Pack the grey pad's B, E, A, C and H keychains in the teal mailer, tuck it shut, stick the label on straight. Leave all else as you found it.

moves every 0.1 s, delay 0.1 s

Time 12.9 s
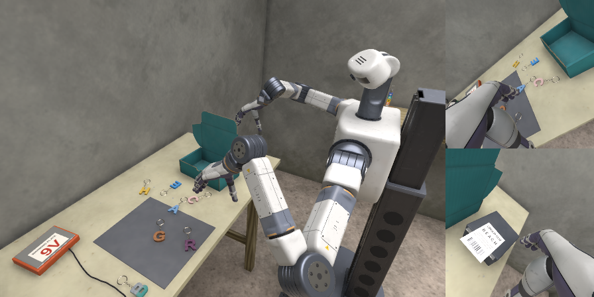C531 R531636530500600500414500551096t515488623i521606624m504606625r487607622l472604602e602613579 L497636412500600500586500449096t515512623i521394624m504394625r487393622l472396602e547640343

hold
Lm500502500
Li498500500m500519499r500511501l500502501
Li496500500m500544485r500542494l502524507
Li495500500m501556462r502564467l506554496
Li496500500m502543456r503553448l507562468
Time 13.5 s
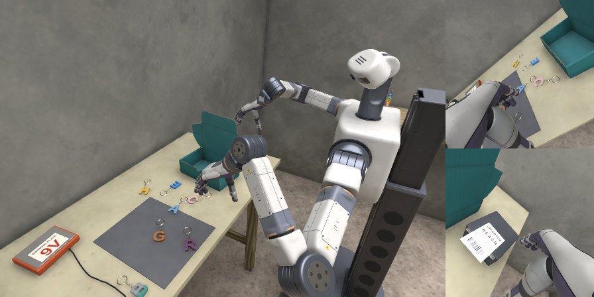C531 R531636530500600500414500551096t515488623i521606624m504606625r487607622l472604602e602613579 L497636412500600500586500449081t515512623i518394624m504437611r488435615l474421609e547640343

Lm502520467r502525452l504540454
Lm501505486l502513464
Lm501501493
Lm500500495r500500498
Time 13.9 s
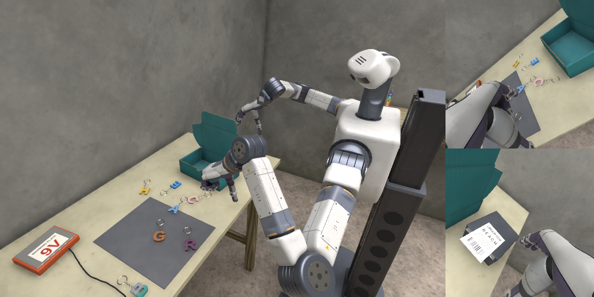C531 R531636530500600500414500551096t515488623i521606624m504606625r487607622l472604602e602613579 L497636412500600500586500449071t515512623i515395624m506457578r490460567l478461564e547640343

R500498500 L500498500r500500499l501500498
R500493500e500493500 L500493500e500493500
R500485500e500485500 L500485500l500500498e500485500
R500478500e500478500 L500478500l500500498e500478500
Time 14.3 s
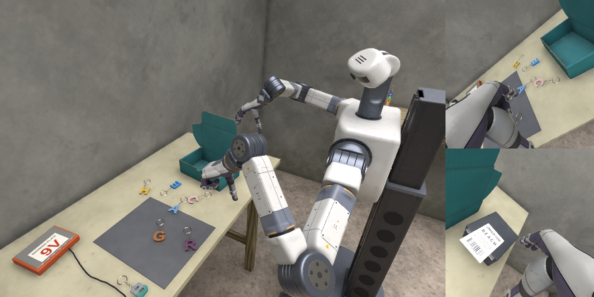C531 R531634530500600500414500551096t515488623i521606624m504606625r487607622l472604602e602612579 L496634412500600500586500449071t515512623i515395624m506457574r490460566l479461562e546639343

R500473500e500475500 L500473500e499473499
R500473500e499475500 L500473500l500500498e499473499
R500474500e500476500 L500474500e499475500
R500477500e500477500 L500477500e500478500
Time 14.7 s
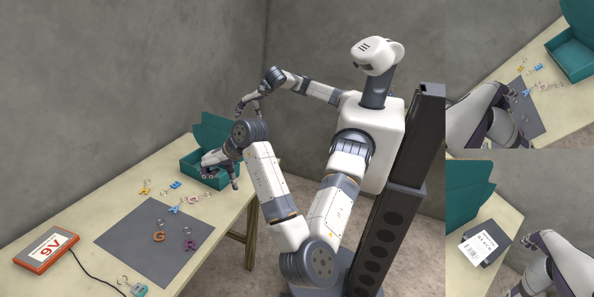C531 R531623530500600500414500551096t515488623i521606624m504606625r487607622l472604602e602602579 L497623412500600500586500449071t515512623i515395624m506457574r490460566l478461560e546629342

R500478500e500478500 L500479500e500479500
R500480500e500479500 L500480500e500480500
R500480500e500479500 L500480500e500480500
R500481500e500480500 L500481500e501480500
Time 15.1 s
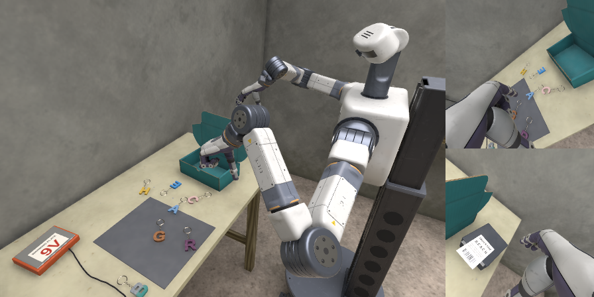C531 R531613530500600500414500551096t515488623i521606624m504606625r487607622l472604602e602591579 L497613412500600500586500449071t515512623i515395624m506457574r490460566l478461560e546618343

R500479500e500479500 L500479500e500479500
R500480500e500480500 L500480500e500480500
R500482500e500481500 L500482500e500482501
R500487500e501485501 L500488500e502487501
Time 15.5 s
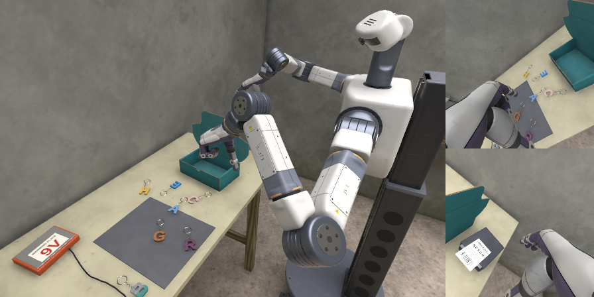C531 R531605530500600500414500551096t515488623i521606624m504606625r487607622l472604602e602583579 L497605412500600500586500449071t515512623i515395624m506457574r490460566l478461560e546610343

L500494500e502494501
hold
hold
hold
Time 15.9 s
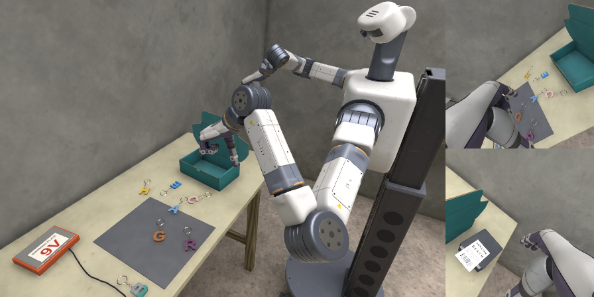C531 R531604530500600500414500551096t515488623i521606624m504606625r487607622l472604602e602581579 L497604412500600500586500449071t515512623i515395624m506457574r490460566l478461560e547608343

hold
hold
B500500495
B500500481
B500500463
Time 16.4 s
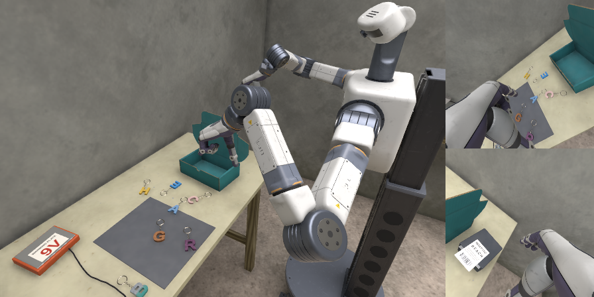C531 R532604531500600500415500552096t515488623i521606624m504606625r487607622l472604602e604581580 L496604414500600500585500448071t515512623i515395624m506457574r490460566l478461560e544608345

B500500447
B500500437
B500500433
B500500437
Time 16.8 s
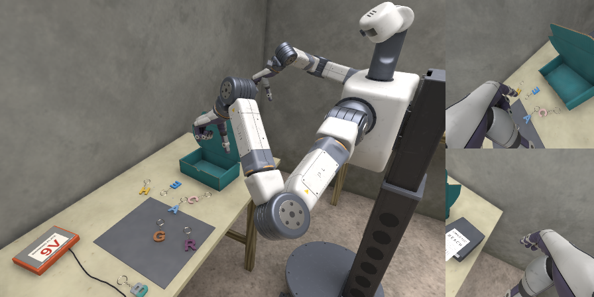C531 R548604548500600500425500566096t515488623i521606624m504606625r487607622l472604602e627581583 L492604439500600500575500434071t515512623i515395624m506457574r490460566l478461560e528608361

B500500445
B500500459
B500500477
hold
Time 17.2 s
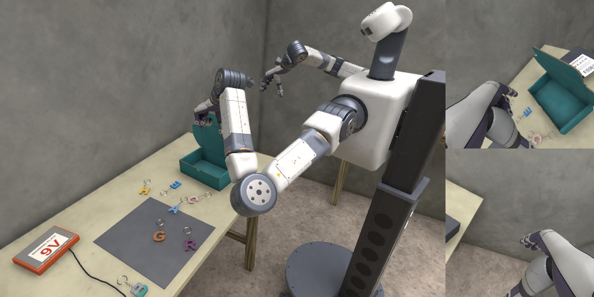C531 R560604558500600500434500575096t515488623i521606624m504606625r487607622l472604602e642581583 L491604456500600500566500425071t515512623i515395624m506457574r490460566l478461560e518608374

hold
hold
hold
hold
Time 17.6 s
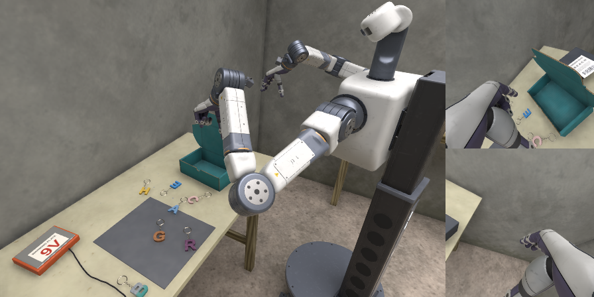C531 R560604558500600500434500575096t515488623i521606624m504606625r487607622l472604602e643581583 L491604456500600500566500425071t515512623i515395624m506457574r490460566l478461560e517608375

L499504499t500495502i500510502
L496510497500501500500t500488501i500517499
L493518494500503500500t500489501i500516497
L491524493500503500500t500489499i500512490
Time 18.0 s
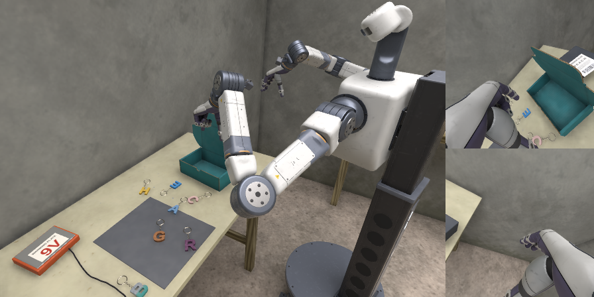C531 R560604558500600500434500575096t515488623i521606624m504606625r487607622l472604602e643581583 L490606456500600500565500424057t515504625i515408625m506457574r490460566l478461560e518610376

L489531491500504500500t500490494i501512484
L487537489500505500500t500488488i501511487
L486541488500505500500t501488484i501509492
L485541488500505500500t501489487i500502498
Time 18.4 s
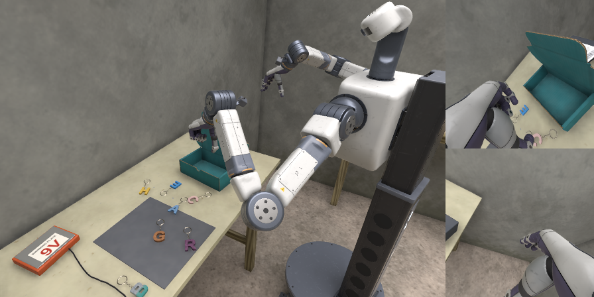C531 R560604558500600500434500575096t515488623i521606624m504606625r487607622l472604602e644581583 L486619452500600500561500420034t516490617i516424609m506457574r490460566l478461560e525623376

L485542488500506501500t499496498i500504499
L485542488500506501500t499492501i501510497m500500498r500500498l501499498
L486541488499505500500t500498498i500501500m500500501r501500500l501500500
L486540488499505500500t501500496m500500501
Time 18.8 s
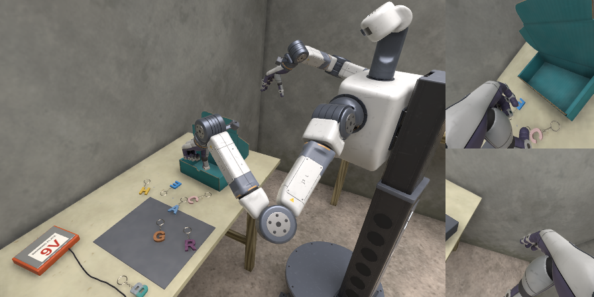C531 R560604558500600500434500575096t515488623i521606624m504606625r487607622l472604602e644581583 L480636447500600500554500416022t515481610i517431606m506457573r490460565l479461559e535633376

L488534490500505500500m500500501r500500501
L490528492500504501500t500499499i500501500
L493521494i500499500
L495515496500502500500
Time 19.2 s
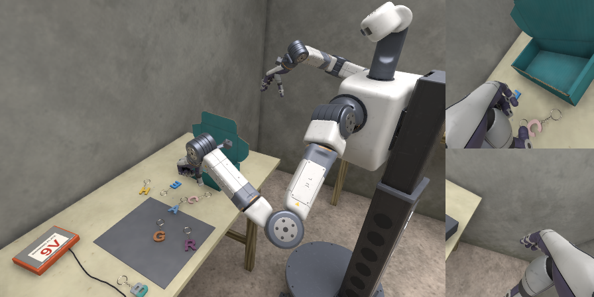C531 R560604558500600500434500575096t515488623i521606624m504606625r487607622l472604602e644581583 L475650443500600500549500413022t516480606i517428608m506457574r490460566l479461559e541638375

L497507498500501500500i500499500
hold
hold
hold
hold
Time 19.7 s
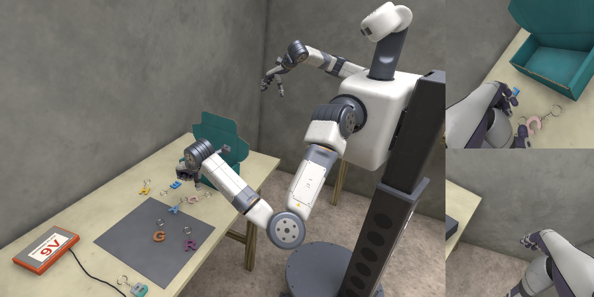C531 R560604558500600500434500575096t515488623i521606624m504606625r487607622l472604602e643581583 L474652443500600500548500412022t516479606i517427608m506457574r490460566l479461559e541638375

L503508502t501495500i500505500
L507516504
L512527506i501505500
L514532508i501505500
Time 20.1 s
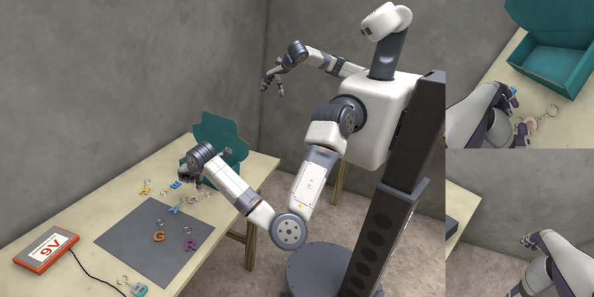C531 R560604558500600500434500575096t515488623i521606624m504606625r487607622l472604602e643581583 L476658444500600500548500412015t517475606i517432608m506457574r490460566l479461559e545641375

L511532507t500499500i500505500
L507526504t500498500i500505500
L503521501t500497500i500505500
L501516500t501496500i501505500
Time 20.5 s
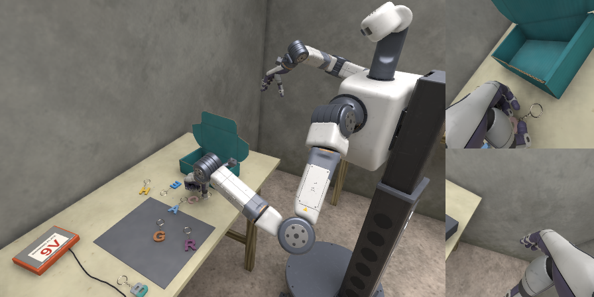C531 R560604558500600500434500575096t515488623i521606624m504606625r487607622l472604602e643581583 L480668446500600500548500412011t517473606i518437608m506457574r490460566l479461559e550644376

L500509500t501496500i501505500
L500504500i501505500
Lt500497500i500505500
L500503500t500497500i500505500
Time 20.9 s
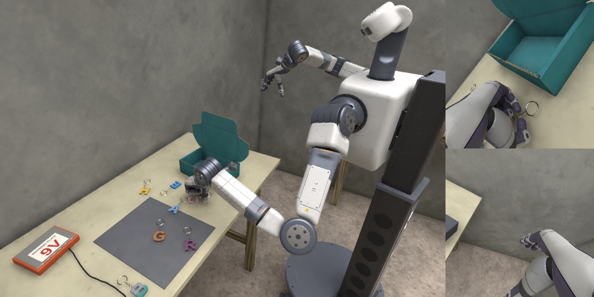C531 R561604558500600500434500575096t515488623i521606624m504606625r487607622l472604602e643581583 L480671446500600500548500412003t518468607i519443608m506457574r490460566l479461559e551645376

Lt499496500i500505501
L500504499t500496500
Lt500496500i501504500
L500502499t500497500i500503500
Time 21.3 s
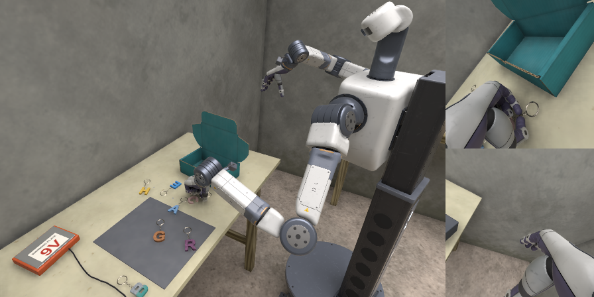C531 R561604558500600500434500575096t515488623i521606624m504606625r487607622l472604602e643581583 L479671446499600500548501412000t518464607i519447608m506457574r490460566l479461559e551645377

L500496498t500497500
L498488498t500501500i500500501
L494475496t501498498i501503498m500500499r500500499l500500499
L490465493t501494496i502507496m500500497r500500497l500500498
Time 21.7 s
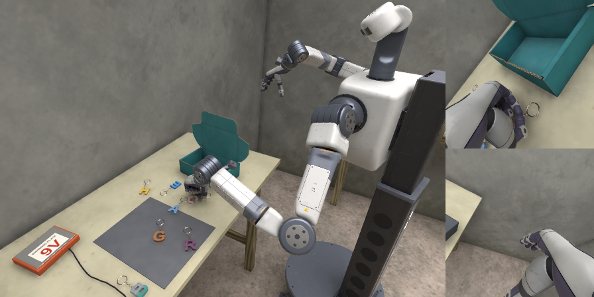C531 R560604558500600500434500575096t515488623i521606624m504606625r487607622l472604602e643581583 L479667445500600500548500412000t518463606i519449608m506457574r490460566l479461559e549644376

L489458492t501491496i502508495l501500497
L490456494m500500497r500500497
L492462496m500500497r500500497l501499497
L496474497m500500497r500500497
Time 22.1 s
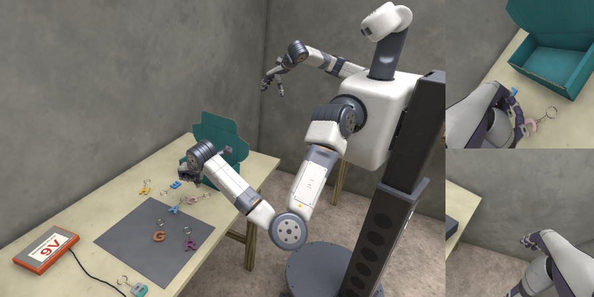C531 R560604558500600500434500575096t515488623i521606624m504606625r487607622l472604602e643581583 L475650443500600500548500412000t517461606i519451607m506457570r490460563l479461556e541637375

L498486498t501492496m500500497r500500497l500500498
Lm500500497r500500497l500500498
Lt500497499i500502499m500500497l500500498
Lt500499500i500500499m500500497r500499498l500499498
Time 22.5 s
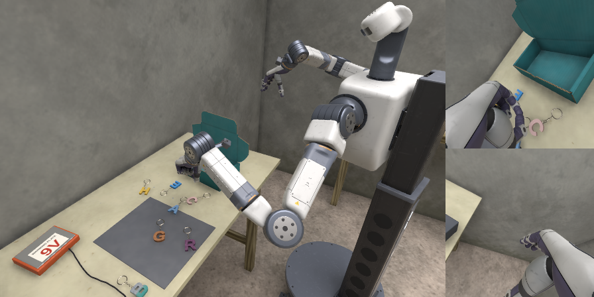C531 R560604558500600500434500575096t515488623i521606624m504606625r487607622l472604602e643581583 L474647442500600500548500412000t517461606i519450607m506457565r490460559l479460553e539636374

Lt500499499m500499499r500498499l500499499
L500503500500499500500t500501500i500498500m500499501r500499500l500499501
L500508500500497500500t500508502i499490501m500499504r500500502l500500503
L500513500500495500500t500515502i498481501m500500504r500501506l500501503
L500515499500494500500t499517500i497479500m500501507l500501506
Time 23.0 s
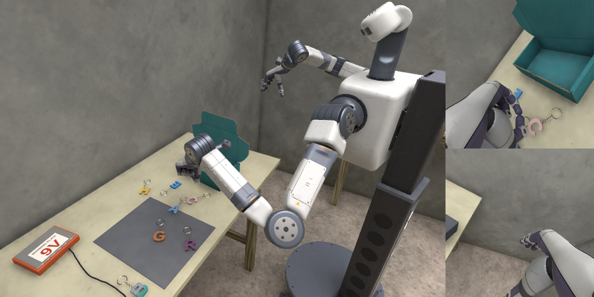C531 R560604558500600500434500575096t515488623i521606624m504606625r487607622l472604602e643581583 L474649442500600500551500414004t517468607i518440608m506456568r490459560l478460555e541637374

L501512499500495500500t499512500i498486500m500500506
Lm500500505r500500502
Lt500502500i500499500r500500502
hold
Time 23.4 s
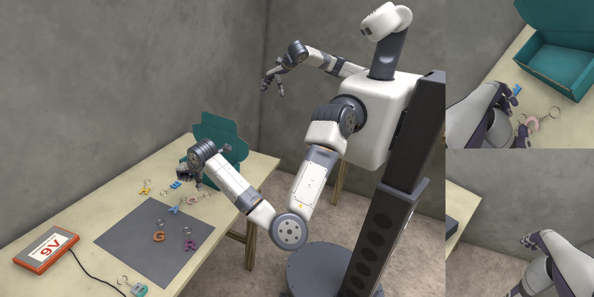C531 R560604558500600500434500575096t515488623i521606624m504606625r487607622l472604602e643581583 L474652442500600500555500416023t517479607i517427608m506456575r490460566l478460559e543639375

Lt500500499
L500501501t501495499i501505500
L502508503
L506516505i500505500
L511526507t500498500i500505500
L513532508i500505500
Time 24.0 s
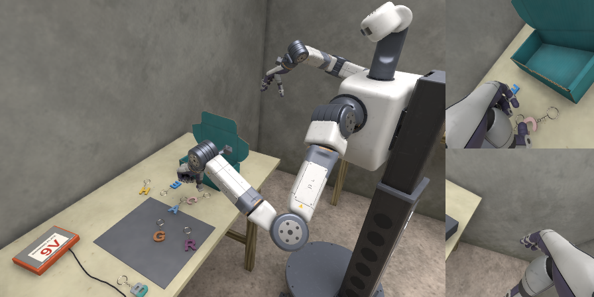C531 R560604558500600500434500575096t515488623i521606624m504606625r487607622l472604602e643581583 L475655443500600500555500416016t517475606i517431608m506456575r490460566l478460559e544640375

L511532507t500499500i501505500
L507526505t500497500i500505500
L503520502t500496500i500505500
L501515501t500496500i500505500
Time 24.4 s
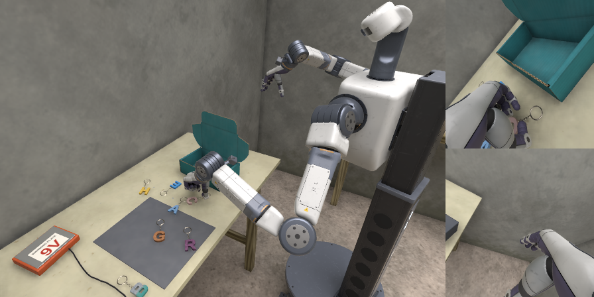C531 R560604558500600500434500575096t515488623i521606624m504606625r487607622l472604602e643581583 L480668446500600500555500416010t517473606i518438608m506456575r490460566l478460559e552645376

L499509500t500496500i500505500
L500504500t500497500i500505500
L500502500t500497500i500505500
L500503499t500496500i500505500
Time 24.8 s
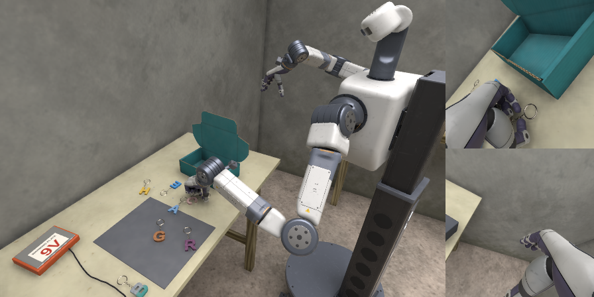C531 R561604558500600500434500575096t515488623i521606624m504606625r487607622l472604602e643581583 L479671446500600500555500416004t517468606i518443608m506456575r490460566l478460559e552646376

L500504499t500496500i500505500
Lt500496500i500504500
Lt500497500
L501502499t500497500
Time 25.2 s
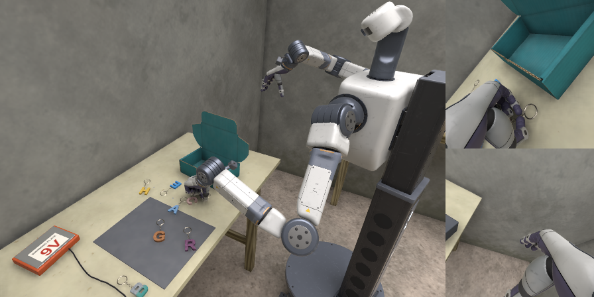C531 R561604558500600500434500575096t515488623i521606624m504606625r487607622l472604602e643581583 L479671446499600500555500416000t517464606i519448607m507456575r490460566l478460559e553646376

L500496499t501500500i500499501
L498488498t501499499i501502499m500500499
L493475496t501495497i501506497m500500497r500500497l501500498
L489464493t501492496i502508496
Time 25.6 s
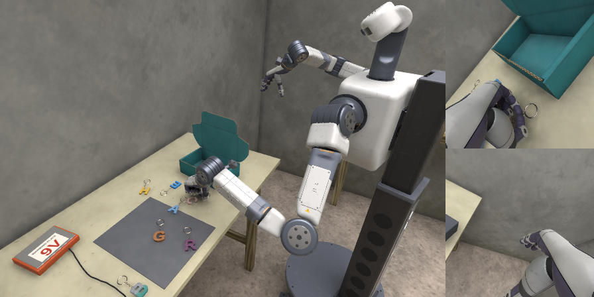C531 R560604558500600500434500575096t515488623i521606624m504606625r487607622l472604602e643581583 L479670445500600500555500416000t518463606i519448608m507456574r490460566l478460559e552645376

L489457493m500500497l501500497
L490456494m500500497r500500497l501500498
L493463496t500493497m500500497l500500498
L495473497m500500497r500500497l500500498
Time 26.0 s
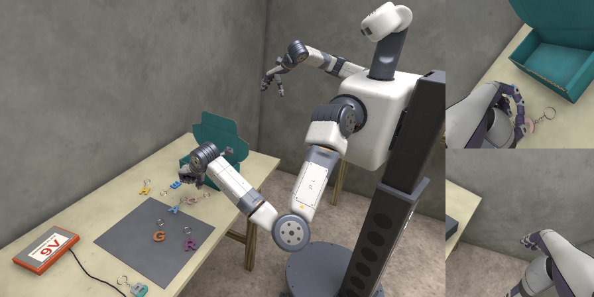C531 R560604558500600500434500575096t515488623i521606624m504606625r487607622l472604602e643581583 L475654443500600500555500416000t518461606i524451607m507456571r491460563l479460557e544639374

L498487498m500500497r499500497l500500498
Lt501497499i496501499m500500497l500499498
L500500500t501498499i496500499m500500497r500499498l500499498
Lr500498499
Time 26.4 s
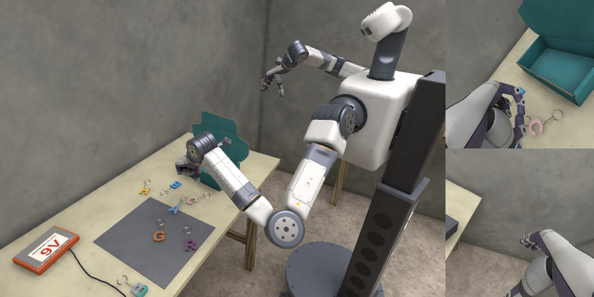C531 R560604558500600500434500575096t515488623i521606624m504606625r487607622l472604602e643581583 L474647442500600500555500416000t517461606i523451607m507456567r490460559l479460554e540636374

Lm500500501r500498500l501500500
L497503499500501500500t500501500i499499500r500499501l500500501
L492508496500503500500t499509502i498489501m500500505r500500503
L488513493500505500500t498518503i497477501r500501504l501502503
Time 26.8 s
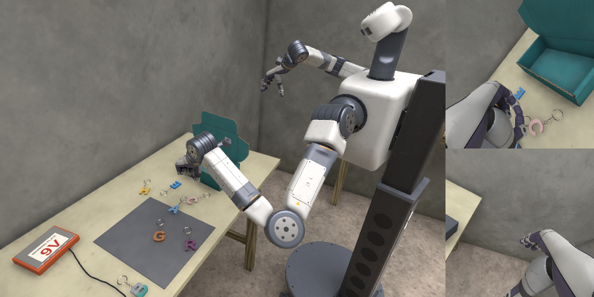C531 R560604558500600500434500575096t515488623i521606624m504606625r487607622l472604602e643581583 L474647442500600500554500416000t517461606i519449607m507456566r490458559l479459553e540636374

L486514492500506500500t498520502i497475500l501503504
L489512494500505500500m500500502
Lt499509500m500500504r500500502l500500502
L499502499t500504499r500500502
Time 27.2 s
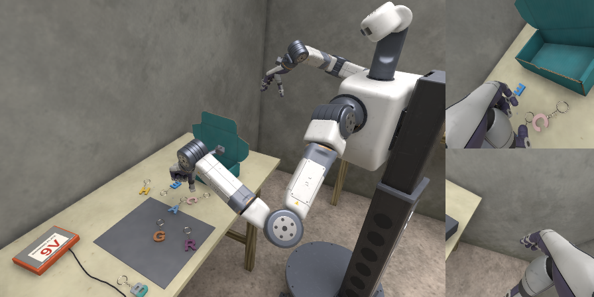C531 R560604558500600500434500575096t515488623i521606624m504606625r487607622l472604602e643581583 L469652439500600500548500412025t515480608i516424608m507456570r490459563l479462557e539636374

Ll500499501
Lt501500499r500500502l500500501
L501501500l500500501
L502508501
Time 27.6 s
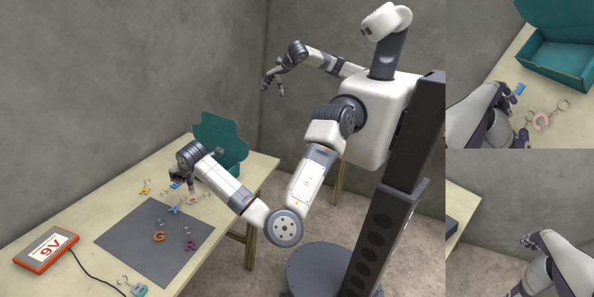C531 R560604558500600500434500575096t515488623i521606624m504606625r487607622l472604602e643581583 L468652439500600500548500412030t516484607i516422608m507456574r490459565l479461559e539636374

L503516501
L504527502500499500500
L505533502
L504533502
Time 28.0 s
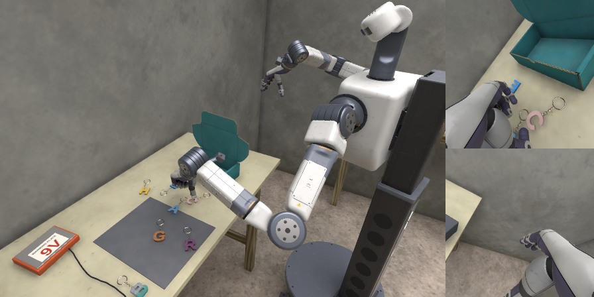C531 R560604558500600500434500575096t515488623i521606624m504606625r487607622l472604602e643581583 L470660440500600500549500413029t516484607i516422608m507456574r490459566l479461559e542638375

L502526501
L501519501e508509505
L501514500
L500508500
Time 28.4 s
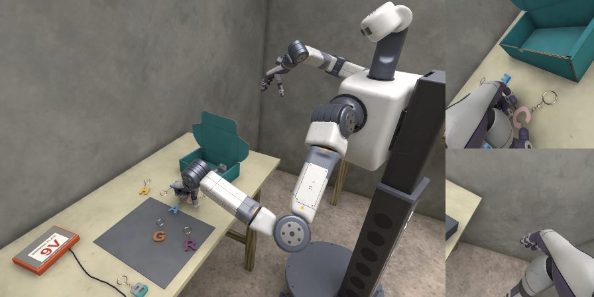C531 R560604558500600500434500575096t515488623i521606624m504606625r487607622l472604602e643581583 L471671440500600500549500413029t516484607i516422608m507456574r490459566l479461559e547643377

hold
hold
hold
L500502500t501494499i501505500
L500503500
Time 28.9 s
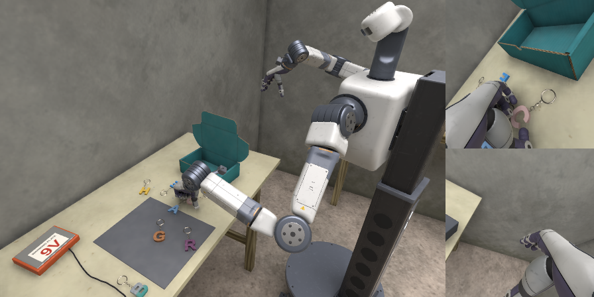C531 R561604558500600500434500575096t515488623i521606624m504606625r487607622l472604602e643581583 L471671440500600500549500413029t516484607i516422607m507456574r490459566l479461559e547643377

hold
L501503500i500505501
hold
L501504499i500504501
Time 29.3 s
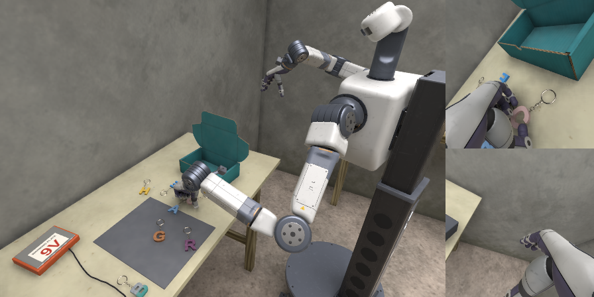C531 R561604558500600500434500575096t515488623i521606624m504606625r487607622l472604602e643581583 L471671440499600500549501413020t517478606i517428607m507456574r490459566l479461559e547643377

L500503499t499504501i500504501
L500502499i500504501
L500499499i500504501
L501496499t500502500i501505500
L501492499i501505500
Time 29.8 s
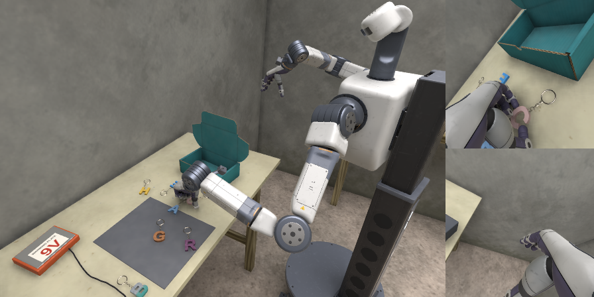C531 R561604558500600500434500575096t515488623i521606624m504606625r487607622l472604602e643581583 L471671440500600500549500413021t516481607i517433608m507456574r490459566l479461559e547643377

L500486500i501505500
L500476500i500505500
L499467500i500505500
L500461500i501505500
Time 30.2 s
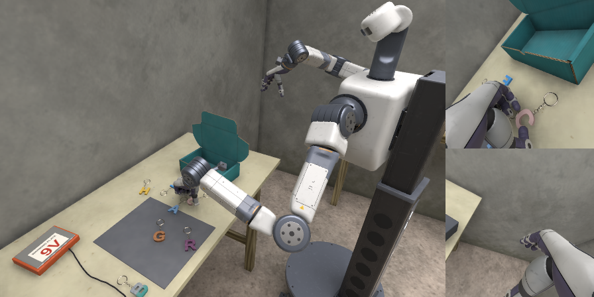C531 R560604558500600500434500575096t515488623i521606624m504606625r487607622l472604602e643581583 L471666440500600500549500413019t517481606i518438608m507456574r490459566l479461559e545642376

L500461500i501505500
L500465500i501505500
L500473500i500505500
L500485500i500505500
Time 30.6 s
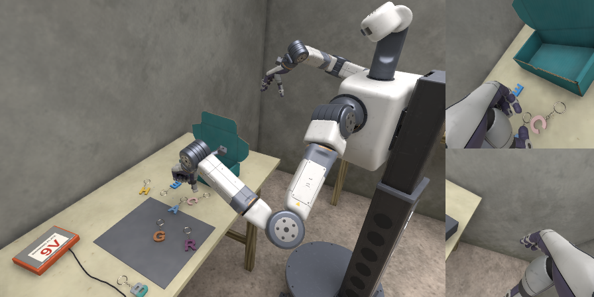C531 R560604558500600500434500575096t515488623i521606624m504606625r487607622l472604602e643581583 L471649440500600500549500413016t517481606i519445608m507456574r490459566l479461559e539636374

Lt500497500i500501499
Lt500495500i500502500
hold
Lt501495500
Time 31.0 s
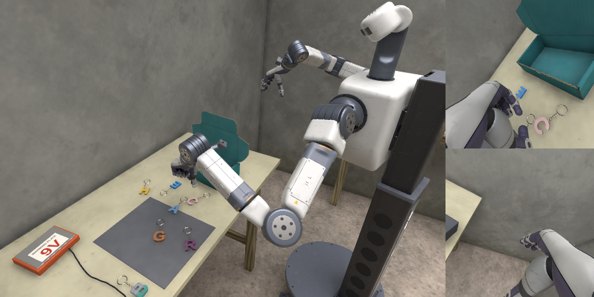C531 R560604558500600500434500575096t515488623i521606624m504606625r487607622l472604602e643581583 L471647440500600500549500413011t516478607i519448608m507456574r490459566l479461559e538635374

Lt501495500
Lt501495500
Lt500495500
Lt500495500
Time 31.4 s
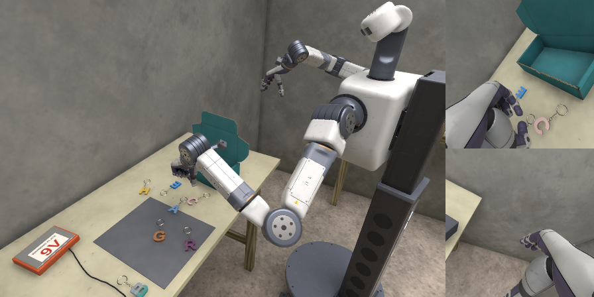C531 R560604558500600500434500575096t515488623i521606624m504606625r487607622l472604602e643581583 L471647440500600500549500413005t517473607i519449608m507456574r490459566l479461559e538635374

L499502500t500503500i498483500
L496507499500502500500t499514501i497475500
L494512497500504500500t497514501
L493514496500504500500t498510500i499486499
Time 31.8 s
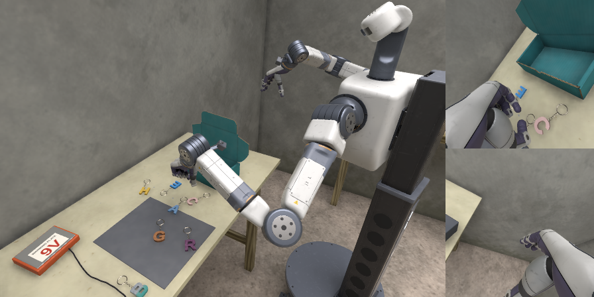C531 R560604558500600500434500575096t515488623i521606624m504606625r487607622l472604602e643581583 L470648440500600500548500412013t517474607i517436608m507456574r490459566l479461559e538635375

L494513497500504500500i499495499
hold
hold
hold
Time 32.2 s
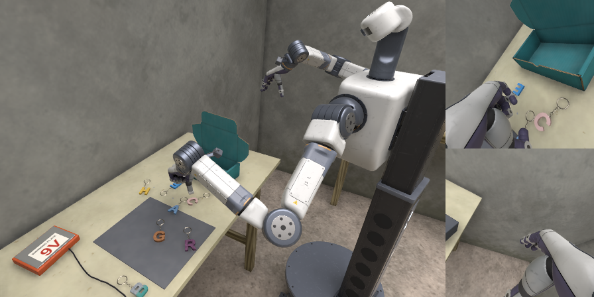C531 R560604558500600500434500575096t515488623i521606624m504606625r487607622l472604602e643581583 L468653439500600500543500410029t515484607i516422607m507456574r490459566l479461559e538636375

L501507500
L503517501
L506528502500501500500
L507533503
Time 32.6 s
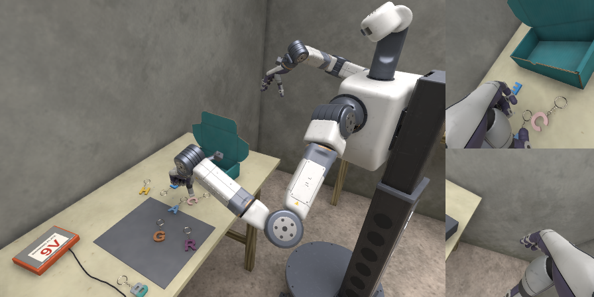C531 R560604558500600500434500575096t515488623i521606624m504606625r487607622l472604602e643581583 L469658439500600500543500410029t515484607i516422607m507456574r490459566l479461559e541638375

L506532503500501500500
L503526502
L501519501
L500515500
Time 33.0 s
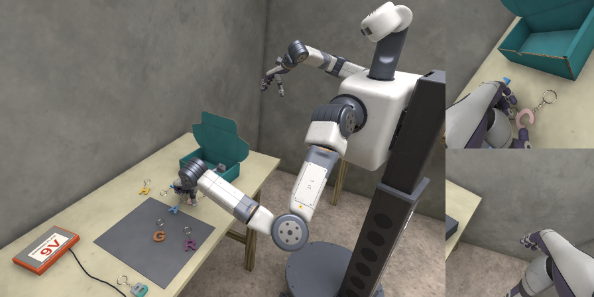C531 R560604558500600500434500575096t515488623i521606624m504606625r487607622l472604602e643581583 L471668440500600500542500409029t515484607i516422607m507456574r490459566l479461559e545641376

L500508500
hold
Lt501500500
L500502500
hold
Lt501495499i500505500
hold
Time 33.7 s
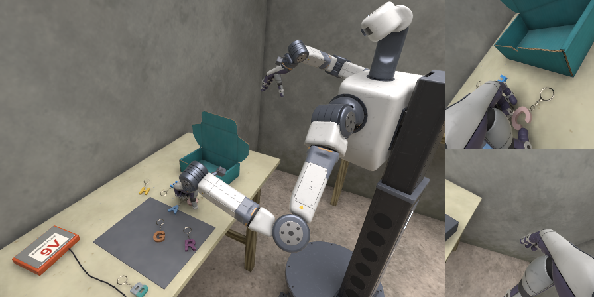C531 R561604558500600500434500575096t515488623i521606624m504606625r487607622l472604602e643581583 L471671440500600500542500409029t515484607i516422607m507456574r490459566l479461559e546642376

L500503500t501495500
Lt501497500i501505500
L500503499i500504501
L500504499i500504501
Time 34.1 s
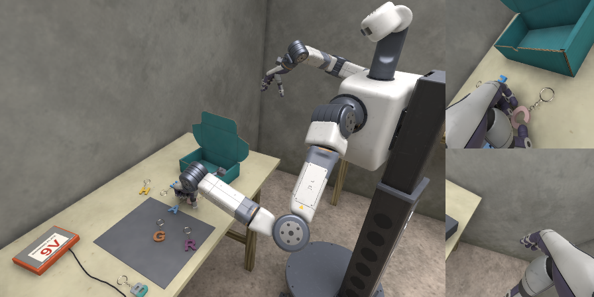C531 R561604558500600500434500575096t515488623i521606624m504606625r487607622l472604602e643581583 L470671440499600500542500409022t516479606i517427607m507456574r490459566l479461559e546642376

Lt500498500i500504501
Lt500496500i500504501
L501501499i500504501
L501498499t500496501i500504501
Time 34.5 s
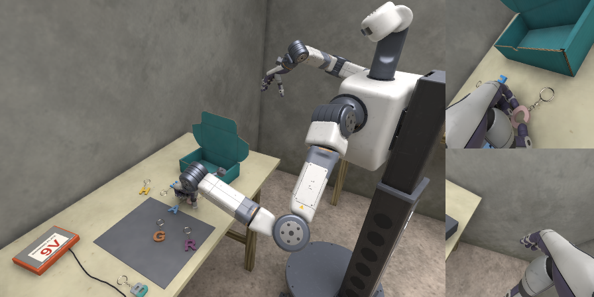C531 R561604558500600500434500575096t515488623i521606624m504606625r487607622l472604602e644581583 L470671440499600500542501409016t517476606i517433607m507456574r490459566l479461559e546642376

L500494499i501504501
L500489500t501497500i501505500
L500481500t501496500i500500499
L500472500t500499499i500502499
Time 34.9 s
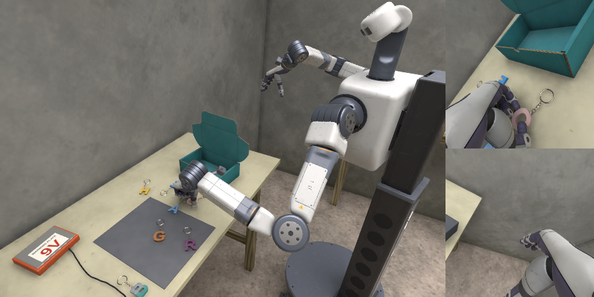C531 R560604558500600500434500575096t515488623i521606624m504606625r487607622l472604602e643581583 L471669440500600500542500409011t517473607i518437608m507456574r490459566l479461559e545642376

L500464500t500497499i500504499m500500498r500500498l500499499
L500460500t500497500i500504501m500500501r500501500l500500501
L500462500t500496500i500504501r500500501l500500501
L500468501t500496501i500504501
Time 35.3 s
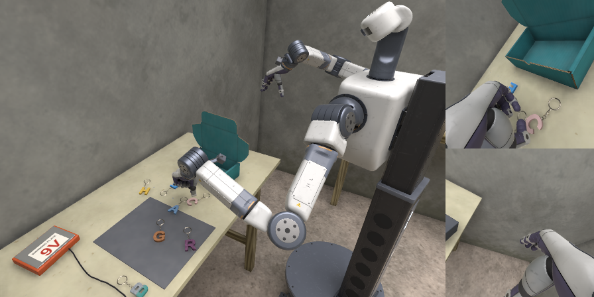C531 R560604558500600500434500575096t515488623i521606624m504606625r487607622l472604602e643581583 L471654440500600500542500409005t517469606i518441608m507456573r490460565l479461559e540636374

L500479501i500505500
L500491500t500497500i501505500
Lt500497499i501505499
Lt500497499
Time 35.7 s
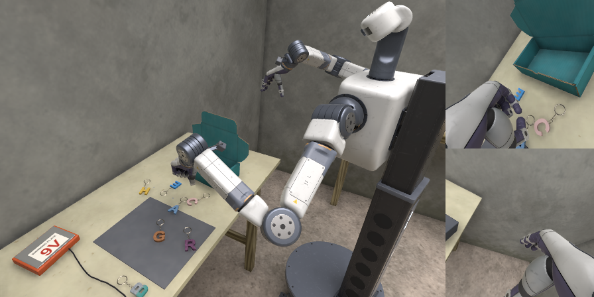C531 R560604558500600500434500575096t515488623i521606624m504606625r487607622l472604602e643581583 L471647440500600500542500409000t517466607i519445608m507456575r490459566l478461560e537634374

L500500500t500497500
L500501500t500505500i498490500
L497505499500501500500t499516501i497478500
L494511497500502500500t498519502i497479500
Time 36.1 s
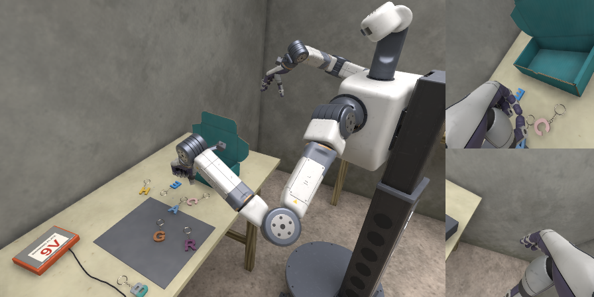C531 R560604558500600500434500575096t515488623i521606624m504606625r487607622l472604602e643581583 L470647440500600500542500409005t517468607i518439608m507456575r490459566l478461560e537634374

L492514497500502500500i498483500
L493514497500502500500t498509500
L496509498t499504499
Lt500502499
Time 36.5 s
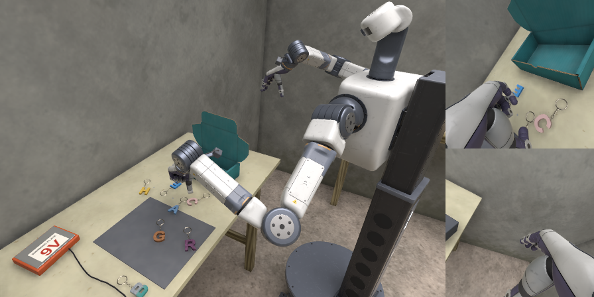C531 R560604558500600500434500575096t515488623i521606624m504606625r487607622l472604602e643581583 L468652439500600500539500408028t515483608i516423608m507456575r490459566l478461560e537635375

hold
Lt501500500
hold
L500504501
L502511501
L505522502
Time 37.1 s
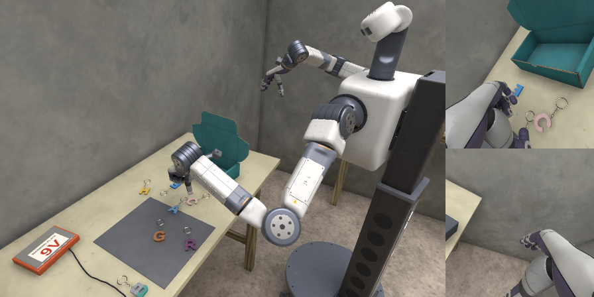C531 R560604558500600500434500575096t515488623i521606624m504606625r487607622l472604602e643581583 L468654439500600500539500408029t516484607i516422608m507456575r490459566l478461560e538636375

L507531503
L506534503
L504529501
L502523500
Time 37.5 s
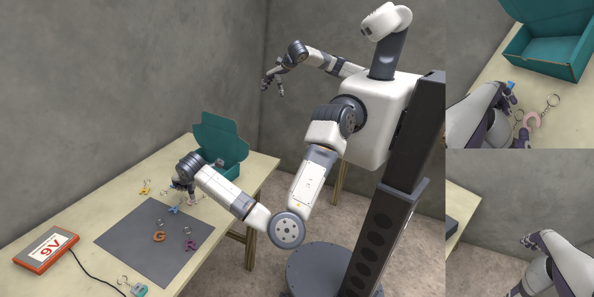C531 R560604558500600500434500575096t515488623i521606624m504606625r487607622l472604602e643581583 L470664440500600500539500408029t516484607i516422608m507456575r490459566l478461560e542639375

L501517500
L501511501
hold
L500502500
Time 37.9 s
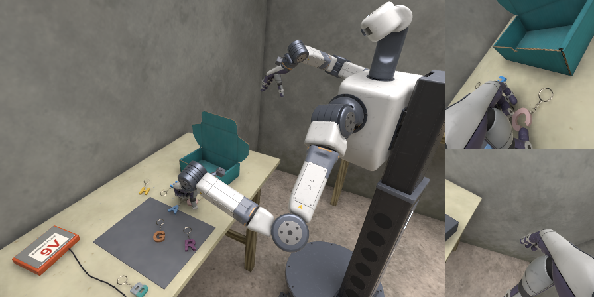C531 R560604558500600500434500575096t515488623i521606624m504606625r487607622l472604602e643581583 L470671440499600500539500408029t516484607i516422607m507456575r490459566l478461560e545642376

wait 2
L500503500t501494499i501505500
hold
L500504500
Li500505501
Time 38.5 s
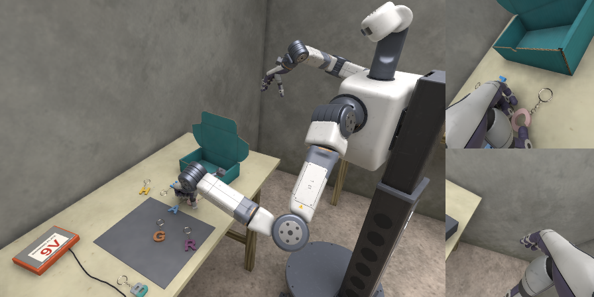C531 R561604558500600500434500575096t515488623i521606624m504606625r487607622l472604602e644581583 L470671440499600500539500408023t517479606i517426607m507456575r490459566l478461560e545642376

L500504499
Lt500500501i500504501
Lt499504501i500504501
L501503498i500504501
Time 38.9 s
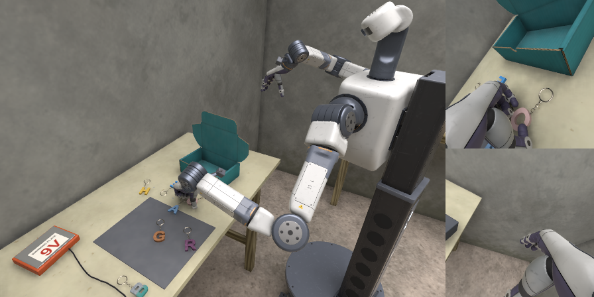C531 R561604558500600500434500575096t515488623i521606624m504606625r487607622l472604602e644581583 L470671440499600500539501408020t517478606i517430607m507456575r490459566l478461560e545642376

L500500498i500504501
L500496498i500504500
L500492499t500501500i500505500
L500486500i501505500
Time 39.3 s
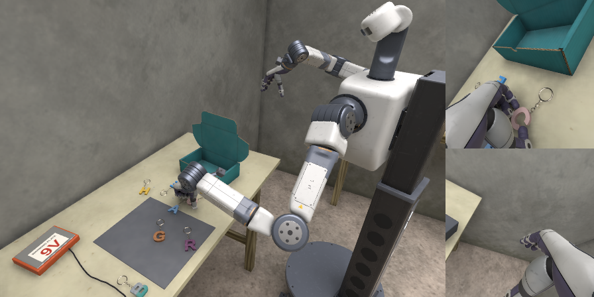C531 R560604558500600500434500575096t515488623i521606624m504606625r487607622l472604602e643581583 L470671440500600500539500408021t516481607i517434608m507456575r490459566l478461560e545641376

L500477500i500505500
L500467500i500505500
L500461500i500505500
L500460501i500505500
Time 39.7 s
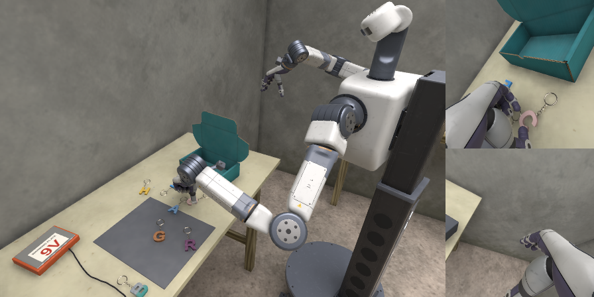C531 R560604558500600500434500575096t515488623i521606624m504606625r487607622l472604602e643581583 L470662440499600500539500408018t516481607i518440608m507456575r490459566l478461560e542639375

L500465500i500505500
L500473500i500505500
L500485500i500505500
Lt501496500i501502499m500500499r500500499l500500499
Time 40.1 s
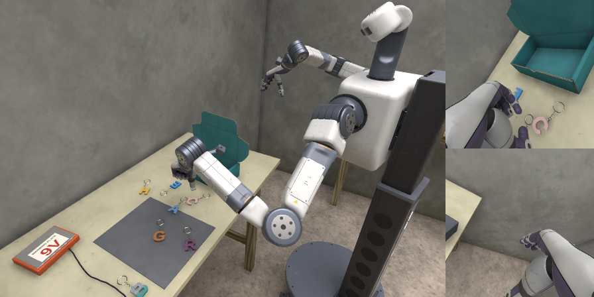C531 R560604558500600500434500575096t515488623i521606624m504606625r487607622l472604602e643581583 L471648440499600500539500408015t516481607i519446608m507456575r490459566l478461560e537634374

Lt501495500i500502500r499500500
Lt501495500i500501500
Lt501495500l501500500
Lt500495500
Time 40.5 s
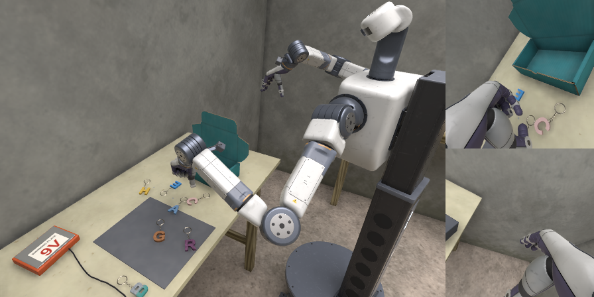C531 R560604558500600500434500575096t515488623i521606624m504606625r487607622l472604602e643581583 L470647440500600500539500408009t517477607i519448608m507456574r490460566l478461559e537633374

Lt500495500m499500501
Lt500495500
Lt500495500
L499502499t500503500i498484500
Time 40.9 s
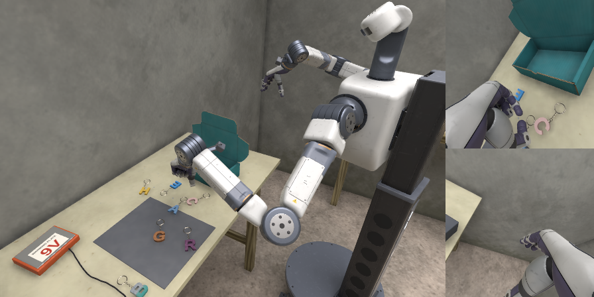C531 R560604558500600500434500575096t515488623i521606624m504606625r487607622l472604602e643581583 L470647440500600500539500408002t517470607i519449608m506456574r490459566l479461559e537633374

L496507498t499514501i497475499
L494512497500501500500t498514501
L493515497t499510501i499486499
L494513498500501500500t498504499i499495500
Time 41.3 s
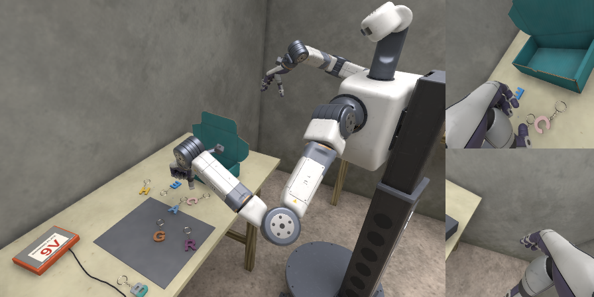C531 R560604558500600500434500575096t515488623i521606624m504606625r487607622l472604602e643581583 L469650439500600500539500408025t516482608i516426607m506456575r490459566l479461559e537634374

L496507498t499502499
Lt500501499
hold
hold
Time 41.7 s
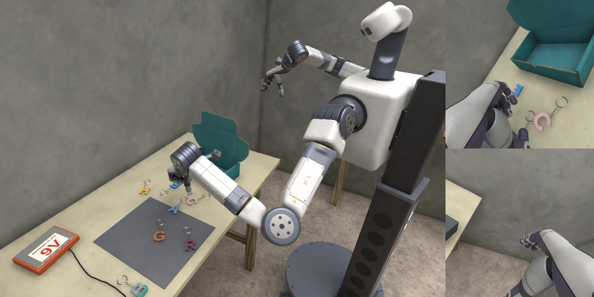C531 R560604558500600500434500575096t515488623i521606624m504606625r487607622l472604602e643581583 L467653439500600500538500408029t515484607i516422608m506456575r490459566l479461559e537634374

L502508501
L503517501500499500500
L506528502
L507533502500498500500
L506532501
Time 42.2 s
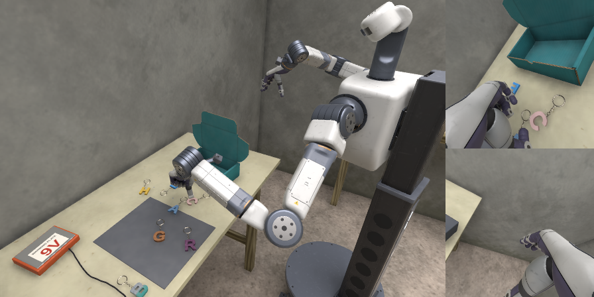C531 R560604558500600500434500575096t515488623i521606624m504606625r487607622l472604602e643581583 L469660439500600500539500408029t516484607i516422608m506456575r490459566l479461559e542638375

L504525500500499500500
L502519500
L501515500
hold
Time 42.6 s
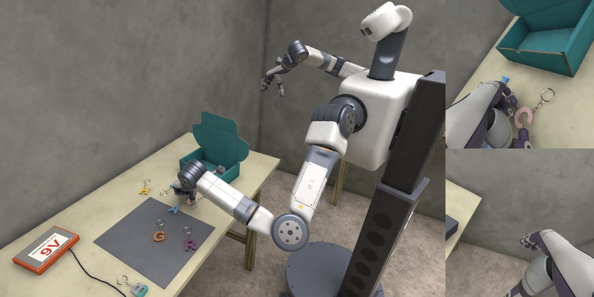C531 R560604558500600500434500575096t515488623i521606624m504606625r487607622l472604602e643581583 L470670439500600500540500409029t516484607i516422608m506456575r490459566l479461559e545641376

L500503500
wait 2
L500503500t501495499i501505500
hold
L500504500
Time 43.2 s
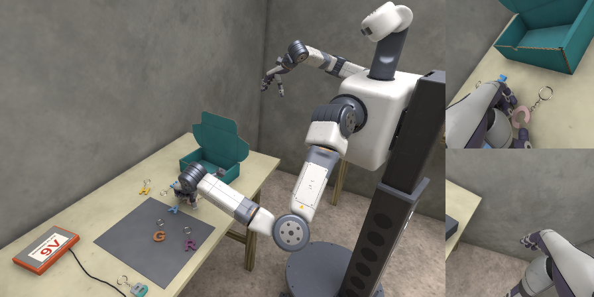C531 R561604558500600500434500575096t515488623i521606624m504606625r487607622l472604602e643581583 L470671439500600500540500409029t516484607i516423607m506456575r490459566l479461559e545641376

L500504500t500497500i500504501
L500504499i500504501
Lt500498501i500504501
Lt501498500i501504501
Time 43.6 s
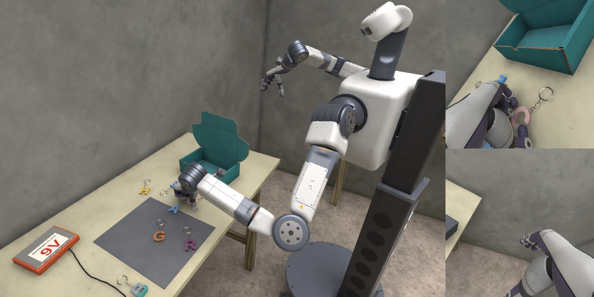C531 R561604558500600500434500575096t515488623i521606624m504606625r487607622l472604602e643581583 L470671440499600500540500409021t516479606i517428607m506456575r490459566l479461559e545642376

L500503499t501496500i501504501
L500500499i501504501
L500496499t500496501i500504501
L500492499t500497500i500504500e499500501
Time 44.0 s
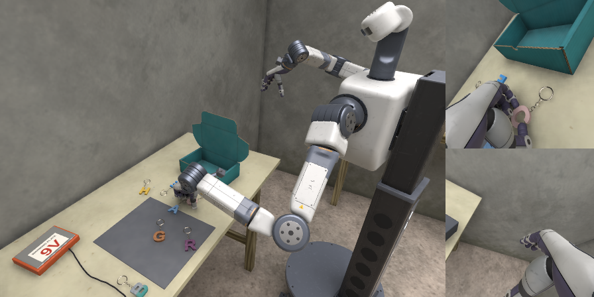C531 R560604558500600500434500575096t515488623i521606624m504606625r487607622l472604602e643581583 L470671439500600500540500409015t517475606i518433608m506456575r490459566l479461559e545641376

L500487500t500497500i500505500
L501477501t500497500i500505500
L500467500t500502500i500505500
L500461500i501505500
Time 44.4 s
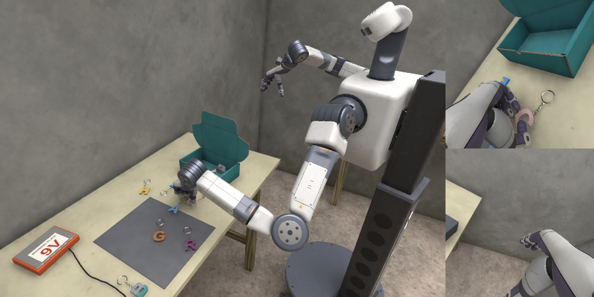C531 R560604558500600500434500575096t515488623i521606624m504606625r487607622l472604602e643581583 L471664439500600500540500409009t517471606i518438608m506456574r490459566l479461559e543639375

L500460500i501505500
L500465500t500502500i501505500
L500473500i500505500
L500485500i500505500
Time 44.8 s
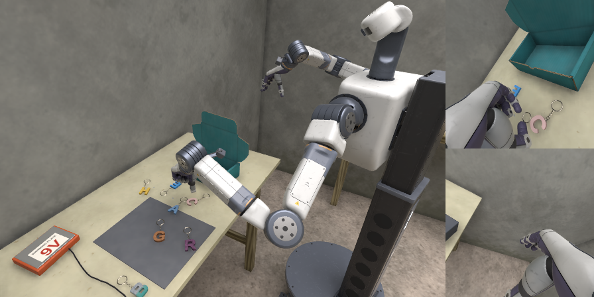C531 R560604558500600500434500575096t515488623i521606624m504606625r487607622l472604602e643581583 L470651439500600500540500409009t517474606i519443608m506456574r490459566l479461559e539636374

Lt500499500i500501499
Lt501496499i501503498m500500498r501500498l500500499
Lt500495500i500503499m501500500r501500500l500500501
Lt500495500l500500501
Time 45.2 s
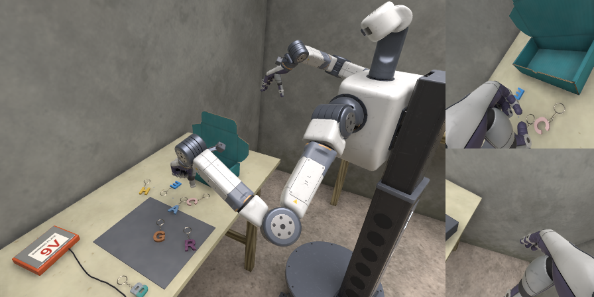C531 R560604558500600500434500575096t515488623i521606624m504606625r487607622l472604602e643581583 L471647439500600500540500409007t517474606i519446607m506456574r490459566l479461559e537634374

Lt500496501m500500501r500500501l500500501
Lt500495500
Lt500498500i499493501
L502505501500496500500t500503499i498486500
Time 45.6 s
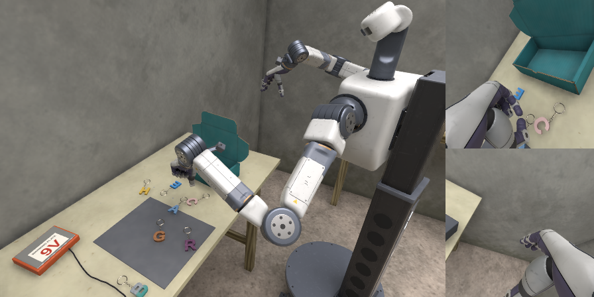C531 R560604558500600500434500575096t515488623i521606624m504606625r487607622l472604602e643581583 L471647439500600500540500409000t517467607i519449607m506457574r490460566l479461560e537634374

L506512502500491500500t500504500
L511523504500485500500
L514530505500480500500
L516534505500477500500
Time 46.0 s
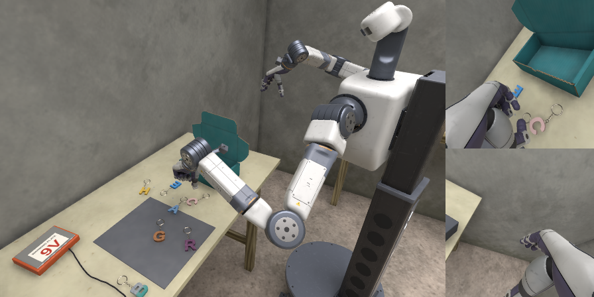C531 R560604558500600500434500575096t515488623i521606624m504606625r487607622l472604602e643581583 L473653440500600500554500416009t517470606i518435608m506456574r490460566l479461560e545640374

L516535505500477500500
L512530504500482500500
L507524503500490501500
L503519501500495501500
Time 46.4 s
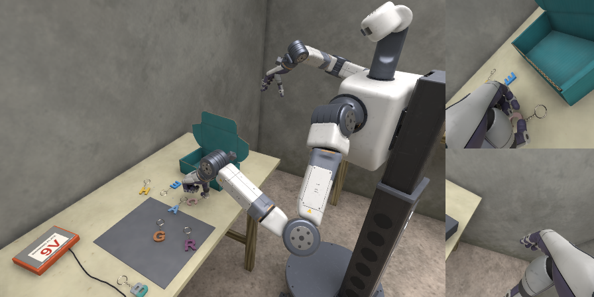C531 R560604558500600500434500575096t515488623i521606624m504606625r487607622l472604602e643581583 L479665442500600500574500432009t517470606i518435608m506456574r490460566l479461560e554646376

L501515500
L500509500
hold
hold
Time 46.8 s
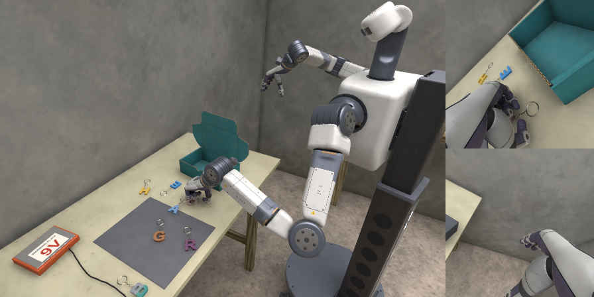C531 R560604558500600500434500575096t515488623i521606624m504606625r487607622l472604602e643581583 L479671442500600500577500436009t517470606i518435608m506456574r490460566l479461560e558649378

L500501499t500497500i500503501
Lt500495500i500504501
Li500505500
L500502500i500505500
Li501505500
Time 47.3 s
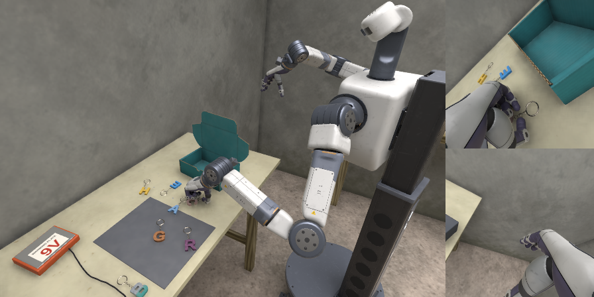C531 R560604558500600500434500575096t515488623i521606624m504606625r487607622l472604602e643581583 L479671442499600500577501436003t517466606i518439608m506457574r490460566l479461560e558649378

Lt500499500i500505500
Lt500504500i500505500
Lt500504500i500505500
hold
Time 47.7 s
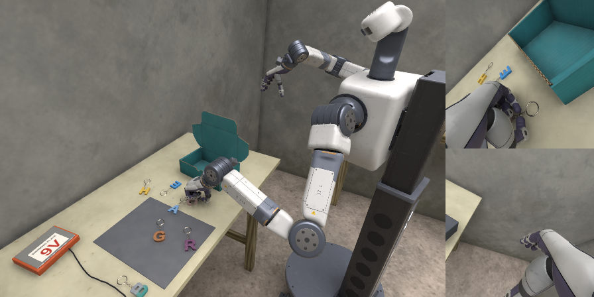C531 R561604558500600500434500575096t515488623i521606624m504606625r487607622l472604602e644581583 L479671442499600500577501436000t517465606i519444607m506457574r490460566l479461560e558649378

Li500504500
Lt500497499i500501499r500500499l500500499
Lt501493498i501504498m500500497r500500497l501500497
Lt501491496i501505496
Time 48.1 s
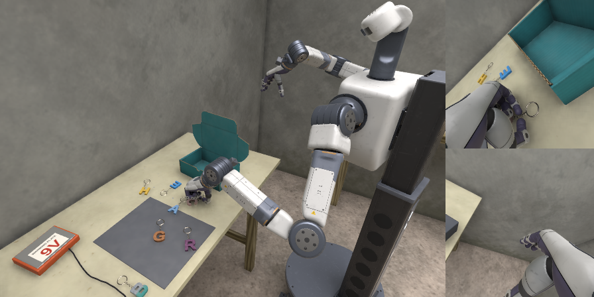C531 R560604558500600500434500575096t515488623i521606624m504606625r487607622l472604602e644581583 L479671442499600500577501436001t517468606i519447607m506457574r490460566l479461560e558649378

Lt501493497i501505497m500500497r500500497
L500500500t501495498i501505498m500500497r500500497l501500497
Lm500500497
Lt500495498i501506498m500500497r500500497
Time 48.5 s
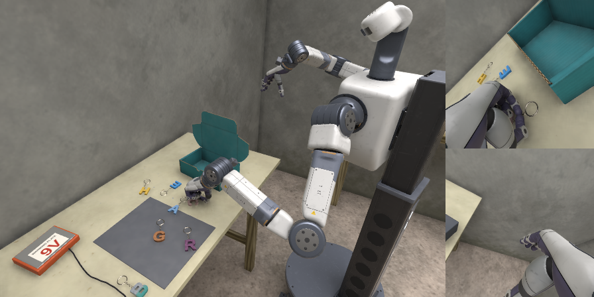C531 R560604558500600500434500575096t515488623i521606624m504606625r487607622l472604602e643581583 L479671442499600500577500436000t518463605i520449606m506456570r490460562l479461556e558649378

L500499500t500494498i501506497m500500497r500500497l500500498
Lm500500497l500500498
L500499500t500493497i500507496m500500497r499499497l500499498
L500497500
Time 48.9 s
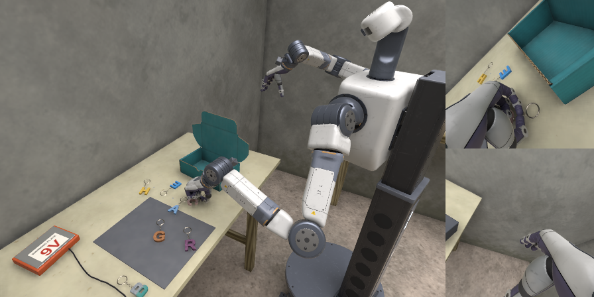C531 R560604558500600500434500575096t515488623i521606624m504606625r487607622l472604602e643581583 L479671442499600500577500436000t518463605i522450607m506456566r491460559l479461553e558649377

L500494500t501493497m500499498l500499499
L497488499
L495483498m500499498r500499499l500499499
L492476496
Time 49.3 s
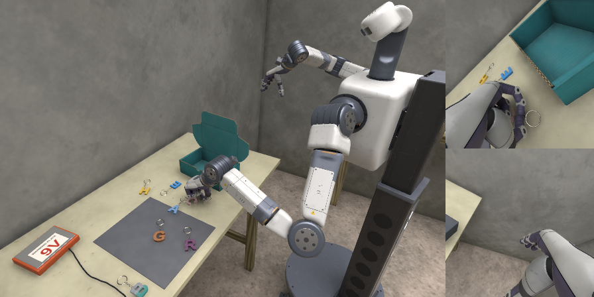C531 R560604558500600500434500575096t515488623i521606624m504606625r487607622l472604602e643581583 L479669442500600500577500436000t517462605i524451607m506456564r490459557l479460552e557648377

L490470494
L489464494t503493497i497506496r500499499l500499499
L491462496
L494467497
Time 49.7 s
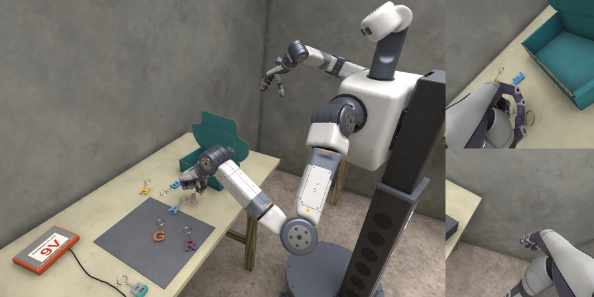C531 R560604558500600500434500575096t515488623i521606624m504606625r487607622l472604602e643581583 L475655440499600500577501436000t517462606i522451607m506455563r490458556l478459551e548643376

L495475498
L497486499
hold
hold
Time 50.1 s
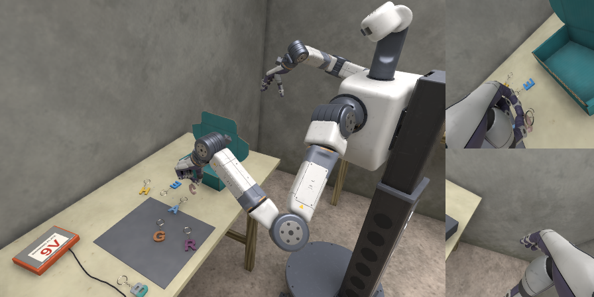C531 R560604558500600500434500575096t515488623i521606624m504606625r487607622l472604602e644581583 L473647439499600500577500436000t516462606i521450608m506455563r490458556l478458551e543640376

hold
hold
L501497508499503499500
L502493518498507498500
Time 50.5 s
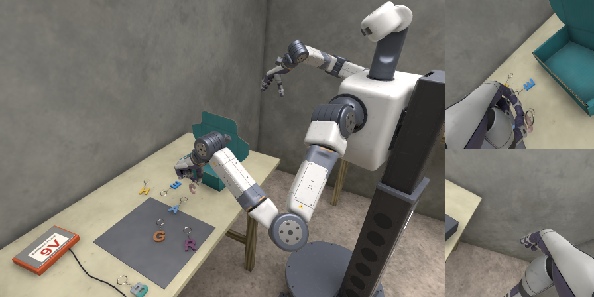C531 R560604558500600500434500575096t515488623i521606624m504606625r487607622l472604602e643581583 L473647439500600500577500436000t516462606i521450608m506455563r490458556l478458551e543640376

L503486533497513498500
L505483545496518497500
L506481555495524496500t505493496i501507494r500499500e450469519
L507484559494527495500e448467528
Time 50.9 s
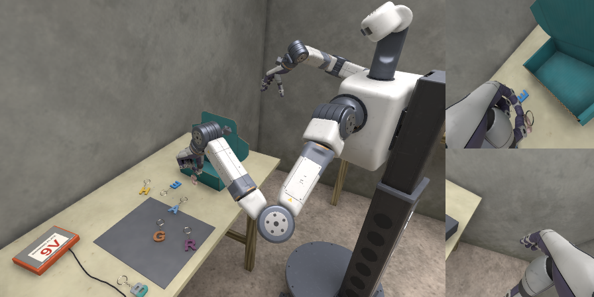C531 R560604558500600500434500575096t515488623i521606624m504606625r487607622l472604602e643581583 L475641453503600495562494422000t516462606i520450608m506455563r490458556l478458551e527630380

L507493561494526496500t505494497i501506495e455475538
L505504560494524496500e465489549
L499522553493523497500
L493538541493521497500t500493497
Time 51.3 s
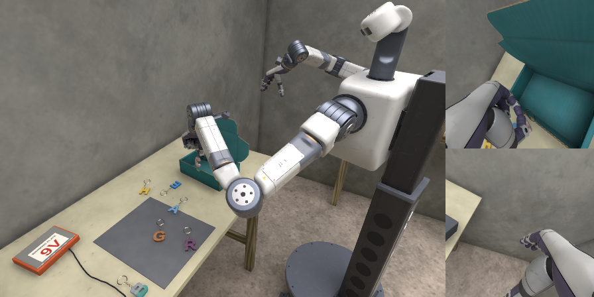C531 R560604558500600500434500575096t515488623i521606624m504606625r487607622l472604602e643581583 L478640477505599483530483406000t520463606i519450607m506455563r490457556l478458551e512624398

L494544523495515499500
L499540510497509499500
L507530502499504500500
L513522501
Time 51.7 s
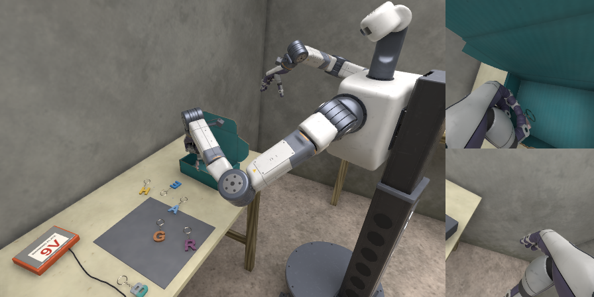C531 R560604558500600500434500575096t515488623i521606624m504606625r487607622l472604602e643581583 L476656485503597475512475404000t520462606i519450607m506455563r490457556l478458551e512628405

L515518502
L513517502
L510517501i502507495
L508514501
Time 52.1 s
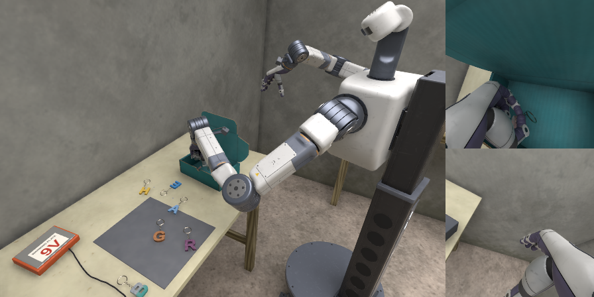C531 R561604558500600500434500575096t515488623i521606624m504606625r487607622l472604602e644581583 L481662485503597476512475404000t520462606i519450607m506455563r490457556l478458551e515631403

L505508501
hold
hold
hold
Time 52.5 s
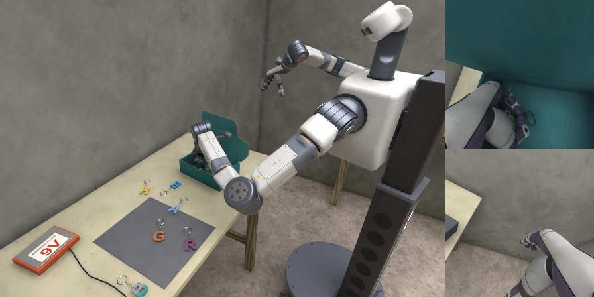C531 R560604558500600500434500575096t515488623i521606624m504606625r487607622l472604602e644581583 L483666486503597476512476404000t520462606i519450607m506455563r490457556l478458551e516632403

Lt500497498i501504497
L500498500t499500500i500501500
L500492500t500502500i500498500
L500483499t500504500i499495500
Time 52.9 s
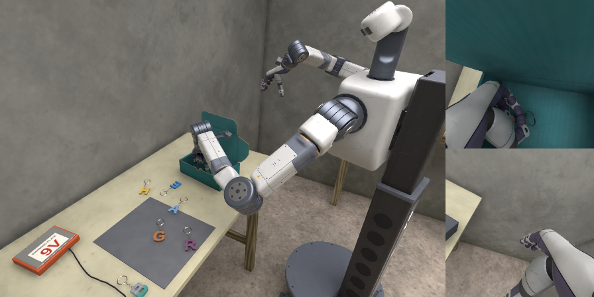C531 R560604558500600500434500575096t515488623i521606624m504606625r487607622l472604602e644581583 L483666486503597476512476404000t520463606i519450608m506455563r490457556l478458551e516632403

L498470497t500510500i498486500m500500502r500501502l500501501
L496460495t498509500i498486500m500503504r500500504l501503503
L492455490t498505501m500501509r500501505l500501504
L490456487t498501500m500501507r500503505l500501503
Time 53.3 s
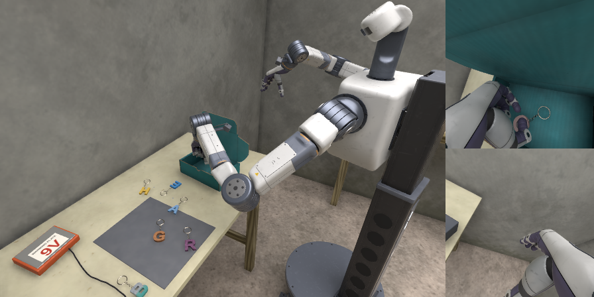C531 R560604558500600500434500575096t515488623i521606624m504606625r487607622l472604602e644581583 L482655485503597476512476404008t519471606i518438607m506456564r490458558l478459552e513629403

L491466487m500499506r500503504l500500506
L493476491m500499504r500502503
L496488495r500500502
Lr500500502
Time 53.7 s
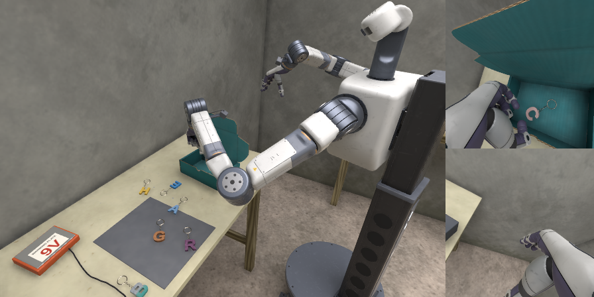C531 R560604558500600500434500575096t515488623i521606624m504606625r487607622l472604602e644581583 L479640480503597476512476404011t518472606i517434607m506457573r490460564l478461559e509622402

hold
Lr500500502
hold
Lt500501501i500499502m500500501
Lt500507509i499491511m499499510
Lt500521517i501477517m498487533
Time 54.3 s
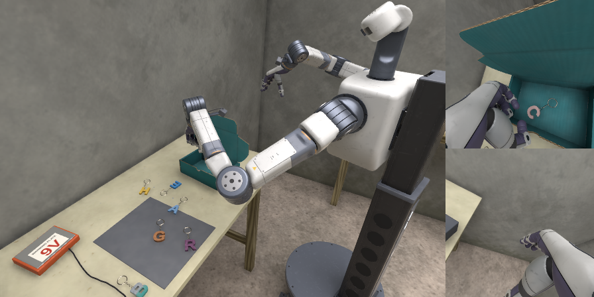C531 R560604558500600500434500575096t515488623i521606624m504606625r487607622l472604602e644581583 L478640480503597476512476404012t518472607i517433609m506456575r490460566l478460559e509622402

Lt499531516i504467514m499457548
Lt498529509i504473506m501443540
Lt499522501i506487501m502455519
Lt498511499i504494499m502475502
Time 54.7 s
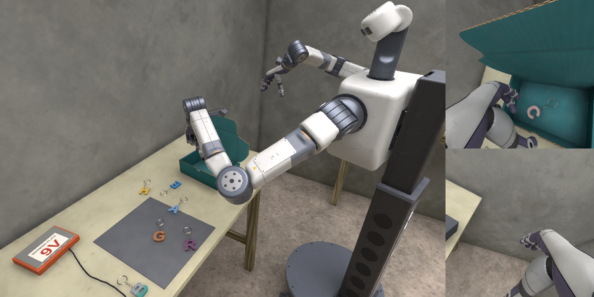C531 R560604558500600500434500575096t515488623i521606624m504606625r487607622l472604602e644581583 L478640480503597476512476404084t516504625i520398625m505411626r490460566l478460559e509622402

Lt499505499i503497499m500489499
Li501497499
hold
L500498501500501500500t500489501i500515501m500512500
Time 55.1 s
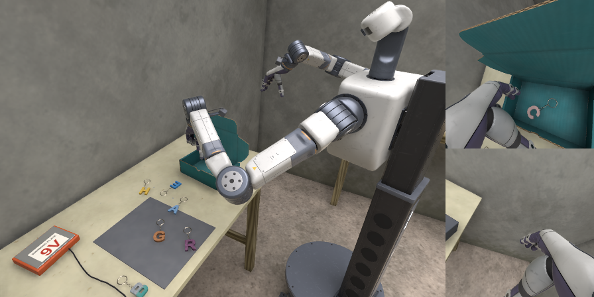C531 R560604558500600500434500575096t515488623i521606624m504606625r487607622l472604602e644581583 L478640480503597476512476404096t515512623i524395624m506395625r490460566l478460559e509622402

L499494501501503500500i500516501m500512500
L498488503501505500500t500486501i500514501m500512500
L498481504501507499500t500488500i500512500m500512500
L497475505502509499500t500488500i500512500m500512500
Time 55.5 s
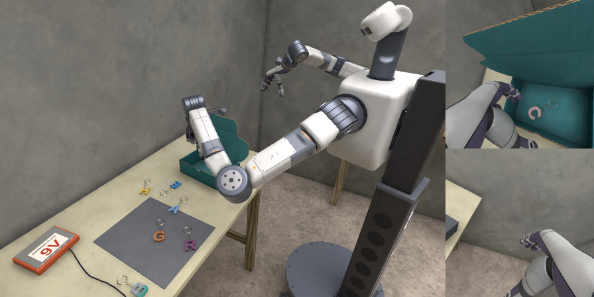C531 R560604558500600500434500575096t515488623i521606624m504606625r487607622l472604602e644581583 L478638480502597477508477403077t515500624i524410625m506406625r490460566l478460559e509621403

L496469506502512499500t500488500i500511500m500512500e488484513
L496464506502515499500t500489500i500512500m500512500e486475511
L496461506502517499500t500490500i500512500m500512500e485468510
L498461505502519498500t500491500i500506500m500512500e486466510
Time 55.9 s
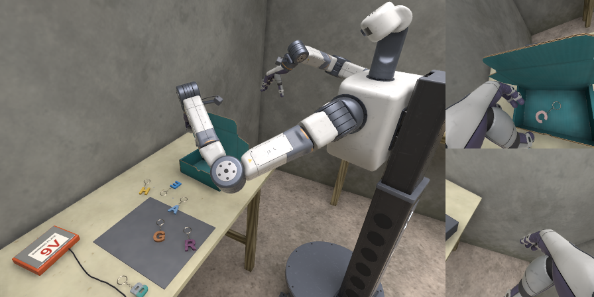C531 R560604558500600500434500575096t515488623i521606624m504606625r487607622l472604602e643581583 L476624483499598479489479403045t515485625i524425626m506422625r490460566l478460559e503611409

L500465504501520498500t500491500i500505500m500505500e488469511
L501469504501521498500t500497500m500504500e491473511
L502472504502521498500t500496500e492473511
L504472505504521497500t500498499i500502499m500503499e494475509
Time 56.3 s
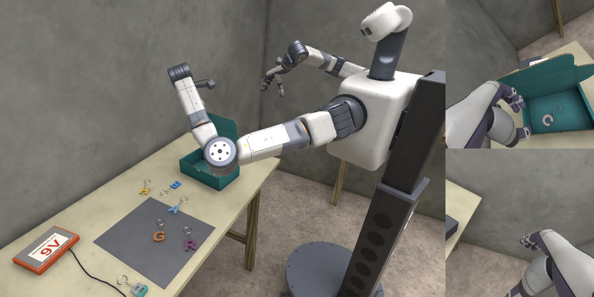C531 R560604558500600500434500575096t515488623i521606624m504606625r487607622l472604602e643581583 L476611485496598481465481408030t515476625i524432626m506430625r490460566l478460559e499602413

L506470506506520497500t500492498i499504499m500505499r500499498l501500499e495477509
L513471509507518496500t500498500i500499500m500501500r500499500l501500500e496478508
L521475512508516496500i500499501e498484504
L527484514508513496500r500500501e499492502
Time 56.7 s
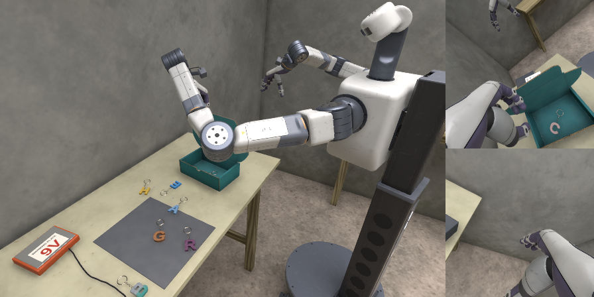C531 R560604558500600500434500575096t515488623i521606624m504606625r487607622l472604602e643581583 L480598488497600491438491422022t515472624i523434625m506434625r490459565l479460559e497591417

L530497515506510497500
L529506514504507498500
L525510512502504499500
L519509509501502499500
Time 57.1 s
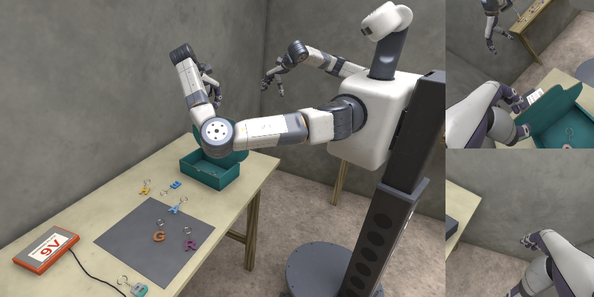C531 R560604558500600500434500575096t515488623i521606624m504606625r487607622l472604602e644581583 L491597494499600499428498430025t515473624i524433626m506433625r490460566l479460559e497592417

L513507507
L508505505501501500500
hold
hold
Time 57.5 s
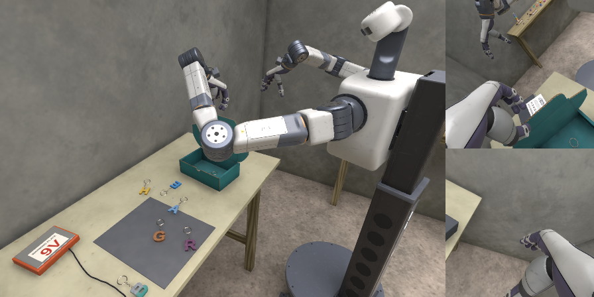C531 R560604558500600500434500575096t515488623i521606624m504606625r487607622l472604602e644581583 L497600497500600500427500432025t515473624i524433626m506433625r490460566l479460559e497594418

hold
L500505500t500494500i500507500m500505500
L500511500
L500517500i500507499m500505500
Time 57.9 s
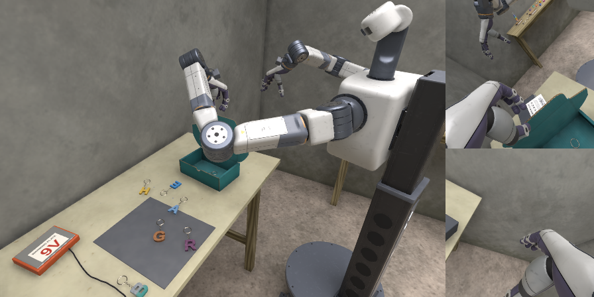C531 R560604558500600500434500575096t515488623i521606624m504606625r487607622l472604602e644581583 L497601497500600500427500432020t515471625i524436626m506435625r490460566l479460559e497594418

L500519500t500495500i500507499m500505500
L500519500t500496500i500506500m500505500
L500515500t500495500m500505500
L500509500t500495500i500505500m500505500
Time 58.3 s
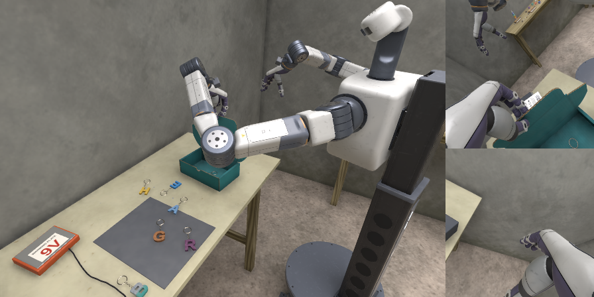C531 R560604558500600500434500575096t515488623i521606624m504606625r487607622l472604602e644581583 L497608497500600500427500432007t515465625i524444626m506442625r490460566l479460559e498597415

Lt500495500i500505500m500505500
Lt499500500i500502500m500505500
L500500500t500495498i499504498m500502499
Lt501485494i498508496m500504497r500500498l500500498
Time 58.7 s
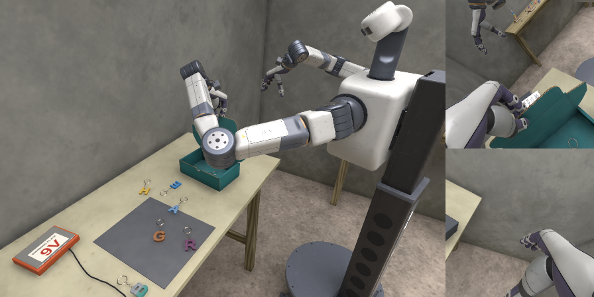C531 R560604558500600500434500575096t515488623i521606624m504606625r487607622l472604602e644581583 L497610497499600500427500432001t515463625i524447626m506448625r490460566l479460559e498598414

Lt503475490i497512495m500508495r500500497
Lt503474489i496514494m499509494l500500497
L503500497500496500500t503476489m499510494r500500497
L507500490500489500500m499511494r500500497l501500498
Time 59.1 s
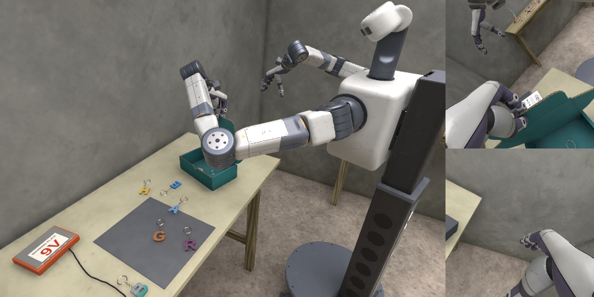C531 R560604558500600500434500575096t515488623i521606624m504606625r487607622l472604602e644581583 L497610497500600500427500432000t515460624i523448626m506447624r490460563l479460557e498598414

L510500483500482500500l501499498
L511500479500475500500t504477490r500500497l500499498
L509500479500472500500
L505500482500471500500m497511494r500500497l500500498
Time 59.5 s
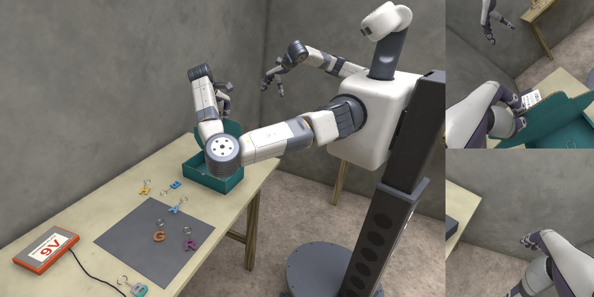C531 R560604558500600500434500575096t515488623i521606624m504606625r487607622l472604602e644581583 L501610490499600500448499414000t515460624i522448625m508448624r491460560l479459554e500596402

L500500484500471499500
L496500486500471500500r499499498l500499498
L493500486500471500500
L492500486501471500500
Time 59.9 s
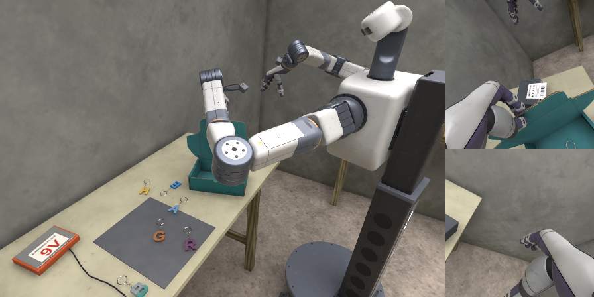C531 R560604558500600500434500575096t515488623i521606624m504606625r487607622l472604602e644581583 L500610483500600499491499400000t515460624i522448625m508448624r490459557l478459552e507589384

L491500486501471500500i498512495r500499499l500499499
L491500486500471500500
L490500486500471500500
L490500485500471500500r500499499
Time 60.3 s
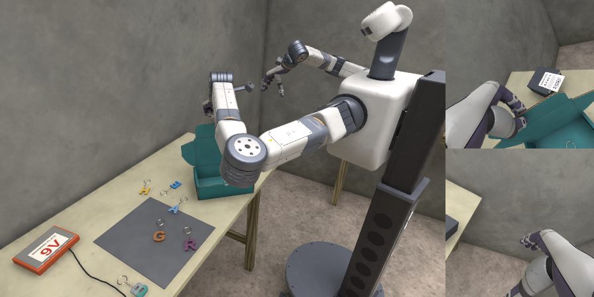C531 R560604558500600500434500575096t515488623i521606624m504606625r487607622l472604602e644581583 L496610477500600500532500405000t515460624i522448625m508447624r490458557l478458551e513583375

L489500484500471500500
L489500484500471500500
L488500485500470500500
L486500487500470500500
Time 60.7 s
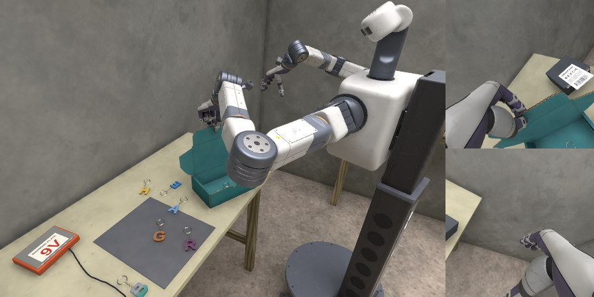C531 R560604558500600500434500575096t515488623i521606624m504606625r487607622l472604602e644581583 L492610472500600500562500422000t515460624i522448625m508448624r490458556l478458551e516580372

L484500489500470500500
L481500492500471500500m497512493r500499500
L481500496499473500500
L482500499499477500500
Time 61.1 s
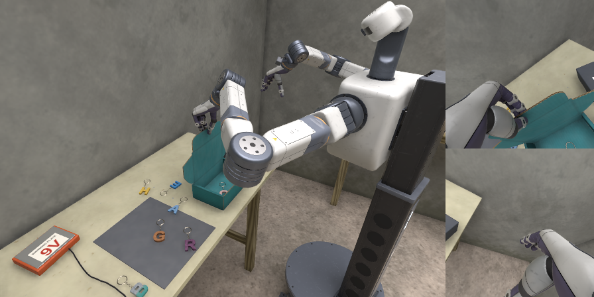C531 R560604558500600500434500575096t515488623i521606624m504606625r487607622l472604602e644581583 L485610468500600500591500458000t515460624i522448626m504448624r490457556l478458551e512583376

L487500501500484500500t505476490m501509495
L493500500500492500500
hold
hold
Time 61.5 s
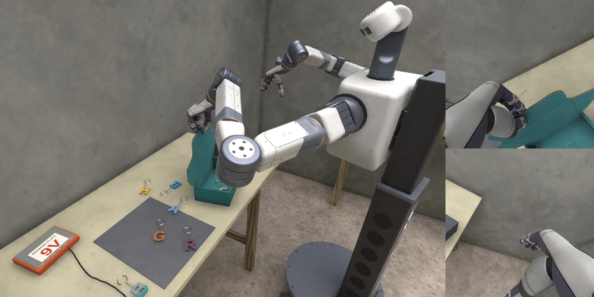C531 R560604558500600500434500575096t515488623i521606624m504606625r487607622l472604602e643581583 L481610468500600500596500471000t515460624i522448626m505448624r490457556l478458551e509587380

Lt504477490m500511495
hold
L500500501500498500500
L500500500500495500500e497502504
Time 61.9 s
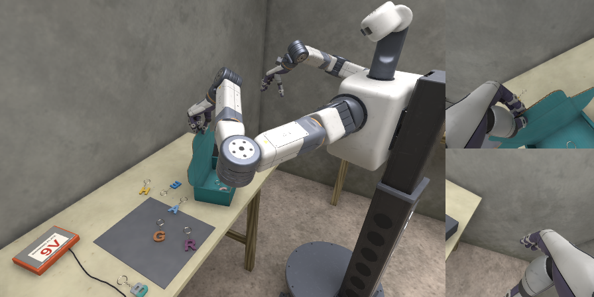C531 R560604558500600500434500575096t515488623i521606624m504606625r487607622l472604602e643581583 L481610468500600500596500472000t515460624i522448626m507448625r490457556l478458551e509587381

L499500500500493500500m498511493e496501506
L499500500500493500500
hold
Lm502508496
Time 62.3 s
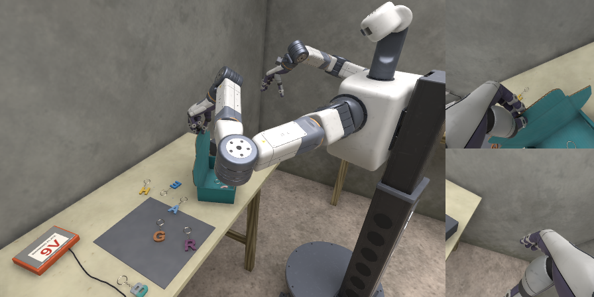C531 R560604558500600500434500575096t515488623i521606624m504606625r487607622l472604602e644581583 L481610468500600500598500480000t515460624i522447626m503448624r490457556l478458551e508587383

hold
hold
Lt501488496i499507498m500504498
L500498500t499500500i500501500m498501499
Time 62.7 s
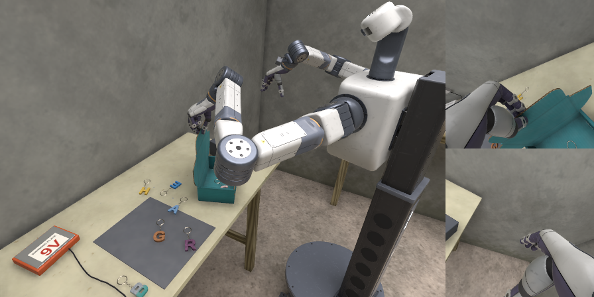C531 R560604558500600500434500575096t515488623i521606624m504606625r487607622l472604602e643581583 L481610468500600500598500480000t515460624i523447626m506448624r490457556l478458551e508588383

L500492500t499502500i500498500m497498500
L500486500t500504500i500494500m498496500
L500480500t500509499i500488499m498489500r500501502l500501501
L500476500t500513499i500486499m501486500r500500504l501502505
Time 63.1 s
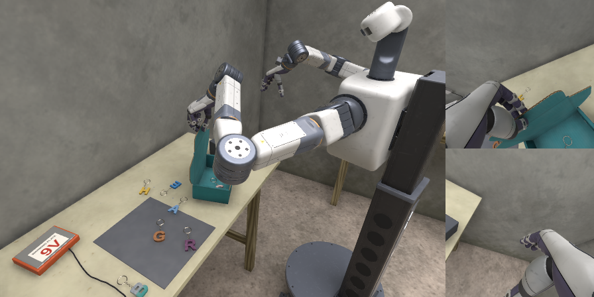C531 R560604558500600500434500575096t515488623i521606624m504606625r487607622l472604602e643581583 L481605468500600500598500480007t515465624i523442626m503443625r490457556l478458551e507588385

L500477500t500509500i501491500m502489501r500501505l500502503
L500482500i501496500m503495501r500501503l501502505
L500490500r500503504l500500503
Lm502500500r500501504
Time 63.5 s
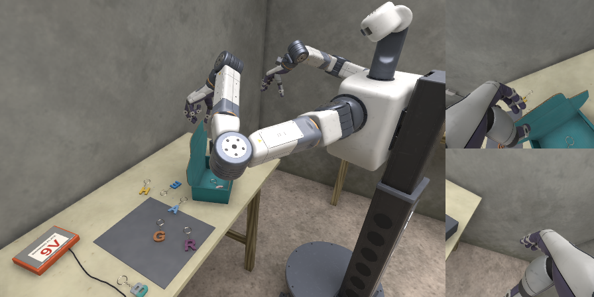C531 R560604558500600500434500575096t515488623i521606624m504606625r487607622l472604602e643581583 L481598468500600500598500480026t515474624i523433626m505432625r490458561l479460556e505588388

Lr500501504l500500502
Ll501501502
Lr500500502
Lt500501500i500498500m500501500
Lt500509502i499489502m499509494
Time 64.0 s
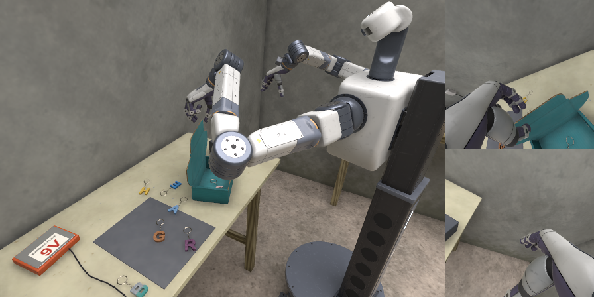C531 R560604558500600500434500575096t515488623i521606624m504606625r487607622l472604602e643581583 L481597468500600500598500480026t515474624i524433625m506432625r490460566l479461559e505588389

Lt500522502i497475502m499519478
Lt500532500i493468499m499521462
Lt500530497i493473496m499513460
Lm501506471
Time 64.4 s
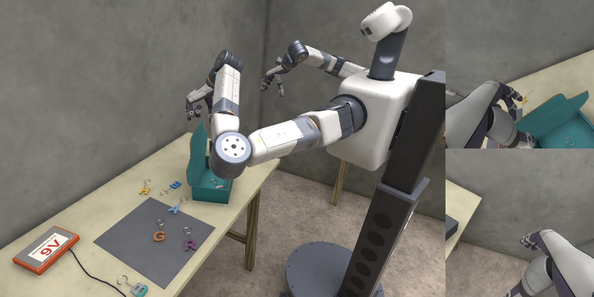C531 R560604558500600500434500575096t515488623i521606624m504606625r487607622l472604602e643581583 L481597468500600500598500480060t515503625i518401626m505455589r490460566l479461559e505588389

Lm501502490
Lm501501494
hold
Li499500500
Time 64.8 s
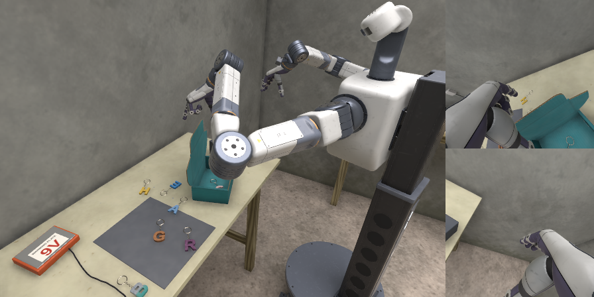C531 R560604558500600500434500575096t515488623i521606624m504606625r487607622l472604602e643581583 L481597468500600500598500480071t515512623i516394624m506457575r490460566l479461559e505588389

L501499495t500489501i499517500
L502498486i499518497
L503497472499500501500t500487501i500516495
L504497457499499502500t500490496i501514483
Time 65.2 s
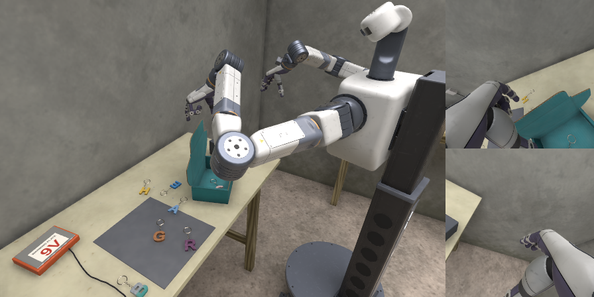C531 R560604558500600500434500575096t515488623i521606624m504606625r487607622l472604602e643581583 L481597464500600500598500480053t515502624i515411623m506457574r490460566l479461559e506587386

L504497445500499503500t500488490i501512486
L504499438500499504500t501487483i501510490e571457432
L502503434500499505500t501491486i501502498
L499509435500498507500t500492493i500501499
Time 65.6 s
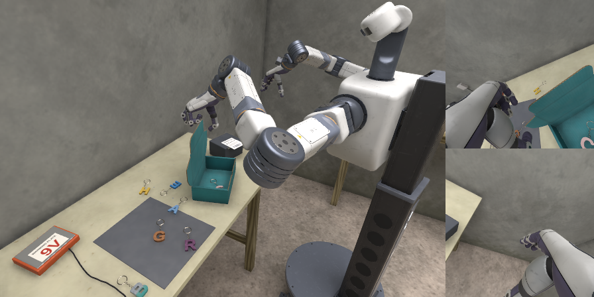C531 R560604558500600500434500575096t515488623i521606624m504606625r487607622l472604602e643581583 L482597442495600499598505481031t516487612i516425608m506457574r490460566l479461559e526573362

L496514435500497508500t499498502i501506499m500500499r500500499
L494520437501496509500t500498499i500502500m500500501r499500500
L491524440502495509500t501498497m500500501e563505482
L489530442502493509500t501499496m500500501e552513487
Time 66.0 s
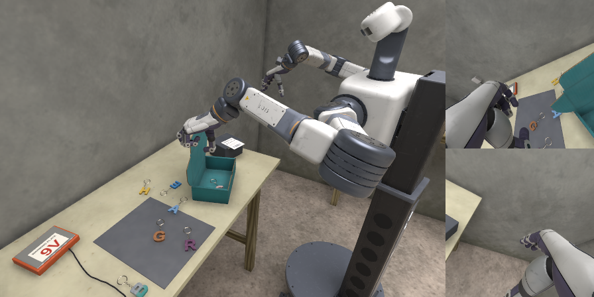C531 R560604558500600500434500575096t515488623i521606624m504606625r487607622l472604602e644581583 L480603416484599500598516486025t516482609i517429607m506457574r490460566l479461559e558566346

L487535445502492508500t501498498e541517491
L485540450503490507500t500498500e528520494
L483544454504487506500e515526496
L481547458504484504500e503529497
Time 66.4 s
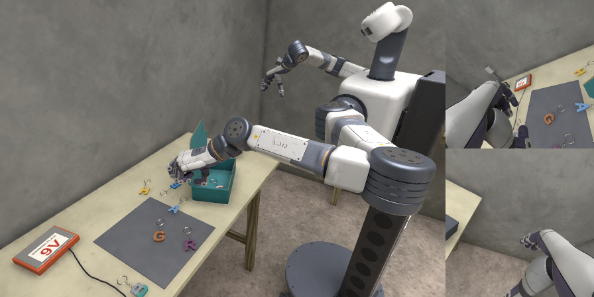C531 R561604558500600500434500575096t515488623i521606624m504606625r487607622l472604602e644581583 L474617395473596501596527498023t517480606i517427608m506457575r490460566l479461559e575572342

L478548462505481500500e489529499
L474549463506476497500
L472544466506472494500
L472537469505469491500
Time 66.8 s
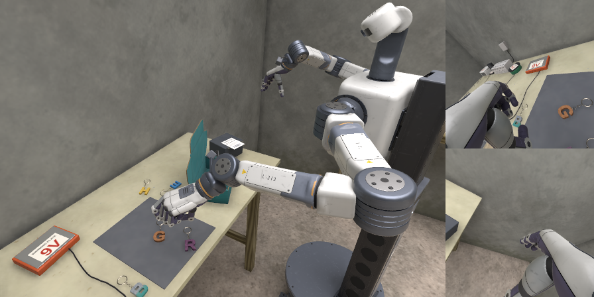C531 R560604558500600500434500575096t515488623i521606624m504606625r487607622l472604602e643581583 L463639377475597501592523533022t516479607i517427608m506457575r490460566l479461559e569585342

L472529470505468489500
L471522471504467488500
L470516469503468488500e448502518
L468512467503468489500e448502522
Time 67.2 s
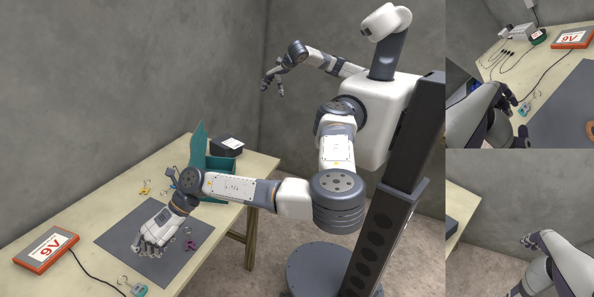C531 R560604558500600500434500575096t515488623i521606624m504606625r487607622l472604602e643581583 L452649365491600499571507570022t516479607i517427608m506457575r490460566l479461559e549587348

L471508469502473491500e455500522
L477505476501480495500e465498519
L486503485500488497500e478499513
hold
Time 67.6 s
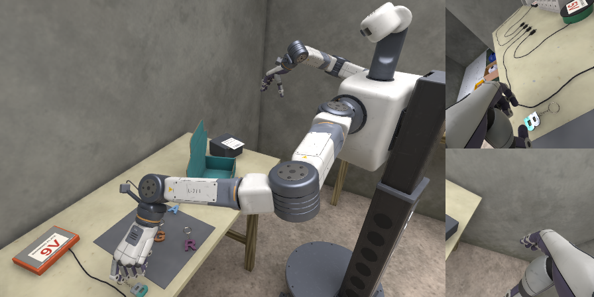C531 R560604558500600500434500575096t515488623i521606624m504606625r487607622l472604602e643581583 L443652355500600500547500588022t516479607i517427608m506457575r490460566l479461559e535587355

hold
hold
hold
L496508502t501494500i501506500
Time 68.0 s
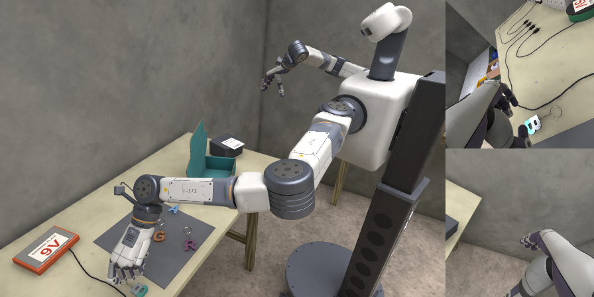C531 R560604558500600500434500575096t515488623i521606624m504606625r487607622l472604602e643581583 L443652354500600500546500589022t516479607i517427608m506457575r490460566l479461559e534587355

L492517503i500502500
L488527506t500497499i500503499m500500498r500500499l500500499
L486532507t501493500i501505500m500500499r501500500l500500501
L489531506i501505500l500500501
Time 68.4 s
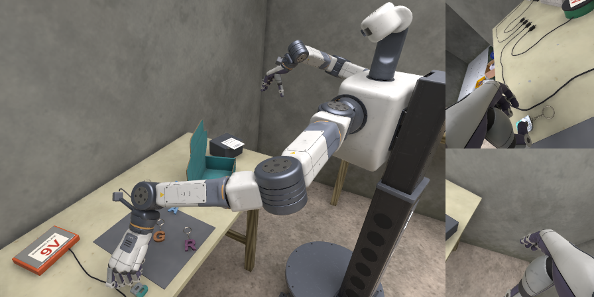C531 R560604558500600500434500575096t515488623i521606624m504606625r487607622l472604602e643581583 L439662357500600500546500589014t517474606i517432607m506457573r490460566l479461559e528587360

L493525503t500499500i500505500m500500501l500500501
L497519501t500500499i500504500
L499514501t500500499
L500508500t500498500
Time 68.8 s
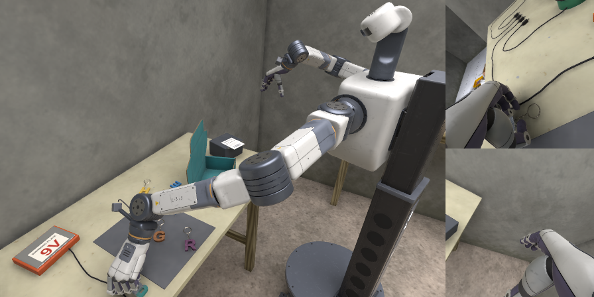C531 R560604558500600500434500575096t515488623i521606624m504606625r487607622l472604602e643581583 L437670357500600500546500589009t517471606i518437608m506457574r491460566l479461560e523586364

L501503499500499500500t500499500i500502499l500500499
L500500500t500496499i501505498m500500498r499500498l500500498
Lt500499500i500501500m500499500r499500500l500500499
Lt500497499i500503499m500500499r500500499l501500499
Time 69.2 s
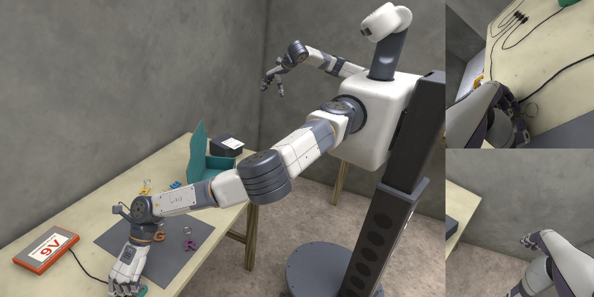C531 R560604558500600500434500575096t515488623i521606624m504606625r487607622l472604602e643581583 L437671357500600500546500589004t517467605i518441607m506457573r490460565l478461559e522586365

L500500500t500497501i500503501m500500501r500500501l501500501
Lm500500501
Lt500497501i500504501l500500501
Lt500497500i500504500
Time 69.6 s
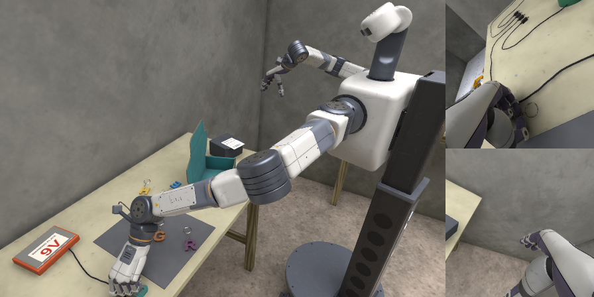C531 R560604558500600500434500575096t515488623i521606624m504606625r487607622l472604602e643581583 L437671357500600500546500589000t518465606i518443608m506457574r490460566l479461559e522586365

Li501505500
Lt500497500i501505500
hold
Lt500496500
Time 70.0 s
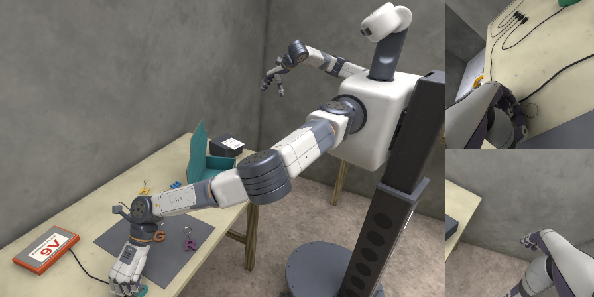C531 R560604558500600500434500575096t515488623i521606624m504606625r487607622l472604602e643581583 L437671357500600500546500589000t518462607i519448608m506456574r490460566l479461560e522586365

Lt500499499i500502499
Lt501497497i501505496m500500498r500500498l500500498
Lt501494495i501508494m500500497r500500497l501500497
Lm500500497
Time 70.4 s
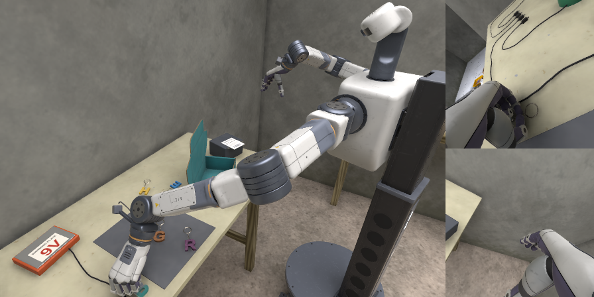C531 R560604558500600500434500575096t515488623i521606624m504606625r487607622l472604602e643581583 L437671357500600500546500589000t518462606i520449608m506456572r490460564l479461558e522586365

Lt500493496m500500497r500500497l501499497
Li498507496m500500497r500500497
L500499500m500500497l500500498
Lm500500497r500500497l500500498
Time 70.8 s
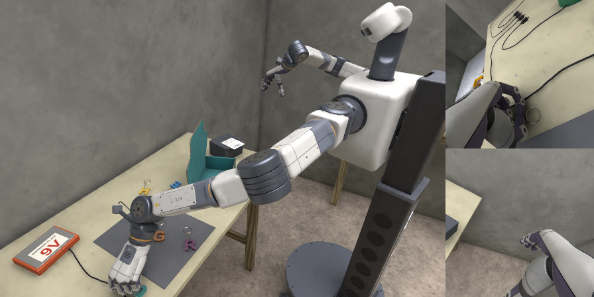C531 R560604558500600500434500575096t515488623i521606624m504606625r487607622l472604602e643581583 L437671357500600500546500589000t518462606i524450607m506456569r490460561l479460555e522586365

L500497500t501494497i496504497m500500497l500500498
L500493500t501497498i496502498m500500497r500499498l500499498
L503486499
L509477496t503496499i501503498m500500501r500498500l500500501
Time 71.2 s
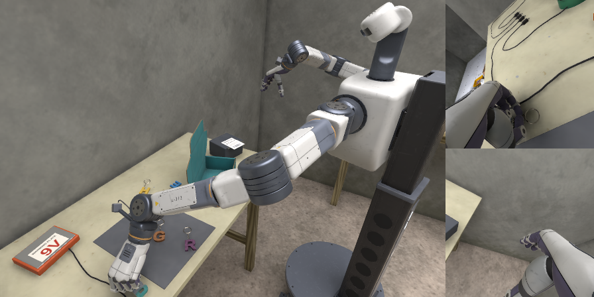C531 R560604558500600500434500575096t515488623i521606624m504606625r487607622l472604602e643581583 L437669357500600500546500589000t516462606i519449608m507456566r490460559l479460553e523586364

L512466494e524503481
L513456494e525504481
L511456496t502495498i501505497e522504485
L508464497
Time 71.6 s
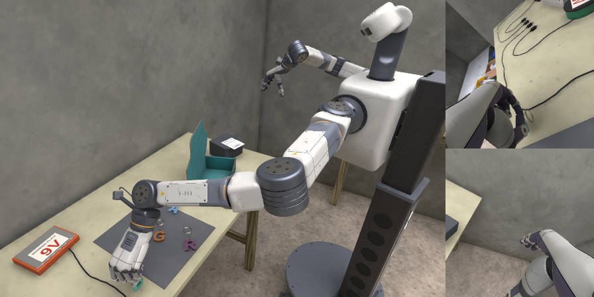C531 R561604558500600500434500575096t515488623i521606624m504606625r487607622l472604602e643581583 L442652355500600500546500589000t518461606i520449608m507456567r490458559l478460554e533587356

L504477498t502494497i501506496m500500499r500500499l500499499
L501490499
Lt501493496i501507495m500499498r499499498l500499498
hold
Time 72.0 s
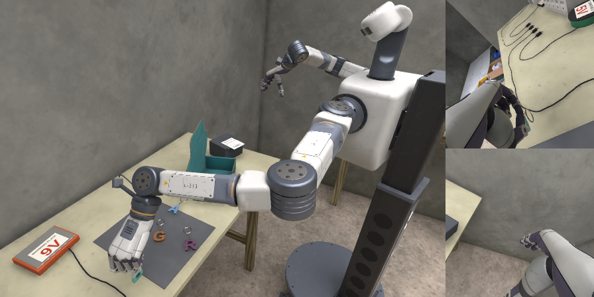C531 R560604558500600500434500575096t515488623i521606624m504606625r487607622l472604602e644581583 L443646355500600500546500589000t518461606i520449608m507456566r490458558l478459553e535587355

Li500508495m500499498r500499498l500499498
hold
hold
hold
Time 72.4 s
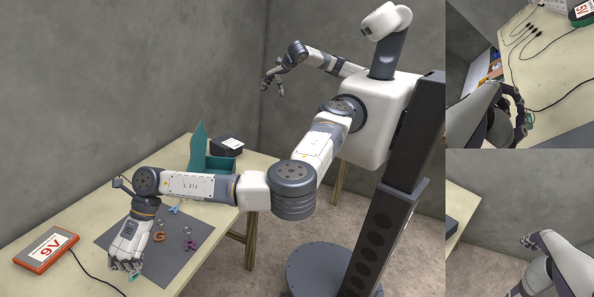C531 R560604558500600500434500575096t515488623i521606624m504606625r487607622l472604602e644581583 L443646355500600500546500589000t518462606i524450608m507455564r490457556l478458551e535587355

hold
hold
L505497508500501500500
L510494518500502499500t502492495i497507495m500500499
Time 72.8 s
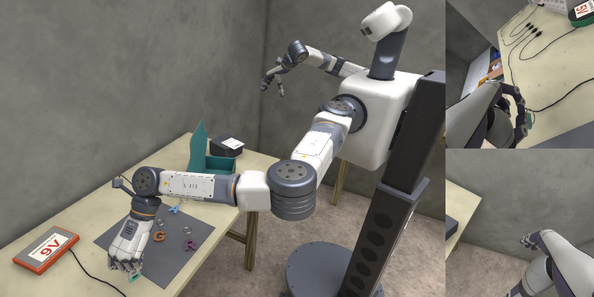C531 R560604558500600500434500575096t515488623i521606624m504606625r487607622l472604602e644581583 L444646356500600500546500589000t518462606i524450608m507455564r490457556l478458551e535587355

L518490532501502499500
L525487543501503498500
L531484551502504497500
L534483554502504496500i500507495e505502497
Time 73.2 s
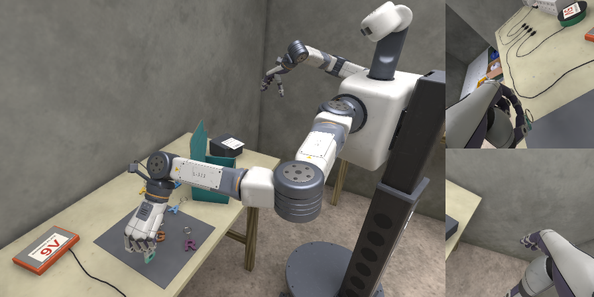C531 R560604558500600500434500575096t515488623i521606624m504606625r487607622l472604602e643581583 L453641371502600501550498587000t518462606i520449608m507455563r490457556l478458551e538587353

L536483554502505495500e500502500
L537484554503506494500e498502501
L537486555503507494500e493500504
L536490556504507494500e488500507
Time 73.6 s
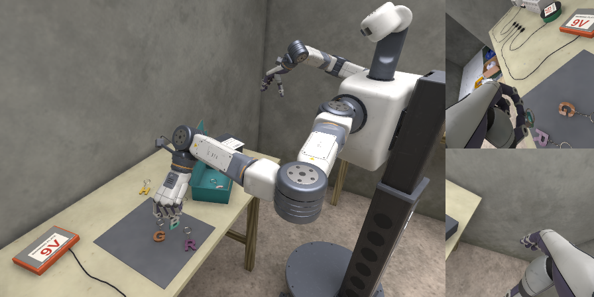C531 R560604558500600500434500575096t515488623i521606624m504606625r487607622l472604602e643581583 L468635393508600504556492582000t518462606i522450608m507455563r490457556l478458551e538587353

L534494559504509494500e482500512
L531498560505510494500e479500514
L527501562505510496500
L526504563505509497500
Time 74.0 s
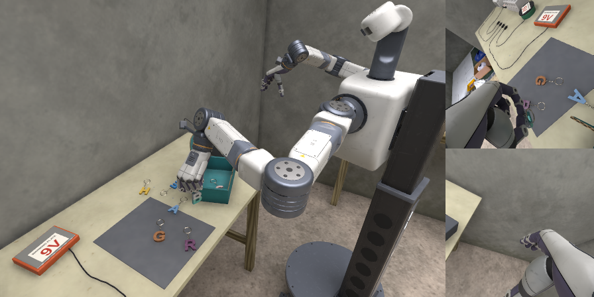C531 R560604558500600500434500575096t515488623i521606624m504606625r487607622l472604602e643581583 L480633413515599507564485575000t518462606i522450608m507455563r490457556l478458551e532587356

L524506564505509498500
L523508564505509498500t503492496i499507495
L522511564504509499500
L521514562504508499500
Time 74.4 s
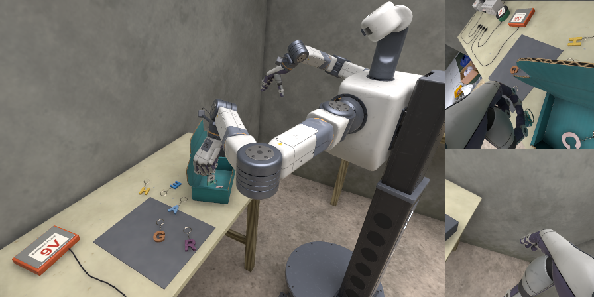C531 R560604558500600500434500575096t515488623i521606624m504606625r487607622l472604602e643581583 L490636439518598511573479566000t518462606i519449608m507455563r490457556l478458551e520584367

L520522560504507500500i501506496
L518530553503506500500
L514539539502505500500e478503539
L507543524e486505527
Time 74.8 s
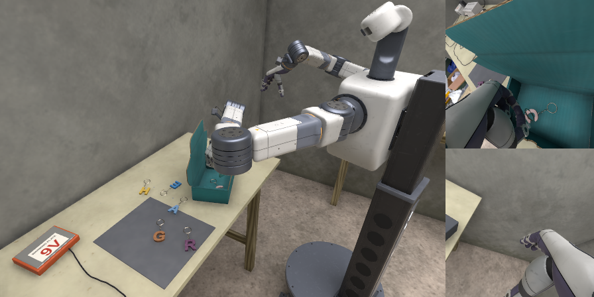C531 R560604558500600500434500575096t515488623i521606624m504606625r487607622l472604602e643581583 L499648464519597513579477557000t520462606i519449608m507455563r490457556l478458551e504583390

L499537515e491506521
L493527513501500500500e493505516
L491520512
L491518511
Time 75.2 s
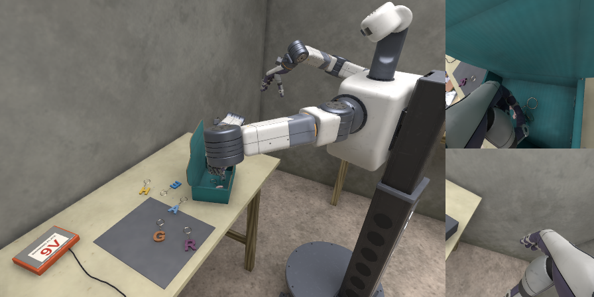C531 R560604558500600500434500575096t515488623i521606624m504606625r487607622l472604602e643581583 L497659469519597514579476556000t520462606i519449608m507455563r490457556l478458551e501585396

L493517509
L494514507
L497509503t499492495
L499504501
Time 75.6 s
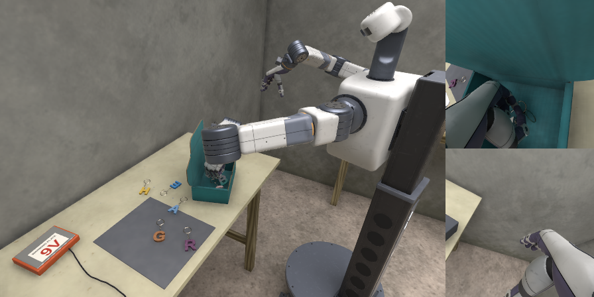C531 R560604558500600500434500575096t515488623i521606624m504606625r487607622l472604602e643581583 L495666472520597514579476556000t521461606i519449608m507455563r490457556l478458551e500587401

hold
hold
hold
hold
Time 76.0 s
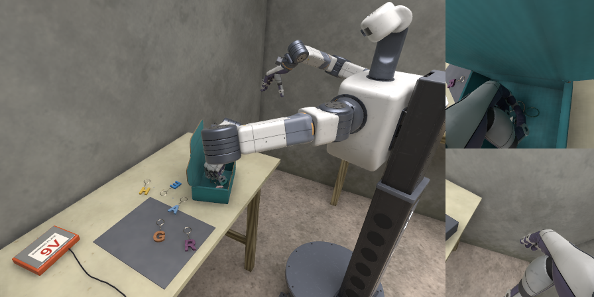C531 R560604558500600500434500575096t515488623i521606624m504606625r487607622l472604602e643581583 L495666472520597514579476556000t520461606i519449608m507455563r490457556l478458551e499587402

hold
hold
hold
L500499500t499495498i501504498
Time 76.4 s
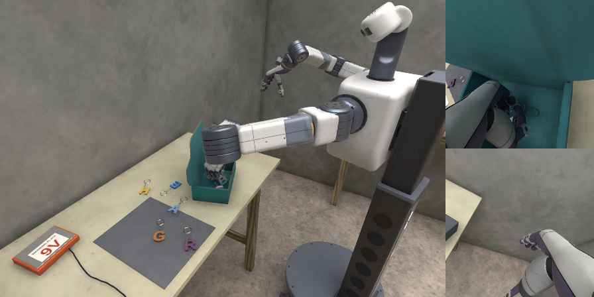C531 R560604558500600500434500575096t515488623i521606624m504606625r487607622l472604602e643581583 L495666472520597514579476556000t520461606i519449608m507455563r490457556l478458551e499587402

L500497500t500499500i500501500
L500489500t500502500i500498500
L501480497500502500500t500504500i499496500
L505470486501511500500t500509500i499489500m500500502r500501501l500501501
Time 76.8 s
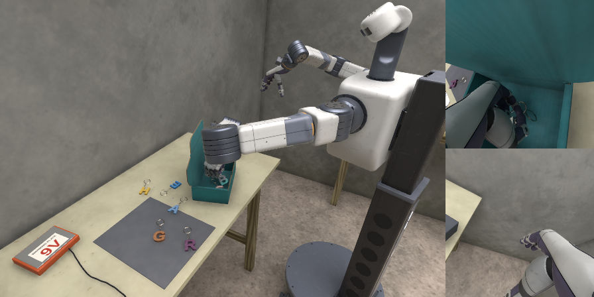C531 R560604558500600500434500575096t515488623i521606624m504606625r487607622l472604602e643581583 L495663472519597514579476556000t520462607i519448608m507455563r490457556l478458551e500586401

L510462471501520499500t497518500i497480499m500500504r500502504l500500503
L511458458500523498500t497513500i498482500m500501506l500501504
L510455451499522497500t497509500m500500506r500502507l501502506
L504454450498519496500m500500506r500501505
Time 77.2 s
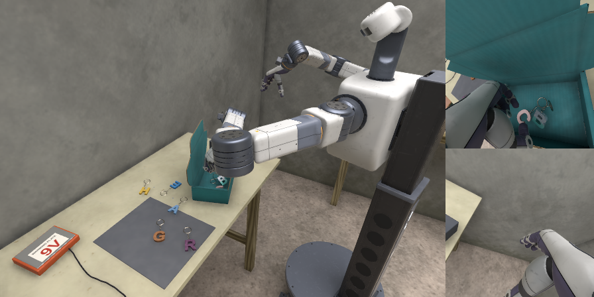C531 R560604558500600500434500575096t515488623i521606624m504606625r487607622l472604602e643581583 L498648460524597509590475534020t518478607i517429608m507456568r490459560l478459554e507584385

L497452451497518495500t499501500i500499500m500501505r500500504l501501502
L485450457498518495500r500500502l500500502
L474451464499519495500r500500502
L459456478502520496500m500500501e507504495
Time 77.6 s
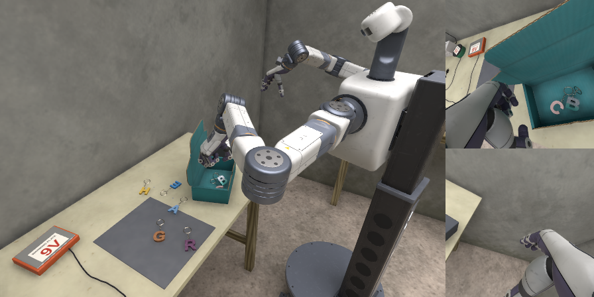C531 R561604558500600500434500575096t515488623i521606624m504606625r487607622l472604602e644581583 L495628441531595500595470511022t517479607i517427608m507457573r490460565l478460558e523585364

L446463490504522497500e493501507
L438475505507524499500l501501501e483496516
L435488515509524500500
L436501523511525502500
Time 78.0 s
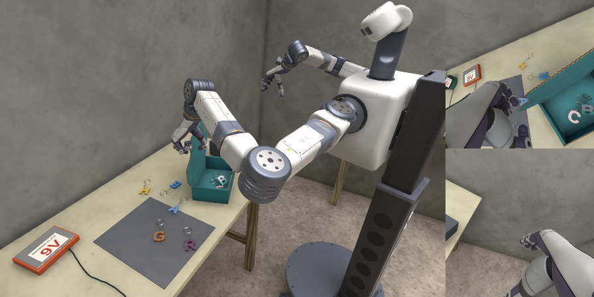C531 R560604558500600500434500575096t515488623i521606624m504606625r487607622l472604602e644581583 L474615438534594497592466480022t517479607i517427608m507457574r490460566l479461560e522585365

L438512527512527503500
L443525528513530505500
L448535528514531506500
L458546523514532506500
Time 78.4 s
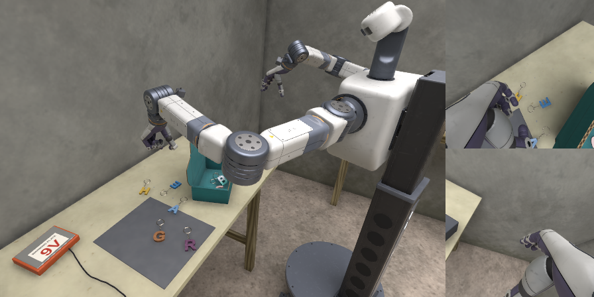C531 R560604558500600500434500575096t515488623i521606624m504606625r487607622l472604602e643581583 L447622450529596501574478436022t517479607i517427608m507457574r490460566l479461560e511581378

L468555518514532506500
L482561509512531506500
L493561502510528505500
L501551498507522504500
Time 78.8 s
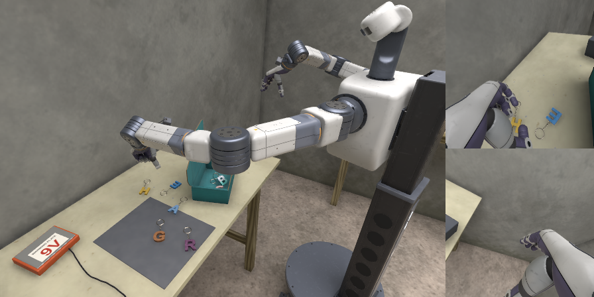C531 R560604558500600500434500575096t515488623i521606624m504606625r487607622l472604602e643581583 L438641455525597506545494411022t517479607i517427608m507457574r490460566l479461560e505583388

L503536497504515503500
L503518498
hold
hold
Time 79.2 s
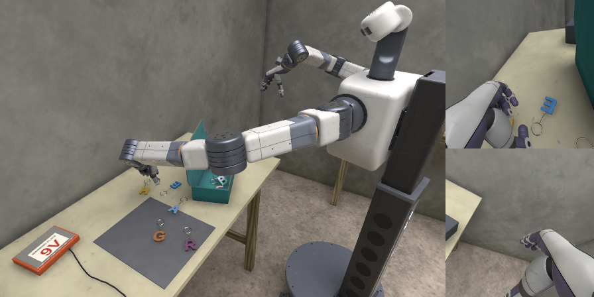C531 R560604558500600500434500575096t515488623i521606624m504606625r487607622l472604602e643581583 L439654454523597507529500404022t517479607i517427608m507457574r490460566l479461560e503588393

L500500500500500500500
hold
L500501500
L503504501t501489500i501511500
L507510502500498500500t500497499i500503499l500500499
L512519503500496500500t500496500i500504500
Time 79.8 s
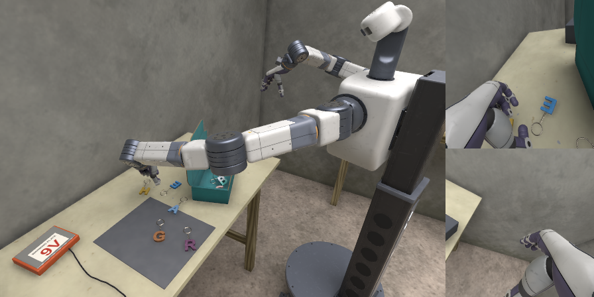C531 R560604558500600500434500575096t515488623i521606624m504606625r487607622l472604602e643581583 L439654454523597507529500404020t517478607i517429608m507457574r490460566l479461560e503589393

L516528504500494500500t500498500i500501500e506500488
L516530505500494500500t500500499i501505499m500500499r500500499e503502492
L511527503500496500500t501499500i501504500m499500500r499500500e503503496
L506522502500498500500t501497500i501504500e500504501
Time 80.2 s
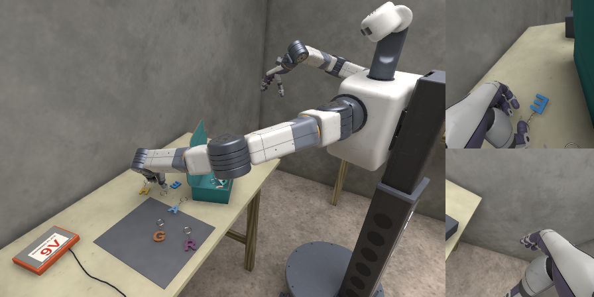C531 R560604558500600500434500575096t515488623i521606624m504606625r487607622l472604602e643581583 L445665456522597508536500407012t517473606i518435607m507457574r490460566l479461559e505590389

L502517501m500500501r500500501l500500501
L500511500t500496500i500502500
L499505500t500500499i500502499
L500501500t500497498i500505498m500500497r500499498l500499498
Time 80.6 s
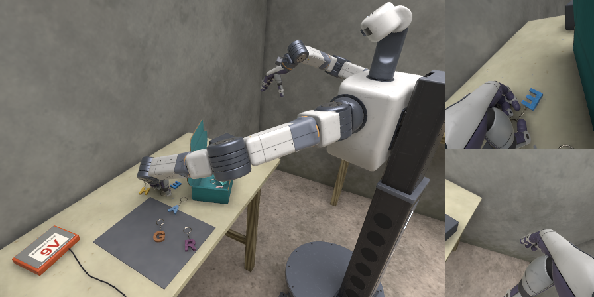C531 R560604558500600500434500575096t515488623i521606624m504606625r487607622l472604602e643581583 L446671456522597509537500407007t518469606i518438608m506457574r490460566l479461560e504591390

Lt500494497i501507496r500500497l501500497
Li501506497m500500497r500500497l501500497
Lt500498502i500503502m500500502r500500501l500500501
L500501500t500499502
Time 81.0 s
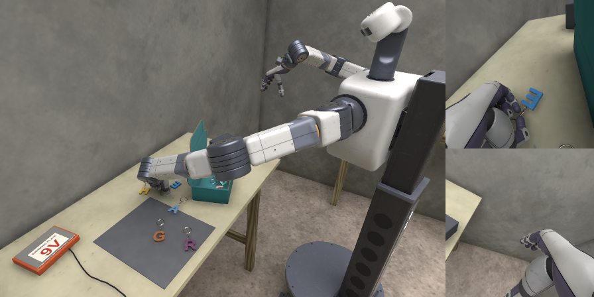C531 R560604558500600500434500575096t515488623i521606624m504606625r487607622l472604602e643581583 L446671456522597509537500407000t518464604i519444604m506457571r490460564l479461557e504591390

Lt500499502i500502503
Lt500498501i501504501
Lt500497500i501504500
Lt499496500i500503500
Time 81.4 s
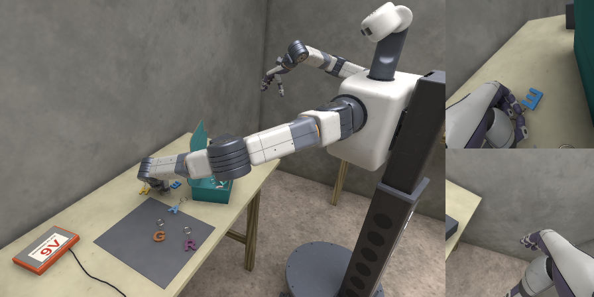C531 R561604558500600500434500575096t515488623i521606624m504606625r487607622l472604602e643581583 L446671456522597509537500407000t518463606i519446608m506457574r490460566l478461559e504591390

hold
L500501500t500500499i500501499
L500501500t501498498i501504497m500500498r500500499l501500499
L500500500m500500497r500500497l501500498
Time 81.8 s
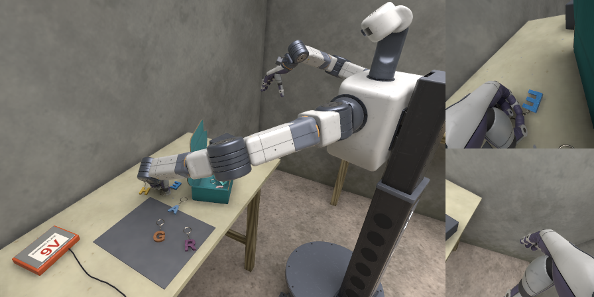C531 R561604558500600500434500575096t515488623i521606624m504606625r487607622l472604602e643581583 L446671456522597509537500407000t518461606i519448608m506457574r490460566l478461559e504591390

L500498500t500497499m500500497l501500497
L500495500m500500497r500500497
L500490501i500503499m500500497r500500497l500500498
L500481504m500500497l500500498
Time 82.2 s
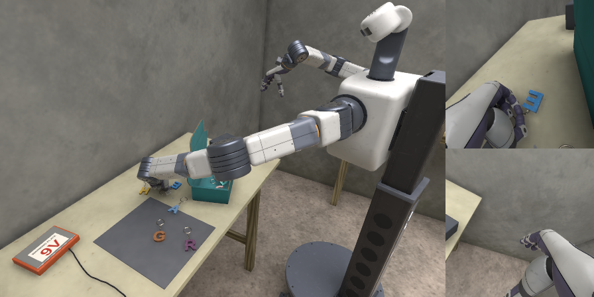C531 R560604558500600500434500575096t515488623i521606624m504606625r487607622l472604602e643581583 L446671457522597509537500407000t518462606i520448607m506457571r490460563l479461557e504591390

L501470507m500500497r500500497l500500498
L501460509m500500497r500499498l500499498
L501454509
L501459506
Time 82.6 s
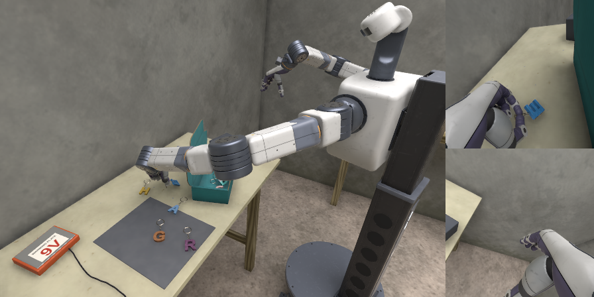C531 R560604558500600500434500575096t515488623i521606624m504606625r487607622l472604602e643581583 L446660459522597509537500407000t518462606i519449608m507457567r490460560l479460554e505588387

L501470504m500499499r499499499l500499499
L500485502
hold
L500500500
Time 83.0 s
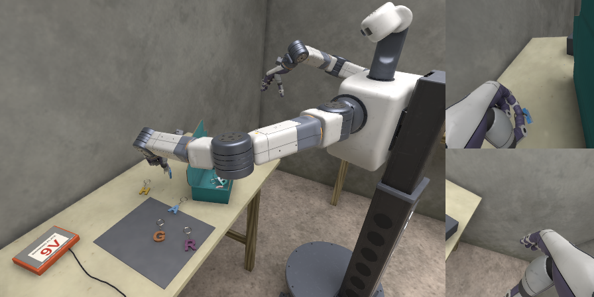C531 R560604558500600500434500575096t515488623i521606624m504606625r487607622l472604602e643581583 L447647461522597509537500407000t517462606i519448608m507456565r490458558l478459553e506585385

hold
hold
hold
hold
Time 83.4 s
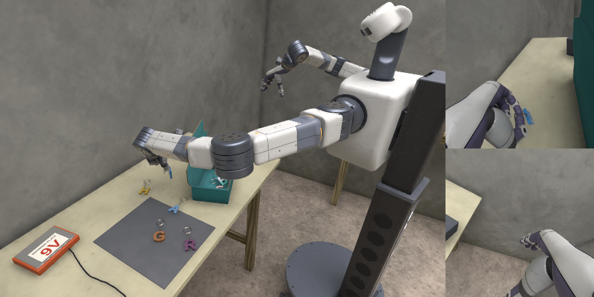C531 R560604558500600500434500575096t515488623i521606624m504606625r487607622l472604602e643581583 L447647461522597509537500407000t517462606i519448608m507456565r490458558l478459553e506585385

hold
hold
hold
hold
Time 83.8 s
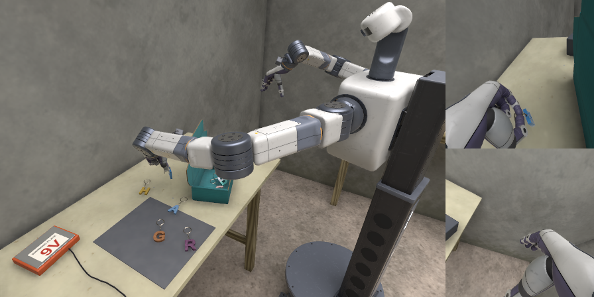C531 R560604558500600500434500575096t515488623i521606624m504606625r487607622l472604602e643581583 L447647461522597509537500407000t517462606i519448608m507456565r490458558l478459553e506585385

hold
hold
hold
L502493493
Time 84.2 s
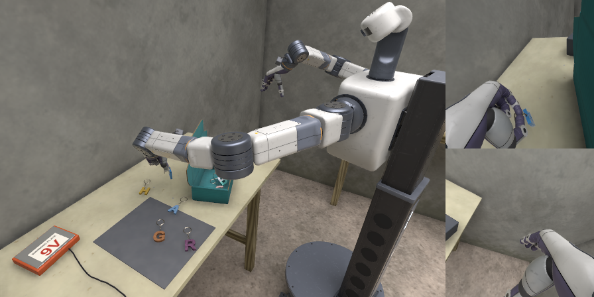C531 R560604558500600500434500575096t515488623i521606624m504606625r487607622l472604602e643581583 L447647461522597509537500407000t517462606i519448608m507456565r490458558l478459553e506585385

L504484484500501501500
L506471472500503503500
L509461463500504504500
L512453458500506505500
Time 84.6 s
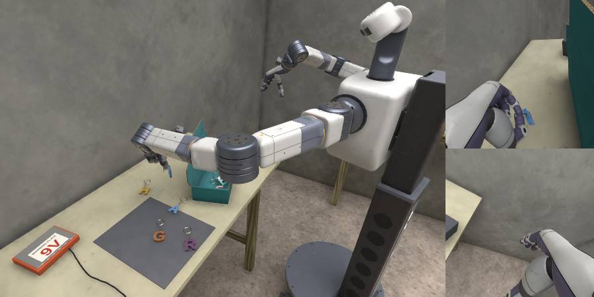C531 R560604558500600500434500575096t515488623i521606624m504606625r487607622l472604602e643581583 L449637451519598508534501406000t517462606i519448608m507456565r490458558l478459553e511584377

L517448458500508506500t501496498i501504498r500499499
L525447463501511508500i501505497m500500499l500500499
L534449471500513510500t501495497r500499498
Re500500501 L547458484500516513500t501494497i501506496m500499498e531509472
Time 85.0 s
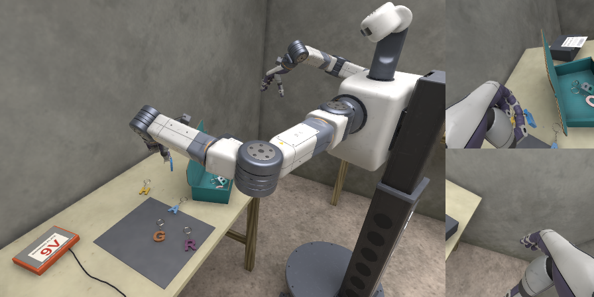C531 R560604558500600500434500575096t515488623i521606624m504606625r487607622l472604602e643581583 L456618437511599507523505403000t518462606i519449608m507456565r490457558l478459552e519583368

L558474498500518515500t501493496i502507495l500499499
L562499511500517514500
L561520520500515512500t501492496i501508495
L551537529501512510500
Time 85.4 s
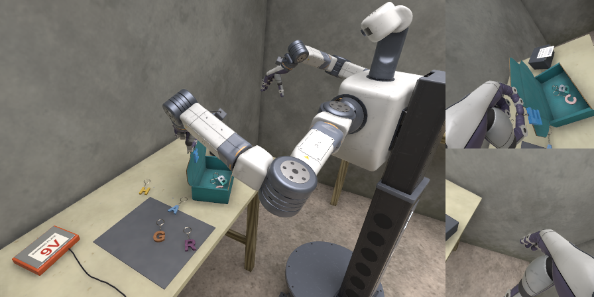C531 R561604558500600500434500575096t515488623i521606624m504606625r487607622l472604602e643581583 L480613438490599507497506400000t518462606i523449608m507455563r490457556l478458551e536587354

L542546535501511509500e512504494
L531550540501512510500e499501500
L523551545501513511500e484498510
L515551547501514513500
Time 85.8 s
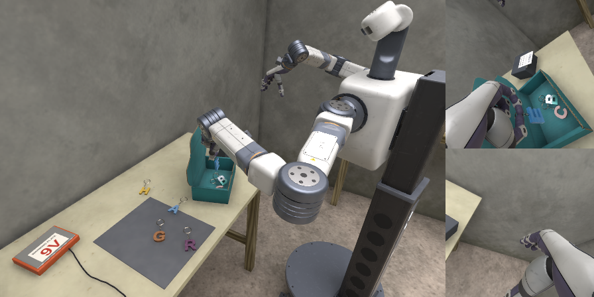C531 R561604558500600500434500575096t515488623i521606624m504606625r487607622l472604602e644581583 L493629451478597510482506402000t517461606i521449608m507455563r490457556l478458551e538588353

L510549548501515514500
L506550539501514514500
L502549529501513512500
L495542518501508508500
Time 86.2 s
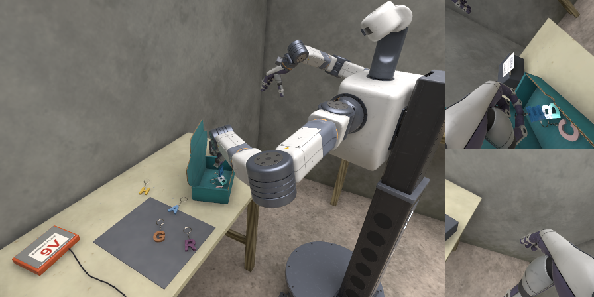C531 R560604558500600500434500575096t515488623i521606624m504606625r487607622l472604602e643581583 L496651469462591517461501408000t517461606i521449608m507455563r490457556l478458551e523585364

L489531510
L486523507
L486519506500500500500t503493497i500507496
L489517505t502496498i499505497
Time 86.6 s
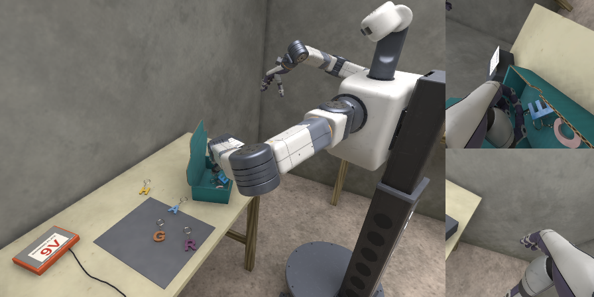C531 R560604558500600500434500575096t515488623i521606624m504606625r487607622l472604602e643581583 L492661473460590518458500409000t517461606i521449608m507455563r490457556l478458551e518585369

L492515503i498504497l501501500
L495509502i498504497m500501501r500500501l501501501
Li500503498
Lt500496498i501503498m500501502
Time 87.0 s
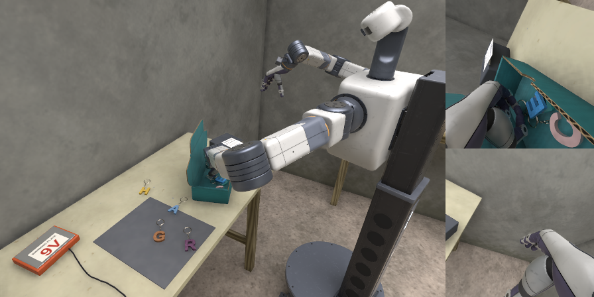C531 R560604558500600500434500575096t515488623i521606624m504606625r487607622l472604602e643581583 L489666474460590518458500409000t518461606i519450607m507455564r490457557l478459552e514585374

Li501504498m500500501
Lt500495497i501505497m500499500r500500499l500500499
Lt501494497m500499499
Lt500496498i500503498l501500500
L500499500t500505501i499492500m500500502r500501502l500500503
L500494500t499514502i497481501m500502507r500502506l501502507
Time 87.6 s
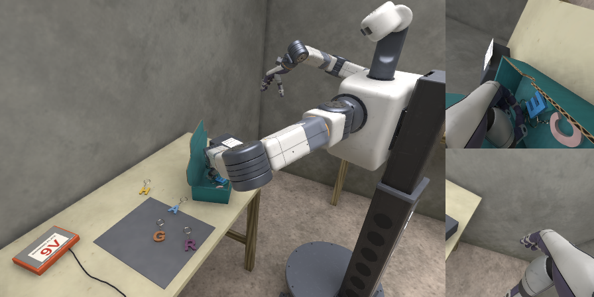C531 R560604558500600500434500575096t515488623i521606624m504606625r487607622l472604602e644581583 L489666474460590518458500409000t518461606i520450607m507455564r490457557l478459551e514585374

L500487500t499518501i497478501m500502509r500501505
L502477493499496498500t499513500l500501503
L506469481497488495500t499508501m500500504r500500502l500500502
L509466466494480493500t500503499r500500502l500500502e532501468
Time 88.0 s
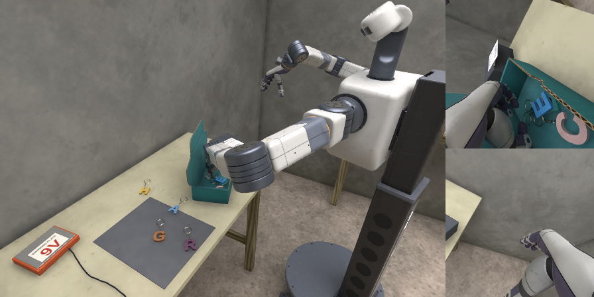C531 R560604558500600500434500575096t515488623i521606624m504606625r487607622l472604602e644581583 L489661473460590517460500409018t517476607i517429608m507457572r490459562l479461558e516585371

L510468454492475492500e538503465
L508473445492471492500r500500502e544505465
L505478441492469492500e545504469
L501484440494469492500
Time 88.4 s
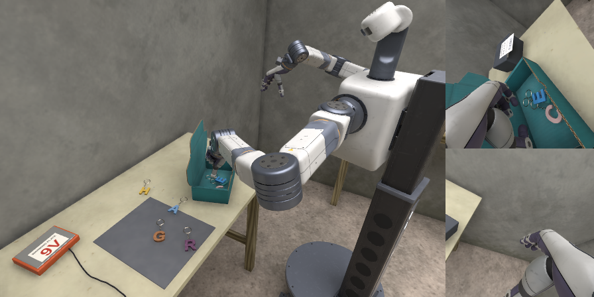C531 R560604558500600500434500575096t515488623i521606624m504606625r487607622l472604602e644581583 L493647452469595494496492400022t517479606i516427608m507457574r490459565l478461560e535586354

L497490440497468492500r500501501
L490497440501467492500e545503480
L483504442505468492500e540504485
L474512450510470491500e528507491
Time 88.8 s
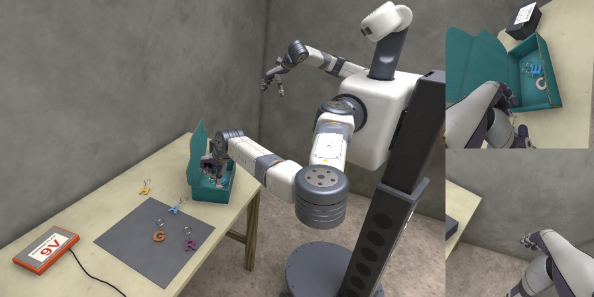C531 R561604558500600500434500575096t515488623i521606624m504606625r487607622l472604602e643581583 L491644428486597482539489408022t517479606i516427608m507457574r490460566l478461560e553587346

L464520461516474490500e514511496
L454523479519477490500e491513504
L446522498519481490500e469512512
L444516516516484490500e455507518
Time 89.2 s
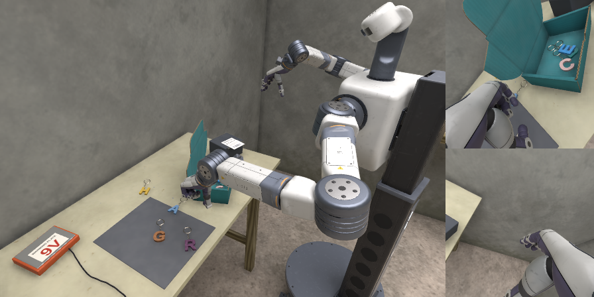C531 R561604558500600500434500575096t515488623i521606624m504606625r487607622l472604602e643581583 L479651415502600499565498424022t517479606i516427608m507457574r490460566l478461560e555591345

L446508526511486492500e448500524
L457502527507489494500e457496522
L469499522504493496500
L483499513502496498500
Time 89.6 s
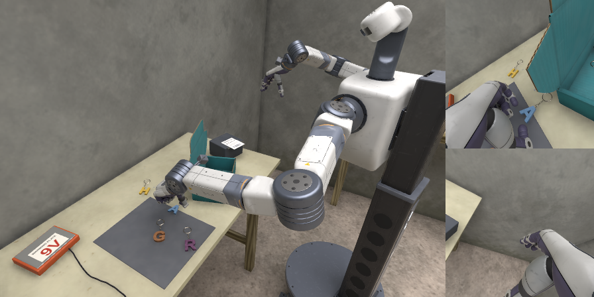C531 R560604558500600500434500575096t515488623i521606624m504606625r487607622l472604602e643581583 L459655424513598518579501439022t517479606i516427608m507457574r490460566l478461560e537592354

L493499506
hold
hold
hold
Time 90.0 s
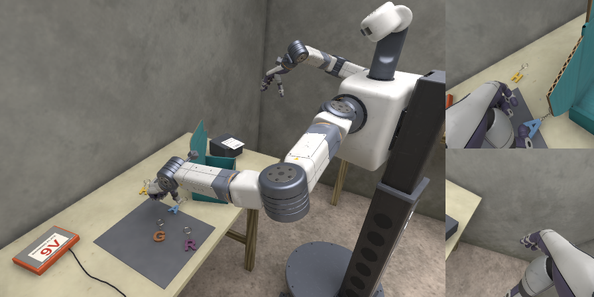C531 R560604558500600500434500575096t515488623i521606624m504606625r487607622l472604602e643581583 L454655427514597520581500442022t517479606i516427608m507457574r490460566l478461560e532591357

L503506505t501494501i501506500
L507513511t500494501i500502500
L512522518t500497500i501504499m500500499r500500499l501500499
L514526521t500493500i500505500m500500501r500500501l501500500
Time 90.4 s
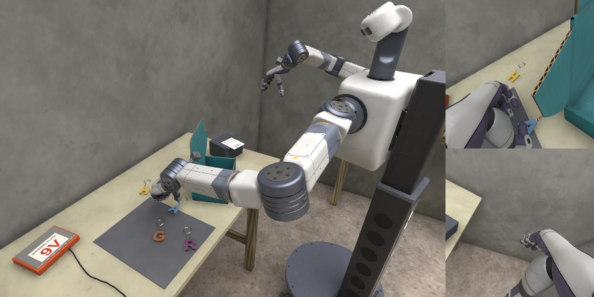C531 R560604558500600500434500575096t515488623i521606624m504606625r487607622l472604602e643581583 L456658430514597520581500442016t517475607i517430608m507457574r490460566l478461560e532590357

L513527518i501505500
L508524511t500499500i500505500r500500501
L504520505t501500500i500504500
L501514501t501500500i500503500
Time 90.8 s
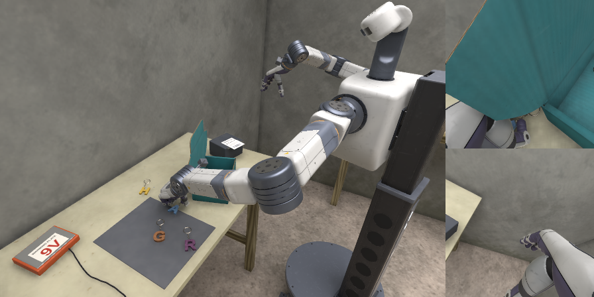C531 R560604558500600500434500575096t515488623i521606624m504606625r487607622l472604602e643581583 L461668436514597520581500441009t517470607i518436608m507457575r490460567l479461560e528588360

L500508500t500498500
L500503500t500499499i501503499m500500499r500500499
Lt500496498i501505498m500500497r500500498l500500498
Lt500493497i501507497r500500497l500500497
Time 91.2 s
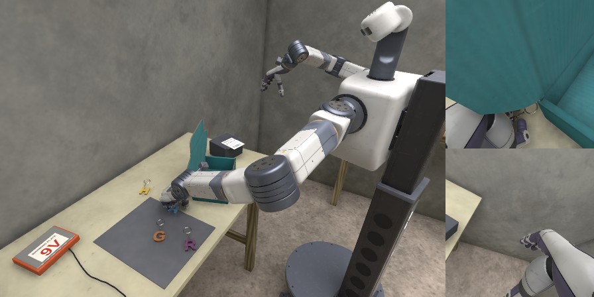C531 R560604558500600500434500575096t515488623i521606624m504606625r487607622l472604602e643581583 L461671437514597520581500441005t518469606i518440607m507457573r490460566l479461559e526588361

Lt500499501i500498501m499500501r500500501l500500501
Lt500498502i500503502r500500501l500500502
L500500500t500499502
Lt500497500
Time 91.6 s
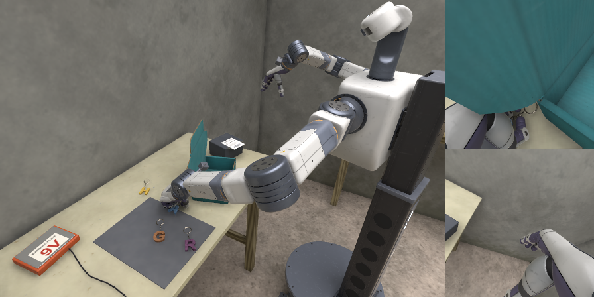C531 R560604558500600500434500575096t515488623i521606624m504606625r487607622l472604602e643581583 L461671437514597520581500441001t518465606i519442608m506457574r490460566l479461560e526588361

Lt500497500i501505500
Lt500497500i501505499
Lt500497500
Lt500497500
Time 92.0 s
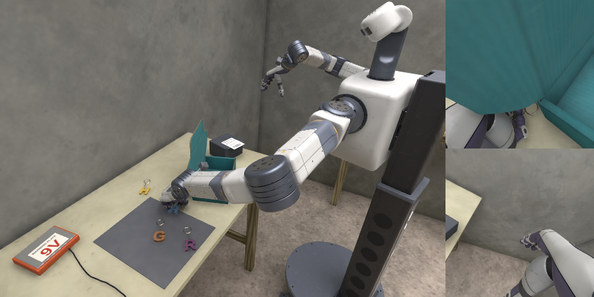C531 R560604558500600500434500575096t515488623i521606624m504606625r487607622l472604602e643581583 L461671437514597520581500441000t518462606i519447608m506457574r490460566l479461560e526588361

L500501500t500499500i499500500
Lt500499498i500503498m500500499l500500499
Lt500496497i501506496m501500497r500500498l500500497
Lt501494496i502508495r500500497l501500497
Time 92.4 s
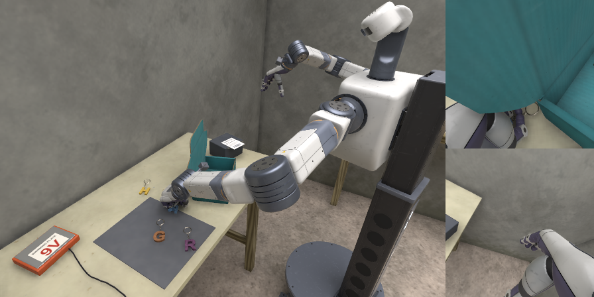C531 R560604558500600500434500575096t515488623i521606624m504606625r487607622l472604602e643581583 L461671437514597520581500441000t518461606i519448608m506457574r490460566l479461559e526588361

Lm500500497r500500497
L500500500m500500497r500500497l501499498
Lt500495498i499505497m500500497r500500497l501500498
L500499500t499497499i498504498m500500497l500500498
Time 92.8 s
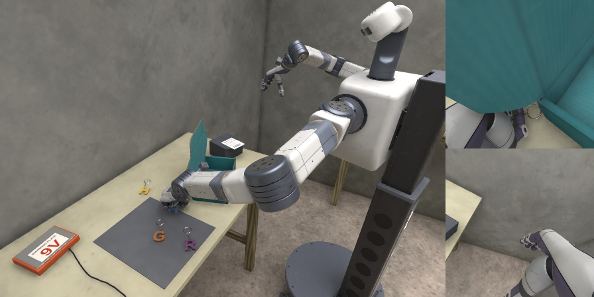C531 R560604558500600500434500575096t515488623i521606624m504606625r487607622l472604602e643581583 L461671437514597520581500441000t518462606i521449608m506457569r490460562l479460556e526588361

Li499504498m500500497r500500497l500500498
L500496500m500500497l500500498
L500493500t501496498m500500497r500499498l500499498
L498486497
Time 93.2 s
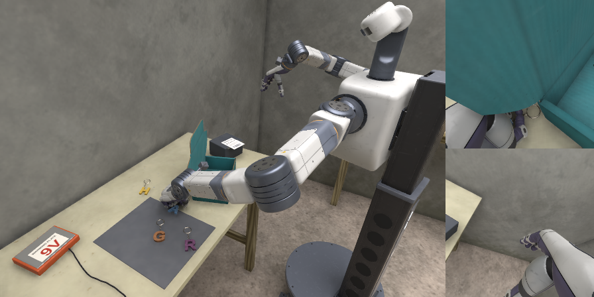C531 R560604558500600500434500575096t515488623i521606624m504606625r487607622l472604602e643581583 L461670436514597520581500441000t517462606i519449608m507457566r490460559l479460553e527588361

L496477492t501497499i501503498m500499499l500499499
L495466488i500503498r499499499
L495456487r499498499
L495455490
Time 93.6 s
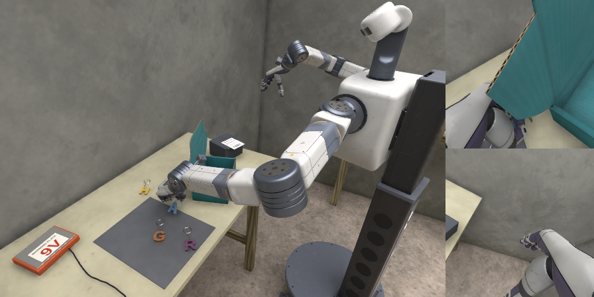C531 R560604558500600500434500575096t515488623i521606624m504606625r487607622l472604602e643581583 L459660433514597520581501441000t518462606i519449608m507456565r490459558l478459552e530588358

L496463493
L498477496t500496498i501504498e505503497
Lt500497498i501503498e502504499
hold
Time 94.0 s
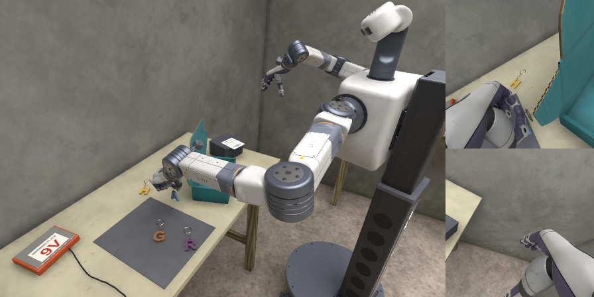C531 R560604558500600500434500575096t515488623i521606624m504606625r487607622l472604602e643581583 L458646430514597520581501441000t518462606i519449608m507456565r490458558l478459552e534590355

hold
hold
hold
L505494494500502501500
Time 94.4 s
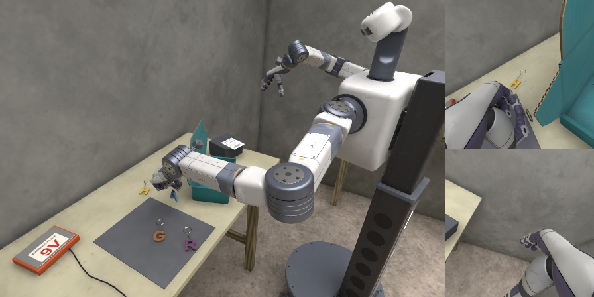C531 R560604558500600500434500575096t515488623i521606624m504606625r487607622l472604602e643581583 L458647430514597520581500441000t518462606i520449608m507456565r490458558l478459552e534590355

L512486486499505502500
L523475475499511505500
L533467471500516508500
L543464478502522513500e547520482
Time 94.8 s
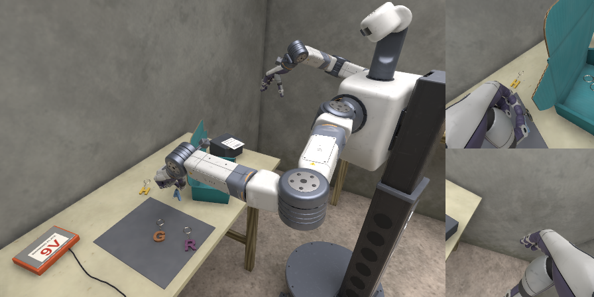C531 R560604558500600500434500575096t515488623i521606624m504606625r487607622l472604602e643581583 L464640424511598517575503434000t518462606i520449608m507456565r490458558l478459552e540591352

L549468493504527517500t500496498i500504497
L547482518503530519500t500495498i500505497m500499499r500499499l500500499
L542498539500530519500t501494497i501506496l500499499
L531515555496530517500e488506505
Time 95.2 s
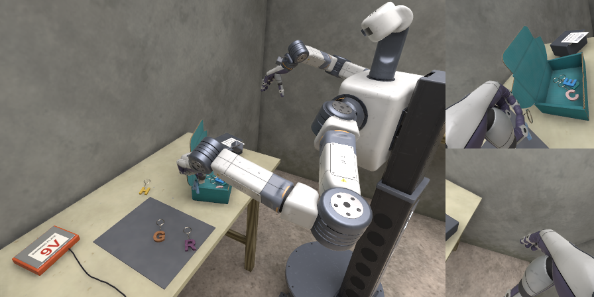C531 R561604558500600500434500575096t515488623i521606624m504606625r487607622l472604602e643581583 L482630424494598520543521412000t518462606i519449608m507455564r490457557l478459552e558599346

L522526560492528514500t501493496i502507495m500500499r500500499e466496511
L511534562488527511500t500494497i501506496e445483518
L504540558485524508500i501507495e433476528
L499543547487521507500t500493496
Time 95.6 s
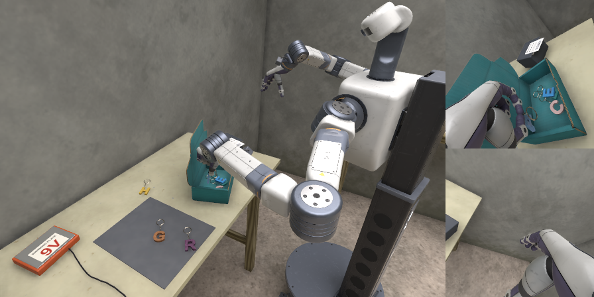C531 R560604558500600500434500575096t515488623i521606624m504606625r487607622l472604602e643581583 L489640447482598512503513401000t518462606i520449608m507455563r490457556l478458551e547597350

L498543533490516505500t501493496
L504537515495509503500
L511529503498504501500
L516522497
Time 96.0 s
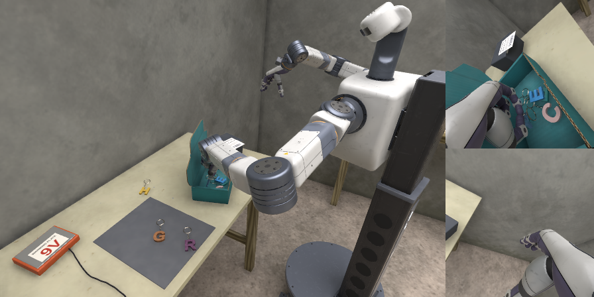C531 R560604558500600500434500575096t515488623i521606624m504606625r487607622l472604602e643581583 L490657459478597504483500401000t518462606i521449608m507455563r490457556l478458551e527589361

L515519497t501495498i499505497l500500499
L512518498t501498499i499503498
L509516499m500500501r500500501l501501501
L505510499
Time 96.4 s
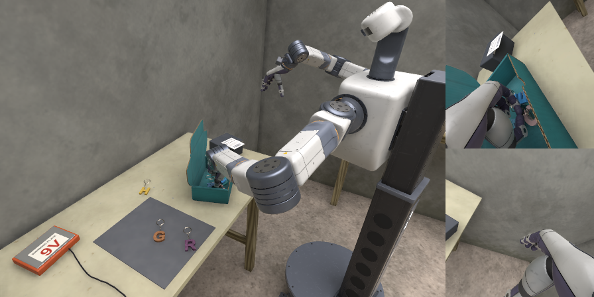C531 R560604558500600500434500575096t515488623i521606624m504606625r487607622l472604602e643581583 L496664458477597504483500402000t517462605i520449607m507455563r490457556l478458551e527589361

Lt502497500m500500502
hold
Lm500501502r500501501l500500501
hold
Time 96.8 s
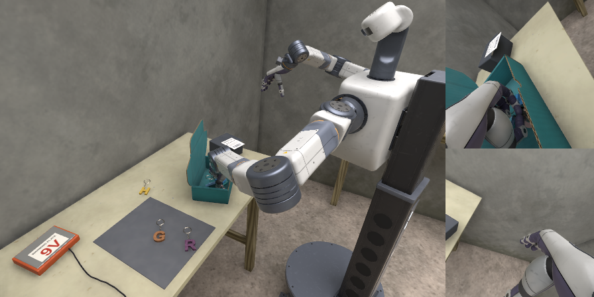C531 R561604558500600500434500575096t515488623i521606624m504606625r487607622l472604602e643581583 L496665458477597504482500402000t517462605i520449606m507455565r490457557l479459552e527589361

Lt501498500i500501500
L499504498t499500500i500501500m500499499r500499499l500500499
L499499498t500502500i500498500
L499490498t500505501i500496500
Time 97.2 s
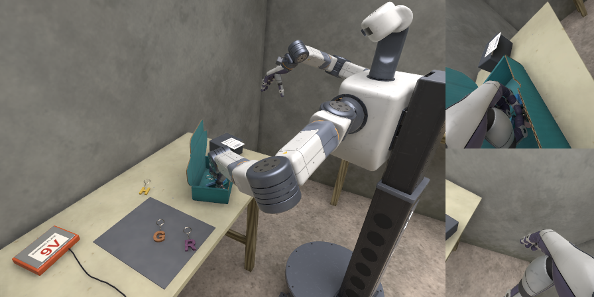C531 R561604558500600500434500575096t515488623i521606624m504606625r487607622l472604602e643581583 L497665458478597504482500402000t517462605i520449606m507455565r490458558l478459552e527589361

L499476494500496499500t500512500i499486500m500501502r500500502l500500502
L499460486502491499500t499516501i497480501m500501505r500500503l501502503
L499452474503486498500t499512502m500501507r500502506l501502505
L498450463503483496500t500506501m500500506r500501504l500500503
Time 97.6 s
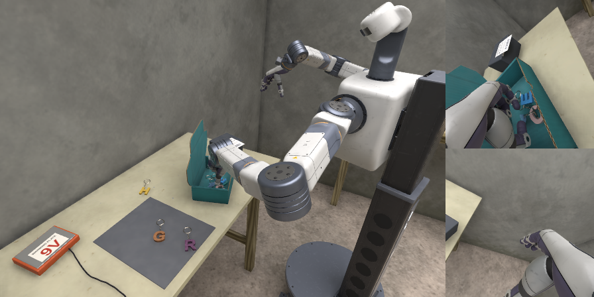C531 R560604558500600500434500575096t515488623i521606624m504606625r487607622l472604602e643581583 L496651452479598504493502400019t516477606i518430607m507456569r490458561l479461555e537591354

L493450457503481495500t500502500m500500504r500500502l500500503
L488449456503480495500m500500503r500500502e541511483
L482449461503480495500r500500502l500500502e526510491
L475448467503478495500
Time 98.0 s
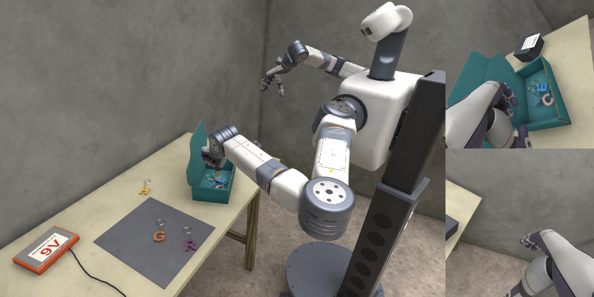C531 R561604558500600500434500575096t515488623i521606624m504606625r487607622l472604602e644581583 L492631435484599503521506402022t516479606i517427607m507456574r490459564l478461558e553595347

L466450478503476494500r500501501
L456453492503474494500r500501501l501500501
L448462508502475494500
L442473521501476495500r500500501e446483526
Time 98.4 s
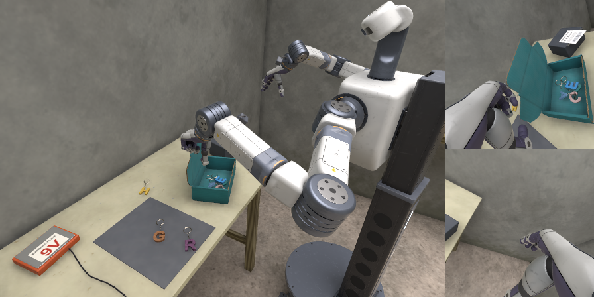C531 R561604558500600500434500575096t515488623i521606624m504606625r487607622l472604602e644581583 L479613430491599504549508413022t516479606i517427607m507456574r490460565l478460559e549592348

L441488530500478495500r500500501l500501501e444485532
L441502535500480496500e447486536
L443515536500483497500
L446525535499486499500
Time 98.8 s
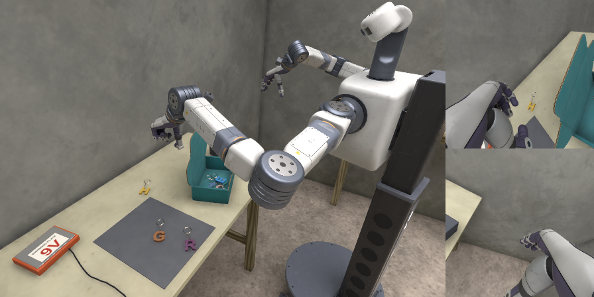C531 R560604558500600500434500575096t515488623i521606624m504606625r487607622l472604602e643581583 L456610441498600503573504432022t516479606i517427607m507456574r490460566l479461560e527585360

L449534531499488499500
L452543527499490499500
L456549523499492500500
L459554519498494501500
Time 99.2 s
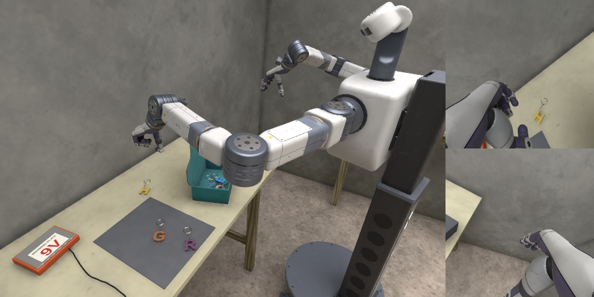C531 R560604558500600500434500575096t515488623i521606624m504606625r487607622l472604602e643581583 L434626454500600501584500445022t516479606i517427607m507456574r490460566l478461560e510583379

L463555513499495501500
L467556508499497501500e482508532
L474548505499498501500e487507527
L481536503
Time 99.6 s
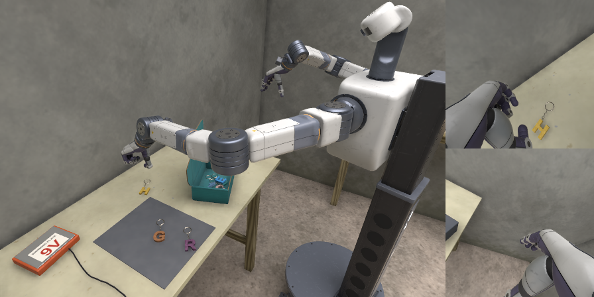C531 R560604558500600500434500575096t515488623i521606624m504606625r487607622l472604602e643581583 L421646458501600500587500450022t516479606i517427607m507456574r490460566l478461560e503585392

L489522501
L496510500
L499503500
hold
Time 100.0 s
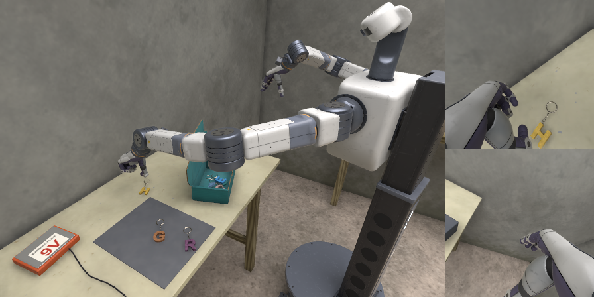C531 R560604558500600500434500575096t515488623i521606624m504606625r487607622l472604602e643581583 L418652459500600500587500450022t516479606i517427607m507456574r490460566l478461560e502587395

hold
L502508504t501494500i500506500
L504516507i500502500
L506527512t500497499i500503499m500500499r500500499l500500499
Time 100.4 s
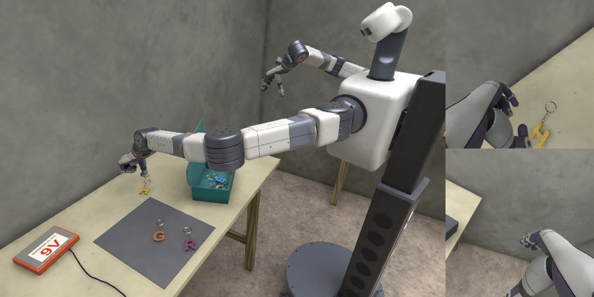C531 R560604558500600500434500575096t515488623i521606624m504606625r487607622l472604602e643581583 L419655460500600500587500450016t517475606i517431607m507456574r490460566l478461560e501588396

L507532514t500493500i500505500m499500500r499500500
L506532512i500504500r499500500
L504526507t500499501i500504501r500500501
L502520503t501500500i500504500l501500500
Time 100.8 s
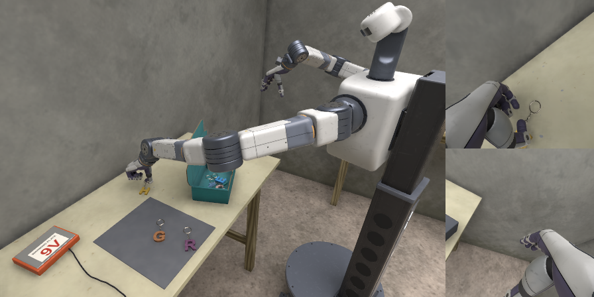C531 R560604558500600500434500575096t515488623i521606624m504606625r487607622l472604602e643581583 L421666464500600500587500450009t517470606i517434607m506456574r489460566l478461559e501591399

L501515500t501500500r501500500
L500508500t500498500
L500503500t500500499r500500499
Lt500497498i501505498m501500498r500500498l500499498
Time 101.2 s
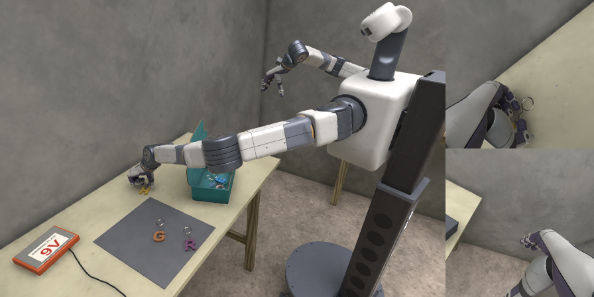C531 R560604558500600500434500575096t515488623i521606624m504606625r487607622l472604602e643581583 L421671465500600500587500450008t518470606i518437608m506456574r490460566l479461559e500593401

Lt500494497i501508497m501500497r500500497l500500497
Lt500493498m500500497r500500497l501500497
Lt500498502i500502502m500500502r500500502l500500502
Lt500500503i500502503l500500503
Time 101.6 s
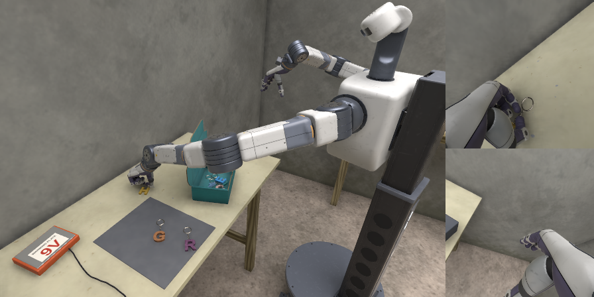C531 R560604558500600500434500575096t515488623i521606624m504606625r487607622l472604602e643581583 L421671464500600500587500450000t518464604i519444605m506457571r490460563l479461557e500593401

L500501500t500500502i500502502
Lt500498500i501505500
Lt500496500i501505500
Lt500496500
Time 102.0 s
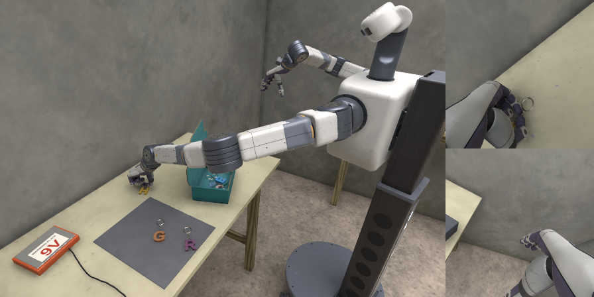C531 R560604558500600500434500575096t515488623i521606624m504606625r487607622l472604602e643581583 L421671464500600500587500450000t518463606i519447608m506457574r490460566l479461560e500593401

Lt500496500i500502500
Lt500500499i500501499r500500499
L500501500t500497497i500504497m500500498r500500498l500500498
Lt501496496i501506496m500500497r500500497
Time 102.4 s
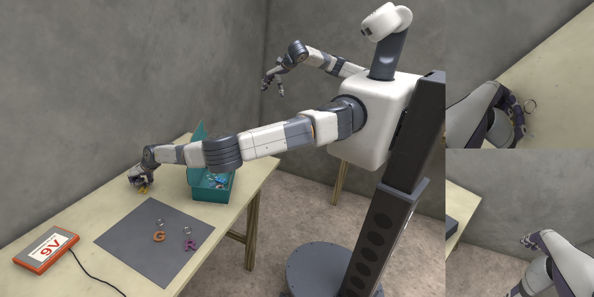C531 R561604558500600500434500575096t515488623i521606624m504606625r487607622l472604602e643581583 L421671464500600500587500450000t518462607i519448608m506457574r490460566l479461560e500593401

L500500500t501494497m500500497r500500497l501500497
Li502507496m500500497r500500497
L500499500t500493497m500500497r500500497l501499497
Li500508496m500500497r500500497
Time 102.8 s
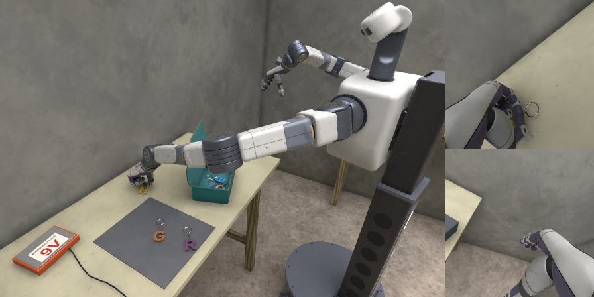C531 R560604558500600500434500575096t515488623i521606624m504606625r487607622l472604602e643581583 L421671464500600500587500450000t518461606i522449608m507456570r491460563l479461557e500593401

L500497500t501493496i497506496m500500497r500500497l500500498
L500493500t502492496i497506496m500500497r499500497l500500498
L500485497
L502476491t503493497i499506496m500500497r500499498l500499498
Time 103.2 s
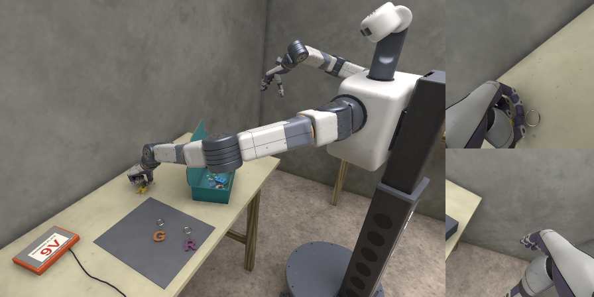C531 R560604558500600500434500575096t515488623i521606624m504606625r487607622l472604602e643581583 L421669464500600500587500450000t515461606i520449608m507456567r490460559l479460554e500593401

L503465487t504496498i501504497m500499498e505485481
L503456486m500499500r500498500l500499500e506482480
L502456489
L502465492m500500503r499500502l500500502
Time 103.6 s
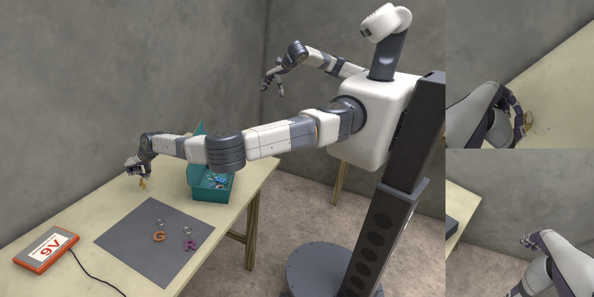C531 R560604558500600500434500575096t515488623i521606624m504606625r487607622l472604602e643581583 L422654459499600500587501450000t516461606i519449608m507456565r490459558l479459553e502587394

L501478496
L500490498
Lt502494498i501506497
hold
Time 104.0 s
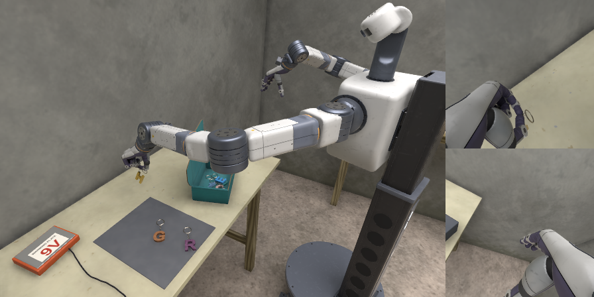C531 R560604558500600500434500575096t515488623i521606624m504606625r487607622l472604602e643581583 L423646458500600500587500450000t518462606i519449608m507456567r490459560l478459554e504585390

Lt502493497i501507495m500500498r500499499l501500499
hold
Lt502492496i502508494m500500497r500499498l500499498
hold
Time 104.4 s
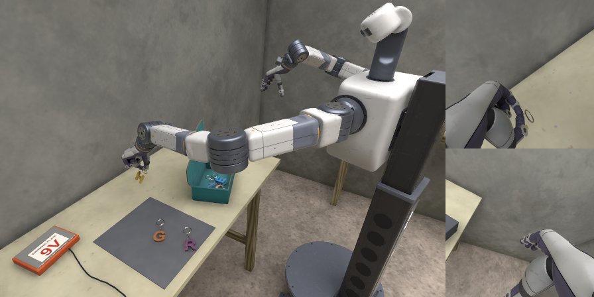C531 R560604558500600500434500575096t515488623i521606624m504606625r487607622l472604602e643581583 L423646458500600500587500450000t518461606i519449608m507456566r490458559l479459553e504585390

Lm500499498r500499498l500499498
hold
hold
hold
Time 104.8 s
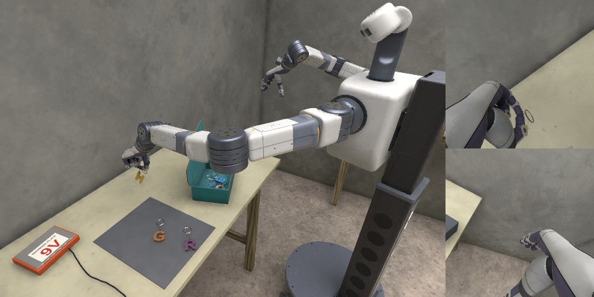C531 R560604558500600500434500575096t515488623i521606624m504606625r487607622l472604602e643581583 L422646458500600500587500450000t518461606i519449608m507455563r490457557l478458551e504585390

hold
hold
L507493496500501500500
L515486490500502500500
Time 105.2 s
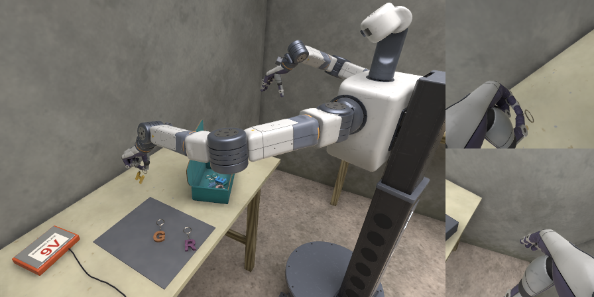C531 R560604558500600500434500575096t515488623i521606624m504606625r487607622l472604602e643581583 L423646458500600500587500450000t518461606i519449608m507455563r490457557l478458551e504585390

L526474482500503501500
L535466476499504501500
L541458473499506501500
L545456473498508501500
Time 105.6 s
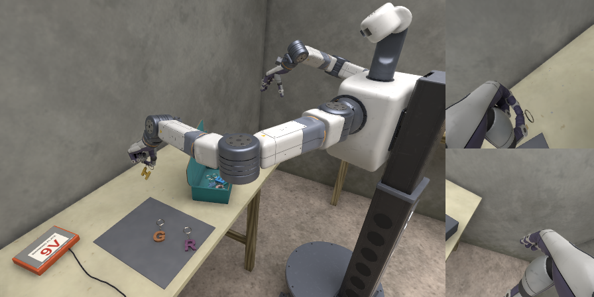C531 R560604558500600500434500575096t515488623i521606624m504606625r487607622l472604602e643581583 L434636450498600499584501446000t518461606i519449608m507455563r490457557l478458551e510584379

L547455474498510501500
L549455476497512501500
L552457479497515501500
L556461484496518502500
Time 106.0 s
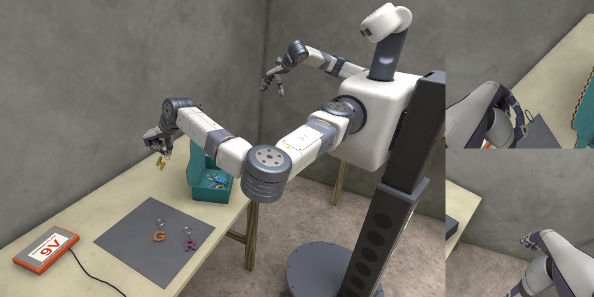C531 R560604558500600500434500575096t515488623i521606624m504606625r487607622l472604602e643581583 L452617440495600497576502435000t518461606i519449608m507455563r490457557l478458551e523584364

L561471492496521502500
L565483500496525503500
L563502514496527504500
L557519526497528506500e515505492
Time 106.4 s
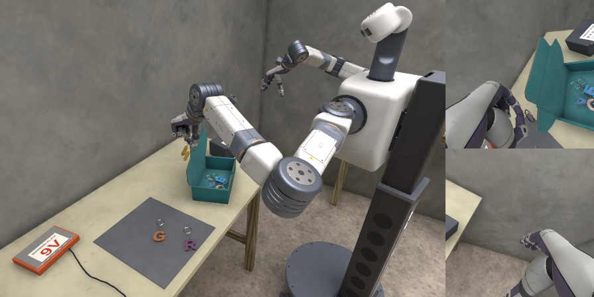C531 R560604558500600500434500575096t515488623i521606624m504606625r487607622l472604602e643581583 L477607437488599494553501415000t518461606i519449608m507455563r490457557l478458551e534586355

L546535536498526507500e506504497
L534543541499525508500e495501504
L522549546498524509500
L511550548499523510500
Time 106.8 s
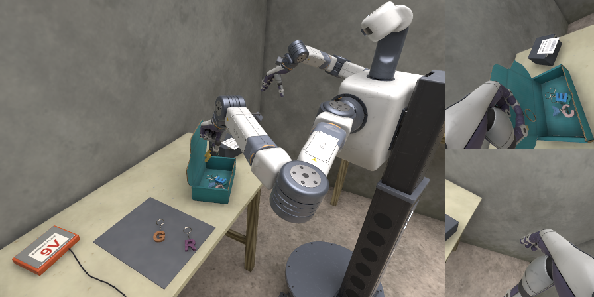C531 R561604558500600500434500575096t515488623i521606624m504606625r487607622l472604602e644581583 L493621451475597497520502402000t518461606i519449608m507455563r490457557l478458551e538587353

L498551548499522511500
L489551544500521512500
L485553533500516510500
L487554521500511507500
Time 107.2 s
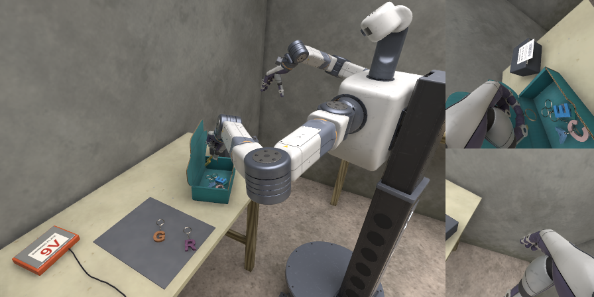C531 R560604558500600500434500575096t515488623i521606624m504606625r487607622l472604602e643581583 L492641470461592505490501400000t518461606i519449608m507455563r490457557l478458551e524584363

L497546509500506504500
L507534501
L514523498i502509493m500500499r500499499
L516519497
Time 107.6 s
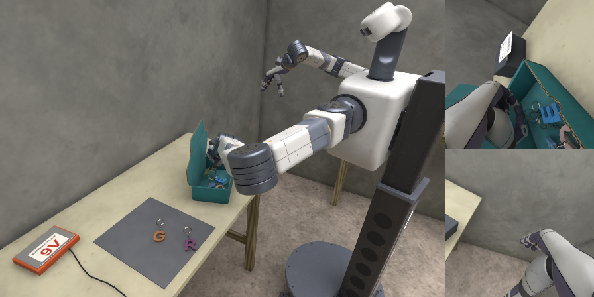C531 R560604558500600500434500575096t515488623i521606624m504606625r487607622l472604602e643581583 L491658473457590507483500401000t518461606i519449608m507455563r490457557l478458551e517585370

L513517498
L509515498
L505510499
hold
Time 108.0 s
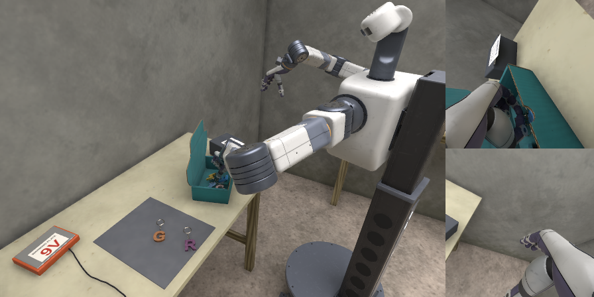C531 R560604558500600500434500575096t515488623i521606624m504606625r487607622l472604602e643581583 L496664473457590508483500401000t518461606i519449608m507455562r490456556l478458551e516585371

hold
hold
hold
hold
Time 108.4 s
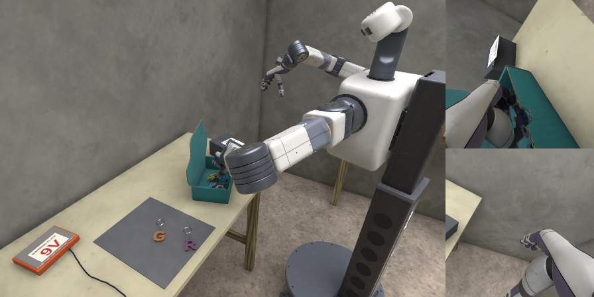C531 R561604558500600500434500575096t515488623i521606624m504606625r487607622l472604602e643581583 L497664473457590508483500401000t518462606i519449608m507455562r490456556l478458551e516585371

hold
hold
hold
hold
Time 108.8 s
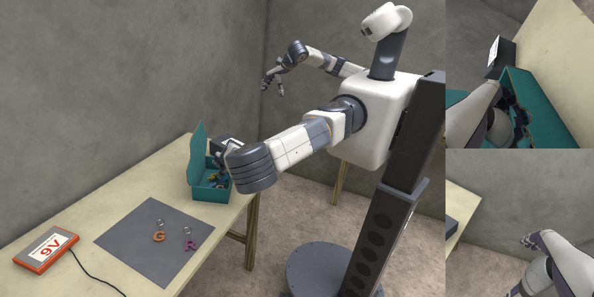C531 R561604558500600500434500575096t515488623i521606624m504606625r487607622l472604602e643581583 L497664473457590508483500401000t518462606i519449608m507455562r490456556l478458551e516585371

hold
hold
hold
hold
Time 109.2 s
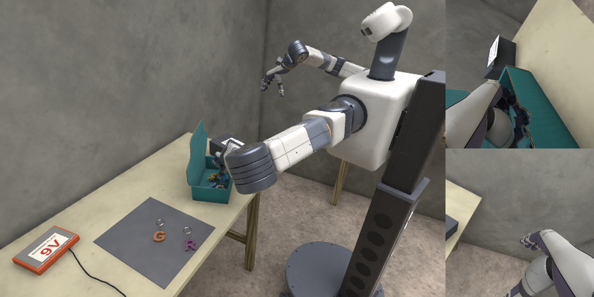C531 R561604558500600500434500575096t515488623i521606624m504606625r487607622l472604602e643581583 L497664473457590508483500401000t518462606i519449608m507455562r490456556l478458551e516585371

hold
hold
L499501499t501494497i501507495
L499499499t500498499i500503498
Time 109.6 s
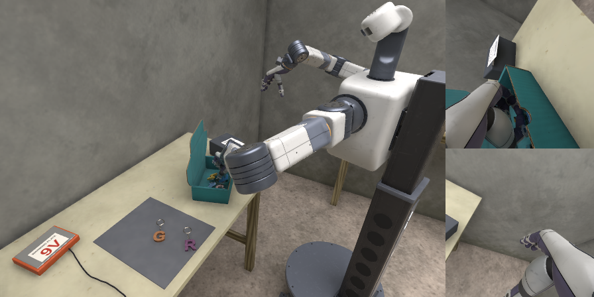C531 R561604558500600500434500575096t515488623i521606624m504606625r487607622l472604602e643581583 L497664473457590508483500401000t518462607i520449608m507455562r490456556l478458551e516585371

L499494500t500501500i500499500
L500485501500501500500t500503500i498497500
L502473503501507502500t500505500i499495500
L505465505501514503500t500512501i498486500m500501505r500500503l500500502
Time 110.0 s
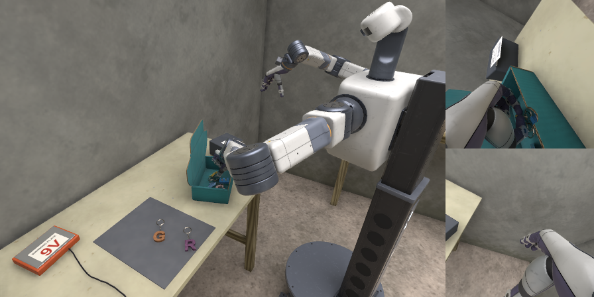C531 R560604558500600500434500575096t515488623i521606624m504606625r487607622l472604602e643581583 L497660473457590508482500402000t518463607i519447608m507455562r490456556l478458551e517585370

L509463510503521504500t500508500m500501506r500502506l501502505
L514466514504526505500r500502504l500501503
L517472518508528506500m499500506r500502505l501502505
L518478519510526505500m499500505r500502503l500501504
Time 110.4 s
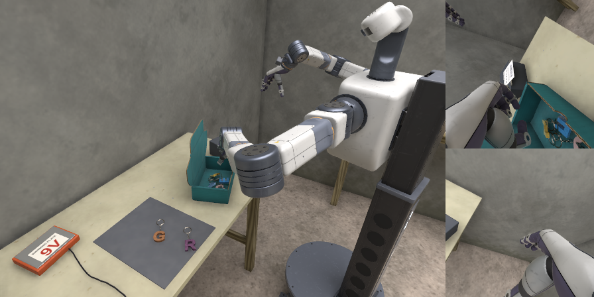C531 R560604558500600500434500575096t515488623i521606624m504606625r487607622l472604602e643581583 L501646478456586525453502412012t518472607i518434608m507456568r490458561l478460555e520583367

L515485517509521504500m500501505r500502504
L512490514507516504500r500500502
L507496508504509502500r500500502l501500501
hold
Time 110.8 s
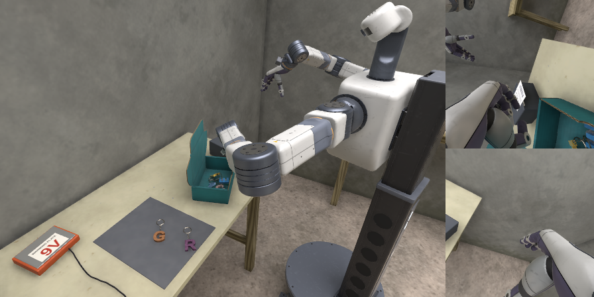C531 R560604558500600500434500575096t515488623i521606624m504606625r487607622l472604602e643581583 L507640485461579547430508429011t518472607i518434608m506457574r490460565l478461559e519584368

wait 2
L500500500
hold
R500501499
R500502498498499500500
R500504496496498499500
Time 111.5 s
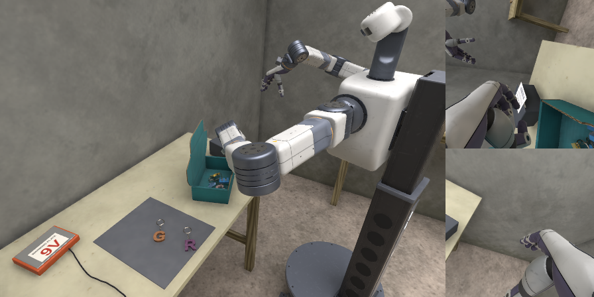C531 R560604558500600500434500575096t515488623i521606624m504606625r487607622l472604602e643581583 L507640485462579547430508429011t518472607i518434608m507457574r490460566l479461559e519584368

R500506495494498499500e502500500
R500508492492497499500e504500501
R500508490489497499500e506500503 Le501501500
R500510487487496499500e507503502
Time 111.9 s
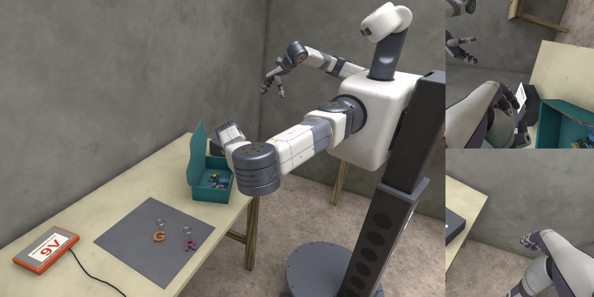C531 R560606555502600490431508572096t515488623i521606624m504606625r487607622l472604602e645582584 L507640485462579547430508429011t518472607i518434608m507457574r490460566l479461559e519583368

R501510484485496499500e507504502
R501509481482495499500e508503502 Le501501500
R501508479479496500500e509503502
R500505477477496500500e511504503
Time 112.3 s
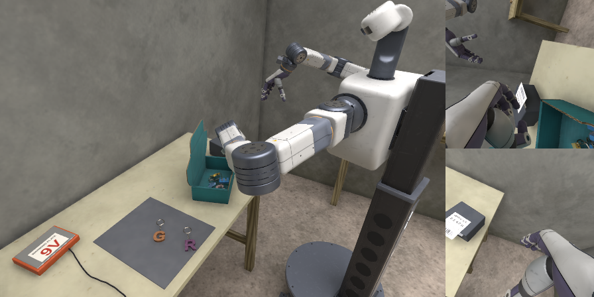C531 R561610547504595469427524564096t515488623i521606624m504606625r487607622l472604602e648583584 L507640485462579547430508429011t518472607i518434608m507457574r490460566l479461559e519584368

R500501476475497501500e510505502
R500497474472498502500e511506502
R499492473470500502500e512505502
R497486474468501503500e513506502
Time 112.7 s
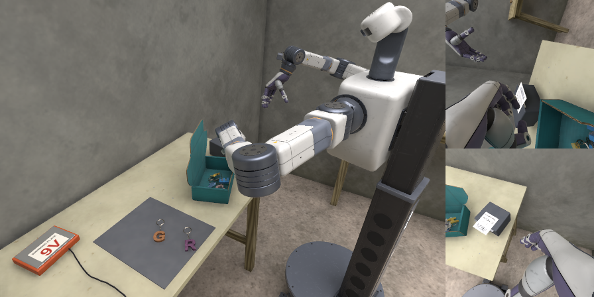C531 R561610536504578437424543549096t515488623i521606624m504606625r487607622l472604602e652585585 L507640485462579547430508429011t518472607i518434608m507457574r490460566l479461559e519584368

R495479475465503504500e511507501 Le500499501
R493474479464505504500e511509501
R491467483462507503500e511509501
R488461489461509503500e510506501
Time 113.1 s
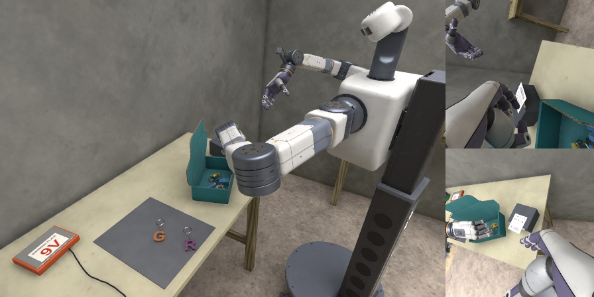C531 R559601526498545411423557530096t515488623i521606624m504606625r487607622l472604602e656587585 L507640485462579547430508429011t518472607i518434608m507457574r490460566l479461559e519584368

R485459496459511502500e510508501
R483456506458513501500e508509500
R480457515457515499500e508510500
R478460527456518497500e505510499
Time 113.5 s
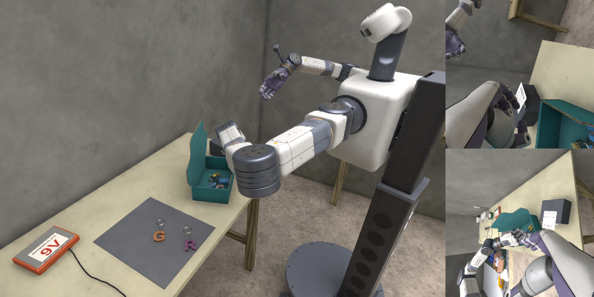C531 R551580524481484403424565504096t515488623i521606624m504606625r487607622l472604602e659591586 L507640485462579547430508429011t518472607i518434608m507457574r490460566l479461559e519584368

R477468537456519494500e505511499
R476475548456520492500e506510499
R476487556456521490500e506510499
R477498562456522488500e506510499
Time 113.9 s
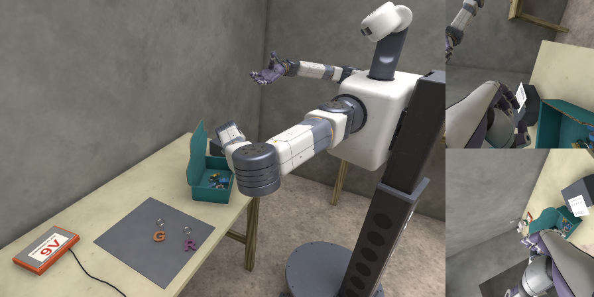C531 R542566539459441431427567486096t515488623i521606624m504606625r487607622l472604602e661594585 L507640485462579547430508429011t518472607i518434608m507457574r490460566l479461559e519584368

R479511566457523485500e506510499
R483521567459522483500e506508499
R488531564460521482500
R494540559461521480500e505506499
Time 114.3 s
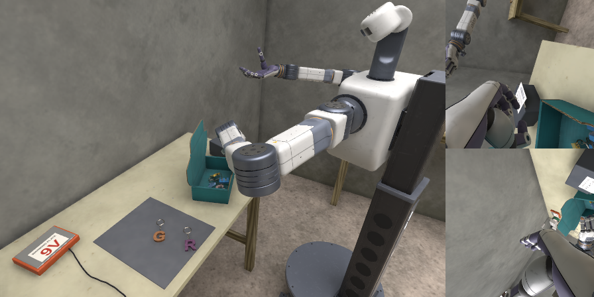C531 R532570571430429497434566465096t515488623i521606624m504606625r487607622l472604602e664598585 L507640485462579547430508429011t518472607i518434608m507457574r490460566l479461559e519584368

R499547553462520479500e504506499
R504551546464518478500e504505499
R509552540465517477500e503505499
R513552532467515476500e502505499
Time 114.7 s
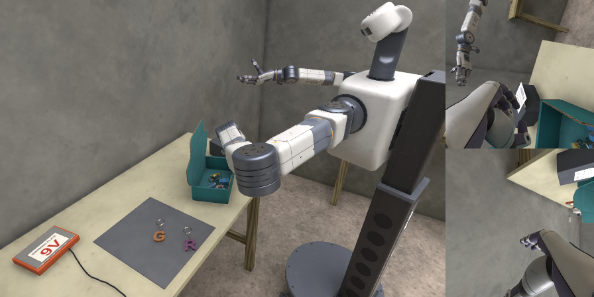C531 R531588591420457543440563450096t515488623i521606624m504606625r487607622l472604602e665599584 L507640485462579547430508429011t518472607i518434608m507457574r490460566l479461559e519584368

R518550524468513476500e501504499
R521546516470511476500e501501500
R524541509472508477500e500501500
R526535503473505478500e500504499
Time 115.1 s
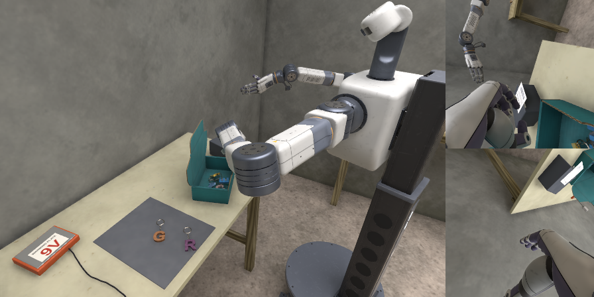C531 R539610603425509565449555434096t515488623i521606624m504606625r487607622l472604602e666601584 L507640485462579547430508429011t518472607i518434608m507457574r490460566l479461559e519584368

R527529497474502479500e499503499
R526522492476499481500e497501500
R525515488477497483500e498501500
R524509486479495485500e497501500
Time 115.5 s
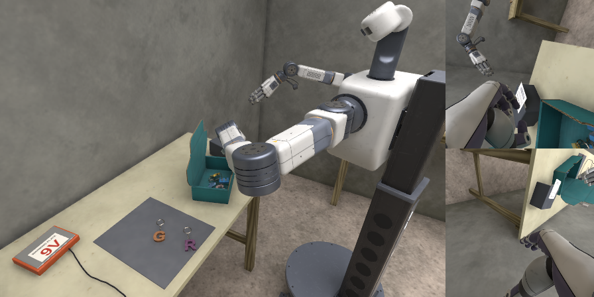C531 R550624602436552557461541418096t515488623i521606624m504606625r487607622l472604602e666602584 L507640485462579547430508429011t518472607i518434608m507457574r490460566l479461559e519584368

R523505485481494487500e499503499
R521501485483493490500
R519498486484492492500
R517496488486492493500
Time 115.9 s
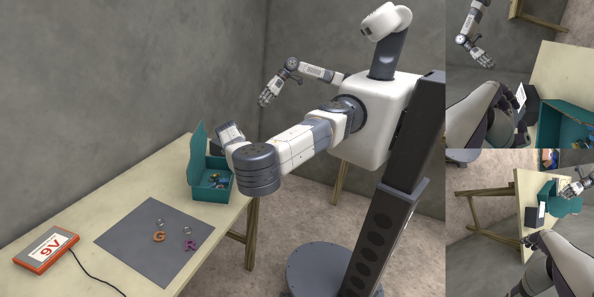C531 R559628595444575534474523406096t515488623i521606624m504606625r487607622l472604602e666603584 L507640485462579547430508429011t518472607i518434608m507457574r490460566l479461559e519584368

R515494488488492495500
R513494490490493496500
R511495492492495497500
R509495494494496498500
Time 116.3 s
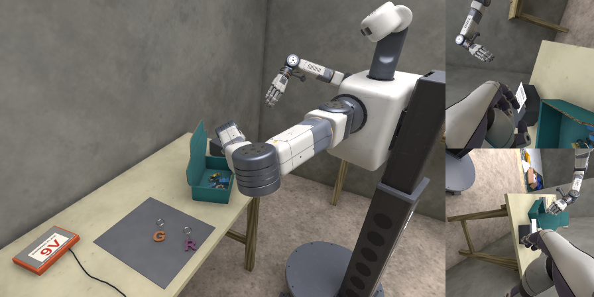C531 R566626589447584514486508401096t515488623i521606624m504606625r487607622l472604602e666603584 L507640485462579547430508429011t518472607i518434608m507457574r490460566l479461559e519584368

R506496496495497498500
R504498498497498499500
hold
hold
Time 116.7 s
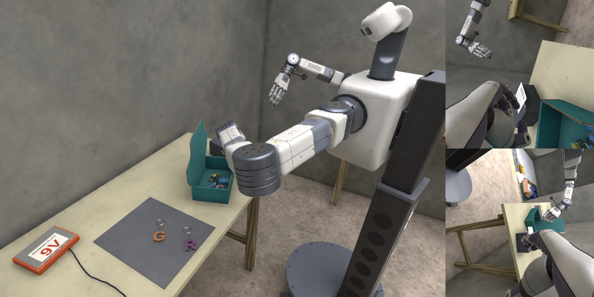C531 R569624587448585505490501400096t515488623i521606624m504606625r487607622l472604602e665603584 L507640485462579547430508429011t518472607i518434608m507457574r490460566l479461559e519584368

hold
Lt500500501i500500502m500500501
Lt500505508i499493510m499499510r500500503l500500501
Lt501519517i500478517m498492530r499499523l501503511
Lt501529517i501469515m498465547r497476549l499493536
Lt500533509i504469506m498445540r496444552l495463547
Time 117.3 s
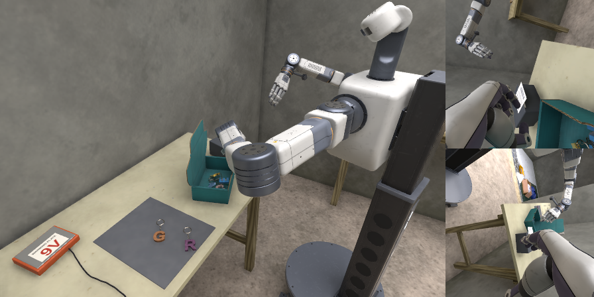C531 R569624587448585505490501400096t515488623i521606624m504606625r487607622l472604602e666603584 L507640485462579547430508429031t518483619i517419623m506455594r490462579l480463566e519584368

Lt498522501m499450521r498440533l492439533
Lt497512498m500472505r500456509l494446510
Li501497499m500485500r501480498l498470496
Lr500491498l500486494
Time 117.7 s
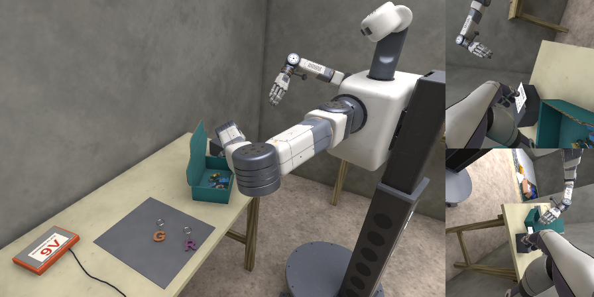C531 R569624587448585505490501400096t515488623i521606624m504606625r487607622l472604602e666603584 L507640485462579547430508429096t516511624i520397625m504401626r487400623l472405607e519584368

Ll500493497
Rm500499500
Ri498500500m500488501r500494501l500499501 Lr500499500l500498499
Ri496500500m500457488r500467498l502482507
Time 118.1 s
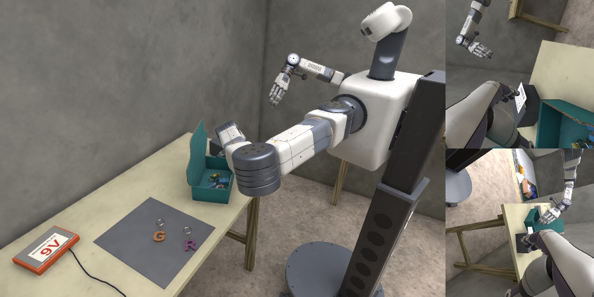C531 R569624587448585505490501400096t515488623i521606624m504606625r487607622l472604602e666603584 L507640485462579547430508429096t516512623i521396625m504394626r487394622l472396602e519584368

Ri495500500m501442464r502438474l505451500
Ri496500500m502454454r502443453l507437474
Rm502478464r503467451l505455455
Rm501495484r502492471l503482458
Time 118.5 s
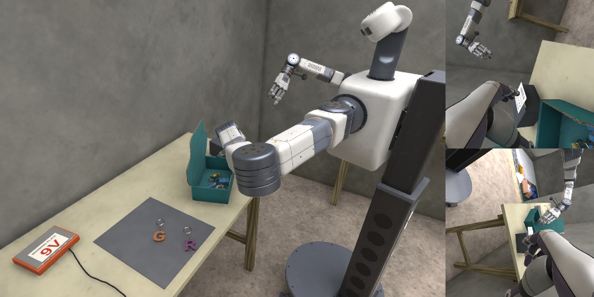C531 R569624587448585505490501400073t515488623i516605624m505546587r490542588l477545593e666603584 L507640485462579547430508429096t516512623i521396625m504394626r487393622l472395602e519584368

Rm501498493
Rm500500495l501500496
Rr500501495l501501497 B500500503
B500500510
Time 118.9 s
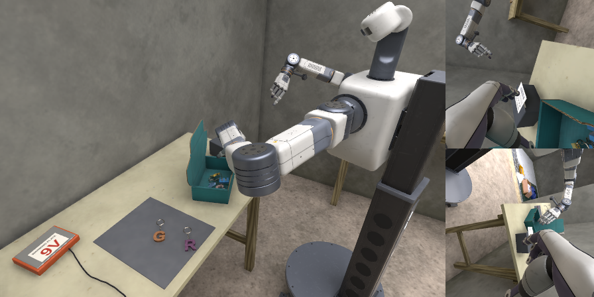C531 R569624587448585505490501400072t515488623i515605624m506544575r490539570l479538562e665603584 L507640485462579547430508429096t516512623i521396625m504394626r487393622l472395602e519584368

Rr500501497 B500500522
Rr500500499 B500500535
B500500547
B500500557
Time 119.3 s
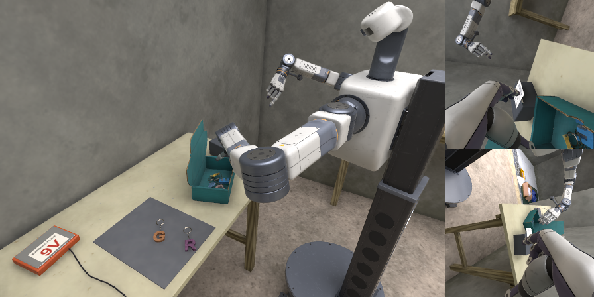C531 R559624582448585501498500400072t515488623i515605624m506544574r490540566l479540560e653603586 L505640475458579544436508424096t516512623i521396625m504394626r487393622l472395602e527584358

B500500565
B500500571
B500500577
B500500580
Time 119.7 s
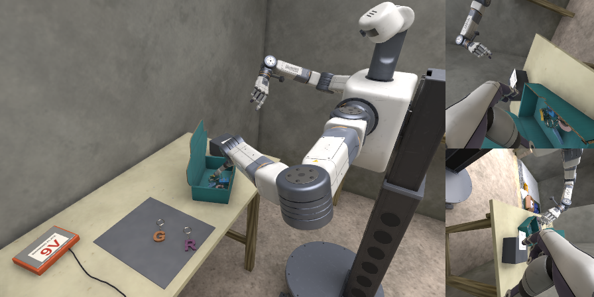C531 R535625565449586491517500402072t515488623i515605624m506544574r490540566l479540560e625603587 L503640450450579535452508413096t516512623i521396625m504394626r487393622l472395602e548584338

B500500580
B500500579
B500500575
B500500569
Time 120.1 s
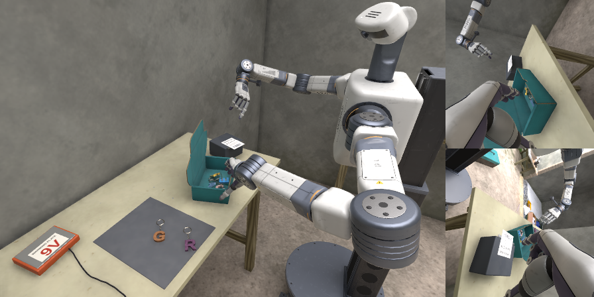C531 R514624542452586481537500407072t515488623i515605624m506544574r490540566l479540560e601603583 L505640423444579524470509405096t516512623i521396625m504394626r487393622l472395602e569584324

B500500561
B500500552
B500500542
B500500530
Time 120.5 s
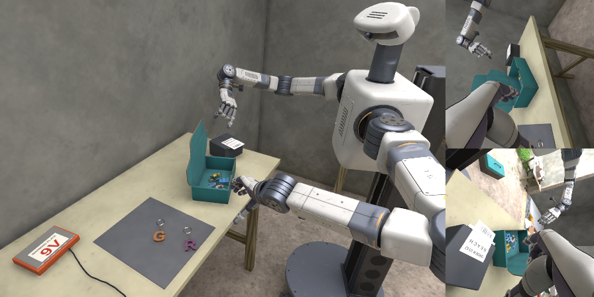C531 R498624516457586472555501416072t515488623i515605624m506544574r490540566l479540560e574603573 L514640398441579513490509401096t516512623i521396625m504394626r487393622l472395602e597584313

B500500517
hold
hold
hold
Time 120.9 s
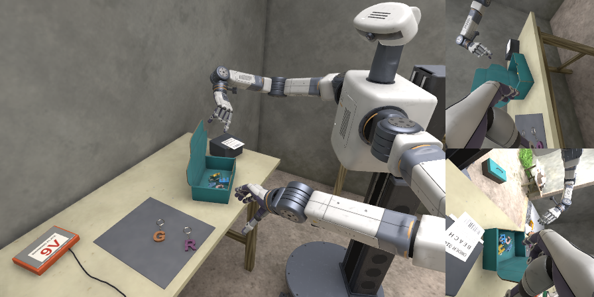C531 R495624510458586470558501419072t515488623i515605624m506544574r490540566l479540560e570603571 L516640392440579510494509401096t516512623i521396625m504394626r487393622l472395602e602584312

hold
hold
hold
hold
Re500499500 Le501504500
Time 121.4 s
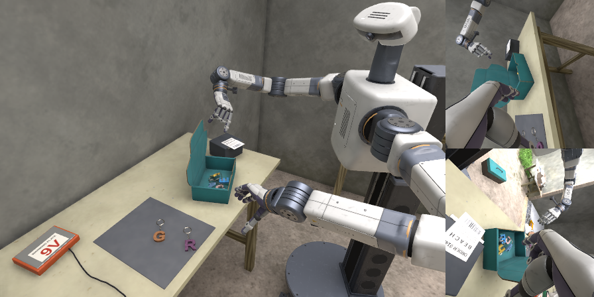C531 R495624510458585470558501419072t515488623i515605624m506544574r490540566l479540560e570603571 L516640392440579510494508401096t516512623i521396625m504394626r487393622l472395602e601584312

hold
hold
Re500499500 Le502506500
hold
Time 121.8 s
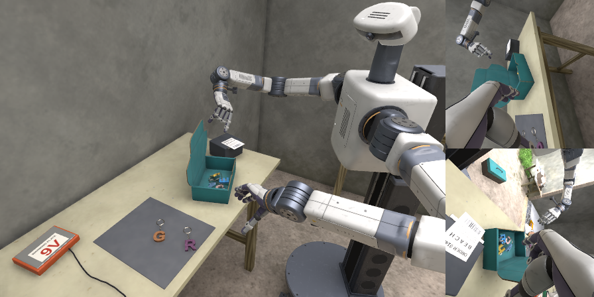C531 R495624510458585470558501419072t515488623i515605624m506544574r490540566l479540560e570603571 L516640392440579510494508401096t516512623i521396625m504394626r487393622l472395602e602585312

Le503508501
hold
Le502507501
Le502509501
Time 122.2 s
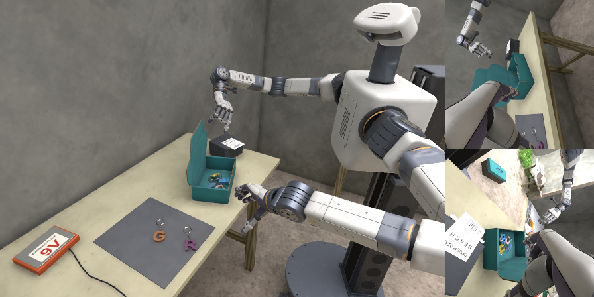C531 R495624510458585470558501419072t515488623i515605624m506544574r490540566l479540560e570602571 L516640392440579510494508401096t516512623i521396625m504394626r487393622l472395602e602588312

hold
Le502509501
Le503512501
hold
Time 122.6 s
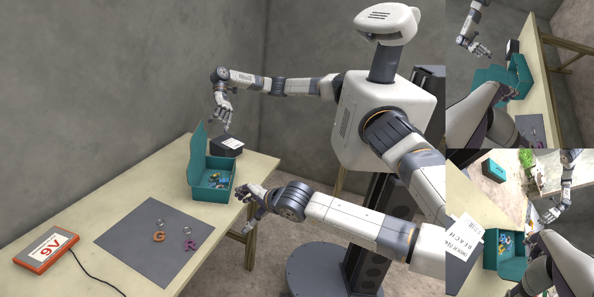C531 R495624510458585470558501419072t515488623i515605624m506544574r490540566l479540560e570602571 L516640392440580510494508401096t516512623i521396625m504394626r487393622l472395602e603591312

hold
hold
R499499499500498501500t500509502i500486502 L497500503500503501500t499487501i500510501m500509500r500510500l500507504
R498497497500496502500t500512501i500483501 L492499506501507501500t499484501i500512501m500512500r500512500l500509505
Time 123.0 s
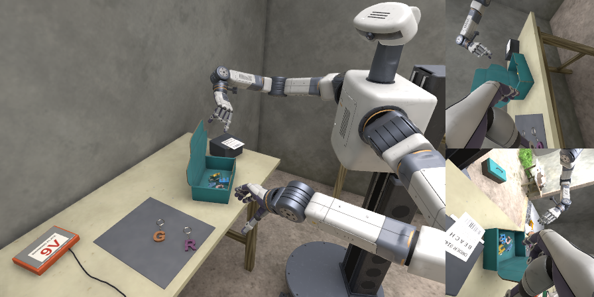C531 R495624510457585470559501419069t515489623i515603625m506544574r490540566l479540560e570602571 L516640393440579511493508401096t515509624i521397625m504395626r487395622l472396603e603592313

R496494494499493503500t500511501i500485501 L486498509501512502500i500512501m500511500r500512500l500509504
R494493492499491503500t500511500i500489500 L481497512501515504500t500489500i500509500m500511500r500512500l500510504
R493491491499489504500t500511500i500487500 L477498515501518505500t500487500i500510500m500512500r500512500l500509503e456466508
R493489489499488505500t500512500i500488500 L474497516502521505500t500486500i500509499m500512500r500512500l500515502e454475512
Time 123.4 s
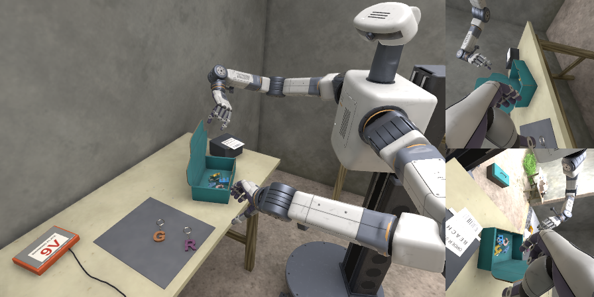C531 R493621507458583464568503427044t515504625i515583626m506544574r490540566l479540560e566601568 L509639398440576524473509404064t515492625i521413626m504411626r487412622l472409608e589580315

R492489489498487506500t500511500i500488500 L473497518503522505500t500488500i500509500m500512500r500512500l500514501e453487516
R491489488498486506500t500510500i500495500 L473496519503522505500t500491500i500511500m500512500r500512500l500511500e456496517
R491488488498485506500t500510500i500495500 L473496519502522505500t500501500i500505500m500505500r500505500l500502500e457505519
R492488488499485506500t500509500 L473496519502522505500t501497499i500503499m500501499r500505500l500503500e457509522
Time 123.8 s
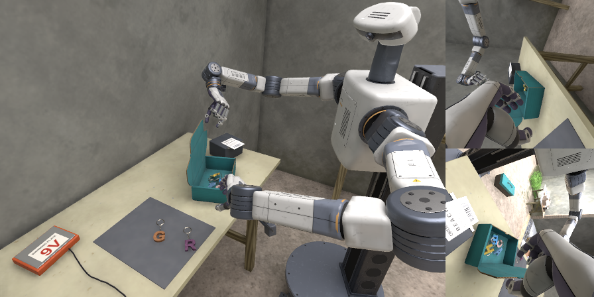C531 R490617502458579455579507439028t515516625i516573626m506544574r490540566l479540560e561600563 L500638405445572542448509415040t515480625i521424626m504424626r487425622l472423609e575577320

R492488488499486506500t500506499i500488498m500500499r500500499l500500499 L472496518502522506500t500498500i500505500m500505500r500504500l500504500e460512523
R491489488499486506500t500503500i500499500m500500501r499500500l500499500 L472496518502522506500m500505500l500504500e459514527
R491489488499486506500t501511498i501489498m500500499r500500499l500500499 L473497518502522505500t500498500
R491489488499486506500t499500500i500505501m500500501r500500501l500500501 L473497519502521505500t500495499i500502499
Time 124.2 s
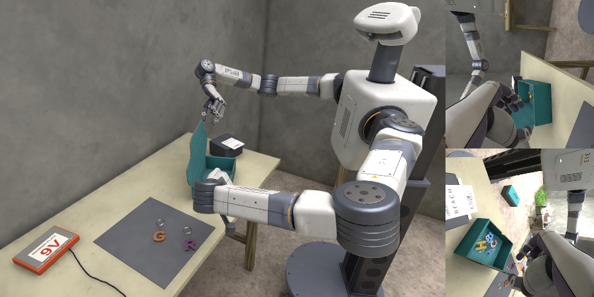C531 R487612496463574444590514458016t515524624i516567625m506544574r490540566l479539559e553595554 L488636414457566562421506438033t515478624i521429626m504429625r487429622l472427610e554582333

R491488489498486506500 L472496519502521505500t500499500i500501500
R492489489498487505500t499495501 L472496519502521505500e463527545
R493490490499488505500 L473497518501520505500e466529548
R494492491500490504500 L476500515501517504500e471522549
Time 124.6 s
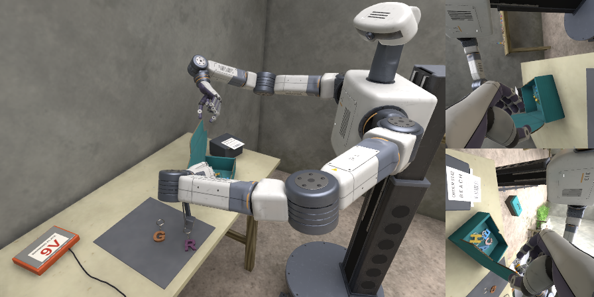C531 R484607492468570436595520475019t515523624i516570626m506544574r490540567l479539560e548590545 L477634423473561574407502464032t515477624i521430626m504429625r487429622l472427610e539591350

R495494493500492503500i499500500 L481498511501513504500e477508542
R497495496499495502500 L488498508500509502500e484504533
R499497498 L494498504500505501500
R500498499500499501500
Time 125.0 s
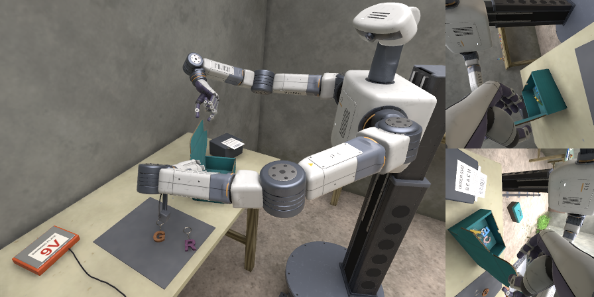C531 R482605490472569433596523483019t515523625i515570626m506544574r490540567l479539560e546587541 L472633426482560578402499478032t515477624i521430626m504429625r487429622l472427610e533593363

hold
R500500499
hold
hold
Le502508500
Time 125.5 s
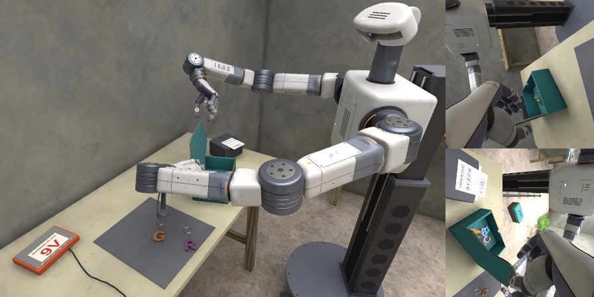C531 R482605489472569433596523483019t515523625i515570626m506544574r490540567l479539560e546587541 L472633426482560578402499479032t515477624i521430626m504429625r487429622l472427610e532593365

Le502513501
Le502515502
Le502514503
Le502515504
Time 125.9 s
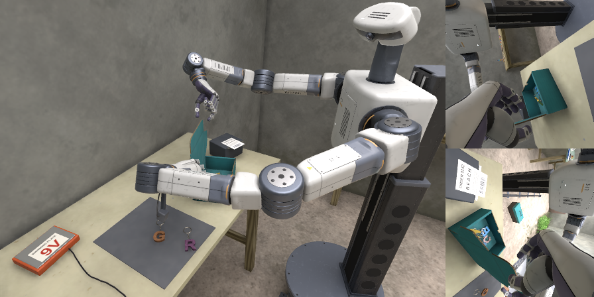C531 R482605489472569433596523483019t515523625i515570626m506544574r490540567l479539560e546587541 L472633426482560578402499479032t515477624i521430626m504429625r487429622l472427610e533599365

hold
Le501506502
L500500500
hold
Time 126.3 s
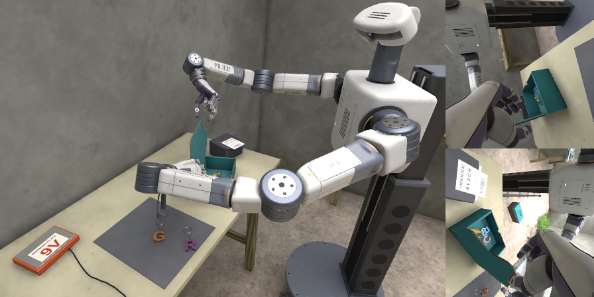C531 R482605490472569433596523483019t515523625i515570626m506544574r490540567l479539560e546587541 L472633426482560578402499479032t515477624i521430626m504429625r487429622l472427610e533602367

hold
hold
R499503498t500506500i500494500 L501502503500498500500t500495500i500506500m500505500r500505500l500505500
R498506495 L501505507500497500500
R496509491i500494500 L500508510t500495500i500507500m500505500r500505500l500505500
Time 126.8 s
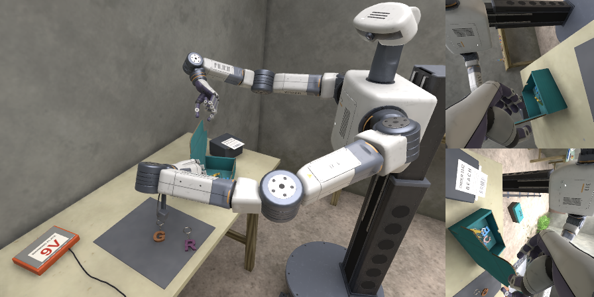C531 R482606489472569433596523483015t515525625i515568626m506544574r490540567l479539560e545588540 L472634427481560578403499477027t515475624i521433626m504431626r487432622l472429610e533603366

R496510490t500505500i500494500 L498509511500499500500t500496500i501507500m500505500r500505500l500506500
R496510491t500504500i500494500 L497509511t500496500i501507500m500505500r500505500l500506500
R497508493t500504500i501493500 L498507509t500496500i500507500m500505500r500505500l501506500
R498504496t500505500i501493500 L499503505t500496500i500507500m500506500r500506500l501506500
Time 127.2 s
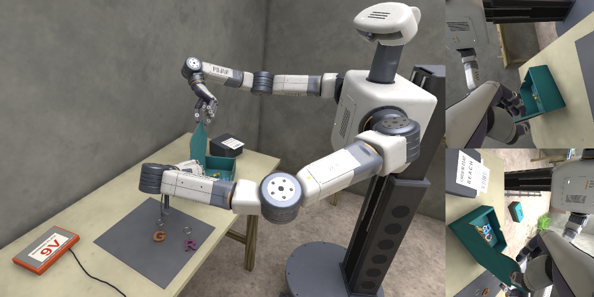C531 R480610485472569433596523483006t515531625i515561626m506544574r490540567l479539560e544589537 L472637431480560578403499476015t515469624i521441626m504438626r487438622l472437610e533604369

Rt500505500i501493500 L500501501t500496500i500507500m500506500r500505500l500506500
Rt500505500i501493500 L500500500t500495500i500506499m500506500r500506500l500506500
R500500500t500505500 Lt500495500m500506500r500506500l500506500
Rt500505500 Lt500500499m500506500r500501499
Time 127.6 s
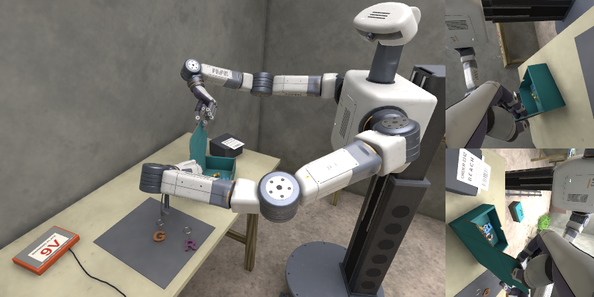C531 R480610485472569433596523483000t515536625i516554626m506544574r490540567l479539560e544589537 L472638432480560578403499476005t515466625i521448626m504444626r487442622l472443610e533604369

Rt501513495i502488495m500500499r500500498l500500499 Lt501487495i499507497m500503498r501504498l500507499
Rt503525489i504476489m500500497r500500497l500500497 Lt503474489i499513494m501504496r501505498l501502499
R501500500500500501500t505534482i507467481 Lt504465484i498517492m501506495r501504498l501503499
R505501500501500507500i506470482m500500497r500500497l501500497 L501500500500499501500l502503499
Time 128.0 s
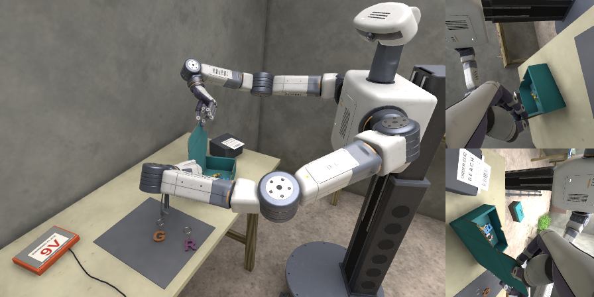C531 R480610485472569433596523483000t516537625i517549625m506544573r490540564l479539558e544589537 L472638432480560578403499476000t515464624i523452624m504447624r488446621l472447610e533604369

R509502499503500515500t504537482i507468481m500500497r500500497l501501498 L502500499500499503500t504468485r500504498l501502499
R515503498504500524500i507468481m500500497r500500497l501501498 L503501499501500504500t504469485i497518492m500506497r500503499l502503499
R518505498505500529500m500500497r500500497l500500498e527518546 L503501499501500504500i497518491
R519508498505500531500t503535482m500500497r500500497l500500498 L503500500501500504500
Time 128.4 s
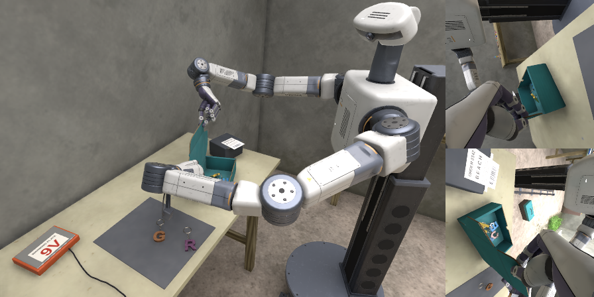C531 R483611484459565436590541484000t516538625i517550625m506544569r490540562l479540556e549594546 L472638432478559578403496476000t515463624i521451625m504447624r487446621l472447610e534605366

R519510498505500532500 L502500500501500504500
R517512498505500532500m500500497r500501497l500501498 L501500499
R514514498506500532500
R512515499506499532500m500500497l500501498
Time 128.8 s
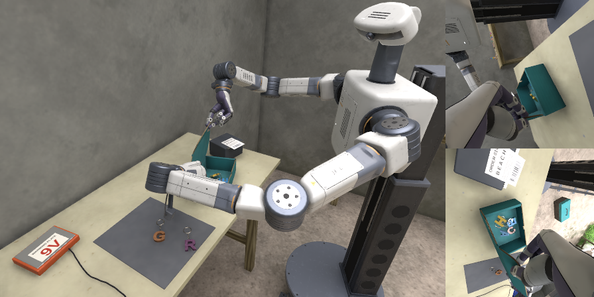C531 R489612483434546440564576488000t516538625i517550625m506544566r490540559l479540553e560600562 L473638432475557579403491476000t515463624i521452625m504448624r487446621l472447610e535606363

R510516499506499531500
R508517500505500531500m500501498r499501499 Lt505469485m501505498r501504498
R506518500505500532500
R504518501505500532500
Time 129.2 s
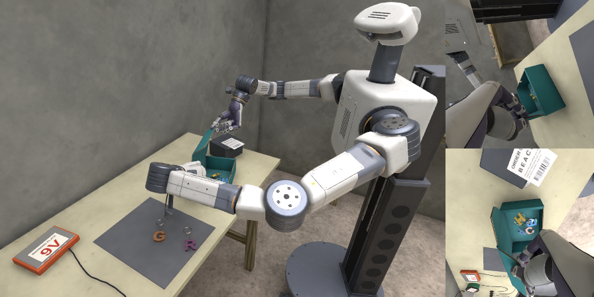C531 R493616482420518442525597496000t516538625i517550625m506544563r490541557l478541551e571607570 L473638432475557579403491476000t515463624i521452625m504448624r487446621l472446610e535606363

R503518501506500532500r500502499
R501518501506500532500
R499518501505500532500
R497518502505500532500
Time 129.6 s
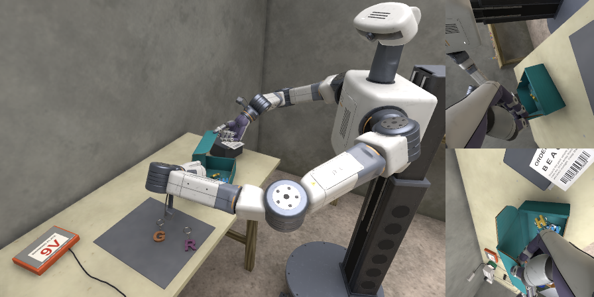C531 R494621482419487442481598503000t516538625i517550625m506545563r490543556l478541551e581618573 L473638432475557579403491476000t515463624i521452625m505448624r488446621l472446610e535606363

R496517502505500532500
R496515502505501528500
R497514502504501522500 Lt506469485m500504498
R498509502503500513500
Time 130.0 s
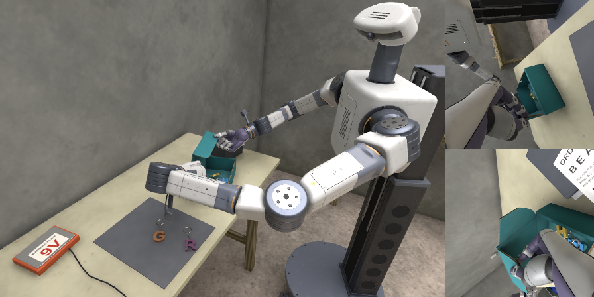C531 R493626482431459440443582510000t516538625i517550625m506545563r490543556l478541551e592634569 L473638432475557579403491476000t515463624i521452625m505448624r488446621l472447610e535606363

R499506502
hold
hold
R500503501500501500500
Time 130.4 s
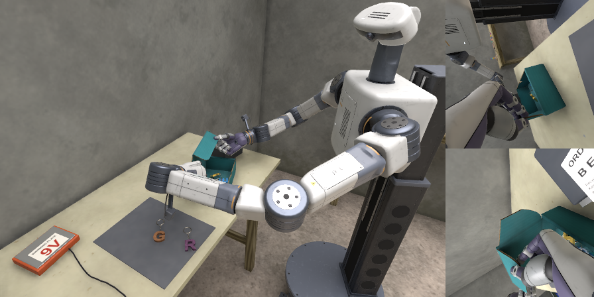C531 R493628482436453439434574511000t516538625i517550625m506545563r490543556l478541551e596639566 L473638432475557579403490476000t515463624i521452625m505448624r488445621l473446610e535606363

hold
hold
R501499501498501493500t500519493i503483493 Lt503483494i498509496m500502499r500502499l501502499
R503496501497501485500t500499500i500499500 Lt500499500i500501500m500501500r500501500l500501500
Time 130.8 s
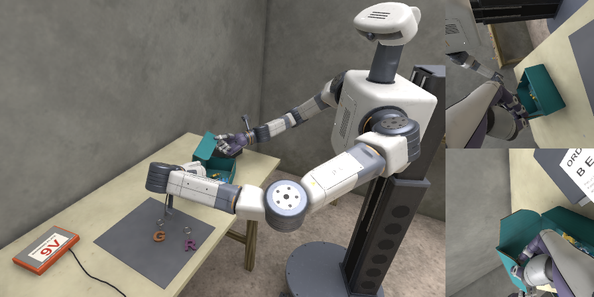C531 R493628482436453439434574512000t516538625i517550625m506545563r490543556l478541551e596640565 L473638432475557579403490476000t515463624i521452625m505448624r488445621l473446610e535606363

R505491501496502476500t500498500i500502500 Lt500502500i500498500m500498500r500498500l500498500
R506489501495502470500t500497500i499504500e474463514 L499500500t500504500i501493501m500496500r500496500l500497500
R507487501494502467500t500493499i498514500m500499503r500499502l500499502e473463510 L498500500500500499500t501508499i501484499m500488500r500489500l500488499
R508487501494502466500t500486498i498526500m500499507r500497503l500499504 L497500501500501498500t501513499i501476499m500486500r500490500l500483499
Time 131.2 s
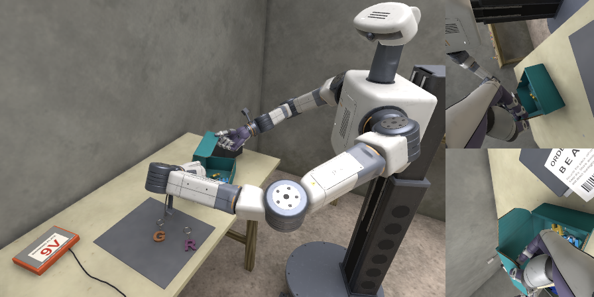C531 R494625482423470444459591508000t516532626i517549625m506545563r490543556l478541551e588628571 L473638432475557579403491476003t514467625i521452625m505446624r488443621l473444610e535606363

R509484503493501466500t499485498i498523500m500498507r500499505l500499503 L494500502500502497500t501510500i500482499m500488501r500489500l500488499
R510482507493500466500t499488498i499511500m500500506r500499503l501499505 L493500502499502497500t500504500i499491500r500494500l500492500
R509483513493500467500t499496499m500500505r500501505l501499504 L494500502499502497500m499497501l500498500
R507485519492501469500t499504501i500497500m500500502r500499505l501499504 L496499501499502498500t500498500m499499500
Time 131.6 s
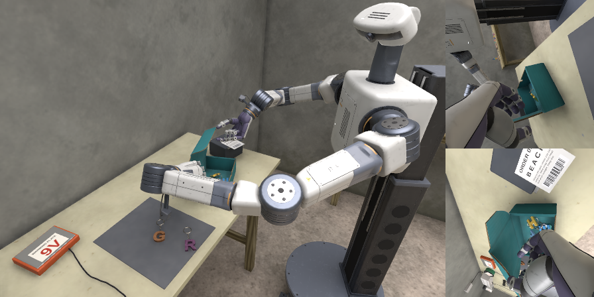C531 R498619485416507447510599498026t515517623i515573626m506543571r490541561l478540556e578610574 L471638432479558579403494478032t515478624i521430625m505431625r488431621l473429609e532604370

R499492523490502469500t500507501m500500502r500499505l500500502 L498500501
R490498526489503468500m500500502l500500501
R486502523489504468500l500500501
R487502518490504467500
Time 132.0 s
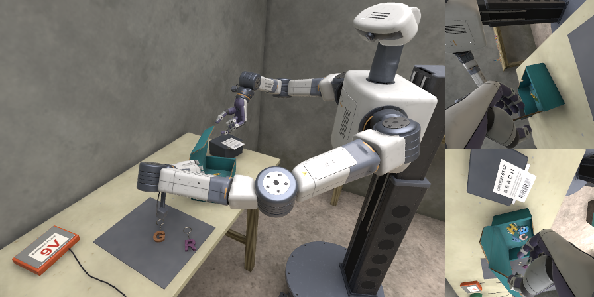C531 R498618494424536446551585485019t515523624i515571626m506543574r490540566l478539559e575604574 L470638433481559579402496480030t515476624i521431625m504431625r488430621l473428609e531603372

R489502513492506467500
R489501511495509467500
R489503510497512468500
R488504510498514469500
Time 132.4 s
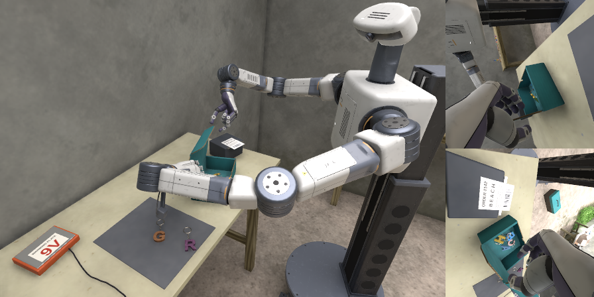C531 R494620500441562448580552470019t515523624i515571626m506543574r490540566l478539560e565602567 L470638433481559579402496480030t515476624i521431625m504431625r488430621l473428609e531603372

R486506510499515470500
R485508511499515471500
R486509510499513475500
R488508508499510481500
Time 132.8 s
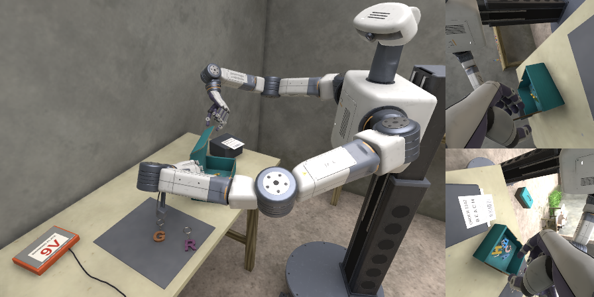C531 R490622504459579455587519455019t515523624i515571626m506543574r490540566l478539560e559599560 L470638433481559579402496480030t515476624i521431625m504431625r488430621l473428609e531603372

R493505505499506490500
hold
hold
hold
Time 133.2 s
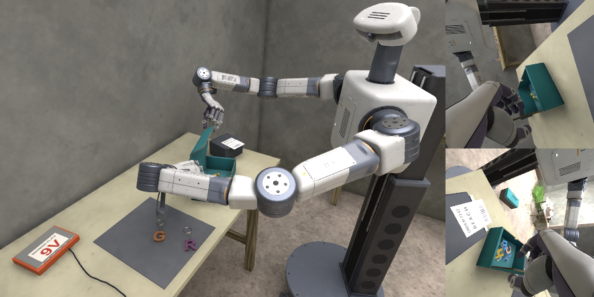C531 R487625506469585457584503446019t515523624i515571626m506543574r490540566l478539560e555599555 L470638433481559579402496480030t515476624i521431625m504431625r488430621l473428609e531603372

hold
R498503498t500504500i500493499 Lt500496500i500505500m500505500r500504500l500505500
R497507497500499499500
R495511495t500504500i500494500 L500500500500500499500t500496500i500505500m500505500r500504500l500505500
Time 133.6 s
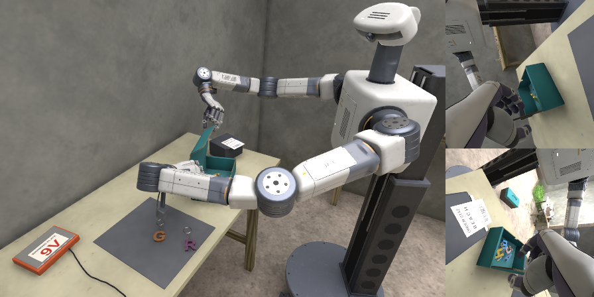C531 R487625506469585457584503446016t515525624i515568625m506543574r490540566l478539560e554599554 L470638433481559579402496480026t515475624i521433625m504433625r488432621l473430609e531603372

R495513494t500504500i501496500 L501500500500499499500t500496500i500505500m500505500r500505500l500505500
R495512495t500504500i501496500 Li500505500m500505500l500505500
R497510496t500504500i501495500 Lt500496500i500505500m500505500r500505500l500505500
R498505497t500504500i500496500 Lt500496500i500505500m500505500r500505500l500505500
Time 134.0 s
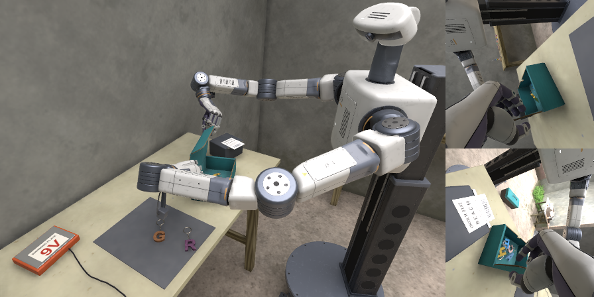C531 R485630504470585457585503447009t515529624i516563625m506543574r490540566l478539560e553600552 L470638433481559579402496479017t515470624i521438625m504438625r488437621l473436609e532604371

Rt500504500i500496500 Li500505500m500505500r500505500l500505500
Rt500504500i500495500 Lt500496500i500505500m500505500r500505500l500505500
Rt499504500i500495500 Lt499496500i500505500m500506500r500505500l500505500
Rt499504500i500495500 Lt499496500i500506500m500505500r500505500l500505500
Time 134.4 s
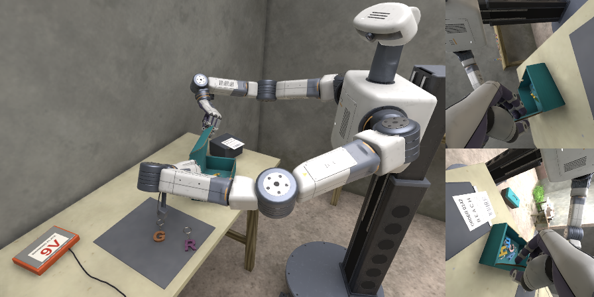C531 R485631503470585457585503447002t515534624i516558626m506543574r490540566l478539560e553601551 L470638433481559579402496479007t516467624i521444626m504444626r488442622l473442609e532604371

Rt500504500i501495500 Lt500497499i500502499m500501499r500501500l500505500
Rt500505500 Lt501491497i500503498m501501498r500502499
R501500500500502500500t500501499 L500500501500499499500t502486495i500504497m501502498r500503499
R503500499500509500500t501506498i501493497m500500499r500500499l500500499e510503514 L502501501500493499500m500503498r500503499
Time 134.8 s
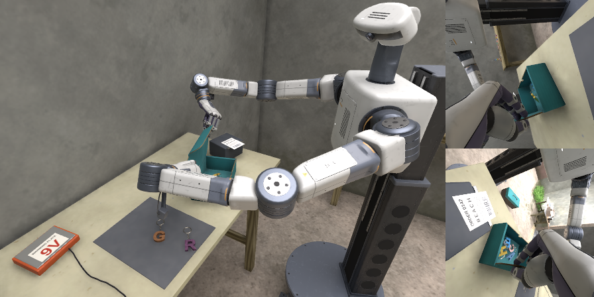C531 R485631503470585457585503447000t515537625i517553626m506543574r490540566l478539560e553601551 L470638433481559579402496479002t515464624i521449624m504446625r487444622l472447610e532604371

R506501498499517500500t502512496i502488495m500500497r500500497l501500497 L505501501500486500500t501487496i500505498m500505498l500502499
R510501496499521500500t502516494i502487494 L509501500501482500500r501503499
R512501495499523500500i502488495m500500497r500500497 L511501500501480500500l501502499
R512501492498525501500i502488495m500500497r500500497l501500497 L514501502501477499500t502487496e528509457
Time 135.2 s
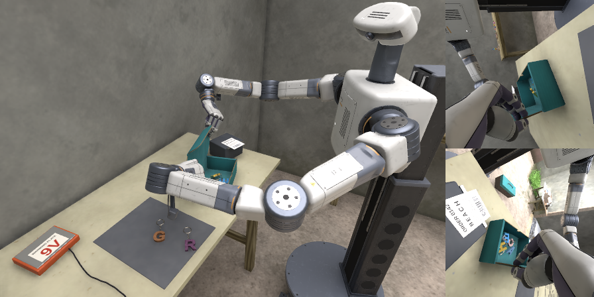C531 R487631502463585463573503432000t515537624i517551625m506543572r490540564l479539557e559603558 L472638433469559575407496464001t515464624i521450624m504446625r487445622l472448609e537607362

R513501490497526504500t503515495m500500497 L517501504501476499500i499503499
R513502488494524509500t503514495m500500497r500500497 L517501506501477499500l501501500
R512503488493521514500m500500497r500500497l500500498e537512527 L515501508501479500500m500503499
R510504487492520518500 L513502510502480500500
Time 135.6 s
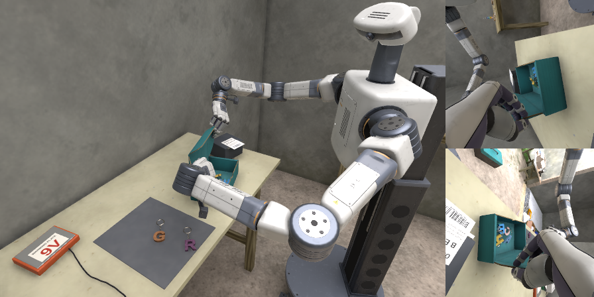C531 R491631500447581476545503411000t514537624i517550625m506543569r490540561l479539555e571609569 L477638434448558562422497437000t515464624i521450624m504448625r488446622l472448609e548610346

R508504486493519520500t505516495m500500497r500501497l500501498 L512501512502480500500i500504498
R507504483494518520500 L511501513502481500500i500505498l500501499
R506504482495517519500 L510500513501481501500t501489496i500507497m500502499
R505504481497516518500i501490496m500501498r499501499l500501499 L508501513502482502500t500490496e503487492
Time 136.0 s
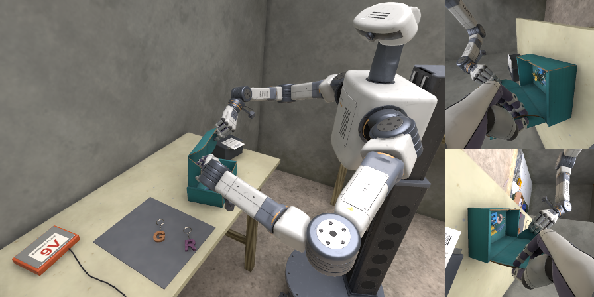C531 R494632494421561489516502401000t513537624i517550625m506543565r491541557l479540552e585615577 L481639438431557544445498416000t516462624i521448625m504448625r488448621l473449609e555608338

R503504481498515516500 L508502513502484503500
R500503482499515515500 L507502513502485503500
R497504484500515514500m500501499r500501499l500501499 L506503513502486503500
R497503490500511510500 L504502510502490502500
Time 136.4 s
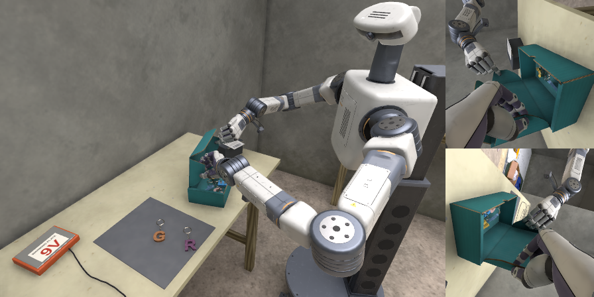C531 R495633488410544503498501400000t515537624i517550625m506544563r490541557l479541552e588625573 L484639442421554530463499407000t517462623i522448625m504450624r488448621l473449608e555605337

R498502496500506505500
hold
hold
L499501500499500500500
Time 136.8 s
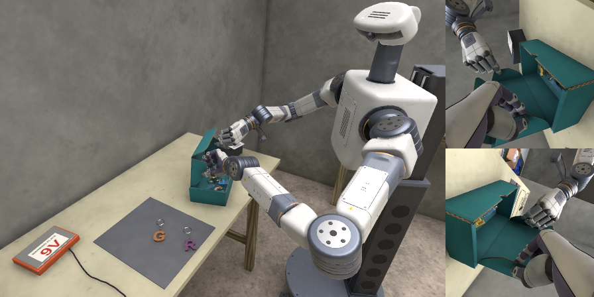C531 R494633486407536512487500401000t515538624i517551625m506545563r490542556l478542551e589634567 L485639444418552524472500404000t517462623i522448625m504450624r488448621l473449608e555609338

hold
hold
R501503496501499503500 L501503495500500504500
R505506492502499507500 L503506491501499509500
R511511492502499511500 L507511491503499515500
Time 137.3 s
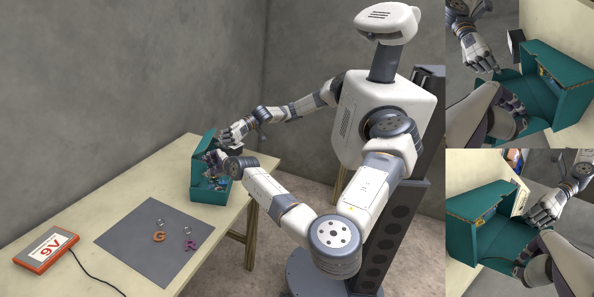C531 R494633486407534512488501401000t515538624i517551625m506545563r490542556l478542551e589634566 L485639443417550524472500404000t517462623i522448625m504450624r488448621l473449608e556609337

R514515495503500514500 L508515494504499519500t499491497m500502499l500499501
R515520499504499515500 L509518495503501521500
R514521502504498515500 L507519494503501521500
R512519505504497513500 L504517491502503520500
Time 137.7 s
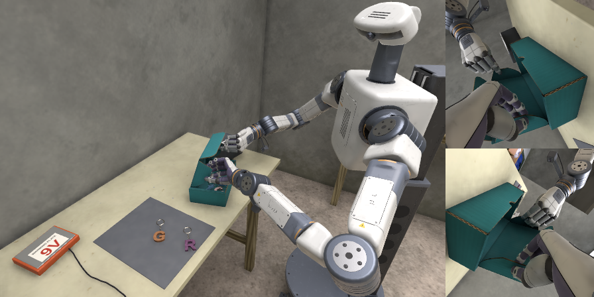C531 R499637483402517512488502401000t515538624i517551625m506545563r490542556l478542551e599643563 L488643441408528526473498404000t516462623i522448625m504449624r488448621l473448609e566622335

R509517507504496511500 L503514490500503516500
R504511506 L500509493499502510500
hold
hold
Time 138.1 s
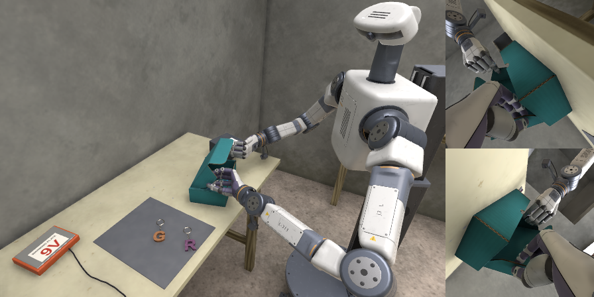C531 R503642485400501507493505400000t514539624i517551625m506545563r490542556l478542551e610647563 L490647438405507530470493405000t516463623i522449624m504449624r488448621l473448609e576630335

hold
hold
Rt505522490i504480490m500500501r500501500l500500501
Rt506531484i506471484e494493507
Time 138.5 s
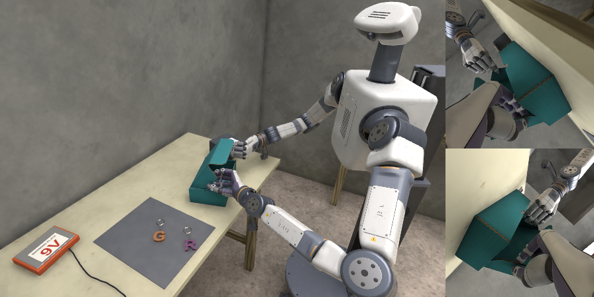C531 R503642485400501507493505400000t514539624i517552625m506545563r490542556l478542551e610647563 L490648438405506530470493405000t516463623i522449624m504449624r488448621l473448609e576631335

Rt507531484i507470483e490487512 Lt500490497i499507497m501503498l500501500
Rm500500499e487484514
Rl500500499e487483514
R499502501e486482513
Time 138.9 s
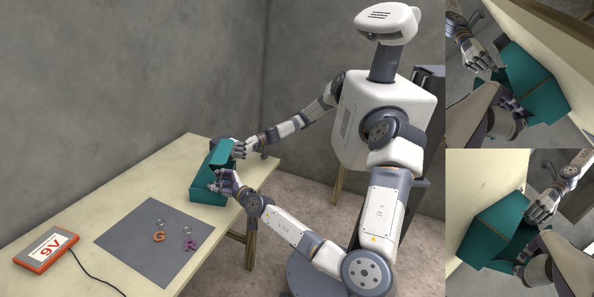C531 R503642485400501507493505400000t515540623i517551625m506545563r490543556l478542552e607643566 L490648438405506530470493405000t516463624i521449624m504449624r488448621l473449609e576631335

Re485480513
Re485480512
Re484479512
Re483477511
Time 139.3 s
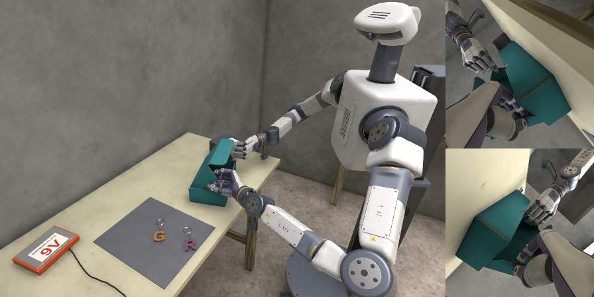C531 R503642485400501507493505400000t515540623i517551625m506545563r490543556l478542551e600634573 L490648438405506530470493405000t516463624i521449624m504449624r488448621l473449609e576631335

Re482476510
R499502501e481475509
Re480475508
Re480474506
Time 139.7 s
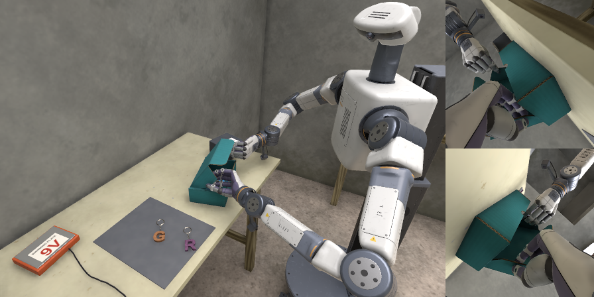C531 R504642485400501508493505400000t515540623i517551625m506545563r490543556l478542551e595626575 L490648438405506530470493405000t516463624i521449624m504449624r488448621l473449609e576631335

Re480474504
Re479473502
Re479473501
Re478471499
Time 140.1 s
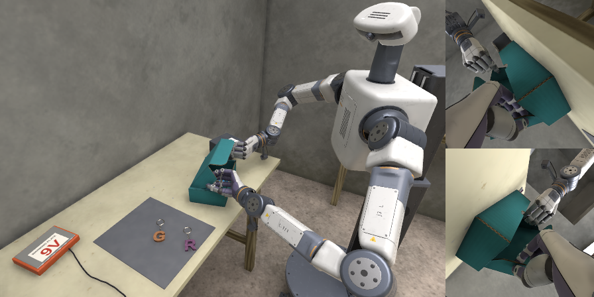C531 R504642485400501508493505400000t515540623i517551625m506545563r490543556l478542551e587616577 L490648438405506530470493405000t516463624i521449624m505449624r488448621l473449609e576631335

Re477470497
Re477470495
Re477471493
Re476468491
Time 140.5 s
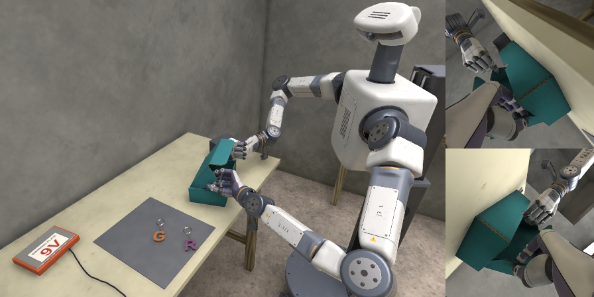C531 R504642485400501507493505400000t515540623i517551625m506545563r490543556l478542551e576602576 L490648438405506530470493405000t516463624i521449624m505449624r488448621l473449609e576631335

Rt505525488i505475487e477471488
Rt502510496i502490496
R500502501t500499500i500501500
R501502501t500497500i499503500e503504502
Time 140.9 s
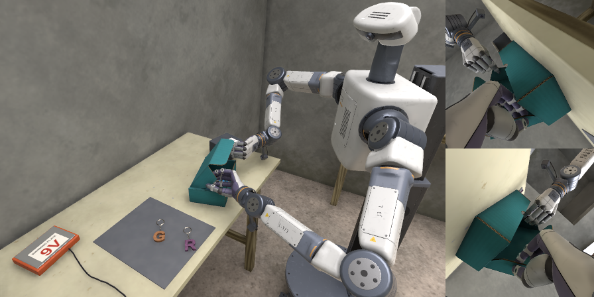C531 R504642485400501508493505400000t514539623i517553626m506545563r490543556l478542551e570594573 L490648438405506530470493405000t516463624i521449624m504449624r488448621l473449609e576631335

R502501501t500495500i499504500e505506503
R509500500t501484500i499516499m500500502r500499504l500499501
R518498497500501500500t501482500i499521499m500499507l501498505
R525488487494506495500t500486501i499516500m500499505r500497504l501498504
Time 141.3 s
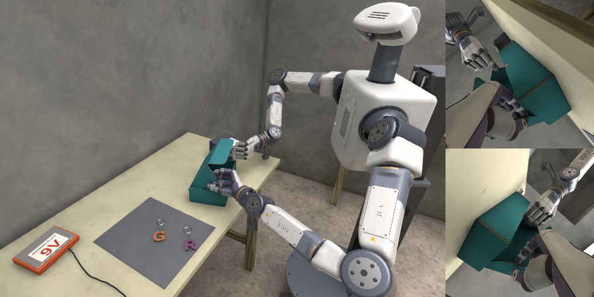C531 R507642485400502508492505400014t515526624i516566625m506545565r490542559l478541552e572596575 L489647438405506530470493405000t516463624i521449624m504449624r488448621l473449609e576631335

R527476474488512488500m500499507r500499505l501498506
R522466461482516481500t500499501m500500505r500499505e465503466
R516461453480516477500m500500505l500500504e455497453
R506458447479514475500m500500503l500500502e454493446
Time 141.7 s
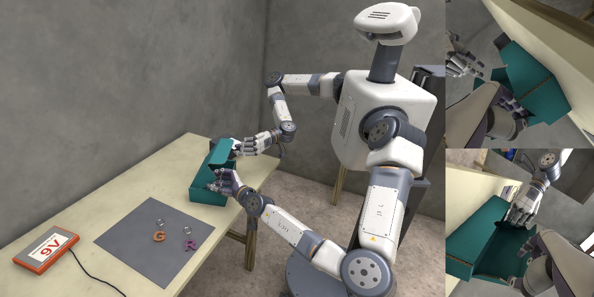C531 R516631472407527523473488405024t515520625i515574625m506544572r490540564l478539558e561597563 L489647438405506530470493405000t516463624i521449624m505449624r488448621l473449609e576631335

R499458446479511474500r500500502e461490446
R491457445478510473500r500500501e466483447
R485457445479509471500
R479458447481510470500e477478450
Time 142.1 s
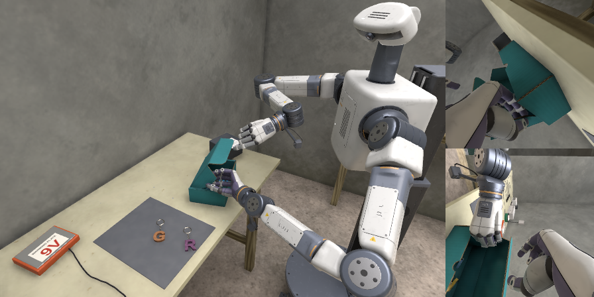C531 R514616450428565522452475416023t515521625i515574625m506544574r490540566l478539559e547592542 L489648438405506530470493405000t515463624i521449624m505449624r488448621l473449609e576631335

R476459450483511469500e482475449
R474464456486514470500e485475448
R473467460488517471500
R473476465491521472500e494475445 Lt502489497i499507497l500501500
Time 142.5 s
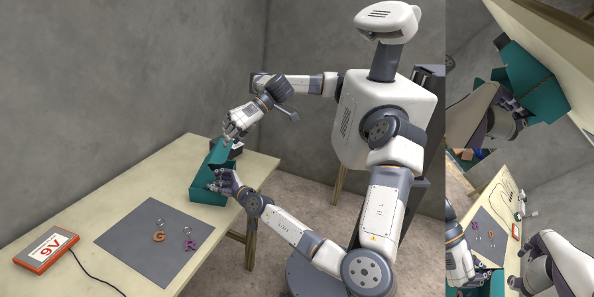C531 R505602431465592516428485432023t515521625i515574625m506544574r490540566l478539559e540582521 L490648438405506530470493405000t515463624i521449624m505449624r488448621l473449609e576631335

R472481471494524474500e499464448
R474490480496527477500e504458455
R476498489498530480500e509459462
R478510501498532483500e509468472
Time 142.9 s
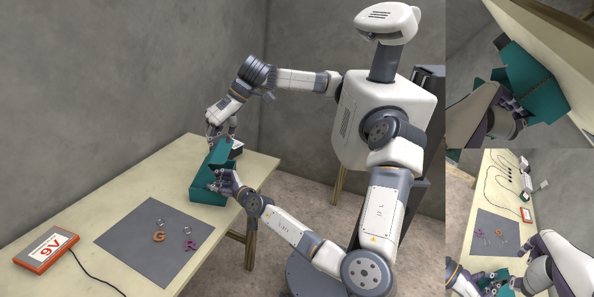C531 R497597422504599515407510463023t515521625i515574625m506544574r490540566l478539559e541567501 L489648438405506529470493405000t515463624i521449624m505449624r488448621l473450610e576631335

R480520513498532486500e507477485
R485531531498530488500e501493508
R491539546497527490500e495508530
R496542556496522491500
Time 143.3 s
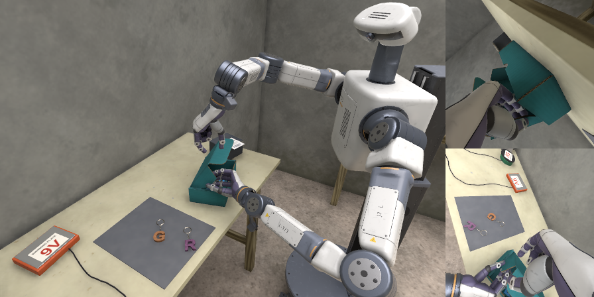C531 R492606429525597507403525499023t515521625i515574625m506544574r490540566l478539559e543562499 L490648437405506530470493405000t516463624i521449624m504449624r488448621l473449610e576631335

R500540558495517492500
R503535550496512494500e498529550
R504530538497508495500e501525539
R503523521498504499500e502514524
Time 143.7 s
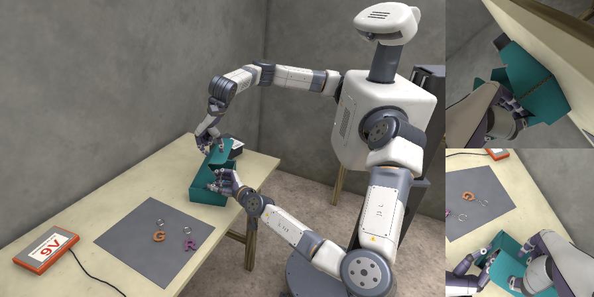C531 R493621450534594494408535519023t515521625i515574625m506544574r490540566l478539559e541571519 L490648438405506530470493405000t516463624i521449624m505449624r488448621l473450610e576631335

R501518508500501504500e502507514
R500514501502500510500
R499512500503500513500
R499509500503500510500t500501499i500499500
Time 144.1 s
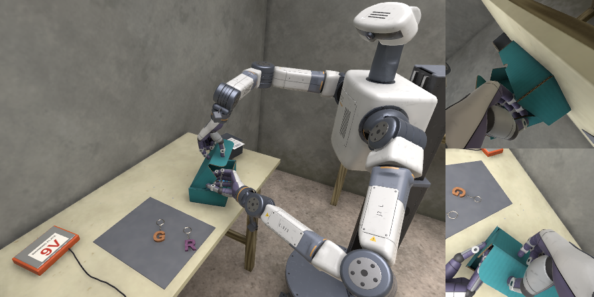C531 R493628454524597494406525521025t515518625i515574625m506544574r490540566l478539559e542575527 L490648438405507530470493405000t516463624i521449624m505449624r488448621l473450610e576631335

Rt500502499
Rt500503499
Rt500503500
Rt501508499i501493499m500500499r500500499
Rt501509499m500500498r500500498l501501498 Lt501494498i499504498m500502499
Rm500500497r500500497 L500499500t500499500i500501500m500501500
Rm500500497r500500497l501500497 L501499500t500502500i500498500m500498500r500498500l499498500
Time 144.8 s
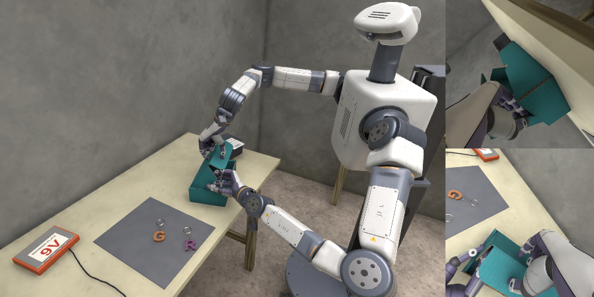C531 R493629454521598495405521522025t515518624i515572625m506544573r490540565l478539559e542575527 L490648438405506530470493405000t516463624i521449624m505449624r488448621l473450610e576631335

Rm500500497l500500498 Lt500504500i501496500m500496500r500495500l500497500
Rr500501498 L505499498t500509500i500487501m500487501r500488500l500487500
R500502500m500500498l500501499 L512499496t499518500i500481501m500480501r500485500l500470499
Rr500501498l500501499 L520498488499499496500t499513500i500483501l499476499
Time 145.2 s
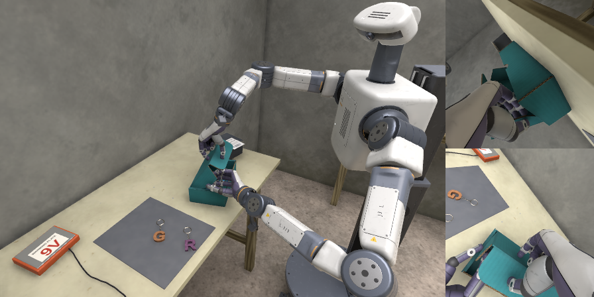C531 R493629454521598495405521522025t515518624i515572625m507544569r490540562l479540556e542575527 L490648437405506530470493405008t516467624i521444625m504444624r488443621l474446609e577631335

Ri501494499m500500498l500501499 L525495474497497488500i500490500r500489501l501482498
R501502499501500501500r499500498l500500499 L517491463494493481500l499497499
R504504499501500504500m500500498r499501498l500500498 L496486458491489475500l499502501e492445475
R506506498501499507500 L473484464490486472500e477458490
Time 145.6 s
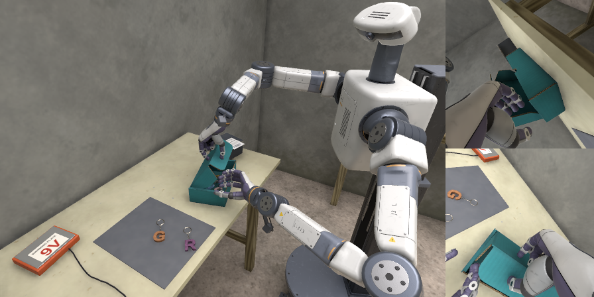C531 R493629454519598496404520522023t515520624i515572625m507544567r490541560l478541555e542575527 L498645426406525523475493403037t515480624i521427625m504427625r488427622l474421608e581615324

R506506499502500508500t500504500i500496500 L457484478491487470500e462482510
R506506499502500508500t500503500i500497500l501500500 L447486495494490469500e448501528
R506507498502500508500t500502500i500498500m500500501r500499501l501500501 L442491512498495468500e436507544
R505506498501499507500t500501500i500499500m500500503r500499502l501499502 L442499527502498468500e432506557
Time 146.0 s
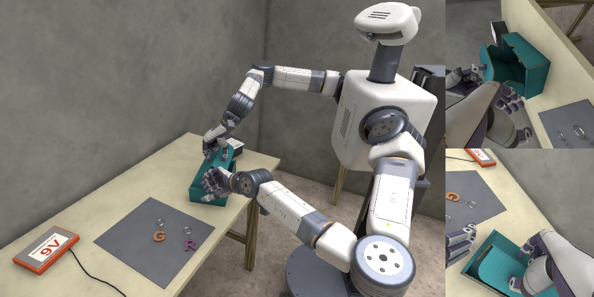C531 R495631453510599498403510522022t515520624i515572625m507544566r490542559l478541553e542575528 L484641417419558505486489402038t515480624i521427625m504427625r488427622l473424609e569611328

Rr500499503l500499503 L452510542504501471500
R501502500m500500503r500499503 L466519552503502474500
Rt501501500i500499500m500500503l500500502 L482524557502502478500
Rt500501500r500500502 L493524559500501481500
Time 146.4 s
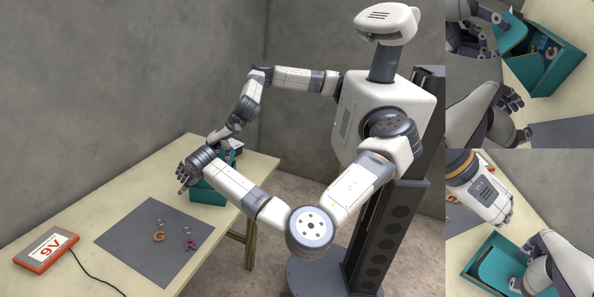C531 R496632453504600499402504521023t515520624i515572626m507544570r490541562l478539556e542575528 L465646435453588507482499402038t515480624i521427625m504427625r488427622l473424610e540614360

Rl501500501 L502522553499499485500
R499503500501500502500m500500501l501500501 L507518542499499489500
R499507500502500506500r500500501 L512513522500499494500
R499511500503500511500m500500501l500500501 L513507506
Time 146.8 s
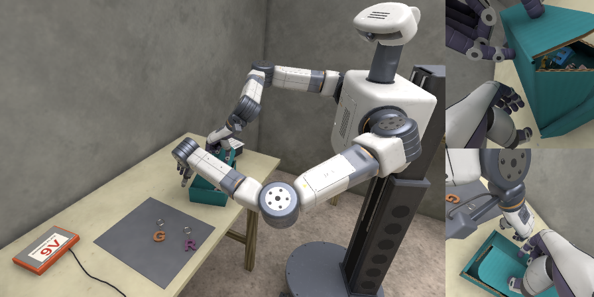C531 R496632453503600499402503522024t515519625i515572626m507544571r490541563l479539557e542575528 L466654454470595507482501402038t515480624i521427625m504427625r488427622l473424610e535615375

R501515499504500514500i500501500 L508504498
R503517499504500515500 L503502499500500500500
R505518499504500515500m500500502r500500502l500500501e498504492
R506517499503500516500 Li501500500e499497498
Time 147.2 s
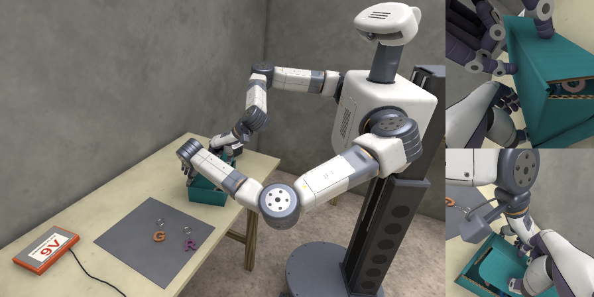C531 R496637453486599503403486521025t515518625i515573626m507543572r490541564l478539558e542577527 L469655455471595507483502401038t515480624i520427625m504427625r488427622l473424610e535617374

R506516499504501516500t500504500
R506516499504501516500t500505500r500499501l501500501
R505516499504500515500
R504513499503500513500t500507499
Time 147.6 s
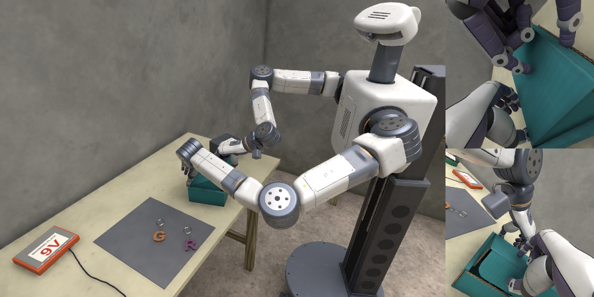C531 R499644452464593508409463520026t515517625i515573626m507543574r490540566l479539559e540581521 L469655455471596507484502401038t515480624i520427625m504427625r488427622l473424610e535616374

R501508500
R499504500t500507499
Li502500500
Rt501506500
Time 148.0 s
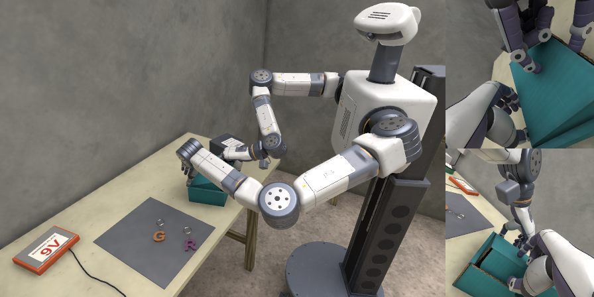C531 R500646452456589510413455520024t515519624i515573626m507543574r490540567l479539560e540583519 L469655455471596507484502401038t515480624i520427625m504427625r488427622l473424610e535616374

hold
R499501501499500497500
R501502500498500491500
R502503500497500484500e501497510 Le501501499
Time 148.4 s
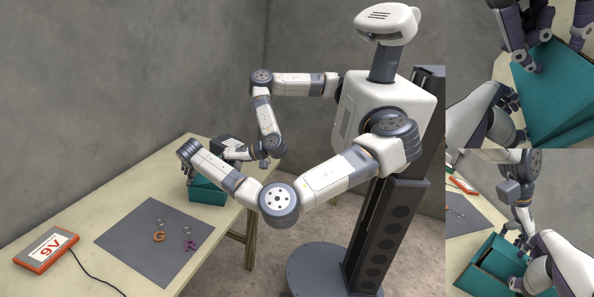C531 R500646452457590509412456520023t515521625i515573626m507543574r490540567l479539560e540583520 L469655455471596507484502401038t515480624i521427625m504427625r488427622l473424610e535616374

R503505499496500480500
R503508499496500478500i500497499
R502512500496500478500t500502499
R500513500496500480500t500500499i500495499
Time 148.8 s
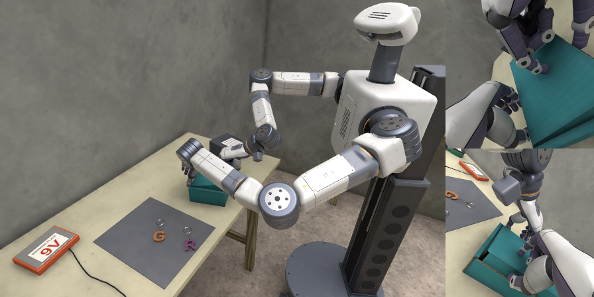C531 R502648451480598504404480522021t515524624i515576626m507543574r490540567l479539560e541583524 L470656455471596507483502401038t515480624i522427625m504427625r488427622l473424610e535616374

R499513500496500484500t500499499e501505505
R500510500497500489500t499497500i500495499e501505504
R501507500t500496501i501496500e500501500 Li499500500
Re500502500
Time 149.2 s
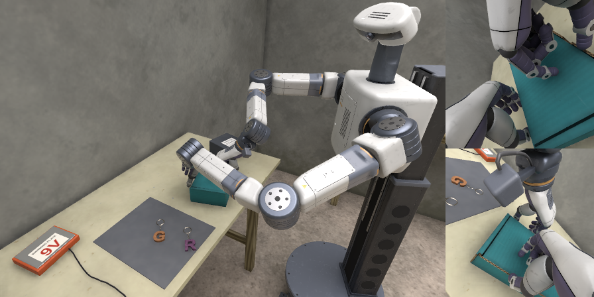C531 R503651451501600499403502522021t515523624i514575624m507543574r490540567l479539560e541584527 L470656455471596507483502401038t515480624i522427625m504427625r488427622l473424610e535616374

Ri501495501
hold
hold
hold
Ri501495500 L498501499
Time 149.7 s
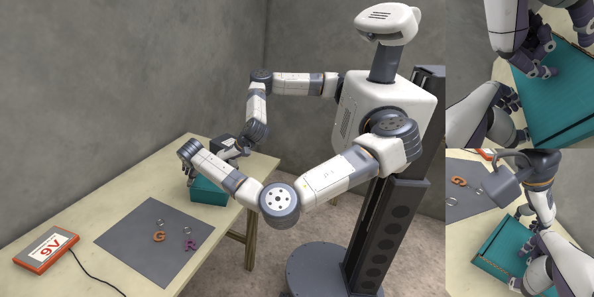C531 R503651451501600499403501522023t515520625i515574625m507543574r490540567l479539560e541584527 L470656455471596507483502401038t515480624i521427625m504427625r488427622l473424610e535616374

hold
L498501500
hold
hold
hold
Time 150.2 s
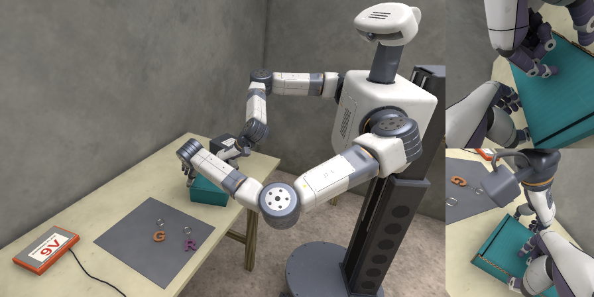C531 R503651451501600499403501522023t515520625i515574625m507543574r490540567l479539560e541584527 L470656455471596507483502401038t515480624i521427625m504427625r488427622l473424610e535616374

R501501505496494499500t500503500r500500499 L498498499t500495500i500505500m500504500r499506500l500507500
R501494511492488502500t501513498i502487498m500500498r500501498l500500498 L497496499l500509500
R501487519485481507500t501524494i503477494m500500497r500500497l500500497 L496493499i500505500m500504500r500506500l500504500
R502484525480478512500t499499500i499502500m500500501r500500501l500499500 L496490499t500496500i500505500m500504500r500504500l500504500
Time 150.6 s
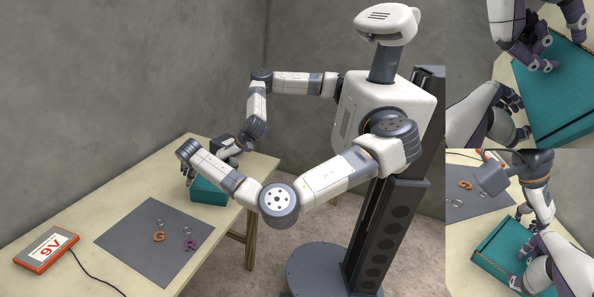C531 R503649454499600492401500512012t516527624i516565625m507543573r490540565l479539559e543584533 L469655455471596507483502401030t515476624i521431625m504431625r487432622l473431610e535616374

R505486530477478516500r500500501l500500501 L496488498t500496500i500504500m500504500
R509490531475481519500t499486503i498514503 L496487496499500499500t500496500
R513495532475487521500 L496487493499500497500i500502500m499500500
R517500534475494522500 L497487490500501496500i500501500m499501500
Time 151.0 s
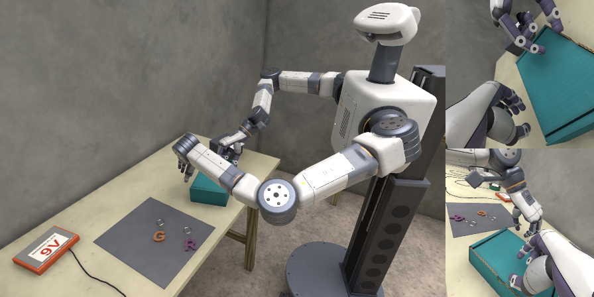C531 R505644465481587455405473487019t515523624i515570625m507543575r490540566l478539559e565595568 L467649453473596506483501401021t515472624i521435625m504435625r487435622l473433610e533612374

R521505534479503522500 L499487487500501495500t500496499i500503499m500501500
R523508532483511520500e567557523 L501489486499501495500t500499500i499500500
R524510530488518519500e558551510 L501489483499501494500i500499500
R524510530493525519500e546545500 L502489481499501493500
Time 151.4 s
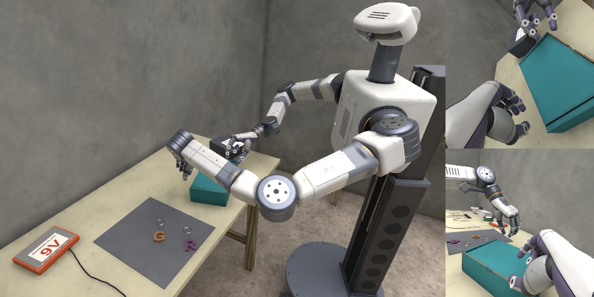C531 R512645476457568441415448503019t515523624i515571625m507543575r490540566l478539559e585612578 L467645449479598506482502402018t515470624i521437625m504435625r487435622l473433610e533610374

R522509528499530517500 L502490480499502492500
R519508525505533515500 L502489481499502492500
R517508523509534513500 L502489481499502492500
R514508522513534511500e502539469 L502490482499501492500
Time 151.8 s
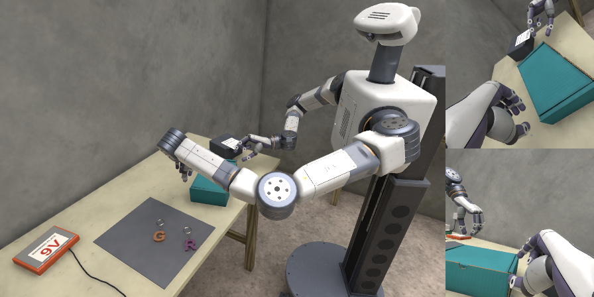C531 R520648488424555466435430532020t515522624i515571625m507543575r490540566l478539559e599629576 L469641441489599505479503402020t515470624i521435625m504436625r487435622l473433610e532607372

R511508522516533509500e498534468 L502492485499501493500
R508507522519532507500e495530468 L502492488499501495500
R506506522518529505500e498527471 L501494490499501496500
R504504521515524503500e505521478 L501496492499501497500
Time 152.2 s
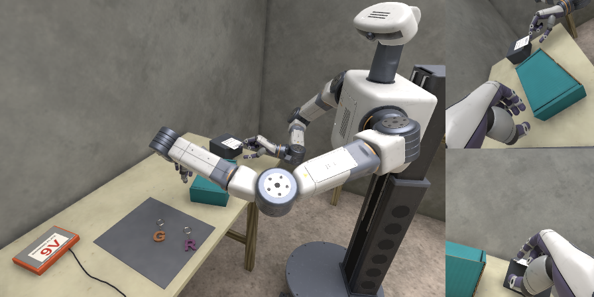C531 R524651500414547519462415536020t515522624i515571625m507543575r490540566l478539559e600645562 L470637434498600504478504402020t515470624i521435625m504436625r487435622l473433610e531603372

R503503517511516502500e509515486 L501497495499500497500
R502501509506508501500
hold
R500500500
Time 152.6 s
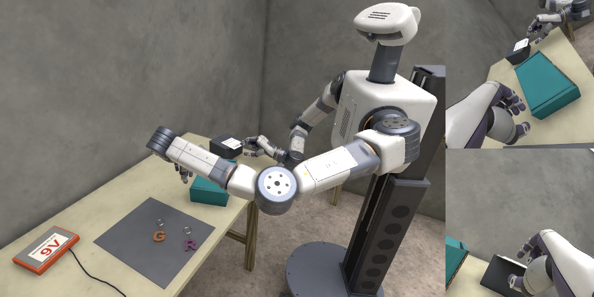C531 R525651505417543536468411532020t515522624i515571625m507543575r490540566l478539559e602649558 L470636433501600503478503402020t515470624i521435625m504436625r487435622l473433610e531602372

hold
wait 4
L501500500
hold
hold
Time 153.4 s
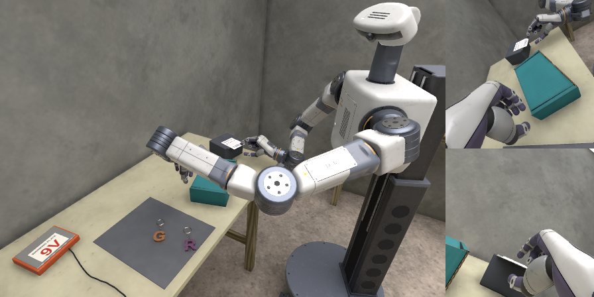C531 R525651505417543536468411532020t515522624i515571625m507543575r490540566l478539559e602649558 L470636433501600503478503402020t515470624i521435625m504436625r487435622l473433610e531603372

hold
R496500503t500506500i500496500
R493500506500501500500e504501500
R490500508i500496500e507501501
R490500509t500505500i500496500e507501501
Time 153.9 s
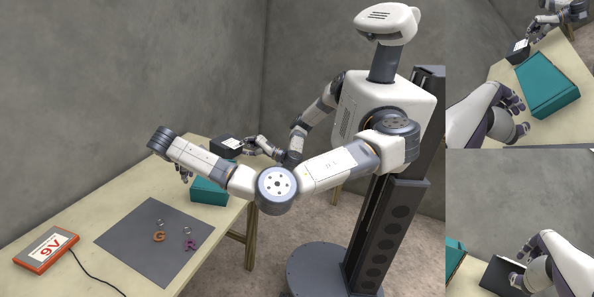C531 R523651507417543537469411533012t515528624i515567625m507543575r490540566l478539559e603649558 L470636433501600503478503402020t515470624i521435625m504436625r487435622l473433610e531603372

R491500509t500504500i500496500
R493500508t500504500i500496500
R495500505t500504500i500495500
Rt500504500i500495500
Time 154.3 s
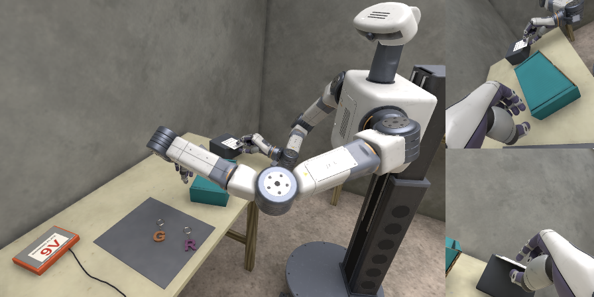C531 R520651510417543537469411533007t515532624i515563625m507543575r490540566l478539559e604648559 L470636433501600503478503402020t515470624i521435625m504436625r487435622l473433610e531603372

Rt500504500i501495500
R500499500t500504500i501495500
R500495500t500504500i501495500
R499490501t500505500i500495500
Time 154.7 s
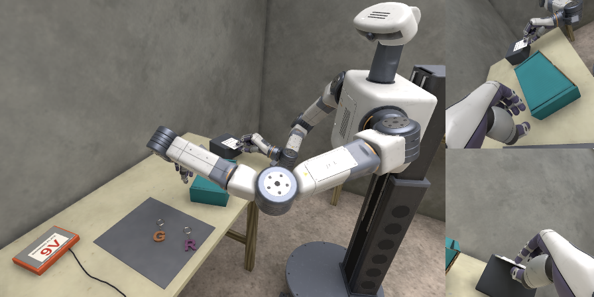C531 R520651511417543537469411532000t515537624i516557626m507543575r490540566l478539559e604648560 L470636433501600503478503402020t515470624i521435625m504436625r487435622l473433610e531603372

R499486501t500505500i500495500
R498483502t500505500i501495500
R497478504t500504499i501495499m500500499
R495473505t501508497i502491497m500500497r500500498l501500498
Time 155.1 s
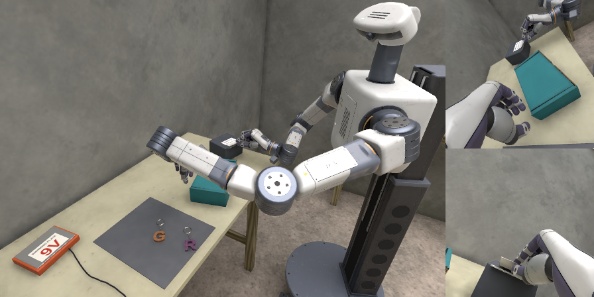C531 R519645511417543537468411533000t515540625i516554626m507543575r490540566l478539559e603647560 L470636433501600503478503402020t515470624i521435625m504436625r487435622l473433610e531603372

R495472505t501512495i502489495r500500497e491491506
R496475504m500500497l501500497e491492506
R498485502t501513496i501488496m500500497r500500497
R499495501t501512496i501488496m500500497r500500497l501500498
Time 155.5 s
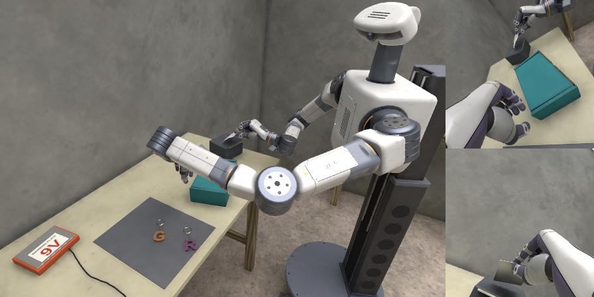C531 R517635513417543537469411532000t515542624i517552625m507543571r490540563l479539557e600644563 L470636433501600503478503402020t515470624i521435625m504436625r487435622l473433610e531602372

Rt501511496m500500497l500500498
R500500500t502512496m500500497r500500497l500500498
Rm500500497l500500498
R499500495499499500500 L500501502
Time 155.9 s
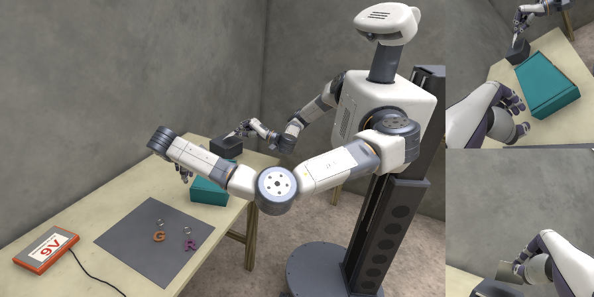C531 R517634513417543537469411533000t515541624i517552626m507544567r490540560l479540554e600644563 L470636433501600503478503402020t515470624i521435625m504436625r487435622l473433610e531603372

R496501486499496501500m500500497r500501497l500501498 L501502504
R491501473498493502500 L503503506
R486501459497489502500e483509480 L505505508500501500500
R483501450495487502500m500501498r500501499l500501499e479509475 L506507511
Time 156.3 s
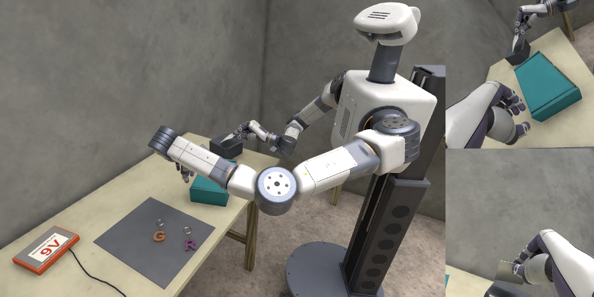C531 R515634506414542530468411532000t515542624i517552626m507544564r490541557l478540552e598645560 L471637435501600503478503402020t515470624i521435625m504436625r487435622l473433610e531603372

R482502444495486502500e478509472 L507508515
R482502444495485503500e479507471 L508508516
R482502444495485503500r499501499e479506472 L509509517500501500500
R481501444495485503500e479504472 L509508516
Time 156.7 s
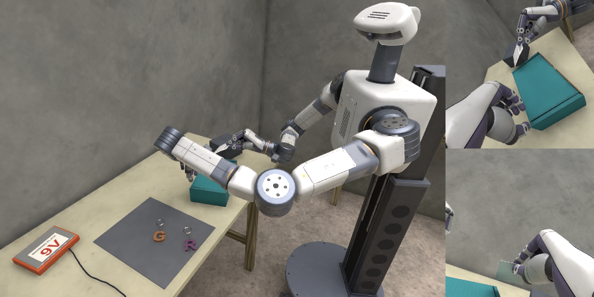C531 R507635483409540510465412532000t515542624i517552626m507545563r490541557l478541551e589649549 L474640441501600503477503403020t515470624i521435625m504436625r487435622l473433610e531605373

R482502446495485502500e480502472 L507507514
R486506457496488502500e486501478 L505506510
R492513473498492501500e494502487 L504505508
R496514488499496501500e499502494 L503502505
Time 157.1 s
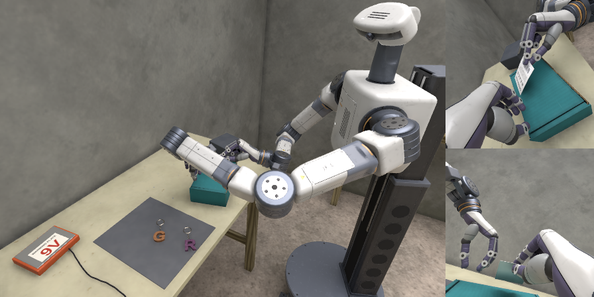C531 R500638461408537491462413530000t515542624i517552626m507545563r490542556l478541551e581651537 L477643446501600503477503403020t515470624i521435625m504436625r487435622l473433610e532608375

R499509497
L500500500
hold
hold
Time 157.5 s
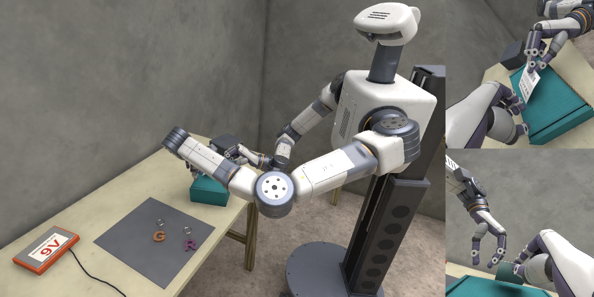C531 R500640460408537489462413530000t515542624i517552626m507545563r490542556l478541551e581651537 L477643447501600503477503403020t515470624i521435625m504436625r487435622l473433610e532608375

R499504501500501500500 L502500504
R499508502499501500500 L504501508500501500500
R500511501499501500500 L507502515
R503510500 L509502519
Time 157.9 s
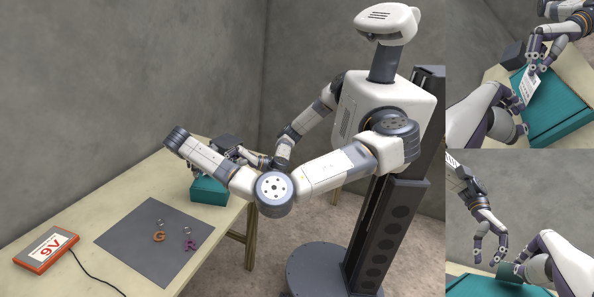C531 R499642461407536490462413531000t515542624i517552626m507545563r490542556l478541551e582651536 L478644449501600503476503403020t515470624i521435625m504436625r487435622l473433610e532608376

R505509499500500499500 L511503524
R505509499500500498500 L513503526e499502508
R504509499 L513504527e500502508
R503509499499500499500 L512505524e499503509
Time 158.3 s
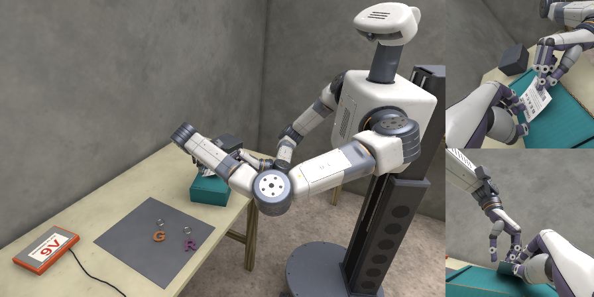C531 R501646461408538490461413531000t515542624i517552626m507545563r490542556l478541551e584653536 L483645458501600503476503403020t515470624i521435625m504436625r487435622l473433610e531610379

R503509499499500499500 L508510516e501506506
R503509499 L504513507
R502505499500500499500 L501513502
L500510500
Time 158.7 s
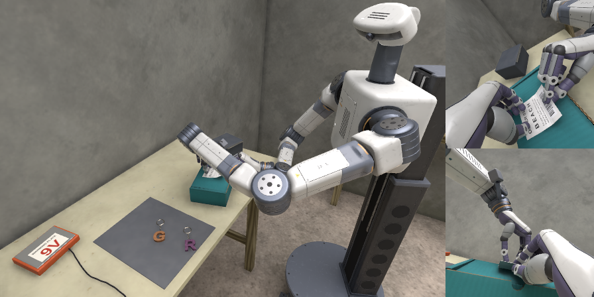C531 R502649460408539490460414532000t515542624i517552626m507545563r490542556l478541551e585654535 L486649464501600503476503403020t515470624i521435625m504436625r487435622l473433610e531612382

R500500500 L500508500
L500508500
R498500501 L500508500
R497500501
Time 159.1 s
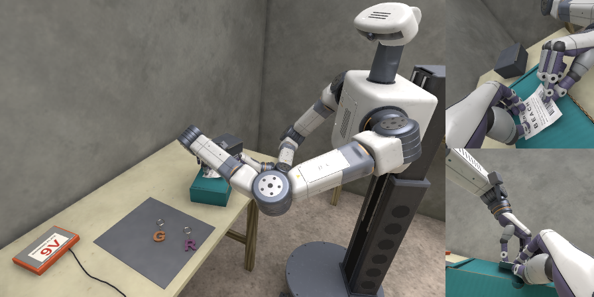C531 R503649460408539490460414532000t515541624i517552626m507545563r490542556l478541551e585654535 L486650464501600503476503403020t515470624i521435625m504436625r487435622l473433610e532613382

hold
hold
hold
hold
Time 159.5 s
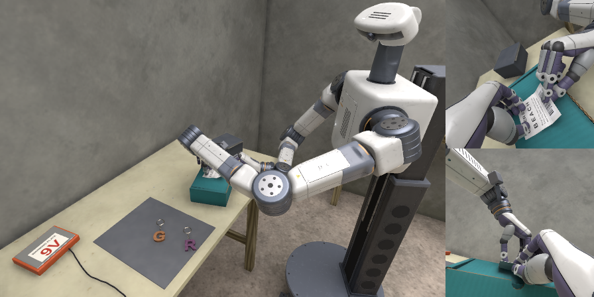C531 R502649460409539490460414532000t515542624i517552626m507545563r490542556l478541551e585654535 L486650464501600503476503403020t515470624i521435625m504436625r487435622l473433610e532613382

R496501501 Lt500501501
hold
hold
hold
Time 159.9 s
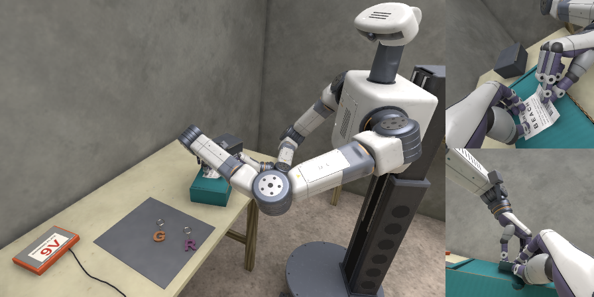C531 R502649460409539490460414532000t515541624i517552626m507545563r490542556l478541551e585654536 L486650464500600503476503403020t515470624i521435625m504436625r487435622l473433610e532613382

R496500501499500493500t502510497i501491497r500501500
R495498502497500487500t501504499i501497499e497497500
R495498502496500482500t500499500i500501500r500499500e495497499
R494499502495500480500t500497500i500503500r500499500e494497497 Lt501501500
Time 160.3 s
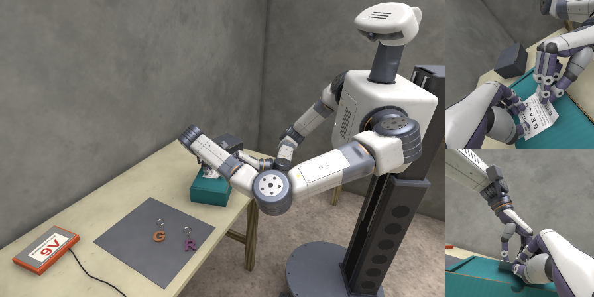C531 R501649461413549489451420534000t515541625i517553626m507545563r490543556l478541551e585653536 L486650464500600503476503403020t514471625i521435625m504436625r487435622l473433610e532612382

R494501501495500479500t499494500i499504500e493498495
R494501501495500479500t499490500i499508499m500498503r500499502l500499503e491497493
R494501501496500479500t499488500i499507499m500499507r500499506e490497492
R494501501495500479500t499489501i500504500m500499505r500499505l501497504e489496491
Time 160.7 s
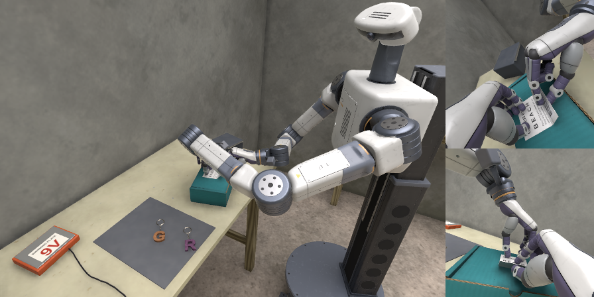C531 R501649461431570484430440539000t515538624i516558625m507544564r490541557l478541553e582652534 L486650464500600503476503403020t514471624i521435625m504436625r487435622l473433610e532612382

R494501501495500479500t499492500i500501500m500500504l501499505e488495490
R495501500495500480500t500495501m500500502r500500502e488494490 Lt502501500
R501500499497500486500r500500502 L500508499t502501501
R508500498499500493500m500500502r500500502l500500502
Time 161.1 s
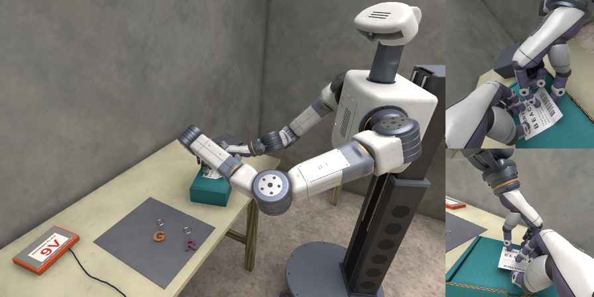C531 R500649461452585479417464543006t514531624i516561625m507543569r490540562l479539558e577650531 L486650464500600503476503403020t515471624i521435625m504436625r487435622l473433610e532612382

R513500497t501497501m499500502r500500502
R513499496500500499500t501497501m499500502r500500502 Lt498502501
R508499497t500498501m500500502r500500502 Lt495504501
Rt500499501m500500502 Lt493505501
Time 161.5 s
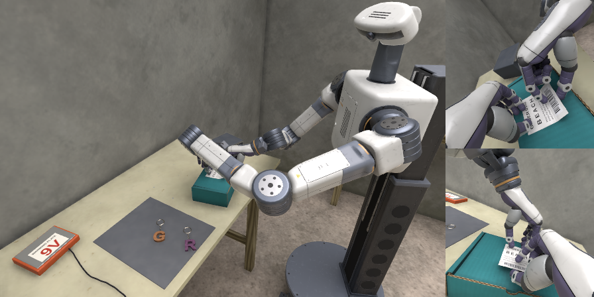C531 R505649460456587479416468543007t515529625i516561625m506543572r490540565l478539559e578651529 L487650464501600503476503403017t520467624i521435625m504436625r487435622l473433610e532612382

R499501500t500503500m500500502 Lt492506501
Rt500504499m500501502 Lt492507501
Lt491507501
Lt491507501
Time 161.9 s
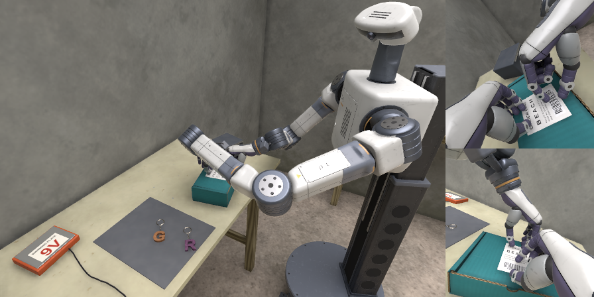C531 R505649460456587479416467543004t515533624i516561625m506544574r490540566l478539559e578651529 L487650464501600503476503403018t518468624i521435625m504436625r487435622l473433610e532613382

Lt491507501
R499501499 Lt491507501
Lt492507501
Lt493507501
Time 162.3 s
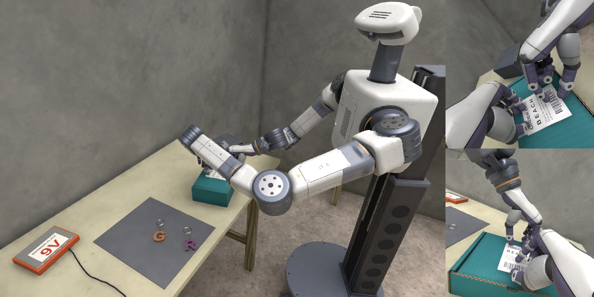C531 R505649460456587479416467543004t515533624i516561625m506544574r490540566l478539559e578651529 L487650464501600503476503403019t514470624i521435625m504436625r487435622l473433610e532612382

R498502500 Lt494507501
hold
hold
Lt497505500
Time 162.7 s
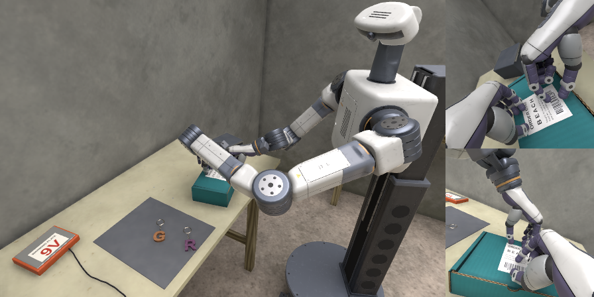C531 R505649460456587479416467543004t515533624i516561625m506544574r490540566l478539559e578651529 L486650464501600503476503403021t512472625i521435625m504436625r487435622l473433610e532612382

R501499500 L498505499
R507495498 L499498499t499504500
R513489501 L505494496501501500500t500503501
R518484509 L517493491501504500500t502500500
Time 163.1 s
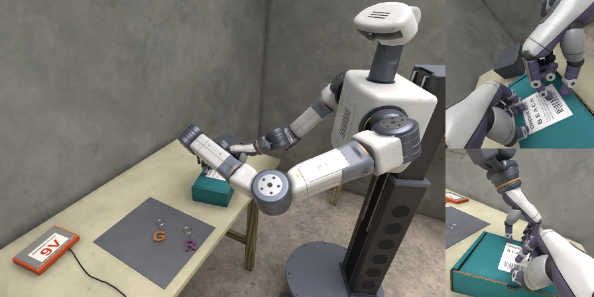C531 R507648459456587479416468543004t515533624i516561625m506544574r490540566l478539559e578651528 L486649464501600503476503403025t510475624i521435625m504436625r487435622l473433610e532612382

R519480519e502497516 L523500489501505500500t504496500
R516480527e503495522 L516510494t504495499
R513480532e504494525 L505515498t503496500
R511482532e506494525
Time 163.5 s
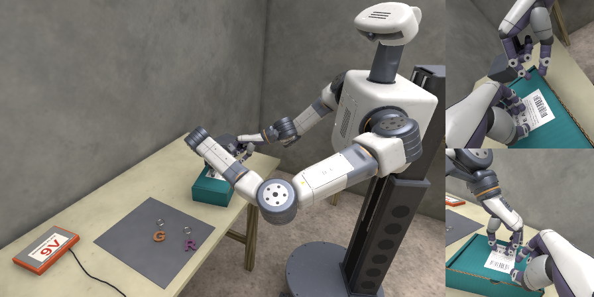C531 R514640467455587479416467543004t515533624i516561625m506544574r490540566l478539559e579651533 L493650461501600504471504404022t514473624i521435625m504436625r487435622l473433610e534614376

R511483529 L500505500
R508487523 L500499501
R505492516 L504495503t501498500
L513495509
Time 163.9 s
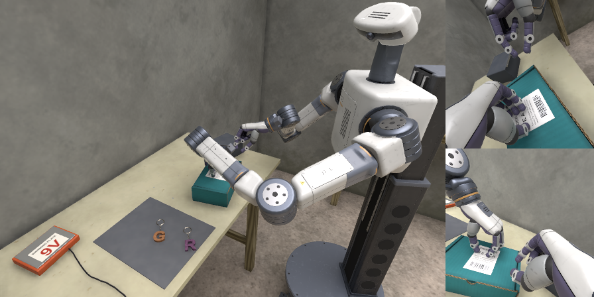C531 R518634478456587479416467543004t515533624i516561625m506544574r490540566l478539559e581648542 L493650461501600503471503404020t515471625i521435625m504436625r487435622l473433610e534615376

L517500511
R500499499 L512509507
L503512502
R499500500 Lt500501500
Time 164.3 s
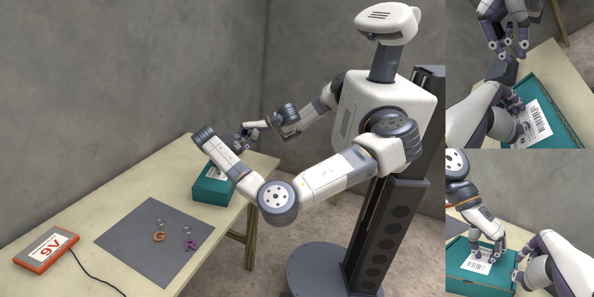C531 R518633479456587479416467543004t515533624i516561625m506544574r490540566l478539559e582648543 L498650464501600504471504404019t515470624i521435625m504436625r487435622l473433610e535616376

L500505500
L500498500
L505494499
L515494495
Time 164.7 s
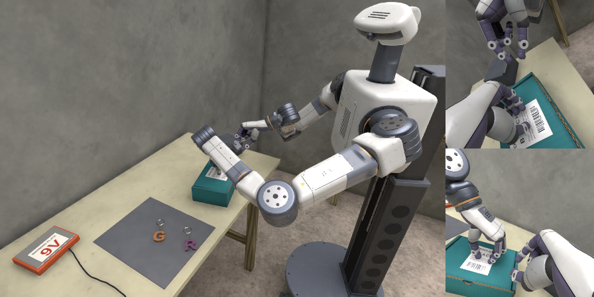C531 R518633479456587479416468543004t515533624i516561625m506544574r490540566l478539559e582648543 L498649464501600503471504404020t515471624i521435625m504436625r487435622l473433610e535616375

L520500494e505501485
L513509495
L503512499
L499509500
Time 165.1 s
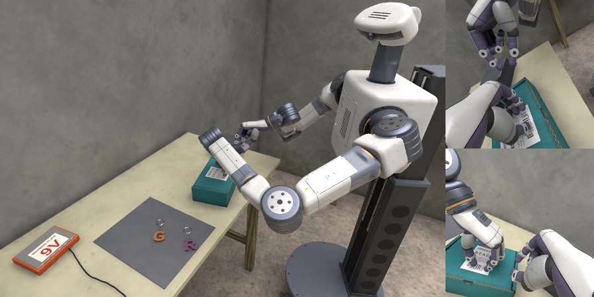C531 R518633479456587479416467543004t515533624i516561625m506544574r490540566l478539559e582648543 L504650462501600504471504404020t515471624i521435625m504436625r487435622l473433610e536617371

L500504501
L500498500
L498494497t499500500
L496494489
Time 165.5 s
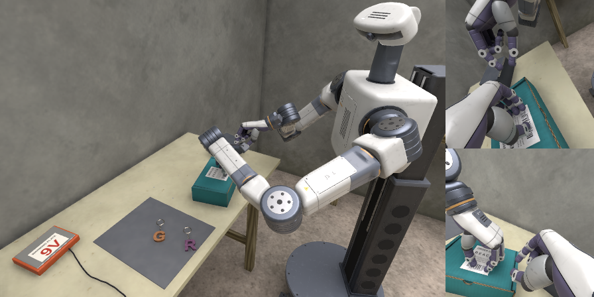C531 R518633479456587479416468543004t515533624i516561625m506544574r490540566l478539559e582648543 L503650462501600503471504404020t515471624i521435625m504436625r487435622l473433610e536616371

L496500485
L497509490
L498512497
hold
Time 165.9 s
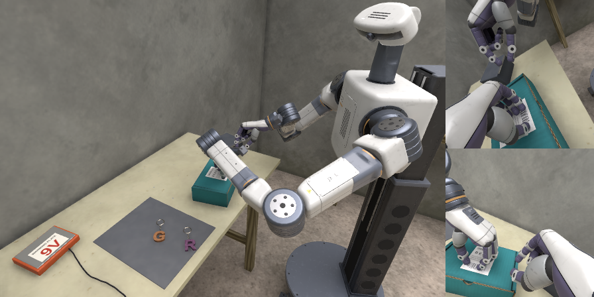C531 R518633479456587479416467543004t515533624i516561625m506544574r490540566l478539559e582648543 L502650458501600504471504404020t515471624i521435625m504436625r487435622l473433610e537617369

L500504501
L500497500
L500493500
L500493500
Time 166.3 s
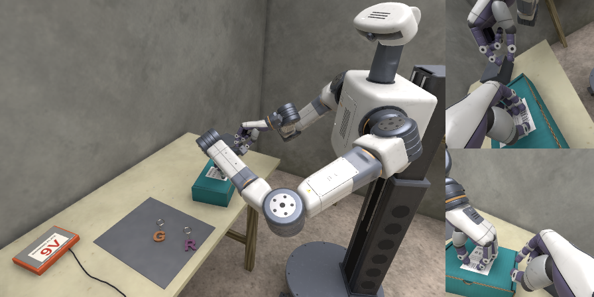C531 R518633479456587479416468543004t515533624i516561625m506544574r490540566l478539559e582648543 L502649458501600504471504404020t515471624i521435625m504436625r487435622l473433610e537616369

hold
hold
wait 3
R501500500
R502500500
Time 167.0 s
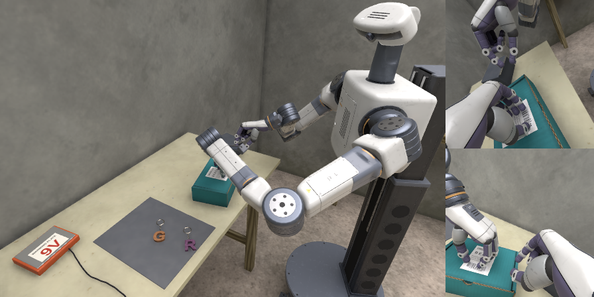C531 R518633479456587479416468543004t515533624i516561625m506544574r490540566l478539559e582648543 L502649458501600504471504404020t515471624i521435625m504436625r487435622l473433610e537616368

hold
hold
hold
Rt500488500i499512500 L499493498t500511500i500489500m500489500r500489500l500489500
Rt500476500i499524500 L498485494t500520500i500480500m500484500r501485500l500483500
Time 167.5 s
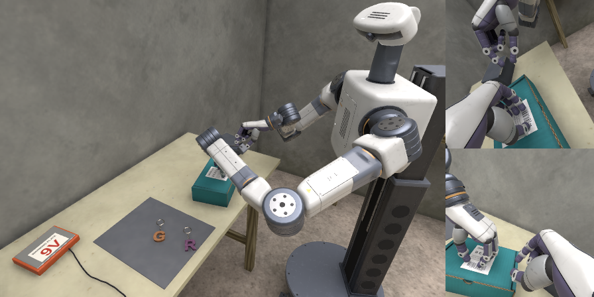C531 R519633479456587479416468543004t515533624i516561625m506544574r490540566l478539559e582648543 L502649458501600504471504404020t515471624i521435625m504436625r487435622l473433610e537616368

L495476485i500482500m500483500
L493472476m500489500r500489499
Ri500504500 L490473467l500495499
L489476462
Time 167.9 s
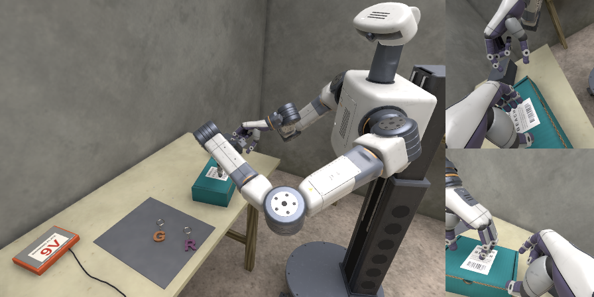C531 R519633479456587479416468543039t515510624i515584625m506544574r490540566l478539559e582648543 L500639451501600504471504404058t514490624i521416625m504417625r488418622l473416610e537611363

L488479460e505486480
L488480462e505485481
L491485470
L494490480
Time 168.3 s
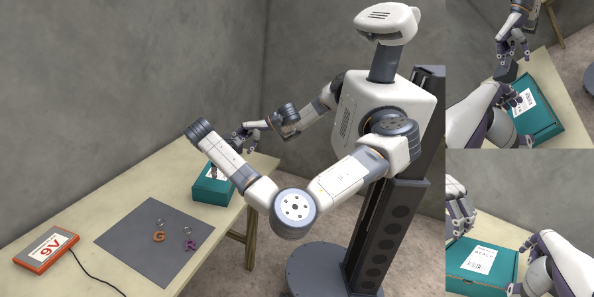C531 R519633479456587479416468543040t515509624i515584625m506544574r490540566l478539559e582648543 L496631437501600504471504404060t514491624i521416625m504416625r487415621l473413609e539607357

L496495490
hold
hold
R500499500
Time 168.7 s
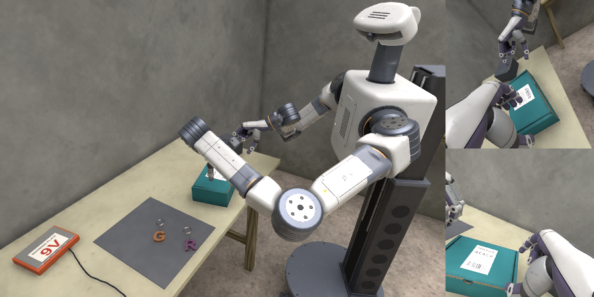C531 R519633479456587479416468543040t515509624i515584625m506544574r490540566l478539559e582648543 L494629432501600504471504404060t514491624i521416625m504416625r487415621l473413609e539605355

hold
hold
hold
hold
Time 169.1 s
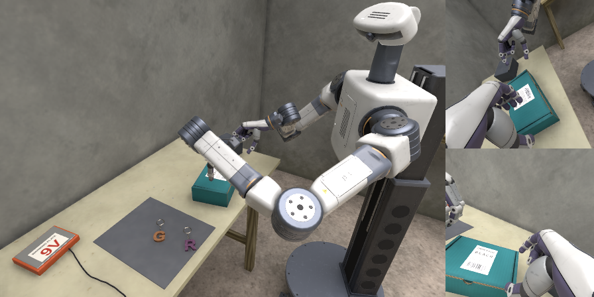C531 R519633479456587479416468543040t515509624i515584625m506544574r490540566l478539559e582648543 L494629432501600504471504404060t514491624i521416625m504416625r487415621l473413609e539605355

hold
hold
hold
hold
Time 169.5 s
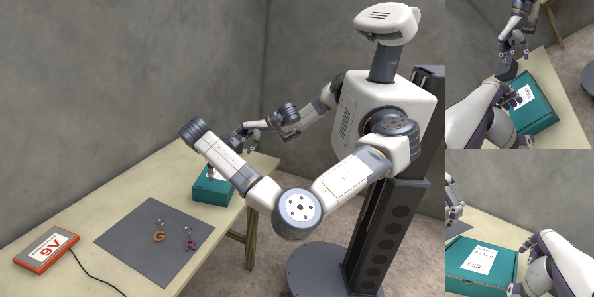C531 R519633479456587479416468543040t515509624i515584625m506544575r490540566l478539559e582648543 L494629432501600504471504404060t514491624i521416625m504416625r487415621l473413609e539605355

hold
hold
hold
hold
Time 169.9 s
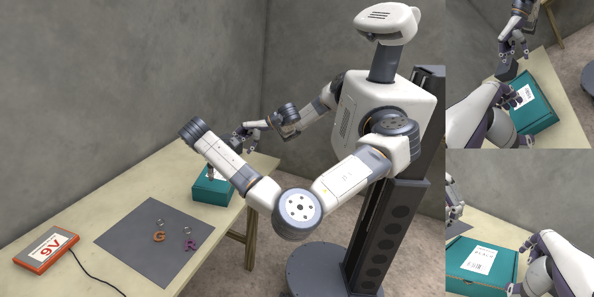C531 R519633479456587479416468543040t515509624i515584625m506544574r490540566l478539559e582648543 L494629432501600504471504404060t514491624i521416625m504416625r487415621l473413609e539605355

done
